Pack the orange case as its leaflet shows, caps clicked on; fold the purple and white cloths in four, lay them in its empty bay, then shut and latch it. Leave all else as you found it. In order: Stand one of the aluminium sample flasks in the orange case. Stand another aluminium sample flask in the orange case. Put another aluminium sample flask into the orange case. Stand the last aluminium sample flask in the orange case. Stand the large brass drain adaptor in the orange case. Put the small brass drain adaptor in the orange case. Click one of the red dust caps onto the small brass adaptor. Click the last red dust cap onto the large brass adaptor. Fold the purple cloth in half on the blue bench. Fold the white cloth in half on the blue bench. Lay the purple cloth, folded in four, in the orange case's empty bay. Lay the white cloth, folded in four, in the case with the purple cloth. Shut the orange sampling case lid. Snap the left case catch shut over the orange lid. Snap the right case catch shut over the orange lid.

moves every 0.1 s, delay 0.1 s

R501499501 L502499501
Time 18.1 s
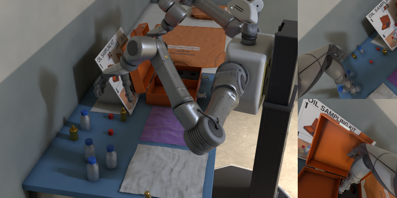C529 R502680697500600500409500541104t509490633i525612635m507613635r489613631e550629770 L467667571500600500591500459104t509510633i525388635m506387635r489387631e540672515

hold
R502500500 L501499500
R502500500e498498500 L501499500e501498499
Re497496500 Le502497499
Re496496500 Le503496499
Re496496500 L502500501e504496499
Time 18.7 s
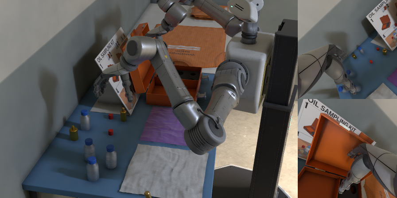C529 R502680697500600500409500541104t509490633i525612635m507613635r489613631e550628770 L467667571500600500591500459104t509510633i525388635m506387635r489387631e541671514

Re496494500 Le504495499
Re495493500 Le505494499
Re495493500 Le505493499
Re495492500 Le506493499
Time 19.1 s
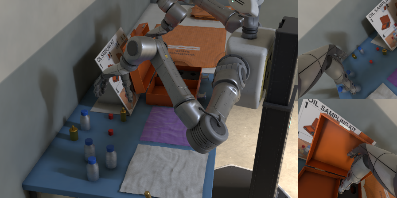C529 R502680697500600500409500541104t509490633i525612635m507613635r489613631e548625770 L467667571500600500591500459104t509510633i525388635m506387635r489387631e543669514

R501500501e495492500 Le506493499
Re495492500 Le506492499
Re495493500 Le506492499
Re495492499 Le506492499
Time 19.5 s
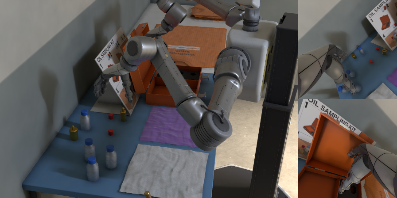C529 R502681697500600500409500541104t509490633i525612635m507613635r489613631e546621770 L467667571500600500591500459104t509510633i525388635m506387635r489387631e545666513

Re495492499 Le506492500
Re495492499 Le506491500
Re495492499 Le507490500
Re495492499 Le507490500
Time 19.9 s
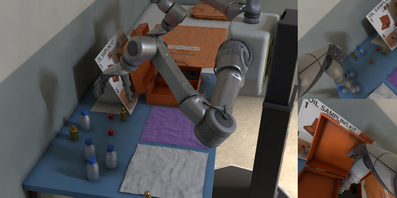C529 R501681697500600500409500541104t509490633i525612635m507613635r489613631e544617770 L467667571500600500591500459104t509510633i525388635m506387635r489387631e548662513

Re495492499 Le507490500
Re495493499 Le506490500
Re496493499 Le506490501
Re496493499 Le505491501
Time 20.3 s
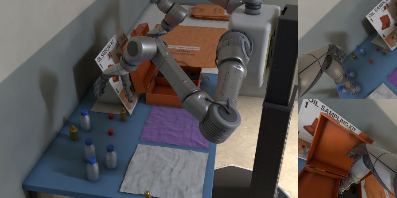C529 R502681697500600500409500541104t509490633i525612635m507613635r489613631e543614770 L467667571500600500591500459104t509510633i525388635m506387635r489387631e551658513

Re497495499 L501498500e504492501
R502499500e498497499 Le503494501
R502498500e498497498
L502498501
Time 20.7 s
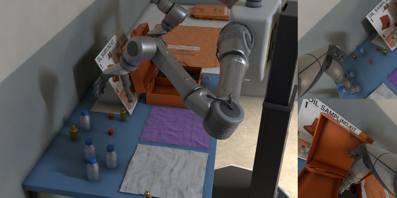C529 R502681697500600500409500541104t509490633i525612635m507613635r489613631e541611770 L467667571500600500591500459104t509510633i525388635m506387635r489387631e554655513

Re499499500 Le500497500
hold
hold
hold
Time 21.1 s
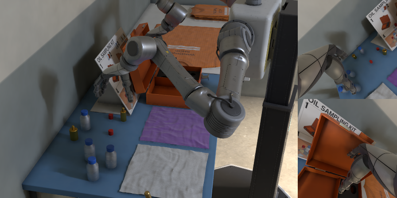C529 R502680697500600500409500541104t509490633i525612635m507613635r489613631e541610770 L467667571500600500591500459104t509510633i525388635m506387635r489387631e554654513

L501498500
hold
L501498501
L500498502 B499500501
L498498502 B498499502
L496498503 B497498502
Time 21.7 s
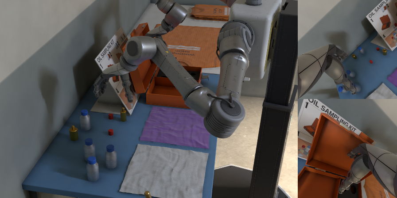C529 R502681697500600500409500541104t509490633i525612635m507613635r489613631e541610769 L467667571500600500591500459104t509510633i525388635m506387635r489387631e554654513

L495498504500501500500 B495498503
L493499505 B494498504
L492499506500501501500 B493497505
L489499507500501501500 B492497506
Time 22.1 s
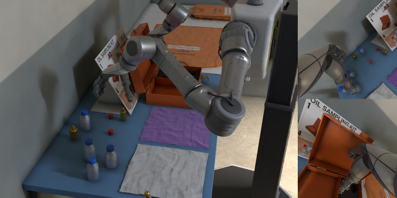C529 R503681696500600500409500541104t509490633i525612635m507613635r489613631e542610769 L466667571501600500591499459104t509510633i525388635m506387635r489387631e555652513

L488498508500502500500 B491496507
L487498508 B490496507
L485498509500501501500 B489495508
L484498510500502501500 B488495508
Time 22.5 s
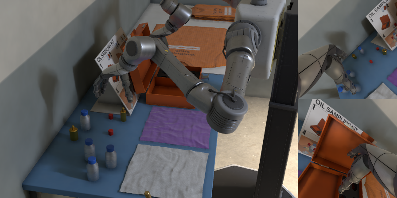C529 R507681693500600500408500539104t509490633i525612635m507613635r489613631e544610767 L466667571501600500591499458104t509510633i525388635m506387635r489387631e556648512

L483499510 B487495509
L482499511500502501500 B486495510
L481499511500502501500 B486494510
L480498512500502501500 B486494510
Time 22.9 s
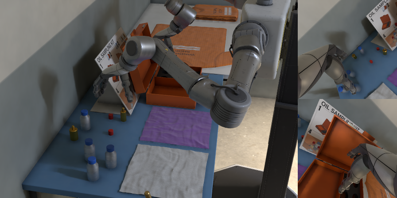C529 R512681690500600500407500536104t509490633i525612635m507613635r489613631e547610765 L466667571501600500591499458104t509510633i525388635m506387635r489387631e558643512

L479498513501502501500 B485494511
L478498513501502500500 B484493511
L479498512500502501500 B484493511
L479498513500502501500 B485494511
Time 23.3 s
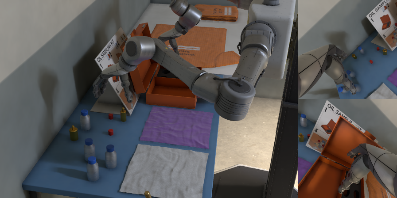C529 R517681687500600500406500533104t509490633i525612635m507613635r489613631e550610763 L466667571501600500591499458104t509510633i525388635m506387635r489387631e561637513

R501499501 L478499513500502501500 B485494512
L478499513500502501500 B484493511
L478499513501502501500 B484493511
L480497513501502501500 B485494511
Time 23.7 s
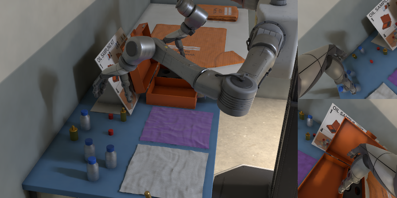C529 R523681683500600500405500530104t509490633i525612635m507613635r489613631e554610760 L466667571501600499591499459104t509510633i525388635m506387635r489387631e562636515

L480498512500502501500 B486494511
L480499512500502501500 B486494510
L481499512500502500500 B486494510
L482498512500502501500 B487495509
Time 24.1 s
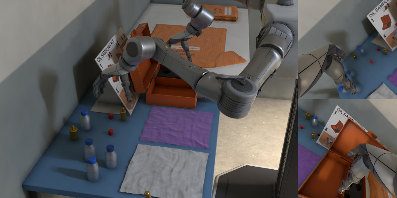C529 R529680680500600500404500527104t509490633i525612635m507613635r489613631e557610758 L466667571500600500591500459104t509510633i525388635m506387635r489387631e563640519

L484498510500502501500 B488495509
L485499509500502501500 B488495508
L486499509 B489495508
L487498509500501501500 B490496507
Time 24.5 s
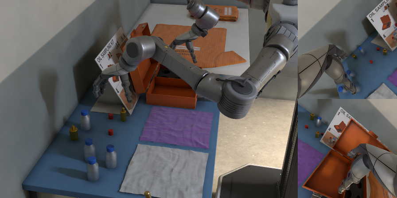C529 R534680678500600500403500524104t509490633i525612635m507613635r489613631e560610756 L466667571500600500591500458104t509510633i525388635m506387635r489387631e565643523

L489498508500501500500 B491497506
L490498506499501500500 B493497505
L492499505 B494497505
L493499505500501501500 B495498504
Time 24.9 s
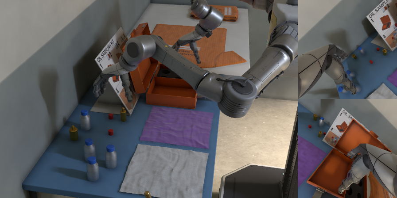C529 R538680676500600500403500522104t509490633i525612635m507613635r489613631e562610755 L466667571501600500591500459104t509510633i525388635m506387635r489387631e565644527

L496498504 B496499503
L498499502 B497499502
L499499502
hold
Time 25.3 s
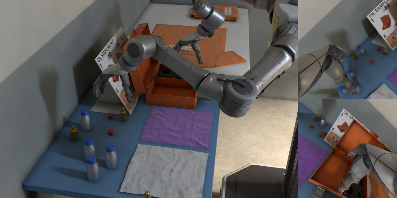C529 R540680675500600500402500521104t509490633i525612635m507613635r489613631e563610754 L466667570500600500591500459104t509510633i525388635m506387635r489387631e566644528

hold
hold
hold
hold
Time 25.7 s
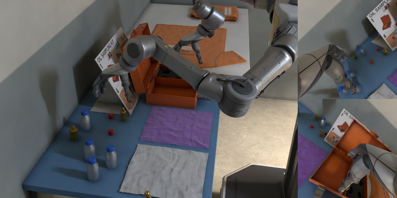C529 R540680675500600500402500521104t509490633i525612635m507613635r489613631e563610754 L466667571500600500591500459104t509510633i525388635m506387635r489387631e566644528

hold
Lr500507501
Lr499535497
Li501500500r500565471
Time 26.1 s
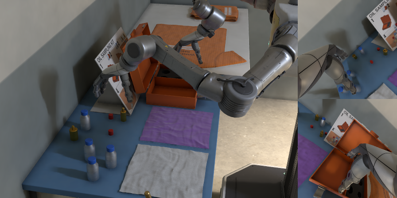C529 R540680675500600500402500521104t509490633i525612635m507613635r489613631e563610754 L466667571500600500591500459104t509510633i525388635m506387635r489391632e566644528

Lr500559448
Lr503532446
Lr501507467
Lr500499489
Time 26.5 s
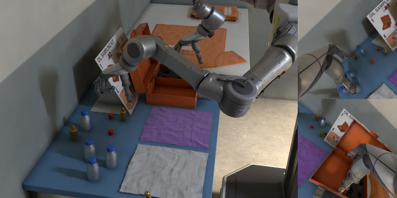C529 R540680675500600500402500521104t509490633i525612635m507613635r489613631e563610754 L466667571500600500591500459104t509510633i526388635m506387635r489456578e566644528

Lr500500496
R502499504 L501499501t501495501i500504501m500503500
R503499509 L501501500500499500500t501492501i500507501m500507500
R504498518500499500500 L501503498500498500500t502489500i500510500m500510500
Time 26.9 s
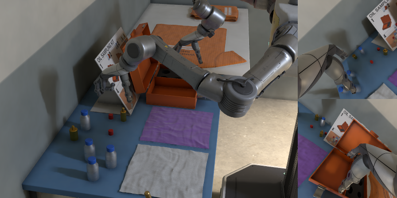C529 R540680676500600500402500521104t509490633i525612635m507613635r489613631e564610755 L466667571500600500591500459102t509507634i526390636m506389635r489456571e566644528

R506497527 L501505496500498500500t502489500i500510500m500511500
R508497536500499500500 L501507495500497500500t502490500i500510499m500511500
R510497543500498500500 L500509493500496500500t502491500i500510500m500511500
R511496548500498500500 L500510492499495500500t502490500i500510500m500511500
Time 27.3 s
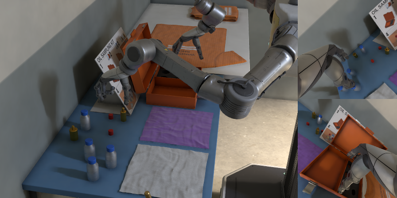C529 R543680689500600500402500520104t509490633i525612635m507613635r489613631e570609766 L466670569500600500593500463075t511494634i526403635m506403635r489456571e567645528

R511496549500498500500 L500510493499495501500t500498500i500502500m500501500
R511497549500498500500 L500510493500495501500t501482499i499509500m500508499r500500498
R511498549500498500500 L499511492500495500500t500499500i500502500m500502500r500501500
R511498549 L499511491500495500500t500498500i500504500m500505500r500500501
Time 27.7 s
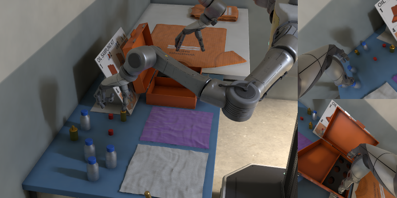C529 R547678709500600500401500516104t509490633i525612635m507613635r489613631e587607786 L465675565500600500595500470054t513482634i525412636m506411635r489456570e569648527

R512498549500498500500 L500511492500495500500r500500501
R512499549 L500510492500496500500
R512499549500498500500 L500510493499496500500
R512499549500498500500 L499511493499495500500
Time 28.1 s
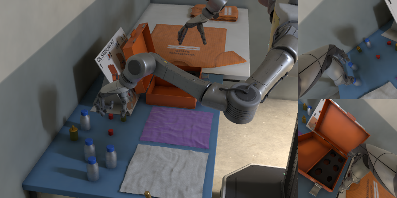C529 R552678730500600500401500514104t509490633i525612635m507613635r489613631e611605802 L464680561500600500597500476055t513485634i526414636m506413635r489457571e570650527

R512499548500498500500 L499511492500495501500
R513500549500498500500 L499511492500495501500
R513501549500497500500 L500511491500495500500
R513501548500497500500 L500510492500495500500
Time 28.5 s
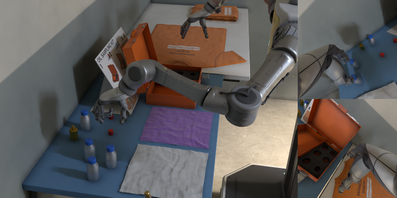C529 R557678751500600500400500510104t509490633i525612635m507613635r489613631e638603809 L463685558500600500599500484055t513485634i526414636m506414635r489457571e571652527

R513502548500497500500 L499510492500496500500
R513502548500496500500 L499511492500496500500
R513502548500496500500 L499511492499495500500
R512503545500497500500 L500511492499495500500
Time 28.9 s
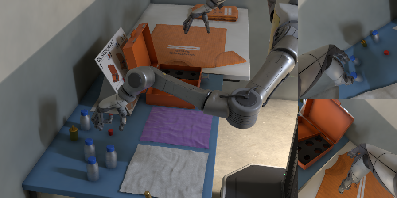C529 R563679772500600500400500504104t509490633i525612635m507613635r489613631e659601809 L462690554500600500600500490055t513485634i526414636m506414635r489457571e571655527

R511503540500498500500 L500509493500496501500
R509502530500498500500 L500507494500497501500
R506501517
R503500507 L500501499
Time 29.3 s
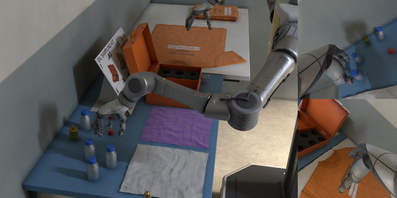C529 R567680787500600499400500501104t509490633i525612635m506613635r489613631e670599806 L462694551500600500600500496055t513485634i526414636m506414635r489457571e572657527

R502500504 L500500499
R502499504501500500500 L501500499
R502499504e501504502 L501500499500499500500
R502500502e501506503
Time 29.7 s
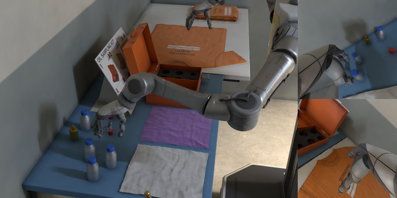C529 R567680789500600500400500501104t509490633i525612635m507613635r489613631e671598806 L462695551500600500600500496055t513485634i526414636m506414635r489457571e572657527

Re500505503
hold
hold
hold
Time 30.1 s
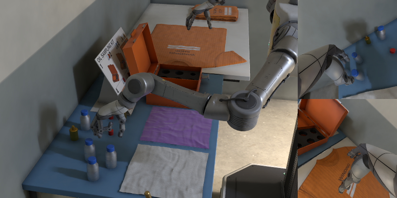C529 R567681789500600500400500501104t509490633i525612635m507613635r489613631e672600806 L462695551500600500600500497055t513485634i526414636m506414635r489457571e572657527

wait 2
L502499499
L502498499
L502498500
hold
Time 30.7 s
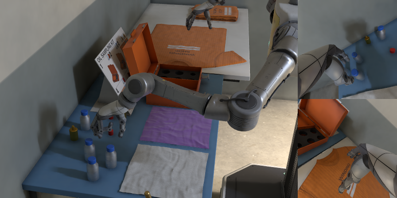C529 R567681789500600500400500501104t509490633i525612635m507613635r489613631e672600806 L462695551500600500600500496055t513485634i526414636m506414635r489457571e572657527

hold
L501502499
L501505499
L501509500
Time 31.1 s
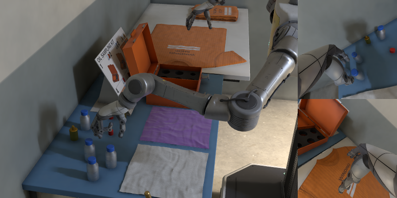C529 R567681789500600500400500501104t509490633i525612635m507613635r489613631e672600806 L462696551500600500600500497055t513485634i526414636m506414635r489457571e572657527

L500513500
L500518499
L500520499
L500518499
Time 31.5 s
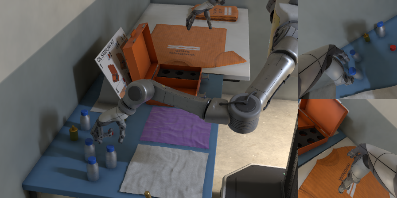C529 R567681789500600500400500501104t509490633i525612635m507613635r489613631e672600806 L462702550500600500600500496055t513485634i526414636m506414635r489457571e573660528

L500515499
L501511500
L501507500
hold
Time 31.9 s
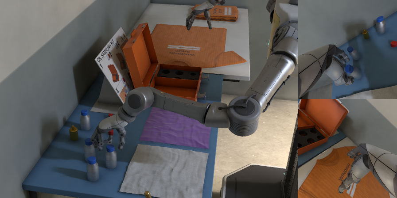C529 R567681789500600500400500501104t509490633i525612635m507613635r489613631e672600806 L461708550500600500600500496055t513485634i526414636m506414635r489457571e573664529

L501500500
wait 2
Lt500498500i500502500m500501500
Lt501495500i500505500m500505500
Li500505500
Lt501495500i500505500m500505500
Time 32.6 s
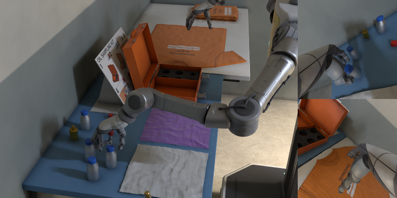C529 R567681789500600500400500501104t509490633i525612635m507613635r489613631e672600806 L461709550500600500600500496052t513483634i526415636m506415635r489457571e573664529

Lt501496500i500505500m500505500
Lt501496500i500505500m500505500
Lt501496500i500505500m500505500
Lt501496500i500505500m500505500
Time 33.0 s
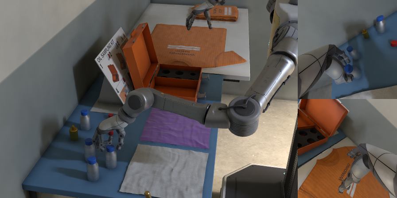C529 R567681789500600500400500501104t509490633i525612635m507613635r489613631e672600806 L461709550500600500600500496039t514477634i525422636m506422635r489457571e573664529

Lt501496500i500506500m501505500
Lt501496500i500506500m501505500
Lt501496500i500506500m500505500
Lt501496500i500506500m500505500
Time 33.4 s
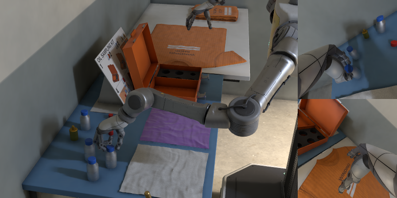C529 R567681789500600500400500501104t509490633i525612635m507613635r489613631e672600806 L461709550500600500600500496028t515473634i526429636m507428635r489457571e573664529

Lt501496500i500506500m500505500
Lt500497499i500502499m500501499
Lt501490497i499504498m500503498r500500498
Lt501483495i499506497m499506497r500500497
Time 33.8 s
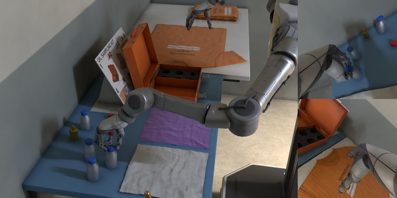C529 R567681789500600500400500501104t509490633i525612635m507613635r489613631e672600806 L461709550500600500600500496023t515472635i526433636m507431636r489457571e573664529

Lt501483495i499508497m499507497r500500497
Lt501484496i499509497m499508497r500500497
Lt501485496m500508497r500500497
Lt501485496r500500497
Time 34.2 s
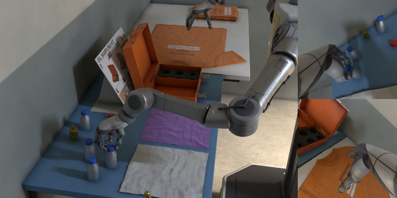C529 R567681789500600500400500501104t509490633i525612635m507613635r489613631e672600806 L461709550500600500600500496021t515469633i526433635m506431635r489456568e573664529

Lt501484496i498508498r500499497
L501498499t501484496r500499497
L501493499t501484496r500499497
L501485500t501484496r500499497
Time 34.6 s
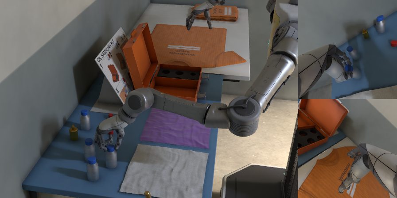C529 R567681789500600500400500501104t509490633i525612635m507613635r489613631e672600806 L461709550500600500600500496021t515469634i526433635m507431635r489456564e573664529

L501475500t501484495
L502467501t501484495r500499498
L507461508500501500500t501485495i498509497r500499499
L513460515500502500500t501485496r500499499
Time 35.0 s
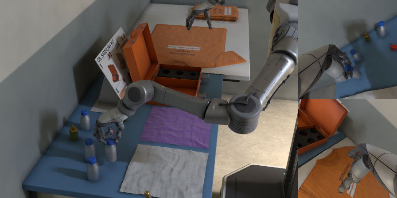C529 R567681789500600500400500501104t509490633i525612635m507613635r489613631e672600806 L461700550500600500600500497021t515469634i526433635m507431635r489455561e572660528

L519465524500503500500t501485496
L524471532t501484496
L526480537500502499500t501484496e504492495
L526486540500503499500t501484496
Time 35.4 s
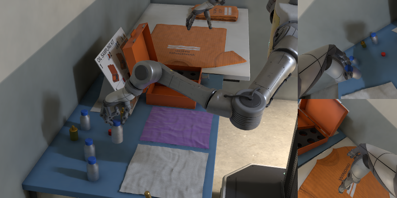C529 R567681789500600500400500501104t509490633i525612635m507613635r489613631e672600806 L469685560499600499600501494021t515469634i525433635m507432635r489454560e574654525

L524492543501504499500t501484496
L523497545501504499500t500484496
L523499545501504499500t500484496
L523498545501504499500t500484495
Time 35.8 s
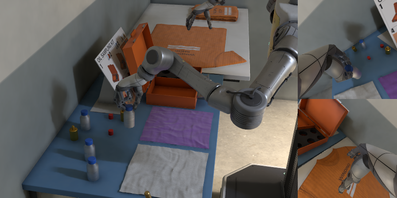C529 R567681789500600500400500501104t509490633i525612635m507613635r489613631e672600806 L479681578499600499599501489021t515469634i525433635m507431635r489454560e574654525

L523498545500503500500t500484495
L522498545500503500500t500484495
L522499545500504499500t500484496
L522499545501504499500t500484496
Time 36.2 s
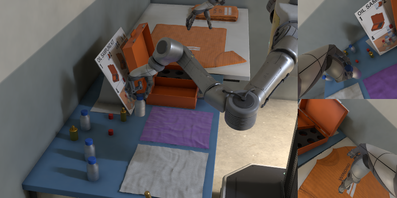C529 R567681789500600500400500501104t509490633i525612635m507613635r489613631e672600806 L489681597499600499599501484021t515469634i525433635m507431635r489454560e570658529

L522499545501503500500t500484496
L521499544500503500500t500484495
L521498544500504500500t500484495
L521499544501504499500t500484495
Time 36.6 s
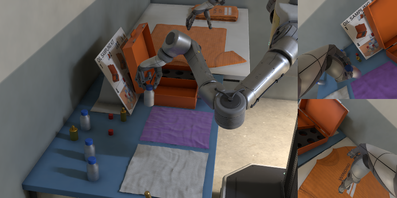C529 R567681790500600500400500501104t509490633i525612635m507613635r489613631e672600806 L498681617499600499598501479021t515469634i525433635m507431635r489454560e562663538

L522500545501503499500t500484496
L521499545500503500500t500484496
L519499545500504500500t500484496
L518500545500504500500t500484495
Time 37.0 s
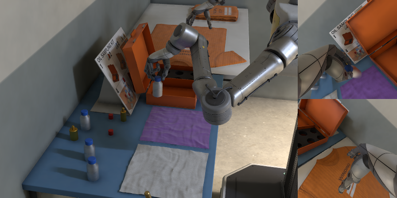C529 R567681790500600500400500501104t509490633i525612635m507613635r489613631e672600806 L507680637500600500597500475021t515469634i525433635m507432635r489454560e553667552

L517500546500504499500t500484495
L515500546501503499500t500484495
L513500547501503500500t499484496e481492538
L511501547501504500500t499484496e481484535
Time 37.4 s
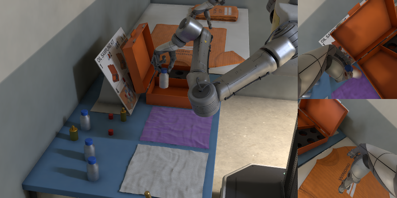C529 R567681790500600500400500501104t509490633i525612635m507613635r489613631e672600806 L514681657500600500595500469021t515469634i525433635m507431635r489454560e546670570

L509501547500504500500t499484496e484489539
L508501547501503500500t499484496e489497544
R501499499 L507501547501503500500t499484495e492499544
L507502547501504500500t499484495e494498544
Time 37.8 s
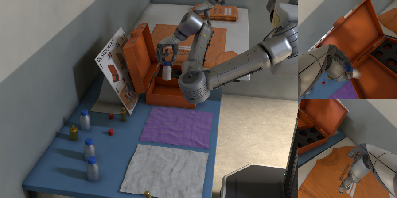C529 R567681790500600500400500501104t509490633i525612635m507613635r489613631e672600806 L518682678500600499594500465021t515469634i525433635m507432635r489454560e539665587

L507502548501504500500t499484495
L506501547501503501500t499484496m500507498
L504502547501503501500t499484496
L502502548t499484495
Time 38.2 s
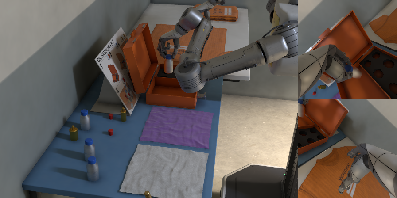C529 R567681790500600500400500501104t509490633i525612635m507613635r489613631e672600806 L521683699500600499592499460021t515469634i525433635m507431635r489454560e537664606

L500503548501502500500t499484495m500507497
L497504547501502500500t499484495e503487540
L496506546501503501500t499484495e500476535
L495510543t499484495e503480533
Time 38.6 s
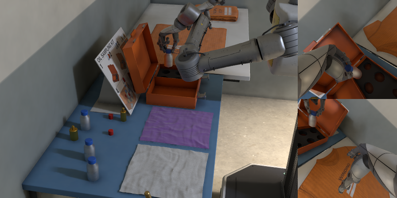C529 R567681790500600500400500501104t509490633i525612635m507613635r489613631e672600806 L521685721501600499590499457021t515469634i525433635m507431635r489454560e538661624

L496519527501502500500t499484495e506498521
L498527510t499484495e506511507
L499524500t499484496i499508498
L500516497502500501500t499484496
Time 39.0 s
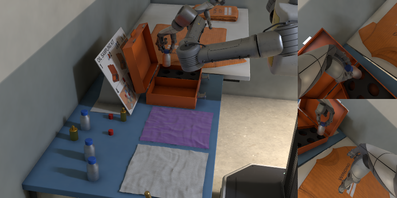C529 R567681790500600500400500501104t509490633i525612635m507613635r489613631e672600806 L519693734501600499589499454021t515469634i525433635m507431635r489454560e540658634

L501508498t498484495
Lt498484495
Lt498484495
Lt498484495
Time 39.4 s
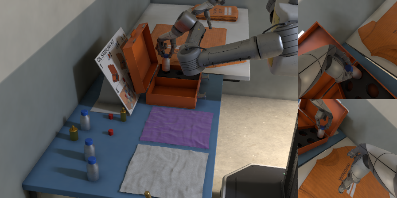C529 R567681790500600500400500501104t509490633i525612635m507613635r489613631e672600806 L519698734500600500589500454021t515469634i526433636m507431635r489454560e541661633

Lt498485495
Lt498485495
L501499497t498485496
L500499497t498484496
Lt498484496
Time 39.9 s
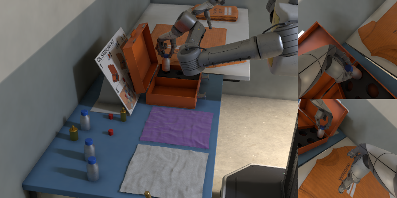C529 R567681790500600500400500501104t509490633i525612635m507613635r489613631e672600806 L519698733500600500589500454021t515469633i526433636m507431635r489454560e541661632

Lt498484495
Lt498484495i498508497
Lt498484495
L501499499t498485496
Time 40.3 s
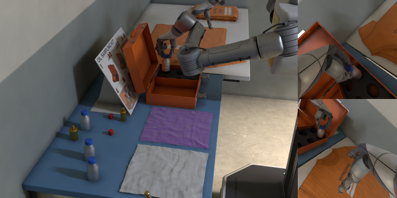C529 R567681790500600500400500501104t509490633i525612635m507613635r489613631e672600806 L519698733500600500589500454021t515469634i526433635m507431635r489454560e541661632

L502500500t498485495
L502502501t498484496
L501503502t498484496
L501503502t498484496
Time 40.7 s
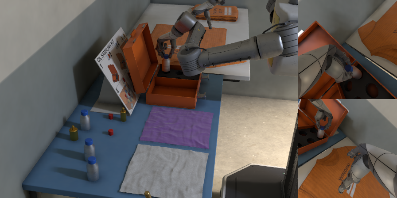C529 R567681790500600500400500501104t509490633i525612635m507613635r489613631e672600806 L519699734500600500589500454021t515469634i526433635m507431635r489454560e541661633

L501504500t498484495
L501505499t498484495
L500504498t498484495
L500504498t498484495
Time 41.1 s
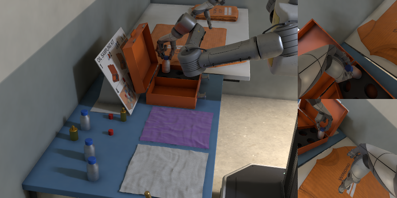C529 R567681790500600500400500501104t509490633i525612635m507613635r489613631e672600806 L519701734500600500589500454021t515469634i526433635m507431635r489454560e542662633

L501504499t498484496
L501505499t498484496
L501505499t498484496
L501504499t498484495
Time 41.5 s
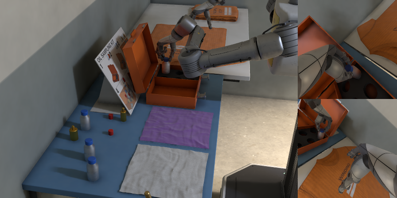C529 R567681790500600500400500501104t509490633i525612635m507613635r489613631e672600806 L519703734500600500589500454021t515469634i526433635m507431635r489454560e542664633

L501504499t498484495
L501505499t498484495
L501505499t498484495
L501504498t498484495
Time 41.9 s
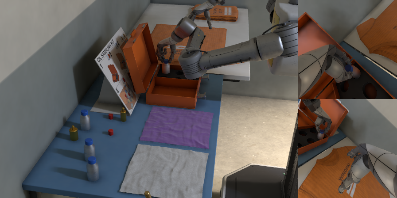C529 R567681790500600500400500501104t509490633i525612635m507613635r489613631e672600806 L519706734500600500589500454021t515469634i526433635m507431635r489454560e543665633

L501504498t498484495
L501504499t497484496
L501503499t497484496
L501502499t497484496
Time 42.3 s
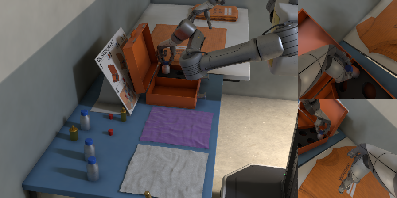C529 R567681790500600500400500501104t509490633i525612635m507613635r489613631e672600806 L519708734500600500589500454021t515469634i526433635m507432635r489454560e543666633

Lt497484496
Lt497484496
L501499499t497484496
Lt497484495
Lt497484495
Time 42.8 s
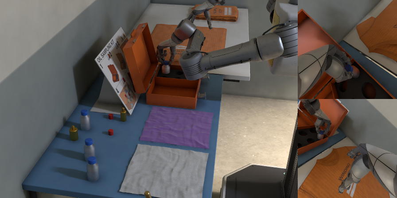C529 R567681790500600500400500501104t509490633i525612635m507613635r489613631e672600806 L519708734500600500589500454021t515470634i525433635m507432635r489454560e543666633

Lt497484495
Lt497484496
Lt497484496
Lt498492498i499504499m500504499
Lt500500499i500500501m500501500
Lt500501500i500499500m500499500
hold
Lt500501500i500499499m500499500
Li500498500m500499500
Lt499504500i500494500m500494500r500500501
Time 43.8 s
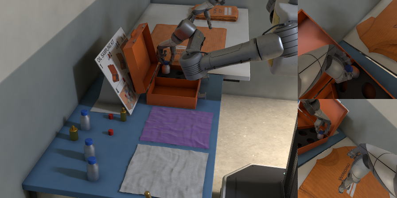C529 R567681790500600500400500501104t509490633i525612635m507613635r489613631e672600806 L519708734500600500589500454025t515472634i526432635m507430635r489454560e543666633

Lt499507500i500490500m500490500r500502505
Lt498510500i500487500m500488500r500503507
Lt499509500i500489500m500491500r500503507
Lt499505500r500501506
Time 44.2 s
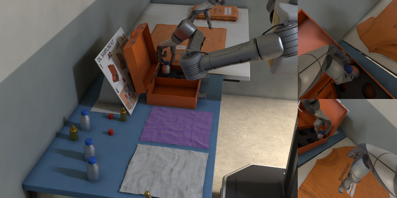C529 R567681790500600500400500501104t509490633i525612635m507613635r489613631e672600806 L519708734500600500589500454041t514478634i526422635m507421635r489456564e543666633

Lm500498500r500500504
Lm500499500
hold
Lr500500501
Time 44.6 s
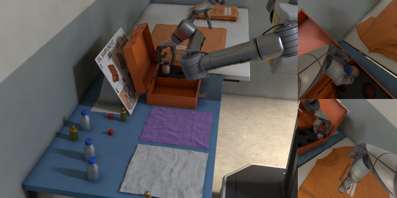C529 R567681790500600500400500501104t509490633i525612635m507613635r489613631e672600806 L519708734500600500589500454052t513483634i526415635m507416635r489457571e543666633

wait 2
L501493499
L501485499
L501476497500499500500
L501470493
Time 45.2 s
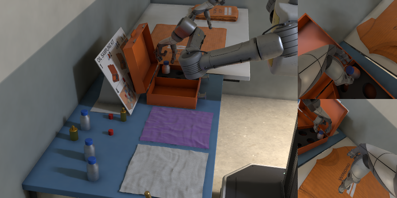C529 R567681790500600500400500501104t509490633i525612635m507613635r489613631e672600806 L519704734500600500589500455052t513483634i526415635m507415635r489457571e543665633

L503473478499498500500
L505478462499496500500e490496474
L505484453500496500500e491501465
L503489451500496500500e493503462
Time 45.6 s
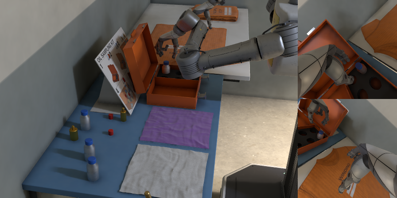C529 R567681790500600500400500501104t509490633i525612635m507613635r489613631e672600806 L520693723499600500591501458052t513483634i526415635m507415635r489457571e539662627

L500493450499496499500
L498495450499497499500
L496495450499498499500
L495496450499497500500
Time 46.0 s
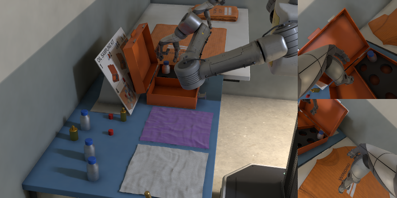C529 R567681790500600500400500501104t509490633i525612635m507613635r489613631e672600806 L520690703500600500593501463052t513483634i526415635m507415635r489457571e537664609

L495496450500497500500e501498456
L494497449499497499500
L493497450499498499500
L492497451500498500500
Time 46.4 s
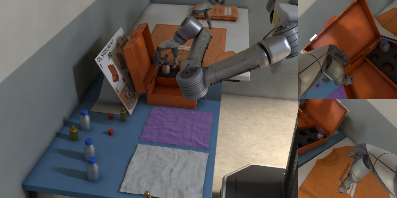C529 R567681790500600500400500501104t509490633i525612635m507613635r489613631e672600806 L517689682500600500594500467052t513483634i526415635m507415635r489457571e538664590

L492498451500497500500
L490498450499497500500
L489498451499498500500e514491456
L487498452500497500500e516490458
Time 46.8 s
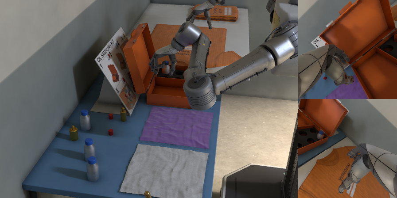C529 R567681790500600500400500501104t509490633i525612635m507613635r489613631e672600806 L512688661499600500595501470052t513483634i526415635m507415635r489457571e543664570

L486499453500497499500e517489461
L484499454500497499500
L482499454499497500500
L480499454499497501500
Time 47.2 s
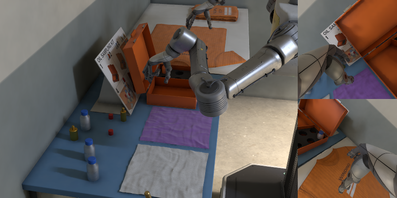C529 R567681790500600500400500501104t509490633i525612635m507613635r489613631e672600806 L505688641500600500597500474052t513483634i526415635m507415635r489457571e550659551

L479500455500497500500
L478501456500496500500
L476501457500496500500
L474501458500497501500
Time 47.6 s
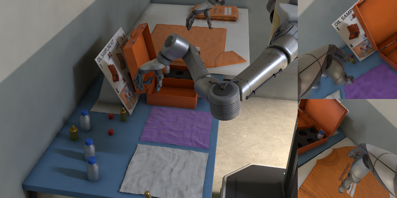C529 R567681790500600500400500501104t509490633i525612635m507613635r489613631e672600806 L496688622500600500598500479052t513483634i526415635m507415635r489457571e558655538

L474502459500497501500e512489485
L473503459500496501500e509488488
L473503460500496500500e506491492
L472503461500497500500
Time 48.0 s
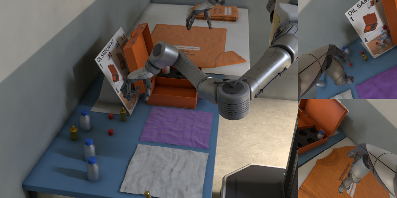C529 R567681790500600500400500501104t509490633i525612635m507613635r489613631e672600806 L483689605500600500599500484052t513483634i526415635m507415635r489457571e564650531

L471503461500497501500
L471504462500497501500
L470504462500496501500
L469504463500496501500
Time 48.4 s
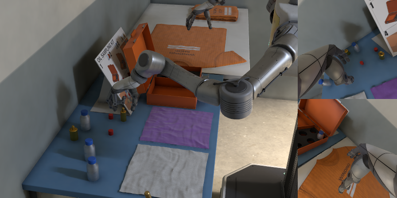C529 R567681790500600500400500501104t509490633i525612635m507613635r489613631e672600806 L470691588501600500599499488052t513483634i526415635m507415635r489457571e566648529

L469504464499497501500
L468504465499497501500
L466505468
L465506469500498501500
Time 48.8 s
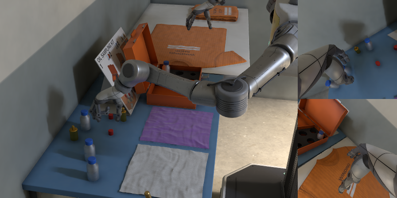C529 R567681789500600500400500501104t509490633i525612635m507613635r489613631e672600806 L456693572501600500600499493052t513483634i526415635m507415635r489457571e563648532

L464509471500497501500
L467514474499497501500
L480522485
L493528495499499501500
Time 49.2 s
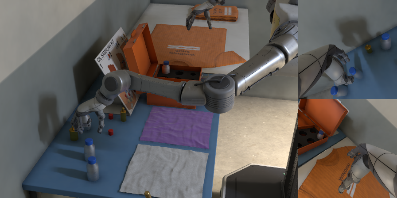C529 R567681789500600500400500501104t509490633i525612635m507613635r489613631e672600806 L441699560501600501600499496052t513483634i526415635m507415635r489457571e554649541

L500525500
L502517501
L502508501
hold
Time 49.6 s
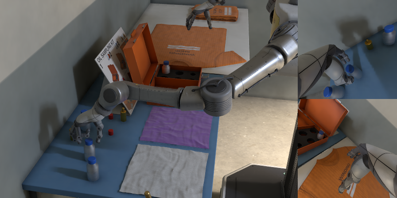C529 R567681789500600500400500501104t509490633i525612635m507613635r489613631e672600806 L441709560500600500600500496052t513483634i526415635m507415635r489457571e553654545

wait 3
L501499500
L501499501
L501499502
hold
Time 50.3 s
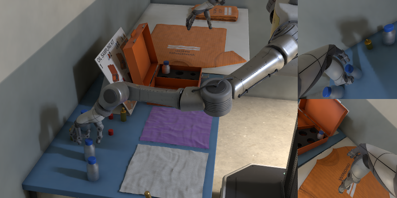C529 R567681789500600500400500501104t509490633i525612635m507613635r489613631e672600806 L440709560500600500600500496052t513483634i526415635m507415635r489457571e553655545

hold
hold
L502499499t501496500i500503500m500503500
L502500499t501495500i500505500m500505500
hold
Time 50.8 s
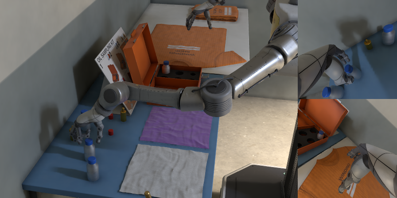C529 R567681789500600500400500501104t509490633i525612635m507613635r489613631e672600806 L441709561500600500600500496049t513482634i526417635m507417635r489457571e553655545

Lt501496500i500505500m500505500
Lt501496500i500505500m500505500
Lm500505500
Lt501497500i500505500m500505500
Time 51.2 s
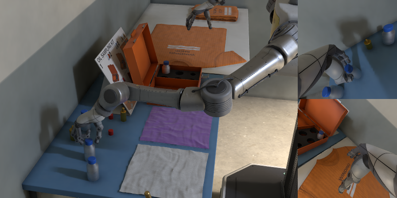C529 R567681789500600500400500501104t509490633i525612635m507613635r489613631e672600806 L441709561500600500600500496037t514477634i526423635m507423635r489457571e553655545

Lt501497500i500505500m500505500
Lt501497500m500505500
Lt501496500i500505500m500505500
Li500505500m500505500
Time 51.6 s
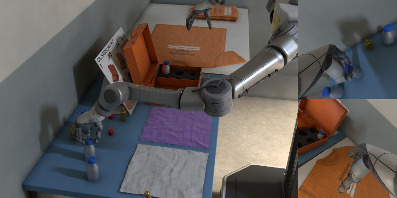C529 R567681789500600500400500501104t509490633i525612635m507613635r489613631e672600806 L441709561500600500600500496028t515473634i526429635m507429635r489457571e553655545

Lt501496500i500505500m500505500
Lt500501500i500505500m500499500
Li500505500m500499500
Lt500495499i500501499m500503499
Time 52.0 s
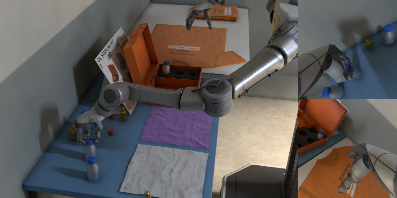C529 R567681789500600500400500501104t509490633i525612635m507613635r489613631e672600806 L441709561500600500600500496024t515473634i526434636m507431636r489457571e553655545

Lt501488498i499503499m500507498r500500497
Lt501489498i499501499m500505498
Lt501490498i499504499m499505498r500500497
Lt501489497i499505498m499506497r500500497
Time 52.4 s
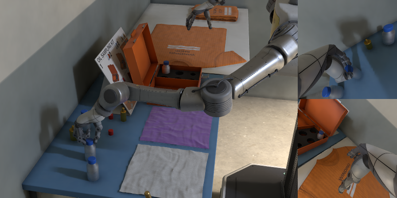C529 R567681789500600500400500501104t509490633i525612635m507613635r489613631e672600806 L441709561500600500600500496022t515471634i526433636m507432635r489457569e553655545

Lt501488497i499506498m499507497r500500497
Lt501487497i499506498m500508497r500500497
Lt501487497r500499497
L501498499t501486497i499506498r500499497
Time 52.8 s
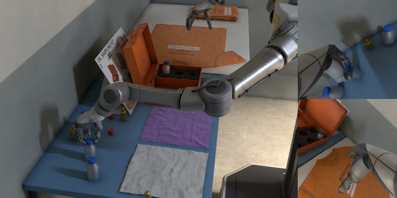C529 R567681789500600500400500501104t509490633i525612635m507613635r489613631e672600806 L441709561500600500600500496021t515471634i526434635m507433635r489457565e553655545

L501493499t501486496r500499497
L501485500t501486496r500499497e498491499
L501475500t501485496i499507498e499485497
L503467500t501485496m500508497r500499499
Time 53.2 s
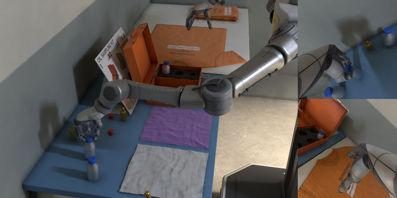C529 R567681789500600500400500501104t509490633i525612635m507613635r489613631e672600806 L440705561500600500600500496021t515470634i526434635m507432635r489455561e553653544

L508460504500501500500t501485496m500509497r500498499
L514457507500502500500t501485496
L525463514t501484496
L534472521500502500500t501483495i498508497m499510496
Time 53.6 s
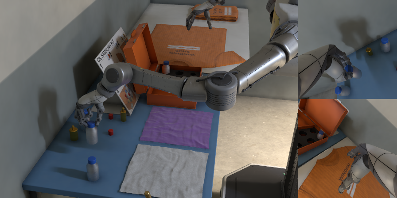C529 R567681789500600500400500501104t509490633i525612635m507613635r489613631e672600806 L444688563499600500600501495021t515470634i526434635m507432636r489453560e555646539

L539481525500502499500t501483495
L539485528501502499500t501483495
L538491532501503499500t501483496i499508498
L536496535501504499500t501483496
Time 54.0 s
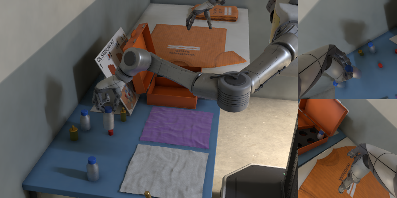C529 R567681789500600500400500501104t509490633i525612635m507613635r489613631e672600806 L460681574499600499600501492021t515470634i525434635m507433635r489453560e563642530

L535499537500504499500t501483496
L534500538500503499500t501483495e501500499
L534500539501503499500t501483495
L533500539501504499500t501483495
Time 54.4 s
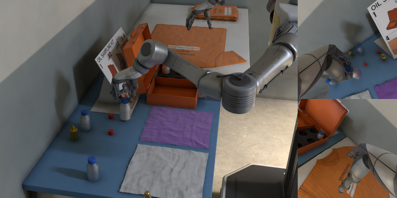C529 R567681790500600500400500501104t509490633i525612635m507613635r489613631e672600806 L475680590499600499599501487021t515470634i526434635m507433636r489453560e567641527

L532500540501504499500t500483495
L531500540500503499500t500483495
L530500541500503499500t500483495
L529500541501504499500t500483495
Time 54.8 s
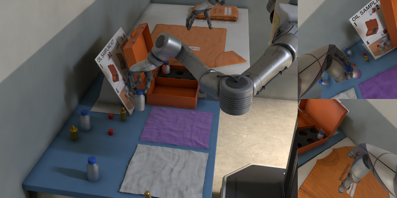C529 R567681789500600500400500501104t509490633i525612635m507613635r489613631e672600806 L488680607499600499598501483021t515470634i526434635m507433636r489453560e565644529

L528499542501504500500t500483495
L528499543500503500500t500483495
L526500543500503499500t500483495
L524500544500504499500t500483495e477509530
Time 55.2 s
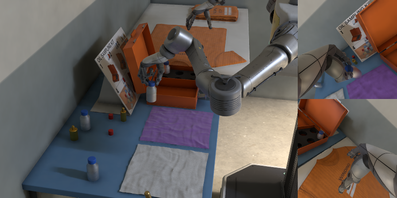C529 R567681790500600500400500501104t509490633i525612635m507613635r489613631e672600806 L500680625499600500598501478021t515470634i526434635m507433636r489453560e558649536

L523500544500504499500t500483495e477508532
L521499544500504500500t500483495
L519499546501504500500t500483495
L517500547501504499500t500483495
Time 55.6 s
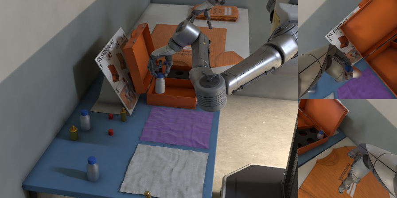C529 R567681790500600500400500501104t509490633i525612635m507613635r489613631e672600806 L510680645499600499596500472021t515470634i526434635m507433636r489453560e549653550

L514500547500504499500t500483495
L512500548500504500500t500483495
L511500548501504500500t500483495
L510500547501505500500t500483495e487502544
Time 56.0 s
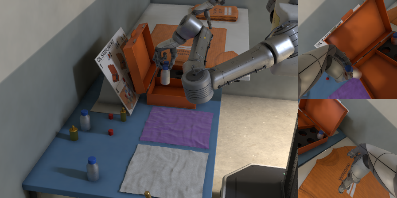C529 R567681790500600500400500501104t509490633i525612635m507613635r489613631e672600806 L515681666500600499594500467021t515470634i526434635m507433636r489453560e540657570

L508500548501505500500t500483495e488498545
L506501548501504501500t500483495
L505501548501504501500t500483495
L503502548500504500500t500483495
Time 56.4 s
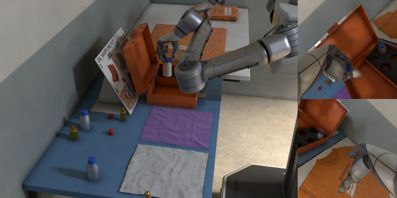C529 R567681790500600500400500501104t509490633i525612635m507613635r489613631e672600806 L518682687500600500592500461021t515470634i526434635m507433636r489453560e535657589

L499503548501503500500t499483495
L495504547501502500500t499483495
L492510544501503501500t499483495e501495539
L491516539501503501500t499483495e503499532
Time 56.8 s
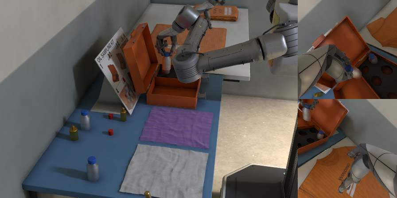C529 R567681790500600500400500501104t509490633i525612635m507613635r489613631e672600806 L517684708501600499590499457021t515470634i526434635m507433636r489453560e534657609

L494524523t499483495
L498529506t499483495
L500526497t499483495
L501517497t499483495
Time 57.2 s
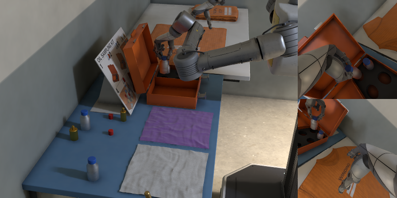C529 R567681790500600500400500501104t509490633i525612635m507613635r489613631e672601806 L515695717500600499589499455021t515470634i526434635m507433636r489453560e536659617

L501509498t499483495
Lt499483495
Lt499483495
Lt499483495
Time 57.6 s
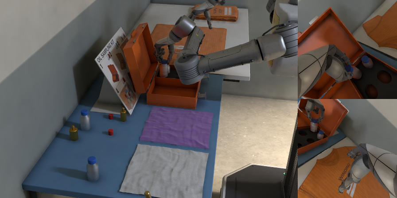C529 R567681790500600500400500501104t509490633i525612635m507613635r489613631e672601806 L515698717500600500589500455021t515470634i526434635m507433636r489453560e537663617

Lt499483495
Lt499483495
Lt499483495
L500499498t499483495
Lt499483495
Lt499483495
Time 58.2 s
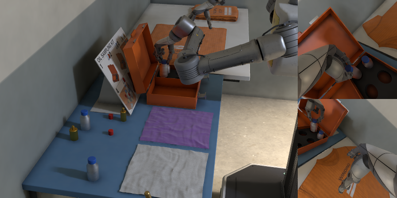C529 R567681790500600500400500501104t509490633i525612635m507613635r489613631e672601806 L515698717500600500589500455021t515470634i526434635m507433636r489453560e537663616

Lt499483495
Lt499483495
L501499498t499483496
L501499497t498483496
L501501497t498483495
L501503498t498483495
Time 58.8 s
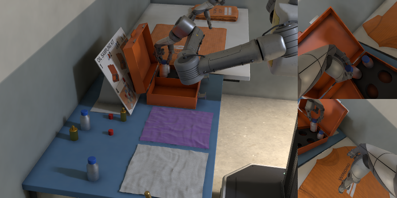C529 R567681790500600500400500501104t509490633i525612635m507613635r489613631e672601806 L515698716500600500589500455021t515471634i526434635m507433635r489453560e537663616

L501504498t498483495
L501505499t498483495
L501505499t498483495
L501504499t498483495
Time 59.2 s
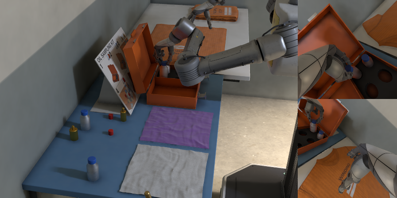C529 R567681790500600500400500501104t509490633i525612635m507613635r489613631e672601806 L515700716500600500589500455021t515470634i526434635m507433635r489453560e538664616

L500504499t498483495
L500505499t498483495
L501505499t498483495
L502505498t498483495
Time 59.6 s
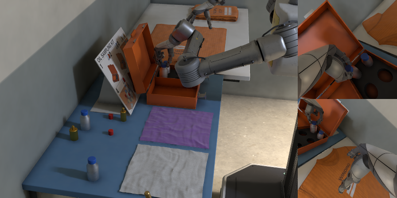C529 R567681790500600500400500501104t509490633i525612635m507613635r489613631e672601806 L515703716500600500589500455021t515470634i526434635m507433635r489453560e538665615

L501505498t498483495
L501505499t498483495
L501505499t498483495
L501504499t498483495
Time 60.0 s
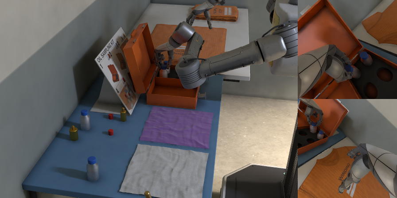C529 R567681790500600500400500501104t509490633i525612635m507613635r489613631e672601806 L515706716500600500589500455021t515470634i526434635m507433635r489453560e539667615

L500504499t498483495
L500504499t498483495
L501503499t498483495
L501499499t498483496
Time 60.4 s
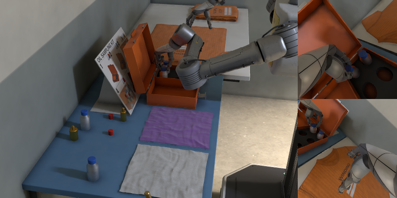C529 R567681790500600500400500501104t509490633i525612635m507613635r489613631e672600806 L515708716500600500589500455021t515470634i526434635m507433635r489453560e539668615

Lt498484496
Lt498483495
Lt498483495
L501499498t498483495
Lt497483495
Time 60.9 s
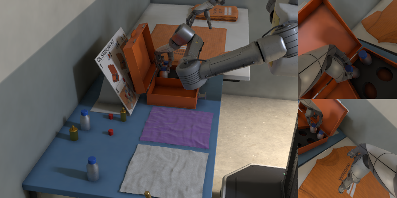C529 R567681790500600500400500501104t509490633i525612635m507613635r489613631e672600806 L515708716500600500589500455021t515470634i526434635m507433635r489453560e539668615

Lt498485496i499507498m500509497
Lt499493498i499503499m500504498
Lt500501500i500499500m499500500
Lm500499500
Li500499500m500499500
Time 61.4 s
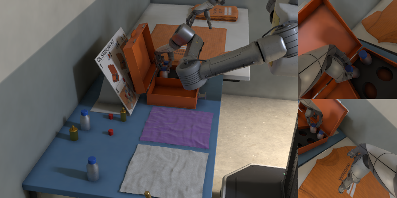C529 R567681790500600500400500501104t509490633i525612635m507613635r489613631e672600806 L515708716500600500589500455022t515472634i526434635m507432636r489453560e539668615

Lt500501500i500499500m500499500
Lt500502500i500498500m500498500
Lt499505500i500493500m500493500r500501502
Lt499507500i500489500m500490500r500502505
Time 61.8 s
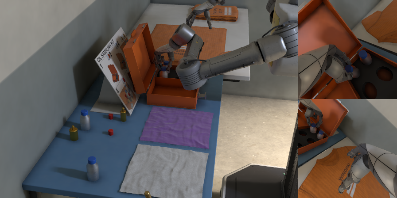C529 R567681790500600500400500501104t509490633i525612635m507613635r489613631e672601806 L515708716500600500589500455026t515473634i526432636m506430636r489453560e539668615

Lt499509500i500487500m500489500r500501505
Lt499507500i500490500m500491500r500501506
Lt499504500r500501505
Lt500501500r500501505
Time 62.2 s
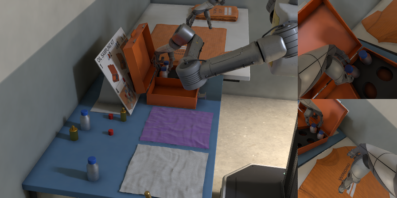C529 R567681790500600500400500501104t509490633i525612635m507613635r489613631e672601806 L515708716500600500589500455047t513482634i526419636m507418636r489455566e539668615

Lt500499500r500501504
Lr500501502
Lr500501501
hold
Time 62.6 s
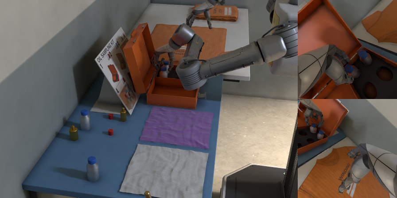C529 R567681790500600500400500501104t509490633i525612635m507613635r489613631e672601806 L515708716500600500589500455050t513482634i526417636m507416636r489457571e539668615

hold
L501493499
L501485499
L501476497
L502470493500499500500
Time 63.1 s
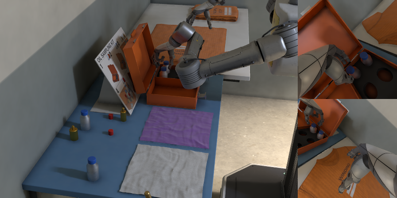C529 R567681790500600500400500501104t509490633i525612635m507613635r489613631e672600806 L515704716500600500589500455050t513482634i526417636m507416636r489457571e539667615

L504473478500498500500
L505479462500497500500e494492471
L504485452500496500500
L503489449499496500500
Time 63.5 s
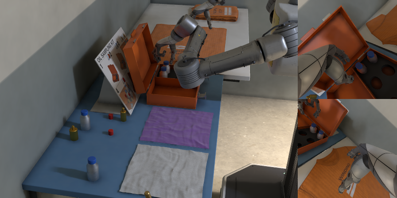C529 R567681790500600500400500501104t509490633i525612635m507613635r489613631e672601806 L516693705499600501591501458050t513482634i526416636m507416636r489457571e536663608

L500492449499496499500
L497494450499496499500
L495495450499496500500
L494496449499496500500e507495455
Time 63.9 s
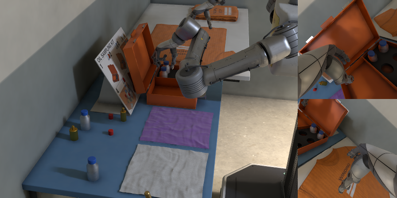C529 R567681790500600500400500501104t509490633i525612635m507613635r489613631e672601806 L516690684499600500593501464050t513482634i526416636m507416636r489457571e537663590

L492496450500497499500e509493455
L491496450500497499500e512493455
L491496451500496500500e514493457
L490497451499496500500
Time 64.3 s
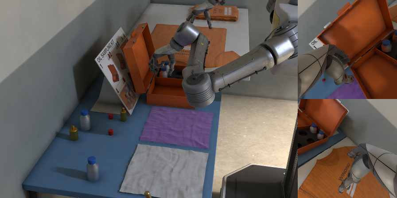C529 R567681790500600500400500501104t509490633i525612635m507613635r489613631e672601806 L512688663500600500595500468050t513482634i526416636m507416636r489457571e541661570

L488498451499497500500
L486498451500497500500
L485498452500496500500
L484499453500496500500
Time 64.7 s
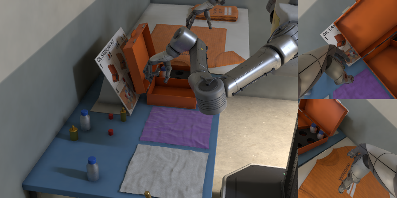C529 R567681790500600500400500501104t509490633i525612635m507613635r489613631e672601806 L506688642500600500596500473050t513482634i526416636m507416636r489457571e549658552

L484500453500496500500e521485468
L483500453500496500500
L483500453500496500500
L483501453500496500500
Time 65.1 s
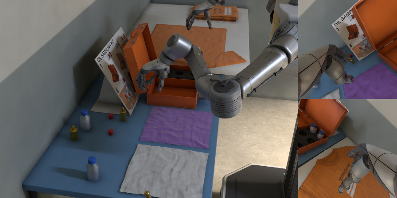C529 R567681790500600500400500501104t509490633i525612635m507613635r489613631e672601806 L498688622500600500598500479050t513482634i526416636m507416636r489457571e559652537

L483501453500496500500
L483501453500496501500
L483501454499496501500
L483502454499496500500
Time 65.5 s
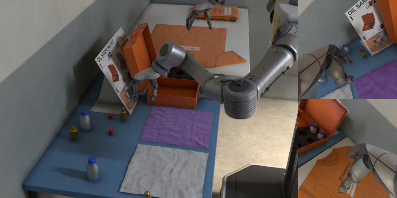C529 R567681790500600500400500501104t509490633i525612635m507613635r489613631e672601806 L490689602500600500599500484050t513482634i526416636m507416636r489457571e568646527

L482502454500496500500e514486488
L482502454500496501500
L483502454500496501500
L483503454500496500500
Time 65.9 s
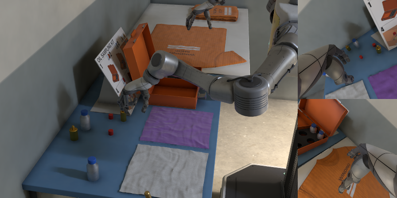C529 R567681789500600500400500501104t509490633i525612635m507613635r489613631e672600806 L482690582500600500599500490050t513482634i526416636m507416636r489457571e574640521

L482503454500496500500
L481502455499496501500
L482503455499495501500
L481504455500495501500
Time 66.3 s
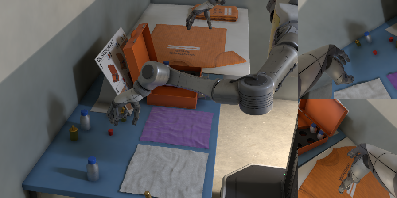C529 R567681789500600500400500501104t509490633i525612635m507613635r489613631e672600806 L473691563500600500600500496050t513482634i526416636m507416636r489457571e577638519

L478504457500496501500
L475504460499497500500
L469504464499498500500
L465505468499498501500
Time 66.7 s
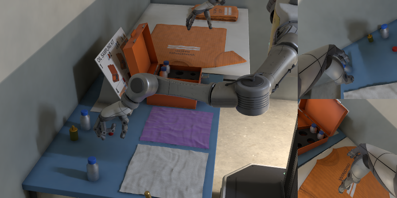C529 R567681789500600500400500501104t509490633i525612635m507613635r489613631e672600806 L463694544501600500600499501050t513482634i526416636m507416636r489457571e575639521

L463509473499497501500
L465514477499497501500
L478522487
L492528496499499501500
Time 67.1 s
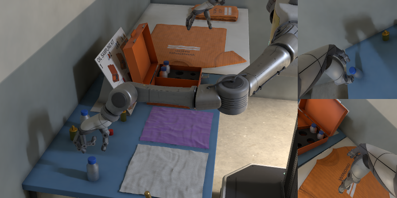C529 R567681789500600500400500501104t509490633i525612635m507613635r489613631e672600806 L447699533501600501600499505050t513482634i526416636m507416636r489457571e562645531

L500525500
L502517501
L502508501e498501502
Le497499502
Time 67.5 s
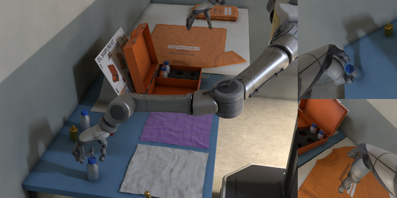C529 R567681789500600500400500501104t509490633i525612635m507613635r489613631e672600806 L447709533500600500600500505050t513482634i526416636m507416636r489457571e560650535

L500498501
hold
Lt500498500i500502500m500503500
L502500501t501495500i500505500m500506500
L502501501i500505500
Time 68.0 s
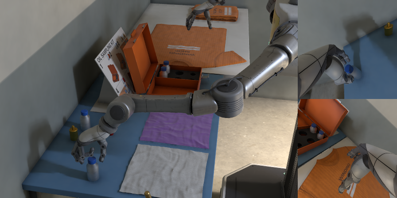C529 R567681789500600500400500501104t509490633i525612635m507613635r489613631e672600806 L446709533500600500600500505049t513482634i526417636m507416636r489457571e560650535

Lt501495500i500506500m500506500
Lt501496500i500506500m500506500
Lt501496500i500506500m500506500
Lt501496500i500506500m500506500
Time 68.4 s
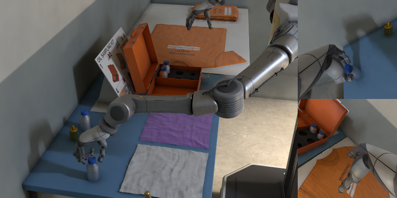C529 R567681789500600500400500501104t509490633i525612635m507613635r489613631e672600806 L447709533500600500600500505036t514476634i526424636m507424636r489457571e560650535

Lt501496500i500506500m500506500
Lt501496500i500506500m500506500
Lt501496500i500506500m500506499
Lt500501500i500506500m500501499
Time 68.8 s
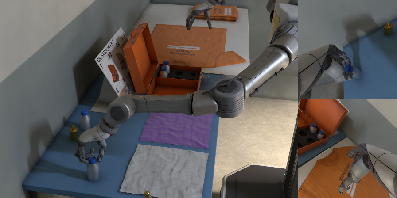C529 R567681789500600500400500501104t509490633i525612635m507613635r489613631e672600806 L447709533500600500600500505025t515472634i526431636m507431636r489457571e560650535

L502499501t500498500i499502500m500502499
L502499502t501490498i499503499m500505498r500500499
Lt502483496i499505498m500507498r500500497
Lt501485496
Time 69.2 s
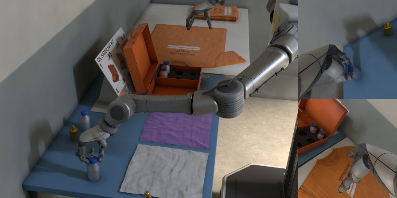C529 R567681789500600500400500501104t509490633i525612635m507613635r489613631e672600806 L447709534500600500600500505023t515472635i526434636m507432636r489457571e560650535

Lt501486497i499507498m500508498r500500497
Lt501487497m500509497r500500497
L501495500t501487497r500500497
L501489500t501486497m499508497r500500497
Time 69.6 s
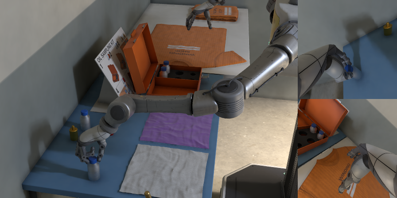C529 R567681789500600500400500501104t509490633i525612635m507613635r489613631e672600806 L447709534500600500600500505021t515471634i526434636m507433636r489457567e560650535

L501480500t501486497r500499497
L502471500t501486497r500499497
L504463503500501500500t501486497r500499497
L508458509500502500500t501486497
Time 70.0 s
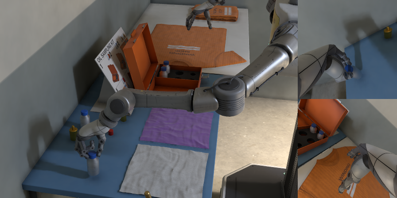C529 R567681789500600500400500501104t509490633i525612635m507613635r489613631e672600806 L447702533500600500600500505021t515471635i526434636m506433636r489456563e561647533

L516460517500503500500t501486496r500499498
L524469527500503500500t501484496
L529477534500503500500t502482495i498508497m500509496r500498499e519484483
L531483537501503499500t502481495i498509497m500510496
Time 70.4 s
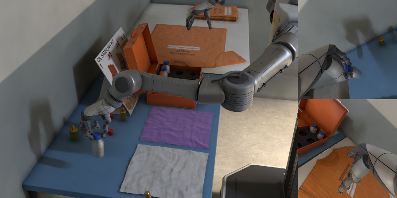C529 R567681789500600500400500501104t509490633i525612635m507613635r489613631e672600806 L453686541499600499600501502021t515471634i526434636m506433636r489455561e566639527

L530488539501503499500t502481495
L529491541501503499500t502481495
L528495542501503499500t502481495
L527498544501504499500t502481495
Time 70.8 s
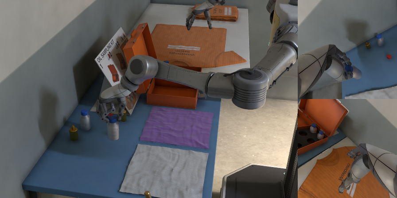C529 R567681789500600500400500501104t509490633i525612635m507613635r489613631e672601806 L465681557499600499600501498021t515471634i526434636m507433636r489453560e573634521

L525500545501504499500t501481495
L524500545501504500500t501481495
L524500545500504500500t501481495
L525500545500504499500t501481495
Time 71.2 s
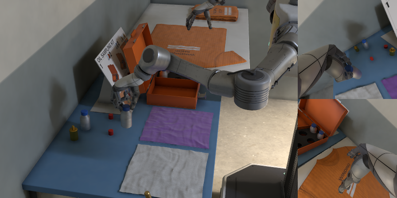C529 R567681789500600500400500501104t509490633i525612635m507613635r489613631e672601806 L476680576499600500600501492021t515471634i526434636m507433636r489453560e574635521

L524500545501504499500t501481494
L523499545501504499500t501481494e487508510
L523500545500504499500t501481495e484509513
L523499545500504500500t501481495e483510514
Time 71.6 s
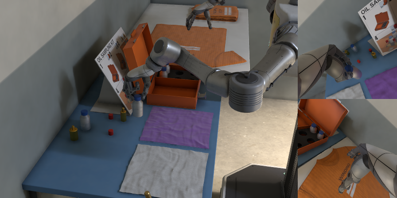C529 R567681789500600500400500501104t509490633i525612635m507613635r489613631e672600806 L486680596500600500599500487021t515470634i526434636m507433636r489453560e570638524

L523500545501504500500t501481495
L523499545501504499500t501481495
L523499545500504499500t501481495
L522499545500504500500t501481495
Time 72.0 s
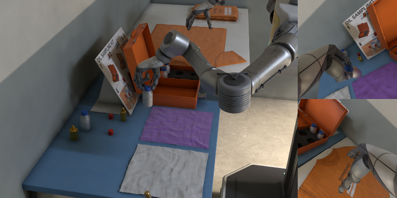C529 R567681790500600500400500501104t509490633i525612635m507613635r489613631e672601806 L496680615500600500598500481021t515471634i526434636m507433636r489453560e562643531

L522500545500504500500t501481495
L522500545500504500500t501481495
L521499545500504500500t501481495
L521499545501504499500t501481495
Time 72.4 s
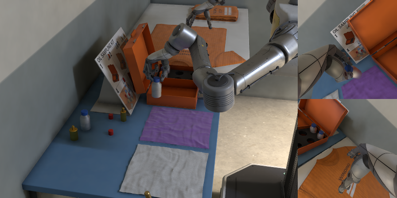C529 R567681790500600500400500501104t509490633i525612635m507613635r489613631e672600806 L505681635499600499597500475021t515471634i526434636m507433636r489453560e552650544

L520499545501503499500t501481495e477507541
L520500546500503500500t501481495e478507542
L519499546500503500500t501481495e480507544
L518499546501503500500t501481495e483507546
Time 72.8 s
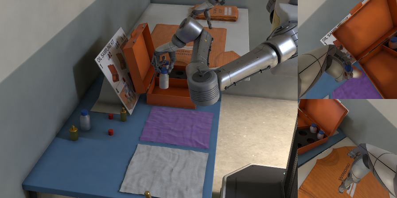C529 R567681790500600500400500501104t509490633i525612635m507613635r489613631e672600806 L514681655500600500596500471021t515471634i526434636m507433636r489453560e543653561

L517500546501504500500t501481495e485504547
L517501546500504500500t501481495
L516500546500503500500t501481495
L516499546501503500500t501481495
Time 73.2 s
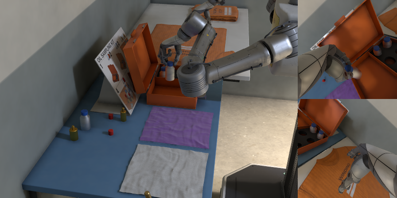C529 R567681790500600500400500501104t509490633i525612635m507613635r489613631e672601806 L521681675500600499594500466021t515471634i526434636m507433636r489453560e536656581

L516500546501503500500t501481495
L516501546501503500500t501481495
L516501546501503500500t501481495e499496547
L515500546501503500500t501481495
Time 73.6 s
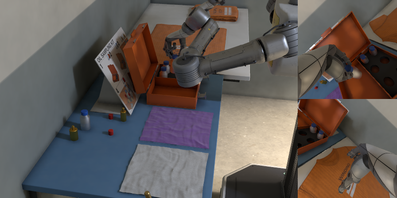C529 R567681790500600500400500501104t509490633i525612635m507613635r489613631e672601806 L528682696500600500592500462021t515471634i526434636m507433636r489453560e534657602

L514501547500504500500t501481495
L512503547t501481495
L511507546501503501500t500481495e508496541
L510513543502504501500t500481495e505485534
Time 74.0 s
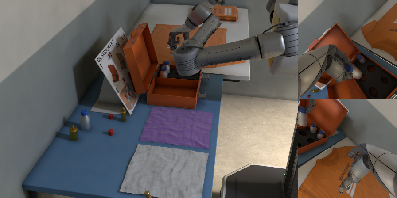C529 R567681790500600500400500501104t509490633i525612635m507613635r489613631e672601806 L534683717501600499591499458021t515471634i526434636m507433636r489453560e536655622

L507520532t500481495e504490523
L503528514501501500500t500481494
L500528501t500481494
L500522497t500481495
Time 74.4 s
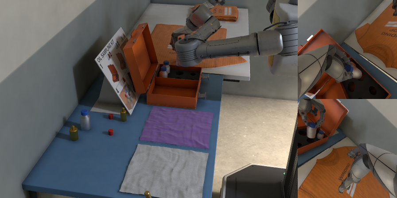C529 R567681790500600500400500501104t509490633i525612635m507613635r489613631e672601806 L537692731500600499589500455021t515471634i526434636m507433636r489453560e538652633

L500512498t500487497i499506498m500507497
L501505498t500487497
Lt500486496
Lt500486496
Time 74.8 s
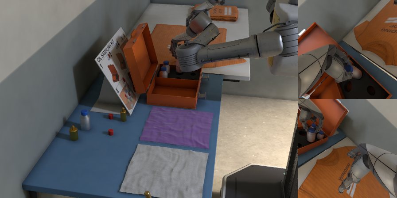C529 R567681790500600500400500501104t509490633i525612635m507613635r489613631e672601806 L537698731500600500589500455021t515471634i526434636m507433636r489453560e539657632

Lt500486496
Lt500486496
Lt500486497
L500498498t500486497
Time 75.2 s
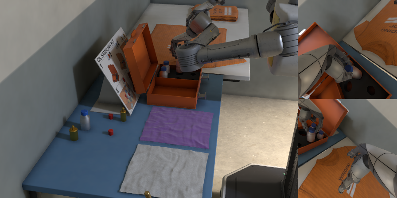C529 R567681790500600500400500501104t509490633i525612635m507613635r489613631e672601806 L537698731500600500589500455021t515471634i526434636m507433636r489453560e539657632

Lt500486497
L500499498t500486496
Lt500486496
Lt500486496
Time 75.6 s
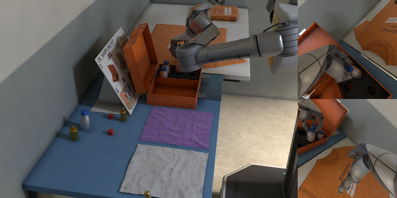C529 R567681790500600500400500501104t509490633i525612635m507613635r489613631e672601806 L536698730500600500589500455021t515471634i526434636m507433636r489453560e539657631

Lt500486496
L500499499t500486496
L500500499t500486497
L500502499t500486497
L501504499t500486497
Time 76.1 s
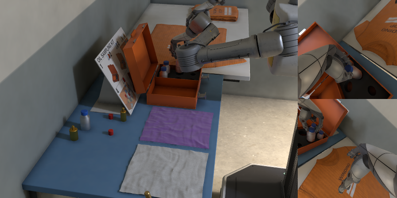C529 R567681790500600500400500501104t509490633i525612635m507613635r489613631e672601806 L536698730500600500589500455021t515471634i526434636m507433636r489453560e539657631

L501505498t500486496
L501505498t500486496
L501505499t500486496
L501505499t500486496
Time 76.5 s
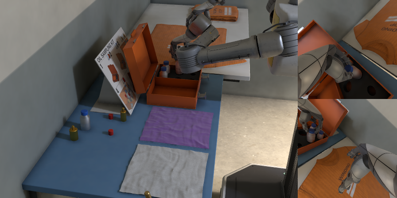C529 R567681790500600500400500501104t509490633i525612635m507613635r489613631e672601806 L536701730500600500589500455021t515471634i526434636m507433636r489453560e539658631

L501505499t500486497
L501505498t500486497
L501504498t500486497
L500504499t500486496
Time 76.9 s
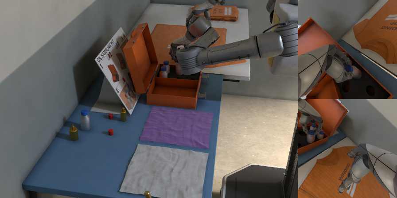C529 R567681790500600500400500501104t509490633i525612635m507613635r489613631e672601806 L536703730500600500589500455021t515471634i526434636m507433636r489453560e540660631

L500504499t500486496
L501505499t500486496
L501505499t500486496
L501505499t500486497
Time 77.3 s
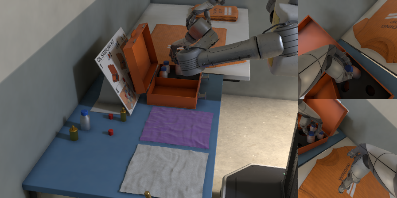C529 R567681790500600500400500501104t509490633i525612635m507613635r489613631e672601806 L536706730500600500589500455021t515471634i526434636m507433636r489453560e540661631

L501504498t500486497
L501503498t500486497
L500502499t500486496
L500501499t500485496
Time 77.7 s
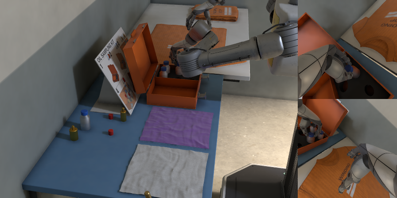C529 R567681790500600500400500501104t509490633i525612635m507613635r489613631e672601806 L536708730500600500589500455021t515471634i526434636m507433636r489453560e541662630

Lt500483496i499507498m499508497
Lt500482495i499508498m499509497
Lt500481495
L501499499t500481495
Lt500481495i498508497
Lt500481495
Lt500481495
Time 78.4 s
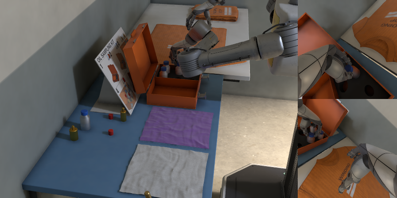C529 R567681790500600500400500501104t509490633i525612635m507613635r489613631e672601806 L536708730500600500589500455021t515471634i526435636m506433636r489453560e541662631

Lt500482495
Lt500491498i499504499m500504498
Lt500501500i501500500m500501500
Li500499500m500499500
hold
Lt500500499i499499500m500499500
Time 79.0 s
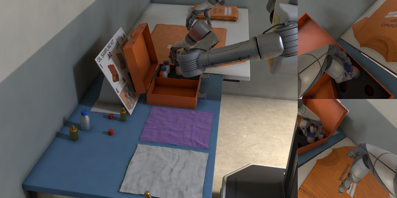C529 R567681790500600500400500501104t509490633i525612635m507613635r489613631e672601806 L536708730500600500589500455024t515473634i526433636m506432636r489453560e541662631

Lt500501500i500498500m500498500
Lt499505500i500494500m500494500r500501501
Lt499508500i500489499m500489499r500502505
Lt498509500i500487500m500488499r500501506
Lt499508500i500489500m500490499r500501506
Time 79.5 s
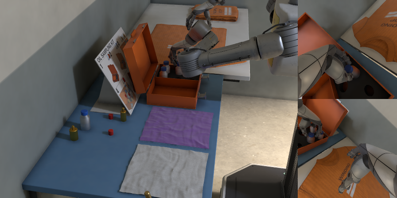C529 R567681790500600500400500501104t509490633i525612635m507613635r489613631e672601806 L536708730500600500589500455034t514477634i526427636m506426636r489454562e541662631

Lt499504500r500501506
Lt500501500m500498500
Lt500499500r500501503
hold
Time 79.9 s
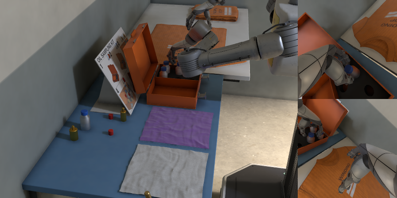C529 R567681790500600500400500501104t509490633i525612635m507613635r489613631e672601806 L536708730500600500589500455051t513484634i526417636m506416635r489456570e541662631

Lt500499500
Lr500500501
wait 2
L500494498
L500487498
L501477497
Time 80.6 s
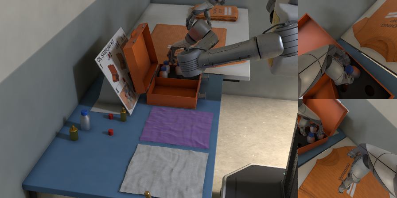C529 R567681790500600500400500501104t509490633i525612635m507613635r489613631e672601806 L536707730500600500589500455050t513482634i526416636m506416635r489456572e541662631

L500470493500499500500
L497471477500497500500
L494477462500496500500e489491471
L491484452500496500500e489493462
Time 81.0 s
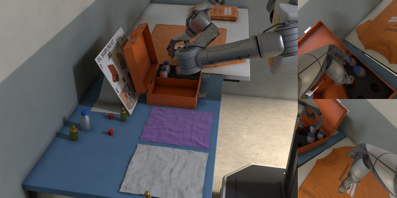C529 R567681790500600500400500501104t509490633i525612635m507613635r489613631e672601806 L535696724500600500590500457050t513482634i526416636m506416635r489456572e538658628

L489489450500496500500
L487493450499496500500
L486495451499497500500
L485495451499497500500e498496454
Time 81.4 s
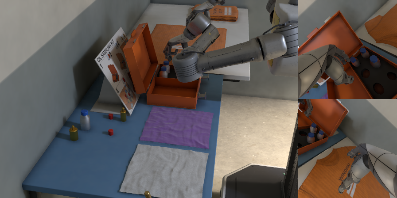C529 R567681790500600500400500501104t509490633i525612635m507613635r489613631e672601806 L529691703499600501593501462050t513482634i526416636m506416635r489456572e534657610

L484496451e500493452
L484496451499497499500
L484497451500497499500
L484496452500497500500
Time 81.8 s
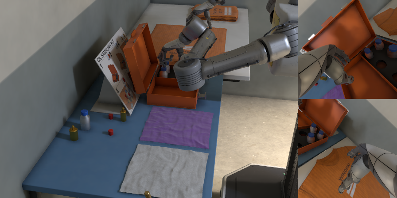C529 R567681790500600500400500501104t509490633i525612635m507613635r489613631e672601806 L522690683500600500594500466050t513482634i526416636m506416635r489456572e534655589

L483497451499497500500
L483497452499497500500e513491454
L483498452e515488455
L482498452500498500500e517487458
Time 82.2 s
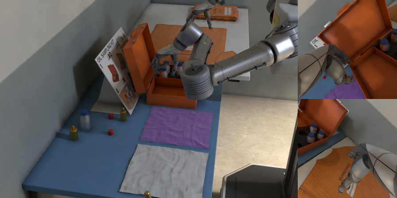C529 R567681790500600500400500501104t509490633i525612635m507613635r489613631e672601806 L515688662500600500595500470050t513482634i526416636m506416635r489456572e539653568

L482498452500497500500
L481498453500497500500
L480499453500497500500
L477500455500496500500
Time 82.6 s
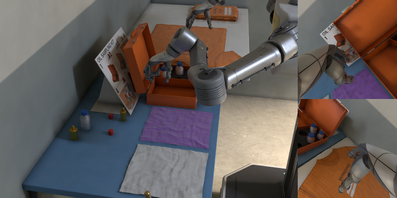C529 R567681790500600500400500501104t509490633i525612635m507613635r489613631e672601806 L506688642500600500596500473050t513482634i526416636m506416635r489456572e548648550

L474501457500495500500
L470501459500495501500e514488481
L467501462500496501500
L464501466500496501500
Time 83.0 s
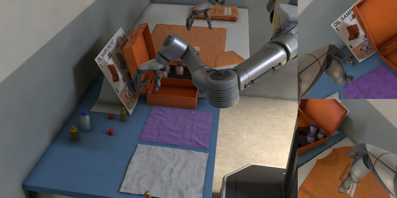C529 R567681790500600500400500501104t509490633i525612635m507613635r489613631e672601806 L494689624500600500598500480050t513482634i526416636m506416635r489456572e556643538

L461502469500495500500
L459504472500495500500
L457504477500495501500
L454504485
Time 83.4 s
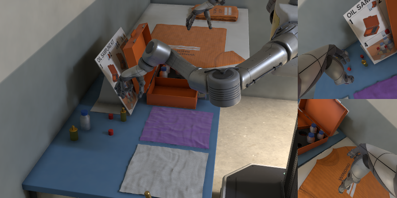C529 R567681790500600500400500501104t509490633i525612635m507613635r489613631e672601806 L476690612501600500599499486050t513482634i526416636m506416635r489456572e557641536

R501499499 L452504493499498501500
L451504499499498501500e477506531
L451505502500498501500e474503536
L451505505500498502500
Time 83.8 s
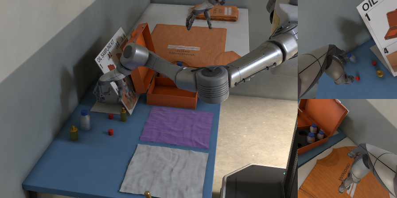C529 R567681789500600500400500501104t509490633i525612635m507613635r489613631e672601806 L455692609501600500599499489050t513482634i526416636m506416635r489456572e549643546

L452507506
L453511507499498501500
L458516507500498501500
L474523506
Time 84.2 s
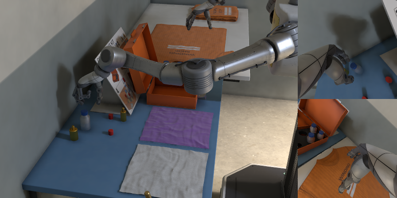C529 R567681789500600500400500501104t509490633i525612635m507613635r489613631e672601806 L434697611502600500600498492050t513482634i526416636m506416635r489456572e539645564

L491530503499499502500
L500526501
L502518500
L502509500
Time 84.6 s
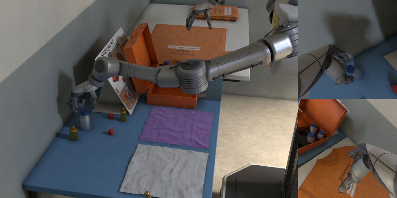C529 R567681790500600500400500501104t509490633i525612635m507613635r489613631e672601806 L429708612500600500600500493050t513482634i526416636m506416635r489456572e536650575

hold
hold
hold
L501499499
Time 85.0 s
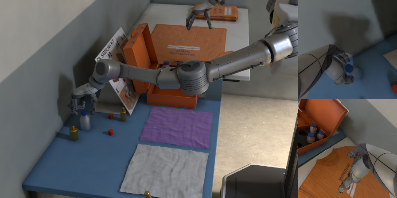C529 R567681790500600500400500501104t509490633i525612635m507613635r489613631e672601806 L429709612500600500600500493050t513482634i526416636m506416635r489456572e536652575

hold
Lt501496500i500504500m500503500
Lt501495500i500505500m500505500
Lt501495500i500506500
Lt501496500i500506500m500505500
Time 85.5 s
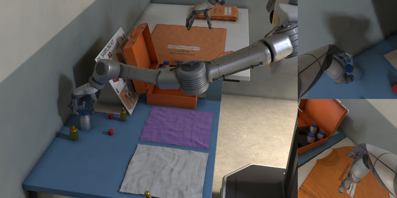C529 R567681790500600500400500501104t509490633i525612635m507613635r489613631e672601806 L429709612500600500600500493043t514479634i526420636m506420635r489456572e536652575

Lt501496500i500506500m500505500
Lt501496500i500506500m500505500
Lt501496500i500506500m500505500
Lt501496500i500506500m500505500
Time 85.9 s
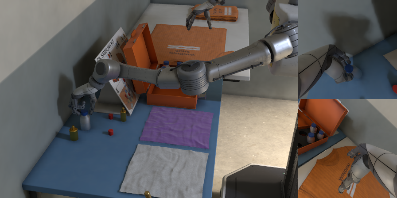C529 R567681790500600500400500501104t509490633i525612635m507613635r489613631e672601806 L429709612500600500600500493032t514474634i526428636m506425635r489456572e536652575

Lt501496500i500506500m500505500
Lt501496500i499506500m500505500
Lt500501500i499501500m500505500
Lt500501500m500505500
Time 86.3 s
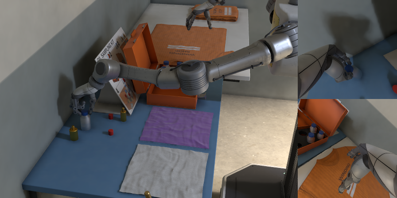C529 R567681790500600500400500501104t509490633i525612635m507613635r489613631e672601806 L429709612500600500600500493024t515472634i526433636m506431635r489456572e536652575

Lt500495499i500505499m500501499
Lt501488497i499507498m500502498r500500498
Lt502484497i499509498m500503498r500500497
Lt501486497r500500497
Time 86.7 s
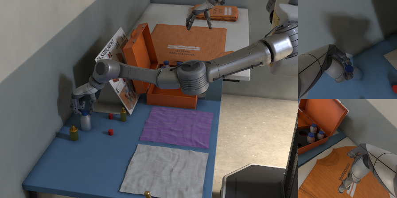C529 R567681790500600500400500501104t509490633i525612635m507613635r489613631e672601806 L429709612500600500600500493022t515471634i526434636m506433635r489456571e536652575

Lt501487497m500505498r500500497
Lt501487497r500500497
Lt501487497i498509497r500500497
hold
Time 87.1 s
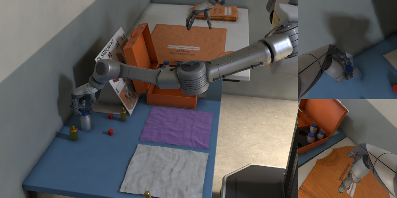C529 R567681790500600500400500501104t509490633i525612635m507613635r489613631e672601806 L429709612500600500600500493021t515471634i526434636m506433635r489456567e536652575

Lt501487497r500499497
hold
hold
Lt501487496r500499497
Lt501487497
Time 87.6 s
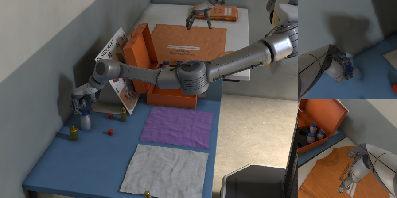C529 R567681790500600500400500501104t509490633i525612635m507613635r489613631e672601806 L429709612500600500600500493021t515471634i526434636m506433635r489455563e536652575

L502499500
Lt501487497m500504499r500499499
hold
hold
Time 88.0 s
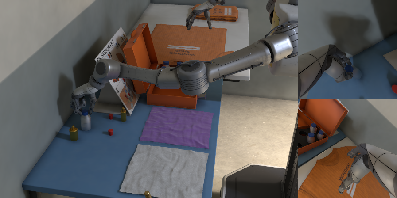C529 R567681790500600500400500501104t509490633i525612635m507613635r489613631e672601806 L429709612500600500600500493021t515471634i526434636m506433635r489454561e537652575

L501493499
L501486499t501486496
L502476499t501486496e497486498
L503468499t501485496
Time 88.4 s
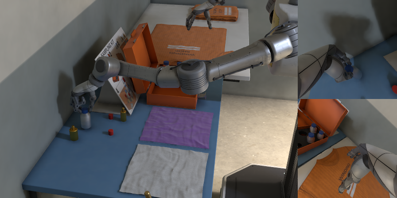C529 R567681790500600500400500501104t509490633i525612635m507613635r489613631e672601806 L429706612500600500600500493021t515471634i526434636m506433635r489454560e536651575

L508461498501501500500t501485496i498510497m500505498
L515459497t501485497
L527465495500502500500t502484496m500506498
L539474494t502482495i498511496m500506497
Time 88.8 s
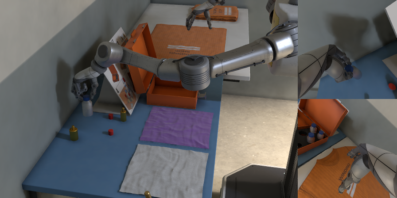C529 R567681790500600500400500501104t509490633i525612635m507613635r489613631e672601806 L433690612499600500600501492021t515471634i526434636m507433635r489454560e537643568

L545481493500502499500t502482495e519490461
L547485494t502482495e520490464
L549489497500502499500t502482495e519491468
L549492500500502499500t502482495m500506498
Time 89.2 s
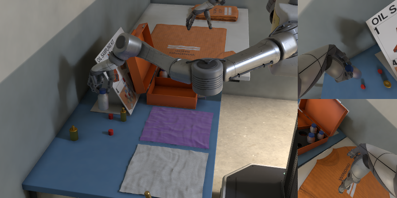C529 R567681789500600500400500501104t509490633i525612635m507613635r489613631e672600806 L452682610499600500599501490021t515470634i526434636m507433635r489454560e545639551

L549495505501503498500t502482495
L548499509501504498500t502482495
L547501514500504499500t502482495
L546500518500504499500t502482495
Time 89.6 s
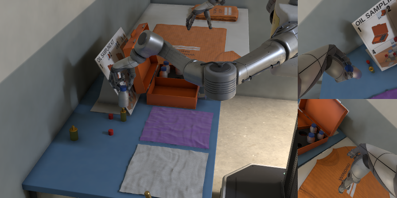C529 R567681789500600500400500501104t509490633i525612635m507613635r489613631e672601806 L473680612499600500599501485021t515470634i526434636m507433635r489454560e554637539

L545500521500504498500t502482495
L544500524500503498500t502482495
L542500526500503499500t502482495
L540501529500504499500t502482495e493504508
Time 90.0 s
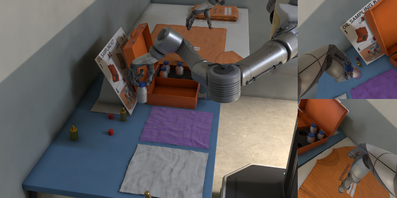C529 R567681789500600500400500501104t509490633i525612635m507613635r489613631e672601806 L491680622499600500598501481021t515470634i526434636m507433635r489454560e556637536

L536501533500504499500t502482495e488505514
L532500536500504499500t502482495
L528500540500504499500t502482495
L523500543501504499500t502482495
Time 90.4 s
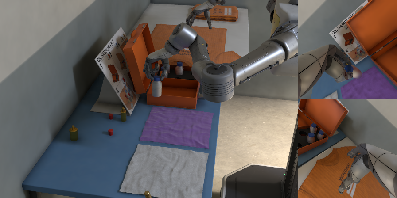C529 R567681789500600500400500501104t509490633i525612635m507613635r489613631e672600806 L506681636499600499597501475021t515470634i526434636m507433635r489454560e552640541

L521500544501504499500t502482495
L520499544500504500500t502482495i498512496
L520499544500504500500t502482495e479507540
L519500544500504500500t502482495e481506541
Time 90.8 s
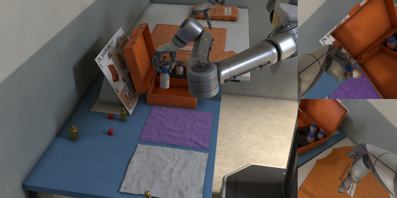C529 R567681790500600500400500501104t509490633i525612635m507613635r489613631e672600806 L515681656500600500595500469021t515470634i526434636m507433635r489454560e543645557

L518500543500504500500t502482495e483505544
L518501543501504500500t502482495e486506545
L518501544501504500500t502482495e488505545
L518500544501504500500t502482495
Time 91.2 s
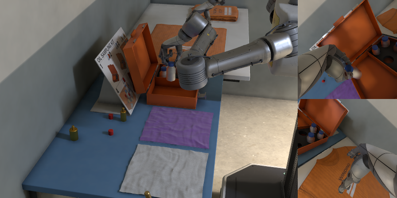C529 R567681790500600500400500501104t509490633i525612635m507613635r489613631e672601806 L523681675500600500593500464021t515470634i526434636m507433635r489454560e535647576

L517501544500504500500t502482495
L516502544500504500500t502482495
L514503545501503500500t502482495
L512505544501503500500t502482495e500501544
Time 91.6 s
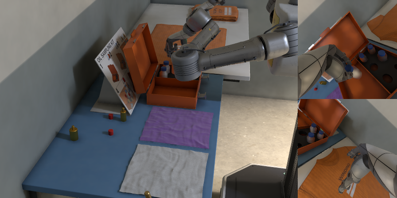C529 R567681790500600500400500501104t509490633i525612635m507613635r489613631e672601806 L529682695500600499591500459021t515470634i526434636m507433635r489454560e532649596

L510510542501503500500t502482495e502502540
L507517536501503500500t502482495
L504524521t502482495
L501529506t502482495
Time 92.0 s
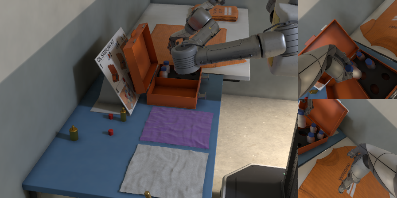C529 R567681790500600500400500501104t509490633i525612635m507613635r489613631e672601806 L533688712500600499589499455021t515470634i526434636m507433635r489454560e533650614

L500525498t502482495
L500517497t502482495
L501508498t502482495
hold
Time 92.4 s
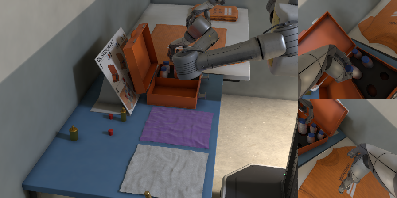C529 R567681789500600500400500501104t509490633i525612635m507613635r489613631e672601806 L533698713500600500589500455021t515470634i526434636m507433635r489454560e535657614

hold
hold
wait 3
L500498498
hold
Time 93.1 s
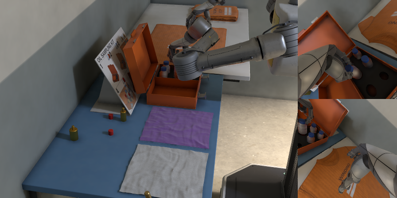C529 R567681790500600500400500501104t509490633i525612635m507613635r489613631e672601806 L533698713500600500589500455021t515470634i526434636m507433635r489454560e535658614

hold
hold
L501500499
L500500499
L499501499
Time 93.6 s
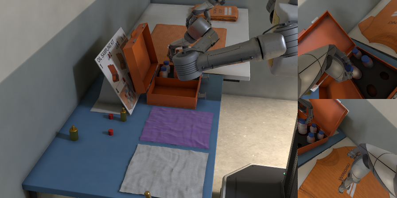C529 R567681790500600500400500501104t509490633i525612635m507613635r489613631e672601806 L533698713500600500589500455021t515470634i526434636m507433635r489454560e535657614

L499503499
L500504499
L501504499
L501505499
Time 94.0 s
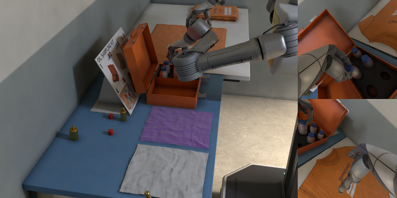C529 R567681790500600500400500501104t509490633i525612635m507613635r489613631e672601806 L532700713500600500589500455021t515470634i526434636m507433635r489454560e535658614

L501505499
L501505499e500499501
L501505499e500499501
L501504498
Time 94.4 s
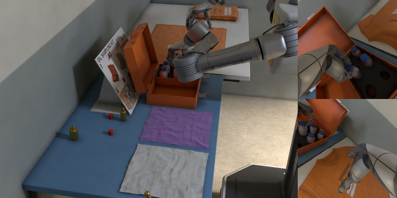C529 R567681790500600500400500501104t509490633i525612635m507613635r489613631e672600806 L532703713500600500589500455021t515470634i526434636m507433635r489454560e536659613

L501504499
L501505499
L501505499
L501505499
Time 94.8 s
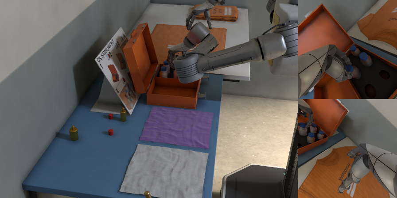C529 R567681790500600500400500501104t509490633i525612635m507613635r489613631e672600806 L532705713500600500589500455021t515470634i526434636m507433635r489454560e536660613

L501505499
L500505498
L500504498
L501502499
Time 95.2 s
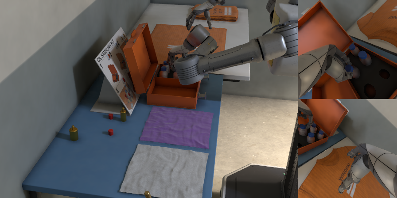C529 R567681790500600500400500501104t509490633i525612635m507613635r489613631e672600806 L532708713500600500589500455021t515470634i526434636m507433635r489454560e537662613

L501501499
L501501499
L501499499
hold
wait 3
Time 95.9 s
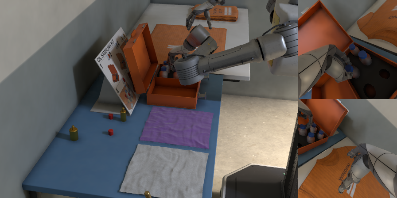C529 R567681790500600500400500501104t509490633i525612635m507613635r489613631e672600806 L532708713500600500589500455021t515470634i526434636m507433635r489454560e537662613

hold
Lt502484496i498511497m500505499
Lt501493498i499505498m500502499
Lt500501500i500499500m500500499
Lm500499500
Li500499500m500499500
Lt500501500i500499500m500499500
Lt500502500i500498500m500498500
Lt499505500i500493500m500493500r500501502
Lt499507499i500489499m500491500r500502505
Lt499505500i500491499r500501506
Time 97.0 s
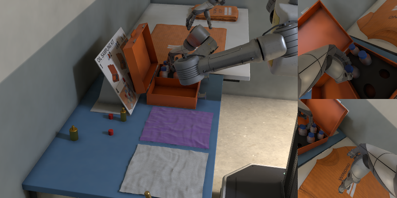C529 R567681790500600500400500501104t509490633i525612635m507613635r489613631e672600806 L532708713500600500589500455029t514474634i526430636m507429635r489454561e537662613

Lt500501500r500501506
Li500499500r500501506
hold
hold
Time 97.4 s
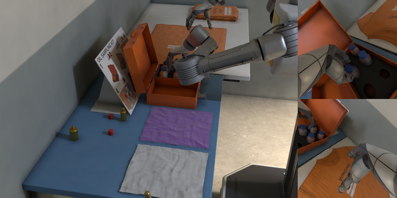C529 R567681790500600500400500501104t509490633i525612635m507613635r489613631e672600806 L532708713500600500589500455041t514478634i526421635m507422635r489456568e537662613

L501493499r500500501
L501485499
L500476497
L498470493500499501500
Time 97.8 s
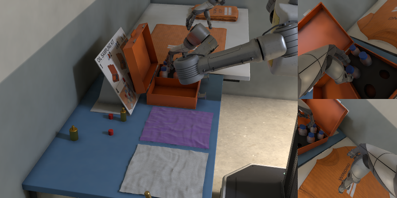C529 R567681790500600500400500501104t509490633i525612635m507613635r489613631e672600806 L533705713500600500589500455040t514478634i526421635m507422635r489456571e536661613

L492472480500497500500
L486478466500496500500e494487471
L483485456499496500500e495488462
L482489454500496500500e498491459
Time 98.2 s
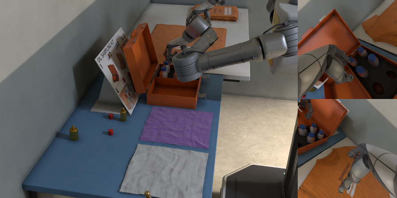C529 R567681790500600500400500501104t509490633i525612635m507613635r489613631e672600806 L529694705500600500591500458040t514478634i526421635m507422635r489456571e534655606

L482492454500496500500
L483493454499496500500
L484494453499495500500
L485494453500495500500e508492457
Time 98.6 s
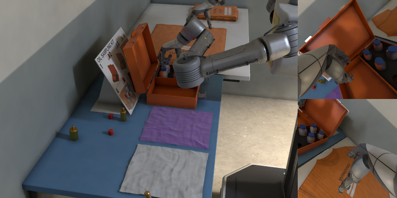C529 R567681790500600500400500501104t509490633i525612635m507613635r489613631e672601806 L521691685500600500593500463040t514478634i526421635m507422635r489456571e534652587

L486496452500495500500
L486496451500495500500
L486497452499495500500
L486497452499496500500
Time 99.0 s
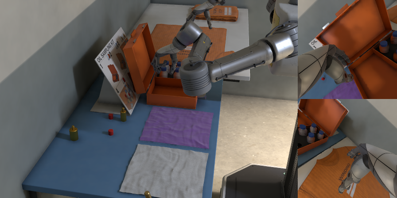C529 R567681790500600500400500501104t509490633i525612635m507613635r489613631e672600806 L514689665500600501596501470040t514478634i526421635m507422635r489456571e539650568

L485497453500496500500e518487461
L484498453500495500500
L482499454500494500500
L479500455500494500500
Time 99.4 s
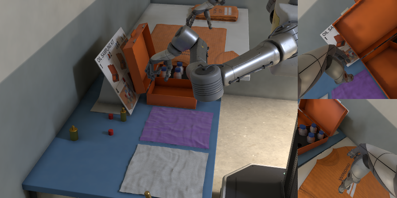C529 R567681790500600500400500501104t509490633i525612635m507613635r489613631e672601806 L507688645500600500597500477040t514478634i526421635m507422635r489456571e546645550

L475500457500494500500
L471501459499494500500
L468502463499494500500e509491488
L466503466500494500500e506492492
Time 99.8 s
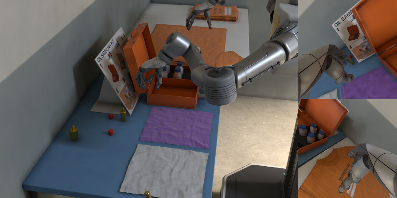C529 R567681789500600500400500501104t509490633i525612635m507613635r489613631e672601806 L496688627500600500599500486040t514478634i526421635m507422635r489456571e554641539

L464503468500494501500
L462504469500494501500
L461504470500494501500
L460504472500494501500
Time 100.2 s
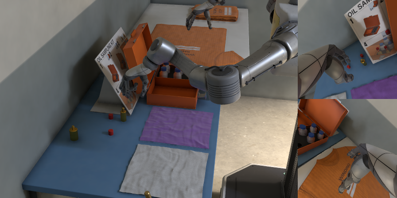C529 R567681790500600500400500501104t509490633i525612635m507613635r489613631e672600806 L480690613501600500600499494040t514478634i526421635m507422635r489456571e556639537

L459505476500495501500
L457505480500496501500
L455505483500496501500
L454506486500497501500e482504525
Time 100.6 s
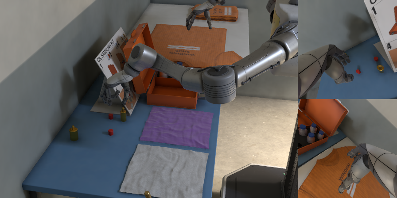C529 R567681789500600500400500501104t509490633i525612635m507613635r489613631e672600806 L462692602501600500600499502040t514478634i526421635m507422635r489456571e553641541

L454506488499497501500
L454507489499497502500
L454509491500497502500
L455511492500497501500
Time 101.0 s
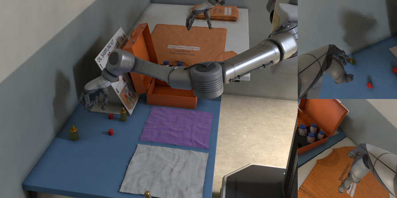C529 R567681789500600500400500501104t509490633i525612635m507613635r489613631e672600806 L441696596501600500600499506040t514478634i526421635m507422635r489456571e544642553

L460513494499496501500
L465516496499496502500
L474520498499497502500e482504563
L487526500499498502500
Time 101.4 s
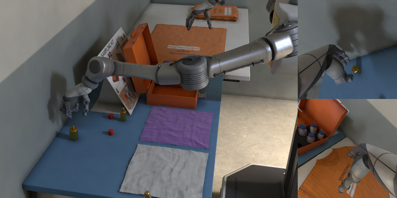C529 R567681789500600500400500501104t509490633i525612635m507613635r489613631e672600806 L423702593501600501599499511040t514478634i526421635m507422635r489456571e535645575

L496526500499498501500
L501520501
L502510505499500501500e499498519
L504506502e498493501
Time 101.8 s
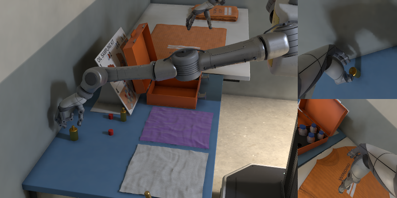C529 R567681790500600500400500501104t509490633i525612635m507613635r489613631e672600806 L419712593501600500599499514040t514478634i526421635m507422635r489456571e532648596

L505504496e500495499
Le501499501
hold
hold
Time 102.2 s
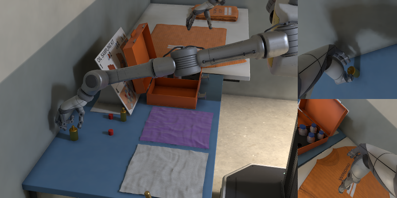C529 R567681790500600500400500501104t509490633i525612635m507613635r489613631e672601806 L419714593500600500599500514040t514478634i526421635m507422635r489456571e531646595

hold
L505498500t500499500
Lt501496500i500504500m500504500
Lt501495500
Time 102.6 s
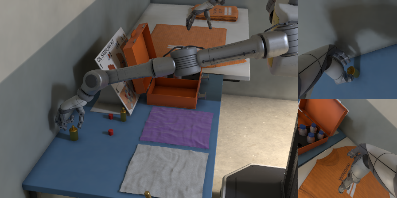C529 R567681790500600500400500501104t509490633i525612635m507613635r489613631e672601806 L419714593500600500599500514040t514477634i526421635m507422635r489456571e531645595

Li500505500m500504500
Lt501496500i500504500m500504500
Lt501496500i500504500m500504500
Li500505500m500504500
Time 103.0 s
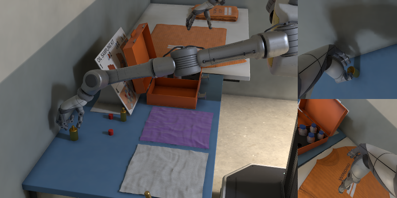C529 R567681790500600500400500501104t509490633i525612635m507613635r489613631e672601806 L419714593500600500599500514030t515472634i526426635m507426635r489456571e531645595

Lt501496500i500505500m500505500
Lt501496500i500505500m500504500
Li500505500m500505500
Lt501496500i500505500m500505500
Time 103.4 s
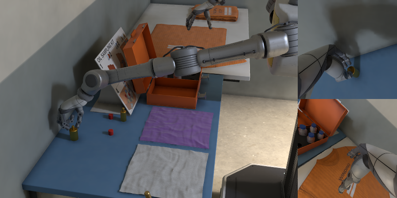C529 R567681790500600500400500501104t509490633i525612635m507613635r489613631e672601806 L419714593500600500599500514020t516468634i526432635m507432635r489456571e531645595

Lt501496500i500505500m500505500
Li500505500m500505500
Lt500501500i500505500m500505500
Li500505500m500505500
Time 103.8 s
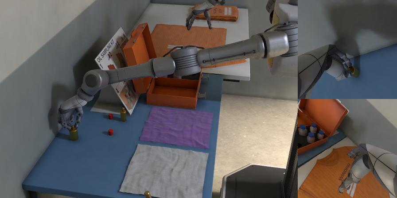C529 R567681790500600500400500501104t509490633i525612635m507613635r489613631e672601806 L419714593500600500599500514010t516464634i526438635m507438635r489456571e531645595

Li500505500m500505500
Lt500498500i499501500m500500499
Lt501491498i499502499m500502499r500500499
Lt502484495i498504497m499504497r500500497
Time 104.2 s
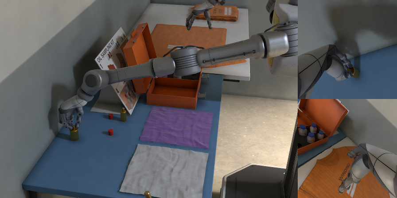C529 R567681790500600500400500501104t509490633i525612635m507613635r489613631e672601806 L419714593500600500599500514008t516467634i526444636m507443635r489456571e531645595

Lt501487496i499504498
Lt501488496i499505498m499506497r500500497
Lt501487496i499506498m500508496r500500497
Lt501484494i498507497m500509495r500500497
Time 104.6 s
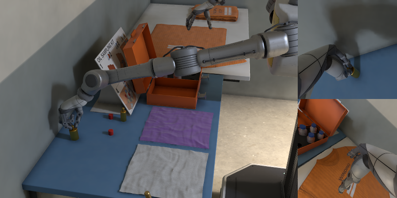C529 R567681790500600500400500501104t509490633i525612635m507613635r489613631e672601806 L419714593500600500599500514003t517462633i525444634m506442635r489456568e531645595

Lt501484494r500500497
Lt501483494i498507497m499510495r500499497
Lt501484494r500499497
Lt500484494r500499497
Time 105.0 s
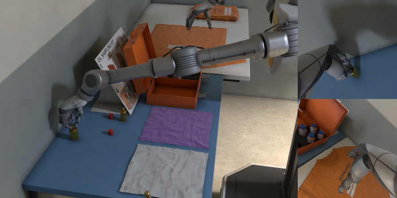C529 R567681790500600500400500501104t509490633i525612635m507613635r489613631e672601806 L419714593500600500599500514002t517461633i525445634m507442634r489456564e531645595

Lt500484494
Lt500484495r500499498
L504495499t500484495
L504489499t500484495r500498499
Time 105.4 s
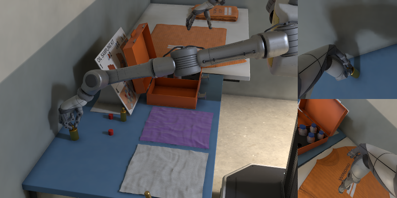C529 R567681790500600500400500501104t509490633i525612635m507613635r489613631e672601806 L419714593500600500599500514001t517461633i525445634m506442634r489455561e531645595

L505479499t500482494m500510495
L507470499t500480492i498509496m500512493
L514466500500502500500t500477491i498510496m499513493e507473463
L525468503501504500500t501476490i498511495m498514492
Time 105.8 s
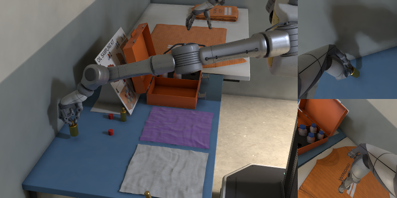C529 R567681789500600500400500501104t509490633i525612635m507613635r489613631e672601806 L420707593500600499599500514002t517461634i525445634m507442635r489453560e532637584

L536474505501505500500t500476490i497510496
L543480508501506500500t500477491i497509496m500516491
L547485510501506499500t501482492m501507497
L548490512501505499500t501483492i498510495
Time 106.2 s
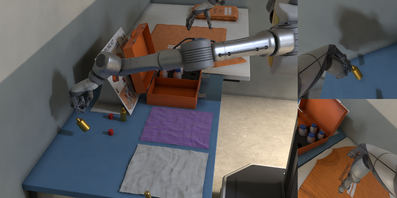C529 R567681789500600500400500501104t509490633i525612635m507613635r489613631e672600806 L433696595499600499600501507000t518452631i525447634m505453629r489453560e539624561

L541493511501504499500t499507503i501499501m501492506r500504511
L523497506t499504503
Lt499503503
L500501500500500498500t500500502r500500503
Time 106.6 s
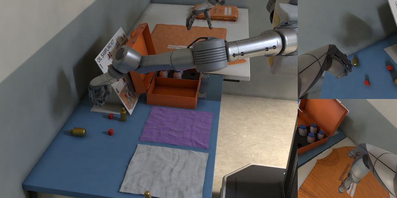C529 R568681789500600500400500501104t509490633i525612635m507613635r489613631e672600806 L449692600498600500600502502000t518454633i526444635m506450632r489457568e546619549

Lt499502500i499502499m500497502
Lt500500499i499504499r500499498
Lr500500497
L501499499501499500500t499503501i499501500m500494503
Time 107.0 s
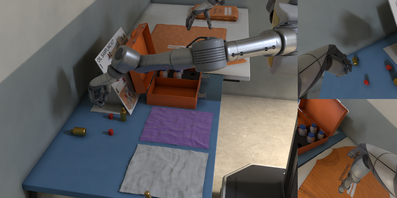C529 R567681790500600500400500501104t509490633i525612635m507613635r489613631e672600806 L448693600500600500600500502000t518453633i526444636m506450633r489457571e545619550

L500500499501497500500t497515502i502488501m501481504r500501500
L499501498502494501500t495528501i500473500m500467503r500500502
L498501498504491501500t495529500i500471500m500468500r500500503
L497501498505489501500i499479499
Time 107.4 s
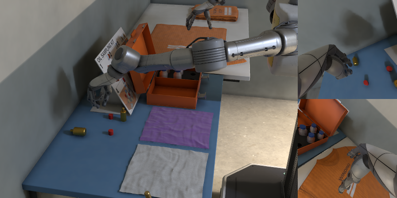C529 R567681789500600500400500501104t509490633i525612635m507613635r489613631e672600806 L448693600500600502600500506017t516466635i527434637m507432636r489457569e545620550

L497502498506487501500i499491499m500492499
L496503497506485501500
L495504496506484501500
L495505497506484501500
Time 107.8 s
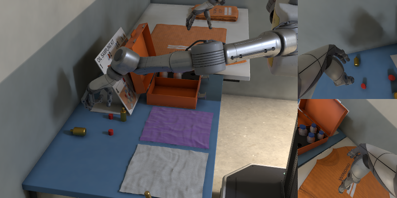C529 R567681789500600500400500501104t509490633i525612635m507613635r489613631e672600806 L446694599497599510597500525057t513486634i526413635m506412635r489457571e545622550

L496505498506485501500
L496506498506485501500e495506508
L495506498507484501500
L494506498507484501500
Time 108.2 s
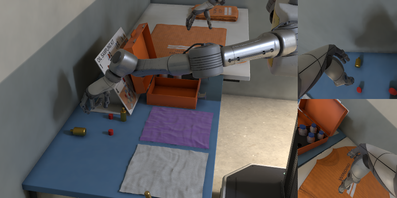C529 R567681789500600500400500501104t509490633i525612635m507613635r489613631e672601806 L444697599493598518588497547057t513486634i526413635m506413635r489457571e543625553

L495507498506485500500
L495507498506485501500
L494508499506484501500
L495508498506484501500
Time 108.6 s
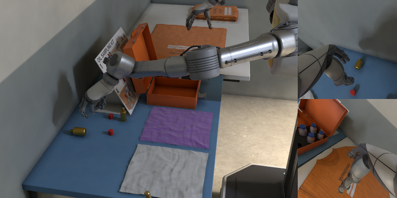C529 R567681790500600500400500501104t509490633i525612635m507613635r489613631e672601806 L440700598487596526575492566057t513486634i526413635m506413635r489457571e541629556

L495507499505485503500
L495507498504484504500
L495509499504484504500e495510513
L495510499504484504500e495510514
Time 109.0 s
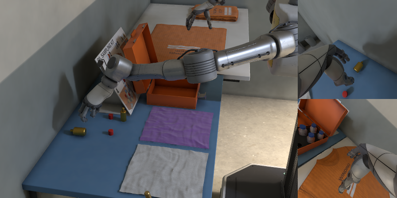C529 R567681789500600500400500501104t509490633i525612635m507613635r489613631e672601806 L437703598478593529558489581057t513486634i526413635m506413635r489457571e540634559

L494510500503484504500e493512518
L493511500503485504500
L493513501504485504500
L492515501504484504500
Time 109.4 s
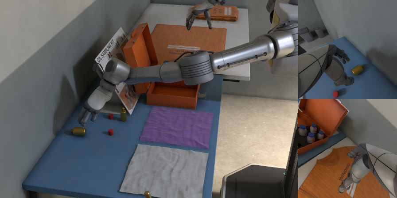C529 R567681790500600500400500501104t509490633i525612635m507613635r489613631e672600806 L434708598466590527538486592057t513486634i526413635m506413635r489457571e537638565

L491518501503484504500
L489522502503488504500
L488526502
L490525501
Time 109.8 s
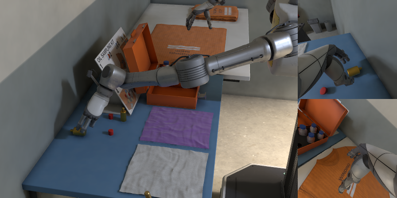C529 R567681790500600500400500501104t509490633i525612635m507613635r489613631e672600806 L429716599456586524518482597057t513486634i526413635m506413635r489457571e535646576

L493519501
L497510500
L500504499
hold
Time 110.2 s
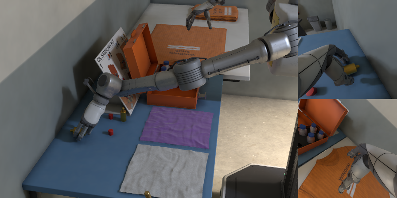C529 R567681790500600500400500501104t509490633i525612635m507613635r489613631e672600806 L425725600455586524517482597057t513486634i526413635m506413635r489457571e535653585

hold
Lm500498501
Lt501496500i500504500m500503500
Lt501494500i500505500m500504500
Li500505500
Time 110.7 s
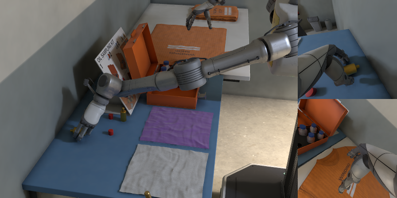C529 R567681790500600500400500501104t509490633i525612635m507613635r489613631e672600806 L425725600455586523517483597056t513486634i526413635m507414635r489457571e535654585

Lt501496500i500505500m500504500
Lt501497500i500505500m500504501
Lt501497500i500505500m500504501
Lt501497500i500505500m500504500
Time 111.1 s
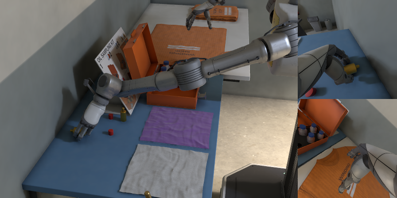C529 R567681790500600500400500501104t509490633i525612635m507613635r489613631e672600806 L425725600455586524518483597044t514480634i526420635m507419635r489457571e535654585

Lt501497500i500505500m500505500
Lt501497500i500505500m500505500
Lt500497500i500505500m500505500
Lt501497500i500505500m500505500
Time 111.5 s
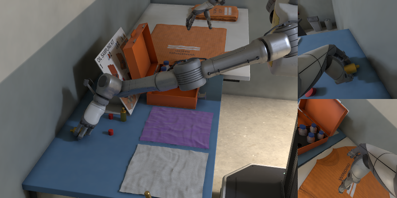C529 R567681790500600500400500501104t509490633i525612635m507613635r489613631e672600806 L425725600455586524518482597035t514476634i526426635m507425635r489457571e535654585

Lt501497500i500503500m500505500
Lt500501500i500500499m500502500
Lt501492499i499504499m500503499r500500499
Lt501484497i499508498m500506497r500500497
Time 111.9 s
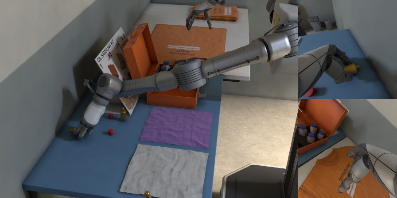C529 R567681790500600500400500501104t509490633i525612635m507613635r489613631e672600806 L425725600455586524518482597031t514476634i526429636m507429636r489457571e535654585

Lt502477494i498511497m500509496
Lt502479494r500500497
Lt502478494i498512497m499511496r500500497
Lt502479495r500500497
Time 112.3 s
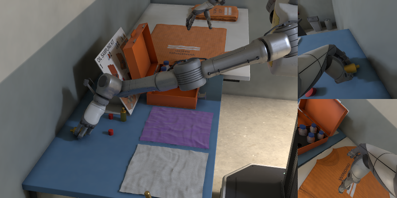C529 R567681790500600500400500501104t509490633i525612635m507613635r489613631e672600806 L425725600455586524518482597028t515473634i525430635m507429635r489457568e535654585

Lt502479495r500500497
Lt502479494r500499497
Lt502478494m500510496r500499497
Lt502478494r500499497
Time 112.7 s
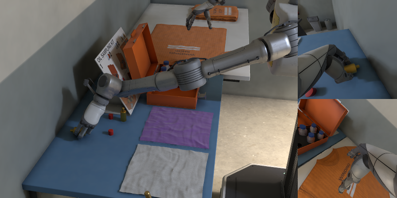C529 R567681790500600500400500501104t509490633i525612635m507613635r489613631e672600806 L425725600455586524518482597028t515474634i525430636m506429635r489457564e535654585

L502499500t501478494
Lt501478494r500499498
Lt501478494
Lt501478494r500498499
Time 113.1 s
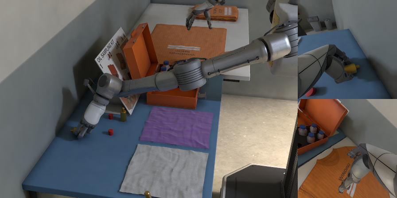C529 R567681790500600500400500501104t509490633i525612635m507613635r489613631e672600806 L425725600455586524518482597028t515474634i525430636m507429635r489455561e535654585

Lt501478494
Lt501478494
L503496498500501500500t501478494
L504492496499502500500t501478494
L505487493499504500500t501478494e500489486
L506485490499507500500t501478494
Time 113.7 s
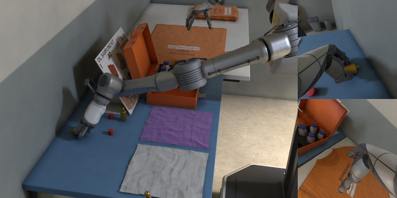C529 R567681790500600500400500501104t509490633i525612635m507613635r489613631e672600806 L426724599455586524519483597028t515474634i525430636m507429635r489453560e535653583

L508487486499509501500t501478494
L509493484499510501500t501478494
L510496483499511501500t501478494
L510497483499511501500t501478494i499512496
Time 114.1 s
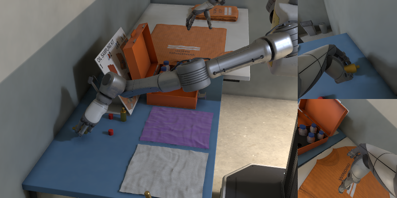C529 R567681790500600500400500501104t509490633i525612635m507613635r489613631e672600806 L428719594457586527531486594028t515474634i525430636m507429635r489453560e537648571

L509497481499511501500t501478494
L509497480498511501500t501478494
L510498481499511500500t501478494
L509497481499511501500t501478494
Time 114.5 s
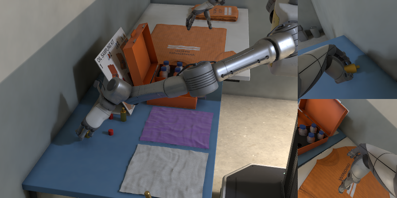C529 R567681789500600500400500501104t509490633i525612635m507613635r489613631e672600806 L432719587461586532546488588028t515474634i526431635m507429635r489453560e542645559

L509497482499511501500t501478494e509493482
L510498483499511501500t501478494e509492483
L510497484499511501500t501478494
L511499484499511501500t501478494
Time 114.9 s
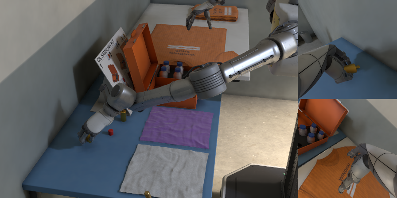C529 R567681789500600500400500501104t509490633i525612635m507613635r489613631e672600806 L436719580466587536560491580028t515474634i526431635m507429635r489453560e546642550

L510498486499511501500t501478494
L511498488499511501500t501478494
L512498489499511501500t501478494
L512498489499511501500t501478494
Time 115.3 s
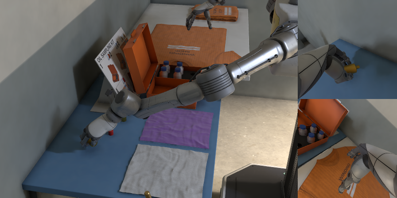C529 R567681789500600500400500501104t509490633i525612635m507613635r489613631e672600806 L440719574471587540572493569028t515474634i526431635m507429635r489453560e551640542

L513498490500511501500t501478494
L514499489500511501500t501478494
L514499489500511501500t501478494
L514499490500511501500t501478494
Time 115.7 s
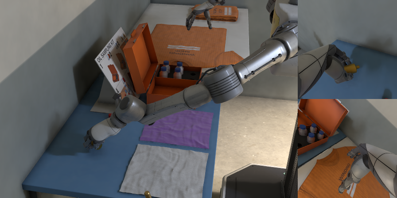C529 R567681789500600500400500501104t509490633i525612635m507613635r489613631e672600806 L445719570476587543583495556028t515474634i526431635m507429635r489453560e556638536

L514499490499510501500t501478494
L513499491499510501500t501478494
L513499491500511501500t501478494
L512500492500511502500t501478494
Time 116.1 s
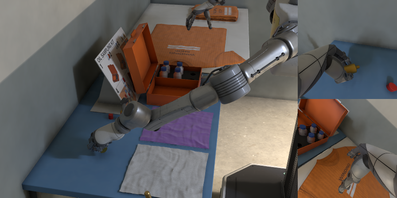C529 R567681789500600500400500501104t509490633i525612635m507613635r489613631e672600806 L451719565482587545591497542028t515474634i526431635m507429635r489453560e560636532

L510500493500511502500t501478494
L509501495500511501500t501478494
L507500496499511501500t501478494
L505501497499510501500t501478494
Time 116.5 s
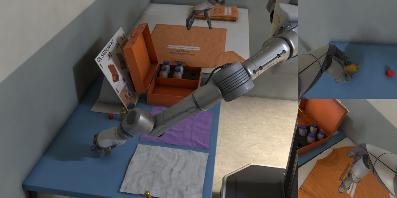C529 R567681789500600500400500501104t509490633i525612635m507613635r489613631e672600806 L455720563488587548596499526028t515474634i526431635m507429635r489453560e561632531

L504504499500508501500t501478494
L502508500500505500500t501478494
L502509500t501478494
L501508500t501478494
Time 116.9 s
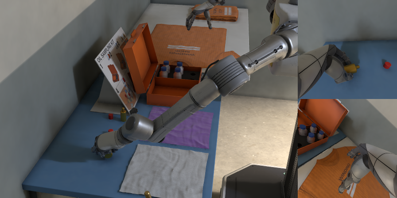C529 R567681789500600500400500501104t509490633i525612635m507613635r489613631e672600806 L456723562493587548599500514028t515474634i526431635m507429635r489453560e558630534

L502505500t501478494
Lt500479494i499508498
Lt500480495m499511496
Lt500481495
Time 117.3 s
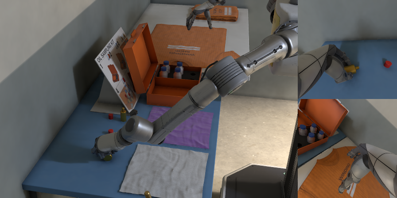C529 R568681790500600500400500501104t509490633i525612635m507613635r489613631e672600806 L456723562493587549599500514024t515471633i526434634m507429635r489453560e557631535

Lt500486496i499505498m499509497
Lt500495499i499502499m500503499
L502505500t500500499i500499500m501500500
L502504500t500501500m500499500
L502503500i500499500m500499500
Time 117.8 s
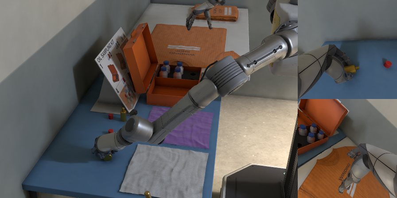C529 R567681790500600500400500501104t509490633i525612635m507613635r489613631e671600806 L456723562493587548599500514026t515473633i526433634m507428635r489453560e557631535

Li500499500m500499500
L502500500t500502500i500497500m500497500
Lt499506500i500490500m500492500r500501503
L501499500t498511500i500484500m500490500r500501506
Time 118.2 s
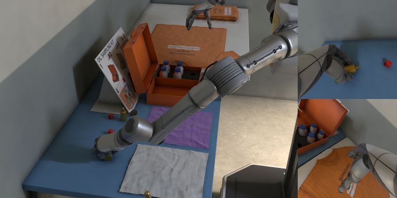C529 R567681789500600500400500501104t509490633i525612635m507613635r489613631e672600806 L456724562493587548599500514031t514475634i527430635m507425636r489453560e557631535

Lt498512500i499483500m500489499
Lt498509501i499489501m500491500r500501506
L502499500r500502505
Lt500501500r500502504
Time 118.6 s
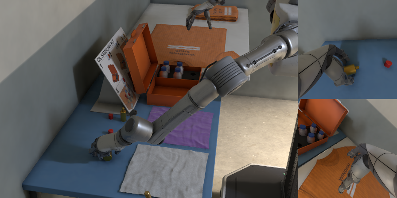C529 R567681789500600500400500501104t509490633i525612635m507613635r489613631e672600806 L456724562493587548599500514059t512488634i526412635m507413635r489455568e557631535

Lt500499500
L501499500498501500500r500500501
L501499501496501500500
L501498502493500499500
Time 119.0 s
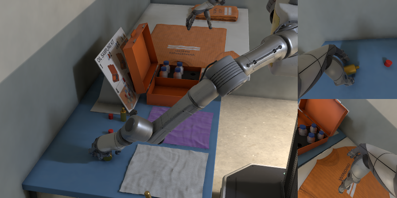C529 R567681789500600500400500501104t509490633i525612635m507613635r489613631e672600806 L456724562494588547599500514060t512487634i526411636m507411636r489457571e557630535

L502498503490500499500
L501498504488501499500
L501499504486501498500
L500498504485500498500
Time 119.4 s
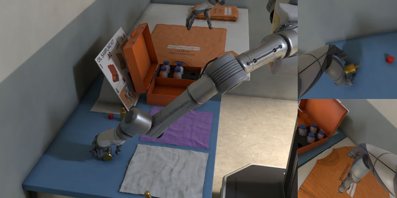C529 R567681789500600500400500501104t509490633i525612635m507613635r489613631e672600806 L456724562495594533599501513060t512487634i526411636m507411636r489456571e557628535

L501499504485500498500e489487513
L501499503485501498500e488486515
L501498503485501498500
L501499504485501498500
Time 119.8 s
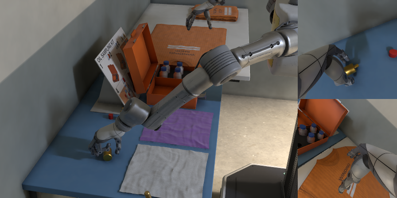C529 R567681789500600500400500501104t509490633i525612635m507613635r489613631e672600806 L456724563498599511599501512060t512487634i526411636m507411636r489456571e553623539

L501499504485501498500
L501500503485500498500
L501500503485500498500e489502514
L501500503485501498500
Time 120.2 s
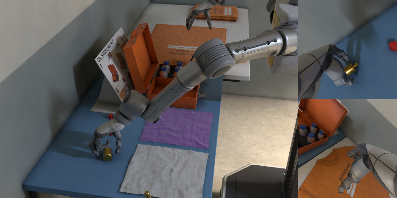C529 R567681789500600500400500501104t509490633i525612635m507613635r489613631e672601806 L456724563501599488599501512060t512487634i526411636m507411636r489456571e548620545

L501500503485501498500e490505514
L500500503485500498500e490509514
L501500502485500498500
L501501502485501498500
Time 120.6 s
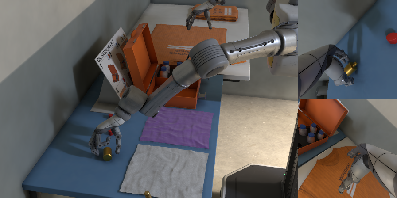C529 R567681789500600500400500501104t509490633i525612635m507613635r489613631e672601806 L456724564503594467599500511060t512487634i526411636m507411636r489456571e545622550

L501502502484501498500e489509518
L500502503485500499500
L500502502485500499500e489513519
L501502501487501498500
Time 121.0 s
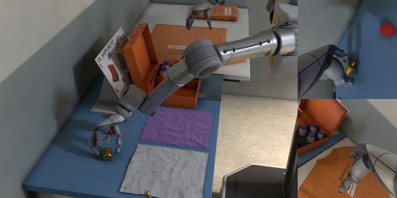C529 R567681789500600500400500501104t509490633i525612635m507613635r489613631e672601806 L456725564505584447599500510060t512487634i526411636m507411636r489456571e541625557

L501502501489501498500
L501502501492500499500
L501501500494500500500
hold
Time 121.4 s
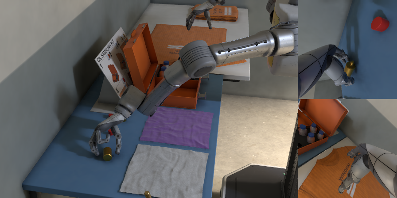C529 R567681790500600500400500501104t509490633i525612635m507613635r489613631e672601806 L456725564506576435600500509060t512487634i526411636m507411636r489456571e538628563

hold
hold
L501501499t501497500i500503500m500504500
Lt501496500i500505500m500505500
L501501500t501496500m500505500
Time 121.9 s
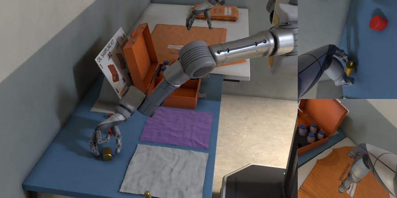C529 R567681789500600500400500501104t509490633i525612635m507613635r489613631e672601806 L456726564506574433600500509059t512487634i526412636m507412636r489456571e537629564

Lt501496500i500505500m500505500
Lt501496500i500506500m500506500
Lt501496500m500505500
Lt501496500i500506500m500506500
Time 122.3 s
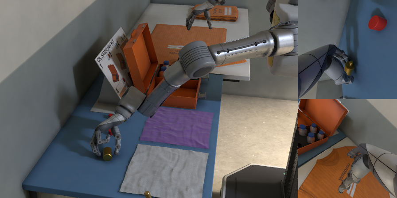C529 R567681790500600500400500501104t509490633i525612635m507613635r489613631e672601806 L456726564506574433600500509047t513482634i525418636m507419636r489456571e537629564

Lt501496500i500506500m500506500
Lt501496500i500506500m500506500
Lt501495500i500506500m500506500
Lt501495500i500506500m500506500
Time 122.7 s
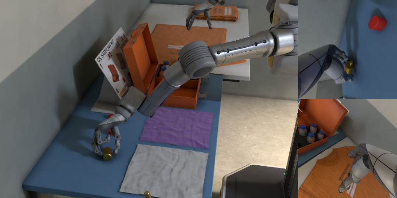C529 R567681790500600500400500501104t509490633i525612635m507613635r489613631e672601806 L456726564506574434600500509035t514477634i525425636m507426636r489456571e537629564

Lt501495500i500507500m500500499
Lt500500499i500507499
Lt501489498i500506498m499506498r500500499
Lt502478494i499510496m499512496r500500497
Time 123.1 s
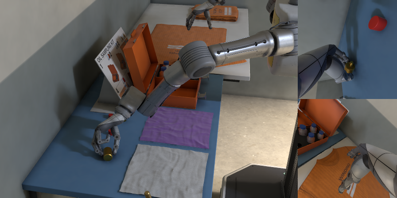C529 R567681790500600500400500501104t509490633i525612635m507613635r489613631e672601806 L456726564506574433600500509030t514475635i525429636m507427635r489456571e537629564

Lt503469490i498514495m499515495
Lt503470491r500500497
Lt502479494i499510497m500510497r500500497
Lt501480495r500500497
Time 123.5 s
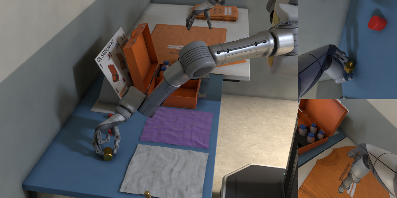C529 R567681790500600500400500501104t509490633i525612635m507613635r489613631e672601806 L456726564506574433600500509027t515473634i525430635m506430635r489456568e537629564

Lt502480495r500500497
L501499499t502477494i498511497m499511496r500499497
L501497498502500500500t502480494i498510497m499510496r500499497
L501493498504500500500t502479494r500499497
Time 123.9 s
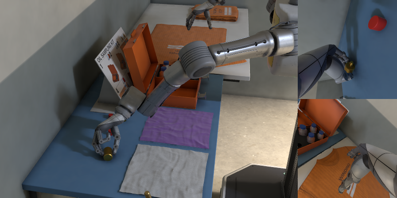C529 R567681790500600500400500501104t509490633i525612635m507613635r489613631e672601806 L456726564506574433600500509027t515474634i526430635m507430635r489456564e537629564

L501488497508499501500t502480494
L500484497511499502500t502477494i499512497m500511496r500499498
L501486497513499502500t502474492i498513496m500513495
L501489498514498502500t502472491i498514495m500514494r500498499
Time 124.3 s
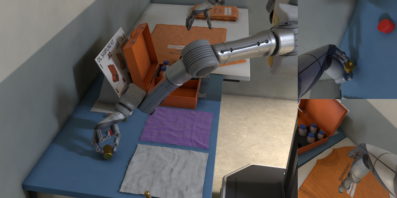C529 R567681789500600500400500501104t509490633i525612635m507613635r489613631e672601806 L456722564506581442600500510027t515473634i526430636m506430635r489455561e540626558

L502492499515497502500t502472491
L503495499516497503500t502472491
L505497500516497503500t502472491
L506497500515496503500t502472491e510497486
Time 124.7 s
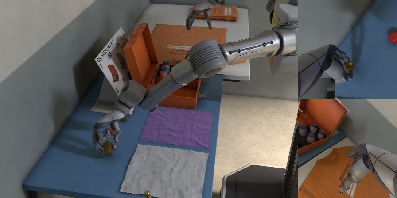C529 R567681789500600500400500501104t509490633i525612635m507613635r489613631e672601806 L457720564505592461599501514027t515473634i526431635m507430635r489453560e545623550

L505497500515496503500t502472491e509496488
L505497500516497503500t502472491e509501487
L505497499516497502500t502472491
L505498498515497502500t502472491
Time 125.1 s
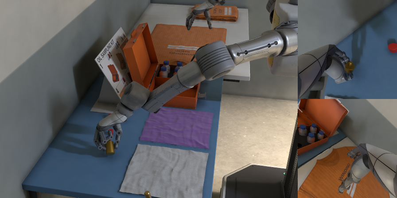C529 R567681789500600500400500501104t509490633i525612635m507613635r489613631e672600806 L458719565502599484598501519027t515473634i526431635m507430635r489453560e550622543

L503498498515497504500t502472491
L503499497515497504500t502472491
L502499497515498504500t503472491
L502499497515498505500t503472491m499514494
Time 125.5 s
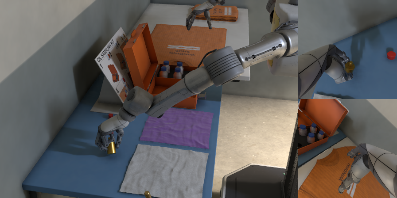C529 R567681789500600500400500501104t509490633i525612635m507613635r489613631e672600806 L459720565498600506597500524027t515473634i526431635m507430635r489453560e555623536

L503499496516498505500t503472491
L503500496516498505500t503472491
L502500497515497505500t503472491i498513496
L502500497515497505500t503472491
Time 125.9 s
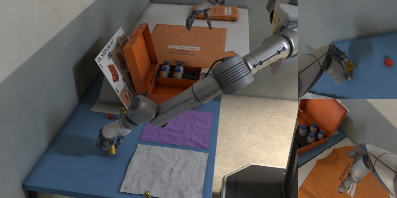C529 R567681789500600500400500501104t509490633i525612635m507613635r489613631e672600806 L460720565491595529596501527027t515473634i526431635m507430635r489453560e562628530

L502500497515498505500t503472491
L502500497515498505500t503472491
L502500497516498505500t503472491
L502500497515498505500t503472491
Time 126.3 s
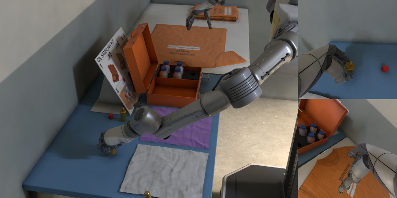C529 R567681789500600500400500501104t509490633i525612635m507613635r489613631e672600806 L460720565484586549595501530027t515473634i526431635m507430635r489453560e568637526

L502501497513497504500t503472491
L502501498511498504500t503472491
L502500498509499503500t503472491
L502499499506499502500t503472491
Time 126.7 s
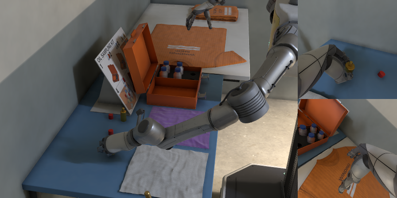C529 R567681789500600500400500501104t509490633i525612635m507613635r489613631e672600806 L460720565477574564594500533027t515473634i526431635m507430635r489453560e574648523

Lt503472491m499515494
L501499500t503472491
Lt503472491
Lt503472491
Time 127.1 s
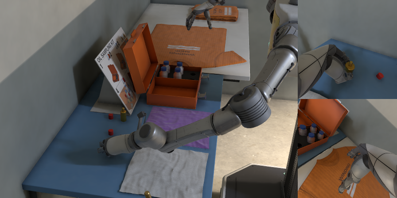C529 R567681789500600500400500501104t509490633i525612635m507613635r489613631e672600806 L460720564476570567594500534027t515473634i526431635m507430635r489453560e575651523

Lt502472491
Lt502472491
Lt502472491
Lt502472491
Lt502472491
Lt502472491
Lt502472491
L501497501t502472491
Lt502472491
Lt502472491
Lt502472491
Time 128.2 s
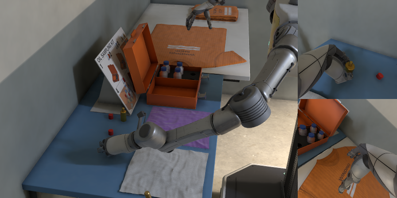C529 R567681789500600500400500501104t509490633i525612635m507613635r489613631e672600806 L460720565476570567594500534027t515473634i526431635m507430635r489453560e575651523

Lt502472491
L501499500t502472491m500515493
L501501500t502472491
L502502500t502472491
L502502500t502472491
L501502500t502472491
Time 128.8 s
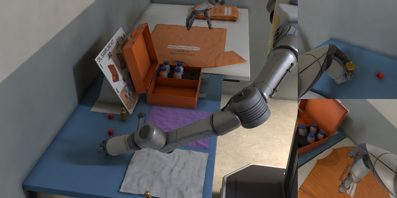C529 R567681789500600500400500501104t509490633i525612635m507613635r489613631e672600806 L460721564476570567594500534027t515473634i526431635m508430635r489453560e575652523

L501502501t502472491
L502502501t502472491
L502502500t502472491
L501501500t502472491
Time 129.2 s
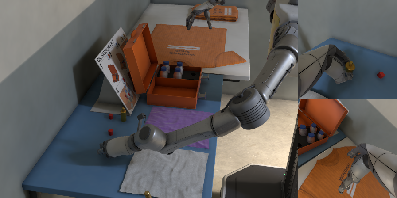C529 R567681789500600500400500501104t509490633i525612635m507613635r489613631e672600806 L460722565476570567594500534027t515473634i526431635m508430635r489453560e575653523

L501501500t503471491
L501502500t503471491
L501502499t503471491
L502503499t503472491
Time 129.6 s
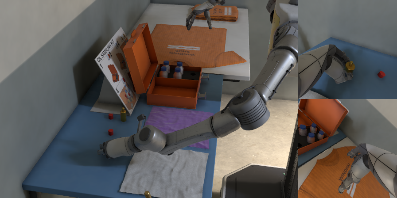C529 R567681789500600500400500501104t509490633i525612635m507613635r489613631e672600806 L459723565475570568594500534027t515473634i526431635m508430635r489453560e575654524

L501499500t503472491
Lt503472491
L501499500t503472491
Lt503472491m498515493
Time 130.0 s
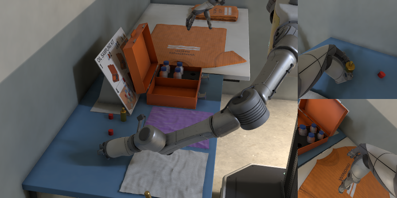C529 R567681789500600500400500501104t509490633i525612635m507613635r489613631e672600806 L459723565476570567594500534027t515473634i526431635m508430635r489453560e575654524

Lt503472491
Lt503472491
Lt502482496i499508498m500509497
L501500500t500497500i500501500m500502500
Lt500501500i500499500m501500500
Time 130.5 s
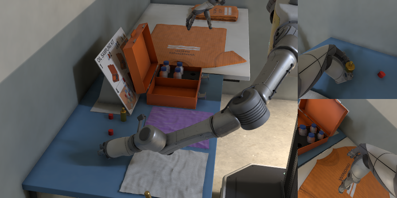C529 R567681789500600500400500501104t509490633i525612635m507613635r489613631e672600806 L460723565476570567594500534027t515474634i526431635m507430635r489453560e575654524

Lm500499500
Li500499500
Lt500500499i500499500m500499500
Lt500503500i500496500m500496500
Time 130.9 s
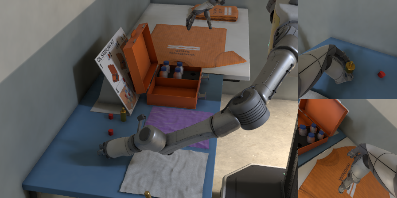C529 R567681789500600500400500501104t509490633i525612635m507613635r489613631e672600806 L460723565476570567594500534031t514476634i526429636m508429635r489453560e575654524

Lt499506500i500491500m500490500r500502504
Lt499509500i500488500m499488500r500501505
Lt499508500i500488500m499489500r500501506
Lt499504500r500501506
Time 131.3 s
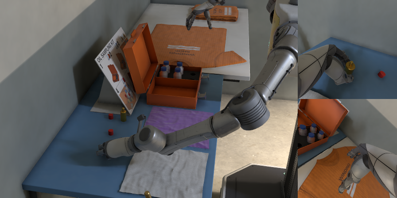C529 R567681789500600500400500501104t509490633i525612635m507613635r489613631e672600806 L460723565476570567594500534045t513481634i526421636m507420635r489455563e575654524

Lr500501505
Lr500502504
Lr500501503
hold
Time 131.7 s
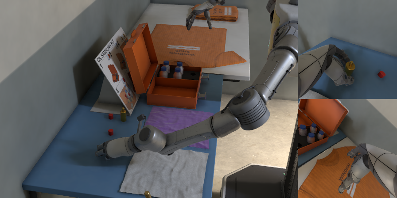C529 R567681789500600500400500501104t509490633i525612635m507613635r489613631e672600806 L460723565476570567594500534056t513485634i526413636m507414635r489456571e575654524

hold
L501498500499500500500
L501497500497501499500
L501496501494503498500
L500495502491503497500
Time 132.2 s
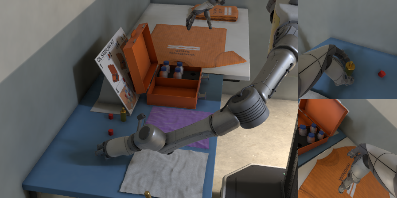C529 R567681789500600500400500501104t509490633i525612635m507613635r489613631e672600806 L460723565477572565594500533056t513485634i526413636m507414635r489456571e575653524

L500494502489504497500
L500493502487505496500
L501494501487506496500
L501494501487506497500
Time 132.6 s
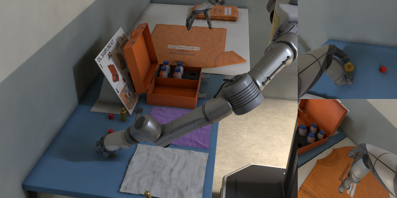C529 R567681789500600500400500501104t509490633i525612635m507613635r489613631e672600806 L459721565485583554596501527056t513485634i526413636m507414635r489456571e569641526

L501496502487506498500
L500496502486507498500
L500496503486507498500
L500496503487507498500
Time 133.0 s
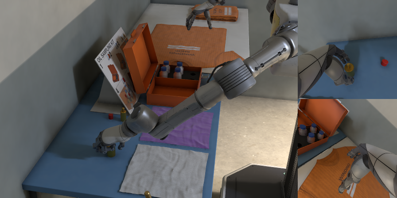C529 R567681789500600500400500501104t509490633i525612635m507613635r489613631e672600806 L459720565492592537599502517056t513485634i526413636m507414635r489456571e562630530

L501497503487507498500
L500497503487507498500
L500497503487506498500
L500497503487506499500
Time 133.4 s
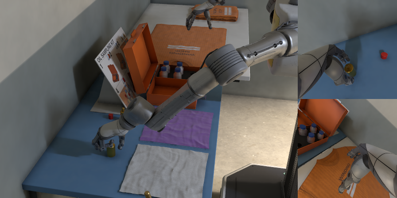C529 R567681789500600500400500501104t509490633i525612635m507613635r489613631e672600806 L459720565497598520600502507056t513485634i526413636m507414635r489456571e557621536

L501498503488506499500
L501499502490505499500
L500499502493504499500
L501499501495503499500e495499506
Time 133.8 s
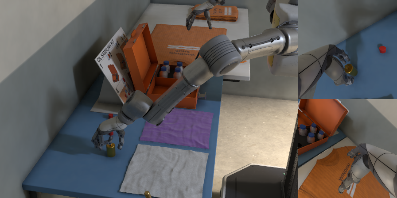C529 R567681789500600500400500501104t509490633i525612635m507613635r489613631e672600806 L459719566499600503600501498056t513485634i526413636m507414635r489456571e552616541

L501499501
hold
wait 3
Lt500498500i500502500m500502500
Lt501495500i500505500m500505500
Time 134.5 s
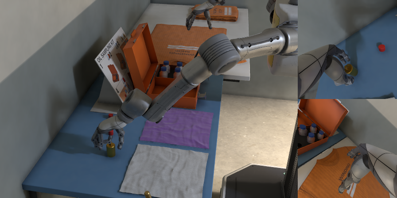C529 R567681789500600500400500501104t509490633i525612635m507613635r489613631e672600806 L459719566500600500600500496056t513485634i526413636m507414635r489456571e552615542

hold
Lt501495500i500505500m500505500
Lt501496500i500506500m500505500
Lt501496500i500506500m500505500
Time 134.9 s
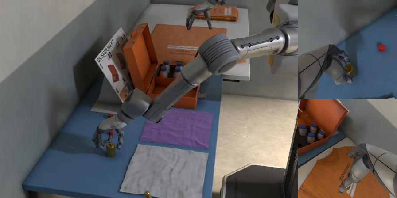C529 R567681789500600500400500501104t509490633i525612635m507613635r489613631e672600806 L459719566500600500600500496045t514480634i526419636m507419635r489456571e552615542

Lt501496500i500506500m500505500
Lt501496500i500506500m500505500
Lt501496500i500506500m500505500
Lt500501500i500506500m500505500
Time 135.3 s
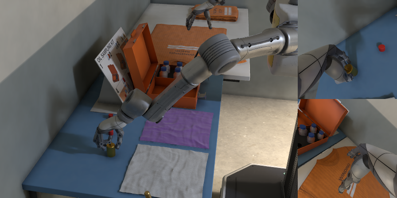C529 R567681789500600500400500501104t509490633i525612635m507613635r489613631e672600806 L459719566500600500600500496033t514476634i526427636m507426635r489456571e552615542

Li500506500m500505500
Li499501500m500505500
Lm500505500
Lm500502500
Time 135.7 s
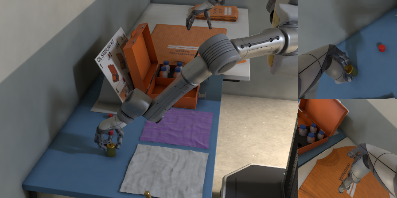C529 R567681789500600500400500501104t509490633i525612635m507613635r489613631e672600806 L459719566500600500600500496030t514477634i526431636m507431635r489456571e552615542

Lt501485498i499509498m500505498r500500499
Lt502475494i499514496m500509495r500500497
Lt502482496i499510497m500506497
Lt502480495i499511497m500508497r500500497
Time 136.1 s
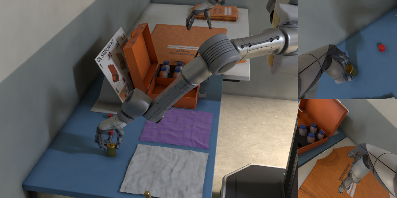C529 R567681789500600500400500501104t509490633i525612635m507613635r489613631e672600806 L459719566500600500600500496027t514475634i526432636m507432635r489456570e552615542

Lt502477494i498512496m499510496r500500497
Lt502475493i498513496r500500497
Lt502475493r500500497
Lt502475493r500499497
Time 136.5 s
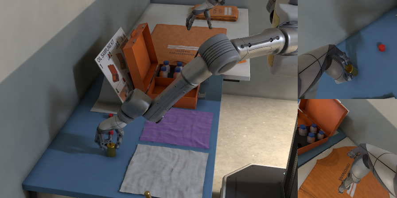C529 R567681789500600500400500501104t509490633i525612635m507613635r489613631e672600806 L459719566500600500600500496026t514475634i526432636m506433635r489456566e552615542

Lt502476493r500499497
Lt502476493i497514495r500499497
Lt502476493r500499497
Lt502476493
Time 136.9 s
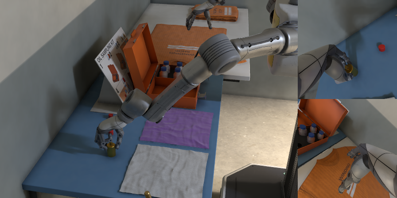C529 R567681789500600500400500501104t509490633i525612635m507613635r489613631e672600806 L459719566500600500600500496026t514474634i526432636m506433635r489455562e552615542

Lt502476493r500499499
Lt502476493r500499499
L501498500t502476493
L501494500t502476493
L501488500t502476493
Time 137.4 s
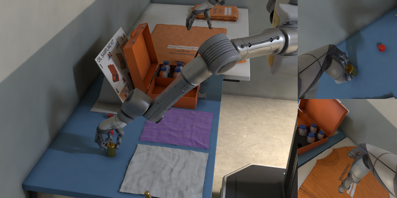C529 R567681789500600500400500501104t509490633i525612635m507613635r489613631e672600806 L459719566500600500600500496026t514474634i526432636m506433635r489454560e552615542

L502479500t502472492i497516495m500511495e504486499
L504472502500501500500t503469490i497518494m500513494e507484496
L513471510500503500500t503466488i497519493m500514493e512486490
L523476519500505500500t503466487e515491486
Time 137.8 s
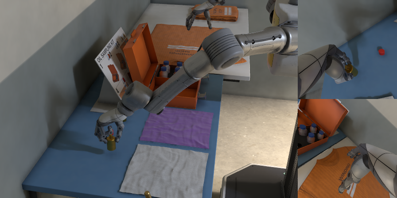C529 R567681789500600500400500501104t509490633i525612635m507613635r489613631e672600806 L460710567500600500600500495025t515474634i526432636m506433635r489454560e554610540

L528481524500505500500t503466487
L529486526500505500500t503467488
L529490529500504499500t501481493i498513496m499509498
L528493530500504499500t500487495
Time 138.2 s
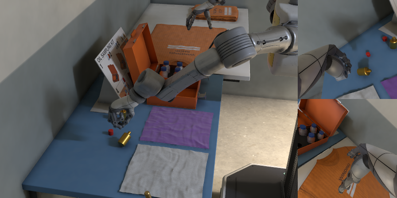C529 R567681789500600500400500501104t509490633i525612635m507613635r489613631e672600806 L472703577499600500599501488000t519452627i525443632m506445629r489454560e561606534

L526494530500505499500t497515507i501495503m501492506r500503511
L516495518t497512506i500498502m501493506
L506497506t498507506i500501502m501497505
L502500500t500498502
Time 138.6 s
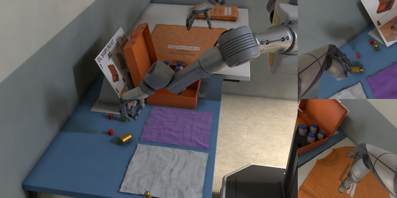C529 R567681790500600500400500501104t509490633i525612635m507613635r489613631e672600806 L480700587500600499599500483005t517462633i526441635m507441635r489457570e564605532

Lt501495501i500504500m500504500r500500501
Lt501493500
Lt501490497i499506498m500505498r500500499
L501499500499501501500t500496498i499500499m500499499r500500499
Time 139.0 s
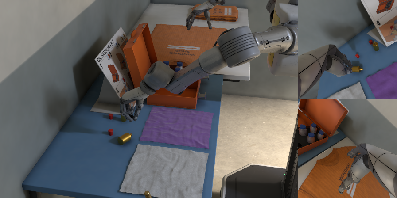C529 R567681789500600500400500501104t509490633i525612635m507613635r489613631e672600806 L480701587500600500599500483000t517456635i526444636m507445635r489457571e564605532

L500500501498502501500t497513500i501487501m501484501r500499500
L499502503497503501500t496526500i501473501m501472501r500500501
L499503504495504502500t495528500i500476500m500471500
L498504504493505503500i499480499
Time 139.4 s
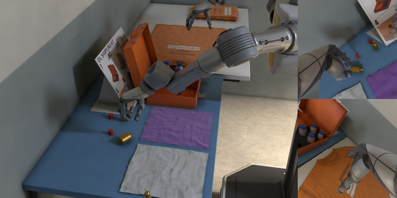C529 R567681789500600500400500501104t509490633i525612635m507613635r489613631e672600806 L480701588499600496598501480029t515472635i527427637m508426636r489456571e563605533

L498505505492507503500
L498506505491508503500
L498507505491507504500
L498507504492507504500
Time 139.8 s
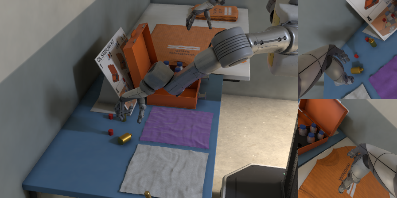C529 R567681789500600500400500501104t509490633i525612635m507613635r489613631e672600806 L478704590493598484595502469055t513485634i526414636m507413635r489457571e559607535

L498507504492508504500
L498507503491508504500
L499508503491507503500
L499509503491507503500
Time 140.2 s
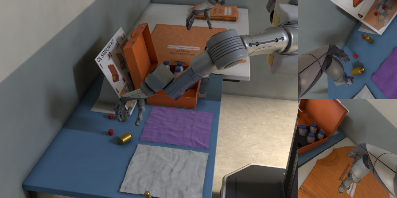C529 R567681789500600500400500501104t509490633i525612635m507613635r489613631e672600806 L477707591485595473591503459056t513485634i526413636m507413635r489457571e556610538

L499508502492507504500
L500508502492508504500e492505508
L500509501491508504500
L500509501491507504500
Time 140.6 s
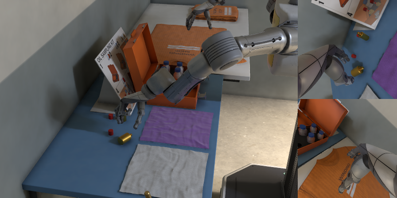C529 R567681789500600500400500501104t509490633i525612635m507613635r489613631e672600806 L476711592476590463586501448056t513485634i526413636m507413635r489457571e553612541

L500510501492507504500
L500509499493507505500
L500509498493507506500
L500511497492507506500
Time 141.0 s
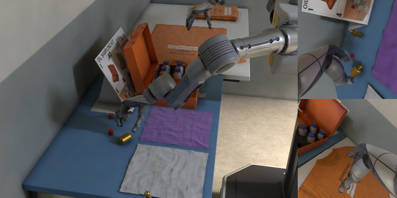C529 R567681790500600500400500501104t509490633i525612635m507613635r489613631e672600806 L475715592466583455580500440056t513485634i526413636m507413635r489457571e551616542

L499512496492507506500
L499515496494506505500
L498518496497504503500
L498516496
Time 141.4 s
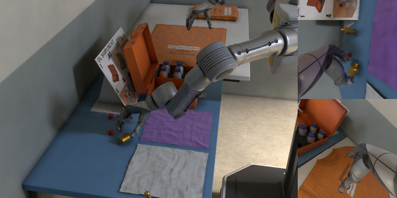C529 R567681789500600500400500501104t509490633i525612635m507613635r489613631e672600806 L474721590455575451574500432056t513485634i526413636m507413635r489457571e550622543

L499512496
L500507498
hold
hold
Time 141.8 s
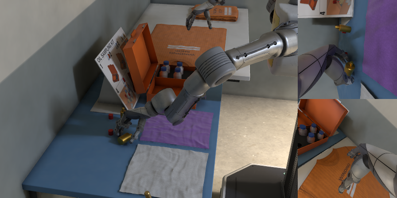C529 R567681789500600500400500501104t509490633i525612635m507613635r489613631e672600806 L473726589455574451573500432056t513485634i526413636m507413635r489457571e550626543

Lt500498500i500501500
Lt501495500i500504500m500504500
Lt501494500i500505500m500505500
Li500505500
Lt501496500i500505500m500504500
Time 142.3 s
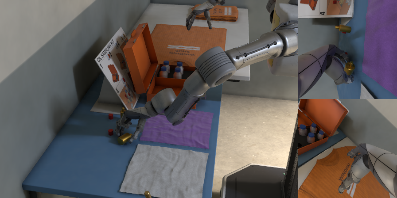C529 R567681789500600500400500501104t509490633i525612635m507613635r489613631e672600806 L473726589455575451573500432047t514480634i526417636m507417635r489457571e550626543

Lt501497500i500506500m500504500
Lt501497500i500506500m500504500
Lt501497500i500506500m500504500
Lt501496500i500506500m500504500
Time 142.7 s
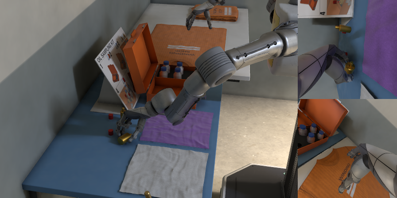C529 R567681789500600500400500501104t509490633i525612635m507613635r489613631e672600806 L473726589455575451573500432038t514477634i526424636m507422635r489457571e550626543

Li500506500m500504500
Lt500501500i500506500m500504500
Li500501500m500504501
Lm500504500
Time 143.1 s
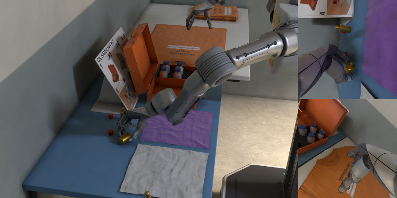C529 R567681789500600500400500501104t509490633i525612635m507613635r489613631e672600806 L473726589455575451573500432032t514476634i526430636m507427635r489457571e550626543

Lm500505500
Lm500505500
Lt500498500i500502500m500501500
Lt501486498i499507498m500504498r500500498
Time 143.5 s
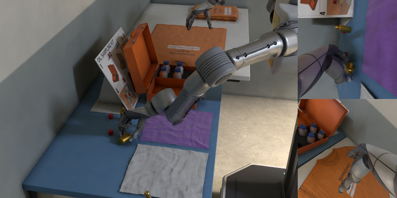C529 R567681789500600500400500501104t509490633i525612635m507613635r489613631e672600806 L473726589455575451573500432031t514478634i526429636m507431636r489457571e550626543

Lt502475494i498512496m500509495r500500497
Lt503470491i498514495m499513494r500500497
Lt502472492m499512495r500500497
Lt502479495i499511497m499509497r500500497
Lt501479495r500500497
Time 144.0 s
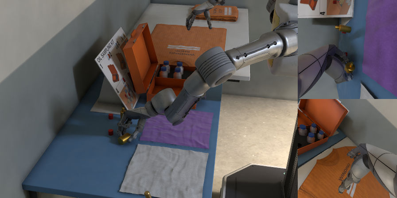C529 R567681789500600500400500501104t509490633i525612635m507613635r489613631e672600806 L473726589455575451573500432027t514474634i525431635m506431635r489457568e550626543

Lt501479495r500500497
Lt501479495r500499497
Lt501479495r500499497
Lt501479495r500499497
Lt501479494
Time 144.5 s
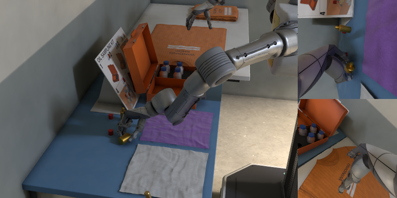C529 R567681789500600500400500501104t509490633i525612635m507613635r489613631e672600806 L473726589455575451573500432027t514475634i526431635m506431635r489456563e550626543

L500500499t501479494r500499498
Lt501479494
L501499499t501479495r500498499
Lt501479495e498497502
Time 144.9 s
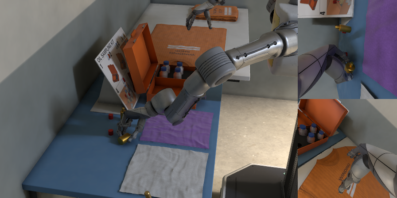C529 R567681789500600500400500501104t509490633i525612635m507613635r489613631e672600806 L473726589455575451573500432027t514475634i526431635m506431635r489455560e550627543

Lt501479495
Lt501479495
Lt501479495
L500496499501499499500t501479495
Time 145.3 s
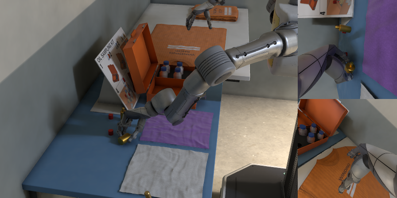C529 R567681789500600500400500501104t509490633i525612635m507613635r489613631e672601806 L473726589455575451573500432027t514475634i526431635m506431635r489453560e549626544

L500493499503498497500t501479495
L500489499506497496500t501477494i498512497m500510496
L500486499508496494500t501474492i498513496m500512495
L499487499509495493500t502471491i497515495m500513495
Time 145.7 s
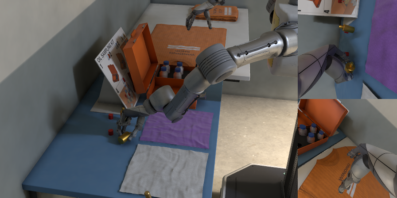C529 R567681789500600500400500501104t509490633i525612635m507613635r489613631e672601806 L473723589460580455575500434027t514475634i526431636m507431635r489453560e550624543

L499490499510494493500t502471491
L498493496512493493500t502471491
L497496494512493493500t502471491
L497497494512492494500t502471491
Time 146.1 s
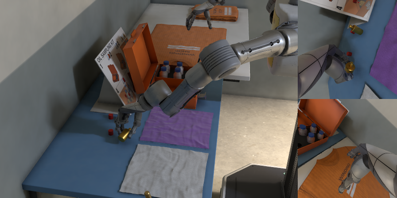C529 R567681790500600500400500501104t509490633i525612635m507613635r489613631e672601806 L472720588474590465581501442027t514474634i525431636m507431635r489453560e552619541

L496497493511492494500t502471491
L496497491511492494500t502471491
L496497491512492494500t502471491
L496498491512492494500t502471491
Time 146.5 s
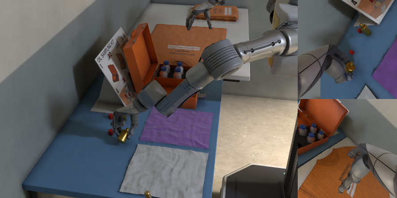C529 R567681789500600500400500501104t509490633i525612635m507613635r489613631e672601806 L471720586486597479588502452027t514474634i525431636m507431635r489453560e554618539

L496498491511493494500t502471491
L496498491511493494500t502471491
L497498491512492494500t502471491
L497497492512493496500t502471491
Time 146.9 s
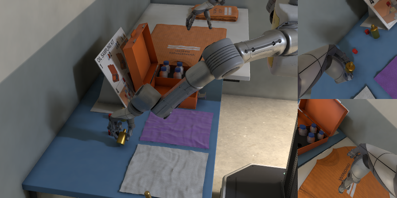C529 R567681789500600500400500501104t509490633i525612635m507613635r489613631e672601806 L469720583497600496593501463027t514474634i525431636m507431635r489453560e554617539

L498498493513493497500t501471491
L499499492514493498500t501471491
L499499492514494498500t501471491
L499499492513494498500t501471490
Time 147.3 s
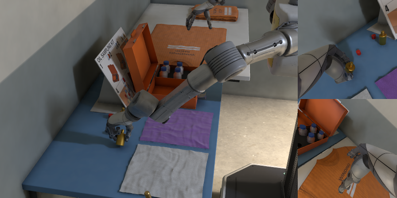C529 R567681789500600500400500501104t509490633i525612635m507613635r489613631e672601806 L468720580502599516596503473027t514474634i525431636m507431635r489453560e556619536

L498499494513493499500t501471490
L499500494514493499500t501471491m499513494
L499499493514494498500t501471491
L500499493514494498500t501471491
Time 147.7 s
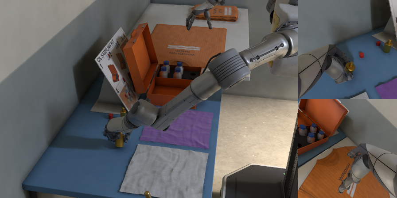C529 R567681789500600500400500501104t509490633i525612635m507613635r489613631e672601806 L467720579502593536598504483027t514474634i525431636m507431635r489453560e559624533

L500499494514493498500t501471491
Re496499501 L500500493514493498500t501471491e504516496
L499500494514494499500t501471491e504516497
L500501494513494499500t501471491
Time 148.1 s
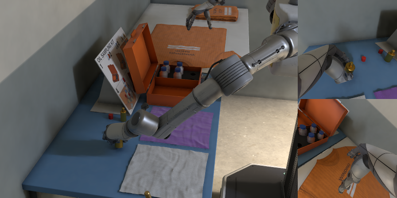C529 R567681789500600500400500501104t509490633i525612635m507613635r489613631e672601806 L466720577501584555600503493027t514474634i525431636m507431635r489453560e560628532

L500500495513493498500t501471491
L501500495512494498500t501471491
L501500497510496499500t501471491
L501500498507497500500t501471491
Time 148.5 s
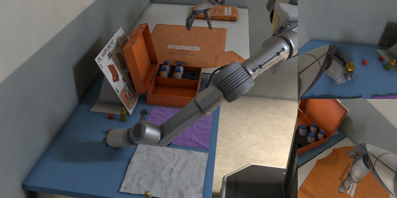C529 R567681789500600500400500501104t509490633i525612635m507613635r489613631e672600806 L465720575498572569600501502027t514474634i525431636m507431635r489453560e562633530

L501500498504497499500t501471491
Lt501471491
L501498500501500500500t501471491
L501498501t501471491
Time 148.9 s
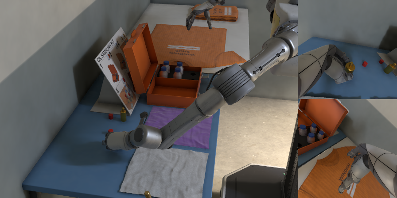C529 R567681789500600500400500501104t509490633i525612635m507613635r489613631e672600806 L465721575496568573600500506027t514474634i525431636m507431635r489453560e562635530

Lt501471491
Lt501471491
Lt500471491
Lt500471491
Lt500471491
Lt500471491m499513495
Lt500471491i498514495
L502498501t500471491
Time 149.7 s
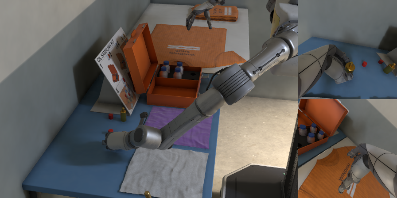C529 R567681789500600500400500501104t509490633i525612635m507613635r489613631e672600806 L465721575496568573600500505027t514474634i525431636m507431635r489453560e562635530

Lt500471491
Lt500471491
Lt500471491
Lt500471491
Lt500471491
L501499500t500471491
L501501500t500471491
L501502500t500471491
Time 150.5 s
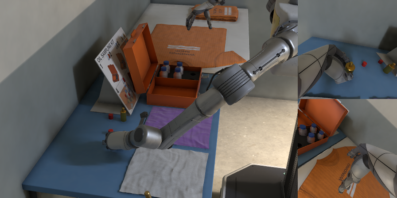C529 R567681789500600500400500501104t509490633i525612635m507613635r489613631e672600806 L465721575496568573600500505027t514474634i525431636m507431635r489453560e562635530

L501502500t500471491
L501502500t499471491
L502502500t499471491
L502502499t499471491
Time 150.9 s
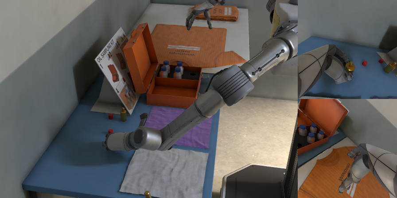C529 R567681789500600500400500501104t509490633i525612635m507613635r489613631e672600806 L465722575496568573600500505027t514474634i525431636m507431635r489453560e562636531

L501502499t499471491
L501498500t499471491
L501498500t499471491
Lt499471491
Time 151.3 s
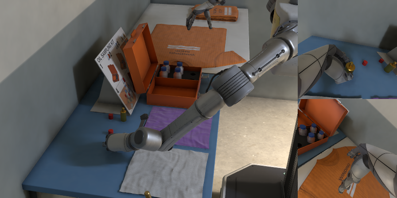C529 R567681789500600500400500501104t509490633i525612635m507613635r489613631e672600806 L466723575496568573600500505027t514474634i525432635m507431635r489453560e562637531

Lt499471491
Lt499471491
Lt499471491
L501499500t499474492i499512496m500512495
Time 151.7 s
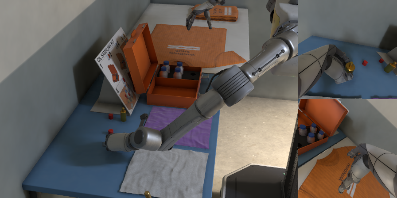C529 R567681789500600500400500501104t509490633i525612635m507613635r489613631e672600806 L465723575496568573600500505027t514474634i525432635m507431635r489453560e562637531

Lt499488497i500506498m500505498
Lt500501500i499500500m499500500
Li499499500m499499500
Li499499500m500499500
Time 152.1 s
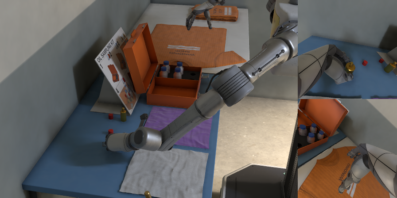C529 R567681789500600500400500501104t509490633i525612635m507613635r489613631e672600806 L465723575496568573600500505030t514476634i526431636m506431635r489453560e562637531

Lt500499500i500499500
Lt500501500i500498500m500498500
Lt499504500i500493500m500494500r500501502
Lt499506499i500490500m500490500r500502505
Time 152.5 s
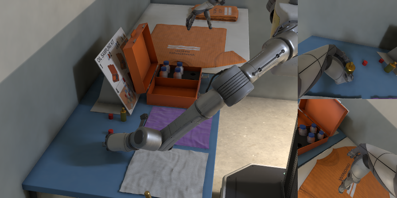C529 R567681789500600500400500501104t509490633i525612635m507613635r489613631e672600806 L465723575496568573600500505033t514478634i525429636m506429635r489453560e562637531

Lt499508500i500488500m500488500r500503507
Lt499507500i500490500m500489500r500502507
Lt499503500r500501506
hold
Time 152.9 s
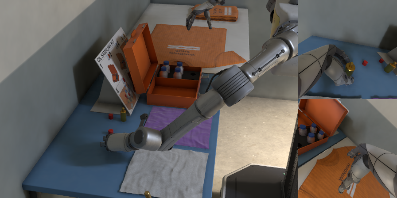C529 R567681789500600500400500501104t509490633i525612635m507613635r489613631e672600806 L465723575496568573600500505054t513486634i525415636m506415635r489456568e562637531

Lt500499500
Lr500500501
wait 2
L501499500498500500500
L501499500495501500500
L501498501492502500500
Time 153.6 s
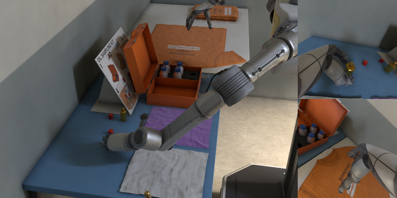C529 R567681789500600500400500501104t509490633i525612635m507613635r489613631e672600806 L465723575496569573600500505056t513485634i525414636m507413635r489456571e562636531

L501498502490502501500
L501497503488503501500
L502497503485503500500
L501497503484503500500
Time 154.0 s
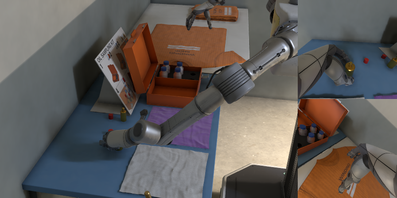C529 R567681789500600500400500501104t509490633i525612635m507613635r489613631e672600806 L465723575498578562600501502056t513485634i525414636m507413635r489456571e562633530

L501497503485503501500
L501498503484503501500
L501498503484503501500
L502498503485504500500
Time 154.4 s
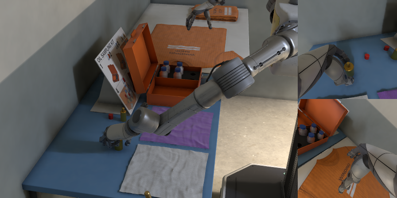C529 R567681789500600500400500501104t509490633i525612635m507613635r489613631e672600806 L465723576499591542600502497056t513485634i525414636m507413635r489456571e561629531

L501498503485503500500
L501499504484503500500
L502499503484503500500
L502499503486503500500
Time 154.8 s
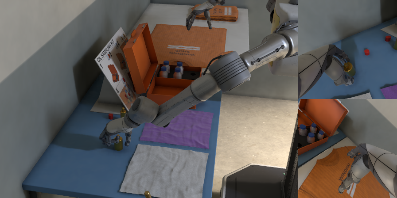C529 R567681789500600500400500501104t509490633i525612635m507613635r489613631e672600806 L466723576500598520600501492056t513485634i525414636m507413635r489456571e558625533

L501499503489503501500
L501499502492502501500
L501499501494501500500
hold
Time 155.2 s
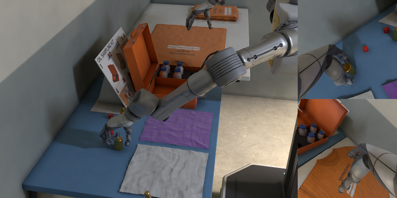C529 R567681789500600500400500501104t509490633i525612635m507613635r489613631e672600806 L466723576500600503599501488056t513485634i525414636m507413635r489456571e556623536

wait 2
L501499500t500498500i500502500m500502500
L501499501t501495500i500505500m500505500
hold
Lt501495500i500505500m500505500
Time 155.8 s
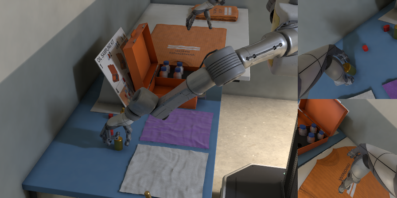C529 R567681789500600500400500501104t509490633i525612635m507613635r489613631e672600806 L466723577500600500599500488052t513484634i525416636m506415635r489456571e555623537

Lt501496500i500506500m500505500
Lt501496500i500506500m500505500
Lt501496500i500506500m500505500
Lt501496500i500506500m500505500
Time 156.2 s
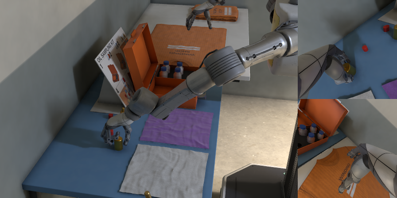C529 R567681789500600500400500501104t509490633i525612635m507613635r489613631e672600806 L466723577500600500599500488040t514478634i525423636m506422635r489456571e555623537

Lt501496500i500506500m500505500
Lt500501500i500506500m500505500
Lt500501500i500506500m500505500
Li500501500m500505500
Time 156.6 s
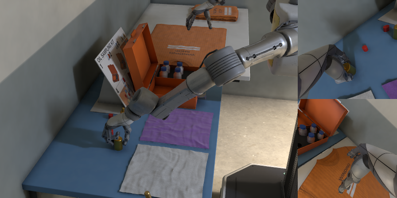C529 R567681789500600500400500501104t509490633i525612635m507613635r489613631e672600806 L466723577500600500599500488031t514475634i525429636m506428635r489456571e555623537

Lm500505500
Lt500498500i500502500m500501500
Lt501487498i499508498m500504498r500500499
Lt502476494i499513496m500509495r500500497
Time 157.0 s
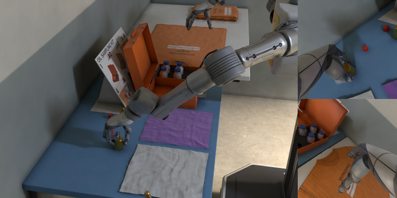C529 R567681789500600500400500501104t509490633i525612635m507613635r489613631e672600806 L466722577500600500599500488030t514478634i525431636m506432636r489456571e555623537

Lt503473493i498513496m500511495
Lt502479494i498511496m500509496r500500497
Lt502480495r500500497
Lt502480495r500500497
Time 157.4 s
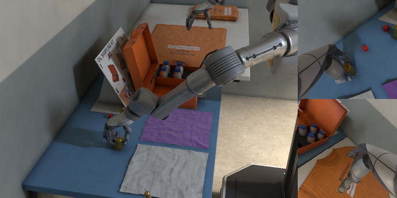C529 R567681789500600500400500501104t509490633i525612635m507613635r489613631e672600806 L466723577500600500599500488026t514475634i526433636m507432635r489456568e555623537

L501499500t502480495r500500497
Lt502479495r500499497
Lt502479495r500499497
Lt502479495r500499497
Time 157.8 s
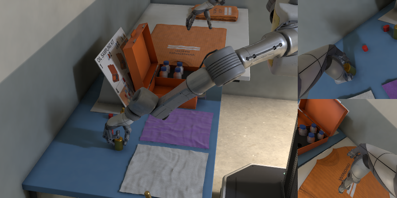C529 R567681789500600500400500501104t509490633i525612635m507613635r489613631e672600806 L466723577500600500599500488026t514475634i526433635m507432635r489456564e555623537

Lt502479495
Lt501479495r500499498
Lt501479495
Lt501479495r500498499
L501498500t501479495
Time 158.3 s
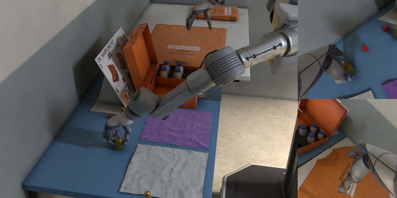C529 R567681789500600500400500501104t509490633i525612635m507613635r489613631e672600806 L466723577500600500599500488026t514475634i526433635m507432635r489454560e555623537

L501496500t501479495
L501495500t501479495
L501495500t502476494i498512496m499510496
L501496499t502474492i498513495m499511495
Lt502471491i498514495m499512495
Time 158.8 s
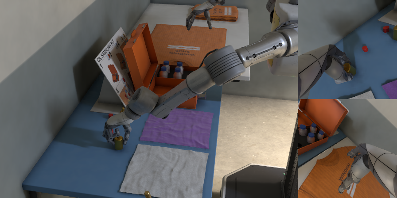C529 R567681789500600500400500501104t509490633i525612635m507613635r489613631e672600806 L466722577500600500599500488026t514475634i526433635m507432635r489453560e556622536

Lt502471491
Lt502472491
Lt502472491i497515495
Lt502472491
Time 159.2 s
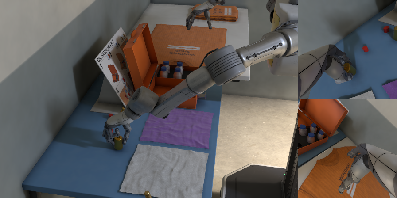C529 R567681789500600500400500501104t509490633i525612635m507613635r489613631e672600806 L466721577500600500599500488026t515474634i526433635m506432635r489453560e556622536

Lt502472492
Lt502473491m500513494
Lt502472491
Lt502472491
Lt502472491
Lt502472491
Lt502472491
Lt502472491
Lt502472491
Lt502472491
Lt502472491
Lt502472491
Lt501472491
L502498501t501472491
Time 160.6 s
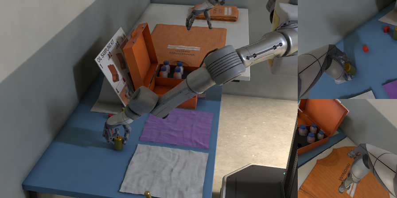C529 R567681789500600500400500501104t509490633i525612635m507613635r489613631e672600806 L466721577500600500599500488026t515474634i526433636m507432635r489453560e556622536

L504496503t501472491
L506494505500501500500t501472491
L508490508t501472491
L512488512500501500500t501472491
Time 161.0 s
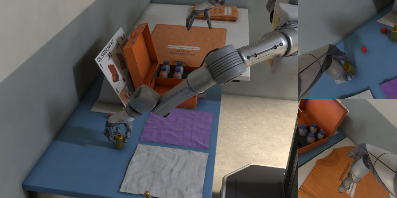C529 R567681789500600500400500501104t509490633i525612635m507613635r489613631e672600806 L467720578500600500599500487026t515474634i526433636m507432635r489453560e556621536

L515486516500502500500t501472491
L517485518500503500500t501472491
L517486521500503500500t501472491e501491500
L518488522500503500500t501472491e499492502
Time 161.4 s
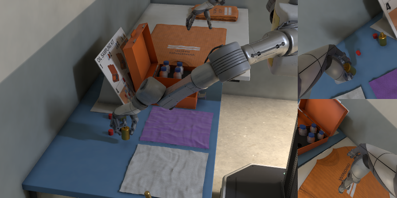C529 R567681789500600500400500501104t509490633i525612635m507613635r489613631e672600806 L473715585500600500599500484026t515474634i526433636m507432635r489453560e558618534

L518489522500503500500t501472491e500493501
L518489521500504499500t501472491e501494500
L519490522500505499500t501472491e499495502
L519491522500505500500t501472491e498496503
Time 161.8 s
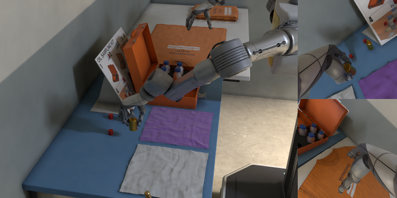C529 R567681789500600500400500501104t509490633i525612635m507613635r489613631e672600806 L481710595500600500598500479026t515474634i526433636m507432635r489453560e559615534

L518491522501505500500t501472491e498496503
L518491522501504499500t501472491
L518492523500504499500t501472491
L518492523500505500500t501472491
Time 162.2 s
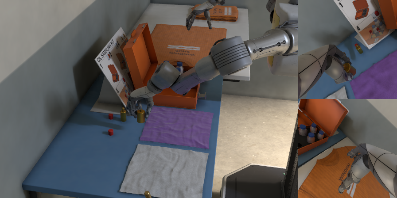C529 R567681789500600500400500501104t509490633i525612635m507613635r489613631e672600806 L489707605500600500596500472026t515474634i526433636m507432635r489453560e559613534

L518492523500505500500t501472491
L518492523500504500500t501472491
L518493523500505500500t501472492
L518494523500505500500t501472492e493497507
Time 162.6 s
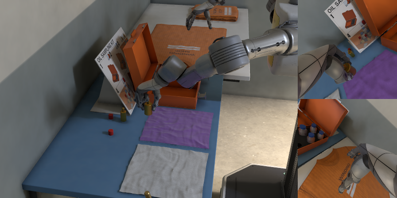C529 R567681789500600500400500501104t509490633i525612635m507613635r489613631e672600806 L496704615500600500594500466026t515474634i526433636m507432635r489453560e558613536

L518494523500504500500t501472491e491497510
L518494524501504499500t501472491
L517495524501505499500t501472491m500512495
L517495524500505500500t501472492
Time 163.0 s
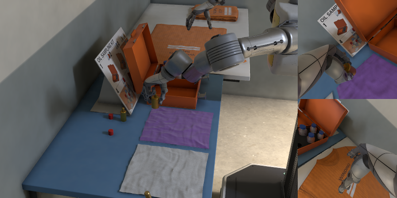C529 R567681789500600500400500501104t509490633i525612635m507613635r489613631e671600806 L503702625500600500592500460026t514474634i526433636m507432635r489453560e555612539

L516496524500505500500t501472492
L516496524500506500500t501472491
L517496524500506500500t501472491e489500514
L517496524501507500500t501472491e489498517
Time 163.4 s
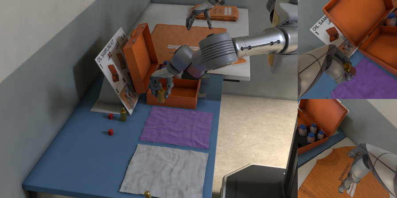C529 R567681790500600500400500501104t509490633i525612635m507613635r489613631e672600806 L510701636500600500588500452026t514474634i526433636m507432635r489453560e551613543

L516497524501507500500t501472491e489500516
L516497524500508500500t501472491
L516497524500508500500t501472491
L516497524500507500500t501472491
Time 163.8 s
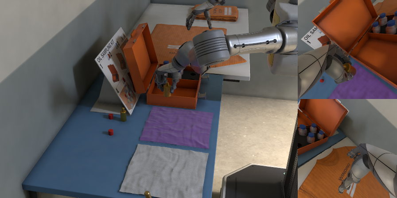C529 R567681790500600500400500501104t509490633i525612635m507613635r489613631e672600806 L517700647500600500582500443026t514474634i526433636m507432635r489453560e546613550

L517497525500507499500t501472491
L516497525500507499500t501472491
L516497524501507500500t501472491e490501521
L515497524501508501500t501472491e490500521
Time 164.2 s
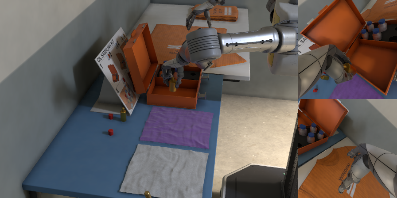C529 R567681790500600500400500501104t509490633i525612635m507613635r489613631e672600806 L524700658501600500576499435026t515474634i526433636m507432635r489453560e541614557

L515497524500508500500t501472491e490501522
L515497525500507500500t501472491e489499523
L515498524501507500500t501472491
L515497524501507500500t501472491
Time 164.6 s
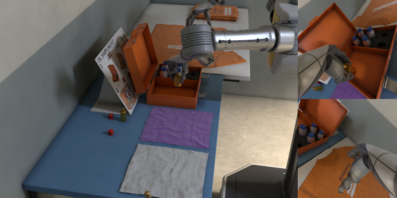C529 R567681790500600500400500501104t509490633i525612635m507613635r489613631e672600806 L530699669500600500568500427026t515474634i526433636m507432635r489453560e537614567

L515498524500507500500t501472491
L515498525500508500500t501472491
L514498526500508500500t501472491e493499527
L514498526501507500500t501472491e494499528
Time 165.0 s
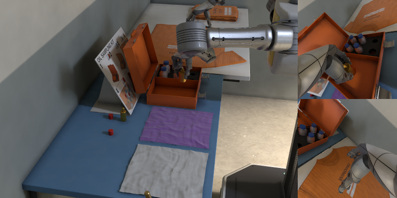C529 R567681790500600500400500501104t509490633i525612635m507613635r489613631e672600806 L536699680500600500559500419026t515474634i526433636m507432635r489453560e533615577

L514498525501506500500t501472491
L514499525501505500500t501472491
L513499525500505500500t501472491
L513500525500505500500t501472491
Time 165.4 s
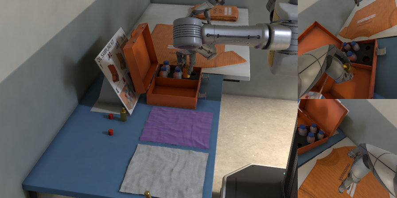C529 R567681790500600500400500501104t509490633i525612635m507613635r489613631e672600806 L542699692500600500552500414026t515474634i526433636m507432635r489453560e531615588

L513500526501505500500t501472491e498503529
L513501526501504500500t501472491e498503528
L513501525500505500500t501472491e499503528
L512503523500505500500t501472491e500503527
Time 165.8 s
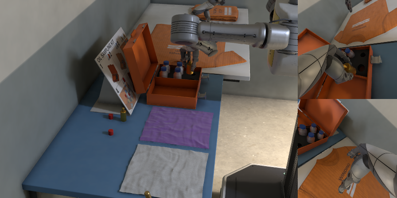C529 R567681790500600500400500501104t509490633i525612635m507613635r489613631e672600806 L547700703500600500546500411026t515474634i526433636m507432635r489453560e530616601

L509510517501505501500t501472491
L505517509501504501500t501472491
L503520502501503500500t501472491
L502518499t501472491
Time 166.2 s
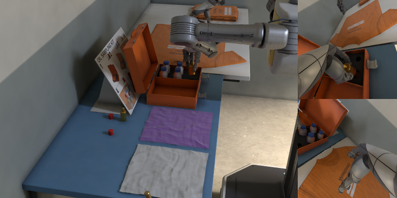C529 R567681790500600500400500501104t509490633i525612635m507613635r489613631e672600806 L550706710500600500539500408026t515474634i526433636m507432635r489453560e530621609

L501514498t501472491
L500509499t501472491
L501504499t501472491
Lt501472491
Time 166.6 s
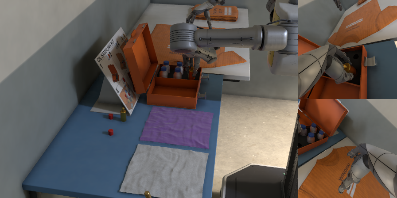C529 R567681790500600500400500501104t509490633i525612635m507613635r489613631e672600806 L550712710500600500539500408026t515474634i526433636m507432635r489453560e530628609

Lt501472492
Lt501472492
Lt501472491
Lt501472491
L500499498t501472491
Lt501472491
Lt501472492
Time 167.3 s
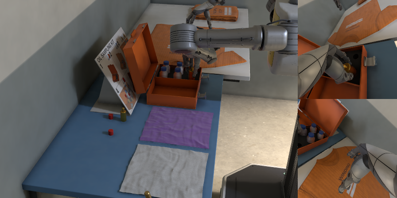C529 R567681790500600500400500501104t509490633i525612635m507613635r489613631e672600806 L550712710500600500539500408026t514474634i526433636m507432635r489453560e530628609

Lt501472492
Lt501472491
Lt501472491
Lt501472491i498515495
L501500498t501472492
L501501498t501472492
L501502499t501472491i497514495
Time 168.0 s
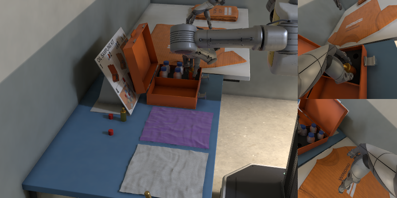C529 R567681790500600500400500501104t509490633i525612635m507613635r489613631e672600806 L550713710500600500539500408026t514474634i527433636m507432635r489453560e530629609

L501503499t501472491
L501504499t501472491e500501503
L501505499t501472491
L501504499t501472491
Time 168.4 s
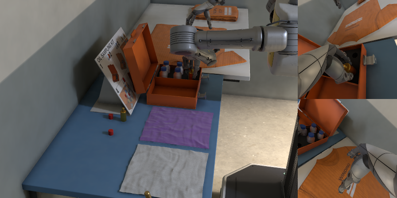C529 R567681790500600500400500501104t509490633i525612635m507613635r489613631e672601806 L550715710500600500539500408026t514474634i527433636m507432635r489453560e530630609

L501503499t501472492
L501504499t501472491m499513494
L501504499t501472491
L501503499t501472491
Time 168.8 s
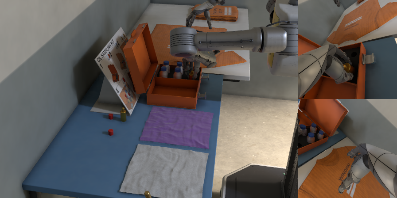C529 R567681790500600500400500501104t509490633i525612635m507613635r489613631e672601806 L550717710500600500539500408026t514474634i527433636m507432635r489453560e530632609

L501502499t501472492
Lt501472492
Lt501472491
Lt501472491
Lt501472491
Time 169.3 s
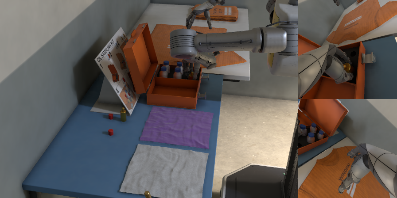C529 R567681790500600500400500501104t509490633i525612635m507613635r489613631e672601806 L551718710500600500539500408026t514474634i527433636m507432635r489453560e530633609

Lt501472491
L500499499t501484496i498508497m499507497
Lt500499500i500501500m500501500
L501499498t500501500i500499500m500499500
hold
L501499499t500500499i500499500m500499500
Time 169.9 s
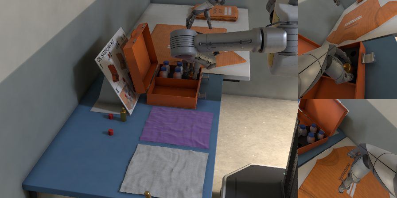C529 R567681790500600500400500501104t509490633i525612635m507613635r489613631e672601806 L550719710500600500539500408029t514476634i527432636m507431636r489453560e530634609

Li500499500
Lt499504500i500496500m500496500
Lt499506500i500488499m500490499r500502505
Lt499505500i499490499r500503507
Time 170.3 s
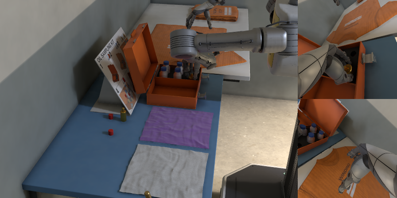C529 R567681790500600500400500501104t509490633i525612635m507613635r489613631e672601806 L550718710500600500539500408032t514477634i527430636m507429636r489453560e530634609

Lt500501500m500495500r500502508
Lt500498500r500501506
Lr500501504
Lt500497500
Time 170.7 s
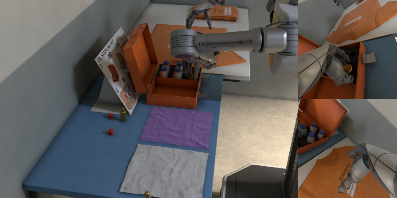C529 R567681790500600500400500501104t509490633i525612635m507613635r489613631e672601806 L550718710500600500539500408044t513481634i526420635m507420635r489456569e530634609

hold
Lr500500501
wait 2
L501493499
L501485499
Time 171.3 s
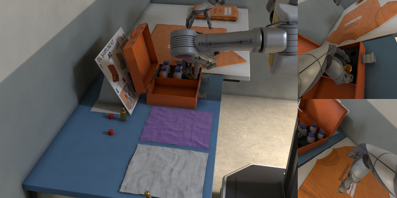C529 R567681790500600500400500501104t509490633i525612635m507613635r489613631e672601806 L550718710500600500539500408041t514478634i526420635m507421635r489457571e530634609

L501476499
L500469498500499500500e499469500
L496466491499495500500
L491467482499491500500
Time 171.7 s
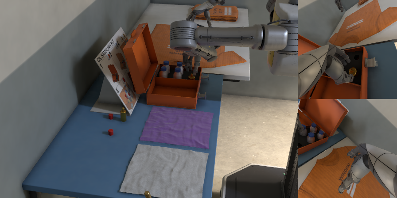C529 R567681790500600500400500501104t509490633i525612635m507613635r489613631e672601806 L550707709500600500540500408041t514478634i526420635m507421635r489457571e530625609

L486475471500489500500
L480482463500489500500
L477489458500490500500e504488460
L476493457500490500500e506490459
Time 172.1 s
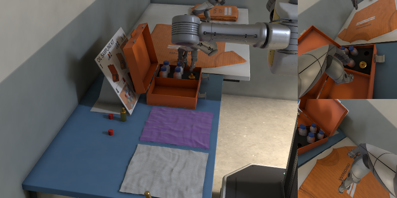C529 R567681790500600500400500501104t509490633i525612635m507613635r489613631e671600806 L543698696500600500554500416041t514478634i526420635m507421635r489457571e530616597

L476496458500487500500e507495462
L476498458499485500500e508498465
L477499458499484500500e509499467
L476500457500483500500e510498467
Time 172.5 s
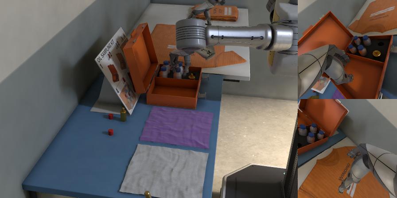C529 R567681790500600500400500501104t509490633i525612635m507613635r489613631e672600806 L532696678500600500570500428041t514478634i526420635m507421635r489457571e533614580

L476500457500483500500
L476499458499484500500
L475500458499484500500
L474499459500483501500
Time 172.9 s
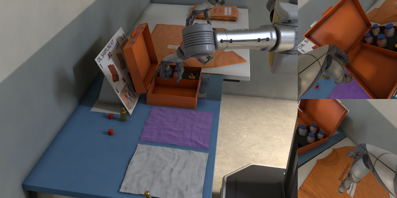C529 R567681790500600500400500501104t509490633i525612635m507613635r489613631e671600807 L521696660501600500585500448041t514478634i526420635m507421635r489457571e538613565

L473499460500483501500e512496480
L473499462499483500500
L472499464499483500500
L471500466500484500500
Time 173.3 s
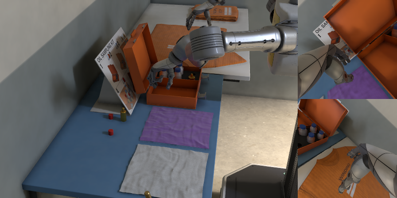C529 R567681790500600500400500501104t509490633i525612635m507613635r489613631e672600806 L509696644500600500596500471041t514478634i526420635m507421635r489457571e543612555

L466502469500486501500
L461503473499488501500e500500500
L458505478499488500500e496499506
L457507482500489500500e493504510
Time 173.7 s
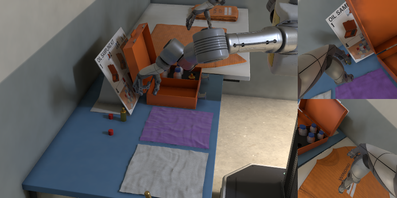C529 R567681789500600500400500501104t509490633i525612635m507613635r489613631e672600806 L493698632501600500600499491041t514478634i526420635m507421635r489457571e546612551

L456511487500488501500e489510515
L457514491500488501500e486515520
L466518497500489501500e485516524
L475521501500491501500
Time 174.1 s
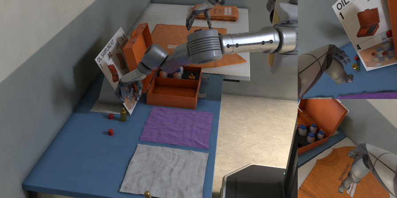C529 R567681790500600500400500501104t509490633i525612635m507613635r489613631e672600806 L474703627501600500600499509041t514478634i526420635m507421635r489457571e542615556

L485519502500494501500
L493514502500496501500
L498507501
hold
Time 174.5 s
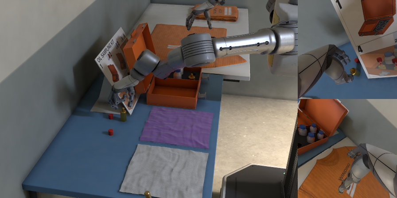C529 R567681790500600500400500501104t509490633i525612635m507613635r489613631e672600806 L468711628501600500598499517041t514478634i526420635m507421635r489457571e538621563

hold
hold
L501502499
L501505500
L501508500
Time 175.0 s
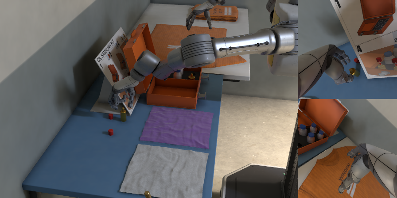C529 R567681790500600500400500501104t509490633i525612635m507613635r489613631e672600806 L468711628500600500598500517041t514478634i526420635m507421635r489457571e538622564

L500510499
L501513499
L501516499
L501515500
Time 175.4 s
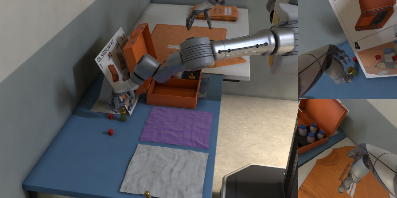C529 R567681790500600500400500501104t509490633i525612635m507613635r489613631e672600806 L468716628500600500598499517041t514478634i526420635m507421635r489457571e537625564

L501512499
L501508499
L501505499
Le498501504
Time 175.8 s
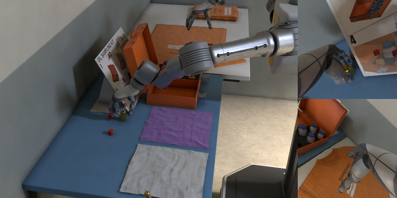C529 R567681790500600500400500501104t509490633i525612635m507613635r489613631e672600806 L468722628501600500598499517041t514478634i526420635m507421635r489457571e537629565

hold
hold
hold
Lt500499500i500501500m500502500
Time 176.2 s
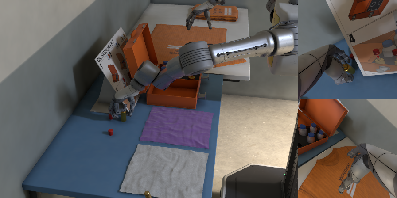C529 R567681790500600500400500501104t509490633i525612635m507613635r489613631e672600806 L468722628500600500598500517041t514478634i526420635m507421635r489457571e537629566

Lt501496501i500504501m500505500
Lm500505500
Lt501496500i500505500m500505500
Lt501495500i500506500m500505500
Lt501495500i500507500m500505500
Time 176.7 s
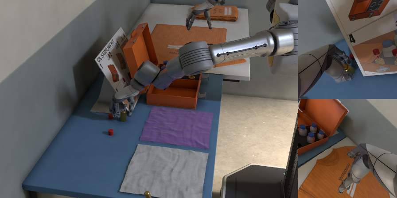C529 R567681790500600500400500501104t509490633i525612635m507613635r489613631e672600806 L468722628500600500598500517032t515474634i526425636m507427635r489457571e537629566

Lt501496500i500506500m500505500
Lt501495500i500507500m500506500
Lt501495500i500507500m500506500
Lt500500499i500506500m500500499
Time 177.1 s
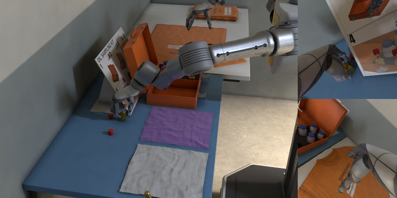C529 R567681790500600500400500501104t509490633i525612635m507613635r489613631e672600806 L468722628500600500598500517021t515470635i526433636m507432636r489457571e537629566

L501500499t501494498i499503498m499503498
Lt502484495i498506497m499507496r500499497
Lt502479494i498507497m499509497r500500497
Lt502481495r500500497
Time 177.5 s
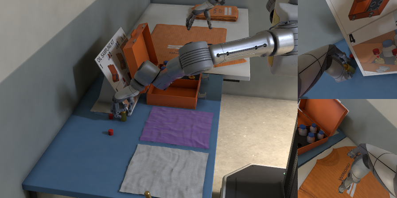C529 R567681790500600500400500501104t509490633i525612635m507613635r489613631e672600806 L468722628500600500598500517019t515469634i526435635m507434635r489456570e537629566

Lt502482495r500500497
Lt501483495i498509497r500500497
Lt501483495r500500497
Lt501483495r500500497
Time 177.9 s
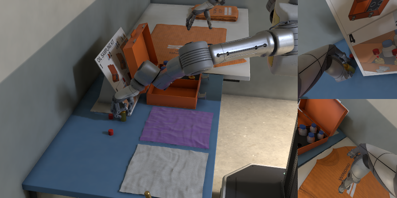C529 R567681790500600500400500501104t509490633i525612635m507613635r489613631e672600806 L468722628500600500598500517018t516468634i526434636m506433635r489456566e537629566

Lt501483495r500499497
Lt501483495r500499497
L501498499t501483495r500499497
L501496499t501483495
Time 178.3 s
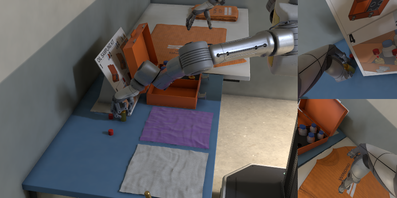C529 R567681790500600500400500501104t509490633i525612635m507613635r489613631e672600806 L468722628500600500598500517018t516468634i525434636m506434635r489455562e537629566

L500495499t500483495r500499499
L500495499t500483495r499498499
Lt500483495
Lt500483495
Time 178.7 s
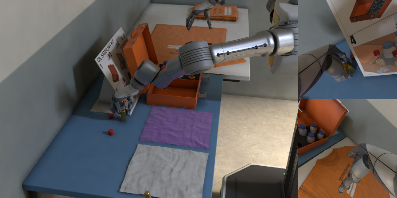C529 R567681790500600500400500501104t509490633i525612635m507613635r489613631e672600806 L468721628500600500598500517018t516468634i525434636m506433635r489454560e537628565

L501498499t500483495
Lt500481494i499510496m500509496
Lt501477493i498512496m500511496
L502495499t501476492m500512495
L503491499t501476492
L506486499t500476492i498512496
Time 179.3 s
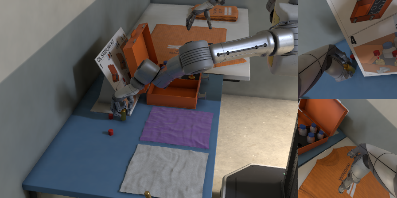C529 R567681790500600500400500501104t509490633i525612635m507613635r489613631e672600806 L468720628500600500598500517018t516468634i526435635m507434635r488453560e537628565

L510483499t500476492
L518483499t500476492
L524484500t500476492e504488493
L527486501t500476492e504488493
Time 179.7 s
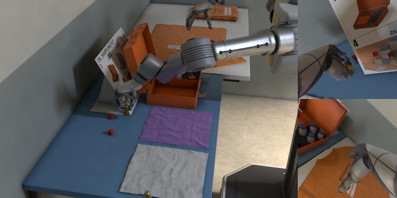C529 R567681790500600500400500501104t509490633i525612635m507613635r489613631e672600806 L472714628500600500598500517017t516468634i526435635m507434635r488453560e538624562

L528488503t500476492e503490495
L527488505t500476492
L527490506t500476492
L527490508t500476492
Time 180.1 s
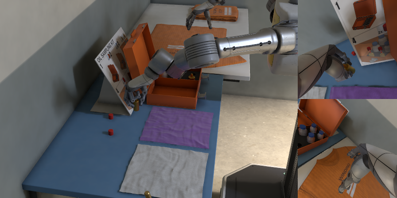C529 R567681790500600500400500501104t509490633i525612635m507613635r489613631e672600806 L484709629500600500598500517017t516468634i526435635m507434635r488453560e540619559

L526489511t500476492
L525489513500499500500t500476492
L524491514t500476492
L524491516t500476492e495495512
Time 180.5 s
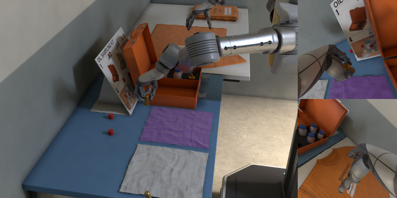C529 R567681790500600500400500501104t509490633i525612635m507613635r489613631e672600806 L495705634500600500598500518017t516468634i526435635m507434635r488453560e540618558

L523491517500499499500t500476492e494494514
L523492517t500476492e493497518
L522492518499499500500t500476492
L521494519t500476492
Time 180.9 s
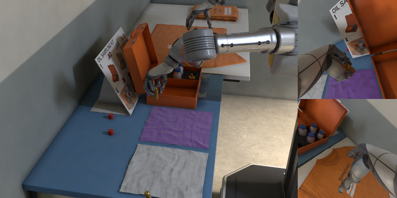C529 R567681790500600500400500501104t509490633i525612635m507613635r489613631e672601806 L505701641500600500598500519017t516468634i526435635m507434635r488453560e538616564

L521495520t499476492
L521495521500499499500t499476492
L520495521t499476492e492499525
L519496522501498500500t499476492e492498526
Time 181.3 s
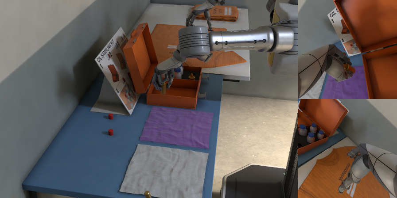C529 R567681790500600500400500501104t509490633i525612635m507613635r489613631e672600806 L514699650500600499598500520017t516468634i526435635m507434635r488453560e535617572

L518496522500497500500t499476492
L518497523t499476492
L518497523500498500500t499476492
L517497523501497500500t499476492
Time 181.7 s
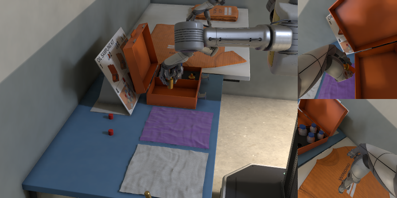C529 R567681790500600500400500501104t509490633i525612635m507613635r489613631e672600806 L521698660500600499597500523017t516468634i526435635m507434635r488453560e531617584

L517497523t499476492
L517497523500498500500t499476492e497500532
L517497523500497500500t499476492
L517497524t499476492
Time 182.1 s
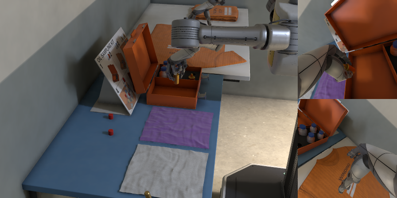C529 R567681790500600500400500501104t509490633i525612635m507613635r489613631e672600806 L529697671500600500596500527017t516468634i526435635m507434635r488453560e530618597

L517498524500498500500t499476492
L516498524500497500500t499476492
L516498524t499476492
L515497524500498500500t499476492e504501532
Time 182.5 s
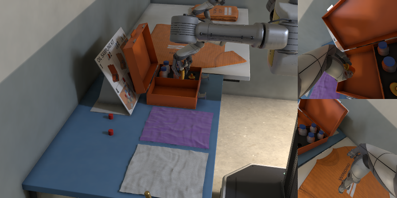C529 R567681790500600500400500501104t509490633i525612635m507613635r489613631e672600806 L536697682500600500595500531017t516468634i526435635m507434635r488453560e530620611

L515498524500498500500t499476492e505499532
L514498525501498500500t499476492e508489535
L514498526501497500500t499476492e509486534
L513498526500497500500t499476492e509495532
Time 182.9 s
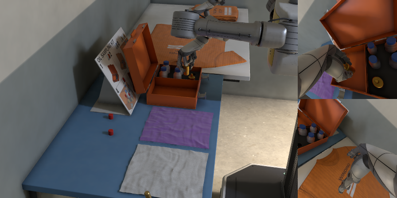C529 R567681790500600500400500501104t509490633i525612635m507613635r489613631e671600806 L542697693500600500594500534017t516468634i526435635m507434635r488453560e532618625

L512499525500497500500t499476492e510503531
L511499526t498476492
L511500526501498500500t498476492e513496531
L510500527501497500500t498476492e516488533
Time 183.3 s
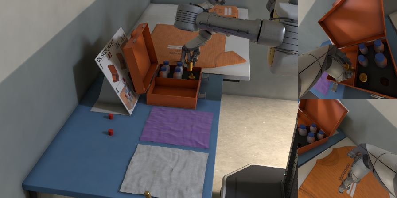C529 R567681790500600500400500501104t509490633i525612635m507613635r489613631e672600806 L547697704500600499593500538017t516468634i526435635m507434635r488453560e537617638

L510500527500497500500t498476492e516493531
L510500527500498500500t498476492
L509501526501497500500t498476492
L508503526501496500500t498476492
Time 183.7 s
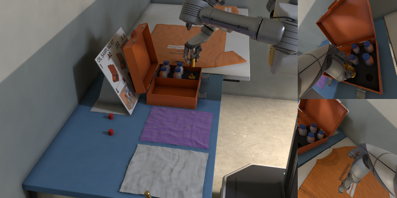C529 R567681790500600500400500501104t509490633i525612635m507613635r489613631e672600806 L551697717500600499591500542017t516468634i526435635m507434635r488453560e543615651

L508506524501496500500t498476492
L506515514t498476492
L502523504501499501500t498477492
L500524499t498477492e502523504
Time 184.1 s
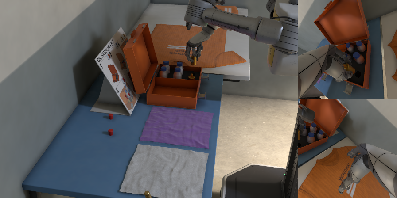C529 R567681790500600500400500501104t509490633i525612635m507613635r489613631e672600806 L554701727500600500589500546017t516468634i526435635m507434635r488453560e549620660

L500519498t498476492
L501514498500500500500t498476492
L501509498t498476492
L501504499t498476492
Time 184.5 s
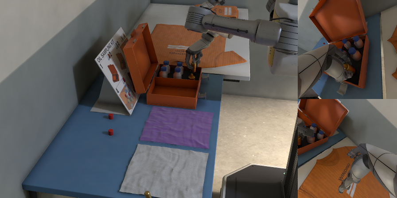C529 R567681790500600500400500501104t509490633i525612635m507613635r489613631e672600806 L554711727500600500588500547017t516468634i526435635m507434635r488453560e549627661

Lt498476492
Lt498477492
Lt498477492
Lt498476492m499511495
L501499499t498476492
L502501499t498477492
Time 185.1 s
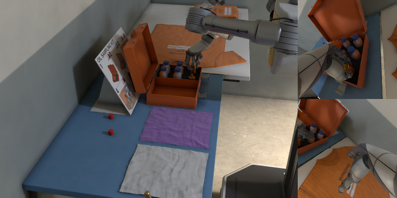C529 R567681790500600500400500501104t509490633i525612635m507613635r489613631e672600806 L554712727500600500588500547017t516468634i526435635m507434635r488453560e549628661

L502502499t497477492
L501503498t497477492
L500504498t497477492
L501505499t497477492
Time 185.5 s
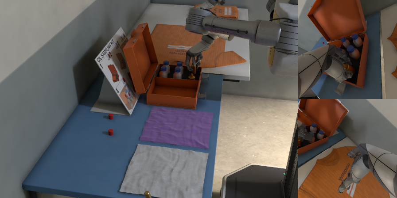C529 R567681790500600500400500501104t509490633i525612635m507613635r489613631e672600806 L554713727500600500588500547017t516468634i526435635m506434635r488453560e550629662

L501505499t497477492i497512495
L501504499t497477492
L501504499t497477492m500511495
L501504499t497477492
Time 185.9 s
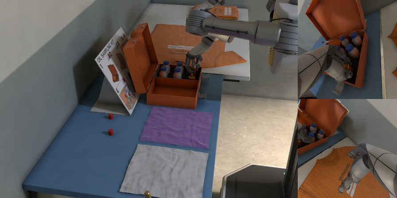C529 R567681790500600500400500501104t509490633i525612635m507613635r489613631e672600806 L554716727500600500588500547017t516468634i526435635m506434635r488453560e550631662

L501504499t497477492e501511500
L500502499t497477492e500515498
L500501499t496477492e500513498
L501500498t496477492e500509498
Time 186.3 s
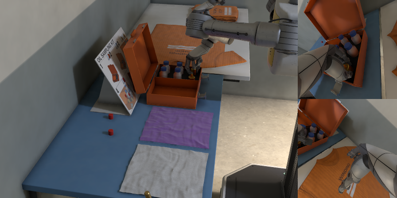C529 R567681790500600500400500501104t509490633i525612635m507613635r489613631e672600806 L554718727500600500588500547017t516468634i525435635m507434635r488453560e550635661

Lt496477492e501504501
L501499499t496476492i498512496
Lt496476492
Lt496480493i498511496m500509496
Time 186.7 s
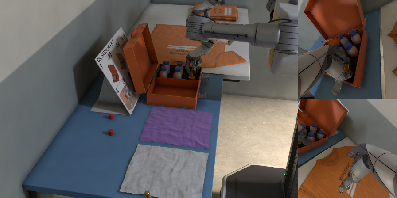C529 R567681790500600500400500501104t509490633i525612635m507613635r489613631e672600806 L554719727500600500588500547017t516468634i525435635m507434635r488453560e550637661

Lt498492498i499505499m500504499
Lt500501500i499500500m499500500
Li500499500m500499500
hold
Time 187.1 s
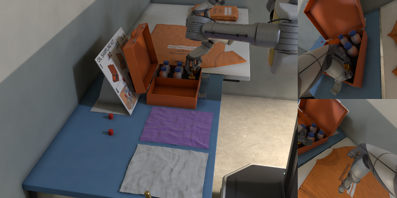C529 R567681790500600500400500501104t509490633i525612635m507613635r489613631e672600806 L554719727500600500588500547019t515469634i526434636m507433636r488453560e550637661

Lt500500499i500499500m500499500
Lt500501500i500498500m500498500
Lt499505500i500492500m500493500r500501502
Lt499506500i500492499m500492499r501502506
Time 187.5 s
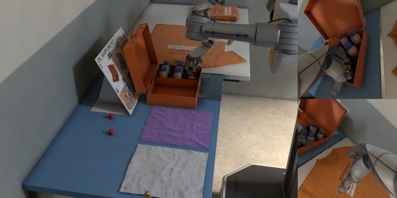C529 R567681790500600500400500501104t509490633i525612635m507613635r489613631e672600806 L554718727500600500588500547023t515471634i525432636m506431636r488453560e550637661

Lt499503500i500494500m500495500r501503507
Lm500498500r501502507
Lr500501505
Lr500500504
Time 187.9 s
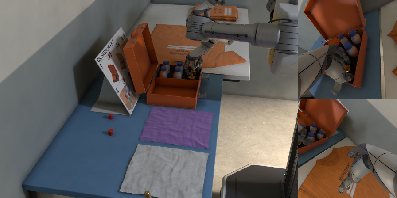C529 R567681790500600500400500501104t509490633i525612635m507613635r489613631e672600806 L554718727500600500588500547035t514475634i526424635m507424635r489456567e550637661

hold
hold
L501493499t500501500i500499500m500499500
L501485499
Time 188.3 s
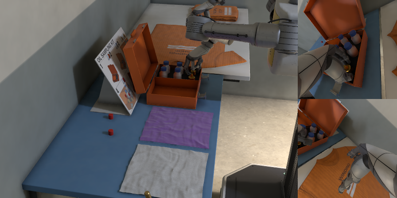C529 R567681790500600500400500501104t509490633i525612635m507613635r489613631e672600806 L554718727500600500588500547034t514475634i526424636m507424635r489456571e550637661

L500476498
L500469497e497480499
L498465490500503500500e493464493
L494465481500507500500e488458483
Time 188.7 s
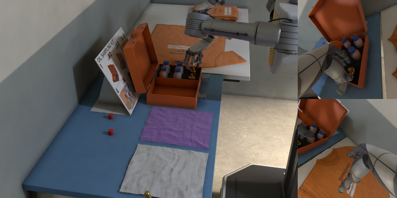C529 R567681790500600500400500501104t509490633i525612635m507613635r489613631e671600806 L554709726500600500588500547036t514476634i526423636m507423636r489456571e548631659

L490474468500508500500e483470472
L486485457499508500500e479481461
L483491453499508499500
L482494453500507499500
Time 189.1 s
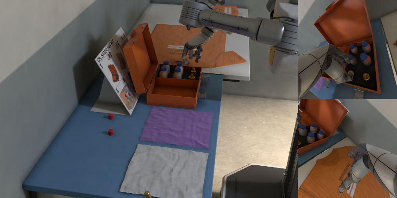C529 R567681790500600500400500501104t509490633i525612635m507613635r489613631e671600806 L550698714499600500593501537036t514476634i526423636m507423636r489456571e541617647

L482496453500507500500
L482498453499508500500
L480499454499507500500e490492452
L479500455500507500500e492498448
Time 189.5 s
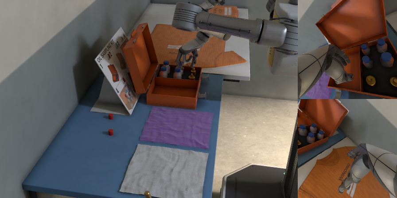C529 R567681790500600500400500501104t509490633i525612635m507613635r489613631e672600806 L541697694500600500597500525036t514476634i526423636m507423636r489456571e533613626

L477499456500507500500e494502444
L476499456500506500500e498500444
L475499457500506500500e502496445
L475500457500507500500e506495446
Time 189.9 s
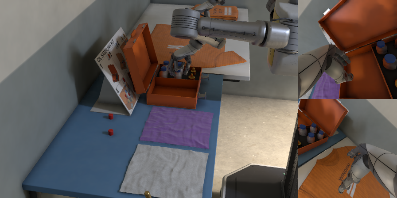C529 R567681790500600500400500501104t509490633i525612635m507613635r489613631e672600806 L531696676500600500599500516036t514476634i526423636m507423636r489456571e530612601

L474499458500507500500
L473499458500507500500
L472499458500507500500
L471499459500507501500e517495454
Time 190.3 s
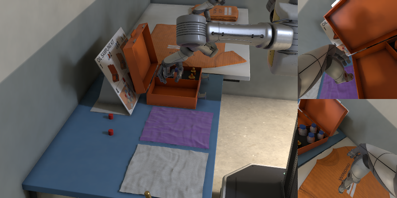C529 R567681790500600500400500501104t509490633i525612635m507613635r489613631e672600806 L519697658500600500600500505036t514476634i526423636m507423636r489456571e534610578

L471500460500507501500e518494459
L470499461500507500500e519496462
L469501461501505500500e519499465
L467503462503504500500e519500468
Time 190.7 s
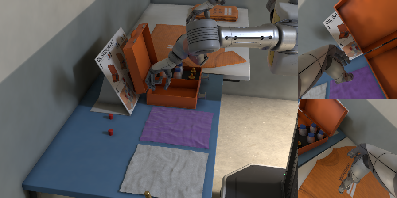C529 R567681790500600500400500501104t509490633i525612635m507613635r489613631e672600806 L506697641500600499600500494036t514476634i526423636m507423636r489456571e542608559

L465505464504504500500
L464507467503503500500
L462509471503503500500
L461511475503503500500
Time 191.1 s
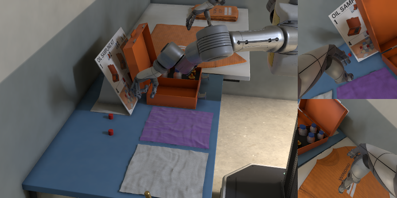C529 R567681789500600500400500501104t509490633i525612635m507613635r489613631e672600806 L491699626501600503599499488036t514476634i526423636m507423636r489456571e549609547

L459514485503503501500e493510507
L458517496503503501500e485513518
L458520508503503500500e480517526
L461521517502502501500e477520533
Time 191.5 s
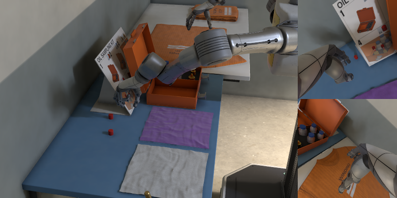C529 R567681789500600500400500501104t509490633i525612635m507613635r489613631e672600806 L473705619502600508598499483036t514476634i526423636m507423636r489456571e546613549

L467519519501501501500
L474516517501501501500
L482512514501501501500
L489508510
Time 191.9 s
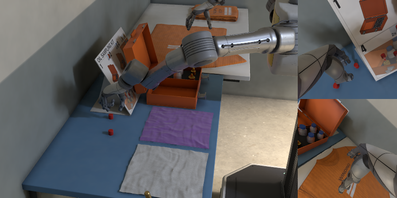C529 R567681790500600500400500501104t509490633i525612635m507613635r489613631e672600806 L458714626503599510598499480036t514476634i526423636m507423636r489456571e538620562

L495504505
hold
hold
hold
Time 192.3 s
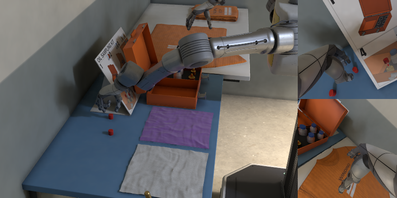C529 R567681790500600500400500501104t509490633i525612635m507613635r489613631e672600806 L454716629502599510598500479036t514476634i526423636m507423636r489456571e536622566

hold
L501501501
L500503503
L500505505
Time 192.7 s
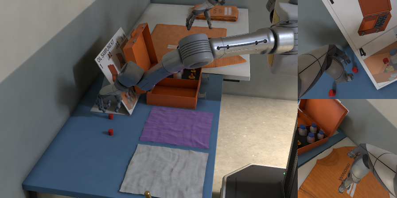C529 R567681790500600500400500501104t509490633i525612635m507613635r489613631e672600806 L454717630502599510598500479036t514476634i526423636m507423636r489456571e536623566

L500508506
L500511506
L500514504
L501514502
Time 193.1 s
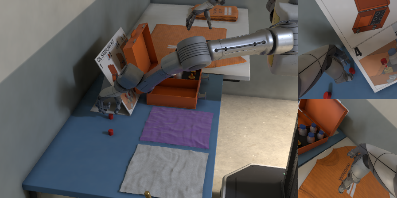C529 R567681790500600500400500501104t509490633i525612635m507613635r489613631e672600806 L454721632502599510598500479036t514476634i526423636m507423636r489456571e535626569

L501512500
L501509498
L501505499
hold
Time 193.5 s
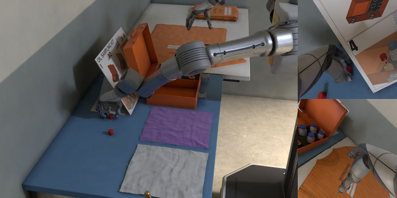C529 R567681790500600500400500501104t509490633i525612635m507613635r489613631e672600806 L454726633502599510598500479036t514476634i526423636m507423636r489456571e535631570

L501500499
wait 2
Lt500498500i500502500m500502500
Lt501495500i500506500m500505500
Lm500505500
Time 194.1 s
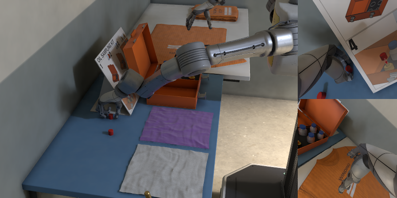C529 R567681790500600500400500501104t509490633i525612635m507613635r489613631e672600806 L454726633502599510598500479035t514475634i526424636m507424636r489456571e535632570

Lt501496500i500506500m500505500
Lt501496500i500506500m500505500
Li500506500m500505500
Lt501496500i500506500m500505500
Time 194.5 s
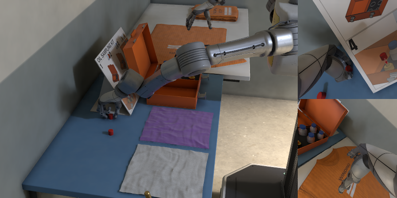C529 R567681790500600500400500501104t509490633i525612635m507613635r489613631e672600806 L454726633502599510598500479022t515469634i526432636m507431636r489456571e535632570

Lt501496500i500506500m500506500
Li500506500m500506500
Lt500501500i500501500m500506500
Lt500496499i499503499m500502499
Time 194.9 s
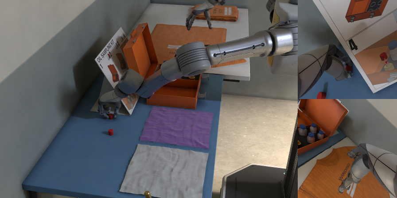C529 R567681790500600500400500501104t509490633i525612635m507613635r489613631e672600806 L454726633502599510598500479014t516467635i526438636m507437636r489456571e535632570

Lt501489497i499505498m500503498r500500498
Lt502482495i498508497m500505496r500500497
Lt501487496i499507497m500505497r500500497
Lt501487496m500506497r500500497
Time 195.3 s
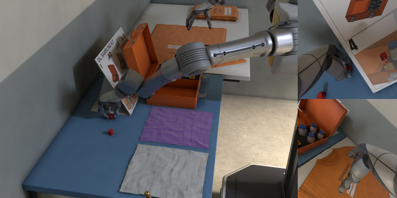C529 R567681790500600500400500501104t509490633i525612635m507613635r489613631e672600806 L454726633502599510598500479012t516466634i526438636m507437635r489456569e535632570

Lt501488497i499507498r500500497
Lt501487497r500500497
Lt501487497i498508498r500500497
Lt501486496m499507497r500499497
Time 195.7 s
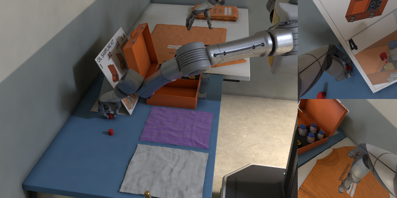C529 R567681790500600500400500501104t509490633i525612635m507613635r489613631e672600806 L454726633502599510598500479012t516465634i526438636m507437635r489456565e535632570

L501498499t501486496i498508497r500499497
L501494498t501485495r500499497
L501489496t501485495
L502482494t501485495i498508497r499499498e500484498
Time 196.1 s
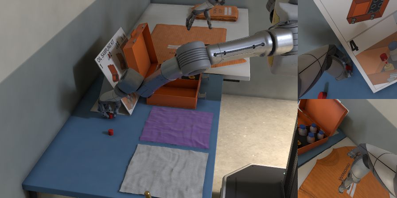C529 R567681790500600500400500501104t509490633i525612635m507613635r489613631e672600806 L454725632502599510598500479011t516465634i526439636m506437635r489455562e535631570

L505475491t501485495i498509497m500507497e503478495
L513472489t501484495m500508497r500499499e506477486
L522473487t501483495r500499500e511477478
L529477485t501483495
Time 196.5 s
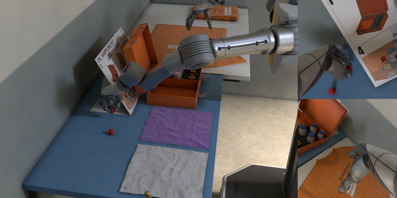C529 R567681790500600500400500501104t509490633i525612635m507613635r489613631e672600806 L457715629502599510598500480011t516465634i526438636m507437635r489454560e537623565

L533481484t501483494
L535484484t501484495
L536485485t501484495i498510496
L537486490500502499500t501484495
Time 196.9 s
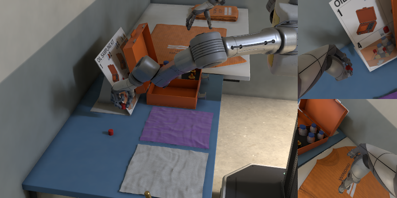C529 R567681789500600500400500501104t509490633i525612635m507613635r489613631e672600806 L471707622501599510598501480011t516465634i526438636m507437636r489453560e544616552

L537487498500503499500t501484495e514487484
L536489508500504499500t501484495
L534490517t501484495i497509497
L533492522500503499500t501484495
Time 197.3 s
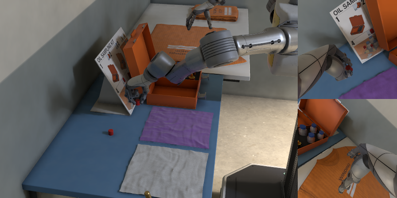C529 R567681789500600500400500501104t509490633i525612635m507613635r489613631e672600806 L486702623502599510597501476011t516465634i527439636m507437635r489453560e551611543

L531493525500503499500t501484495
L530494527500503500500t501484495
L529495528500503500500t501484495e491499511
L529496528500503499500t501484495e489499515
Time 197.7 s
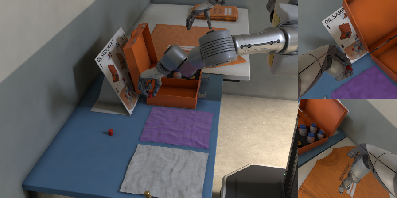C529 R567681790500600500400500501104t509490633i525612635m507613635r489613631e672600806 L499699634502600510596501472011t516465634i526438636m507437636r489453560e550611544

L528496529500503499500t501484495e488500516
L527498530500503499500t501484495e486503520
L526498530500504500500t501484495e486503520
L526498530501505500500t501484495e486503523
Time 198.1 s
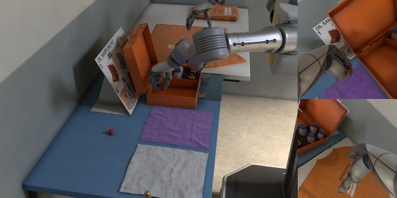C529 R567681790500600500400500501104t509490633i525612635m507613635r489613631e672600806 L511698647503600509595500468011t516465634i526438636m507437636r489453560e546612551

L525498530501505500500t501484495
L525498531500504500500t501484495
L525499531500504499500t501484495
L524498531500504499500t501484495
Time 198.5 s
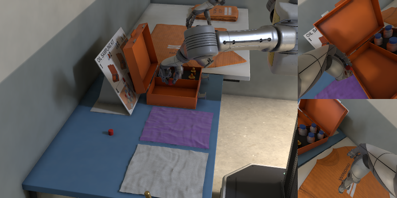C529 R567681790500600500400500501104t509490633i525612635m507613635r489613631e671600807 L522697660504599509592500462011t516465634i526438636m507437636r489453560e539613561

L524498532500504500500t501484495e487504534
L523498532501504500500t501484495e488501534
L522499532501504500500t501484495
L521499532500504500500t501484495
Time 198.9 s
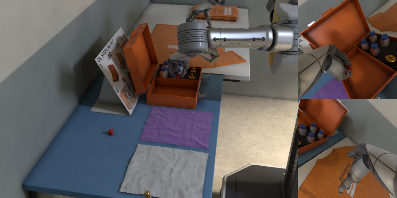C529 R567681790500600500400500501104t509490633i525612635m507613635r489613631e672600806 L532697675505599509590500456011t516465634i526438636m507437636r489453560e534615575

L522499533500505500500t501484495
L521498534501505500500t501484495e494501539
L520499534501504500500t500484495
L519499534500504500500t500484495
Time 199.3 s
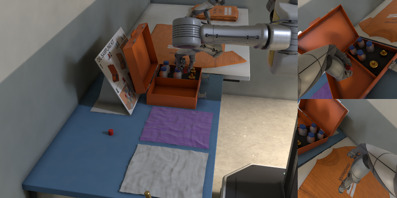C529 R567681790500600500400500501104t509490633i525612635m507613635r489613631e672600806 L541697689505599509587500450011t516465634i526438636m507437636r489453560e530616591

L518499535500504500500t500484495
L516500535501504500500t500484495e501501540
L514501535501503500500t500484495e503502540
L513501536500503501500t500484495
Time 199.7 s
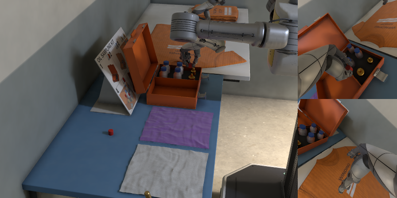C529 R567681790500600500400500501104t509490633i525612635m507613635r489613631e672600806 L548697705506599509584500445011t516465634i526438636m507437636r489453560e530617608

L512503537500503501500t500484495
L511505537501503500500t500484495
L510508534501503500500t500484495e507509533
L507514523501503500500t500484495
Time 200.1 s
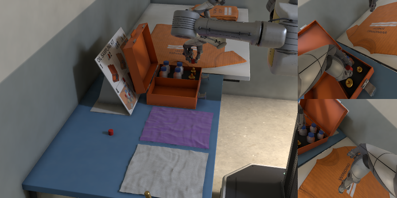C529 R567681790500600500400500501104t509490633i525612635m507613635r489613631e672600806 L553699722506599508581499442011t516465634i526438636m507437636r489453560e532620625

L504519511t500484495
L501519502501501500500t500484495
L500513499t500484495
L500506498t500484495
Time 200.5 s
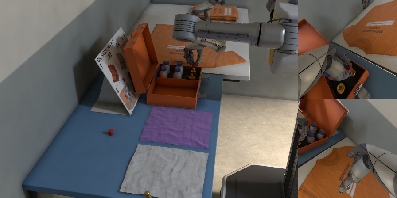C529 R567681790500600500400500501104t509490633i525612635m507613635r489613631e672600806 L554707727507599508580500440011t516465634i526438636m507437636r489453560e534626631

Lt500484495
Lt500484495
L501499499t500484495
Lt500481493i498511495m499510495
L501500499t501477491i497513494m499512494
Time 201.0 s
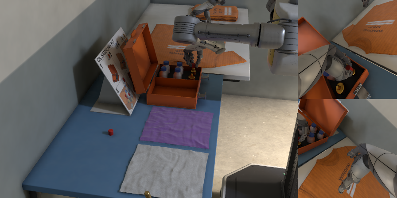C529 R567681790500600500400500501104t509490633i525612635m507613635r489613631e672600806 L554708727507599508580500440011t516465634i526438636m507437636r489453560e534628631

Lt501476491i497513495
L500501499t501476491
L500502499t501476491i497513495
L501502499t501476491
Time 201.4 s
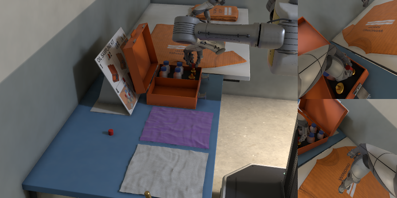C529 R567681790500600500400500501104t509490633i525612635m507613635r489613631e672600806 L554708727507599508580500440010t516464634i526439636m506438635r489453560e534628631

L501503499t501477491
L501503499t501476491
L501503499t500476491
L501503499t500477491
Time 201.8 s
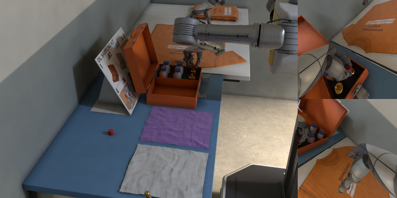C529 R567681790500600500400500501104t509490633i525612635m507613635r489613631e672600806 L554710727507599508580500440010t516464634i526439636m506438635r489453560e534629631

L501503499t500477491
L500503499t500477491e501499504
L500503499t500477491e501499504
L501502499t500477491e501503503
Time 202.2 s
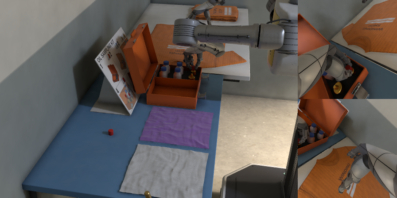C529 R567681790500600500400500501104t509490633i525612635m507613635r489613631e672600806 L554712727507599508580500440010t516464634i526439636m506438635r489453560e534630632

L501502498t500477491
L500502498t500477492
Lt500477492
Lt500476492
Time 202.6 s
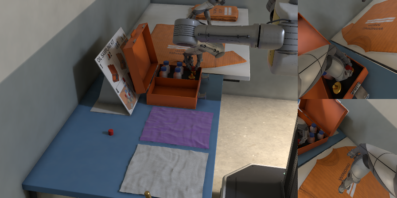C529 R567681790500600500400500501104t509490633i525612635m507613635r489613631e672600806 L554713727507599509580500440010t516464634i526439635m506438635r489453560e534631632

L501502499t500476491
Lt500476491
Lt500476491
Lt499476491
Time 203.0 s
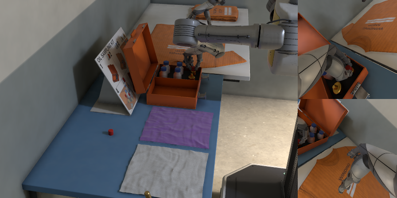C529 R567681790500600500400500501104t509490633i525612635m507613635r489613631e672600806 L554713727506599509580500440010t516465634i526439635m506438635r489453560e534631632

L501504499t499476491
L501506499t499476491
L501506498t499476491
L501507498t499476491
Lt499476491
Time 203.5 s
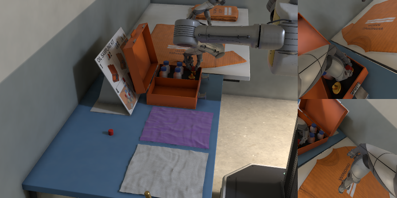C529 R568681789500600500400500501104t509490633i525612635m507613635r489613631e671600806 L554713727506599509580500440010t516465634i526439635m506438635r489453560e534631632

Lt499476491
L501508498t499476491
Lt499476491
Lt502475491
Lt502475491
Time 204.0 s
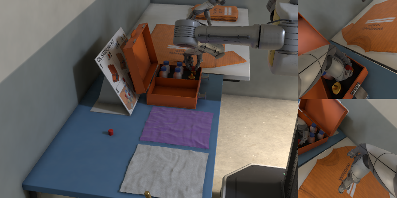C529 R568681790500600500400500501104t509490633i525612635m507613635r489613631e671600806 L554713727506599509580501440010t516465634i526439635m506438635r489453560e534632632

Lt502475491
Lt502476491
Lt502476491
Lt502476491
Lt502476491
Lt502476491
Lt503472489i497515494m500513494
L501510498t503469487i496516493m500514493
L501512498t504468487m500515493
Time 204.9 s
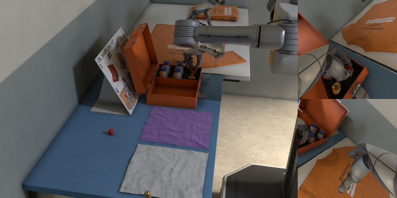C529 R567681790500600500400500501104t509490633i525612635m507613635r489613631e671600806 L554713727506599509580501440010t516465634i526440635m506438634r489453560e534632632

L501512498t504468487
L501512498t504468486i497517493
L501513498t504468486
L501514498t504467486
Lt504467486
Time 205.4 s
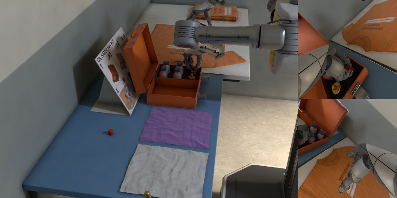C529 R568681789500600500400500501104t509490633i525612635m507613635r489613631e671600807 L554714727506599509580501440010t516465634i526440635m506438634r489453560e534632632

Lt504467486
Lt504467486
L501514498t504467486
Lt504467486
Lt504467486
Lt504467486
Lt504467486
Lt504467486
Lt504467486
Lt504467486
Lt504467486
Lt503469487i496515494m499514494
L502512498t503471489i497514495m499512495
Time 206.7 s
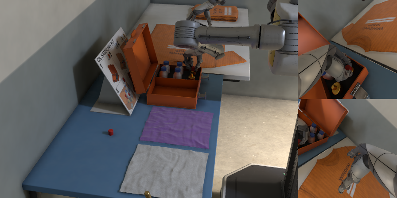C529 R568681789500600500400500501104t509490633i525612635m507613635r489613631e671600807 L554714727506599509580501440010t516465634i526440635m507438634r489453560e534633632

L501510498t503473490i497513495
L501508498t503474490m500511495
L501506498t503475491i497511495m500510496
L501504498t502476492
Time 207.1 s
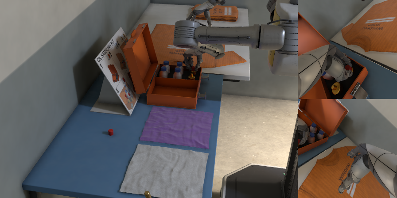C529 R567681790500600500400500501104t509490633i525612635m507613635r489613631e671600807 L554714727506599509580501440010t516465634i526440635m506438634r489453560e534632632

L501502498t502476492
L501501498t502477492
L501499498t502477492
Lt502477492i498512496
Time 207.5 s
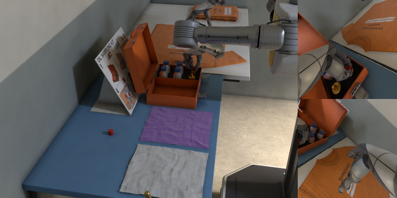C529 R567681790500600500400500501104t509490633i525612635m507613635r489613631e672600806 L554713727506599509580500440010t516465634i526439635m505438635r489453560e534632632

Lt502478492
Lt502478492
Lt502478492
Lt502478492
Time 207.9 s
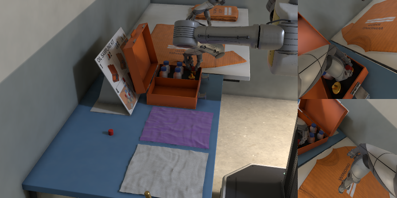C529 R567681790500600500400500501104t509490633i525612635m507613635r489613631e672600806 L554713727506599508580500440010t516465634i527440635m506438635r489453560e534632631

L501499499t502478492
L501497499t502478492
L501496499t502478492
L501495499t502478492
Lt502478492
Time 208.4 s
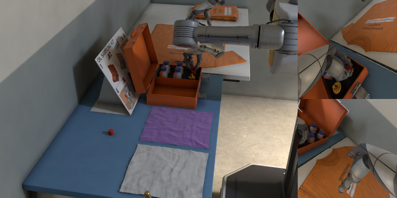C529 R567681790500600500400500501104t509490633i525612635m507613635r489613631e672600806 L554713727507599508580500440010t516465634i527440636m506438635r489453560e534632631

Lt502478492i496512495
Lt502478493
Lt503478493
Lt503478493
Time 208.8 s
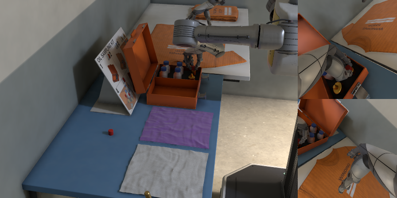C529 R567681790500600500400500501104t509490633i525612635m507613635r489613631e672600806 L554712727506599508580500440010t516465634i526439636m505438635r489453560e534631631

L501501499t503478492
L501503499t503478492
Lt503478492
Lt503478492
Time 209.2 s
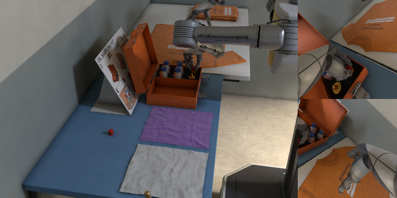C529 R567681790500600500400500501104t509490633i525612635m507613635r489613631e672600806 L554713727506599508580500440010t516465634i526439636m505438635r489453560e534632631

Lt503478492
Lt503478492
Lt502483494i498509496m500508496
Lt501494499i499503499m500503499
Lt500501500i500499500m500499500
hold
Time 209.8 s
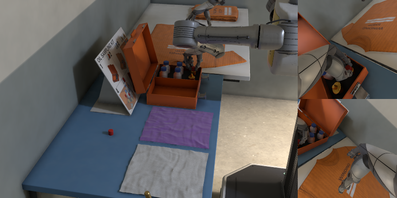C529 R567681790500600500400500501104t509490633i525612635m507613635r489613631e672600806 L554713727506599508580500440011t516466634i526439636m505438635r489453560e534632631

Li500499500m500499500
Lt500500499i500499500m500499500
Lt500502500i500497500m500497500
Lt499506500i500491500m500492500r500501503
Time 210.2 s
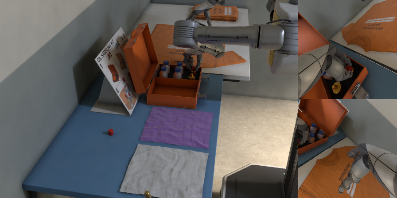C529 R567681790500600500400500501104t509490633i525612635m507613635r489613631e672600806 L554713727507599508580500440015t516467634i526437636m505436635r489453560e534632631

Lt499508500i499488499m501489500r500501506
Lt499505500i499492500m501492501
Lt500501500m501497500r500501506
Lt500498500r500501505
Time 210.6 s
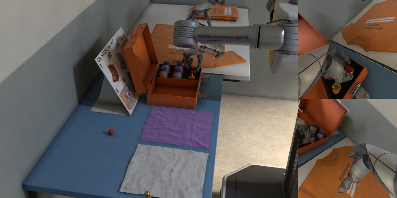C529 R567681790500600500400500501104t509490633i525612635m507613635r489613631e672600806 L554713727507599508580500440032t514474634i525426635m506426635r489454566e534632631

Lr500502504
Lr500501503
hold
hold
L501493499t500503500i500497500m500497500
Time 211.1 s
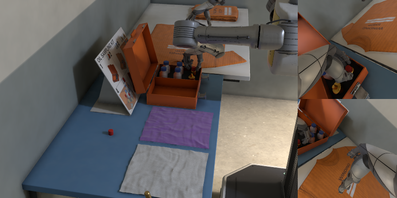C529 R567681790500600500400500501104t509490633i525612635m507613635r489613631e672600806 L554713727507599508580500440030t515472634i525426636m506427635r489456571e534632631

L500486498e500488502
Re497499500 L500477496500499501500e499479500
L499471492499498501500
L494474478499496500500
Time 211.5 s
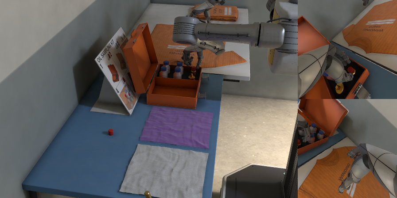C529 R567681790500600500400500501104t509490633i525612635m507613635r489613631e671599806 L554708726506599509580500440035t514475634i525423636m506424635r489456571e534627631

L487480463499495501500
L484488453498495501500e493486462
L483493452498496500500e495488460
L482495452499495500500e497491458
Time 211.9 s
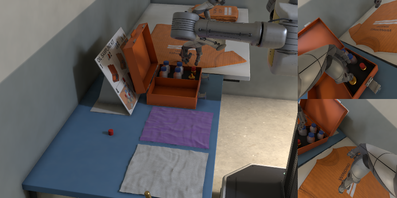C529 R567681790500600500400500501104t509490633i525612635m507613635r489613631e672600806 L549699713504600507584500445036t514475634i525423636m506424635r489456571e531620619

L482497453498495501500e498493458
L481499454498495501500e500494458
L479500454498495501500e502495456
L477501454498495500500e505495457
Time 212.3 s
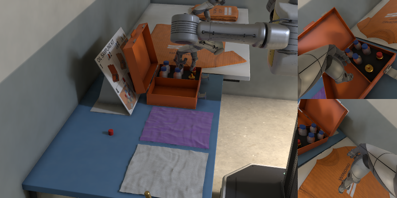C529 R567681790500600500400500501104t509490633i525612635m507613635r489613631e672600806 L541698693503600506587500452036t514475634i525423636m506424635r489456571e530616600

L476500456498495500500e507494459
L476500457498494501500e508495460
L475501457498494501500e510496462
L474501457499495500500e513495463
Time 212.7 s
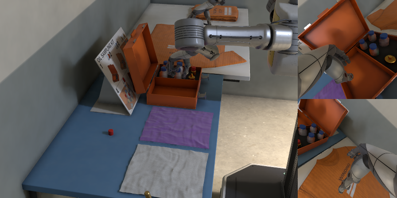C529 R567681790500600500400500501104t509490633i525612635m507613635r489613631e672600806 L530698674502600504591500459036t514475634i525423636m506424635r489456571e533614581

L473501458499495501500e513495464
L472502458498495501500e514497467
L472502459498494501500e513496472
L472502459499494500500e514496474
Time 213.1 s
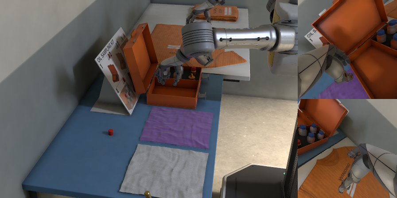C529 R567681790500600500400500501104t509490633i525612635m507613635r489613631e672600806 L518699656501600502594500466036t514475634i525423636m506424635r489456571e538612564

L471501460499495501500e514496476
L470504460499495501500
L469504461499495501500
L467506462500496500500
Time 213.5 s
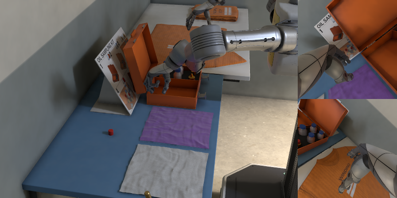C529 R567681790500600500400500501104t509490633i525612635m507613635r489613631e672600806 L505700639500600500596500473036t514475634i525423636m506424635r489456571e544611553

L466508464500496500500e508501488
L465510466500496501500e504502494
L464510468500496501500
L464512469500496501500
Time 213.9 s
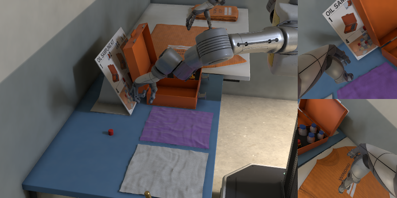C529 R567681789500600500400500501104t509490633i525612635m507613635r489613631e672600806 L489704624500600500598500479036t514475634i525423636m506424635r489456571e548611547

L464514470500496501500
L463515472500497501500
L462515473500497500500
L462516475e489511514
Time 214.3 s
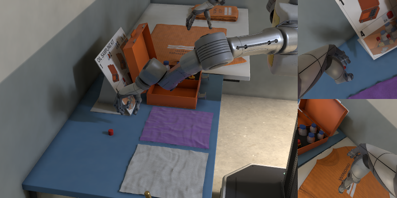C529 R567681789500600500400500501104t509490633i525612635m507613635r489613631e672600806 L473710611500600500599500484036t514475634i525423636m506424635r489456571e548615547

L463518478500498501500e488514516
L473522484e488519516
L485525491e492522511
L495523496
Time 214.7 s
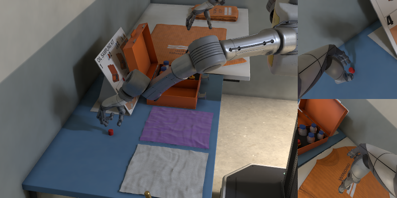C529 R567681790500600500400500501104t509490633i525612635m507613635r489613631e672600806 L458719602501600500599499487036t514475634i525423636m506424635r489456571e543620553

L499516500
L501508500
hold
hold
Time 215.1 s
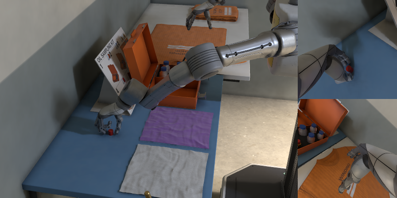C529 R567681789500600500400500501104t509490633i525612635m507613635r489613631e672601806 L456726601500600500599500487036t514475634i525423636m506424635r489456571e542627554

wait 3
L501499500
hold
hold
L501500500t501496500i500505499m500503500
Lt501494500i500506499m500504500
L502500500i500506500m500504500
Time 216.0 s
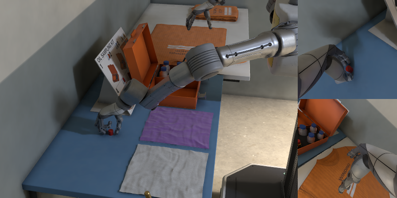C529 R567681789500600500400500501104t509490633i525612635m507613635r489613631e672601806 L456726602500600500599500487035t514475634i525424636m506424635r489456571e542627554

L502499500t501496500i500504500m500504500
Lt501496500i500504500m500504500
Li500505500m500504500
Lt501497500m500504500
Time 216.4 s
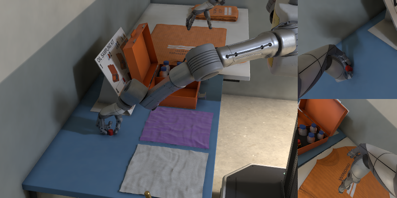C529 R567681789500600500400500501104t509490633i525612635m507613635r489613631e672601806 L456726602500600500599500487022t515469634i525431635m506429635r489456571e542627554

Lt501496500i500504500m500504500
Li500505500m500504500
Lt500501500i500505500m500505500
Lt500497499i500501499m500501499
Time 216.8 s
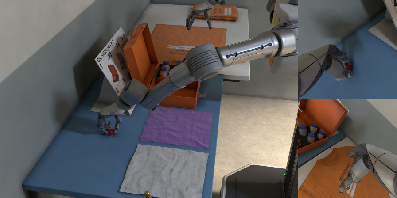C529 R567681789500600500400500501104t509490633i525612635m507613635r489613631e672601806 L456726602500600500599500487015t516466634i526435636m506434635r489456571e542627554

Lt501489497i499502498m500503498r500500498
Lt502481495i499504498m500504498r500500497
Lt502482494i499507498m500507497
Lt501485495i499508498m500508497r500500497
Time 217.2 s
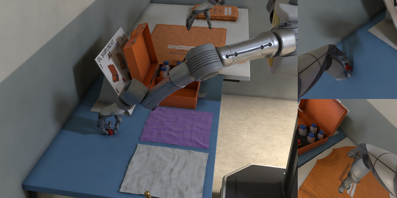C529 R567681789500600500400500501104t509490633i525612635m507613635r489613631e672601806 L456726602500600500599500487013t516464634i525436635m506434635r489456570e542627554

Lt501485495i498510497m500509496r500500497
Lt501486495r500500497
Lt501486495r500499497
Lt501485495r500499497
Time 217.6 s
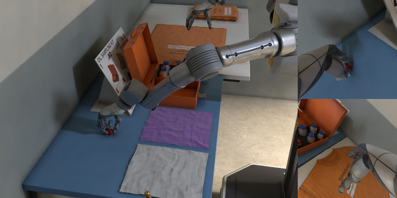C529 R567681789500600500400500501104t509490633i525612635m507613635r489613631e672601806 L456726602500600500599500487012t516463634i526436635m507434635r489456566e542627554

Lt501484495i498508497r500499497
Lt501484495r500499497
L501496500t501484495r500499497
L501491500t501484495i499508497
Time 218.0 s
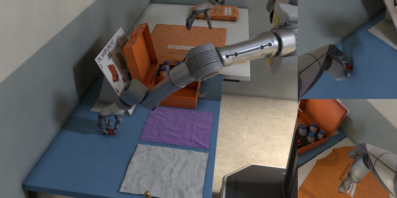C529 R567681789500600500400500501104t509490633i525612635m507613635r489613631e672601806 L456726602500600500599500487012t516463634i525436635m507434635r489455562e542627554

L503483500t501484495r500499499
L507476502t501484495
L515473507t501484495
L525475514500502500500t501484495e506479493
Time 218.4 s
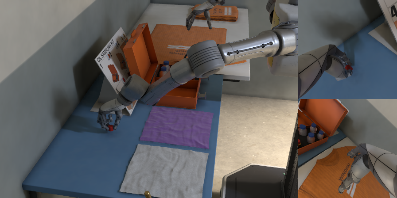C529 R567681789500600500400500501104t509490633i525612635m507613635r489613631e672601806 L457720602500600500599500487012t516463634i526437635m507434635r489454560e543623552

L532479519t501484495
L535483521500502499500t501485495
L535487523500503499500t501485495
L535488524t501484495
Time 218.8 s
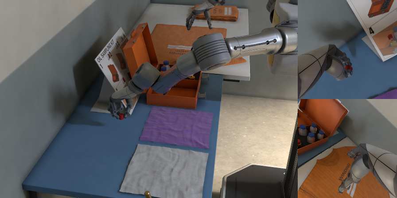C529 R567681789500600500400500501104t509490633i525612635m507613635r489613631e672600806 L470711610499600500599501485012t516463634i526437635m507434635r489454560e547615548

L535489525500503499500t501484495
L534489526500504499500t501484495
L534489528500505500500t501484495e498493504
L533490528500505500500t501484495e496494507
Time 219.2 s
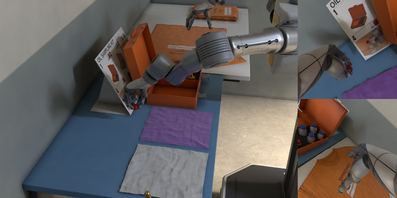C529 R567681789500600500400500501104t509490633i525612635m507613635r489613631e672600806 L484706621500600500598500480012t516463634i526437635m507434635r489454560e548613547

L533491529500504499500t501485495e494496509
L531492529500504499500t501485495e492497512
L531493530500505499500t501484495e491498513
L531494531500505499500t501484495e489500518
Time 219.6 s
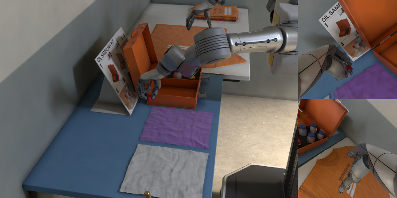C529 R567681790500600500400500501104t509490633i525612635m507613635r489613631e672600806 L498702633499600500597500474012t516463634i526437635m507435635r489454560e546611550

L530495532501504500500t501484495e488501520
L530496532501505500500t501485495e488501521
L530497533500506499500t501485495
L529497533500506499500t501484495
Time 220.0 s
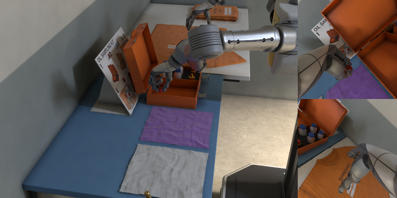C529 R567681790500600500400500501104t509490633i525612635m507613635r489613631e672600806 L511700647499600500595501467012t516463634i526437635m507434635r489454560e542611558

L528496532500505500500t501484495
L529497533500505500500t501484495e486502532
L528497533500505500500t501485495e487502536
L528498533500506500500t501485495e488502534
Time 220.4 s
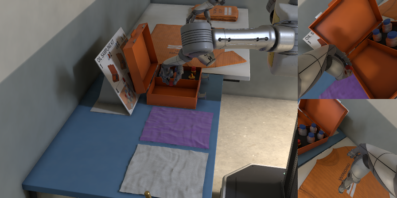C529 R567681790500600500400500501104t509490633i525612635m507613635r489613631e672600806 L524699662500600500592500460012t516463634i526437635m507434635r489454560e536613570

L527498534501506499500t501484495e490502536
L525498535501505499500t501484495
L524498536500505500500t501484495
L523498537500506500500t501485495
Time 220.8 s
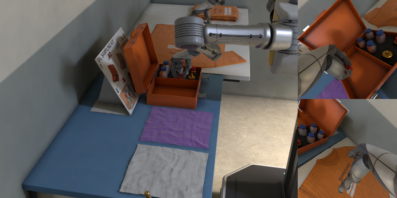C529 R567681790500600500400500501104t509490633i525612635m507613635r489613631e671600806 L535698677500600500588500453012t516463634i526437635m507434635r489454560e532614586

L521499538501506500500t501485495e497502542
L520500538501505500500t501484495
L519502538500504500500t501484495
L518504539500504500500t501484495
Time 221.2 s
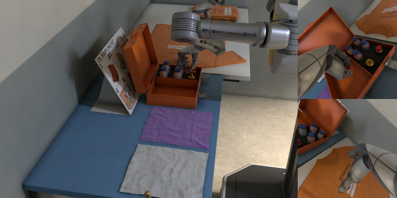C529 R567681790500600500400500501104t509490633i525612635m507613635r489613631e672600806 L544698694500600500584500446012t516463634i526437635m507434635r489454560e530615604

L515509533501504500500t501485495e503510536
L511515522501504501500t501485495
L506517510501503501500t501484495
L502516502t501484495
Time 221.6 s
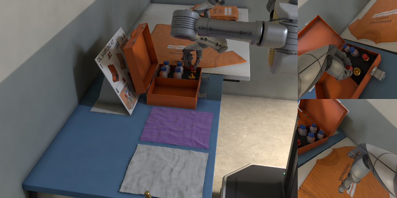C529 R567681790500600500400500501104t509490633i525612635m507613635r489613631e672600806 L550703708500600499581500441012t516463634i526437635m507435635r489454560e531619620

L501510499t501484495
L501504499t501485495
Lt501485495
Lt501484495
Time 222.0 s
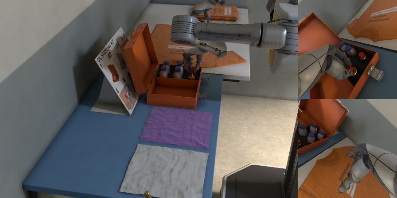C529 R567681789500600500400500501104t509490633i525612635m507613635r489613631e672600806 L551708709500600500580500440012t516463634i526437635m507434635r489454560e531624621

Lt501484495
Lt501484495
Lt501485495
L500499498t501485495
Lt502484495
Lt502484495
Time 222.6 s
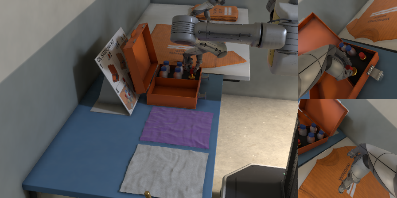C529 R567681790500600500400500501104t509490633i525612635m507613635r489613631e672600806 L551708709500600500580500440012t516463634i526437635m507435635r489454560e531624620

Lt502484495
Lt502485495
Lt502482494i498510497m499510496
Lt502477491i498512496m499512495
L501500499t503476491
L501502499t503476491i497512495
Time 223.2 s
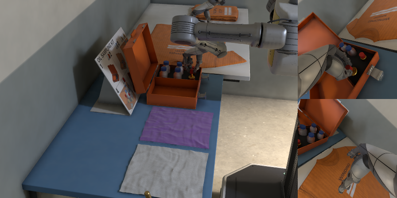C529 R567681790500600500400500501104t509490633i525612635m507613635r489613631e672600806 L551708709500600500580500440010t516463634i526437635m506435635r489454560e531624620

L501503498t503476491
L501504498t503476491m500512495
L501504499t503476491i497513495
L501504499t502476491
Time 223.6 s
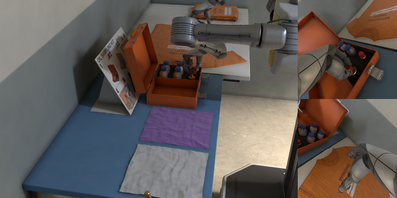C529 R567681790500600500400500501104t509490633i525612635m507613635r489613631e672600806 L551709709500600500580500440010t516463634i526437635m507435635r489454560e531625620

L501504499t502476491
L501505499t502476491
L501505499t502476491
L500503498t502476491
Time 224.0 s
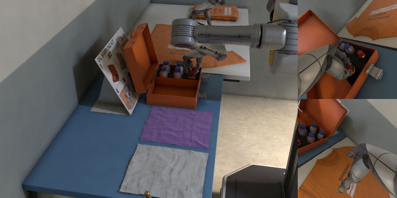C529 R567681790500600500400500501104t509490633i525612635m507613635r489613631e672600806 L551712709500600500580500440011t516463634i526437635m507435635r489454560e531627621

L500502498t502476491
L501502499t502476491
Lt502476491
Lt502476491
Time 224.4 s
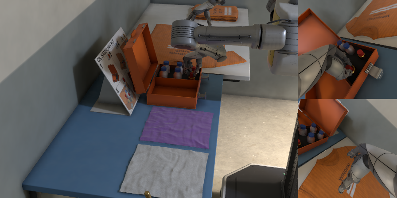C529 R567681790500600500400500501104t509490633i525612635m507613635r489613631e672600806 L551713709499600500580501440011t516463634i526437635m507435635r489454560e531629621

Lt502476491
Lt502476491
Lt502476491
L501502499t503472488i497515494m499514493
L501504499t503469487i497516494m499515493
L501507498t503469486
L501509498t503468486m499515493
L501511498t503469486
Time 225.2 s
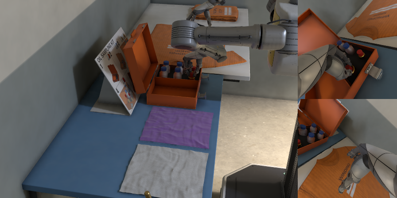C529 R568681790500600500400500501104t509490633i525612635m507613635r489613631e671600806 L551713709499600501580501440010t516463634i526437635m507436635r489454560e531629621

L500511498499500499500t504469486
L500511498t504469486
L501512498t504468486
L501513498t504468486
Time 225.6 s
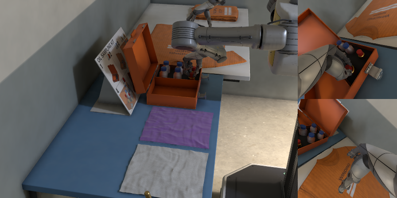C529 R568681789500600500400500501104t509490633i525612635m507613635r489613631e671600807 L551713709499600501580501440010t516463634i526438635m506436634r489454560e531630621

Lt504468486
L501513497t504468486
Lt504468486
Lt504468486
Lt504468486
L501514497t504468486
Lt504468486
Lt504468486
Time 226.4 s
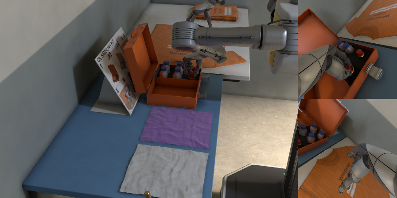C529 R568681790500600500400500501104t509490633i525612635m507613635r489613631e671600807 L551714709499600501580501440010t516463634i525438635m506436634r489454560e531630621

Lt504468486
L501513497t504468486
Lt504468486
Lt504468486
Lt504469486m500514494
L501511497t503471488i497513495m500513495
L501509497t503472488m500512495
L501507497t503473489i498512495
L501505497t503474489
L501503497t503474490i498512496m500511496
L501501498t503474490m500511495
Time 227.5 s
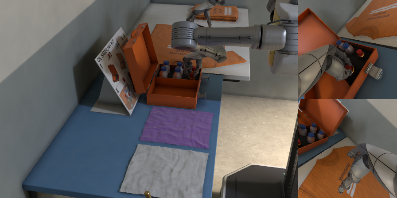C529 R567681790500600500400500501104t509490633i525612635m507613635r489613631e671600806 L551713709499600500580501440010t516463634i526438635m506436634r489454560e531630620

L501500498t503475490
L501498498t503475490
L501496498t503475490
L501495498t503475491
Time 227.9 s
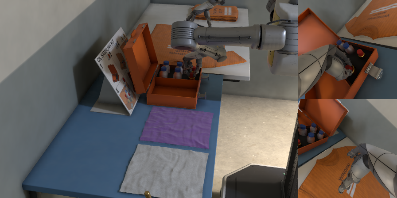C529 R567681790500600500400500501104t509490633i525612635m507613635r489613631e672600806 L551713709500600500580500440010t516463634i526437635m506436635r489454560e531630620

Lt503476491
L501497499t503476491
Lt503476490
Lt503476490
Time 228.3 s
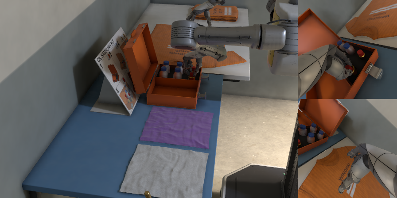C529 R567681790500600500400500501104t509490633i525612635m507613635r489613631e672600806 L551712709500600500580500440010t516463634i526437635m506436635r489454560e531629620

Lt503476490
L501501499t503476491
L501502499t503476491
Lt503476491
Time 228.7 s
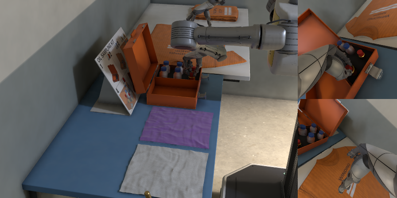C529 R567681790500600500400500501104t509490633i525612635m507613635r489613631e672600806 L551712709500600500580500440010t516463634i526437635m506436635r489454560e531629620

L501500498t503476491
Lt503476491
Lt503476490
Lt502481493i498509496m500509496
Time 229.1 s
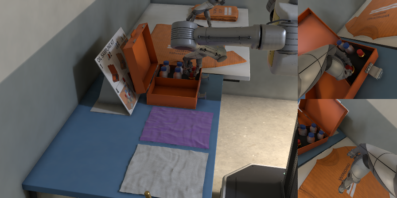C529 R567681790500600500400500501104t509490633i525612635m507613635r489613631e672600806 L551713709500600500580500440011t516463634i526437635m506436635r489454560e531630620

L500499499t501494498i499503499m500503499
Lt500501500i500499500m500499500
hold
Li500499500m500499500
Lt500500499i500499500m500499500
Lt500502500i500497500m500497500
Lt499506500i500491500m500492500r500501503
Lt498509500i500489500m500490500r500501506
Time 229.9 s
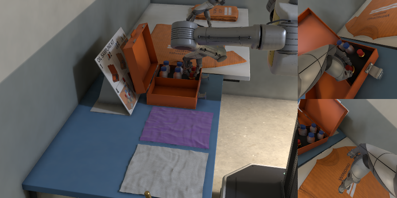C529 R567681790500600500400500501104t509490633i525612635m507613635r489613631e672600806 L551713709500600500580500440016t516466634i526435635m506433635r489454560e531629620

Lt499509500i500493500m501494500
Lt499504500r500501506
Lt500499500r500501505
Lt500498500r500502504
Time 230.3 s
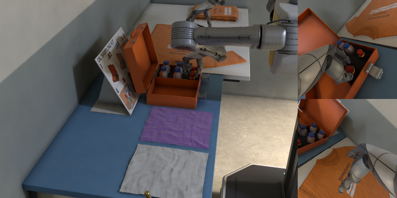C529 R567681790500600500400500501104t509490633i525612635m507613635r489613631e672600806 L551713709500600500580500440034t514475634i526425635m507425635r489455567e531629620

hold
hold
L501494499r500500501
L501488499e500488501
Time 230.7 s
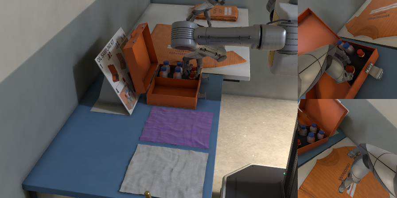C529 R567681790500600500400500501104t509490633i525612635m507613635r489613631e672600806 L551713709500600500580500440032t515474634i526425635m507425635r489457571e531629620

L501480499
L500474498
L497469491500496500500
L493467483500492500500e499473486
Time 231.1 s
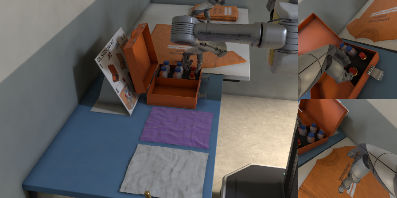C529 R567681790500600500400500501104t509490633i525612635m507613635r489613631e671599806 L551705709500600500580500440032t515474634i526425635m507425635r489457572e531623619

L490471475500492500500e499475478
L487478470500493500500e500481473
L486485471500494500500
L488490474500495500500
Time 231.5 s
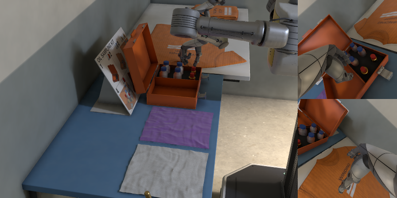C529 R567681790500600500400500501104t509490633i525612635m507613635r489613631e672600806 L546693699500600500586500449032t515473634i526425635m507425635r489456572e530613610

L491494480499497500500
L495496487499498500500
L498498493
hold
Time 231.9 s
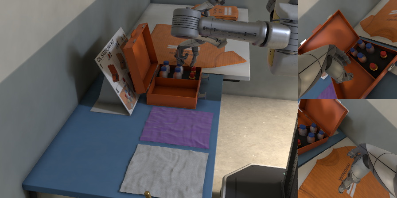C529 R567681790500600500400500501104t509490633i525612635m507613635r489613631e672600806 L542690691500600500589500454032t515473634i526425635m507425635r489456572e530611601

hold
hold
B499503500
B496511500
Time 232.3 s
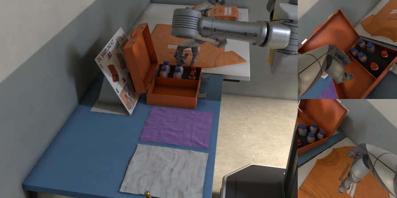C529 R567681790500600500400500501104t509490633i525612635m507613635r489613631e672600806 L541690690500600500589500454032t515473634i526425635m507425635r489456572e530611600

L501499498 B493522500
B489533500
B485543500
B482551501
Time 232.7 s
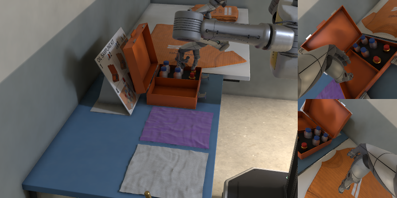C529 R569681779500600500400500501104t509490633i525612635m507613635r489613631e673600797 L542690679500600499589500454032t515473634i526425635m507425635r489456572e531611591

B480557501
B479560500
B479562500
B480561500
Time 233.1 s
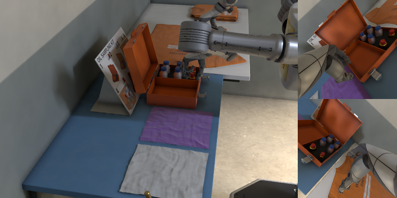C529 R572681752500600500400500501104t509490633i525612635m507613635r489613631e676600773 L546690653500600500589500454032t515473634i526425635m507425635r489456572e535611566

B481556501
B482551501
B485543500
B488534500
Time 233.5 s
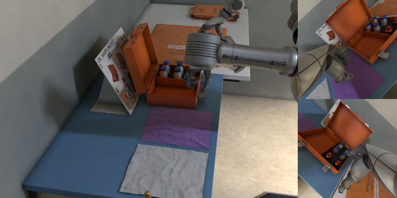C529 R574681727500600500400500500104t509490633i525612635m507613635r489613631e678600747 L549690627500600500589500454032t515474634i526425635m507425635r489456572e538611541

B492523500
B496511500
hold
hold
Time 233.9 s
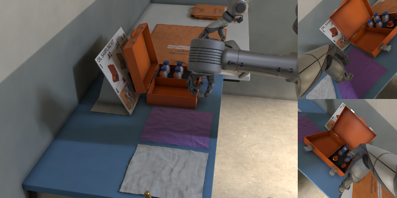C529 R575680717500600500400500500104t509490633i525612635m507613635r489613631e679600735 L550690618500600500589500454032t515474634i526425635m507425635r489456572e539611529

hold
hold
hold
hold
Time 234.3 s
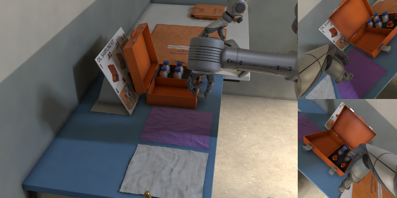C529 R575681719500600500400500500104t509490633i525612635m507613635r489613631e680600736 L550690619500600500589500454032t515473634i526425635m507425635r489456572e539611529

hold
hold
hold
L498502495t500501500i500499500m500499500
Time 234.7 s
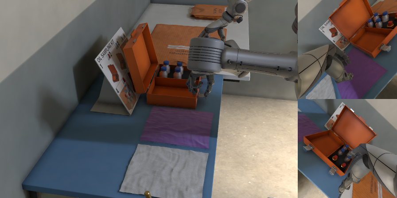C529 R575681719500600500400500500104t509490633i525612635m507613635r489613631e680600736 L550690619500600500589500454032t515473634i526425635m507425635r489456572e539611529

L494505491t499504500i500495500m500496500
L489509486500499500500t499506500i500494500m500494500
L485512483
L480516478500499500500
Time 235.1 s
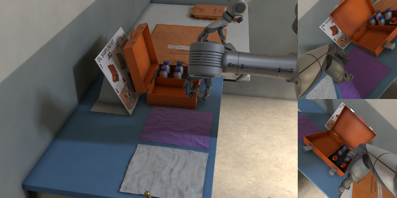C529 R575681718500600500400500500104t509490633i525612635m507613635r489613631e680600736 L546694615500600499589500455041t514478634i526420635m507420635r489456572e539613526

L477519475501499500500e503512473
L476520473501498500500
L476520473
L476520473
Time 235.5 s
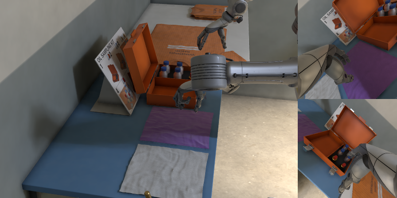C529 R575681718500600500400500500104t509490633i525612635m507613635r489613631e680601736 L536702605500600500590500457044t514479634i526419635m507419635r489456572e540618514

L477520473500498500500
L480517476e505507482
L482514481500499501500
L487510485500499501500
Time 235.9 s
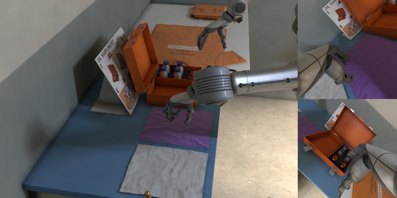C529 R575681718500600500400500500104t509490633i525612635m507613635r489613631e680600736 L526710595501600500591499459044t514479634i526419635m507419635r489456572e542623503

L492506490
L497503494
hold
hold
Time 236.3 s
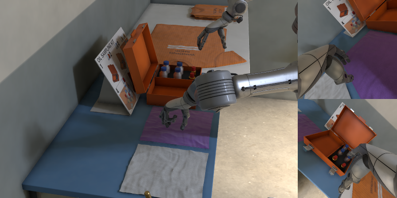C529 R575681718500600500400500500104t509490633i525612635m507613635r489613631e680600736 L523713591500600500591500459044t514479634i526419635m507419635r489456572e543624500

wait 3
R500498497499501500500
R498498494497502501500
R495497490494504502500 L500499499
R492495485491506502500
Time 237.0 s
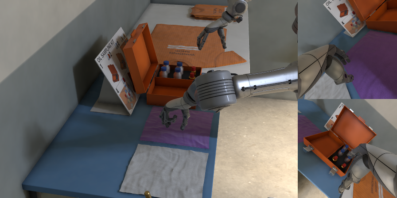C529 R575681717500600498400500502104t509490633i525612635m507613635r489613631e679600736 L523713591500600500591500459044t514479634i526419635m507419635r489456572e543624500

R488493480488508503500
R485492475484510503500 L501499499
R483491471480512503500
R481489468476514503500
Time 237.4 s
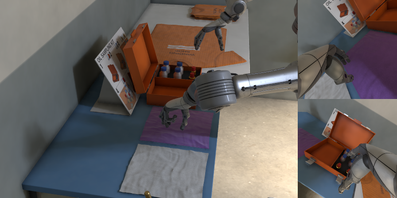C529 R569678709495598480401497514104t509490633i525612635m507613635r489613631e676599736 L523713592500600500591500459044t514479634i526419635m507419635r489456572e543624500

R478486465473517503500
R476484464469519502500
R475482463465520500500
R473480464462522499500e475505503
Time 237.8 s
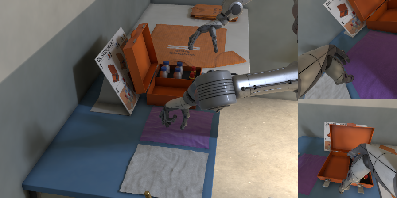C529 R559672694482583446407504537104t509490633i525612635m507613635r489613631e668599737 L523713592500600500591500459044t514479634i526419635m507419635r489456572e543624500

R471479466459524497500e473509503
R471480469456525495500
R470481474453527494500
R471484479450528491500
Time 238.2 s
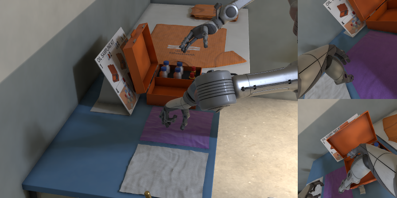C529 R545662678461541418425538555104t509490633i525612635m507613635r489613631e658601738 L523713592500600500591500459044t514479634i526419635m507419635r489456572e543624500

R471488485448529489500e470516501
R472494492446530488500e469517500
R473499496445531486500e469520499
R476506499444531485500e469523498
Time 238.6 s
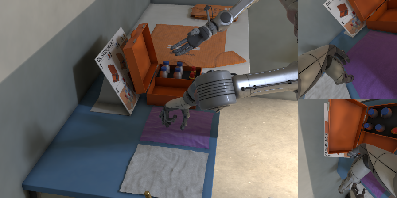C529 R531655673429488431455583532104t509490633i525612635m507613635r489613631e646607739 L523713592500600500591500459044t514479634i526419635m507419635r489456572e543624500

R478512501443530484500e470524497
R480515499443530484500e469524495
R483518496444530484500e468523493
R486521492445529484500e469523492
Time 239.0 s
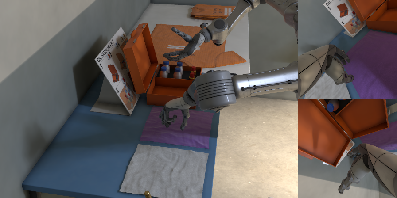C529 R519659676404473490477592468104t509490633i525612635m507613635r489613631e634617738 L523713592500600500591500459044t514479634i526419635m507419635r489456572e543624500

R490524489446529485500e470523491
R494527486448529485500e471524489
R499529482450528484500e472524488
R503531479452528484500e476524488
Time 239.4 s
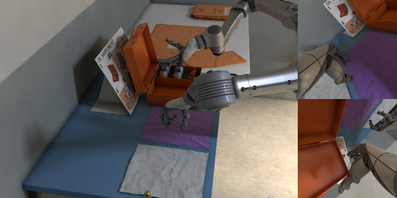C529 R514671674410509542467549419104t509490633i525612635m507613635r489613631e621627734 L523713591500600500591500459044t514479634i526419635m507419635r489456572e543624500

R506531476455528485500e477523487
R508530474459528485500e477520486
R511528473462528485500e480522486
R513526472465527486500e483521487
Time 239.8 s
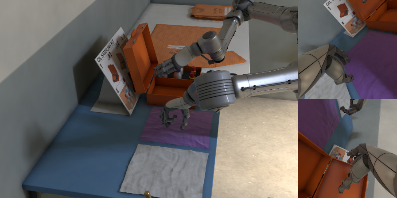C529 R517687665439560551438503422104t509490633i525612635m507613635r489613631e612636729 L523713591500600500591500459044t514479634i526419635m507419635r489456572e543624500

R513522473469526487500e485520487
R513520474473524487500e486519487
R514517475476523488500e488517488
R513514477480521490500e489515488
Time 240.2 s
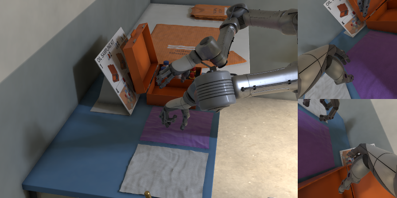C529 R523699653471590532412488455104t509490633i525612635m507613635r489613631e605645724 L523713591500600500591500459044t514479634i526419635m507419635r489456572e543624500

R513512480483519490500e491514489
R512510482485516491500e493512491
R510508485488514493500e494511492
R508506488491511494500e494507493
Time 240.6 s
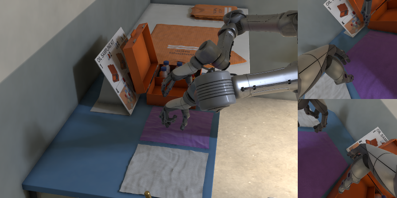C529 R529706643492599511401494485104t509490633i525612635m507613635r489613631e602651720 L523713591500600500591500459044t514479634i526419635m507419635r489456572e543624500

R506504491494508495500
R505502493496506497500
R503501497
R502500499499501500500
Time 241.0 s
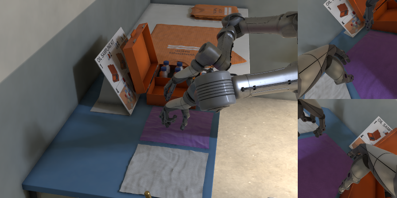C529 R532708638500600501400500499104t509490633i525612635m507613635r489613631e600653717 L523713591500600500591500459044t514479634i526419635m507419635r489456572e543624500

hold
hold
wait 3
R501498500
hold
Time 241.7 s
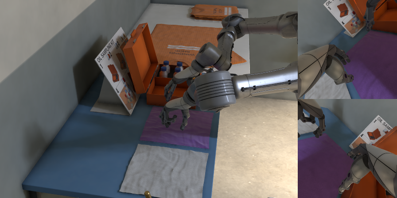C529 R532708638500600500400500500104t509490633i525612635m507613635r489613631e600654717 L523713591500600500591500459044t514479634i526419635m507419635r489456572e543624500

hold
R501500500t500501500i500499500m500499500r500499500 L501500500
R501502500t501504501i500496501m500496500r500496500 L501501500
R501504499t501507501i500493501m500492500r500493500 L501503500
R501506499t501509500i500491500m500490500r500490500 L501504500
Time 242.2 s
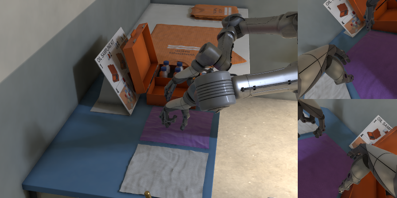C529 R532708638500600500400500500103t509492633i525611635m506612635r489612631e600654717 L523713591500600500591500459044t514479634i526419635m507419635r489456572e543625500

R501508500t502510500i500490500m500489500r500489500 L501505500
R502509500t502510500i500491499m500489500r500489500 L501506500
R502509499t502510500i500490500m500489500r500489500 L501506500
R501509499t502510500i500490500m500489500r500489500 L501506500
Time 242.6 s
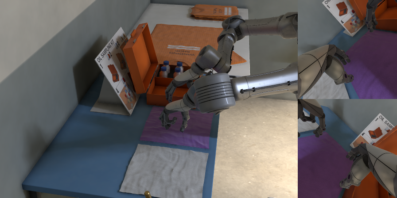C529 R532712638500600500400500500079t511503634i525598636m506598635r489599631e601656717 L522716592500600500591500459044t514479634i526419635m507419635r489456572e543627500

R501509500t502511500i500489500m500489500r500489500 L501507499
R501510500t502510500i500489500m500490500r500490500 L501507500
R501509500t501503500i500495500m500495500r500495500 L501506500
R501509500t500502500i500496500m500496500r500497500e499502498 L501506500
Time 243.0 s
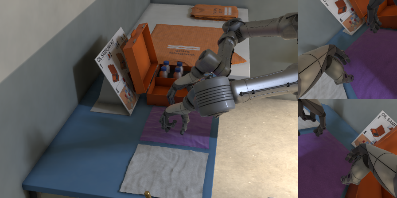C529 R532716638500600500400500500053t513516634i525585635m506585635r489585631e602660716 L522719592500600500591500459044t514479634i526419635m507419635r489456572e543630500

R501509500t500503500e499502498 L501506500
R501509500t500508499i500494499m500497499 L501506500
R501509499t500501500i500499500m500499500r500499500 L501506500
R501509499t500501500i500499500 L501507499
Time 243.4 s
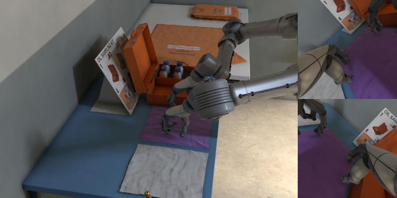C529 R532721638500600500400500500044t514520634i525581635m506581635r489582631e602661716 L523722592500600500591500459044t514479634i526419635m507419635r489456572e543632501

R501508499t500498500i500502500m500501500 L501506499e499503504
R501507500m500501500 L501504500
R501505500i500501500 L501503500
R501503500 L501502500
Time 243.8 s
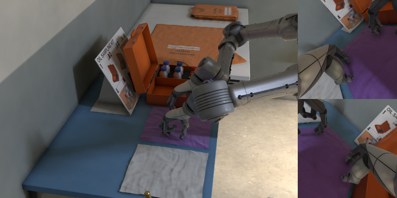C529 R532724638500600500400500500044t514520634i525580635m506581635r489582631e603664715 L522725592500600500591500459044t514479634i526419635m507419635r489456572e543633502

hold
hold
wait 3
L501499501
hold
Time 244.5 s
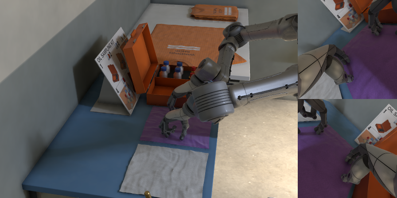C529 R532725638500600500400500500045t514520634i525581635m506581635r489582631e603664715 L522725592500600500591500459044t514479634i526419635m507419635r489456572e543634502

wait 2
R501500500 L501500499
R501501500 L501502499
R501502500 L501503500
R501503499 L501502500
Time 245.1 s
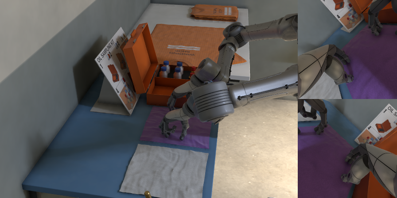C529 R532726638500600500400500500045t514520634i525581635m506581635r489582631e603665715 L522726592500600500591500459044t514479634i526419635m507419635r489456572e543635502

R501503499 L501502500
R501503500 L501502500
R501503500 L501502500
R501504500 L501502499
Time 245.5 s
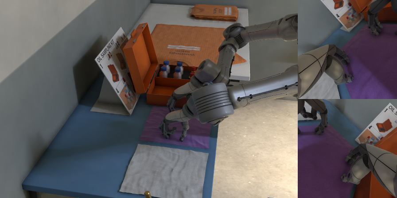C529 R532727638500600500400500500045t514520634i525581635m506581635r489582631e603665715 L523727592500600500591500459044t514479634i526419635m507419635r489456572e543636502

L501503499i500499500
Rt500500501
hold
Ri500501501m500501501
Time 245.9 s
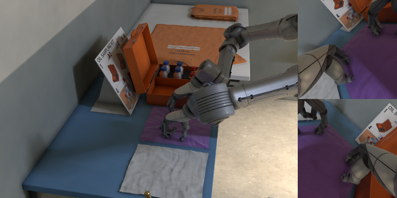C529 R532727638499600500400499500044t514520634i525581635m506581635r489582631e603666714 L523727592500600500591500459044t514479634i526419635m507419635r489456572e543636502

hold
Rt501503500i500497500m500497500r500496500 Lt501497500i500503500m500503500
R502503500t501505500i500494500m500495500r500495500 Lt501495500i500504500m500504500
Rt501506500r500495500 Lm500504500
Ri500495500m500495500r500495500 Li500504500m500504500
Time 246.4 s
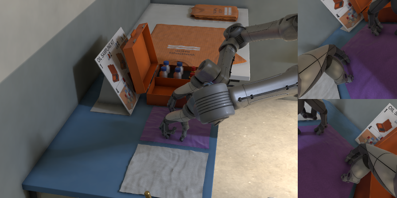C529 R532727638500600500400500500041t514521634i525579636m506579635r489579631e603666714 L523727592500600500591500459042t514479634i526421635m507421635r489456572e543636502

R501502501t501505500i500494500m500495500r500495500 Lt501495500i500504500m500504500
Rt501505500i500494500m500495500r500495500 Li500504500m500504500
Rt501505500i500494500m500495500r500495500 L501502499t501495500i500505500m500504500
Rt501505500i500494500m500495500r500495500 Lt501494500i499505500m500504500
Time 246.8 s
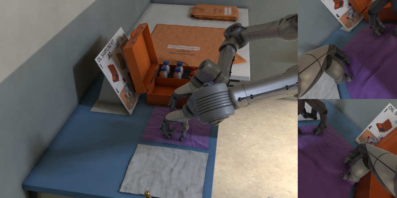C529 R532727638500600500400500500030t515526634i525573636m506572635r489573631e603666715 L523727592500600500591500459036t514477634i526424635m507426635r489456572e543636502

R501503500t501505500i500493500m500495500r500495500 Lt501494500i499505500m500504500
Rt501505500i500493500m500495500r500495500 L501503499t501494500i499505500m500504500
Rt501505500i500493499m500495500r500495500 Lt501494500i500505500m500504501
R502503501t501505500i500493499m500495500r500495500 Lt501493500i500505500m500504501
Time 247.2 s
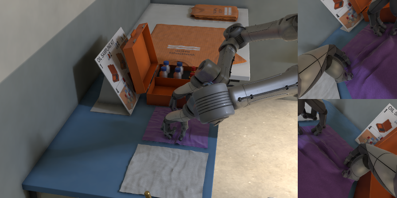C529 R532727638499600500400499500018t515532635i525566636m506566635r489567631e603666714 L523727592500600500591500459027t515473635i526429635m507431635r489456572e543636502

Rt501505500i499493500m500495500r500495500 Lt501493499i500506500m500505500
Rt501506500m500495500r500495500 L500503500t501492500i500506500m500506500
Rt501506500i499494500m500495500r500495500 Lt501492500i500506500m500506500
Rt501506500i500493499m500495500r500495500 L501502499t501494500i500506500m500506500
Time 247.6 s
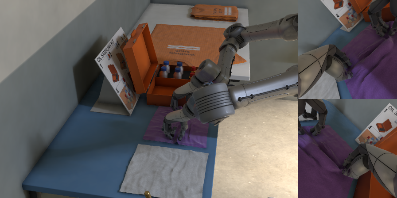C529 R533727638500600499400500500007t516537635i525559636m506560635r489560632e603666715 L523727592500600500591500459017t515469635i526435636m507436636r489456572e543636502

Rt501507499i500493498m500495499r500494500 Lt501492499i500506499m500506499
Rt501503499m500494499r500494500 Lt502491499i500506500m500506500
Ri499497499m500494500 Li500506500m500506500
Rt502514496i498493497m500497498 Lt501493500i500505500m500505500
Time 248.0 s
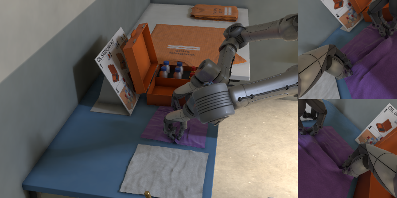C529 R532727638500600500400500500001t516538636i526554636m506556636r489554632e603665715 L523727592500600500591500459004t516463635i526442636m507444635r489456572e543636502

Rt504534487i495484493m499493495 Lt501493499i499505498m500504499
Rt507549474i493475487m499489492 Lt502491499
Rt508552469i491473485m499486492 Lt502490499
Rt508551469i490475486 Lt503477492i498506498m498510495r500500498
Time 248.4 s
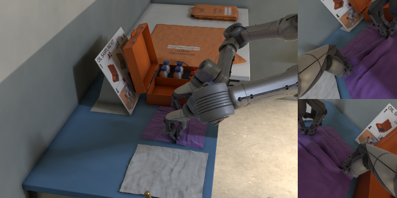C529 R532727638500600500400500500000t517539635i527552635m506555635r489552632e603665715 L523727592500600500591500459000t517461636i525451634m507446636r489456572e543636502

Rt508551469i491473485 Lt506459480i495514493m497519489r500500497
Rt508551469i491472484m500486492 L500502499t508447467i492522488m496526483
Rt508550469 Lt508450468r500500497
Rt508550469 L501502499t507452469i491522488m497522485r500500497
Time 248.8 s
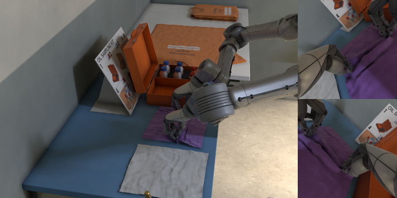C529 R532727638500600499400500500000t517540635i526553635m505555635r489552632e603665715 L523727592500600500591500459000t518455635i526450634m506450635r489456569e543636502

R501503500t508550469 Lt507452469r500500497
Rt508550469 Lt507453469r500499497
Rt508550469 L501502499t507456470m498514489r500499497
Rt508550469 L501502499t506458472m500501500r500499497
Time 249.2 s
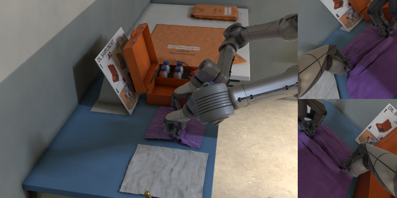C529 R532726638500600499400500500000t517540635i526553635m506555635r489552632e603665715 L523727592500600500591500459000t519450633i527447635m504467624r489456565e543636502

Rt508550469 Lt506458472r500499497
Rt508550470 Lt506458472r500499497
Rt508550470 L500503499t506459472m500501499
Rt508550469 Lt506459472r500499499
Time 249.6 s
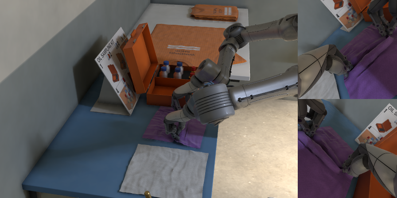C529 R532726638500600500400500500000t517541635i526553635m506555635r489552632e603665715 L523727592500600500591500459000t519449633i527447635m504467624r489455562e543636502

Rt508550469 L501503499t506459472
Rt508550470 Lt506459472
Rt508550470 Lt506459472
Rt508550470 Lt506459472
R501504500t508550470 Lt506459472
Rt508550470 Lt506459472
Rt508550470 Lt506459472
R501503501t508550470 Lt506459472
Rt508550470 Lt506459472
R501503500t508550470 L501502499t506459472
Rt508550470 Lt506459472
Rt508550470 Lt506459472
Rt508550470 Lt506459472
Rt508550470 Lt506459472
Rt508550470 Lt506459472
R501502500t508550470 L500501499t506459472
R501500500t508550470 L500499499t506459472
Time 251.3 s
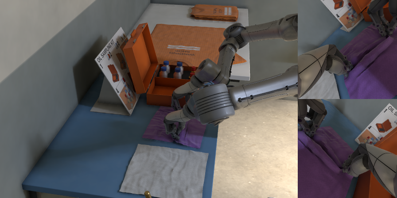C529 R532726638500600500400500500000t517541635i526553636m506555635r489552632e603665715 L523727592500600500591500459000t519449633i528447635m504467624r489454561e543636502

R501496500t508550470 L500495499t506459472
R500492500t508550470 L500490499t506459472
R500487500t508550470 L500485499t506460472
R500483500t508550470 L500482499t506460472
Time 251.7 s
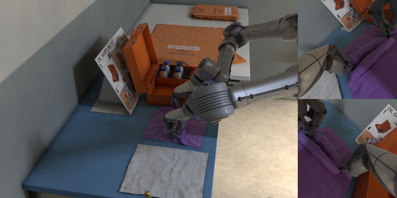C529 R532724638500600500400500500000t517541635i526553635m506555635r489552632e603665715 L522725592500600500591500459000t519448633i528446636m504467624r489454561e543635501

R500483500t508550470 L500482499t506460472
R500486500t508550470 L499485499t506460472
R500489499t508550470 L499488499t506460472e499489501
R499492499t508550470 L500491499t499506502i498499500m502478511r500501502
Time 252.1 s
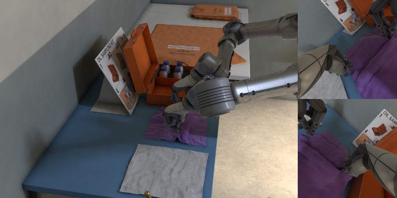C529 R532718638500600500400500500000t517541635i526553635m506555635r489552632e602661716 L522718591500600500591500459000t519448633i528446636m504467624r489454561e543630500

R500495500t508550470 Lr500502505
R501497500t508550470 L500497500r500502507
Rt508550470 Lt500498499i498504499m501492504r500501506
Rt508550470 Lt502490496i498508497m500499501r500499498
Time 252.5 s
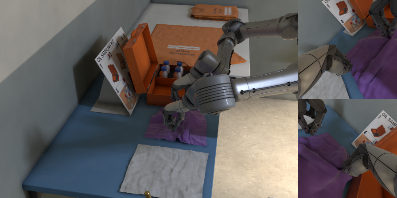C529 R532716638500600500400500500000t517541635i526553635m506555635r489552632e601660716 L521716591500600500591500459000t518451634i527443636m506452632r489456566e543627500

Rt508550470 Lt501493497i498507498m500497502r500499497
Rt508550470 Lt500498499i499504499m500495503
Rt508550470 Lt500503500i499502499m500493503r500499497
Rt508550470 Li499502499m500493503r501500500
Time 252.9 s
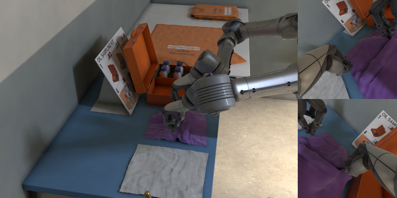C529 R532716638500600500400500500000t517541635i526553635m506555635r489552632e601660716 L521716591500600500591500459000t518451633i527443637m506452632r489455564e543627500

Rt508550470 Lr500501502
Rt508550470 Lt500499499m500495503r500501504
Rt508550470 Lm500498502
Rt508550470 Li501496501r500500501
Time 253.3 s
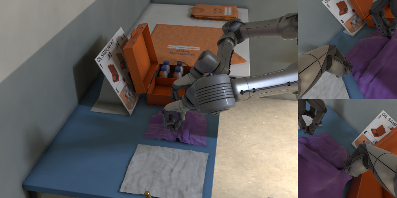C529 R532716638500600500400500500000t517541635i526553635m506555635r489552632e601660716 L521716591500600500591500459000t518455634i526447635m506446634r489456566e543627500

Rt508550470 Lt499506501i503485504m500495502r500501502
Rt508550470 Lt495526503i505469504m501482504r500506516
Rt508550470 Lt494537503i502453501m501461504r499490547
Rt508550470 Lt493545499i498453497m501451500r498448562
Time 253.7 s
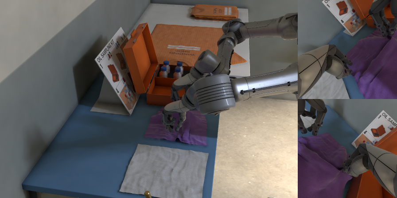C529 R532716638500600500400500500000t517541635i526553635m506555635r489552632e601660716 L521716591500600500591500459021t515469636i529429639m506436638r489460576e543627500

Rt508550470 Lt495532497i497466495m500464498r499429546
Rt508550470 Lt497519497i497482496r501440518
Rt508550470 Lt499510497i499493497m500490497r501474500
Rt508550470 Li499498499m500494498r501491499
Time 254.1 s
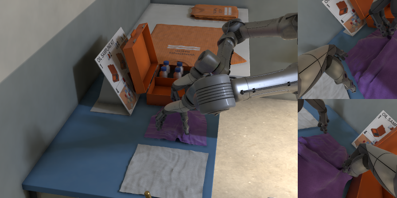C529 R532716638500600500400500500000t517541635i526553635m506555635r489552632e601660716 L521716591500600500591500459101t509507634i526388635m506393637r488392632e543627500

Rt508550470 Lt500498500i499501500m500499499r500502499
Rt508550470 L502500500t501493501i499505501m500505500r500506500
Rt508550470 L502500501t502489501i499509501m500509500r500510500
Rt508550470 L503500502t502488501i500511501m500511500r500510500
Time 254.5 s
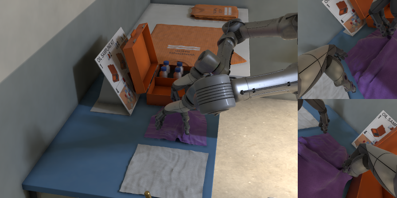C529 R532716638500600500400500500000t517541635i526553635m506555635r489552632e601660716 L522716591500600500591500459098t509505634i525391635m507392636r489393631e543627500

Rt508550470 L503500503t502489500i500511500m500511500r500511500
Rt508550470 L504500503500501500500t502489500i500511500m500511500r500511500
Rt508550470 L504501504t502489500i500510500m500511500r500511500
Rt508550470 L504502504t502489500i500510500m500511500r500511500
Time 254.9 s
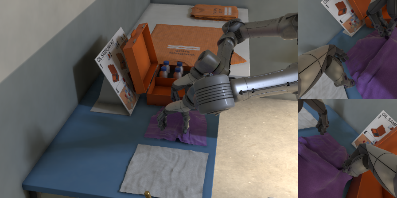C529 R532716638500600500400500500000t517541635i526553635m506555635r489552632e601660716 L522717593500600500591500459070t512491634i525405636m506406636r489407631e543628501

Rt508550470 L504502504t502489500i500510500m500511500r500511500
Rt508550470 L504501504500501500500t501492500i500511500m500505500r500505500
Rt508550470 L504501503t500498500i500505500m500505500r500504500
Rt508550470 L503502503t500498500i500504500m500504500r500502500
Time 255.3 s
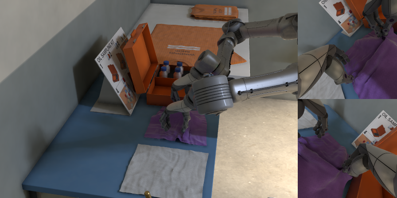C529 R532716638500600500400500500000t517541635i526553635m506555635r489552632e601660716 L524718594500600500591500458046t514480634i525418636m506417636r489418632e542629503

Rt508550470 L503503503500501500500t500496499i500504499m500503499
Rt508550470 L503503503t500501500i500501500m500501500
Rt508550470 L503504502t500500501
Rt508550470 L503504501501501500500i500499500
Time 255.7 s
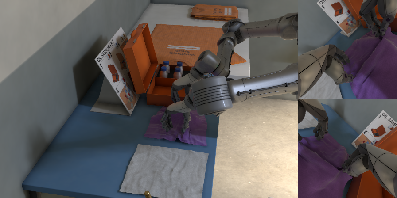C529 R532716638500600500400500500000t517541635i526553635m506555635r489552632e601660716 L525719596500600500590500457042t514478634i525421635m506420635r489420632e542631504

Rt508550470 L502505501t500499500m500501500
Rt508550470 L501505500
Rt508550470 L501504500
Rt508550470 L501504500e499501504
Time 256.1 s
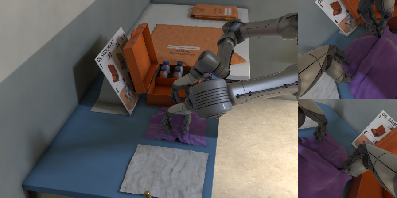C529 R532716638500600500400500500000t517541635i526553635m506555635r489552632e601660716 L525722596500600500590500456042t514478634i525421635m506420635r489420632e542633504

Rt508550470 L501505500
Rt508550470 L501505499
Rt508550470 L501505499
Rt508550470 L501504500
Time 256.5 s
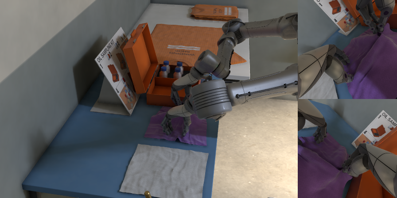C529 R532716638500600500400500500000t517541635i526553635m506555635r489552632e601660716 L525724596500600500590500456042t514478634i525421635m506420635r489420632e542634505

Rt508550470 L501503500
Rt508550470
Rt508550470 L501501499
Rt508550470
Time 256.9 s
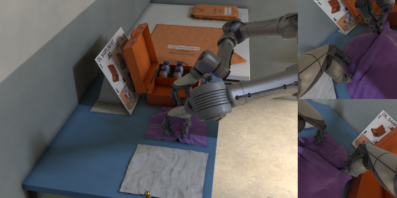C529 R532716638500600500400500500000t517541635i526553635m506555635r489552632e601660716 L525725596500600501590500456042t514478634i525421635m506420635r489420632e542635505

Rt508550470
Rt508550470
Rt508550470
Rt508550470 L501499500
Rt508550470 L501500500
Rt508550470 L501501500
Rt508550470 L501502500
Rt508550470 L501503500
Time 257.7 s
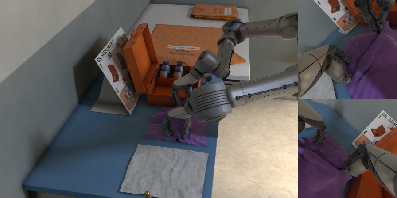C529 R532716638500600500400500500000t517541635i526553635m506555635r489552632e601660716 L525726596500600500590500456042t514478634i525421635m506420635r489420632e542636505

Rt508550470 L501503499
Rt508550470 L501502499
Rt508550470 L501503499
Rt508550470 Lm500499500
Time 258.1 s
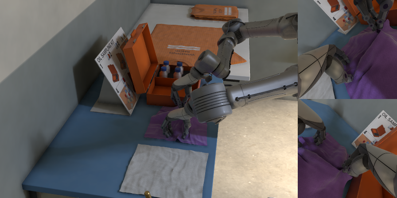C529 R532716638500600500400500500000t517541635i526553635m506555635r489552632e601660716 L525727596500600501590500456041t514478634i525421635m506421635r489420632e542637505

Rt508550470
Rt508550470
Rt508550470 Li500499500
Rt508550470 Lm500499501
Rt508550470 Lt500498500i500501500m500501500r500503500
Rt508550470 Lt501496500i500504500m500504500r500505500
Rt508550470 Lr500505500
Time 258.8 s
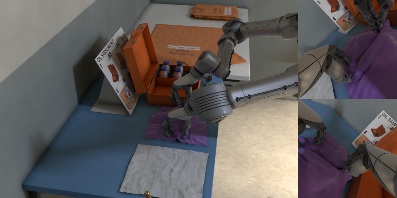C529 R532716638500600500400500500000t517541635i526553635m506555635r489552632e601660716 L525727596500600501590500456041t514478634i525421635m506421635r489421632e542637505

Rt508550470 Lt501495500i500504500m500504500r500505500
Rt508550470 Li500504500m500504500r500505500
Rt508550470 Lt501495500m500504500r500505500
Rt508550470 Lt501495500i500504500m500504500r500506500
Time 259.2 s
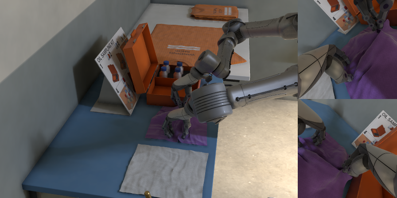C529 R532716638500600500400500500000t517541635i526553636m506555635r489552632e601660716 L525727596500600501590500456035t514477634i525426635m506426635r489428632e542637505

Rt508550470 Lt501494500i500504500m500504500r500506500
Rt508550470 L501502500m500504501r500506500
Rt508550470 Lt501493500i500504501m500504501r500506500
Rt508550470 Lt501493499i500504500m500504500r500506500
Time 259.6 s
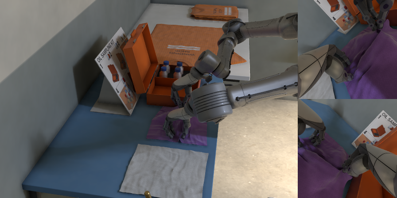C529 R532716638500600500400500500000t517541635i526553636m506555635r489552632e601660716 L525727596501600500590500456028t514475635i525430635m506431635r489435632e542637505

Rt508550470 Lt501493500i500504500m500505500r500506500
Rt508550470 Lt501494500i500505500m500505500r500506500
Rt508550470 Li500504500m500505500r500506500
Rt508550470 Lt501494500i500505500m500505500r500506500
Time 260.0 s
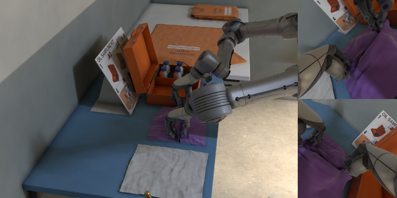C529 R532716638500600500400500500000t517541635i526553636m506555635r489552632e601660716 L525727596500600501590500456017t515469635i525435636m506437635r489442632e542637505

Rt508550470 Lt501493500i500505500m500505500r500506500
Rt508550470 Lt501492499i500505500m500505500
Rt508550470 Lt502491499i500506500m500505500
Rt508550470 L500502499t502491499i500506500m500505500
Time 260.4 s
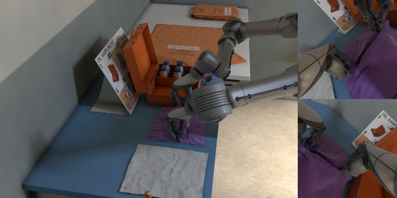C529 R532716638500600500400500500000t517541635i526553636m506555635r489552632e601660716 L525727596501600500590500456007t516465635i525441636m506443635r489449632e542637505

Rt508550470 Lt501492499i500506499m500505499
Rt508550470 Lt501494500i500506499m500504500
Rt508550470 Lt501493500
Rt508550470 Lt501494498i499503499m500501499
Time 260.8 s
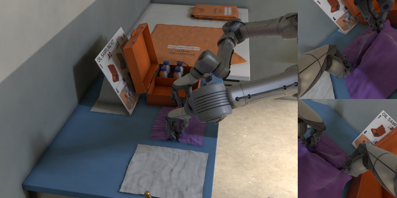C529 R532716638500600500400500500000t517541635i526553636m506555635r489552632e601660716 L525727596500600501590500456000t517460635i526446636m506447636r489449632e542637505

Rt508550470 Lt503473490i496514494m499508496
Rt508550470 Lt506457477i493523488m499513492
Rt508550470 Lt508448468i491528484m498517490
Rt508550470 Lt508448468i490525485m499515491
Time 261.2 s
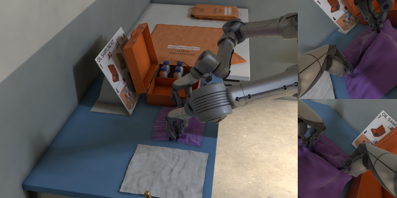C529 R532716638500600500400500500000t517541635i526553636m506555635r489552632e601660716 L525727596500600501590500456000t517459635i526448635m505449635r489449632e542637505

Rt508550470 Lt508450469i491527485
Rt508550470 Lt508450469i491527484
Rt508550470 Lt508451469
Rt508550470 L501502499t508451469
Rt508550470 Lt507451469
Rt508550470 L501503499t507451469
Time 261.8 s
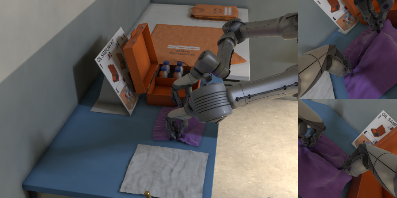C529 R532716638500600500400500500000t517541635i526553636m506555635r489552632e601660716 L525727596500600501590500456000t517457635i526447635m507448635r489449632e542637505

Rt508550470 Lt507451469
Rt508550470 L501502499t507451469
Rt508550470 Lt507451469
Rt508550470 Lt507451469
Rt508550470 Lt507452470
Rt508550470 L502503499t507452470
Rt508550470 Lt507452470
Rt508550470 Lt507452470
Rt508550470 Lt507452470
Rt508550470 Lt507452470
Rt508550470 Lt507452470
Rt508550470 Lt507452470
Rt508550470 L501502499t507452470
R501497499t508550470 L501499499t507452470
R501494499500501500500t508550470 L501496498500499500500t507452470
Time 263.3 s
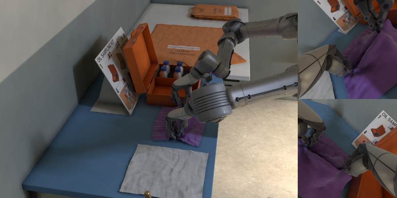C529 R532716638500600500400500500000t517541635i526553636m506555635r489552632e601660716 L525727596500600500590500456000t517456634i526446636m507448636r489449632e542637505

R500490499t508550470 L500490497500498500500t507452470
R501487499501502500500t508550470 L499484497500498500500t507452470
R501485498t508550470e493490498 L499480497500498500500t507452470
R500483497500501500500t508550470e493488499 L499479496500497500500t507452470
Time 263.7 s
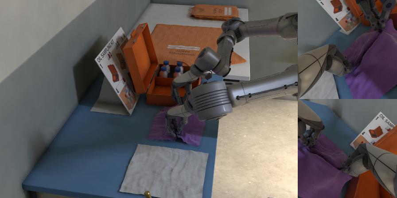C529 R532712638500600500400500502000t517541635i526553636m506555635r489552632e600658716 L524722595500600501591500458000t517456634i526446636m507448636r489449632e542635504

R499482498500501500500t508550470 L498478495499497500500t507452470
R499482498t508550470 L498478496499497500500t507452470
R498482499t508550470 L498478497t507452470e500482498
R498483499t508550470 L497478497t507452470e501482497
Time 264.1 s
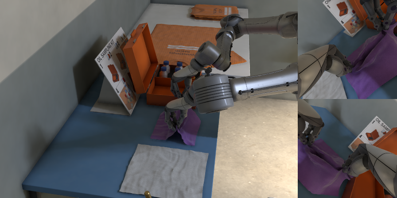C529 R531705637500600500400500503000t517541635i526553636m506555635r489552632e598654715 L523713594500600500593500462000t517456634i526446636m507448636r489449632e543628502

R497483499t508550470 L497478497t507452470e502483498
R496483499t508550470 L496478497t507452470e502482497
R495483499t508550470 L496479497t507452470e502482497
R494484499t508550470 L495479498t507452470
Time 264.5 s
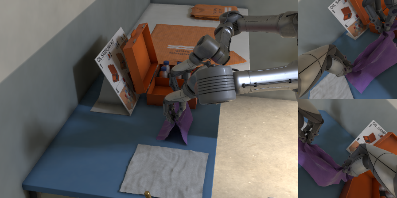C529 R529698637500600500400500503000t517541635i526553636m506555635r489552632e596649715 L521704592500600500593500462000t517456634i526446636m507448636r489449632e543620500

R493486499t508550470 L494479498t507452470
R491486500t508550470 L492479498t507452470
R489488501t508550470 L490481498t507452470
R488489502t508550470 L488483499t507452470
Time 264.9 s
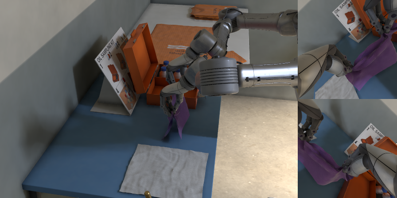C529 R525692637500600500400500503000t517541635i526553636m506555635r489552632e594645714 L518696592500600500593500462000t517456634i526446636m507448636r489449632e545613498

R487490502t508550470 L485485501t507452470
R486492503t508550470 L483488502t507452470e500490504
R485493503t508550470 L482489503t507452470e499492507
R486493503t508550470 L482491503t507452470e499495506
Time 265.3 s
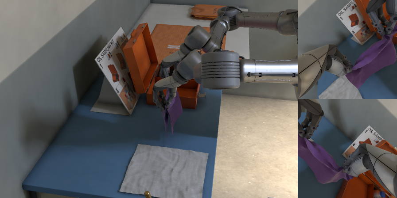C529 R519688638500600500400500503000t517541635i526553636m506555635r489552632e592642713 L511690592501600500593499462000t517456634i526446636m507448636r489449632e545608498

R488495503t508550470 L484493502t507452470e499496505
R490497502t508550470 L487495502t507452470
R494497501t508550470 L491497502t507452470
R497498501t508550470 L495498501t507452470
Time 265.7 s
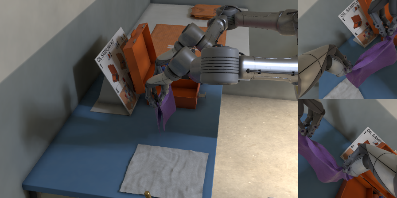C529 R513687639500600500400500503000t517541635i526553636m506555635r489552632e590641712 L504688593501600500593499462000t517456634i526446636m507448636r489449632e545606501

Rt508550470 Lt507452470
Rt508550470 L500499500t507452470
Rt508550470 Lt507452470
Rt508550470 L501499500t507452470
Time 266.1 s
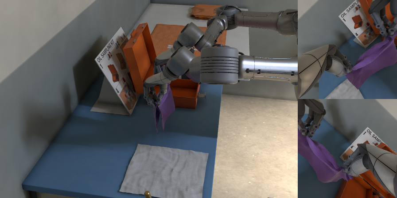C529 R512687639500600500400500503000t517541635i526554636m506555635r489552632e590641711 L503687594500600500593500462000t517456634i526446636m507448636r489449632e545606501

Rt508550470 Lt507452470
Rt508550470 Lt507452470
Rt508550470 Lt507452470
Rt508550470 Lt507452470
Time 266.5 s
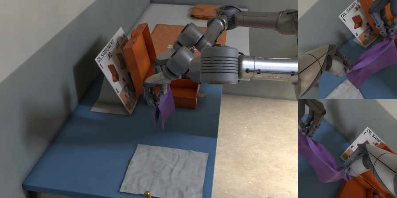C529 R512687639500600500400500503000t517541635i526554636m506555635r489552632e590641711 L503687594500600500593500462000t517456634i526446636m507448636r489449632e545606501

Rt508550470 Lt507452470
Rt508550470 Lt507452470
Rt508550470 Lt507452470
R501502500t508550470 L501502499501500501500t507452470
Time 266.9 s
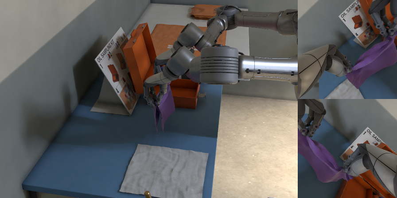C529 R512687639500600500400500503000t517541635i526554636m506555635r489552632e590641712 L503687594500600500593500462000t517456634i526446636m507448636r489449632e545606501

R501506499500500501500t508550470 L502506499501500502500t507452470
R502510499500500503500t508550470 L503510499501500503500t507452470
R504514499500500504500t508550470e504510502 L504514500501500503500t507452470
R507518499500500505500t508550470 L507518499502500504500t507452470
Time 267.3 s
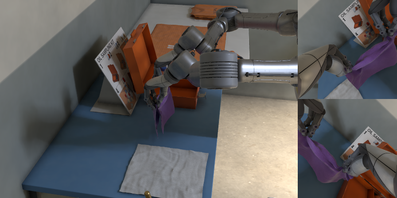C529 R513690639497600500400497503000t517541635i526554636m506555635r489552632e591643712 L503691593497600501593503462000t517456634i526446636m507448636r489449632e545609500

R509519499500500506500t508550470 L510519498502500506500t507452470
R512519498500500506500t508550470 L513518497502500506500t507452470
R515517497500500506500t508550470 L515517497502500506500t507452470e500522495
R518516496500500506500t508550470 L517516497502500506500t507452470e500521495
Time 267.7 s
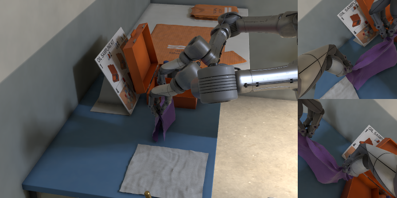C529 R516698638489599500401489503000t517541635i526554636m506555635r489552632e594650713 L507699593489599504592511463000t517456634i526446636m507448636r489449632e544618498

R519515497500500506500t508550470 L519515496502500505500t507452470e501521495
R519514496500500506500t508550469 L519513497503500505500t507452470e501521495
R519515496500500505500t508550469 L519514496503500505500t507452470e502523496
R518514496500500506500t508550469 L518514496502500506500t507452470i490529484e502522497
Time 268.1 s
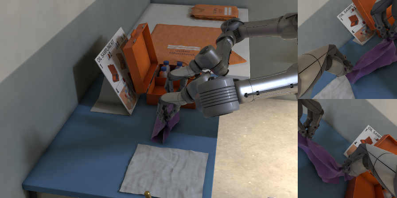C529 R524705637480598501402480504000t517541635i526554636m506555635r489552632e599659715 L514705591481598508591520463000t517456634i526446636m507448636r489449632e545627495

R518515497500500506500t508550469 L518515496502500506500t507452470
R518517497500500506500t508550469 L518516496502500506500t507452470
R518515497501500507500t508550469 L517515496503500506500t507452470
R519516496501500507500t508550469 L518516496503500506500t507452470
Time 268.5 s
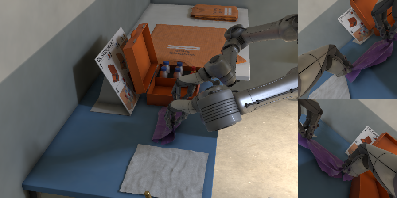C529 R530712635471596501404471503000t517541635i526554636m506555635r489552632e605667715 L521712590473596511589529464000t517456634i526447635m507448636r489449632e546637494

R518515496500500507500t508550469 L518515496502500507500t507453470e504524500
R518515496500500507500t508550469 L518515496502500507500t507453470e504523501
R519515497500500507500t508550469e515516499 L518515496503500506500t507453470e505524500
R519515496500500507500t508550469 L519515496503500506500t507453470e507525500
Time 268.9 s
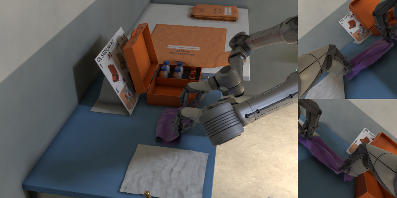C529 R538718634461592502408461503000t517541635i526554636m506555635r489552632e612677714 L528718588463592515585539465000t518455634i527446636m507448636r489449632e548648493

R519514496500500507500t508550469 L519513496502500506500t507453470e507524501
R517512497500500506500t508550469 L517512496502500505500t507453470e506520501
R514509498500500505500t508550469 L514509497502500504500t507453470
R510506498500500503500t508550469 L510507498501500503500t507453470
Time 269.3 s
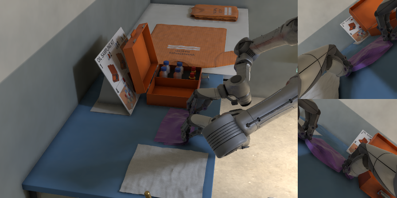C529 R545724632452588502412452503000t517541635i526554636m506555635r489552632e619683714 L535724587456588518582547467000t518455634i527446636m507447636r489449632e551657493

R507504499500500502500t508550469 L507504499501500502500t507453470
R504502499t508550469 Lt507453470
Rt508550469 L501500499t507453470
Rt508550469 Lt507453470
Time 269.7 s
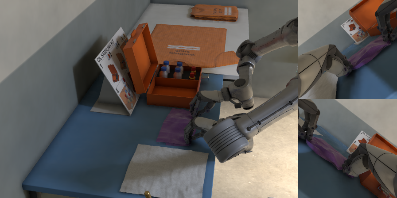C529 R547725632450587502414450503000t517541635i526554636m506555635r489552632e621686713 L537725586454587519580550468000t518455634i527446636m507447636r489449632e553661493

Rt508550469 Lt507453470
Rt508550469 L501499500t507453470
Rt508550470 Lt507453470
R501498500t506542476i493477488m500490494r500503500 Lt505461477i492523488m498511493r500496500
Rt502518491i498498498m500503498r500512501 L502498500t501485492i497502498m499496498r500491500
R502498500t498492499i499515500m500515500r500518501 L502497500t498511500i499486500m499487499r500481500
R502497500t497484500i499519499m500516500r500519500 L502497500t497519500i499481500m499480500
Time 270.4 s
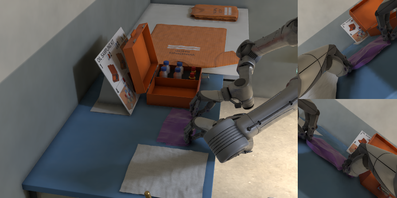C529 R547725632450587502413450503000t517543634i526555636m507556635r489555632e621686713 L538725586454587519581550468000t518454634i527444636m508446635r489446632e553661493

R502497500t496477502i499518498m500517501r500512499 L502497499t496523501i499481498m499481500r500490499
R502497499t498488501i500510500m500508501r500506499 Lt498513501i499490500m500489501r500493500
R502498499i500502500m500503500 L502498500t499504500i499498499m500497500
R502498499t500501500 L502497500t500499500i500502500m500501500r500496500
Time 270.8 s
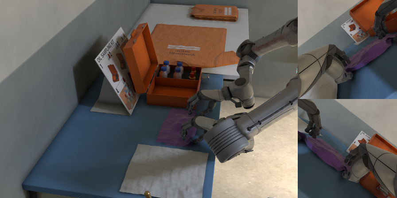C529 R548724632450587502413450503032t515527634i525576635m506574635r489573631e622686713 L538724586454587519581550468033t515473634i525424635m506425635r489430631e553661492

R502498500i500498500m500499500 Lt500499500i500502500m500502500
hold
hold
hold
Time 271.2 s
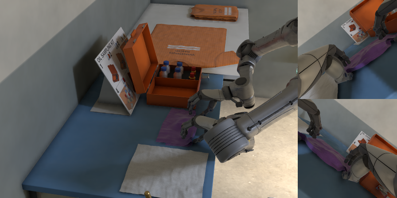C529 R548724631450587502413450503030t515528634i525574635m506574635r489574631e622686713 L538724586454587519581550468030t515473634i525426635m506426635r489426631e553661492

R503497499 L503498499
R506495499500500499500 L506495499499500499500
R509492498500500497500 L509492499499500498500
R510489498500500496500 L510489498498500497500e497492500
R510486498500500495500 L511486498498500496500e495488500
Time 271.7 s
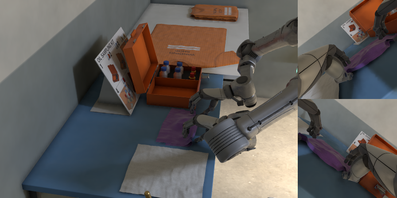C529 R550722631452588501412452503030t515528634i525573635m506574635r489574631e622686714 L540722586455588518581548467030t515473634i525426635m506426635r489426631e553661492

R509483498500500494500e490490502 L509482499498500494500
R506481499500500493500 L506481499497500493500
R503482499500500492500 L504482499497500493500
R501484499500500493500 L502484500497500494500
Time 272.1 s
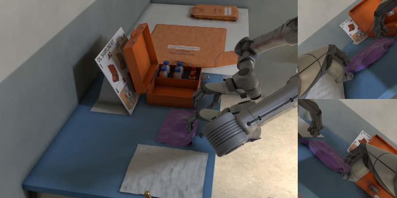C529 R554715630460592501409460504030t515528634i525573635m506574635r489574631e619683714 L544715585463592515585540466030t515473634i525426635m506426635r489426631e551654491

R501486500500500494500 L501486501498500495500
R501489500500500496500 L501489500499500496500
R501492500500500498500 L501492500499500498500
R501496499500500499500 L502496500499500499500
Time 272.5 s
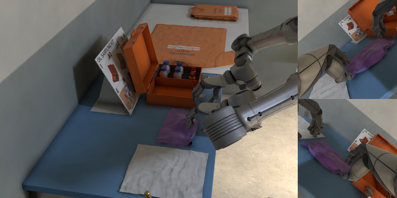C529 R554710630468595501405468504030t515528634i525573635m506574635r489574631e615679714 L544710585470595512588532465030t515473634i525426635m506426635r489426631e550649491

hold
hold
hold
R498499500500500499500 L498500501500500499500
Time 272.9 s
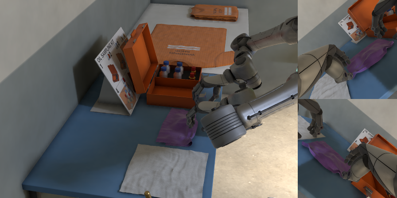C529 R554709630469595501405469504030t515528634i525573635m506574635r489574631e614679714 L545709585471595512588531464030t515473634i525426635m506426635r489426631e549648491

R495500501500500498500 L494500502499500498500e497491501
R491501502500500496500 L490500503499500496500e497488502
R487502503500500494500e490487502 L487502504498500495500e497486502
R483503503500500493500 L483504505497500494500e496486503
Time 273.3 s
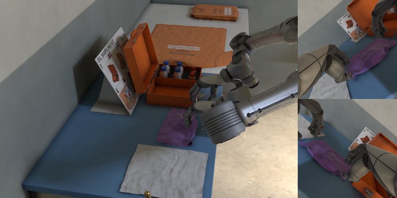C529 R551710631474596501404474504030t515528634i525573635m506574635r489574631e613677714 L542710586476596510589526464030t515473634i525426635m506426635r489426631e549645491

R481505504500500492500 L481506506497500493500e495485504
R481508504500500492500 L481508506497500492500
R481509504499500492500 L481509505497500492500
R481509504499500492500 L481509505498500492500
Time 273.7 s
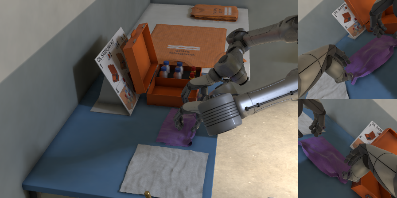C529 R543713633486599501401486504030t515528634i525573635m506574635r489574631e608672714 L534713588487599505592514463030t515473634i525426635m506426635r489426631e547639493

R482511503500500493500 L482510505498500493500
R482514503500500493500 L483513504497500494500
R484516503500500494500e492496495 L485516503497500494500e495498511
R491517502500500496500 L490517502e497502508
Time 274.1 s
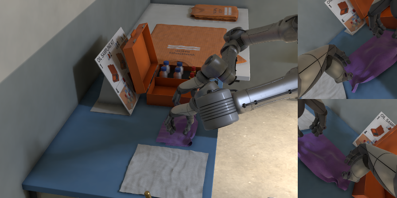C529 R535719634497600500400497504030t515528634i525573635m506574635r489574631e604670713 L526719590497600501593503463030t515473634i525426635m506426635r489426631e545637496

R498516501 L497516501500500499500e499508505
R501512500 L501512500e500509502
R502507500 L502507499500500500500e501508500
R502503500500500500500 L501503499
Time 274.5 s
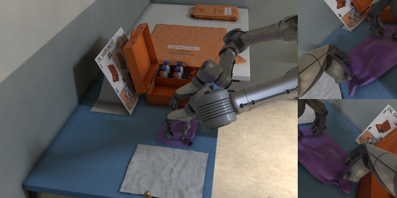C529 R534726634500600500400500504030t515528634i525573635m506574635r489574631e603671711 L524726591500600500593500462030t515473634i525426635m506426635r489426631e544639499

hold
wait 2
L502499500
L503499500
R503499499 L504499499
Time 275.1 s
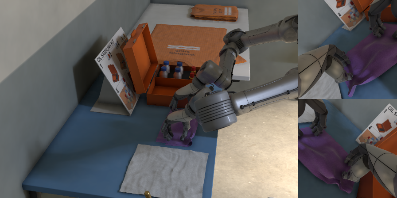C529 R534726635500600500400500504030t515528634i525573635m506574635r489574631e603671711 L524726590500600500593500463030t515473634i525426635m506426635r489426631e545640499

R504500499 L505500499
R504500499 L507500499
R504499499 L508499499
R504499499 L508499498
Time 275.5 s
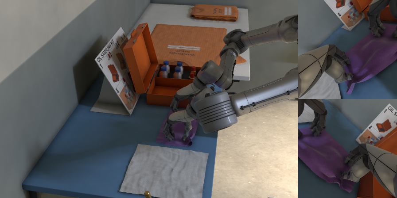C529 R535726634500600500400500504030t515528634i525573635m506574635r489574631e604672711 L526726590500600500593500463030t515473634i525426635m506426635r489426631e545641498

R505499499 L508499498
R505499499 L508499498
R504499499 L508499499
R504500499 L508499499
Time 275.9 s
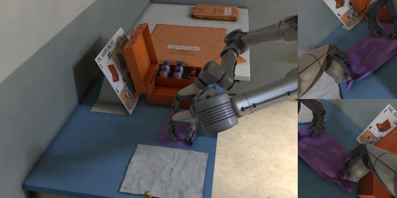C529 R536726634500600500400500504030t515528634i525573635m506574635r489574631e604672712 L529726589500600500593500463030t515473634i525426635m506426635r489426631e545642497

R505500499 L507499499
R505499499 L506500498
R504499499 L506500499
L505499499e499498502
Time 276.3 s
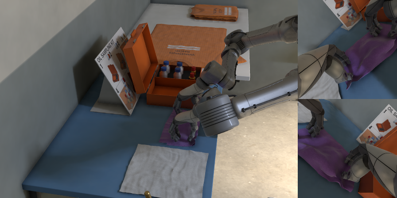C529 R538726633500600500400500504030t515528634i525573635m506574635r489574631e605673712 L532726589500600500593500463030t515473634i525426635m506426635r489426631e546643497

R502500500 L504499499
hold
hold
hold
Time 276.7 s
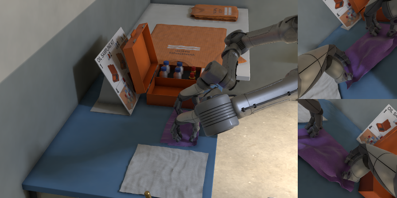C529 R538726633500600500400500504030t515528634i525573635m506574635r489574631e605673712 L533726589500600500593500463030t515473634i525426635m506426635r489426631e546642497

hold
R501498500500500499500 L501499500500500499500
hold
R500498500500500498500 L500498500499500498500
R500499500500500498500 L500498500499500497500
R500498499500500498500 L501498501499500497500
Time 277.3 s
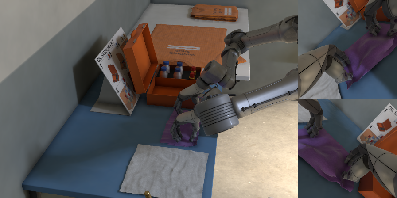C529 R538726634502600500400502504030t515528634i525573635m506574635r489574631e605672712 L533726588502600499593498463030t515473634i525426635m506426635r489426631e545642497

R501498499500500497500 L501498500499500498500
R501498500500500497500 L501498500499500498500
R500498500500500497500 L501499500499500497500
R500498500500500497500 L500499500498500497500
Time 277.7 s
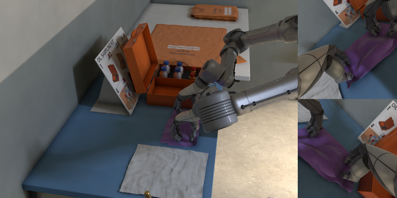C529 R539726633506600500400506504030t515528634i525573635m506574635r489574631e603671711 L533726589506600498593494463030t515473634i525426635m506426635r489426631e545640498

R500498500500500498500 L500498500498500497500
R501499500500500498500 L501498501499500497500
R501499500500500497500 L502499500499500497500
R501498500500500497500 L501499500499500497500
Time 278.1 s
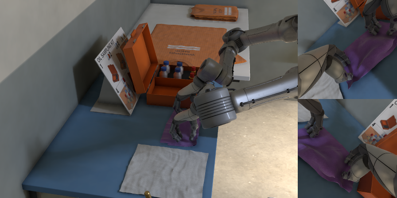C529 R538726633510600500401510504030t515528634i525573635m506574635r489574631e602670711 L533726589511599496592489463030t515473634i525426635m506426635r489426631e544638499

R500498500500500497500 L501499500499500497500
R500499500500500497500 L501498500499500498500
R501499499500500497500 L501498500499500498500
R501499500500500498500 L501499500499500497500
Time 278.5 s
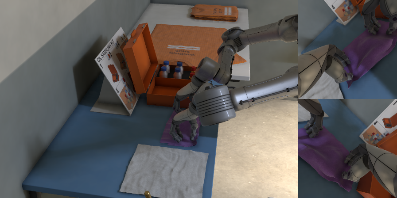C529 R538725633515599500401515504030t515528634i525573635m506574635r489574631e601668711 L534725589515599494592484463030t515473634i525426635m506426635r489426631e544636500

R501499500500500498500 L502500500499500497500
R500499500500500497500 L503499499499500498500
R501499500500500497500 L506499499499500499500
R501498499500500498500e496495499 L508499498
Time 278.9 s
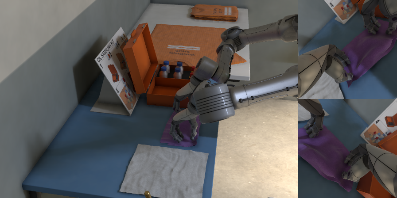C529 R539725633519598500402519504030t515528634i525573635m506574635r489574631e600668710 L534725589519598493591480463030t515473634i525426635m506426635r489426631e543635501

R503498499e498496500 L509499498
R505499499 L508499498
R506500499 L506500499
L504500499
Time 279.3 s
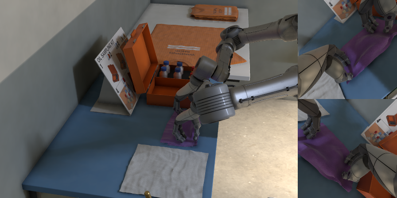C529 R539725633521598500402521504030t515528634i525573635m506574635r489574631e599666710 L537725588519598492591479463030t515473634i525426635m506426635r489426631e544635500

R502499500
hold
hold
L500497501
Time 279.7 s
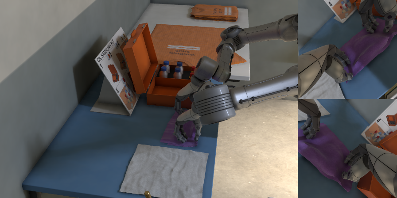C529 R540725633521598500402521504030t515528634i525573635m506574635r489574631e599667710 L538726588519598492591479463030t515473634i525426635m506426635r489426631e544636500

L499495501
L497493501e498491504
L494492502e498490503
L490493504
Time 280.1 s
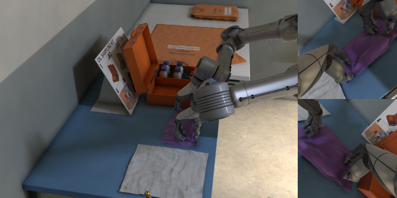C529 R540725633521598500402521504030t515528634i525573635m506574635r489574631e599667710 L537724588519598492591480463030t515473634i525426635m506426635r489426631e543634500

L488495505
L487497505
L486499505
L486500505
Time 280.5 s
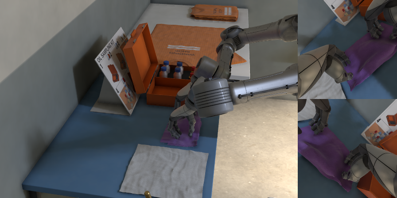C529 R540725633521598500402521504030t515528634i525573635m506574635r489574631e599667710 L531722590519598492591479464030t515473634i525426635m506426635r489426631e543631502

L488502505
L491505503
L495507501
L498507500
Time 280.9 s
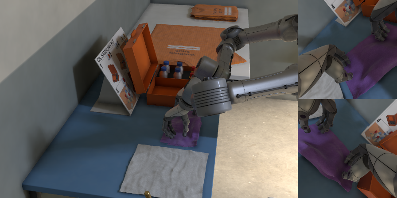C529 R540725633521598500402521504030t515528634i525573635m506574635r489574631e599667710 L526724592519598492591479463030t515473634i525426635m506426635r489426631e542632504

L500505500
hold
L501500500
hold
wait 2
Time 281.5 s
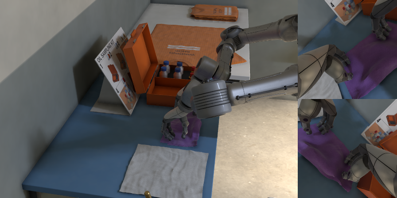C529 R540725633521598500402521504030t515528634i525573635m506574635r489574631e599667710 L526726592519598492591480463030t515473634i525427635m506426635r489426631e542634505

L502500499
L504500499e499497503
L505500499e499498502
L506500499
L507499498
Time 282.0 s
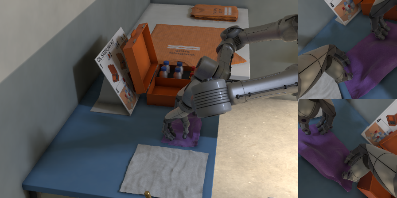C529 R540725633521598500402521504030t515528634i525573635m506574635r489574631e599667710 L527726592519598492591480463030t515473634i525427635m506426635r489426631e542633505

L507500498
L506500498
L506500498i501499501
L505500499
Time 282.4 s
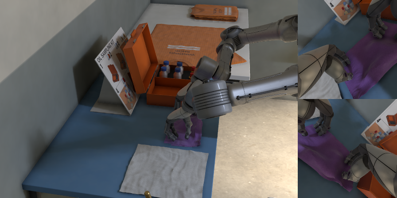C529 R540725633521598500402521504030t515528634i525573635m506574635r489574631e599667710 L529726591519598492591480463030t515473634i525427635m506426635r489426631e542634504

L504500499
L503501499
Li500499500
hold
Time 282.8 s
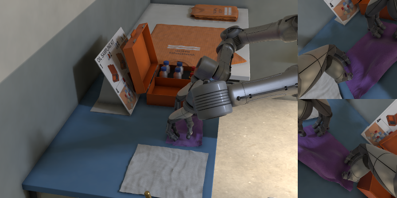C529 R540725633521598500402521504030t515528634i525573635m506574635r489574631e599667710 L530726591519598493591480463030t515473634i525427636m506426635r489426631e542634503

hold
L501500500
L502498500500499499500i499499500
L501497500500497500500
L500495500500496500500
L500494500500496500500
L500494500500496500500i500501500
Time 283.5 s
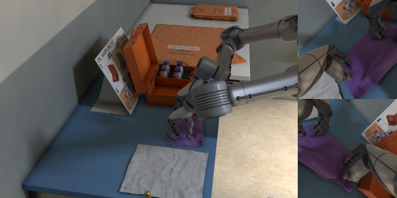C529 R540725633521598500402521504030t515528634i525573635m506574635r489574631e599667710 L530725591519598493592479467031t515473634i524426636m506426635r489426631e542634504

L498496501500496500500
L495498502500496500500
L491498503
L488499503
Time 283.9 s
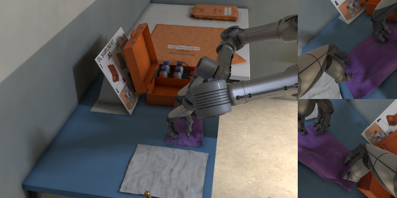C529 R540725633521598500402521504030t515528634i525573635m506574635r489574631e599667710 L529723592520598495594479472030t515473634i524427636m506426635r489426631e542633504

L487500503
L487500502e498497507
L491503501
L495506501
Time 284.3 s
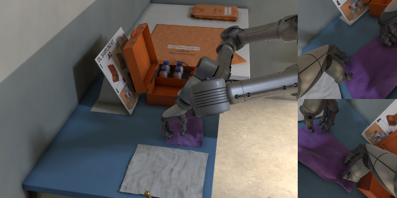C529 R540725633521598500402521504030t515528634i525573635m506574635r489574631e599667710 L523724593520598495594479473030t515473634i524427636m506426635r489426631e541633506

L499507500
L499504500
hold
Li501498500
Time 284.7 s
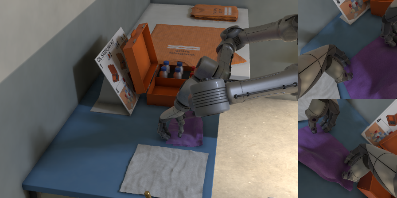C529 R540725633521598500402521504030t515528634i525573635m506574635r489574631e599667710 L521726593520598495594479473029t515473634i524428635m506426635r489426631e541634507

hold
Li501497500
hold
Li500497501
hold
L502501499i500497501m500499500
L503501499
L504501499i500496501
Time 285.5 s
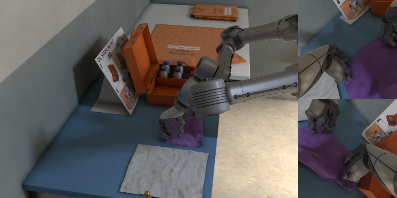C529 R540725633521598500402521504030t515528634i525573635m506574635r489574631e599667710 L521726593520598495594480473030t515473634i525427635m506426635r489426631e541634507

L505501499
L507501498i501497501
L507502498
L508502498
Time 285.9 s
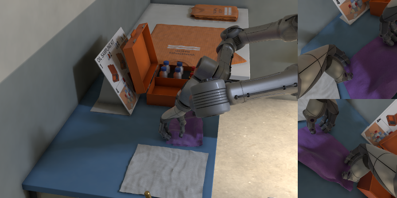C529 R540725633521598500402521504030t515528634i525573635m506574635r489574631e599667710 L523726593519598495594480473031t515473634i525425636m506426635r489426631e541634507

L508502498i500499500
L507502498
L506502498
L505502498
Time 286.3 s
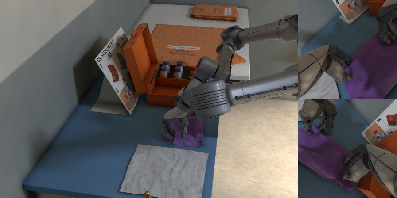C529 R540725633521598500402521504030t515528634i525573635m506574635r489574631e599667710 L525726593519598495594480473031t515473634i525425635m506426635r489426631e542635506

L504501498i500500501
hold
hold
Li500499500
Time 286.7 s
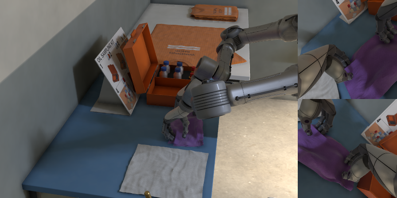C529 R540725633521598500402521504030t515528634i525573635m506574635r489574631e599667710 L526726592520598495594480473030t515473634i525427636m506426635r489426631e542635506

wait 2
R501495499 L502496499
R501489498500500502500 L502490498500501502500i500499500
R499482494500500504500 L500483493501502504500
R497479488500500505500 L498479486501503505500e505486482
R493481478500500506500 L495480475502503505500i500501500e509485473
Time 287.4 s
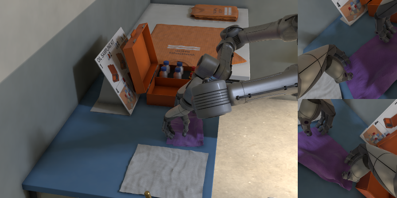C529 R540721632518598499402518504030t515528634i525573635m506574635r489574631e599666710 L526722591517598495594483471031t515473634i525426636m506426635r489426631e542633503

R489485469500500506500 L491484465502503505500e513487465
R487490463500500505500 L489489460502502505500e516489461
R486492463500500505500 L489492459501502504500
R487493464500500505500e478502468 L489494460501502504500
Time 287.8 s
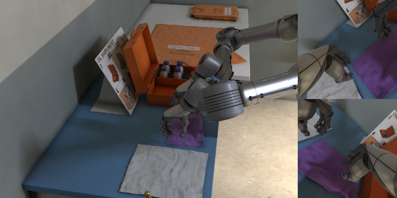C529 R535715620510600499401510504030t515528634i525573635m506574635r489574631e591666702 L522715578509600497594491467030t515473634i525426636m506426635r489426631e548627489

R487495464500500505500e479501467 L489495460501502504500
R487497463500500505500 L489496460501502504500
R487497464500500504500 L489497460502502504500
R487498464500499503500 L489498460
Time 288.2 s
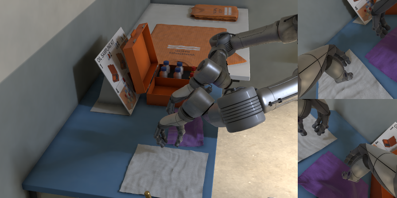C529 R528713604503600500400503504030t515528634i525573635m506574635r489574631e582667688 L516713561503600499593497464030t515473634i525426636m506426635r489426631e557624473

R488500464 L490500460500501501500
R488502464500499502500e487499465 L490501461e518491481
R488504464e489498465 L491503461500500501500e518492484
R489505464499499501500e491499464 L491505461
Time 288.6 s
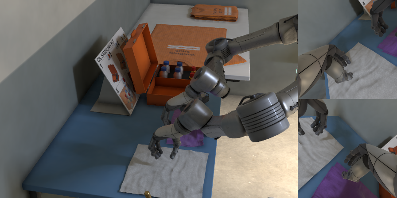C529 R522713588501600501400501503030t515528634i525573635m506574635r489574631e576668672 L511714543500600500593500462030t515473634i525427636m506426635r489426631e568621462

R490506465499498500500 L492507461
R491506469 L493507466
R493506474 L494506472
R496505482 L496504480
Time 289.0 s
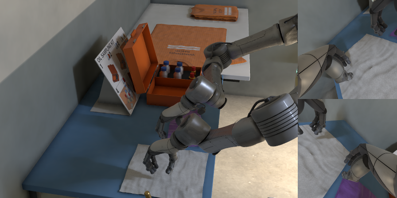C529 R517716573501600500400501501030t515528634i525573635m506574635r489574631e572667657 L507717526500600500593500462030t515473634i525427636m506426635r489426631e575620456

R498504489 L498503486
R499501496500499501500 L500501494
hold
R501499501
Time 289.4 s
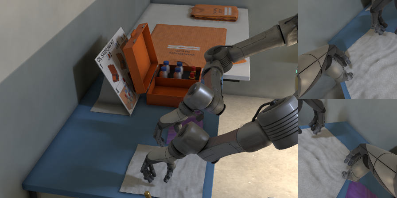C529 R515718567500600500400500500030t515528634i525573635m506574635r489574631e572668651 L505719520500600500593500462030t515473634i525427636m506426635r489426631e577620454

hold
hold
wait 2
L501499502
hold
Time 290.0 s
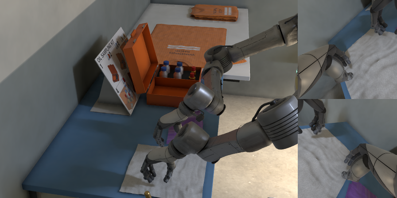C529 R515718567500600500400500500030t515528634i525573635m506574635r489574631e572668651 L505719520500600500593500462030t515473634i525427636m506426635r489426631e577620454

hold
hold
R501506498t499496500i500504500m500504500r500504500 L501505498t499504500i500496500m500496500r500496500
R500513496t499494500i500507500m500507500r500507500 L500512496t499506500i500493500m500494500r500494500
R500517494t499494500m500506500e502505491 L499516495i500494500
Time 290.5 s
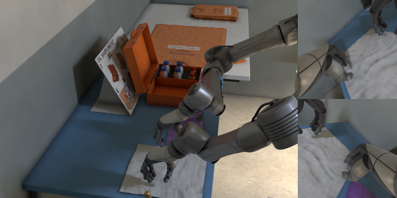C529 R515719567500600500400500500031t515527634i525574635m506574635r489575631e572669651 L505719520500600500593500462032t515473634i525426636m506425635r489425631e577621454

R500516495 L499514495
R501509498 L500508497
R501502500
hold
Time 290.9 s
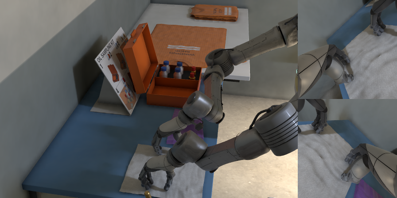C529 R514726564500600501400500500043t514522634i525580635m506580635r489581631e573671648 L504726518500600500593500462042t514478634i525420636m506420635r489420631e577625454

R501498501
hold
hold
R501500501
R501501501 L502500501
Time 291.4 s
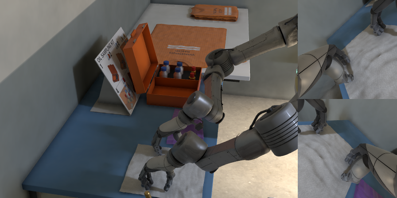C529 R514726564500600500400500500043t514521634i525580635m506580635r489581631e573671648 L504726518500600500593500462042t514479634i525420636m506420635r489420631e577625454

R501502501 L502502501
R501502500 L501502501
R501503500 L501502501
R502503501 L501502500
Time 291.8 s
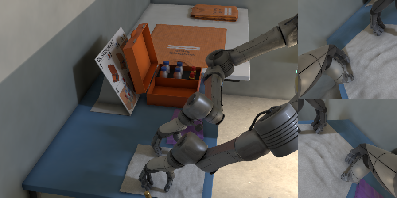C529 R514727564500600500400500500043t514521634i525580635m506580635r489581631e574671648 L504727518500600500593500462042t514479634i525420636m506420635r489420631e577626454

R502503501 L501502500
L501502500
R501502501
hold
Ri500499501
hold
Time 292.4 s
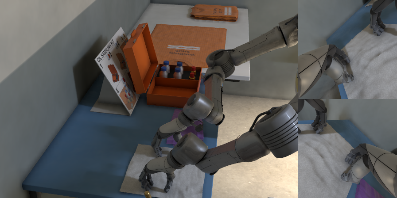C529 R514727564500600500400500500042t514521634i525580635m506580635r489581631e574672647 L504727518499600500593501462043t514479634i525420635m506420635r489420631e577626454

L501502500
Rt501503500i500497500m500497500r500496500 Lt501496500i500504500m500503500r500503500
Rt501505500i500494499m500495500r500495500 Lt501495500i500505500m500505500r500505500
R502503501r500495500 Li500505500
Rt501504500i500494500m500495500r500495500 Lt501496500i500505500m500505500r500505500
Ri500496500m500495500r500495500 Lt501496500i500505500m500505500r500505500
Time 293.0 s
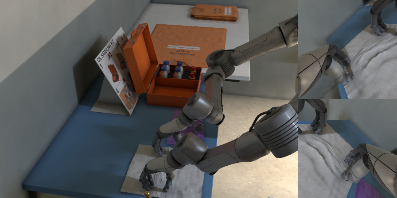C529 R514727564499600500400499500036t514524634i525576635m506576635r489576631e574672647 L504727518499600500593501462036t514476634i525423635m506424635r489424631e577626454

Rt501503500i500496500r500495500 Li500506500m500505500r500505500
R501502501t501504500i500495500m500495500r500495500 Lt501496500i500506500m500505500r500505500
Ri500495500m500495500r500495500 Lt501496500i499506500m500505500r500505500
R501503501t501504500i500495500m500495500r500495500 Lt501496500i499506500m500505500r500505500
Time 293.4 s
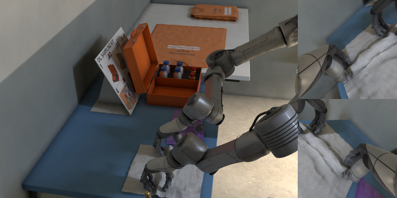C529 R514727564500600500400500500028t515527634i525572635m506571635r489571631e574672647 L504727518499600501593501462027t515472634i526428636m506430635r489430631e577626454

Rt501504500i500495500m500495500r500495500 L502501499t501496500i499506500m500505500r500505500
Rt501504500i500495500m500495500r500495500 L502502499t501496500i500507499m500505500r500505500
Rt501504500i500495500m500495500r500495500 Lt501496500i500507499m500505500r500505500
Rt501504500i499494500m500495500r500495500 Lt501496500i500507499m500505500r500505500
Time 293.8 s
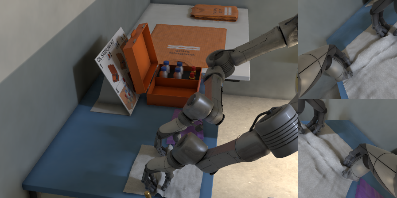C529 R514727564500600500400500500018t515531634i525567636m506565635r489564631e574672647 L504727518499600501593501462016t516468634i525434636m506436635r489436631e577626454

R502502502t501504500i499494500m500495500r500495500 Lt501496500m500505500r500505500
Rt501504500i500494500m500495500r500495500 Lt501496500i500505500m500505500r500505500
R501503501t501504500i500494500m500495500r500494500 Lt501496500i500504500m500505500r500505500
Rt501504500i500494500m500495500r500494500 Lt501495500i500504500m500505500r500505500
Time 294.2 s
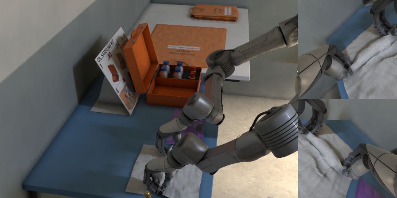C529 R514727564500600500400500500008t516535634i525560636m506558635r489558632e574672648 L504727518500600500593500462007t516464634i525441635m506442635r489442631e577626454

R502503501t501504500i500494499m500495500r500495500 L501503500t501495500i499505500m500505500r500505500
Rt501505500i500494499m500495500 Lt501494500i500505500m500504500
Rt501506500 L501502500t501494500i500505499
Rt501511497i498493497m500497498
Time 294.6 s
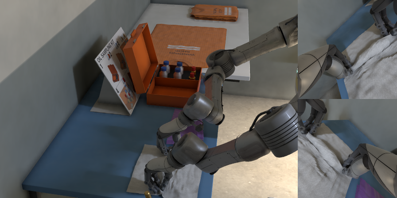C529 R514727564500600500400500500001t516537635i526555636m506554636r489552632e574672647 L504727518500600500593500462000t516462635i525445636m506447636r489448631e576626454

Rt504531487i495483492m499490494 Lt502479492i496512495m500507496
Rt507547474i492474486m498484491 Lt505461481i493522490m499512493
Rt508550470i492473484m498482490 Lt508449469i491529484m498516490
Rt508550471i493472484 Lt508450470
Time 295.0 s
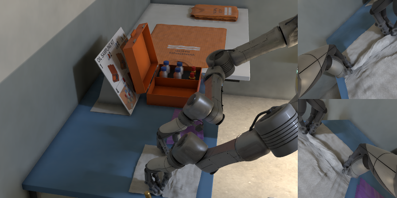C529 R514727564500600500400500500000t516538635i523552635m507553636r489552632e574672647 L504727518500600500593500462000t517460635i525446636m507448636r489448631e576626454

Rt508550470 Lt508450470
Rt508550470 Lt508451470i491528484
Rt508550470i491474485 Lt507451470
Rt508550470 Lt507451470
Rt508550471 Lt507452470
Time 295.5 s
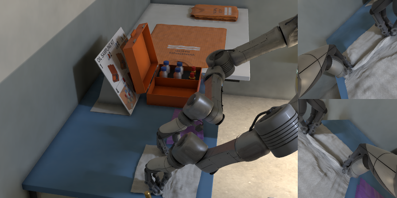C529 R514727564500600500400500500000t517539635i525551635m507553636r489552632e574672647 L504727518500600500593500462000t517458635i526447635m507448636r489448631e576626454

Rt508550471 Lt507452470
Rt508550470 Lt507452470
Rt508550470 L500503499t507452470
Rt508549470 Lt507452470
Rt507549471 Lt507452470
R501504501t507549471 L501502499t507452470
Rt507549471 Lt507452470
Rt508549470m498484491 L501503499t507452470
Rt508549470 Lt507452470
R501503502t507549470 Lt507452470
Rt507549471 Lt507452470
Rt507549471 Lt507452470
Rt507549471 Lt507452470
Rt507549471 Lt507452470
Rt507549471 Lt507452470
R501501501t507549471 L501501499t507452470
R501499502t507549471 L501499499t507452470
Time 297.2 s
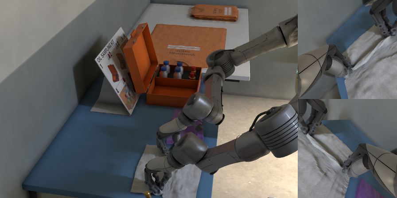C529 R514727564500600500400500500000t517540635i526552635m506552636r489552632e574672647 L504727518499600500593501462000t517458635i526447635m507448636r489448631e576626454

R502495502t507549471 L500494499t507452470
R502489502t507549470 L500488499t507452470
R501484503t507548471 L501483499t507452470
R501480503t507548471 L501480499t507452470
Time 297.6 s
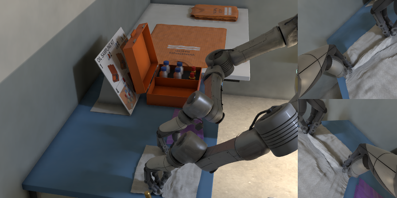C529 R514725564500600500400500500000t517541634i526552635m506551635r489552632e573671648 L504725518500600500593500462000t517458635i526447635m507448636r489448631e577624454

R501478502t507548471 L500478499t507452470
R499478502t507548471 L499478499t507452470
R497479502500500500500t507548471e494487500 L497478500t507452470
R496479503t507548471e494486500 L496478500t507452470
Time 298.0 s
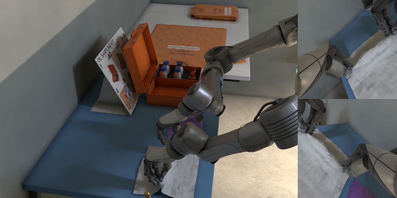C529 R514716565500600500400500500000t517541634i526552635m506551635r489552632e572667649 L504716517500600500593501462000t517458635i526447635m507448636r489448631e579619453

R495479503t507548471e495487500 L494478501t507452470
R494479503t507548471 L493478501t507452470
R493480503t507548471 L493479501t507452470
R493480504t507548471 L493480502t507452470
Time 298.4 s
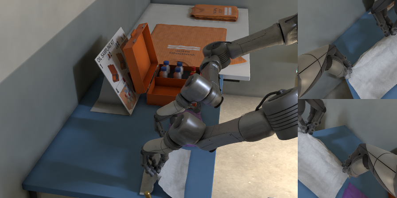C529 R511708565500600500400500500000t517541634i526552635m506551635r489552632e569662649 L501708518500600500593500462000t517458635i526447635m507448636r489448631e579613454

R493480504t507548471 L492480502t507452470
R492480504t507548471 L491480502t507452470e495486507
R490481504t507548471 L490480502t507452470e494486508
R489481504t507548471 L489480502t507452470e494489507
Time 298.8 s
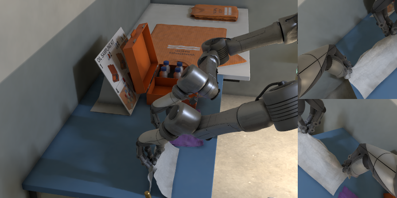C529 R508699566500600500400500500000t517541634i526552635m506551635r489552632e568657649 L497700519500600500593500462000t517458635i526447635m507448636r489448631e579608455

R488482504t507548471 L488482502t507452470
R488483504t507548471 L487482502t507452470
R488485504t507548471 L488484502t507452470
R490487504t507548471 L489487502t507452470
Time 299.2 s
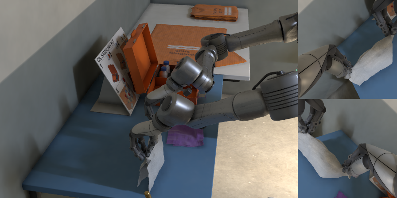C529 R502692567500600500400500500000t517541634i526552635m506551635r489552632e566652648 L492692520500600500593500462000t517458635i526447635m507448636r489448631e577603458

R492490504t507548471 L491489502t507452470
R494493503t507548471 L494492501t507452470
R497495502t507548471 L497495500t507452470
Rt507548471 L499497500t507452470
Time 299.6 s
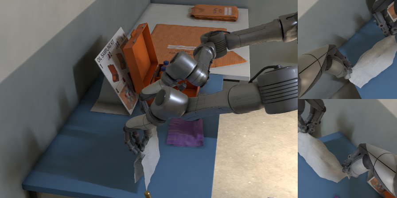C529 R498688568500600500400500500000t517541634i526552635m506551635r489552632e565649647 L488688521500600500593500462000t517458635i526447635m507448636r489448631e575601460

Rt507548471 Lt507452470
Rt507548471 Lt507452470
Rt507548471 Lt507452470
Rt507548471 Lt507452470
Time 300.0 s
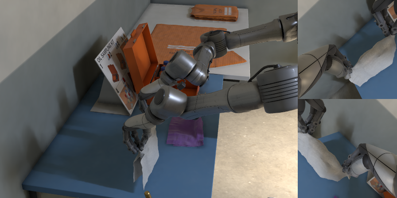C529 R497687568500600500400500500000t517541634i526552635m506551635r489552632e565649647 L487688521500600500593500462000t517458635i526447635m507448636r489448631e575601460

R501501502t507548471 L501500500t507452470
R502503502500501501500t507548471 L502503500t507452470
R503507501500501502500t507548471 L502507499501500502500t507452470
R503511501500501503500t507548471 L503510499501500503500t507452470
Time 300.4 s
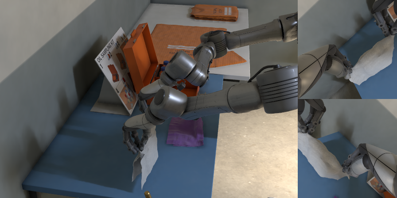C529 R497688568500600500400500501000t517541634i526552635m506551635r489552632e565649647 L487688521500600500593500462000t517458635i526447635m507448636r489448631e575601460

R505514501500502504500t507548471e502509501 L505514499501500504500t507452470
R507517501500502505500t507548471e503511502 L507517499502500505500t507452470
R510518500500501506500t507548471 L510517498502500505500t507452470
R513518499500500506500t507548471 L512516497502500505500t507452470
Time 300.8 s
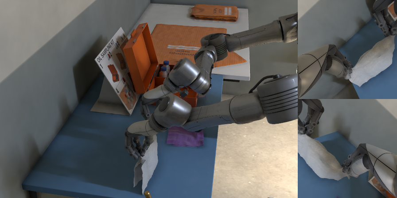C529 R499694568494600500400494503000t517542634i526552635m506551635r489552632e566653648 L489694521494600502593506463000t517458635i526447635m507448636r489448631e576607457

R515516499500500505500t507548471 L515515497502500506500t507452470
R517514499500500505500t507548471 L516514497503500506500t507452470
R518514498500500505500t507548471 L517514496503500505500t507452470
R518514498500500505500t507548471 L518514496502500505500t507452470
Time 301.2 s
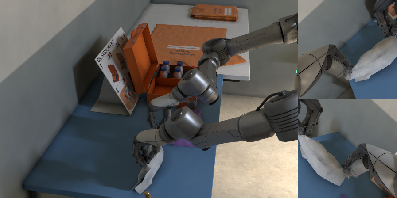C529 R504701567486599500401486503000t517542634i526552635m506551635r489552632e569660650 L494701520486599505592515463000t517458635i526447635m507448636r489448631e581615452

R518514498501500505500t507548471 L518513496502500505500t507452470
R517513498501500506500t507548471e504510500 L517513496502500505500t507452470
R517513498500500506500t507548470 L517513496502500505500t507452470
R517514498500500506500t507548470 L517514496503500506500t507452470
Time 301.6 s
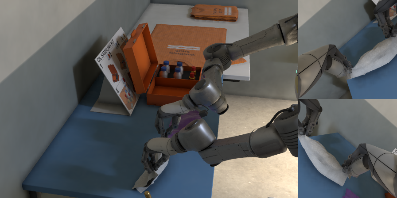C529 R510707566478597501403478503000t517542634i526552635m506551635r489552632e571665651 L500707518480598508591522464000t517458634i526448635m507448636r489448631e587622448

R517515498500500506500t507548470 L516514496503500506500t507452470
R517514498500500506500t507548470 L516515496502501506500t507452470
R517514498500500506500t507548470 L516514497502501506500t507452470e511517495
R517514498500500506500t507548470 L517514496503500506500t507453471e512516495
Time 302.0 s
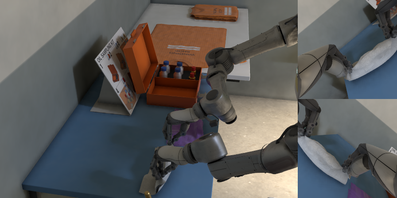C529 R517713564469595501405469504000t517542634i526552635m506551635r489552632e574672651 L507713517471595512588531464000t517457634i526447635m507448635r489448631e593629444

R517514499501500506500t507548470 L517514496503500506500t507453471
R517513499501500506500t507548470 L517514496502500506500t507454471
R518513498500500506500t507548470e506510496 L517513496502500506500t507454471
R518513498500500507500t507548470e506509495 L517512496502500506500t507454471
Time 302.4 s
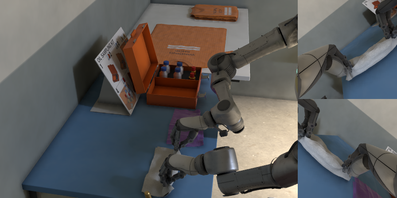C529 R523719563461592501408460503000t517542634i526552635m506551635r489552632e577677650 L513719516463592515585540466000t517456634i527446636m507448635r489448631e598636442

R517512499500500506500t507548470 L517511496502500505500t507454471
R515510499500500505500t507548470 L515510497502500505500t507454471
R512508500501500504500t507548470 L512508498502500504500t507455471
R509506500501500503500t507547470 L508505498t507455471
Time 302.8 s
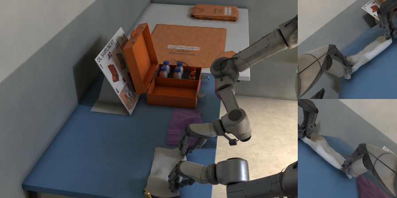C529 R530724562452588501412452503000t517542634i526552635m506551635r489552632e580681648 L520724514456588518582548467000t518455634i527446636m507448635r489448631e603641440

R506503500t507547470 L505502499500500501500t507455471
Rt507547470 Lt507455471
Rt507547471 Lt507455471
Rt507547471 Lt507455471
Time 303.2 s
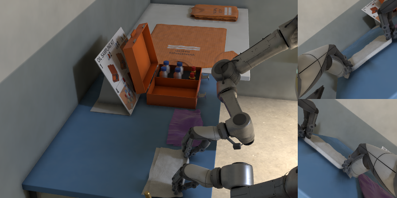C529 R532725561450587502413450503000t517542634i526552635m506551635r489552632e581683647 L522725514454587519581550468000t518455634i527445636m507448635r489448631e605642440

Rt507547471 Lt507455471
Rt507547471 Lt507455471
Rt507547471 Lt507455471
Rt507547471 Lt507455471
Rt507547471 Lt507455471
Rt507547471 Lt507455471
Rt507547471 Lt507455471
Rt507547471 Lt507455471
Rt507547471 Lt507455471
Rt507547471 Lt507455471
Rt507547471 Lt507455471
Rt507547471 Lt507455471
Rt507547471 Lt507455471
Rt507547471 Lt507455471
Rt507547471 Lt507455471
Rt507547471 Lt507455471
Rt507547471 Lt507455471
Rt507547471 Lt507455471
Rt507547471 Lt507455471
Rt507547471 Lt507455471
Rt507547471 Lt507455471
Rt507547471 Lt507455471
Rt507547471 Lt507455471
Rt507547471 Lt507455471
Rt507547471 Lt507455471
Rt507547471 Lt507455471
Rt507547471 Lt507455471
Rt507547471 Lt507455471
Rt507547471 Lt507455471
Rt507547471 Lt507455471
Rt507547471 Lt507455471
Rt507547471 Lt507455471
Rt507547471 Lt507455471
Rt507547471 Lt507455471
Rt507547471 Lt507455471
Rt507547471 Lt507455471
Rt507547471 Lt507455471
Rt507547471 Lt507455471
Rt507547471 Lt507455471
Rt507547471 Lt507455471
Rt507547471 Lt507455471
Rt507547471 Lt507455471
Rt507547471 Lt507455471
Rt507547471 Lt507455471
Rt507547471 Lt507455471
Rt507547471 Lt507455471
Rt507547471 Lt507455471
Rt507547471 Lt507455471
Rt507547471 Lt507455471
Rt507547471 Lt507455471
Rt507547471 Lt507455471
Rt507547471 Lt507455471
Rt507547471 Lt507455471
Rt507547471 Lt507455471
Rt507547471 Lt507455471
Rt507547471 Lt507455471
Rt507547471 Lt507455471
Rt507547471 Lt507455471
Rt507547471 Lt507455471
Rt507547471 Lt507455471
Rt507547471 Lt507455471
Rt507547471 Lt507455471
Rt507547471 Lt507455471
Rt507547471 Lt507455471
Rt507547471 Lt507455471
Rt507547471 Lt507455471
Rt507547471 Lt507455471
Rt507547471 Lt507455471
Rt507547471 Lt507455471
Rt507547471 Lt507455471
Rt507547471 Lt507455471
Rt507547471 Lt507455471
Rt507547471 Lt507455471
R500499502t506545473i491475486m499487492r500501500 L501498500t506458474i491528485m498513492r500499500
R500497502t503527487i496489494m500499497r500508501 L501497500t502476487i495514493m499501497r500492501
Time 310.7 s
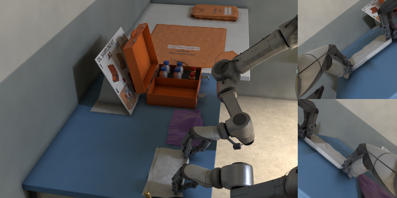C529 R532725561450587502413450503000t517542634i526552635m506551635r489552632e581683647 L522725514454587519581550468000t518455634i527445636m507449635r489448631e605642440

R500496502t499500498i499510500m500514500r500520502 L501496499t499503498i498493499m500485500r500482501
R501496502t498486500i499520500m500524502r500520500 L501495499t497517500i499482500m499483500r500479500
R501496501t497482501i498521500m500521501r500515499 Lt496521502i500478500m500481501
Rt497483502i499516500m500512500 L502497501t497518502i499485499m500487501
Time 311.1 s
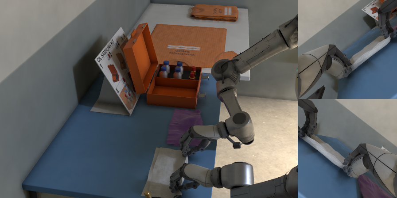C529 R532724561450587502413450503004t517542633i526561635m506563635r489568633e581683647 L522724513454587518581550468003t517457632i525438635m506437634r489433632e605641439

Rt499494500i499505500m500502499 Lt499506501i499496499m500494501
Rt500499500i500499500 Li499503499
Rt500501500
Lt500499500
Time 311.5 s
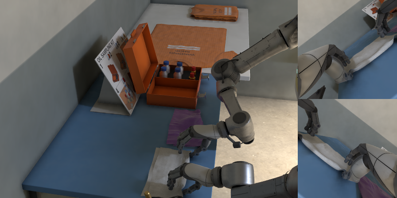C529 R532724561450587502413450503031t515527634i525575635m506574635r489574632e580683647 L522724513454587519581550468032t515473634i524425635m506426636r489426632e605640439

hold
hold
R503494500t500497500i500503500m500503500r500503500 L503494501500501500500t500503500i500497501m500497500r500497500
R506489500500499499500t499494500i500507500m500507500r500506500e496494501 L505488501500501499500t499506500i500493501m500494500r500493500
R508482500500498497500t499491500i500510500m500509500r500509500e494491503 L508481500499502498500t499509500i500490501m500491500r500491500
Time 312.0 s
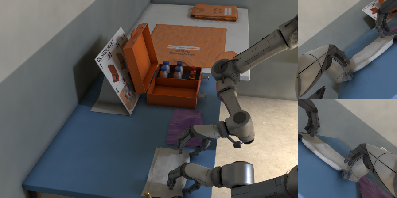C529 R532723561450587502413450503031t515527634i525574635m506574635r489575632e580683647 L522723513454587519580550467031t515473634i524426635m506425636r489425632e605640439

R510477500500497496500i500507500m500507500e493490505 L509477501498504497500i500493500r500493500
R508479503500493495500 L507479503497507496500
R504485507501490494500 L503484506497510495500
R501488511502488494500 L500486507496512495500
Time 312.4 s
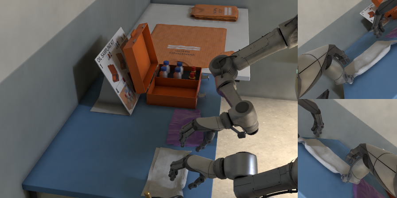C529 R536715561455589499411455497048t513519634i525583635m506583635r489584632e578678651 L525715513459589519580545461048t513481634i524417636m506417636r489416632e607629438

R501490514502488495500 L499488507496513496500
R501492515501489496500 L499491507497511496500
R502493513501490496500e500493515 L498494508497510496500e506517497
R502494514501490496500e497482525 L498494507497510497500e516537495
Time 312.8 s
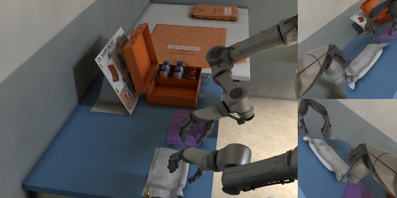C529 R536711566463593495409463481049t513518634i525583635m506584635r489584632e576672662 L525711516468593520575538445049t513482634i524417636m506416636r489416632e606625439

R501495517501489495500 L498493505496510496500e516542496
R500494521502488495500 L497492507497511496500e506535500
R500495523502488494500 L495494508496511496500
R500495523502488494500 L495493511496513496500
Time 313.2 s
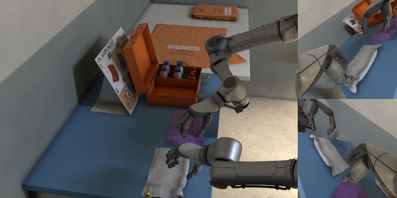C529 R537709573470595492411469465049t513518634i525583635m506584635r489584632e575664675 L524709518477595520567530432049t513482634i524417636m506416636r489416632e611639437

R500495522501487494500 L495494510496513497500
R500497521501487494500 L496495510497513496500
R501497520502488495500 L496496510497512496500
R500497520502488495500e504472522 L496497510496512497500
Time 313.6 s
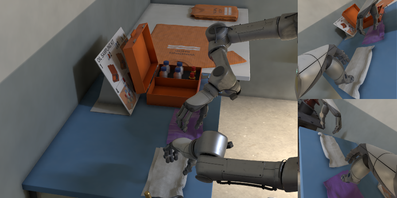C529 R537708582481598490417478448049t513518634i525583635m506584635r489584632e577655689 L522707523487597518554522419049t513482634i524417636m506416636r489416632e606645440

R500499519502487496500e504472520 L497499510496513498500
R500500518502487497500e503473515 L497499510496513499500
R501500518503487498500 L497499510496513499500
R501500518503487498500 L496498510497513499500
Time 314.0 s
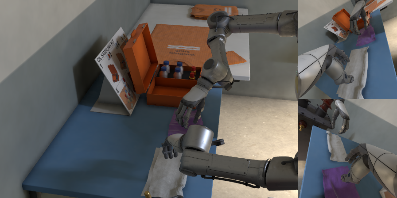C529 R537708590488599490428485433049t513518634i525583635m506584635r489584632e579643697 L521707526493599514538516409049t513482634i524417636m506416636r489416632e598649444

R500501518503487498500 L497499511497513500500
R500502518503487498500 L497499511496513500500
R501502517503487498500 L496500511496513499500
R500503517503487498500 L496500512496513499500
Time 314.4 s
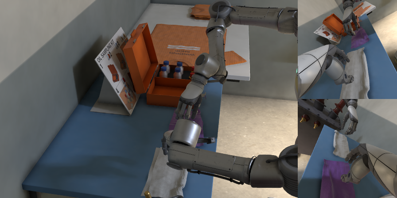C529 R537709597492599493442490419049t513518634i525583635m506584635r489584632e580632701 L519707531496599510520511403049t513482634i524417636m506416636r489416632e590652449

R500504518503487498500 L496500512497513500500
R500504518503487498500 L496500512497513500500
R500505517503487497500 L496501512496513500500
R500505516503487498500 L496501512496513500500
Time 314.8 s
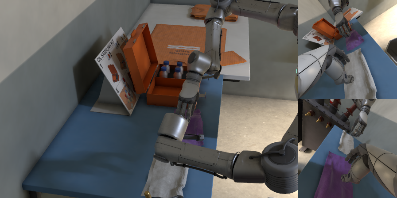C529 R537711605496600496459495409049t513518634i525583635m506584635r489584632e580618700 L517707535499600506500506400049t513482634i524417636m506416636r489416632e581655455

R499504515503489498500 L496502510497512500500
R500504513502491498500 L497502509498509500500
R501503509502493499500 L498501507498506500500
R502502506 L500500504498504500500
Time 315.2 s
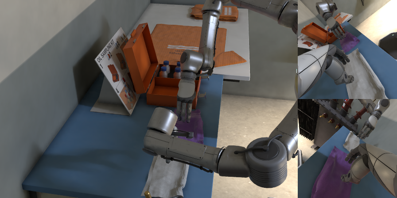C529 R536713611500600499475499403049t513518634i525583635m506584635r489584632e576602689 L515709539500600502483501402049t513482634i524417636m506416636r489416632e573657462

R502500503501498500500 L501499503
R502500502
hold
hold
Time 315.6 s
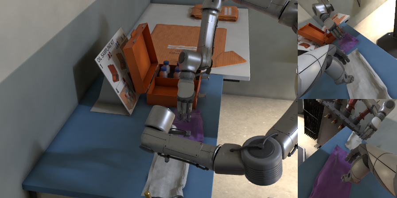C529 R537714613500600500479500402049t513518634i525583635m506584635r489584632e575599685 L514709540500600500479500402049t513482634i524417636m506416636r489416632e571657464

hold
hold
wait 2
R502502501
R502504501
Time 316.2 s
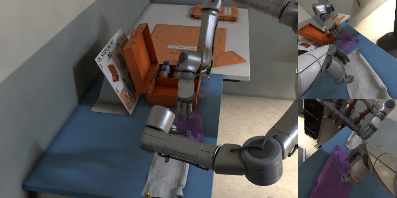C529 R537714613500600500479500402049t513518634i525583635m506584635r489584632e575599685 L514709540500600500479500402049t513482634i524417636m506416636r489416632e571657464

R502507501
R502510501
R502514501
R501516501
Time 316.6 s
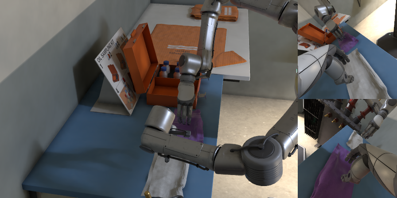C529 R537718613500600500479500402049t513518634i525583635m506584635r489584632e575603686 L514709540500600500479500402049t513482634i524417636m506416636r489416632e571657464

R501515501
R502512501
R502508502
R501505502
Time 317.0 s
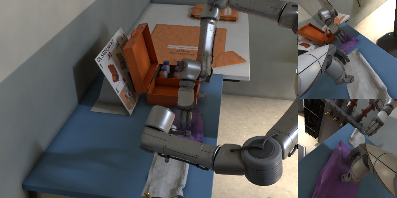C529 R537724613500600500480500402049t513518634i525583635m506584635r489584632e574610688 L514709540500600500479500402049t513482634i524417636m506416636r489416632e571657464

hold
hold
hold
R502500500
R502501500
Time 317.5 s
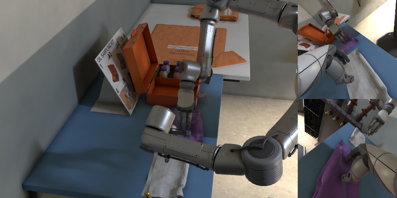C529 R537725613500600500479500402049t513518634i525583635m506584635r489584632e574611688 L514709540500600500479500402049t513482634i524417636m506416636r489416632e571657464

R501502501
R501502501t500499500
R502502500
R502502500
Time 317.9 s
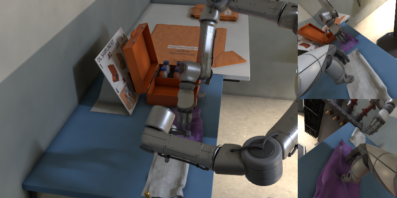C529 R537726613500600500479500402049t513518634i525583635m506584635r489584632e574612688 L514709540500600500479500402049t513482634i524417636m506416636r489416632e571657464

R501502501
R501503501
hold
hold
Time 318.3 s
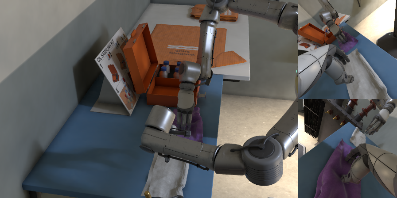C529 R537727613500600500479500402050t513517634i525583635m506583635r489584632e573613688 L514709540500600500479500402049t513482634i524417636m506416636r489416632e571657464

Rt500502500i500499500m500499500r500498500
Rt501505500i500495500m500496500r500495500
Rr500494500
R502502501t501505500i500495500m500496500r500494500
R502502501t501505500i500495500m500496500r500494500
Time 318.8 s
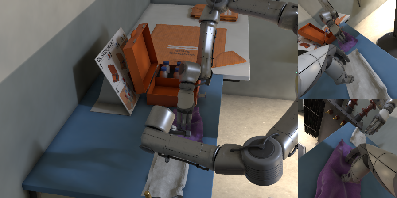C529 R537727613500600500479500402044t513520634i525580635m506580635r489579632e573613688 L514709540500600500479500402049t513482634i524417636m506416636r489416632e571657464

Ri500495500m500496500r500494500
Rt501505500i500495500m500496500r500494500
Rt501505500i500495500m500496500r500494500
Rt501505500i500495500m500496500r500494500
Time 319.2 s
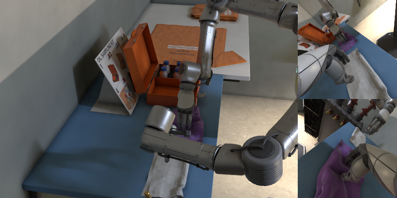C529 R537727613500600500479500402036t514523634i525575635m506575635r489572632e573613688 L514709540500600500479500402049t513482634i524417636m506416636r489416632e571657464

Rt501505500i500495500m500496500r500494500
Rt501505500i500495500m500496500r500494500
R502503501t501506500i500495500m500496500r500494500
Rt501506500i500495500m500496501r500494500
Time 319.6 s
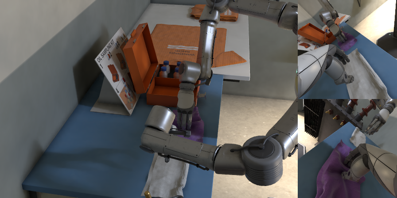C529 R537727613500600500479500402027t515527634i525569635m506570635r489564632e573613688 L514709540500600500479500402049t513482634i524417636m506416636r489416632e571657464

Rt501506500i500495500m500496501r500494499
R501502501t501506500i500495500m500496500r500494499
Rt501506500i500494500m500495500r500494500
Rt501506500i500494500m500495500
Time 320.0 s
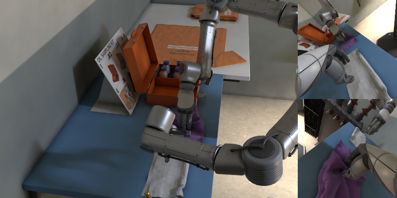C529 R537727613500600501479500402016t516532635i525563636m506565635r489557631e573613688 L514709540500600500479500402049t513482634i524417636m506416636r489416632e571657464

R502503501t501506500i500494500m500495500r500495500
Rt501506500i500494500m500495500
R502502501t501507500i500493500m500495500
Rt501503499i499493498m500494499
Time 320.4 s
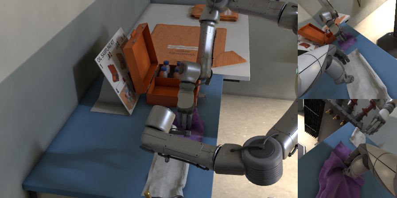C529 R537727613500600500479500402006t516536635i526558636m506559636r489552631e573613688 L514709540500600500479500402049t513482634i524417636m506416636r489416632e571657464

Rm500494499
Ri499497499m500494499
Rt501506499i500498500m500499500
Rt503524492i497490496m500496497
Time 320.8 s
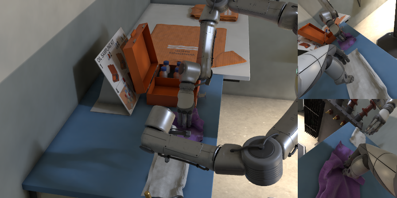C529 R537727613500600500479500402002t516535635i525552635m506555636r489551631e573613688 L514709540500600500479500402049t513482634i524417636m506416636r489416632e571657464

Rt505541482i494479490m499491494
Rt508551470i491472484m499486491
Rt508550471
Rt508550470
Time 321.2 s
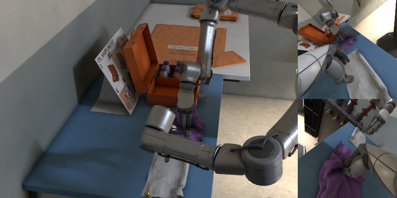C529 R537727613500600500479500402000t516538635i525552635m505556635r489552632e573613688 L514709540500600500479500402049t513482634i524417636m506416636r489416632e571657464

Rt507550471m500485492
Rt508550470
Rt508550470
Rt508550471
Rt508550471m499484491
Rt508550471
Rt508550470
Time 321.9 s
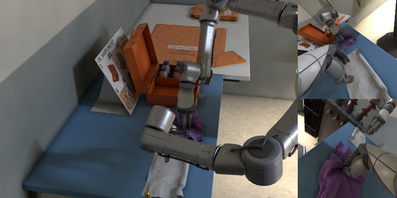C529 R537727613500600500479500402000t517539634i525552635m508556636r489553632e573613688 L514709540500600500479500402049t513482634i524417636m506416636r489416632e571657464

Rt508550470
R502503501t508550470
Rt508550470
Rt508550470
R502502501t508550470
Rt508550470
Rt508550470
Rt508550470
Rt508550470
Rt508550470
Rt508550470
Rt508550470
R502501501t508550470
R502499501t508550470
R502495501t508550470
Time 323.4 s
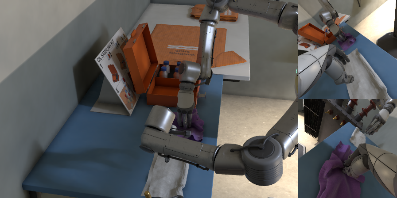C529 R537727613500600500479500402000t517539634i526552635m509556636r489553632e573613688 L514709540500600500479500402049t513482634i524417636m506416636r489416632e571657464

R502491501t508550470
R502488501t508550470
R502486501t508550470
R501486501t508550470
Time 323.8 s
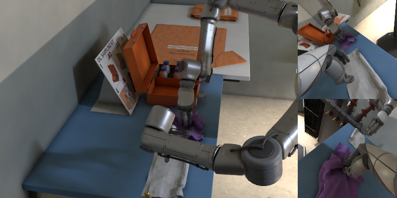C529 R537723613500600500479500402000t517539634i526552635m509556636r489553632e574609688 L514709540500600500479500402049t513482634i524417636m506416636r489416632e571657464

R501486501t508550470
R502486501t508550470
R502486501t508550470
R501487501t508550470
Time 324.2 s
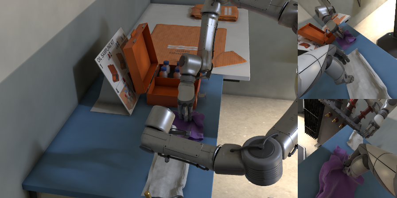C529 R537717613500600500479500402000t517539634i526552635m509556636r489553632e575603687 L514709540500600500479500402049t513482634i524417636m506416636r489416632e571657464

R501489501t508550470
R501492500t508550470
R501495500t508550470
R502497501t508550470
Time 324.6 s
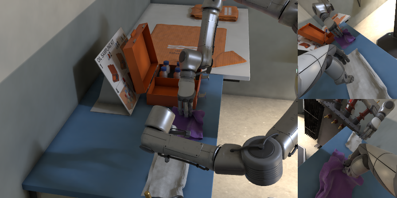C529 R537713614500600500479500402000t517539634i526552635m509556636r489553632e576598686 L514709540500600500479500402049t513482634i524417636m506416636r489416632e571657464

Rt508550470
Rt508550470
Rt508550470
Rt508550470
R501497500t508550470
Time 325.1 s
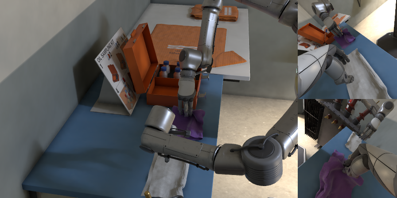C529 R537712614500600500479500402000t517539634i526552635m509556636r489553632e576597686 L514709540500600500479500402049t513482634i524417636m506416636r489416632e571657464

R501494500500501500500t508550470
R501490501t508550470
R501486501t508550470
R501481501500501500500t508550470
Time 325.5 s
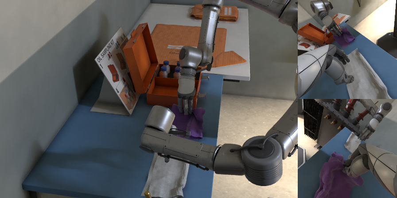C529 R537709614500600500479500402000t517539634i526552635m509556636r489553632e577595685 L514709540500600500479500402049t513482634i524417636m506416636r489416632e571657464

R501478500t508550470
R501477501500501500500t508550470
R500477501500502500500t508550470
R500478501500503500500t508550470
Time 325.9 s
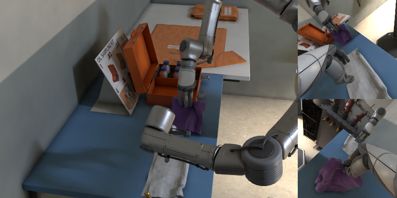C529 R537700614500600500477500403000t517539634i526552635m509556636r489553632e579586683 L514709540500600500479500402049t513482634i524417636m506416636r489416632e571657464

R500479502500504500500t508550470
R499481503500506500500t508550470
R498482503500507500500t508550470
R498484503500508500500t508550470
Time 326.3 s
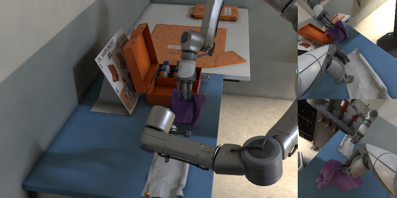C529 R536692614500600500470500405000t517539634i526552635m509556636r489553632e583579683 L514709540500600500479500402049t513482634i524417636m506416636r489416632e571657464

R497484504500508500500t508550470
R496486505500508500500t508550470
R496486505500508500500t508550470
R496487505500508500500t508550470
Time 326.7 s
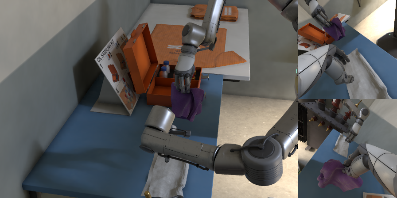C529 R534685616500600500459500409000t517539634i526552635m509556636r489553632e586575685 L514709540500600500479500402049t513482634i524417636m506416636r489416632e571657464

R495488506500508500500t508550470
R496490506500508500500t508550470
R496491506500508500500t508550470
R496492506500508500500t508550470
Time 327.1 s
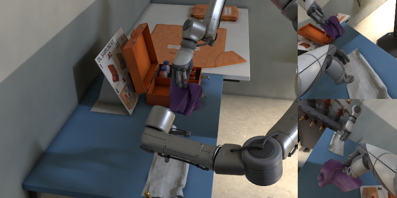C529 R531681618500600500448500415000t517539634i526552635m509556636r489553632e589573687 L514709540500600500479500402049t513482634i524417636m506416636r489416632e571657464

R496493505500508501500t508550470
R497493505500508501500t508550470
R497492507500508500500t508550470
R497493506500508500500t508550470
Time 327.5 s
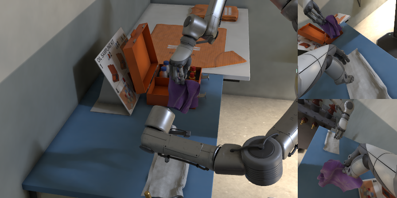C529 R529678620500600500438500421000t517539634i526552635m509556636r489553632e592574693 L514709540500600500479500402049t513482634i524417636m506416636r489416632e571657464

R496493505500508501500t508550470
R496494506500507500500t508550470
R496494507500508500500t508550470
R496494507500508500500t508550470
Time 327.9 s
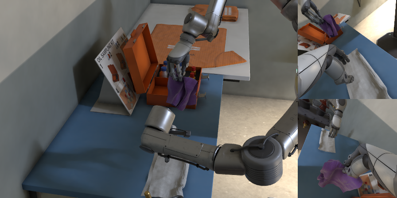C529 R527675623500600500430500429000t517539634i526552635m509556636r489553632e593575695 L514709540500600500479500402049t513482634i524417636m506416636r489416632e571657464

R496495507500508501500t508550470
R496496507500508501500t508550470
R496497507500508500500t508550470
R497497507500507500500t508550470
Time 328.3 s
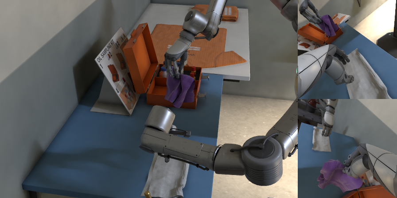C529 R524673626500600500421500438000t517539634i526552635m509556636r489553632e594577699 L514709540500600500479500402049t513482634i524417636m506416636r489416632e571657464

R498498505500506500500t508550470
R498499504500505500500t508550470
R499499504500503500500t508550470
Rt508550470
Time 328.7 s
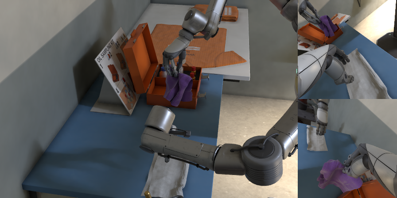C529 R523673627500600500416500445000t517539634i526552635m509556636r489553632e595578700 L514709540500600500479500402049t513482634i524417636m506416636r489416632e571657464

Rt508550470
Rt508550470
Rt508550470
Rt508550470
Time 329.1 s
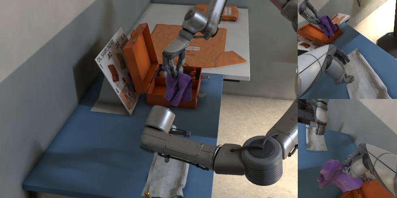C529 R523673628500600500416500445000t517539634i526552635m509556636r489553632e595578700 L514709540500600500479500402049t513482634i524417636m506416636r489416632e571657464

Rt508550470
R501499501500501500500t508550470
R500499504500502500500t508550470
R499499507500503501500t508550470
R498498510499504501500t508550470
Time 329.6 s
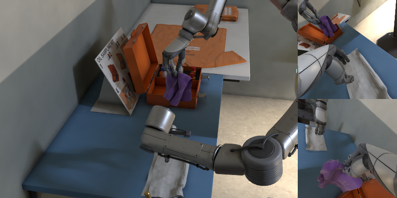C529 R522673628500600500416500446000t517539634i526552635m509556636r489553632e595578700 L514709540500600500479500402049t513482634i524417636m506416636r489416632e571657464

R498498514499506501500t508550470
R497498518500508501500t508550470
R496498519500509502500t508550470
R495497520499509502500t508550470
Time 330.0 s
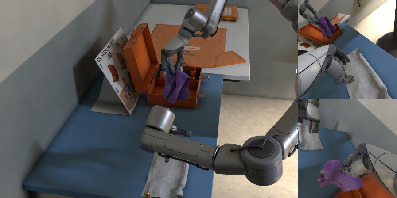C529 R521672634499600500411499454000t517539634i526552635m509556636r489553632e597580704 L514709540500600500479500402049t513482634i524417636m506416636r489416632e571657464

R496498521499508502500t508550470
R496498522500508502500t508550470
R497499522500509501500t508550470
R497499522499509501500t508550470
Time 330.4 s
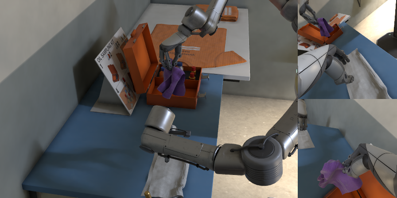C529 R518672643496600499406496465000t517539634i526552635m509556636r489553632e601583710 L514709540500600500479500402049t513482634i524417636m506416636r489416632e571657464

R497499521499509502500t508550470
R497499522500509502500t508550470e505504507
R497500523500509502500t508550470e505503506
R497499524500509502500t508550470
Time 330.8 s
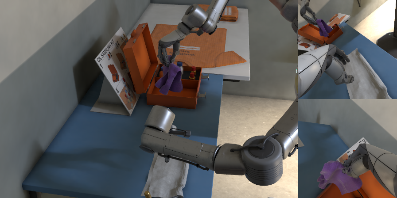C529 R516672652494600499403494478000t517539634i526552635m509556636r489553632e604586714 L514709540500600500479500402049t513482634i524417636m506416636r489416632e571657464

R498500524500509502500t508550470
R499499524500508502500t508550470
R499500525500508502500t508550470
R499500526500508502500t508550470
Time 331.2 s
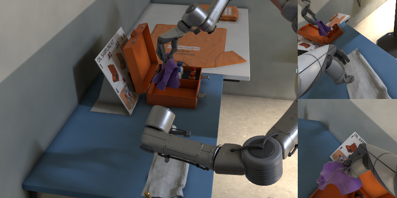C529 R515672662491600499401491491000t517539634i526552635m509556636r489553632e608588718 L514709540500600500479500402049t513482634i524417636m506416636r489416632e571657464

R499500526500509502500t508550470
R499501524500509502500t508550470
R499502523500509502500t508550470e503505504
R499504520500508503500t508550470e502506504
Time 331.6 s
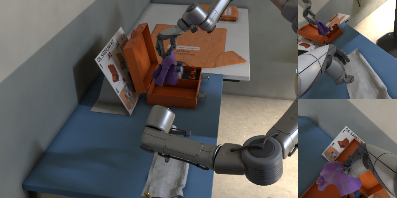C529 R514672673488599501401488504000t517539634i526552635m509556636r489553632e612591722 L514709540500600500479500402049t513482634i524417636m506416636r489416632e571657464

R499507516501507503500t508550470
R500511512501505503500t508550470
R500513508500503502500t508550470 L501499500
R500511505500502502500t508550470
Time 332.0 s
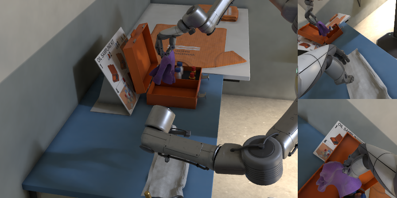C529 R513675680484599503402484514000t517539634i526552635m509556636r489553632e613594724 L514709540500600500479500402049t513482634i524417636m506416636r489416632e571656464

R500507502t508550470
R501503500t508550470
Rt508550470
Rt508550470
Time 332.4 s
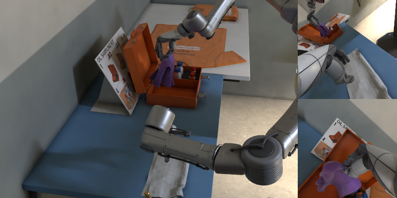C529 R513679682483598503403483515000t517539634i526552635m509556636r489553632e612597725 L514709540500600500479500402049t513482634i524417636m506416636r489416632e571656464

Rt508550470
Rt508550470
Rt508550470
Rt508550470
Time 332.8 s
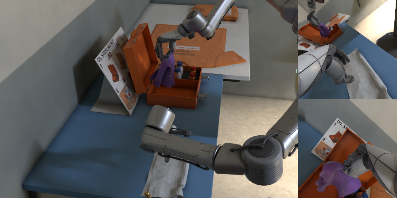C529 R513679681483598503403483515000t517539634i526552635m509556636r489553632e612597725 L514709540500600500479500402049t513482634i524417636m506416636r489416632e571656464

Rt508550470
Rt508550470
Rt508550470
Rt508550470
R501501501t508550470
R501504500500500501500t508550470
R501508500t508550470
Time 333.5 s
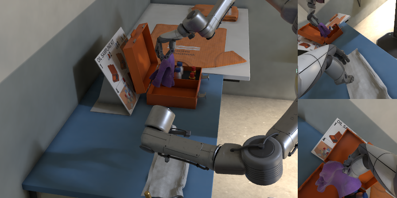C529 R513679682483598503403483515000t517539634i526552635m509556636r489553632e612598725 L514709540500600500479500402049t513482634i524417636m506416636r489416632e571656464

R500510500500500502500t508550470
R499513500500500503500t508550470
R497515500500500503500t508550470
R494515500500500503500t508550470
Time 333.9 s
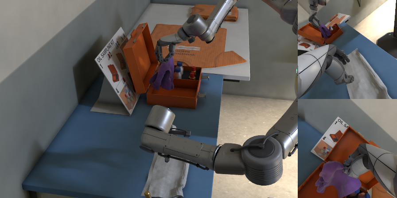C529 R512684681480598503403480515000t517539634i526552635m509556636r489553632e611602726 L514709540500600500479500402049t513482634i524417636m506416636r489416632e571656464

R491513501500500503500t508550470
R489510502500500503500t508550470e490511496
R488508503501500503500t508550470
R489508503501500503500t508550470
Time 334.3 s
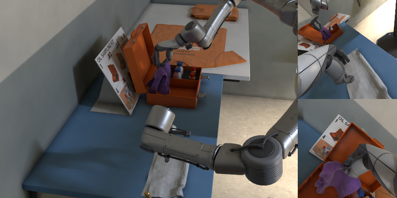C529 R508690682476597503404476515000t517539634i526552635m509556636r489553632e608608725 L514709540500600500479500402049t513482634i524417636m506416636r489416632e571657464

R491510503500501503500t508550470
R495513502500501503500t508550470
R499516501500500502500t508550470
R503516500500500502500t508550470
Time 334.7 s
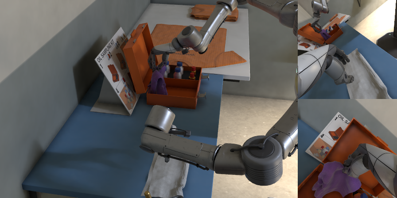C529 R503695683473596505405472515000t517539634i526552635m509556636r489553632e605614725 L514709540500600500479500402049t513482634i524417636m506416636r489416632e571657464

R507514499t508550470
R512510498t508550470
R515507497t508550470e502503502
R517504497t508550470
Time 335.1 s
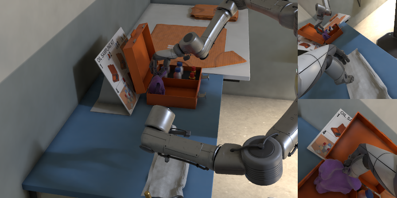C529 R506701683471596505406471515000t517539634i526552635m509556636r489553632e606619726 L514709540500600500479500402049t513482634i524417636m506416636r489416632e571657464

R518503497t508550470
R516502497t508550470
R513500498t508550470
R510500498t508550470
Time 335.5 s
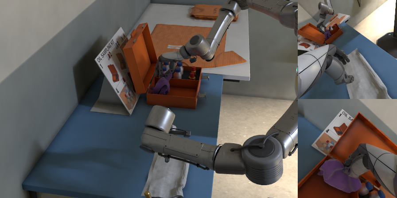C529 R512703681471596505406471515000t517539634i526552635m509556636r489553632e609620728 L514709540500600500479500402049t513482634i524417636m506416636r489416632e572656464

R507499499t508550470
R504499500t508550470
Rt508550470
Rt508550470
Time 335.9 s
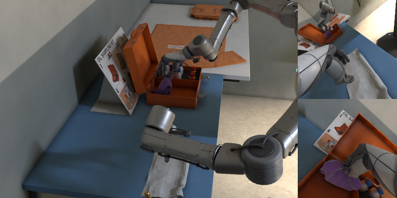C529 R515703681471596505406471515000t517539634i526552635m509556636r489553632e610620728 L514709540500600500479500402049t513482634i524417636m506416636r489416632e572656464

R501499500t508550470
Rt508550470
Rt508550470
Rt508550470
Rt508550470
Rt508550470
Rt508550470
Rt508550470
Rt508550470
Rt508550470
R503500499t508550470
R506501499t508550470
R509502498500500499500t508550470
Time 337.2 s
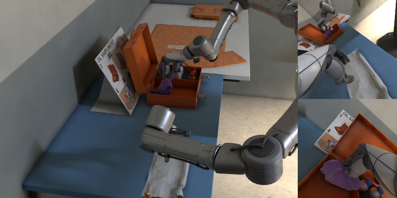C529 R516703680471596505406471515000t517539634i526552635m509556636r489553632e610620729 L514709540500600500479500402049t513482634i524417636m506416636r489416632e572656464

R511503498t508550470
R512504497500500499500t508550470
R513505498500500499500t508550470e501499501
R514506498499500498500t508550470
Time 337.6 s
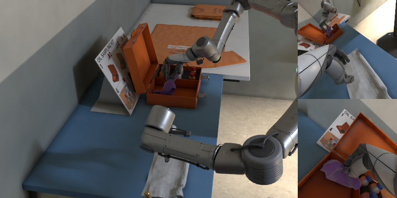C529 R520705679473596505405472515000t517539634i526552635m509556636r489553632e612621729 L514709540500600500479500402049t513482634i524417636m506416636r489416632e572656464

R514506497t508550470
R514506497500500498500t508550470
R514505497t508550470
R513506498500500498500t508550470
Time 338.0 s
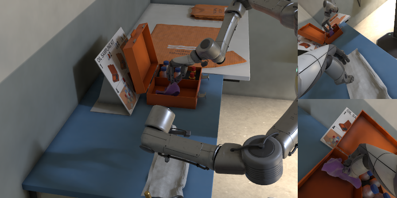C529 R526708678475597504404475515000t517539634i526552635m509556636r489553632e613621730 L514709540500600500479500402049t513482634i524417636m506416636r489416632e571656464

R513507498t508550470
R514506498499500498500t508550470
R514505497499500498500t508550470
R514505497500500498500t508550470
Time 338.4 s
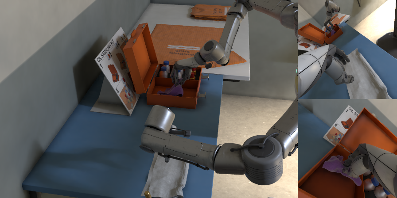C529 R531711677478597503404477515000t517539634i526552635m509556636r489553632e615622731 L514709540500600500479500402049t513482634i524417636m506416636r489416632e571656464

R514506498500500498500t508550470e500500500
R513507498500500498500t508550470
R511507497499500497500t508550470
R510509498499500497500t508550470
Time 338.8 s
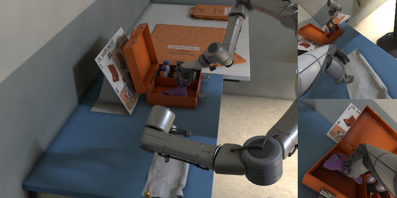C529 R537714676481598503403480515000t517539634i526552635m509556636r489553632e616623732 L514709540500600500479500402049t513482634i524417636m506416636r489416632e571657464

R507512499500500497500t508550470
R504513500500500498500t508550470
R502513500500500498500t508550470
R502511499t508550470
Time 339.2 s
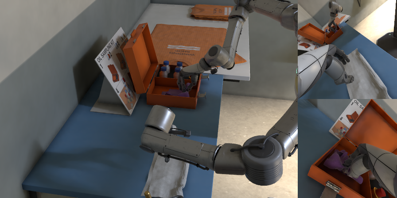C529 R539719675484599503402484515000t517539634i526552635m509556636r489553632e615625731 L514709540500600500479500402049t513482634i524417636m506416636r489416632e571657464

R502508500499500499500t508550470
R501505500t508550470
R501503500t508550470
Rt508550470
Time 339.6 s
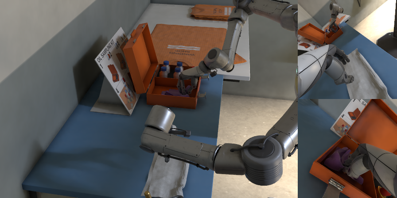C529 R539723675486599502402486515000t517539634i526552635m509556636r489553632e615628731 L514709540500600500479500402049t513482634i524417636m506416636r489416632e571657464

Rt508550470
Rt508550470
Rt508550470
R501500501500500498500t507546475i492476487m496486493r500501500
R501499501500500497500t503526488i497493496m497496496r500507500
R502498500500501496500t500502498i499509500m499509499r500514500e493491497
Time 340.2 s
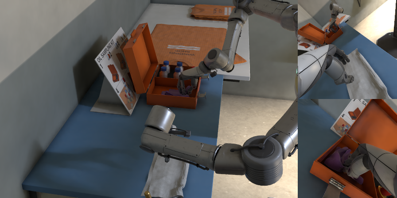C529 R540723675487599502402487515000t517539634i526553635m508556636r489553632e614628731 L514709540500600500479500402049t513482634i524417636m506416636r489416632e571657464

R503498500499501496500t499492500i500512500m501513500r500512500
R502499500499500496500t498489501i499516499m501513500r500509499 L501499500
Rt498489501m500508500r500506500
Rt499496500i500506500m500502500
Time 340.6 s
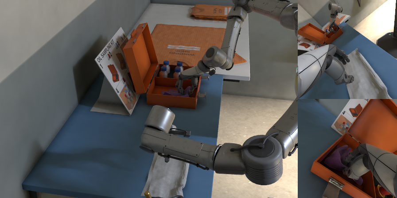C529 R540723675493600501402493516015t516535634i525565635m506568635r489566632e613625730 L514709540500600500479500402049t513482634i524417636m506416636r489416632e571656464

Ri500500501m500499500r500503500
Rt500501500
hold
R501499500
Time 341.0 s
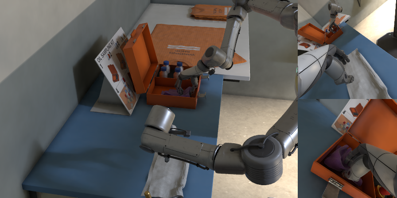C529 R540723675493600501401493516023t515531634i525570636m507570635r489570631e613624730 L514709540500600500479500402049t513482634i524417636m506416636r489416632e571656464

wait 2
R502497500
R502494500
R502491500500500499500
R503489499
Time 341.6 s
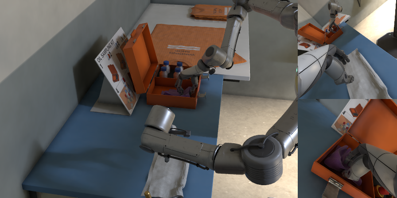C529 R541722675493600501401493516022t515532634i525570636m507570635r489570631e613624730 L514709540500600500479500402049t513482634i524417636m506416636r489416632e571656464

R504485499500500498500
R504483499500500498500
R503482500
R503482500e502485499
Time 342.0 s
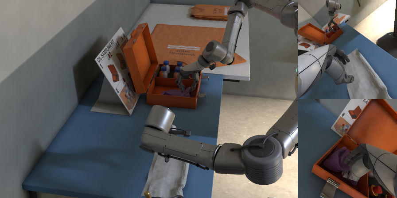C529 R542716675496600501401496516022t515532634i525570636m507570635r489570631e614619731 L514709540500600500479500402049t513482634i524417636m506416636r489416632e571656464

R503482500
R503482499
R503484499
R502487500
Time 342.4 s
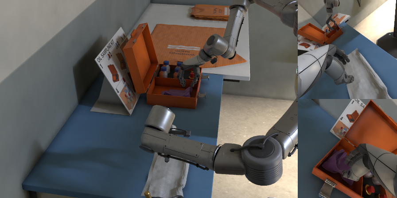C529 R543708674496600501401496516022t515532634i525570636m507570635r489570631e617613731 L514709540500600500479500402049t513482634i524417636m506416636r489416632e571657464

R502491500
R501493500
R501496500
hold
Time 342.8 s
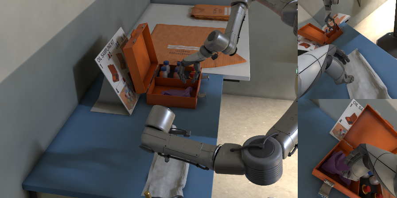C529 R543704674496600501401496516022t515532634i525570636m507570635r489570631e618610731 L514709540500600500479500402049t513482634i524417636m506416636r489416632e571657464

hold
hold
R498500501500500499500
R495501502499501498500
R491503503499501497500
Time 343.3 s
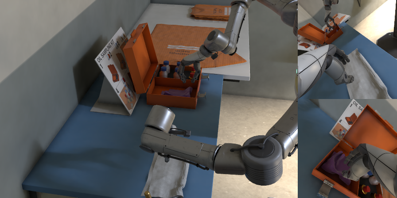C529 R543704675497600501401497516022t515532634i525570636m507570635r489570631e618610731 L514709540500600500479500402049t513482634i524417636m506416636r489416632e571657464

R487504504500502496500
R484505506499502495500e482494488
R481507507499502494500
R481508507499502494500
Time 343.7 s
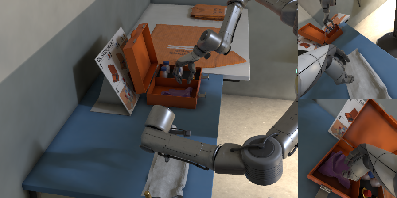C529 R537706676503600499402503518022t515532634i525570636m507570635r489570631e613608728 L514709540500600500479500402049t513482634i524417636m506416636r489416632e571657464

R481508506499502494500
R481507507499502495500
R481507507499502496500
R481509507499502496500
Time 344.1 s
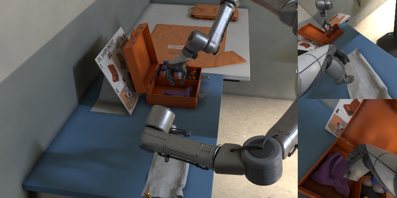C529 R529710679512599497403513521022t515532634i525570636m507570635r489570631e605607723 L514709540500600500479500402049t513482634i524417636m506416636r489416632e571657464

R482510506500502496500
R485513505500502496500
R489516503e482509487
R494516502500501499500
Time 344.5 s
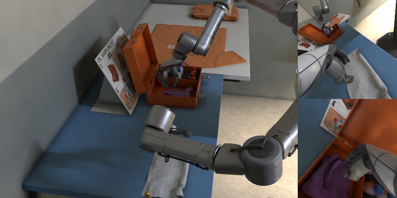C529 R521715682519598495405520523022t515532634i525570636m507570635r489570631e598609718 L514709540500600500479500402049t513482634i524417636m506416636r489416632e571657464

R498514501
R501511501
R501507501
R501504501
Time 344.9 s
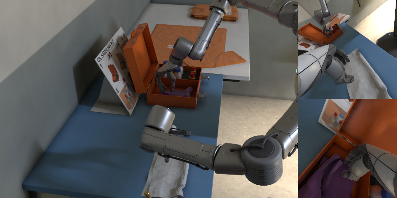C529 R519722682521598495405521524022t515532634i525570636m507570635r489570631e594612716 L514709540500600500479500402049t513482634i524417636m506416636r489416632e571656464

R501501500
hold
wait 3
R501500500
R501501500
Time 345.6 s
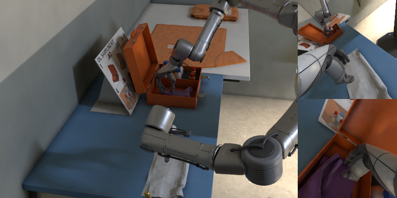C529 R519723682520598495405521524022t515532634i525570636m507570635r489570631e594613716 L514709540500600500479500402049t513482634i524417636m506416636r489416632e571656464

hold
R501500501
R501500501
hold
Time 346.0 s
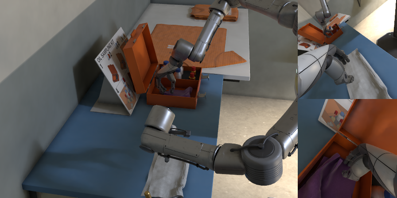C529 R519723682520598495405521524022t515532634i525570636m507570635r489570631e594614716 L514709540500600500479500402049t513482634i524417636m506416636r489416632e571656464

hold
R501500500
hold
R502500500
hold
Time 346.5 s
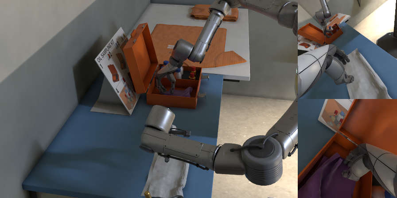C529 R519724682520598495405521524022t515532634i525570636m507570635r489570631e594614716 L514709540500600500479500402049t513482634i524417636m506416636r489416632e571656464

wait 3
R501500501
R502500503
R503500504
R504500505
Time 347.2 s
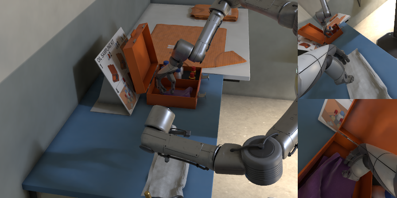C529 R519724683520598495405521524022t515532634i525570636m507570635r489570631e594614716 L514709540500600500479500402049t513482634i524417636m506416636r489416632e571656464

R504500505
R504500505i500500499
R504500505
R504500506
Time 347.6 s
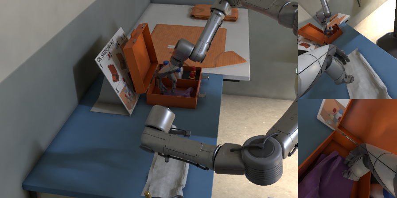C529 R520724685520598495405521524022t515532634i525569636m507570635r489570631e596614717 L514709540500600500479500402049t513482634i524417636m506416636r489416632e571656464

R504499506
R504499505
R504500505
R504500505
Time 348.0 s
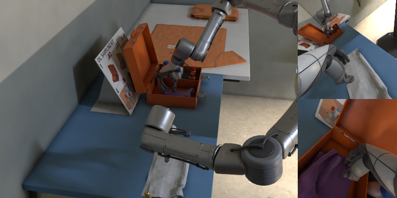C529 R521724687520598495405521524022t515532634i525570635m507570635r489570631e597614719 L514709540500600500479500402049t513482634i524417636m506416636r489416632e571656464

R504499504i500500501
R503499503
hold
R502500501
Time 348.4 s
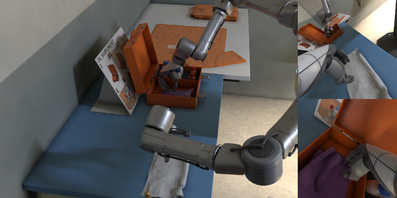C529 R523724689520598495405521524022t515532634i525570636m507570635r489570631e599614720 L514709540500600500479500402049t513482634i524417636m506416636r489416632e571656464

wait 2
R501498500
R501496500500500501500
R501492500501500503500
R501489499501500504500
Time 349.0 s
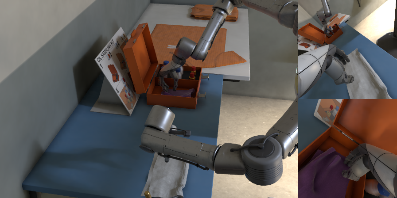C529 R523724689520598495405520524022t515532634i525570636m507570635r489570631e599614720 L514709540500600500479500402049t513482634i524417636m506416636r489416632e571656464

R501489498501500504500
R501490498501500505500
R500492498501500505500
R500494498501501505500
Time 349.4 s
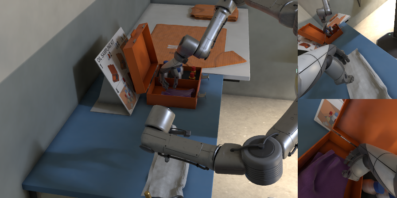C529 R522719688513599497404514524022t515532634i525570636m507570635r489570631e602614723 L514709540500600500479500402049t513482634i524417636m506416636r489416632e571656464

R499495497501501505500
R499496497501501505500
R498495496501501505500
R498496495501501505500e498504499
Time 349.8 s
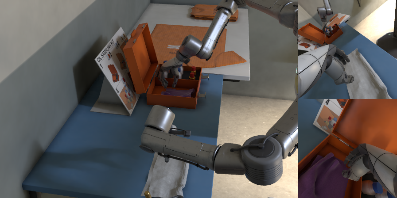C529 R521717687506600499404506526022t515532634i525570636m507570635r489570631e604616724 L514709540500600500479500402049t513482634i524417636m506416636r489416632e571656464

R498496495501501505500
R497496495501501505500
R497497495502501505500
R497497494502501506500
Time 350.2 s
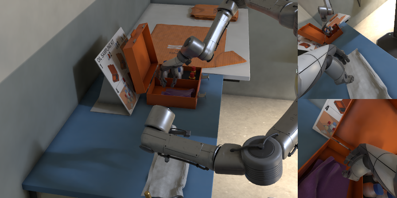C529 R519716685499600501404499528022t515532634i525570636m507570635r489570631e605617724 L514709540500600500479500402049t513482634i524417636m506416636r489416632e571657464

R497497494501501506500
R498498494501501505500
R497498493501501505500
R497498493501501505500
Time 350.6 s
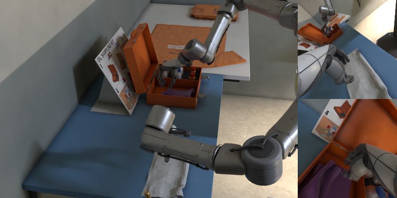C529 R517715683491600503405490529022t515532634i525570636m507570635r489570631e604621724 L514709540500600500479500402049t513482634i524417636m506416636r489416632e571657464

R497499493501501505500
R498499493501501505500
R498500492501501504500
R498501491501501504500
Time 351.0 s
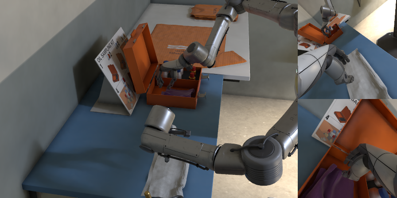C529 R515714680483599505406483530022t515532634i525570636m507570635r489570631e603624724 L514709540500600500479500402049t513482634i524417636m506416636r489416632e571657464

R497505490e489508493
R497509490e487508491
R498511493
R500513495
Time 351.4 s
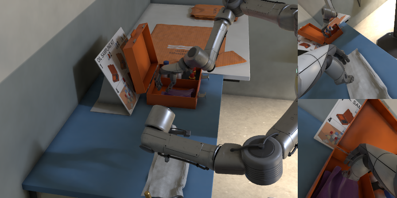C529 R513717675480598506407479531022t515532634i525570636m507570635r489570631e599627721 L514709540500600500479500402049t513482634i524417636m506416636r489416632e571656464

R500512495
R500510493
R499505490
R499502487
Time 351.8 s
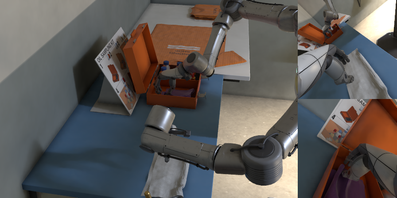C529 R513722673480598506407479531022t515532634i525570636m507570635r489570631e597632719 L514709540500600500479500402049t513482634i524417636m506416636r489416632e571657464

R499500487
R499499489e489500490
R499499492e491497492
R500499495e496501496
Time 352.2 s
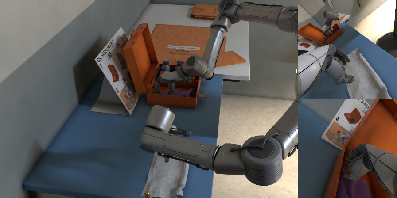C529 R512723668480598506407479531022t515532634i525570636m507570635r489570631e594633716 L514709540500600500479500402049t513482634i524417636m506416636r489416632e571657464

hold
R501499500
hold
hold
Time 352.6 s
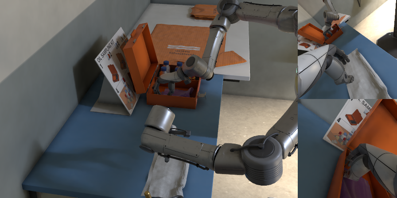C529 R511723666480598506407479531022t515532634i525570636m507570635r489570631e593633715 L514709540500600500479500402049t513482634i524417636m506416636r489416632e571656464

R502493500500499500500 L501500500t500499500i500501500m500501500r500501500
R502486501 L501501501
R503478502500499500500 L502502501
R505471504e506479506 L502502501
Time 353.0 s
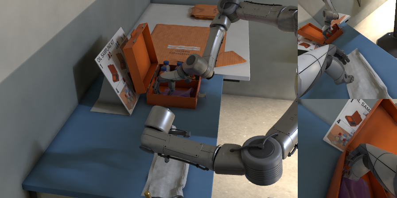C529 R512720666480598506407479530022t515532634i525570636m507570635r489570631e594631716 L514709540500600500479500402048t513481634i524417636m506417636r489417632e571657464

R508465508500498499500e511472510 L502503501
R510461512500496499500e517468513 L502505502
R512460517500496499500e523468516 L503505502
R514463522500496498500e526471515 L503505501
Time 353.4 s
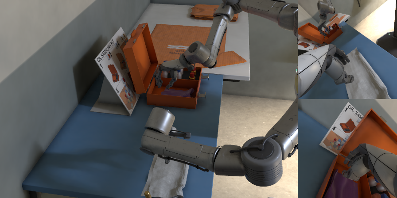C529 R514706669481598505406480527022t515532634i525570636m507570635r489570631e599620721 L514711541500600500479500402047t513481634i524417636m506417636r489417632e572658464

R515464525500497498500e530472516 L502505501
R515466527499497499500e532475515 L501505502
R514468528499497499500 L501505502
R513470530 L502505501
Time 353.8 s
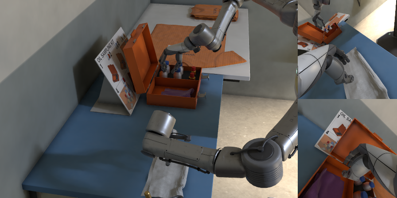C529 R520691679482598504404482522022t515532634i525570636m507570635r489570631e613608728 L515714541500600500479500402047t513481634i524417636m506417636r489417632e572659464

R512472533 L502506501
R512473534 L502506501
R511475535 L502506501
R511476536e528486504 L502505500
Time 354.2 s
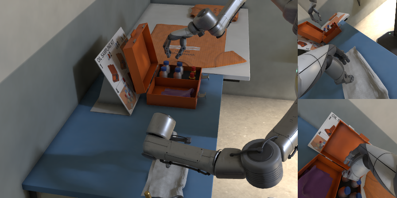C529 R526679693483598503404482520022t515532634i525570636m507570635r489570631e628600733 L515717542500600500479500402047t513481634i524417636m506417636r489417632e572660465

R510477538 L501505500
R510477538 L501505500
R509478538 L501505501
R509479539 L502506501
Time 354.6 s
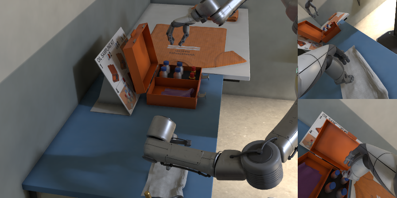C529 R530669709483598503404483520022t515532634i525570636m507570635r489570631e642596735 L516720542500600500479500402047t513481634i524417636m506417636r489417632e572662465

R509480539 L502506500
R508480539 L502505500
R506481540 L501505501
R505483540 L501505501
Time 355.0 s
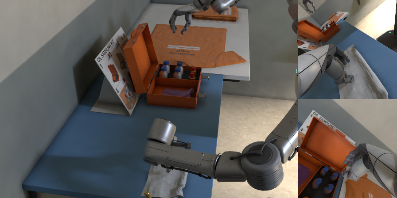C529 R533660726483598503404483520022t515532634i525570636m507570635r489570631e652594736 L516722542500600500479500402047t513481634i524417636m506417636r489417632e573663466

R504485536e504494498 L501505500
R503487530 L501504499
R503490521 L501503499
R502494514
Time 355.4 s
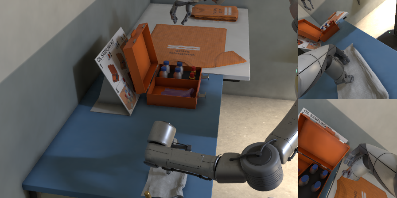C529 R535654742483598503404483520022t515532634i525570636m507570635r489570631e656592735 L516725543500600500479500402047t513481634i524417636m506417636r489417632e573664466

R501496507 L501500500
R501498502
hold
hold
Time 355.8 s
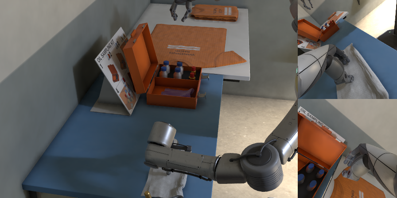C529 R535653746483598503404483521022t515532634i525570636m507570635r489570631e656592735 L516725543500600500479500402047t513481634i524417636m506417636r489417632e573665466

hold
hold
L501500498
hold
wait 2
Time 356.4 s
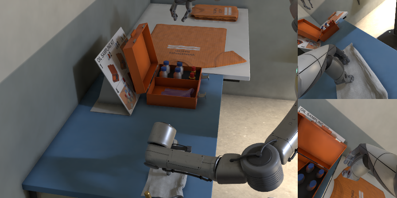C529 R535653746483598503404483521022t515532634i525570636m507570635r489570631e656592735 L516725542500600500479500402047t513481634i524418636m506417636r489417632e573665466

hold
L501501499
L501502499
L501503500
L501502500
hold
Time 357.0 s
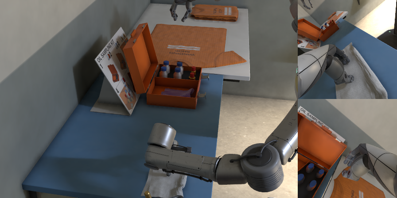C529 R535653746483598503404483521022t515532634i525570636m507570635r489570631e656592735 L516726542500600500479500402047t513481634i524418636m506417636r489417632e573665466

L500501499
L500502499
L501502500
hold
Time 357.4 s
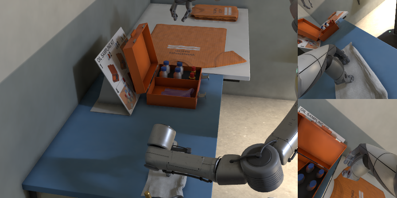C529 R535653746483598503404483521022t515532634i525570636m507570635r489570631e656592735 L516727542500600500479500402047t513481634i524418636m506417635r489417632e573666467

Li501500500
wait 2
Lt501496500i500504500m500504500r500504500
Lt501495500i500505500m500505500r500505500
L501502499t501495500i500505500m500505500r500505500
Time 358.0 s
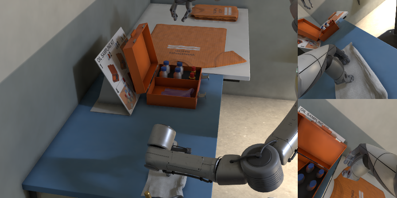C529 R535653746483598503404483521022t515532634i525570636m507570635r489570631e656592735 L516727542500600500479500402044t514479634i525419635m507419635r489419632e573666467

Lt501495500i500505500m500505500r500506500
Lt501496500i500505500m500505500r500506500
Lt501496500i500505500m500505500r500506500
Lt501495500i500505500m500505500r500506500
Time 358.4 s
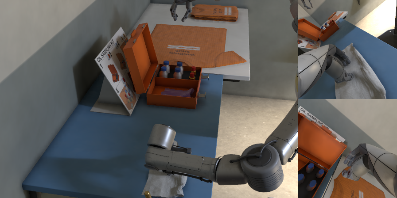C529 R535653746483598503404483521022t515532634i525570636m507570635r489570631e656592735 L516727542500600500479500402033t514474634i525425635m507426635r489426632e573666467

Lt501495500i500505500m500505500r500506500
Lt501495500i500505500m500505500r500506500
Lt501495500i500505500m500505500r500506500
Lt501495500i500505500m500505500r500506500
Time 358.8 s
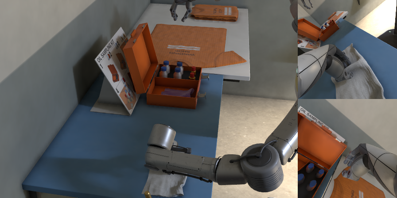C529 R535653746483598503404483521022t515532634i525570636m507570635r489570631e656592735 L516727542500600500479500402022t515469634i525431635m507431635r489433632e573666467

Lt501495500i500505500m500505500r500506500
Lt501495500i500505500m500505500r500506500
Lt501494500i500505500m500505500r500506500
Lt501494500i500505500m500506500r500506500
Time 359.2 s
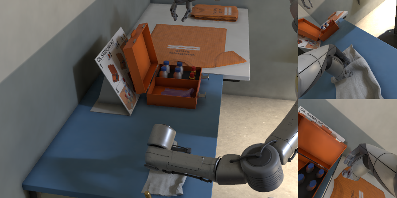C529 R535653746483598503404483521022t515532634i525570636m507570635r489570631e656592735 L516727542500600500479500402013t516466635i525436636m507437636r489441632e573666467

Lt501497500i500506500m500506500r500506499
Li500506500m500506500r500506499
Lt500500499i500506500m500506500
Li500506499m500506499r500502500
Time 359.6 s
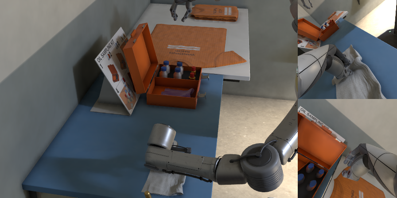C529 R535653746483598503404483521022t515532634i525570636m507570635r489570631e656592735 L516727542500600500479500402004t516463635i525443636m507443636r489448631e573666467

Lt501496499i500504499m500501499
Lt503477493i498510496m499505497
Lt505460482i495518490m499509494
Lt508450471i493525485m499514492
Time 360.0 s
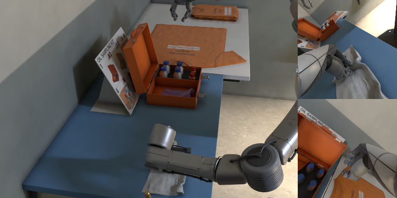C529 R535653746483598503404483521022t515532634i525570636m507570635r489570631e656592735 L516727542500600500479500402001t516463635i526446636m507445635r489448631e573666467

Lt507450471
Lt507451471
Lt507452471i493526485
L501503499t507452471i493527485m503515492
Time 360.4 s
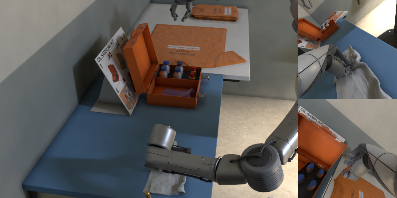C529 R535653746483598503404483521022t515532634i525570636m507570635r489570631e656592735 L516727542500600500479500402000t517460634i525445635m502445635r489449631e573666467

Lt507452471
Lt507452471
Lt507452471
L502502500t507452471
Lt507452471
Lt507452471
L501503499t507452471
Lt507452471
L501502499t507452471
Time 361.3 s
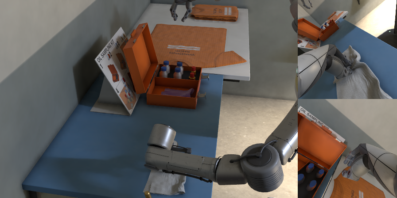C529 R535653746483598503404483521022t515532634i525570636m507570635r489570631e656592735 L516727542500600500479500402000t517460634i525445636m504445635r489449631e573666467

Lt507452471i493528485
Lt507452471
Lt507452471
Lt507451471m501516491
L501503499t507451471
Lt507451471
Lt507451471i493528485
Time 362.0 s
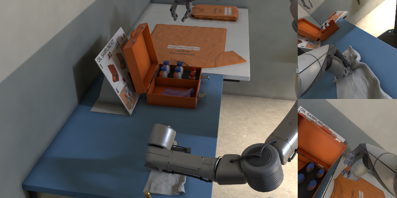C529 R535653746483598503404483521022t515532634i525570636m507570635r489570631e656592735 L516727542500600500479500402000t517461634i525446636m507445636r489449631e573666467

Lt507451471
Lt508450470
L501502499t508450470m497517491
L501500499t508450470
L501498499t508450470
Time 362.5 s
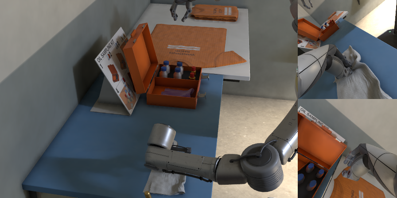C529 R535653746483598503404483521022t515532634i525570636m507570635r489570631e656592735 L516727542500600500479500402000t517461634i525446636m508445636r489449631e573665467

L501494499t508449470i492528484
L501489499t508449470
L501486499t508449470
L501485499t508449470
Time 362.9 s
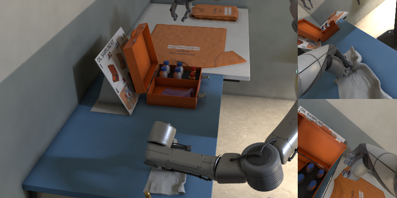C529 R535653746483598503404483521022t515532634i525570636m507570635r489570631e656592735 L516724542500600500479500402000t517461635i525446636m508445636r489449631e573664466

L501485499t508449470m497518490
L501485499t508449470
L501485499t508449470
L501487499t508449470
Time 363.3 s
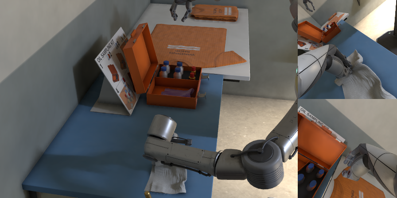C529 R535653746483598503404483521022t515532634i525570636m507570635r489570631e656592735 L516718542500600500479500402000t517461635i526446636m507445636r489449631e572661465

L501488499t508449470
L500490499t508449469
L500493499t508449469
L501496499t508449469
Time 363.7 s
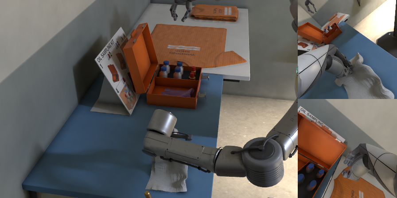C529 R535653746483598503404483521022t515532634i525570636m507570635r489570631e656592735 L516713542500600500479500402000t517460635i526446636m507445637r489449631e572658464

Lt508449469
Lt508449469
Lt508449469
Lt508449469
L501499500t508449469e496494501
Lt508449469e493481499
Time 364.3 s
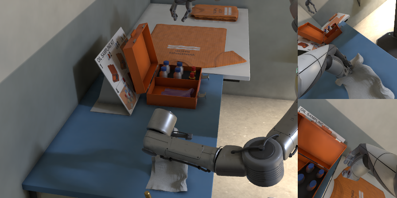C529 R535653746483598503404483521022t515532634i525570636m507570635r489570631e656592735 L516713541500600500479500402000t517460635i526446636m507445637r489449631e572658464

Lt508449469e491471498
Lt508449469e491469499
L501499500501500500500t508449469e490468501
Lt508449469e490470503
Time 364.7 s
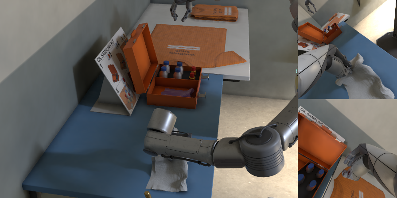C529 R535653746483598503404483521022t515532634i525570636m507570635r489570631e656592735 L516713542500600499479499402000t517460635i526446636m507445637r489449631e569647463

Lt508449469e491473504
Lt508449469e493474504
Lt508449469e490475507
Re498500500 L501499499t508449469e491475508
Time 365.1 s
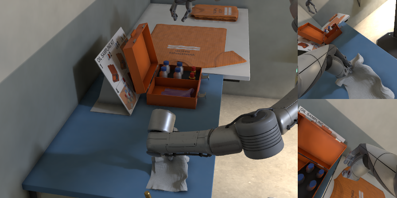C529 R535653746483598503404483521022t515532634i525570636m507570635r489570631e656592735 L516713542500600500479500402000t517460635i526446636m507445637r489449631e566634463

Re498500500 Lt508449469e491476509
Lt508449469e492476509
Lt508449469e492477510
Lt508449469e491477513
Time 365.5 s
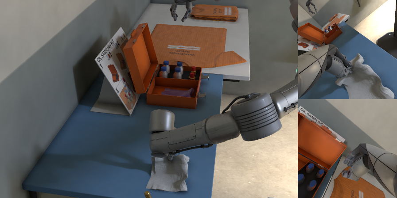C529 R535653746483598503404483521022t515532634i525570636m507570635r489570631e656592736 L516712542500600500479500402000t517460635i526446636m507445637r489449631e563623466

Lt508449469e491478514
Lt508449469e491478515
L501498499t508449469e492480514
L501495499t508449469
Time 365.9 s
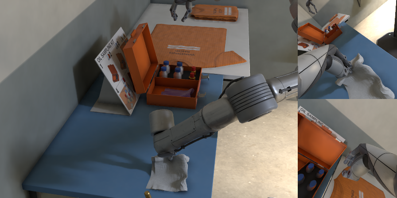C529 R535653746483598503404483521022t515532634i525570636m507570635r489570631e656593736 L516712542500600501479501402000t517460635i526446636m507445637r489449631e560613471

R501499500 L501491500t508449469
L501484500499499500500t508449469
R501498501 L501477500t508449469e505493496
R502498502 L501471501500499500500t508449469e508492493
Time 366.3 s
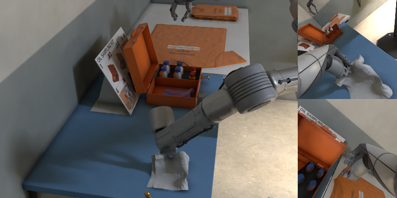C529 R535653746483598503404483521022t515532634i525570636m507570635r489570631e656592736 L516709542500600500480500402000t517460635i526446636m507445637r489449631e560608473

R502498502 L500468502501498500500t508449469e507490495
R501498502 L500467505500496500500t508449469e506485498
R501498503 L499469506500493500500t508449469e505483501
R501499503 L499471512500491500500t508449469e504483503
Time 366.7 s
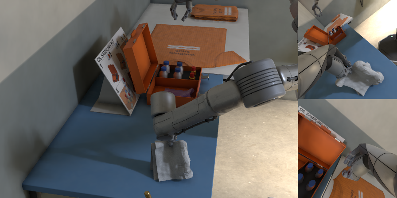C529 R535653747483598503404483521022t515532634i525570636m507570635r489570631e656592736 L516696543500600500483500401000t517460635i526446636m507445637r489449631e564602470

R501499503 L500473517500489500500t508449469e503488502
R501498503 L500475521500488499500t508449469e501490503
R502498502 L500477524501489499500t508449469
R501498502 L500479527501489500500t508449469
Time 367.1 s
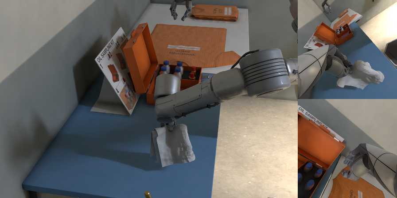C529 R535652749483598503404483521022t515532634i525570636m507570635r489570631e656592735 L515684550500600500499500400000t517460635i526446636m507445637r489449631e566596470

R501498502 L500482528500489501500t508449469
R501498502 L500485529500489501500t508449469
R501498502 L500488530501488500500t508449469
R501498502 L501490531501488500500t508449469
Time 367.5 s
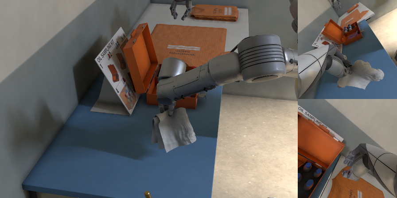C529 R535652750483598503404483521022t515532634i525570636m507570635r489570631e656592735 L514677562500600500515500401000t517460635i526446636m507445637r489449631e564589477

R501499502 L501492532502489501500t508449469
R502499502 L501493532502489502500t508449469
R502498502 L501493532502490502500t508449469
R501498502 L501493532502490501500t508449469
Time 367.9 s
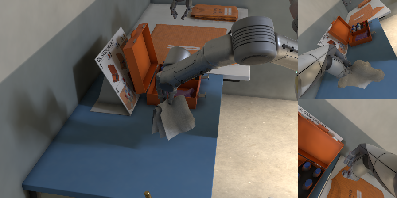C529 R535652751483598503404483521022t515532634i525570636m507570635r489570631e656592735 L514673576499600502532502405000t517460635i526446636m507445637r489449631e561581487

R501498502 L502494533502490501500t508449469
R501498502 L501495533502490501500t508449469
R501498502 L501496532502491501500t508449469
R501498501 L501496532501491502500t508449469
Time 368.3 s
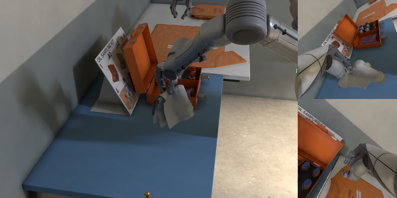C529 R536652753483598503404483520022t515532634i525570636m507570635r489570631e656592735 L515671591498600504546505411000t517460635i526446636m507445637r489449631e559573502

R501498501 L501496532501491502500t508449469
R502498502 L502496532502491501500t508449469
R502498502 L502497533502490501500t508449469
R501498501 L501497532502490502500t508449469e503490546
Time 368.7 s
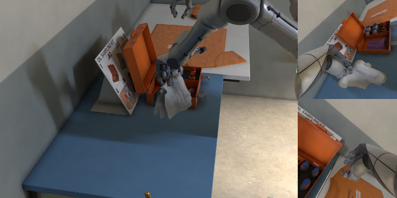C529 R536652754483598503404483521022t515532634i525570636m507570635r489570631e656592735 L515670606496600506557507418000t517460635i526446636m507445637r489449631e559566521

R501498501 L501497532502491502500t508449469e504494543
R501498501 L501498533502491502500t508449469e504497541
R501498501 L501499533502490502500t508449469e504500540
R501498501 L501499532502491502500t508449469e504502538
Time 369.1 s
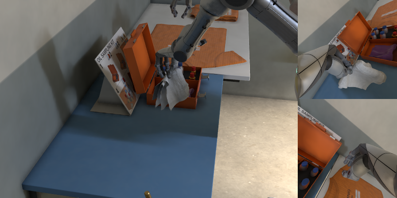C529 R536651755483598503404483521022t515532634i525570636m507570635r489570631e656592735 L515669621494600507568510428000t517460635i526446636m507445637r489449631e561562539

R501498501 L500499532501491503500t508449469e506503538
R501498501 L500499533502491503500t508449469e506505538
R501498502 L501499533502492503500t508449469e505508536
R501498502 L500499533502492503500t508449469e504510533
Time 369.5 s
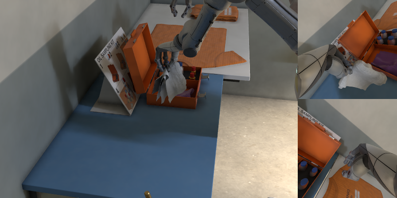C529 R536651756483598503404483521022t515532634i525570636m507570635r489570631e656592735 L514669635490599508577513438000t517460635i526446636m507445637r489449631e564562555

R501498501 L500500533502492504500t508449469e503513531
R501498501 L500500533502491504500t508449469e501515530
R502498501 L500500533502491503500t508449469e500518528
R502498501 L500500533502492503500t508449469e498521526
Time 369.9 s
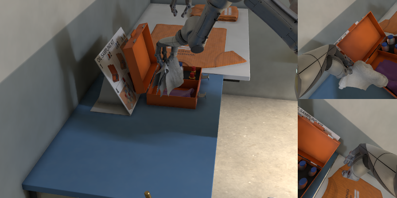C529 R536651758483598503404483521022t515532634i525570636m507570635r489570631e655592735 L514669650485598509584518448000t517460635i526446636m507445637r489449631e566566568

R501498501 L500500532502492503500t508449469e496524524
R500497501 L500500532502491504500t508449469e495527523
R501498501 L501502533502491504500t508449469e493533522
R501498501 L502503533502492504500t508449469e493537522
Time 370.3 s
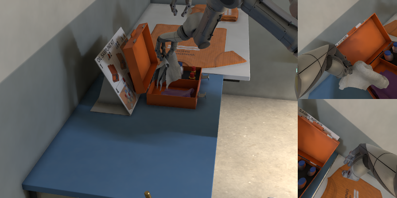C529 R536651759483598503404483521022t515532634i525570636m507570635r489570631e655592735 L513670665480598509589522460000t517460635i526446636m507445637r489449631e566575578

R501498501 L502505531502493504500t508449469e494539523
R501498501 L502507527502495505500t508449469e495538520
L502508522502496505500t508449469e497535518
R502498499 L501506515502497503500t508449469e498529514
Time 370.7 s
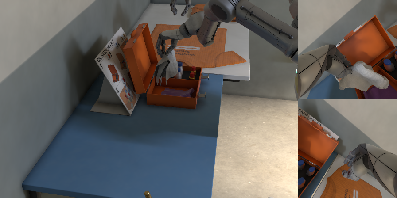C529 R536651760483598503404483521022t515532634i525570636m507570635r489570631e655592735 L513672679474596508591527470000t517460635i526446636m507445637r489449631e564589587

R502498499 L501504509502498502500t508449469e499521510
L501501503t508449469e499513506
Lt508449469
L501498499500500501500t508449469
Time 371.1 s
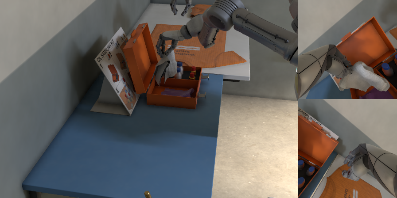C529 R536650761483598503404483521022t515532634i525570636m507570635r489570631e655592735 L513675684471595509591530473000t517460635i526446636m507445637r489449631e563597590

Lt508449469
R501499499 L501499499t508449469
Lt508449469
Lt508449469
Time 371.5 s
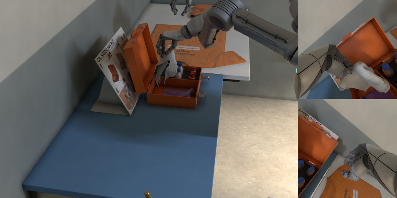C529 R536650761483598503404483521022t515532634i525570636m507570635r489570631e655592735 L513675684470595509591531473000t517460635i526446636m507445637r489449631e563597591

L500499497t508449469
Lt508449469
Lt508449469
Lt508449469
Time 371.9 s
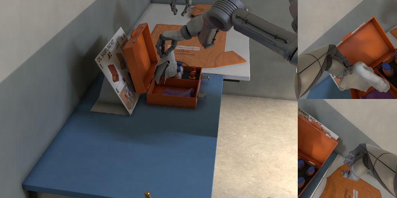C529 R536650761483598503404483521022t515532634i525570636m507570635r489570631e655592735 L513675684470595509591531473000t517460635i526446636m507445637r489449631e563597590

Lt508449469
Lt508449469
Lt508449469
Lt508449469
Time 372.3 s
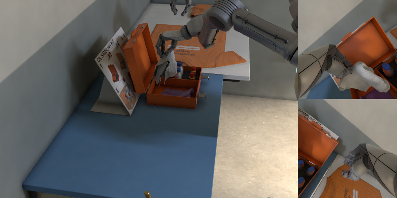C529 R536650761483598503404483521022t515532634i525570636m507570635r489570631e655592735 L513675684470595509591531473000t517460635i526446636m507445637r489449631e563597590

Lt508449469
Lt508449469
Lt508449469
L501501498500499501500t508449469
L500504496499499501500t508449469
L499507495498499502500t508449469
L498509494498499503500t508449469
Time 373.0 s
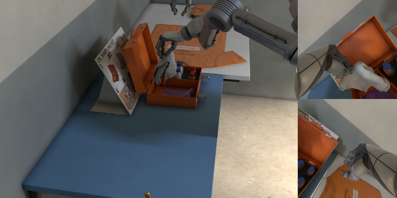C529 R536650761483598503404483521022t515532634i525570636m507570635r489570631e655592735 L513676683469595507591532474000t517460635i526446636m507445637r489449631e563598591

L498511493497499503500t508449469e496518503
L497510493497498504500t508449469e495521502
L495509493498498504500t508449469
L493508496498499504500t508449469
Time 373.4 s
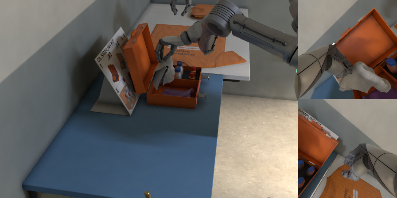C529 R536650761483598503404483521022t515532634i525570636m507570635r489570631e655592735 L511681681464593503590535474000t517460635i526446636m507445637r489449631e562603591

L490507498499500504500t508449469
L488505500500500503500t508449469
L486504500501499503500t508449469e496523501
L486503501t508449469e494528499
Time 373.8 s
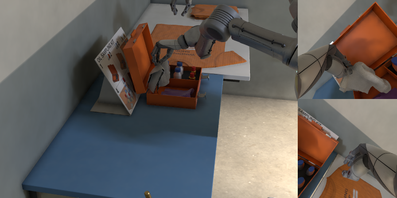C529 R536650761483598503404483521022t515532634i525570636m507570635r489570631e655592735 L506684681460591501588539474000t517460635i526446636m507445637r489449631e561607592

L486504501500500502500t508449469e495529499
L487504501500500503500t508449469e497528499
L488504501501500503500t508449469e498529501
L491506501t508449469e498529500
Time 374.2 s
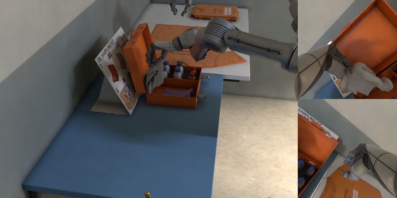C529 R536650761483598503404483521022t515532634i525570636m507570635r489570631e655592735 L499686682457590501587542475000t517460635i526446636m507445637r489449631e559618591

Re495498499 L497511500501500502500t508449469e499529500
L502514500t508449469e502528499
L505514500t508449469e503526500
L508513500501501500500t508449469e502522500
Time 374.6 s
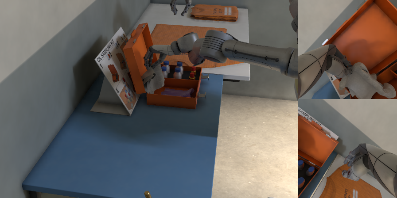C529 R536650761483598503404483521022t515532634i525570636m507570635r489570631e655591735 L498691683455589502586544475000t517460635i526446636m507445637r489449631e558628590

L510511500t508449469
L512509499502501500500t508449469
L514508499t508449469
L515506498t508449469
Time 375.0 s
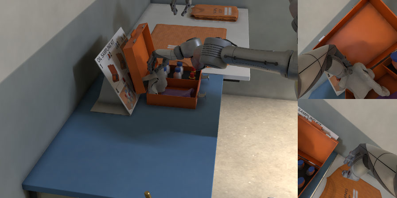C529 R536650761483598503404483521022t515532634i525570636m507570635r489570631e655591735 L502696683455589504586544475000t517460635i526446636m507445637r489449631e558634589

L516505498501500500500t508449469
L515503498t508449469
L513502498501500499500t508449469
L511501498t508449469
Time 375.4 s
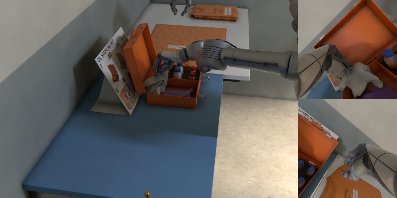C529 R536650761483598503404483521022t515532634i525570636m507570635r489570631e655591735 L508699683455589505586544475000t517460635i526446636m507445637r489449631e557636588

L508500498t508449469
L505499499t508449469
L502499499t508449469
Lt508449469
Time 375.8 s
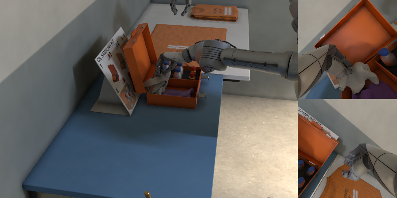C529 R536650761483598503404483521022t515532634i525570636m507570635r489570631e655591735 L511699683456590505587544475000t517460635i526446636m507445637r489449631e557636588

Lt508449469
Lt508449469
L502499498t508449469
L503500498t508449469
L505501498t508449469
L508502498501501500500t508449469
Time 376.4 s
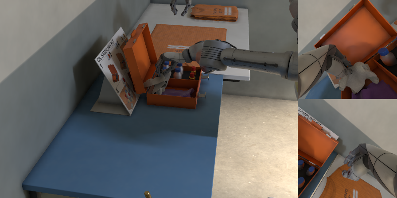C529 R536650761483598503404483521022t515532634i525570636m507570635r489570631e655591735 L511699683456590505587544476000t517460635i526446636m507445637r489449631e557636588

L511503498t508449469e500509498
L512504498t508449469e502514499
L513505497501500500500t508449469
L514505497t508449469
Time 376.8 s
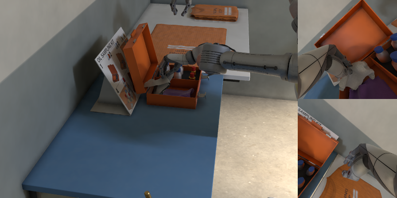C529 R536650761483598503404483521022t515532634i525570636m507570635r489570631e655592735 L516701682456590506586544475000t517460635i526446636m507445637r489449631e557639587

L514506497501500500500t508449469
L514506497t508449469
L513506497501501500500t508449469
L513506497t508449469
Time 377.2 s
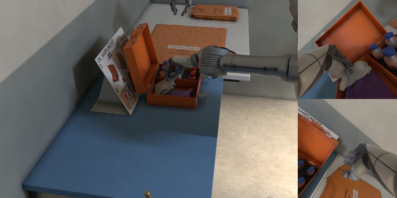C529 R536650761483598503404483521022t515532634i525570636m507570635r489570631e655591735 L521704682456590508586544475000t517460635i526446636m507445637r489449631e557642586

L513506497501500499500t508449469
L514507496501500499500t508449469
L514507496t508449469e502504501
L513507496501501500500t508449469e502504503
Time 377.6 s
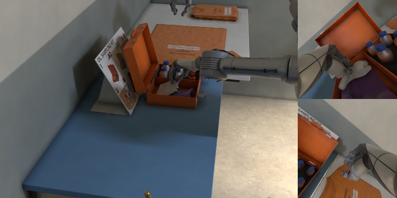C529 R536650761483598503404483521022t515532634i525570636m507570635r489570631e655591735 L527708680457590509586544475000t517460635i526446636m507445637r489449631e557644585

L513506497t508449469
L512506496501500500500t508449469
L512507496501500500500t508449469e503515498
L511506497t508449469e503518496
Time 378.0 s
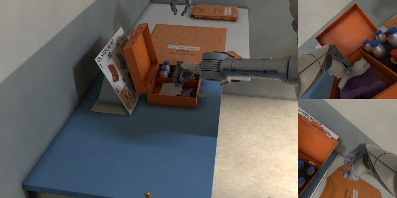C529 R536650761483598503404483521022t515532634i525570636m507570635r489570631e655591735 L532711680457590511586544475000t517460635i526446636m507445637r489449631e557646585

L509505497501500499500t508449469e502514496
L506503497t508449469e502508499
L504501498t508449469
Lt508449469
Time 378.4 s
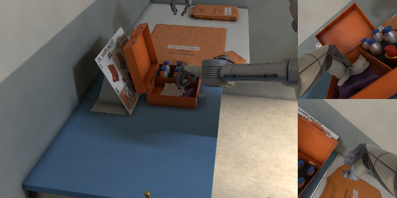C529 R536650761483598503404483521022t515532634i525570636m507570635r489570631e655592735 L535713679458590512587543475000t517460635i526446636m507445637r489449631e557652584

Lt508449469
Lt508449469
Lt508449469
Lt508449469
L501500498t508449469
L502501498t508449469
L503502498t508449469
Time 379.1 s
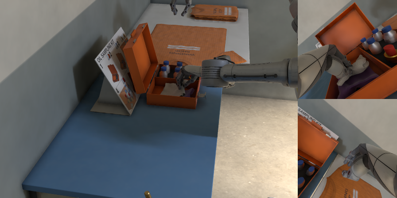C529 R536650761483598503404483521022t515532634i525570636m507570635r489570631e655591735 L535714679458590512587543475000t517460635i526446636m507445637r489449631e558652584

L504503498t508449469
L504505498t508449469
L505506497t508449469
L505506497t508449469
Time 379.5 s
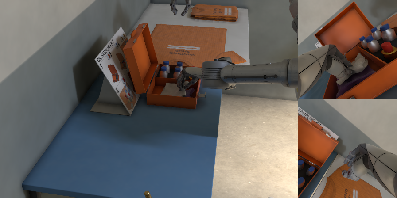C529 R536650761483598503404483521022t515532634i525570636m507570635r489570631e655591735 L537716678458590512587543475000t517460635i526446636m507445637r489449631e558654584

L505506497t508449469
L504504498t508449469
L503503498t508449469
Lt508449469
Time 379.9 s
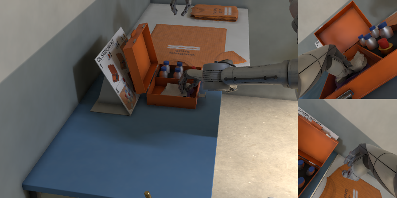C529 R536650761483598503404483521022t515532634i525570636m507570635r489570631e655591735 L538719678458590512587544475000t517460635i526446636m507445637r489449631e559656584

Lt508449469
Lt508449469
Lt508449469
Lt508449469
L501498499t507454474i493525487m499516491r500498500
L501497499500500499500t503473488i497509494m499504495r500491501
L502496499500501498500t500498498i499491500m500490499r500488500
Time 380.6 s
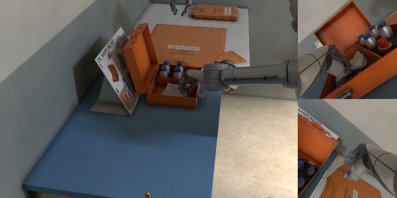C529 R536650761483598503404483521022t515532634i525570636m507570635r489570631e655591735 L539719678458590512587543475000t517461635i525446636m505445636r489448631e559656584

L502496499500500498500t499508499i500487499m502485499r500485500
L502496498t498512500i499485499m501487499r500488500
L501497499500500499500i500489500m501492500
Lt499504500i500496500m500498500r500497500
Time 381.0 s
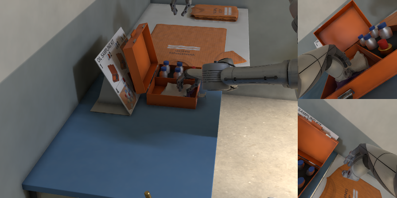C529 R536650761483598503404483521022t515532634i525570636m507570635r489570631e655591735 L539718677461591512588541475020t516467634i525432635m507430635r489431632e558655583

Li500500501
Lt500499500m500501500
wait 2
L502497498
L503494498499500499500
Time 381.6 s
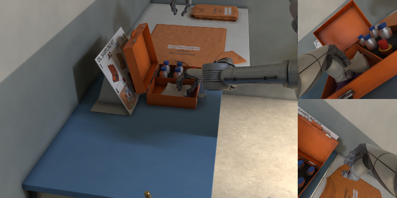C529 R536650761483598503404483521022t515532634i525570636m507570635r489570631e655591735 L539718678461591512588541475023t515469634i525430636m507430635r489430631e558655583

L504490498499501498500
L506486498499501497500e496489499
L506483497499502496500e494486498
L505481496499502495500
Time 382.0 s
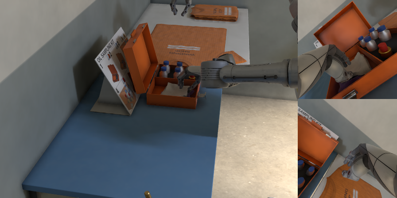C529 R536650761483598503404483521022t515532634i525570636m507570635r489570631e655591735 L541713677464593511589537473023t515469634i525430636m507430635r489430631e557653582

L504481495498503495500
L504482493498505496500
L503482491499506496500
L501483490499505496500
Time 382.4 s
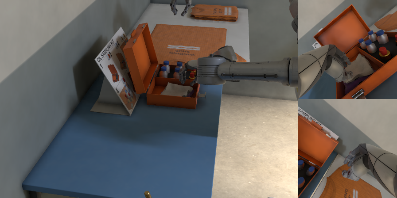C529 R536650761483598503404483521022t515532634i525570636m507570635r489570631e655591735 L543706675471595510589530467023t515469634i525430636m507430635r489430631e553647579

L500483488498505496500e490486487
L499485487498506496500e489484484
L498486487499505496500
L497489488499504497500
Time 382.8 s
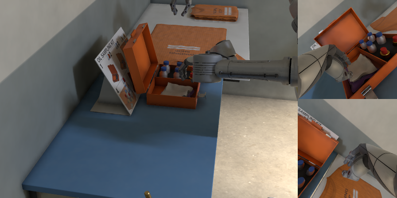C529 R536650761483598503404483521022t515532634i525570636m507570635r489570631e655592735 L542699670478597510588524459023t515469634i525430636m507430635r489430631e548641572

L498492491499503498500
L500495494499502498500
L500496496
hold
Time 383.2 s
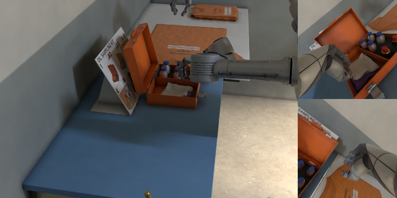C529 R536650761483598503404483521022t515532634i525570636m507570635r489570631e655592735 L542697667482598510587521455023t515469634i525430636m507430635r489430631e545638567

L501499499
hold
R500498497t500498500i500502499m500502500r500502500
R497497495500500499500t500497500i500503499m500503500r500503500 L500498496500501500500
R492495492i500503500 L499496492499503499500
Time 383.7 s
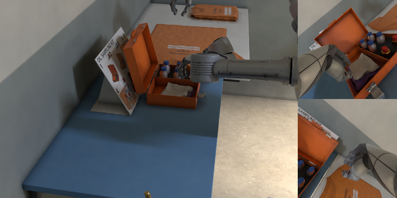C529 R536650761483599503404483521024t515531634i525570635m507571635r489571631e655592735 L542697667482598510587521455023t515469634i525430636m507430635r489430631e545638566

R485493487500500498500 L497493488499505499500
R480491483500500497500 L496491484499506498500
R474489478499500496500 L496490480499508497500
R470488475499500495500 L494489478498510497500e491485471
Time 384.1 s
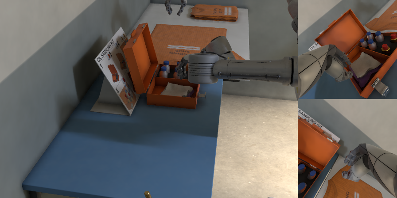C529 R528648755487599503403487521028t515529634i525573636m507573635r489573631e648590734 L540694662485598509584518448023t515469634i525430636m507430635r489430631e543636560

R468489473500500495500e458488485 L493489477498510497500
R468490472500500495500 L492489477498510497500
R469491472499500495500 L492490478498510497500
R470494472499500495500 L492493478498510497500
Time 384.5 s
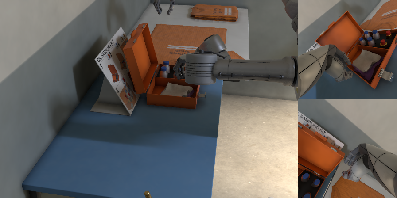C529 R514644744495600501402495521028t515529634i525573636m507573635r489573631e632585728 L537690652490599508575513435023t515469634i525430636m507430635r489430631e539629547

R470496471499500496500 L492494479498510498500
R470498470500500496500e458499477 L492495479498510498500
R471499470500500495500e458501475 L491495479498510498500
R471498469500500496500e459503474 L490495479498511498500
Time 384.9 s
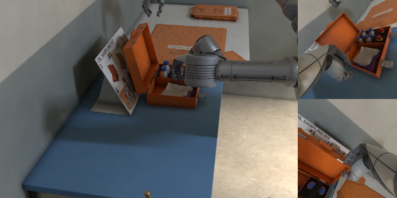C529 R501643733502600499402502521028t515529634i525573636m507573635r489573631e615583720 L533688644494600506565509424023t515469634i525430636m507430635r489430631e538625535

R472499469499500496500e461506473 L489495479498511499500
R473499469499500496500e460509471 L489496480498510499500
R473500469500500496500e460512469 L489496480498510499500
R472501469500499496500e459516464 L488497480498511499500
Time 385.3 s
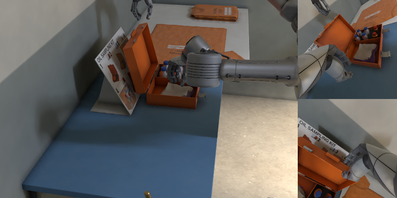C529 R488643720509600498403510520028t515529634i525573636m507573635r489573631e599584709 L528686635497600504552505415023t515469634i525430636m507430635r489430631e538620525

R472502468499499496500e456520459 L487498480498511498500
R474505470499500495500 L487498481498510498500
R484512478500500495500 L488497484499509499500
R495519489500500496500 L490498487499507499500
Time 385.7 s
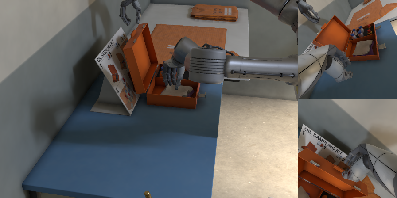C529 R476645707517598496403517519028t515529634i525573636m507573635r489573631e582591693 L522686627499600501538502407023t515469634i525430636m507430635r489430631e540613518

R502517497500500497500 L494498490499505500500
R504512500 L497498494499504500500
R504506499 L498499497
Le500496504
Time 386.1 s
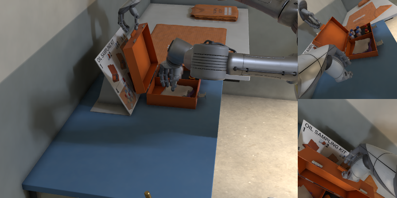C529 R476652706521598496404521519028t515529634i525573636m507573635r489573631e578597689 L519685624500600501531501405023t515469634i525430636m507430635r489430631e541609515

hold
hold
L502499499
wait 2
R504498498
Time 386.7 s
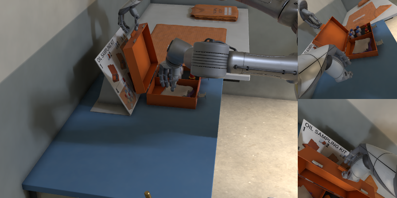C529 R476652706521598496404521519028t515529634i525573636m507573635r489573631e578597690 L519685623500600500531500405023t515469634i525430636m507430635r489430631e541608515

hold
hold
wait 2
R503500499
R504502499
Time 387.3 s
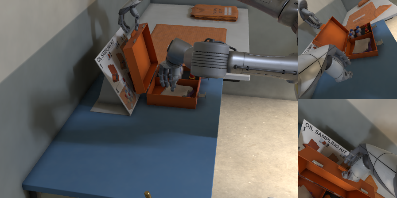C529 R476652706521598496404521519028t515529634i525573636m507573635r489573631e578597690 L519685623500600500531500405023t515469634i525430636m507430635r489430631e541608516

R504503499
R504504499
R504504499
R504504499
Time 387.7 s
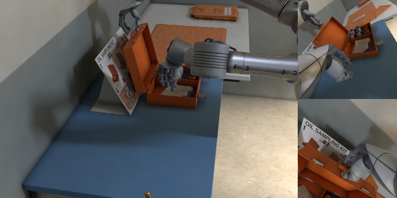C529 R477654706521598496404521519028t515529634i525573636m507573635r489573631e579597691 L519685623500600500531500405023t515469634i525430636m507430635r489430631e541608516

R504505499
R504505499
R504504500
R504503499
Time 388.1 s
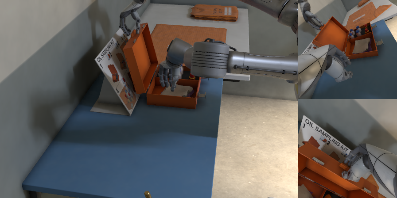C529 R477657706521598496404521519028t515529634i525573636m507573635r489573631e580597693 L519685623500600500531500405023t515469634i525430636m507430635r489430631e541608516

R503502499
hold
hold
Rt500503500i500496500m500497500r500497500
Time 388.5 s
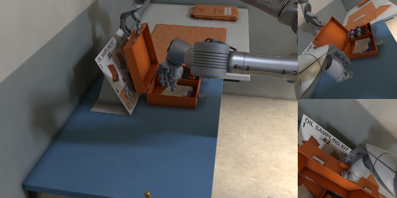C529 R478657706521598496404521519028t515529634i525573636m507573635r489573631e580597694 L519685623500600500531500405023t515469634i525430636m507430635r489430631e541608516

Rt501504500i500495500m500495500r500495500
Ri500494500r500495500
Rt501504500i500494500m500495500r500495500
Rt501504500i500494500m500495500r500495500
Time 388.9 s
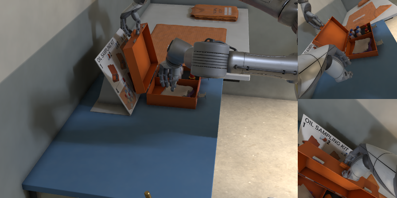C529 R478657706521598496404521519020t515532634i525567636m507568635r489568631e580597694 L519685623500600500531500405023t515469634i525430636m507430635r489430631e541608516

Ri500494500m500495500r500495500
Rt501504500i500499499m500495500r500495500
Rt501504500m500499500r500495500
Rr500501500
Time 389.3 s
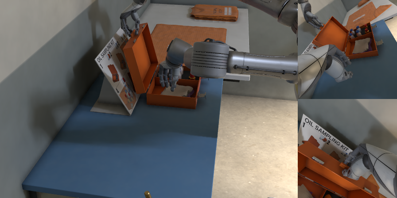C529 R477657706521598496404521519012t516535634i525564636m507563636r489563632e580597694 L519685623500600500531500405023t515469634i525430636m507430635r489430631e541608516

Rt501504500r500501499
Rt501504500i500501500
Rt501504500
Rt501504500
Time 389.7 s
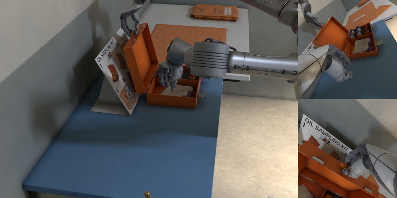C529 R478657706521598496404521519009t517539634i525565635m507565636r489565631e580597694 L519685623500600500531500405023t515469634i525430636m507430635r489430631e541608516

Rt501504500i500501500
Rt501504500
Rt501504500
Rt500502499i500499500m500498499
Rt501508497i499495499m500496499
Rt501514494i499492498m499494498r500498499
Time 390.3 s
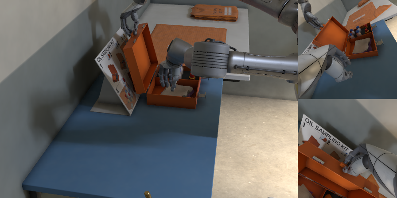C529 R478657706521598496404521519006t517543635i525566635m507565636r489565631e580597694 L519685623500600500531500405023t515469634i525430636m507430635r489430631e541608516

Rt501516494
Rt501516494i499493498m499494498
Rt501515494
Rt501515494m500494497
Rt501515494
Rt501515494
Rt501515495
Rt501515495
Rt501515495
R502500498t500515494
Rt500515494m500494498
Rt500515494
Rt500515494
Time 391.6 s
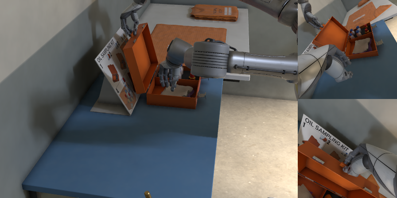C529 R478658706521598496404521519003t517544634i525563635m507564636r489564631e580597694 L519685623500600500531500405023t515469634i525430636m507430635r489430631e541608516

Rt500515494
R503499498500500501500t500515494
R506498498500500502500t500515494
R510495497501500504500t500515494e510487509
R515494496501500505500t500514494i499493497
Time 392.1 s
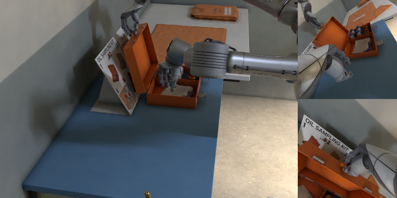C529 R478657706519598496404519519003t518544634i525564635m507564636r489565631e582596695 L519686624500600500531500405023t515469634i525430636m507430635r489430631e541608516

R519493495501500506500t500514494
R521493495501500508500t500514494
R522493495501500508500t500514495
R522494495501500508500t499514495
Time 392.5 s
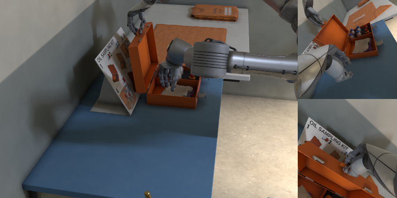C529 R485655705508600498402508519003t518544633i525564635m507564636r489565631e593586704 L519685624500600500531500405023t515469634i525430636m507430635r489430631e541608515

R521495495501500508500t499514495
R522496495501500507500t499514495
R522497495501500507500t499514495e521499517
R522497495501501507500t499514495e521503518
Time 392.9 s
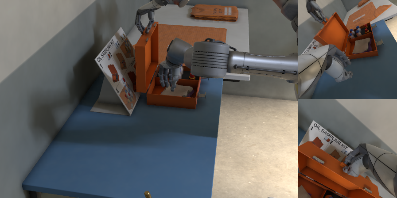C529 R494653703497600501402497519003t517544634i525563635m507564636r489564631e605580711 L519685623500600500531500405023t515469634i525430636m507430635r489430631e541608516

R522498495501501508500t499515494
R521499495501500508500t499515494
R521500495501499507500t499515494i499494498
R522500495501500507500t499514494
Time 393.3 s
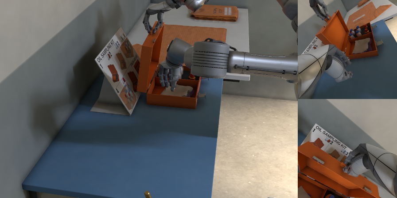C529 R502653701485599503403484519003t517544634i525563634m507564636r489564631e616581719 L519685624500600500531500405023t515469634i525430636m507430635r489430631e541608516

R522501495501500507500t499514494
R521502495501500508500t499514495
R521502495501500508500t499514495
R521503495501500507500t499514495
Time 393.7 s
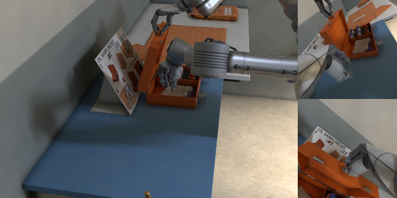C529 R510654700473596506406473519003t517544634i524563634m507563636r489564631e626587727 L519685624500600500531500405023t515469634i525430636m507430635r489430631e541608516

R521504495501500507500t499515494
R520504495501500507500t499515494e514511509
R520505495501500508500t499515494e513511508
R520505495501500508500t498514495
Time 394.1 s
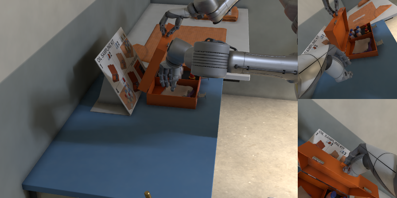C529 R518655698462592508409462518003t517544634i524563634m507563636r489564631e634593732 L519685624500600500531500405023t515469634i525430636m507430635r489430631e541608516

R520506495501500507500t498514495
R519507495502499507500t498514494
R518507495501499507500t498515494
R515505496501500506500t498515494
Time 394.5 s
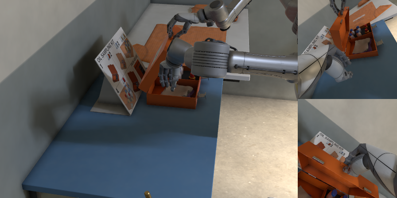C529 R526658697452587510415451517003t517544634i524563634m507563635r489564631e640598736 L519685624500600500531500405023t515469634i525430636m507430635r489430631e541608516

R511504497501500504500t498515494
R508502497500500502500t498515494
Rt498515494m500494497
Rt498515494
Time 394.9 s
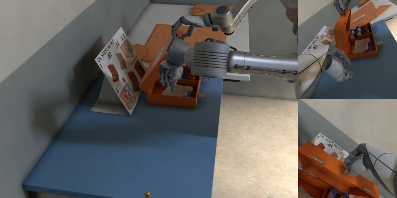C529 R530660696447584510417446516003t517544634i524563634m507563635r489564630e644601737 L519685624500600500531500405023t515469634i525430636m507430635r489430631e541608516

Rt498515494
Rt498515494
Rt498515495
R503499498500500501500t498515495
R505500497501500502500t498515495
R508502497501500503500t498515494
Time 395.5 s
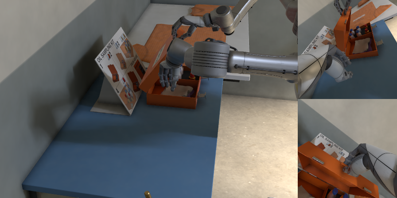C529 R530660696447584510418446517003t517543634i524563634m507563635r489564630e644602737 L519685624500600500531500405023t515469634i525430636m507430635r489430631e541608516

R511504497501500505500t498515494
R514506496501500506500t498515494
R516507495501500506500t498515494
R516508495501500507500t497515494
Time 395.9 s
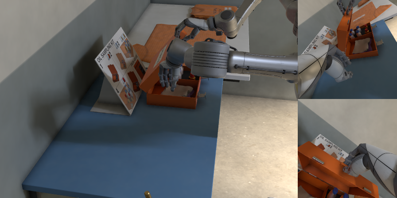C529 R534663695441580512421440515003t517543634i524563634m507563635r489564630e646604738 L519685624500600500531500405023t515469634i525430636m507430635r489430631e541608516

R516508495501500507500t497515494
R516509495501500507500t497515494e498507501
R516510495501500507500t497515494
R515510495502500507500t497515494
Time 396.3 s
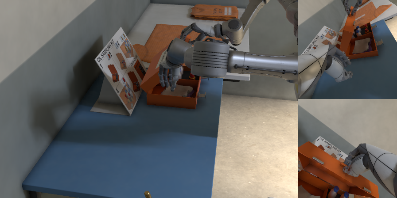C529 R540667694433573513428432515004t517543634i524563634m507563635r489564630e647608739 L519685624500600500531500405023t515469634i525430636m507430635r489430631e541608516

R515511496502500506500t497515494i500495499
R515511496501500506500t497515494
R514511496501500507500t497515494
R513512496501500507500t497516494
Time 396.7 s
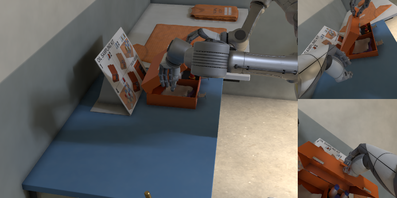C529 R545672693426566515436425513004t517543634i525563635m507563635r489564630e646613740 L519685624500600500531500405023t515469634i525430636m507430635r489430631e541608515

R514512496501500507500t497516494
R513513496502500507500t497516494
R513513496502500507500t497516494
R513514496501500506500t497516494
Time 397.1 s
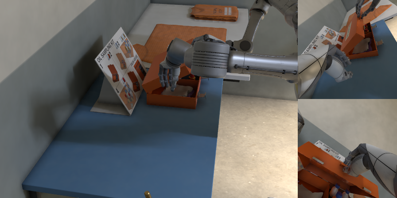C529 R550677692419557516444418511004t517543634i525563635m507563635r489564630e643620740 L519685624500600500531500405023t515469634i525430636m507430635r489430631e541608516

R512514496501500506500t497516494e489518498
R511514496502500507500t497516494e486519498
R510514496502500507500t497516494e487519497
R511514496501500506500t497516494
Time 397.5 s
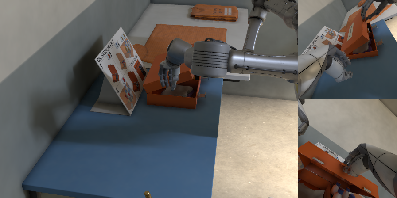C529 R554684691414548517453412509004t517543634i525563635m507563635r489564630e639628740 L519685624500600500531500405023t515469634i525430636m507430635r489430631e541608516

R510514496501500507500t497516494i499495498
R509515497502500507500t497516494
R509515497502500507500t497516494m499495498e500527497
R509515497502501506500t497516494e503528497
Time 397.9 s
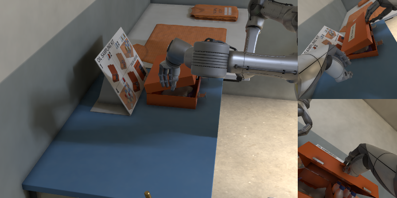C529 R557690690409538517463408508004t517543634i525563635m507563635r489564630e636638739 L519685624500600500531500405023t515469634i525430636m507430635r489430631e541608515

R508516497501501506500t497516494e501527496
R507514497501500506500t497516494e502524496
R506512497501500505500t497516494e502521496
R505508498501500504500t497516494e503516497
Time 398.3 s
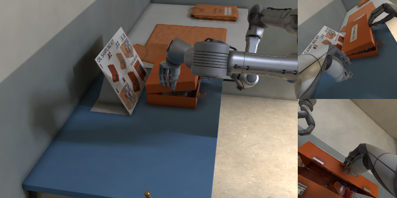C529 R560697690406529518472404506004t517543634i525563635m506563635r489563630e637649737 L519685624500600500531500405023t515469634i525430636m507430635r489430631e541608515

R504505498501500503500t497516494e504512498
R503502498t497516494
Rt497516493
Rt497516493
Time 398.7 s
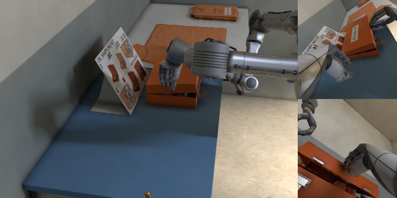C529 R561700690405524519476403505004t517543634i525563635m506563635r489563630e638654736 L519685624500600500531500405023t515469634i525430636m507430635r489430631e541608515

Rt497516493
Rt497516494
Rt497516494
R503499498t497516494e504503500
R503501498500500501500t496517494e507507500
R503502498t496517494e506508499
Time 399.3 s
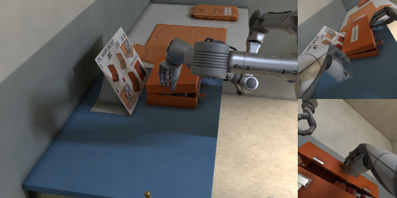C529 R561700690405524519476403505004t517542634i525562635m506563635r489563630e639655736 L519686624500600500531500405023t515469634i525430636m507430635r489430631e541608516

R504502498501500502500t496517494e505508499
R504503498501500502500t496516493e505510498
R504504498501500502500t496516493e505510498
R504504498500500502500t496516493e504510497
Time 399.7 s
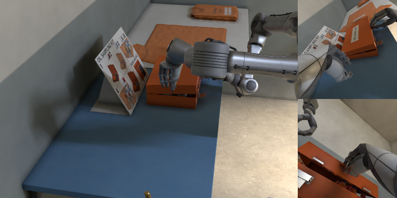C529 R561702689404521519479402504004t517543634i525563635m506563635r489563630e642659736 L519686624500600500531500405023t515469634i525430636m507430635r489430631e541608516

R504504498500500502500t496516494e502509497
R504504498501500502500t496516494
R504504498501500502500t496516494
R504504498501500502500t496516494e504510497
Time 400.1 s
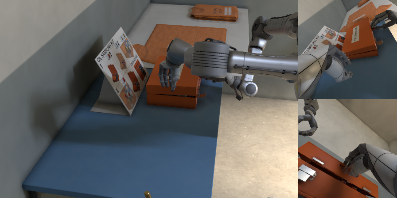C529 R562705689403518519482402504004t517543634i525563635m506563635r489563630e643663735 L519686624500600500531500405023t515469634i525430636m507430635r489430631e541608515

R504504498501501502500t496516494e507511497
R504503498t496516494e506509497
R503502498500500501500t496516494
Rt496516494
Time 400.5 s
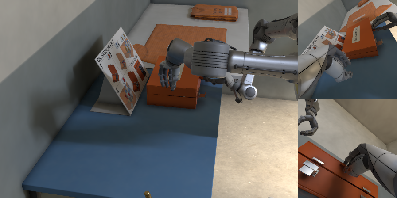C529 R562707689403515520485401503004t517543634i525563635m506563635r489563630e645667733 L519685624500600500531500405023t515469634i525430636m507430635r489430631e541608515

Rt496516494
R503499498t496516494
Rt496516493
Rt495516493
R503498499t500500501i499504500m500504500r500505501
Rt500500501r500504500
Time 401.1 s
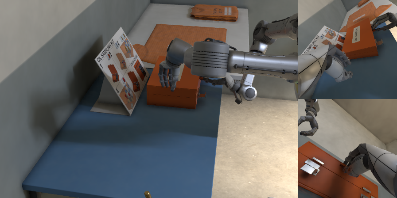C529 R562708689403514519486401503004t517543634i525563635m506563635r489563630e645667733 L519686624500600500531500405023t515469634i525430636m507430635r489430631e541608516

Ri499504500r500507502
Rt500502499i499508502m499508503r500507502
Ri499508502m499508503r499507502
Ri499508502m499508503r498508502
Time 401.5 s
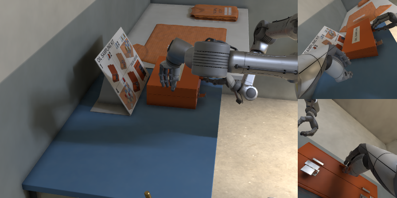C529 R563707689403514519486401503011t517540635i523568635m506568636r489571632e645667733 L519685623500600500531500405023t515469634i525430636m507430635r489430631e541608516

Ri499508501m499508502r498508501
Ri500508501m499508502r499508501
Ri500508501m500508502r500508501
Ri500508500m500508501r500508501
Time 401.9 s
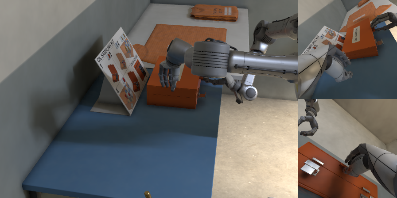C529 R563707689403515519486401503022t517541635i522579637m505579639r487580634e645667733 L519685624500600500531500405023t515469634i525430636m507430635r489430631e541608516

Ri500508500m500508501r499508501
Ri500508500m500508501r499508500
Ri501508500m500508501r499508500
Ri501508499m500508500r500508500
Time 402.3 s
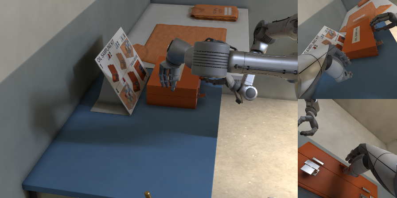C529 R563707689403515519486401503032t517541635i523589638m505589641r486590635e645667733 L519685624500600500531500405023t515469634i525430636m507430635r489430631e541608516

Ri501508499m500508500r500508500
Ri500508499m500508500r500508499
R500498499i500508499m500508500r499508499
Ri500508498m500508499r499508499
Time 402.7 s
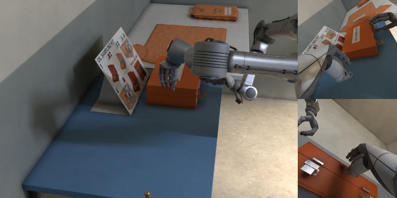C529 R563707689403515519486401503042t517541635i524599637m505599641r486600635e645667733 L519685624500600500531500405023t515469634i525430636m507430635r489430631e541608516

Ri500508498m500508499r499508499
Ri500508498m500508499r499508498
Ri501508498m500508499r499508498
R502499499i501507498m500508499r500508498 L501499501
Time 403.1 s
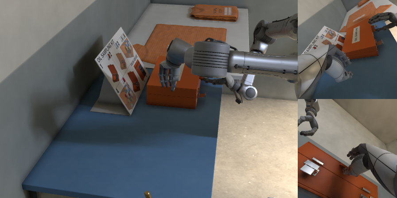C529 R562707689403515519486401503053t517540635i523609635m505609641r485610633e645667733 L519685624500600500531500405023t515469634i525430636m507430635r489430631e541608516

R504499498i501506498m500508498r500508498 L501499504
R506499497500500498500i500506498m500508498r500508497 L501499510500501500500
R510500495500500497500i500505498m500508498r499508497 L501500516500502500500
R512501494499500496500i500505498m500508498r499508497 L502499522500502500500
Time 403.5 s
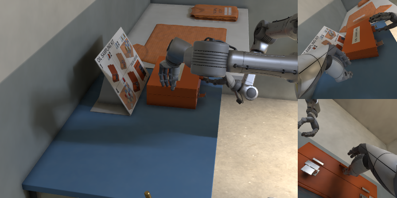C529 R564707689403516519485401503061t517541635i524617632m504619639r484621631e646667733 L519686626500600500530500405023t515469634i525430636m507430635r489430631e540608518

R513502493499500495500i501505498m500508497r499507497 L502499527500502501500
R513502493499500494500i501506497m500508497r499507496 L502499529500502501500
R512503493499500494500i501506497m500508497r499507496 L502500530500502500500
R509503492499500494500i501506497m500508497r500507496 L502500530501503500500e500502532
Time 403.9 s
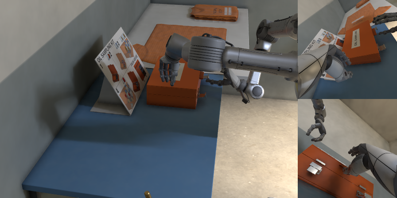C529 R569709686405523519477403505068t517542634i525624629m504629636r483630626e649666734 L520686637500600500527500404023t515469634i525430636m507430635r489430631e539609529

R507503490499499494500i501507496m500508496r500507496 L502500530
R506504489499499494500i501506496m500508496r500507495 L502500530501502501500
R505504488499500494500i501505497m500508496r499507495 L503500530500503501500
R504504488499500494500i501506496m500508496r499507495 L504500530500503500500
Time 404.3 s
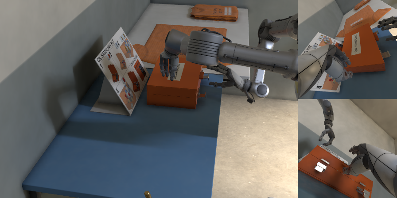C529 R572711683407532518468405506077t517542634i526632625m504639631r483639621e650666735 L520686651500600500524500403023t515469634i525430636m507430635r489430631e540610542

R504505487499500494500i501507496m500507495r499507495 L504501530501502500500
R503505487499500494500m500507495r499506495e495503498 L504501530501502501500
R502505487499500494500i500504497m500507495r500505495 L504502529500502501500
R501505488499500494500i500503498m500507495r500504496 L503502529500502501500
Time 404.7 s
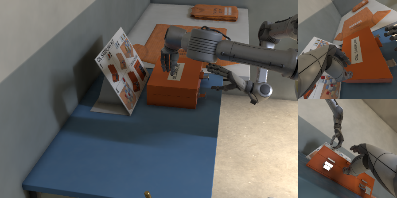C529 R573714678411541518460409508086t517543634i527640620m504649626r482648615e650668734 L522687665500600500520500402023t515469634i525430636m507430635r489430631e542613556

R500505488499499494500m500507494r500505495 L504503530e510511534
R500505488498499493500m500506495r499505495 L505503530501502500500e512511533
R500505487499500493500i500503498m501505495r499504496 L505505529e513514534
R499506487499500494500m501505495r500503497 L505508528501502501500e514518533
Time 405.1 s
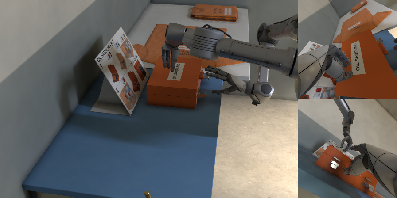C529 R573717673415550517451413510091t517543634i527643618m504658619r481654609e649670733 L523689678501600500517500401023t515469634i525430636m507430635r489430631e546617570

R497506486499500494500i500503498r500502497 L505510527501502501500e516519533
R497506486499500494500m500504495r500502497 L505514522500502501500
R498505488499500495500m500503496r500502497 L504517514
R498504490499500496500i501502498r500502497 L502516507
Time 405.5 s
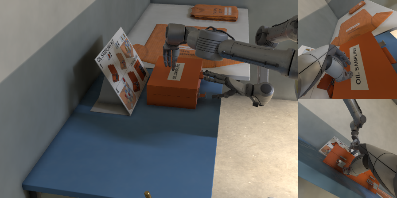C529 R572721668420558516443419511095t517543634i527645616m505663614r481655607e646673731 L525694690500600499514499401023t515469634i525430636m507430635r489430631e553624583

R499503492i501502498m500502498 L502512502
R499501495500500499500i501502497 L501507500
R500500497i500502498r499502497
Ri500503497
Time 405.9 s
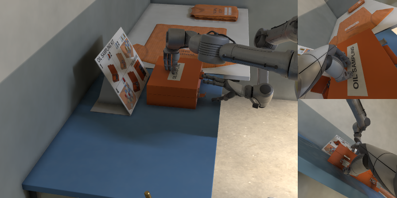C529 R572723665423561516440421512098t517543634i528647613m505666610r481654608e645676729 L525700693500600499514500401023t515469634i525430636m507430635r489430631e555629586

Ri500505495r500502497
Ri500503497
Ri500503497r500503497
Ri500503497r500503497
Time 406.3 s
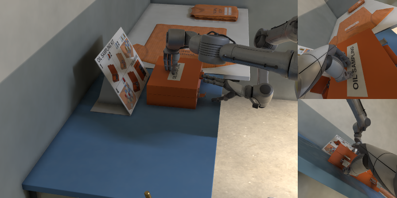C529 R572723664423561516440421512100t517543634i528652609m505666610r481653610e645676729 L525700693500600500514500401023t515469634i525430636m507430635r489430631e555629586

L502498498
Ri500502497r500502497
Ri501502497r499502497
hold
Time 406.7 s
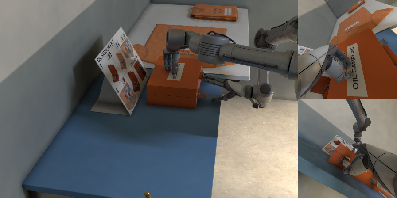C529 R572723664423561516440421512101t517543634i529655606m505666610r481656607e645676729 L525700693500600500514500401023t515469634i525430636m507430635r489430631e555629586

Ri501502497r500500499
hold
L502501498
Ri500502497 L502504498
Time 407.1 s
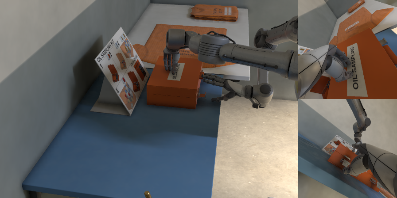C529 R572723664423561516440421512100t517543634i529653608m505666610r481656605e645676729 L525700693500600500514500401023t515469634i525430636m507430635r489430631e555629586

Rr500500501 L501506498
Ri500502497 L501507498
L501508498500500500500i500501500
Ri500502497 L501509498t500495499i500503499m500501500
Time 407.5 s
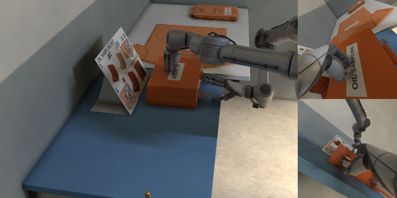C529 R572722664422561516440421512100t517543634i529652609m505666610r481656605e645676729 L525701693500600500514500401022t515469634i525430635m507430635r489430631e555630586

Lt501490498i499506499m500502500
Ri500502497r500500499 Lt501485496i499509498m500504499
L501509499t501486496
Ri500502497 L501509499t500492498i500502499
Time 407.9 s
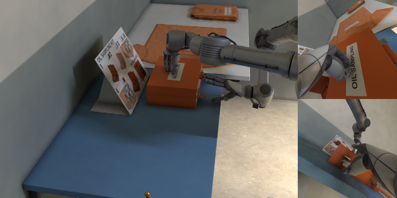C529 R572723664423561516440421512100t517543634i528651610m505666610r481656606e645676729 L525701693500600500514500401008t517459632i524436634m507433634r489430631e555631586

Lt498512503i501492502m500495502
Ri500503497r500500501 L501508495i501489503m500493503
Ri500503497 L501509496t497514504i502488504m500493503
Rr500500501 Lt497513504i502488504m500493503
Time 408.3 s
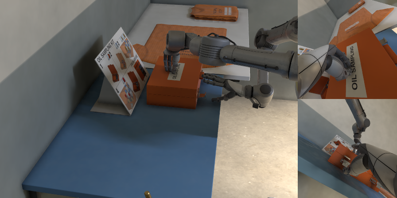C529 R572723664422561516440421512100t517543634i528651609m505666610r481657605e645676729 L525701693500600501514501401009t517460631i524436633m507433634r489430631e555631586

Ri500502497 L501510498t497514504i502487504
Ri501502497r500501499 Lt497515503i502486503m500494503
Rr500502498 Lt497516503i502486503m500494503
Ri501502497r500502497 Lt497517503i502486503
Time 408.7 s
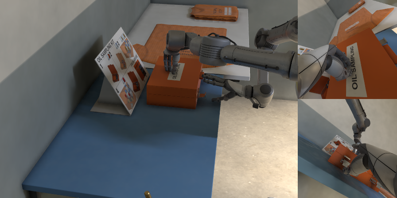C529 R572723664422561516440421512100t517543634i528652609m505666610r481657605e645676729 L525701693500600501514501401015t516463633i525433635m506431635r489430631e555631586

Rr500502497 Lt497516503i501487503
R499500500 Lt497516503
R498501500i500502497r499502497 L501511498i501488502
R496501501 L501511498t497515502
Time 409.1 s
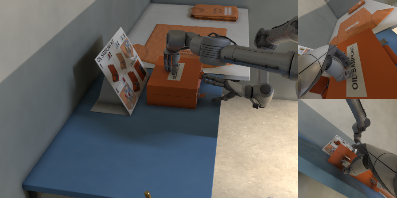C529 R572723664422561516440421512100t517543634i529651609m505666610r481657605e645676729 L525701693500600501514501401022t516468634i525430636m506429636r489430631e555631586

R494501502 L501510497
R492502502i500503497r500502497 Li501492501
R491502502 Li500494501m500497501
R491501502r500502497 Li500495501m500498501
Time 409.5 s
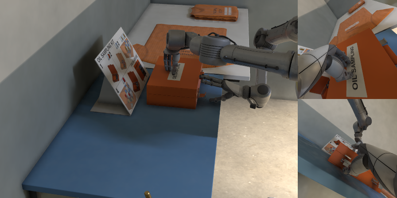C529 R569724665422561516440421512100t517543634i529652609m505666610r481656607e644676729 L525700693500600501514501401027t515470635i525426636m506428636r489430631e555631586

R491500502i500502497r500502497e493496500 Lt498511502i500496501
R490500501i500502497 Lt498510501i500497500
R490499501r500502497 Li500498500m501499500
R492497501i500502497 Lt498509501i500499500
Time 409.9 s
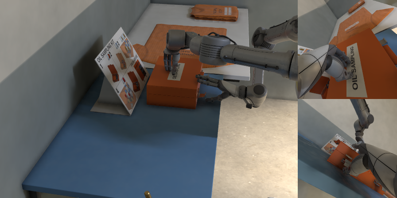C529 R565724666422561516440421512100t517543634i528652608m505666610r481654608e642675729 L525700693500600500514500401028t515471635i525425636m506428636r489430631e555630586

R494494501r500502497 Li500500501
R496492500 L501510497t499508501i500501500m500500501
R497490500i500502497r500503497 Lt499507501i500502500m500501500
R498489500r500503497 Li500502500
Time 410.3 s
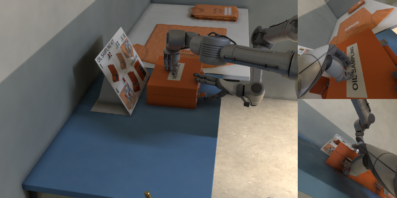C529 R562722667423561516440421512102t517541635i528652609m505666610r481653610e641673729 L525700693500600500514500401028t515472635i525426636m507428636r489430631e555630586

R498489500 Lt499506501i500503500
R498489500i501502497r499502497 Lt499505501i500504500
R498490500r499502497e496492503 Lt499504501i500504499m499501499
R497491499 Lt499503501i500505499
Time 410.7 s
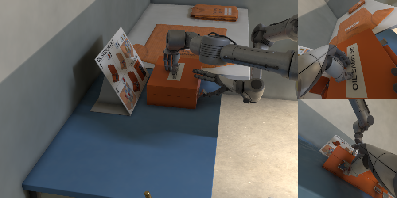C529 R561717667423561516440421512101t517541635i528650610m505666610r481656606e641671731 L525700693500600501514501401028t515472635i525427636m507429636r489430631e555630586

R497493499i500503497r500500499
R497495500r500499501 Lt499504501
R498497500 Lt499504501i500499500
R499498500i500502497
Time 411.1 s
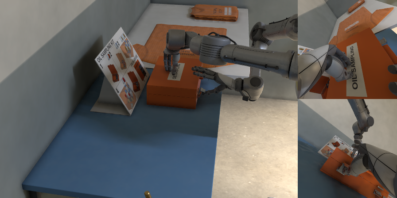C529 R560715667423561516440421512102t517541635i529653608m505666610r481657605e640669731 L525701693500600499514499401023t515470635i525432635m506430635r489430631e555630587

Ri500502497
Lt499503500
Ri500502497
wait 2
Ri501502497 Lt500502501
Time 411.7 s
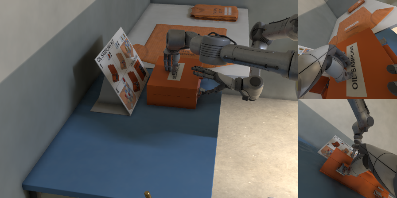C529 R560714667422561516440421512101t517541635i528651609m505666610r481656605e640669731 L525701693500600500514500401023t515470634i525431635m506430635r489430631e555630587

R500500500 Li500498500
L501510498t500501501
Ri500503497
Li499499501
Lt500501501
R499500499i500502497
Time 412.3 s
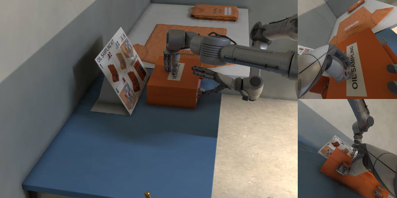C529 R560714667422561516440421512102t517541634i529653608m505666610r481656605e640669731 L525701693500600499514499401023t515470634i525430635m506430635r489430631e556630587

R498499499i500502497
R497499500 Lt500500501i500498501
R497499500i500502497
R498499500 Li501498501
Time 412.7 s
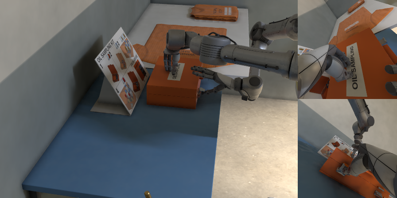C529 R559714667423561516440421512101t517541634i528652608m505666610r481656605e639669731 L525701693500600500514500401023t515469635i524431636m506430635r489430631e555630587

R497499500 L501510498i501498500
R497499500i501502497
R497498500
R497499501 Lt500500499
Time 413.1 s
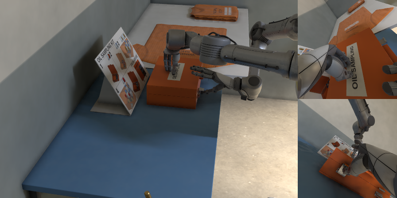C529 R558714667423561516440421512101t517541634i528651610m505666610r481656605e639668731 L525701692500600499514499401023t515469635i525430636m506430635r489430631e555630587

R496499501i500503497
R496499501500500500500
R495499501 Lt500499500
Ri500502497
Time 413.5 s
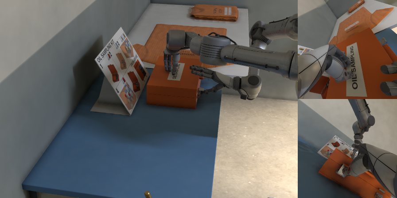C529 R558713668423562515440421512104t517539635i529653607m505666610r481656605e639668731 L525701693500600500514500401023t515470634i525430635m506430635r489430631e555631587

Ri500502497
L501510499
Ri500502497
Li500500501
R495500501 Lt500498501
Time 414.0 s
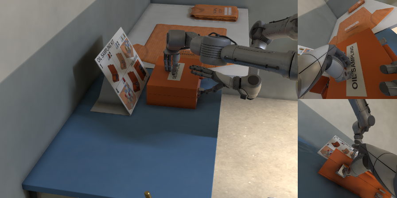C529 R558713668423562515439421512104t516538635i528652608m505666610r481656605e639668731 L525701693500600500514500401023t515469634i525430635m506430635r489430631e555631587

Ri501502497
R494500501
hold
R493501502i500502497 Lt500498500
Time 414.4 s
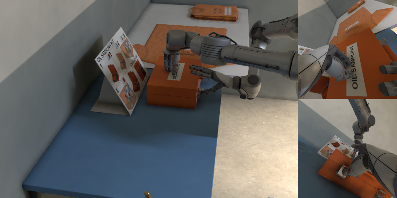C529 R557713668423562515439421512104t516536635i529651610m505666610r481656605e639668732 L525700692500600500514500401023t515469635i525430636m506430635r489430631e555631587

R493501502t501505499 Li500500499
R492501502 Lt500498499
R492501502i500503497 L501511499
R492501502
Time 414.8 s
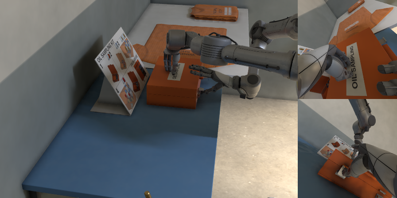C529 R557713668423562515439422512104t516534636i528650610m505666610r481656605e638667732 L525701692499600499514500401022t515468634i525430635m506430635r489430631e556631587

R491502502
R491502503t501505499i500502497
Ri500502497 Lt500499500
hold
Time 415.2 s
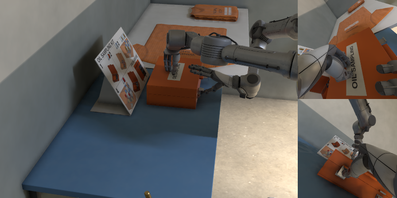C529 R557712668423562515439422512104t515532636i528653608m505666610r481656605e638667732 L525701692499600500514500401022t516468634i525430635m506430635r489430631e556631587

Ri500502497
hold
R493503502t500497499i498471522m501455525r508454526 Li500501501
R494503502i497455526m501442525r508452526
R496504502t499496499
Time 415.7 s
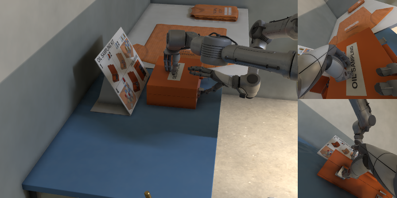C529 R556712668423562515439422512094t515530635i527638621m506644627r485635623e638667732 L525701692499600500514500401022t515469634i525431635m506430635r489430631e556631587

R500504500501500502500t497483500i498477508
R504504499t497484499i499490501m501494500r500494501
R507503499500500502500t497482499i500498500m500495500r500494500 Li500498500
R509503498500500502500t499497499i500494501m500497500r500494500e501503499 Lt500497500
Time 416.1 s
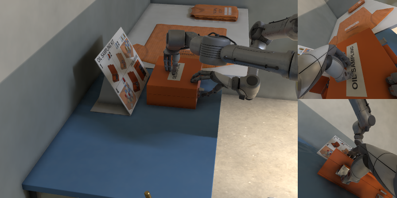C529 R557713668422561516441420512078t513514634i525608635m506609635r488607631e638668731 L525701693500600500514500401022t515470634i525432635m506430635r489430631e555631587

R510504498t499501500i500494502m500497501r500499500
R510505498501500501500t500505500i500493502m500496501r500498500 Li500498501
R510505498501500502500t499503500 Li500498501
R509504498500500502500t499502500r500498501
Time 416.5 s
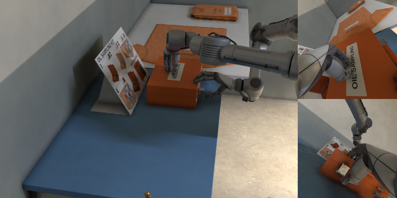C529 R560714667420558516443418511080t513514634i525609635m506610635r488607631e640670731 L525701692500600500514500401022t515469634i525431635m506430635r489430631e555631587

R507504498500500502500t499501500r500497501 Li500497501
R505504499501500502500t499501500i499492501
R505503499501500503500t499500500r500499500
R505502499500500503500t499500500r500499500 Lt500497500
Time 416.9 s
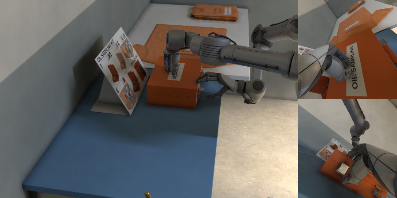C529 R562714667417554517447416510078t513515634i525608635m506609635r488605631e641672730 L525701692500600500514500401022t515469634i525431635m506430635r489430631e555631587

R505502499500500502500t499500500
R503501499501500502500t500503500i500494501m500494500r500499500 Li500496500
R503500499501500503500t500503500i500496500m500495500 L501510499
R503500499500500503500t500504500i500496500m500496500
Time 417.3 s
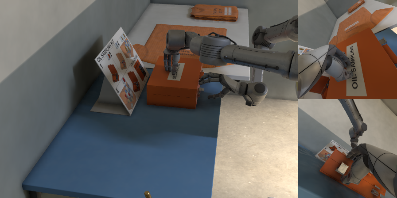C529 R564714666415550517451413510069t513516634i524599636m506603635r488605631e642673730 L525701692500600500514500401022t515469634i525430635m506430635r489430631e555631587

R502500499500500503500t500505499i500496500m500497500r500499500 Li500498501
R502500499501500503500t500498500i500501500r500497500
R502499499501500503500t500501500i500499500m500495500r500495500
R502499499501500503500t500501500i500498499m500495500r500495500
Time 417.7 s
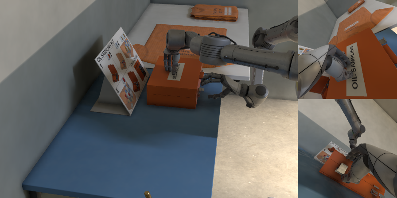C529 R565714666413546517455411509063t513518634i524597636m506600635r488603631e642675729 L525701692500600500514500401023t515469634i525430635m506430635r489430631e555630587

R501499500501500503500t500502500i500498499m500495500r500495500 Li501498501
R501500500500500503500i500497500m500495500r500495500
R502500499500500503500t500501500i501495500m500495500r500495500 Lt501496500
R501500499501500503500m500495500r500495500e496501499
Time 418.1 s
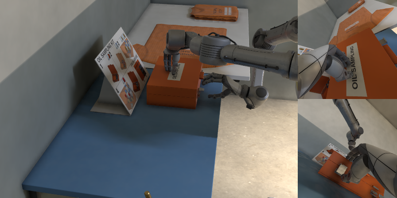C529 R566714666411542518459409508057t514520634i524594635m506593635r489596631e642676728 L525701693500600500514500401023t515469635i525430636m506430635r489430631e555630587

R500499500501500503500t500502500i500495500m500495500r500495500 Li501498500
R500499500500500503500i500495500m500495500r500495500
R500499499500500503500t500502500i500495500m500495500r500495500 Li500499500
R500500499501500503500t500502500i500495500m500495500r500495500
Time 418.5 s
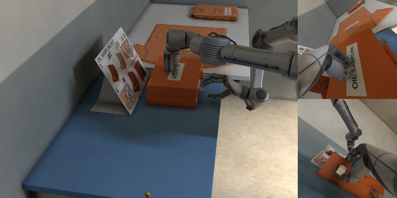C529 R566713666409537518463407508049t514521634i525587635m506587636r489590631e641677728 L525701692500600499514499401022t515468635i525429636m506430635r489430631e555630587

R500500500501500503500t500502500i500495500m500495500r500495500
R500500500501500503500t500502500i500495500m500495500r500495500
R500499500501500503500t500502500i500495500m500495500r500495500 Lt501497499i500501500
R500499500500500503500t500503500i500495500m500495500r500495500
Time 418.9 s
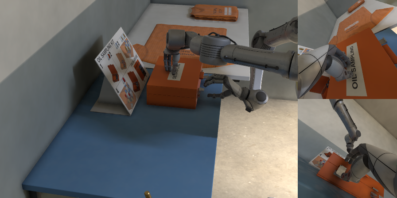C529 R566713666407533518468406506041t514523634i525581635m506581636r489584631e641678727 L525701692500600499514499401023t515468635i525429636m506430635r489430631e555630587

R500500500500500503500i500495500m500495500r500495500
R499500500501500503500t500503500i500495500m500495500r500495500
R499499499501500503500t501503500i500495500m500495500r500495500 Li499500500
R499499499500500503500t501503500i500495500m500495500r500495500
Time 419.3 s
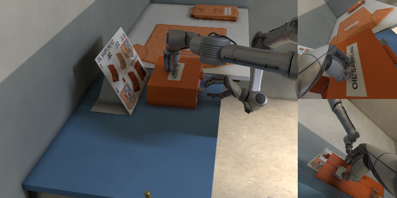C529 R566713666406528519472404505032t515526634i525574635m506575636r489578631e641679726 L525701693500600500514500401023t515469634i525430635m506430635r489430631e555631587

R499500500500500503500t501504500i500495500m500495500r500495500 Lt501495499
R499500500501500502500i500495500m500495500r500495500
Rt501504500i500495500m500495500r500495500 Li500501500
R500499500500500501500t501504500i500495500m501495500r500495500e504503499
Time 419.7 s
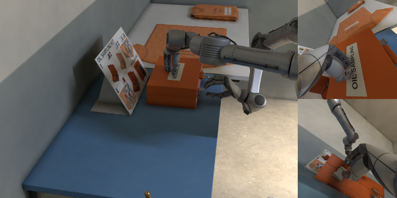C529 R565713666405525519476403505022t515530634i525568635m506568636r489572631e640680725 L525701693500600500514500401023t515469634i525430635m506430635r489430631e555631587

Ri500495500m501495500r500495500
Rt501504500i500495500m500494500r500495500
Rt501504500i500494500m500494500r500495500
Rt501504500i500494500m500494500r500495500
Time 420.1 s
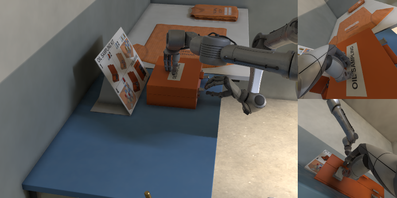C529 R565712666405524519476403505011t516535634i525562636m507562636r489566631e642681725 L525701693500600500514500401023t515469634i525430635m506430635r489430631e555631587

Rt501504501i500494500m500494500r500495500 Lt501494499
Rt501504500i500495499r500495500
Rt501504500r500495500 Lt501494500
Rt501506500i500499500r500495500
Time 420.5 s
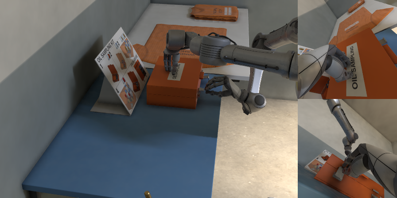C529 R565712666405524519476403505000t517539635i525555635m507555636r489559632e642681725 L525701693500600500514500401023t515469634i525430635m506430635r489430631e555631587

hold
Rt501505500
R499500499t502517493i497490496m500495497 Lt501495499
R498500499t503525489i496485494m499493496
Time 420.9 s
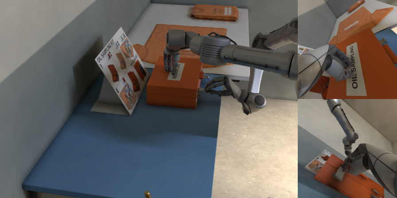C529 R565712666405524519476403505000t517544635i525556636m507555636r489555632e642681725 L525701692500600499514499401021t515468635i525431635m506430635r489430631e555630587

R497499500t503525488i496485493m499493496
R497499501t503525488i497483492m499493496 Li500500501
R497500501t503515493i499488495m500496498
R497500500t501506497i503493498m500499500
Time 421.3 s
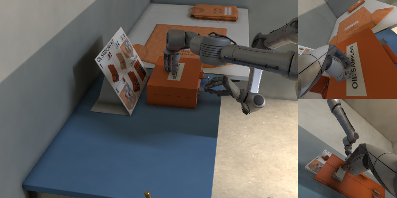C529 R564712666405524519476403505000t518547633i519557636m506552634r489555632e641681725 L525701692500600500514500401021t515468634i525431636m506430635r489430631e555630587

R497500500t500499499i505497499m501502501
R497500500i501498499 Li501498500
R497499500t500500499
R496499500
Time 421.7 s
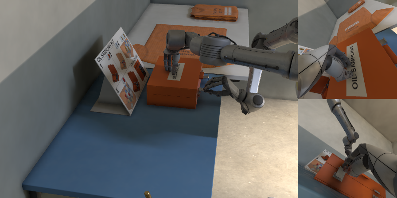C529 R564712666405524519476403505000t518544633i525556636m506551633r489555632e641681725 L525701692500600500514500401021t515468634i525432636m506430635r489430631e555631586

R496499500 Lt501496499
R496500500m500503502 Li500498500
R495500500t503513495i498492497m500500501
R494499500t506531485i496482491m499495498
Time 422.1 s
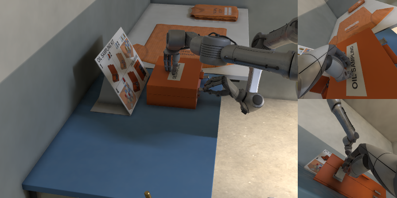C529 R563712666405524519476403505000t518544633i525556635m506550632r489555632e641681725 L525701692500600500514500401021t516468634i525431635m506430635r489430631e555631587

R494500501t510544473i494474485m499491495 Li500498501
R494500501i494473485m499489495r500496500
R493499501 Lt500497500
R493498501i494474486 L501510499
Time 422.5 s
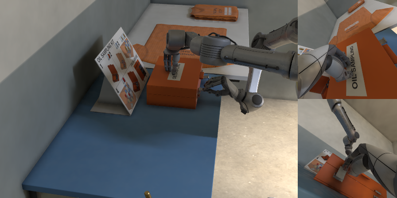C529 R563712667405525519476403505000t518548632i524554635m506546631r489553632e641680725 L525701692500600500514500401021t516468634i525431635m506430635r489430631e555631587

R492498501
R492499501t506541474i493473485
R492499501t506541474m499494497 Lt500498500
R491499501t506541474 Li500497501
R490499501t506541474
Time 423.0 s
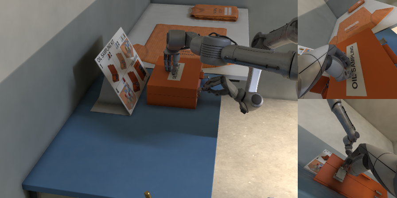C529 R562712667405525518476403505000t518549632i525555636m506544631r489551632e640680725 L525701692499600500514500401021t516467634i525431635m506430635r489430631e555631586

R489499502t506541474
R489499502t506541473
Rt506540473 Lt500499500
Rt506540473 Lt500500501i501497501
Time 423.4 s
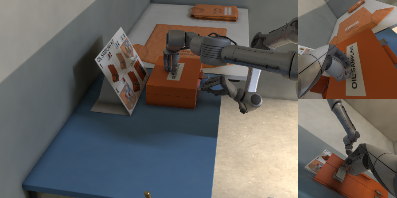C529 R561712667405525518476403505000t518549632i526555636m506543631r489551632e640680725 L525701692499600500514500401020t516466634i524431635m506430635r489430631e555631586

Rt506540474 Lt500501500
Rt506540474
Rt506540474 Lt500502500
R495499502t506540474
R500499502t506540474 Lt500502501
R505499502t506540474
R509498501t506540474 Li501496501
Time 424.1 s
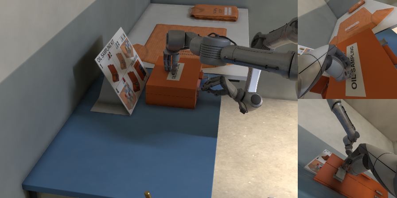C529 R561712667405525518476403505000t519549632i526555636m506543631r489551632e640680725 L525701693500600501514501401020t516467634i525431635m506430635r489430631e555631586

R512498500t506540474 Lt500503501
R512500499t501513494i496486494m501507502r500504500e503499501 L502509498
R512500499t501513495e502499501
R511499499t501513494 Li501496501
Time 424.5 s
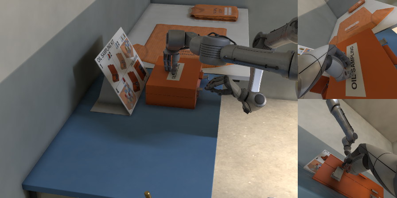C529 R566712667405524519476403505000t519552632i527557636m506544630r489553631e642680726 L525701693500600500514500401021t516467634i525431635m506430635r489430631e555630586

R509500499t503526486i493479490m500501500 Lt499503501
R504500499t503526485i493478489 Lt499504501
Rt503529482i492476488m500499499
Rt503525485i492478489m500499500
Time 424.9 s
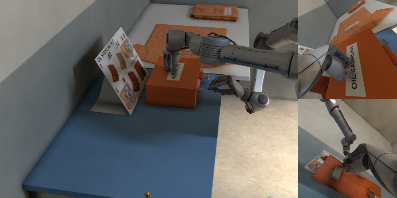C529 R569712667405524519476403505000t519554631i528558636m506545630r489555632e644680726 L525701693500600500514500401021t516467634i525431635m506430635r489430631e555630586

Rt501514493i495485493m500506502r500505500 Lt499505501
Rt498488503i498510501m500511501r500509500
Rr500510499 Li500496501
Ri498522503m500514504r501520505
Ri497522503m500519509r500520504 Lt499506501
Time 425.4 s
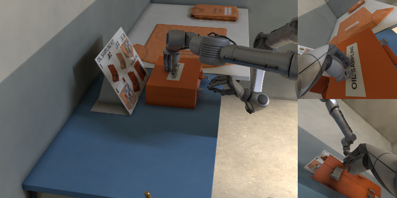C529 R569712667405524519476403505000t519550632i526564637m506552629r489563631e644680726 L525701693500600500514500401021t516467634i525431635m506430635r489430631e555630586

Ri498522501m500520508r498521503
Rt500499501i499516499m499520506r497521501
Ri500512498m499521504r497521500
Ri501514498m499522503r498521498 Lt499506502
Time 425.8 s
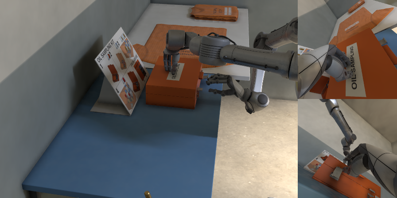C529 R569712667405524519476403505024t517543634i524590639m506575639r487588636e644680726 L525701693500600500514500401021t516467634i525431635m506430635r489430631e555630586

Ri501516497m500522501r498521496 Lt499507502i500495501
Ri501515496m500522499r498521494
Ri501510497m500522498r498521493
Ri501509497m500522496r498520491
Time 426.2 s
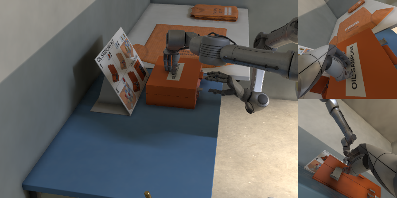C529 R569712667405524519476403505047t517542635i525609636m505602641r485616632e644680726 L525701693500600500514500401021t516467634i525430636m506430635r489430631e555630586

Ri501509497m500522494r498519489 Lt499508501
R501500501i501509496m500522492r498518487
R502500505500500499500i501508496m500521490r499517487 Lt498509501
R504501510500500497500i500508496m500520489r499516485 L502509498
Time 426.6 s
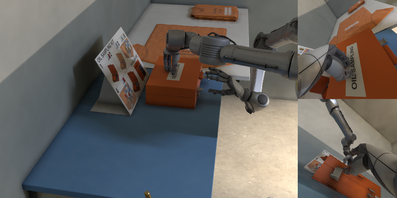C529 R569712667405524519476403505066t517542635i526618633m505631635r482641620e644680726 L525701693500600500514500401021t516467634i525430635m506430635r489430631e555630586

R506501514499500496500i500509496m500519487r499510490 Li501497501
R508501518499500495500i500509496m500518486
R509502522499500494500i501508496m500516486
R509503523499500493500i501508495m500510490
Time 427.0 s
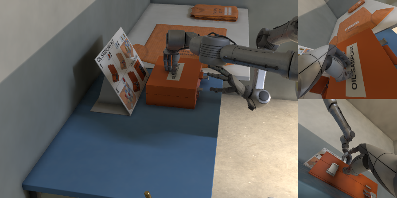C529 R572712673406530518471405506082t517542635i526625629m505656620r481656606e648675730 L525701693500600500514500401022t515468634i525430635m506430635r489430631e555631586

R509503523499501493500i501508495e510477512 Li501496501
R508503524499501493500i501508495m500502498
R508503524499500493500i501508495m500505494
R508504524498500493500i501508495
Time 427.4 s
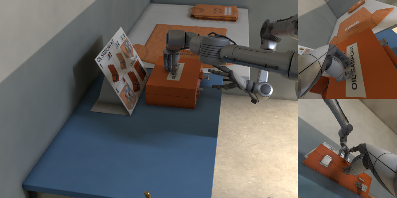C529 R575714683410540518461408508090t517542635i527633625m505663613r481657605e653665735 L525701693500600500514500401022t515468634i525430635m506430635r489430631e555630586

R508504524498500494500i501507494m500502497
R507504525499500494500i501507494
R506504525499500493500i501509491m500498502 Lt498509502
R505504524499500493500i501510490e506476506
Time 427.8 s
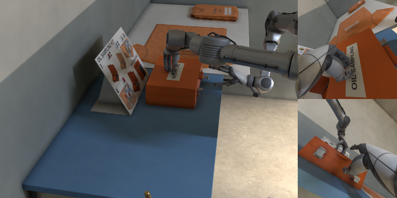C529 R579717694414549517452413510096t517542635i528643617m505667608r481657605e659655739 L525701693500600500514500401022t515468634i525430635m506430635r489430631e555630586

R504505524499501493500i501510490e505478505
R503506524499501493500i500507493e505482503
R503506524499500494500e506482503
R503506522500500495500e504486502
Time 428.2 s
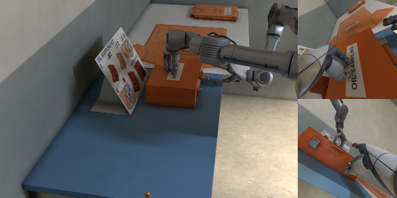C529 R581720705420558516443418512102t517542635i529655606m505666610r481657605e662646741 L525701693500600500514500401022t515468634i525430636m506430635r489430631e555630586

R502507519500500497500i500501499
R501506513
R500504509
R500502505 Li500497500
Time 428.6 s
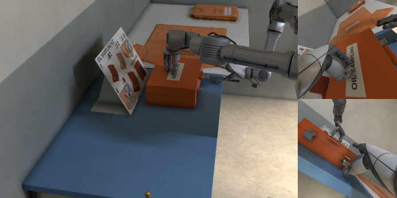C529 R582723713423561515440421512102t517542635i529656604m505666610r481657605e663642742 L525701693500600500514500401022t515468634i525430636m506430635r489430631e555630586

Ri500500499
hold
Li500499500
Ri501503496 Li500500501
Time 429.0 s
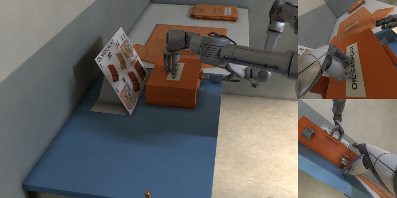C529 R582723715423561515440421512102t517542635i528654606m505666610r481657605e663642742 L525701693500600500514500401023t515468634i525428635m506430635r489430631e555630586

hold
R498500499 Li500501501
R496500499
R494500500 Lt499508501
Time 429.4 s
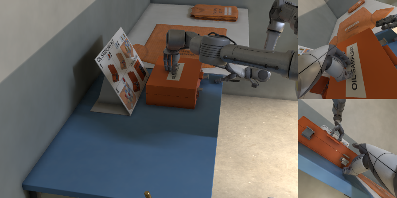C529 R582724715423561515440421512102t517542635i529655605m505666610r481657605e663642741 L525701693500600500514500401023t515469635i525429636m506430635r489430631e555630586

R492500500500501500500i500502497 Li500501500
R491500500
R490500500
R490500501
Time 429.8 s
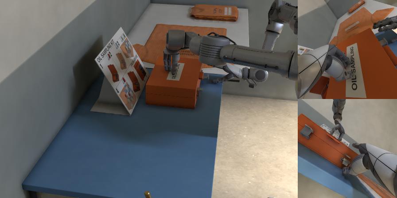C529 R579724715423561516440421513102t517542635i529655605m505666610r481657605e662643741 L525701693500600501514501401023t515469634i525430636m506430635r489430631e555630586

R490499501 Li500501499
R490498501
R491497501
R493496501 Lt499507501
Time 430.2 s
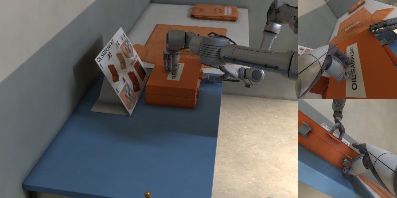C529 R574724716423561516440421513102t517542635i529655605m505666610r481657605e660644741 L525701693500600500514500401022t515468634i525430635m506430635r489430631e555630586

R495493501500501501500
R497490500t500501498
R499489500501500502500t500499499 L502509497
R499489499t500497499 L502510497
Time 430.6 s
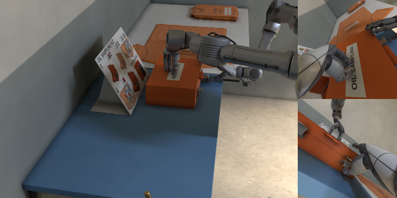C529 R572721716422561517440421513104t517540635i529655605m505666610r481657605e660642741 L525701693500600500514500401022t515468634i525431635m506430635r489430631e555630586

R499490499500500503500t500500498 Li500499501
R499490500500500504500t501503498
R499492500501500504500t501504498
R499493500501500503500
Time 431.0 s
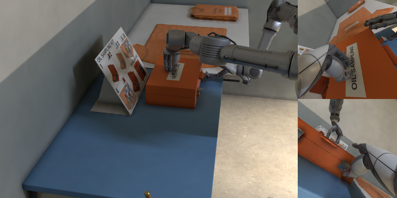C529 R571717716420557517444418512104t517538633i529655605m505666610r481657605e661641742 L525701693500600500514500401022t515469634i525431635m506430635r489430631e555631586

R498495499501500503500 Lt499506502
R498495500501500504500
R498497500501500503500e495501500
R498498499501500503500 Li500498501
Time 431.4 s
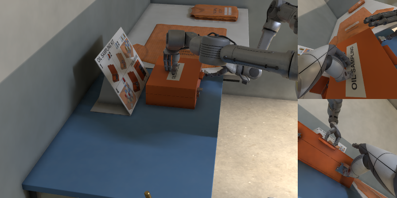C529 R570715717417553518448415511104t517539633i529655605m505666610r481657605e660642742 L525701693500600500514500401021t515468634i525431635m506430635r489430631e555631586

hold
R499499500500500501500
hold
hold
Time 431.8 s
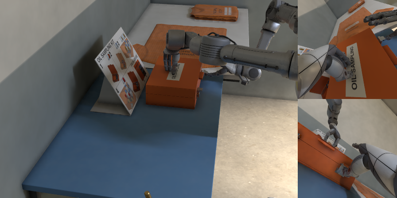C529 R569714717415550518451414510104t517540632i529655605m505666610r481657605e659643741 L525701693500600500514500401021t515468634i525431636m506430635r489430631e555630586

R501499499500500501500 Li500497500
R502500499
R504500499501500501500
R505500499501500502500
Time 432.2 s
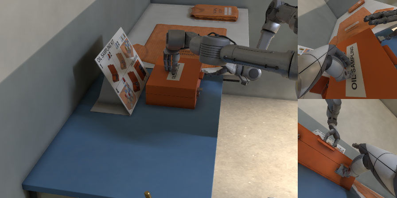C529 R570714717415549518452413510104t517540632i529655605m505666610r481657605e659643741 L525701693500600500514500401021t516468634i525430635m506430635r489430631e555630586

R505500498500500503500
R506499498500500503500
R506499498501500503500
R505500498501500504500
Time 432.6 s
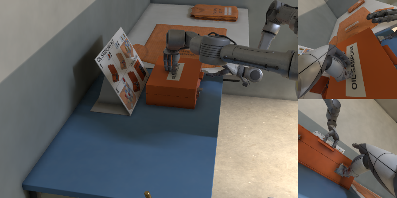C529 R572714716413546518455411510104t517540632i529655605m505666610r481657605e660645741 L525701693500600500514500401021t516468634i525430635m506430635r489430631e555630586

R504500498501500504500
R503500499501500503500 Lt499508501i501499501
R502500500501500503500
R502499499500500503500
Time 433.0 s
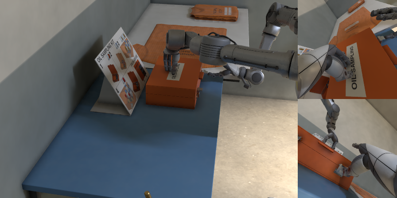C529 R574714716411541519460409508103t517541632i529655605m505666610r481657605e660647741 L525701693500600500514500401021t516468634i525430635m506430635r489430631e555630587

R503498498500500503500
R503498499501500504500
R502497499501500504500
R501497499501500503500
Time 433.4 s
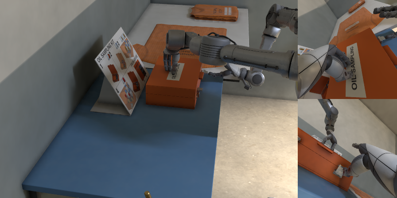C529 R575713716409536519465407508103t517541632i529655605m505666610r481657605e660649740 L525701693500600500514500401022t515469634i525431635m506430635r489430631e555631586

R500497499501500503500 Lt499506501i500497500
R500497500
R500497500500500502500
hold
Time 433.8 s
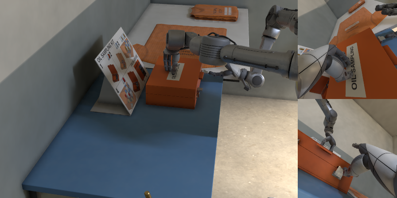C529 R575712716407532520468405507103t517541632i529655605m505666610r481657605e660650740 L525701693500600500514500401022t516468634i525430635m506430635r489430631e555631586

R500499499 Li500498501
hold
Lt499506502
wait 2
Li500498501
R498500499
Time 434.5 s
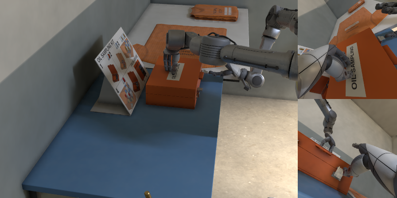C529 R575711716407531520470405507103t517541632i529655605m505666610r481657605e660650740 L525701693500600500514500401021t516468634i525430635m506430635r489430631e555631586

R497500499
hold
R498499500
R497498500
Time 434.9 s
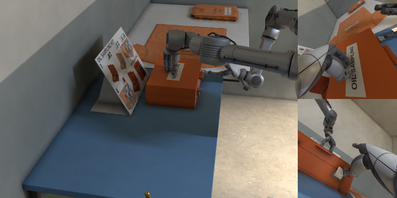C529 R574711716407531520470405507103t517541632i529655605m505666610r481657605e659650740 L525701693500600500514500401021t516468634i525430636m506430635r489430631e555631586

R497498500
R498498500 Lt499507501
R498498500
R497498500
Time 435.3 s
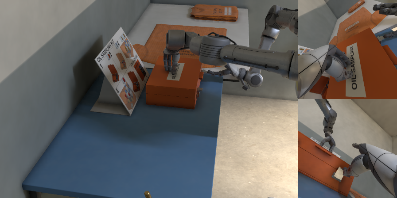C529 R573711716407531520470405507103t517541632i529655605m505666610r481657605e659650740 L525701693500600500514500401022t515468634i525431636m506430635r489430631e555631586

hold
R498499500
R497499500
R496498500
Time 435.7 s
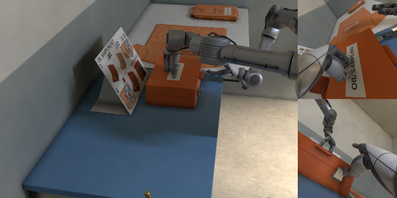C529 R572710716407531519469405507103t517541632i529655605m505666610r481657605e659650740 L525701693500600500514500401022t515468634i525431636m506430635r489430631e555631586

R496498500
R495498501
R494499501
R494499501
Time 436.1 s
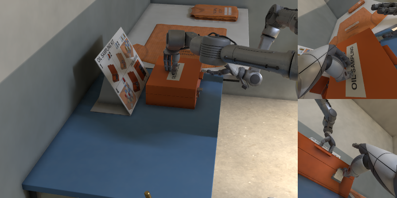C529 R572710716407532519469405507104t517540632i529655605m505666610r481657605e659649740 L525701693500600500514501401022t515468634i525431636m506430635r489430631e555631586

R494499501
R494498501
R493498501
R492499501 Li501497500
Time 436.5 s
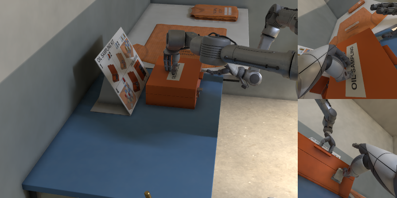C529 R572709716407532519469405507104t517539632i529655605m505666610r481657605e659649740 L525701693499600500514501401022t515468634i525431636m506430635r489430631e555631586

R491499502 Lt499506501
Lt499506502
R499500500500500500500
R499501500
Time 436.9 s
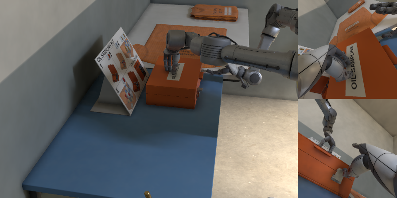C529 R571709716407532519468405507104t517538632i529655605m505666610r481657605e659649740 L525701693499600500514500401022t516467634i525429635m506430635r489430631e555631586

hold
Li500500501
L501511498
Lt499507501
R498500499500501501500 Lt499507501i499500500
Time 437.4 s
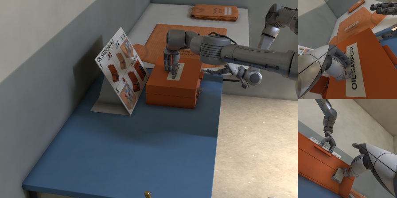C529 R572709716407532519468405507104t517540632i529655605m505666610r481657605e659648740 L525701693500600500514500401022t515468635i525430636m506430635r489430631e555631587

R502500499501501502500 L501507497
R508500498 L501500497
R515499497 L501492497
R518498496500501500500 L502485496
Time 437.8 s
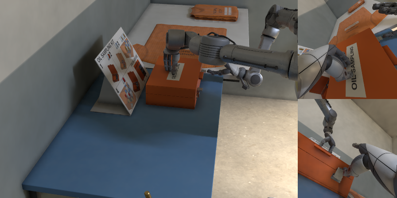C529 R573710716407531520470405506103t517541632i529655605m505666610r481657605e660649740 L525700693500600500514500401026t515472635i524430636m506430635r489430631e555630586

R514498496 L502484496t500498500i500501500
L502491497t501495499
hold
R500500499 Lt501496499
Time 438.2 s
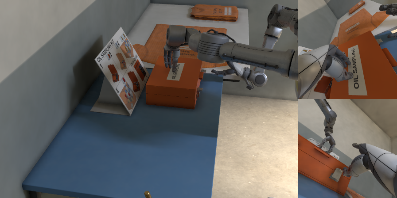C529 R578709715407531521470405507103t517541632i529655605m505666610r481657605e662649740 L525696692500600500514500401025t515471635i524430636m506430635r489430631e554627584

hold
hold
hold
R502498499
L502499499
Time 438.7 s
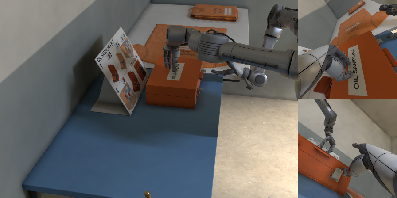C529 R578710715407531521470405507103t517541632i529655605m505666610r481657605e662649740 L525696692500600500514500401022t515469634i524430636m506430635r489430631e554627584

hold
hold
R501499498t499495501i500499501m500495505r501495505 L501499498
R501498498500500499500t493456502i497460528m502443526r508456524 L501497495t499504500i500496500m500496501r500496500
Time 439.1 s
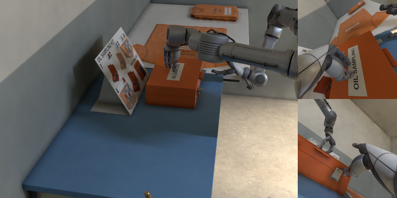C529 R578709715407531521470405507103t517541632i529655605m505666610r481656605e662648740 L526696692500600500514500401022t515468634i524430636m506430635r489430631e554627584

R502496499t492454501i496459528m502450524r508453525 L501494492500499500500t499507500i500493500m500493501r500493500
R503493499500500498500t493459499m501462515r505467516 L501489487500498500500t498510500i500490500m500490500r500490500
R505491499500500497500i499489504m500490501 L501486483500497500500t498511500i500489500m500489500r500489500
R506489499499500496500 L501483479500496500500t498511500i500489500m500489500r500489500e491480482
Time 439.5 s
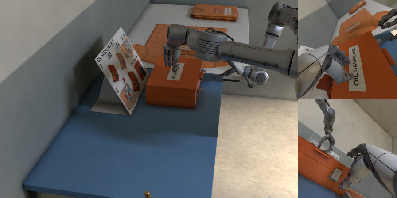C529 R579708715408534521467406507103t509494634i525611635m507616635r488612631e663646741 L525693689500600500516500401038t514476634i524422636m506422636r489422632e552624581

R506487499499499496500t500498499i500503499m500498500 L501482477500496500500t498511500i500489500m500489500r500489500
R506487499499499496500 L502481475500495500500t498511500i500489500m500489500r500489500
R505487499499500496500 L502481474500495499500t498511500i500489500m500489500r500489500
R505488500499500495500t500499500 L502482474500496499500t498511500i500489500m500489500r500489500
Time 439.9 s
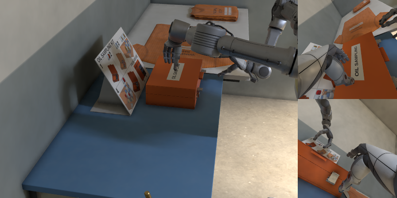C529 R581703715410540520461408508104t509491633i525610636m506613635r488613631e666639742 L525686679499600500523500403065t512490635i524408636m506408636r489408632e547615571

R505488500499500495500 L503483474500496500500t498511499i500489499m500489499r500489500
R506488500499499496500 L504485473500495500500t498511499i500489500m500489500r500489500
R505487500499499496500 L504486472500495499500t498511499i500490500m500489500r500489500
R504488500500500496500 L504488471500495499500t499509499m500491500r500491500
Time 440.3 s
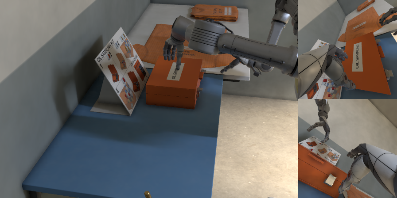C529 R583699715413546518455411510104t509490633i525610636m506613635r488613631e670630742 L526679668499600501529501404094t510504634i525393636m506394635r489393632e544608559

R504488500500500496500 L504489471499495500500i500496499e497488477
R504488500499500495500 L505490471499495500500e498488477
R504488501499500495500 L506491471500494499500e499489476
R504488501499500496500 L507492470500494499500e499492475
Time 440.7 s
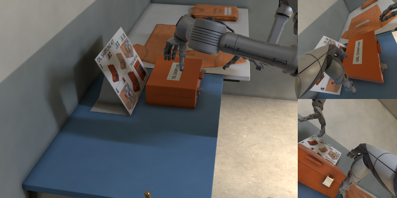C529 R585694716417553518448415511104t509490633i525610636m506613635r488613631e673622741 L528674656500600500537501407104t509510633i525388635m506387635r489386632e542603547

R504488500499500496500 L506492470500494500500
R503489500499500495500 L507492471499494500500
R503489501499500495500 L508493471499494499500
R504488501499500496500 L508493471500494500500
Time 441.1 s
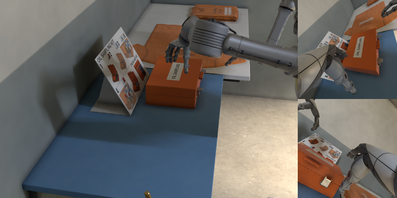C529 R586690716421559517442419512104t509490633i525610636m506613635r488613631e676613740 L530671644500600500545501411104t509510633i525388635m506387635r489386632e541600535

R504488501499500496500 L508494470500495500500
R503489501499500496500 L509495470499495499500
R502489501500500495500 L510496470499494499500e504494478
R502489501500500495500 L510497471500494500500e505494478
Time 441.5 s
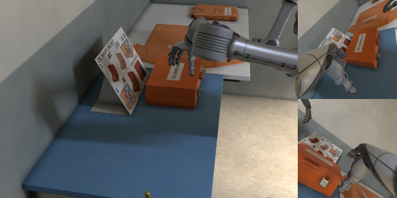C529 R588686717425564516437423514104t509490633i525610636m506613635r488613631e680605737 L534669632500600500553500415104t509510633i525388635m506387635r489386632e542598523

R503489501499500496500 L510497472500495500500e505496478
R503490501499500496500 L509497474499495500500
R502492500499500497500 L508498478499496499500
R501494500500500498500 L506499484500497499500
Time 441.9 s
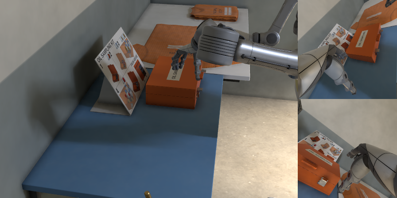C529 R588682718430569515432428514104t509490633i525610636m506613635r488613631e684597734 L537668620500600500560501420104t509510633i525388635m506387635r489386632e544596513

R501495501500500499500 L504500489500498500500
hold
hold
L501499499
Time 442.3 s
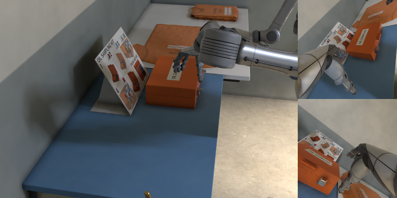C529 R589681718431570515431429515104t509490633i525610636m506613635r488613631e685595732 L538668617500600500562500421104t509510633i525388635m506387635r489386632e545597509

hold
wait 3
L500499499
hold
hold
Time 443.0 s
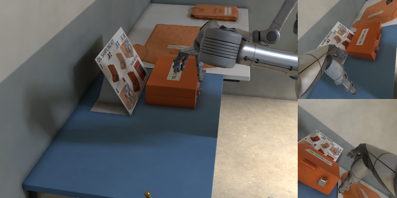C529 R589681718431570515431429515104t509490633i525610636m506613635r488613631e685595732 L538668617500600500562500421104t509510633i525388635m506387635r489386632e545596509

hold
hold
hold
hold
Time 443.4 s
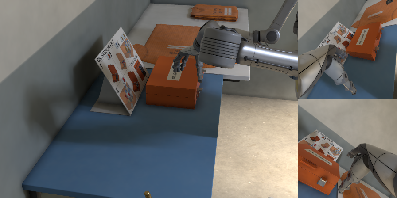C529 R589681719431570515431429515104t509490633i525610636m506613635r488613631e685595732 L538668617500600500561500421104t509510633i525388635m506387635r489386632e545596509

hold
hold
hold
hold
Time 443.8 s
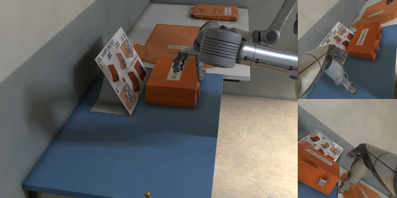C529 R589681719431570515431429515104t509490633i525610636m506613635r488613631e685595732 L538668617500600500562500421104t509510633i525388635m506387635r489386632e545596509

done
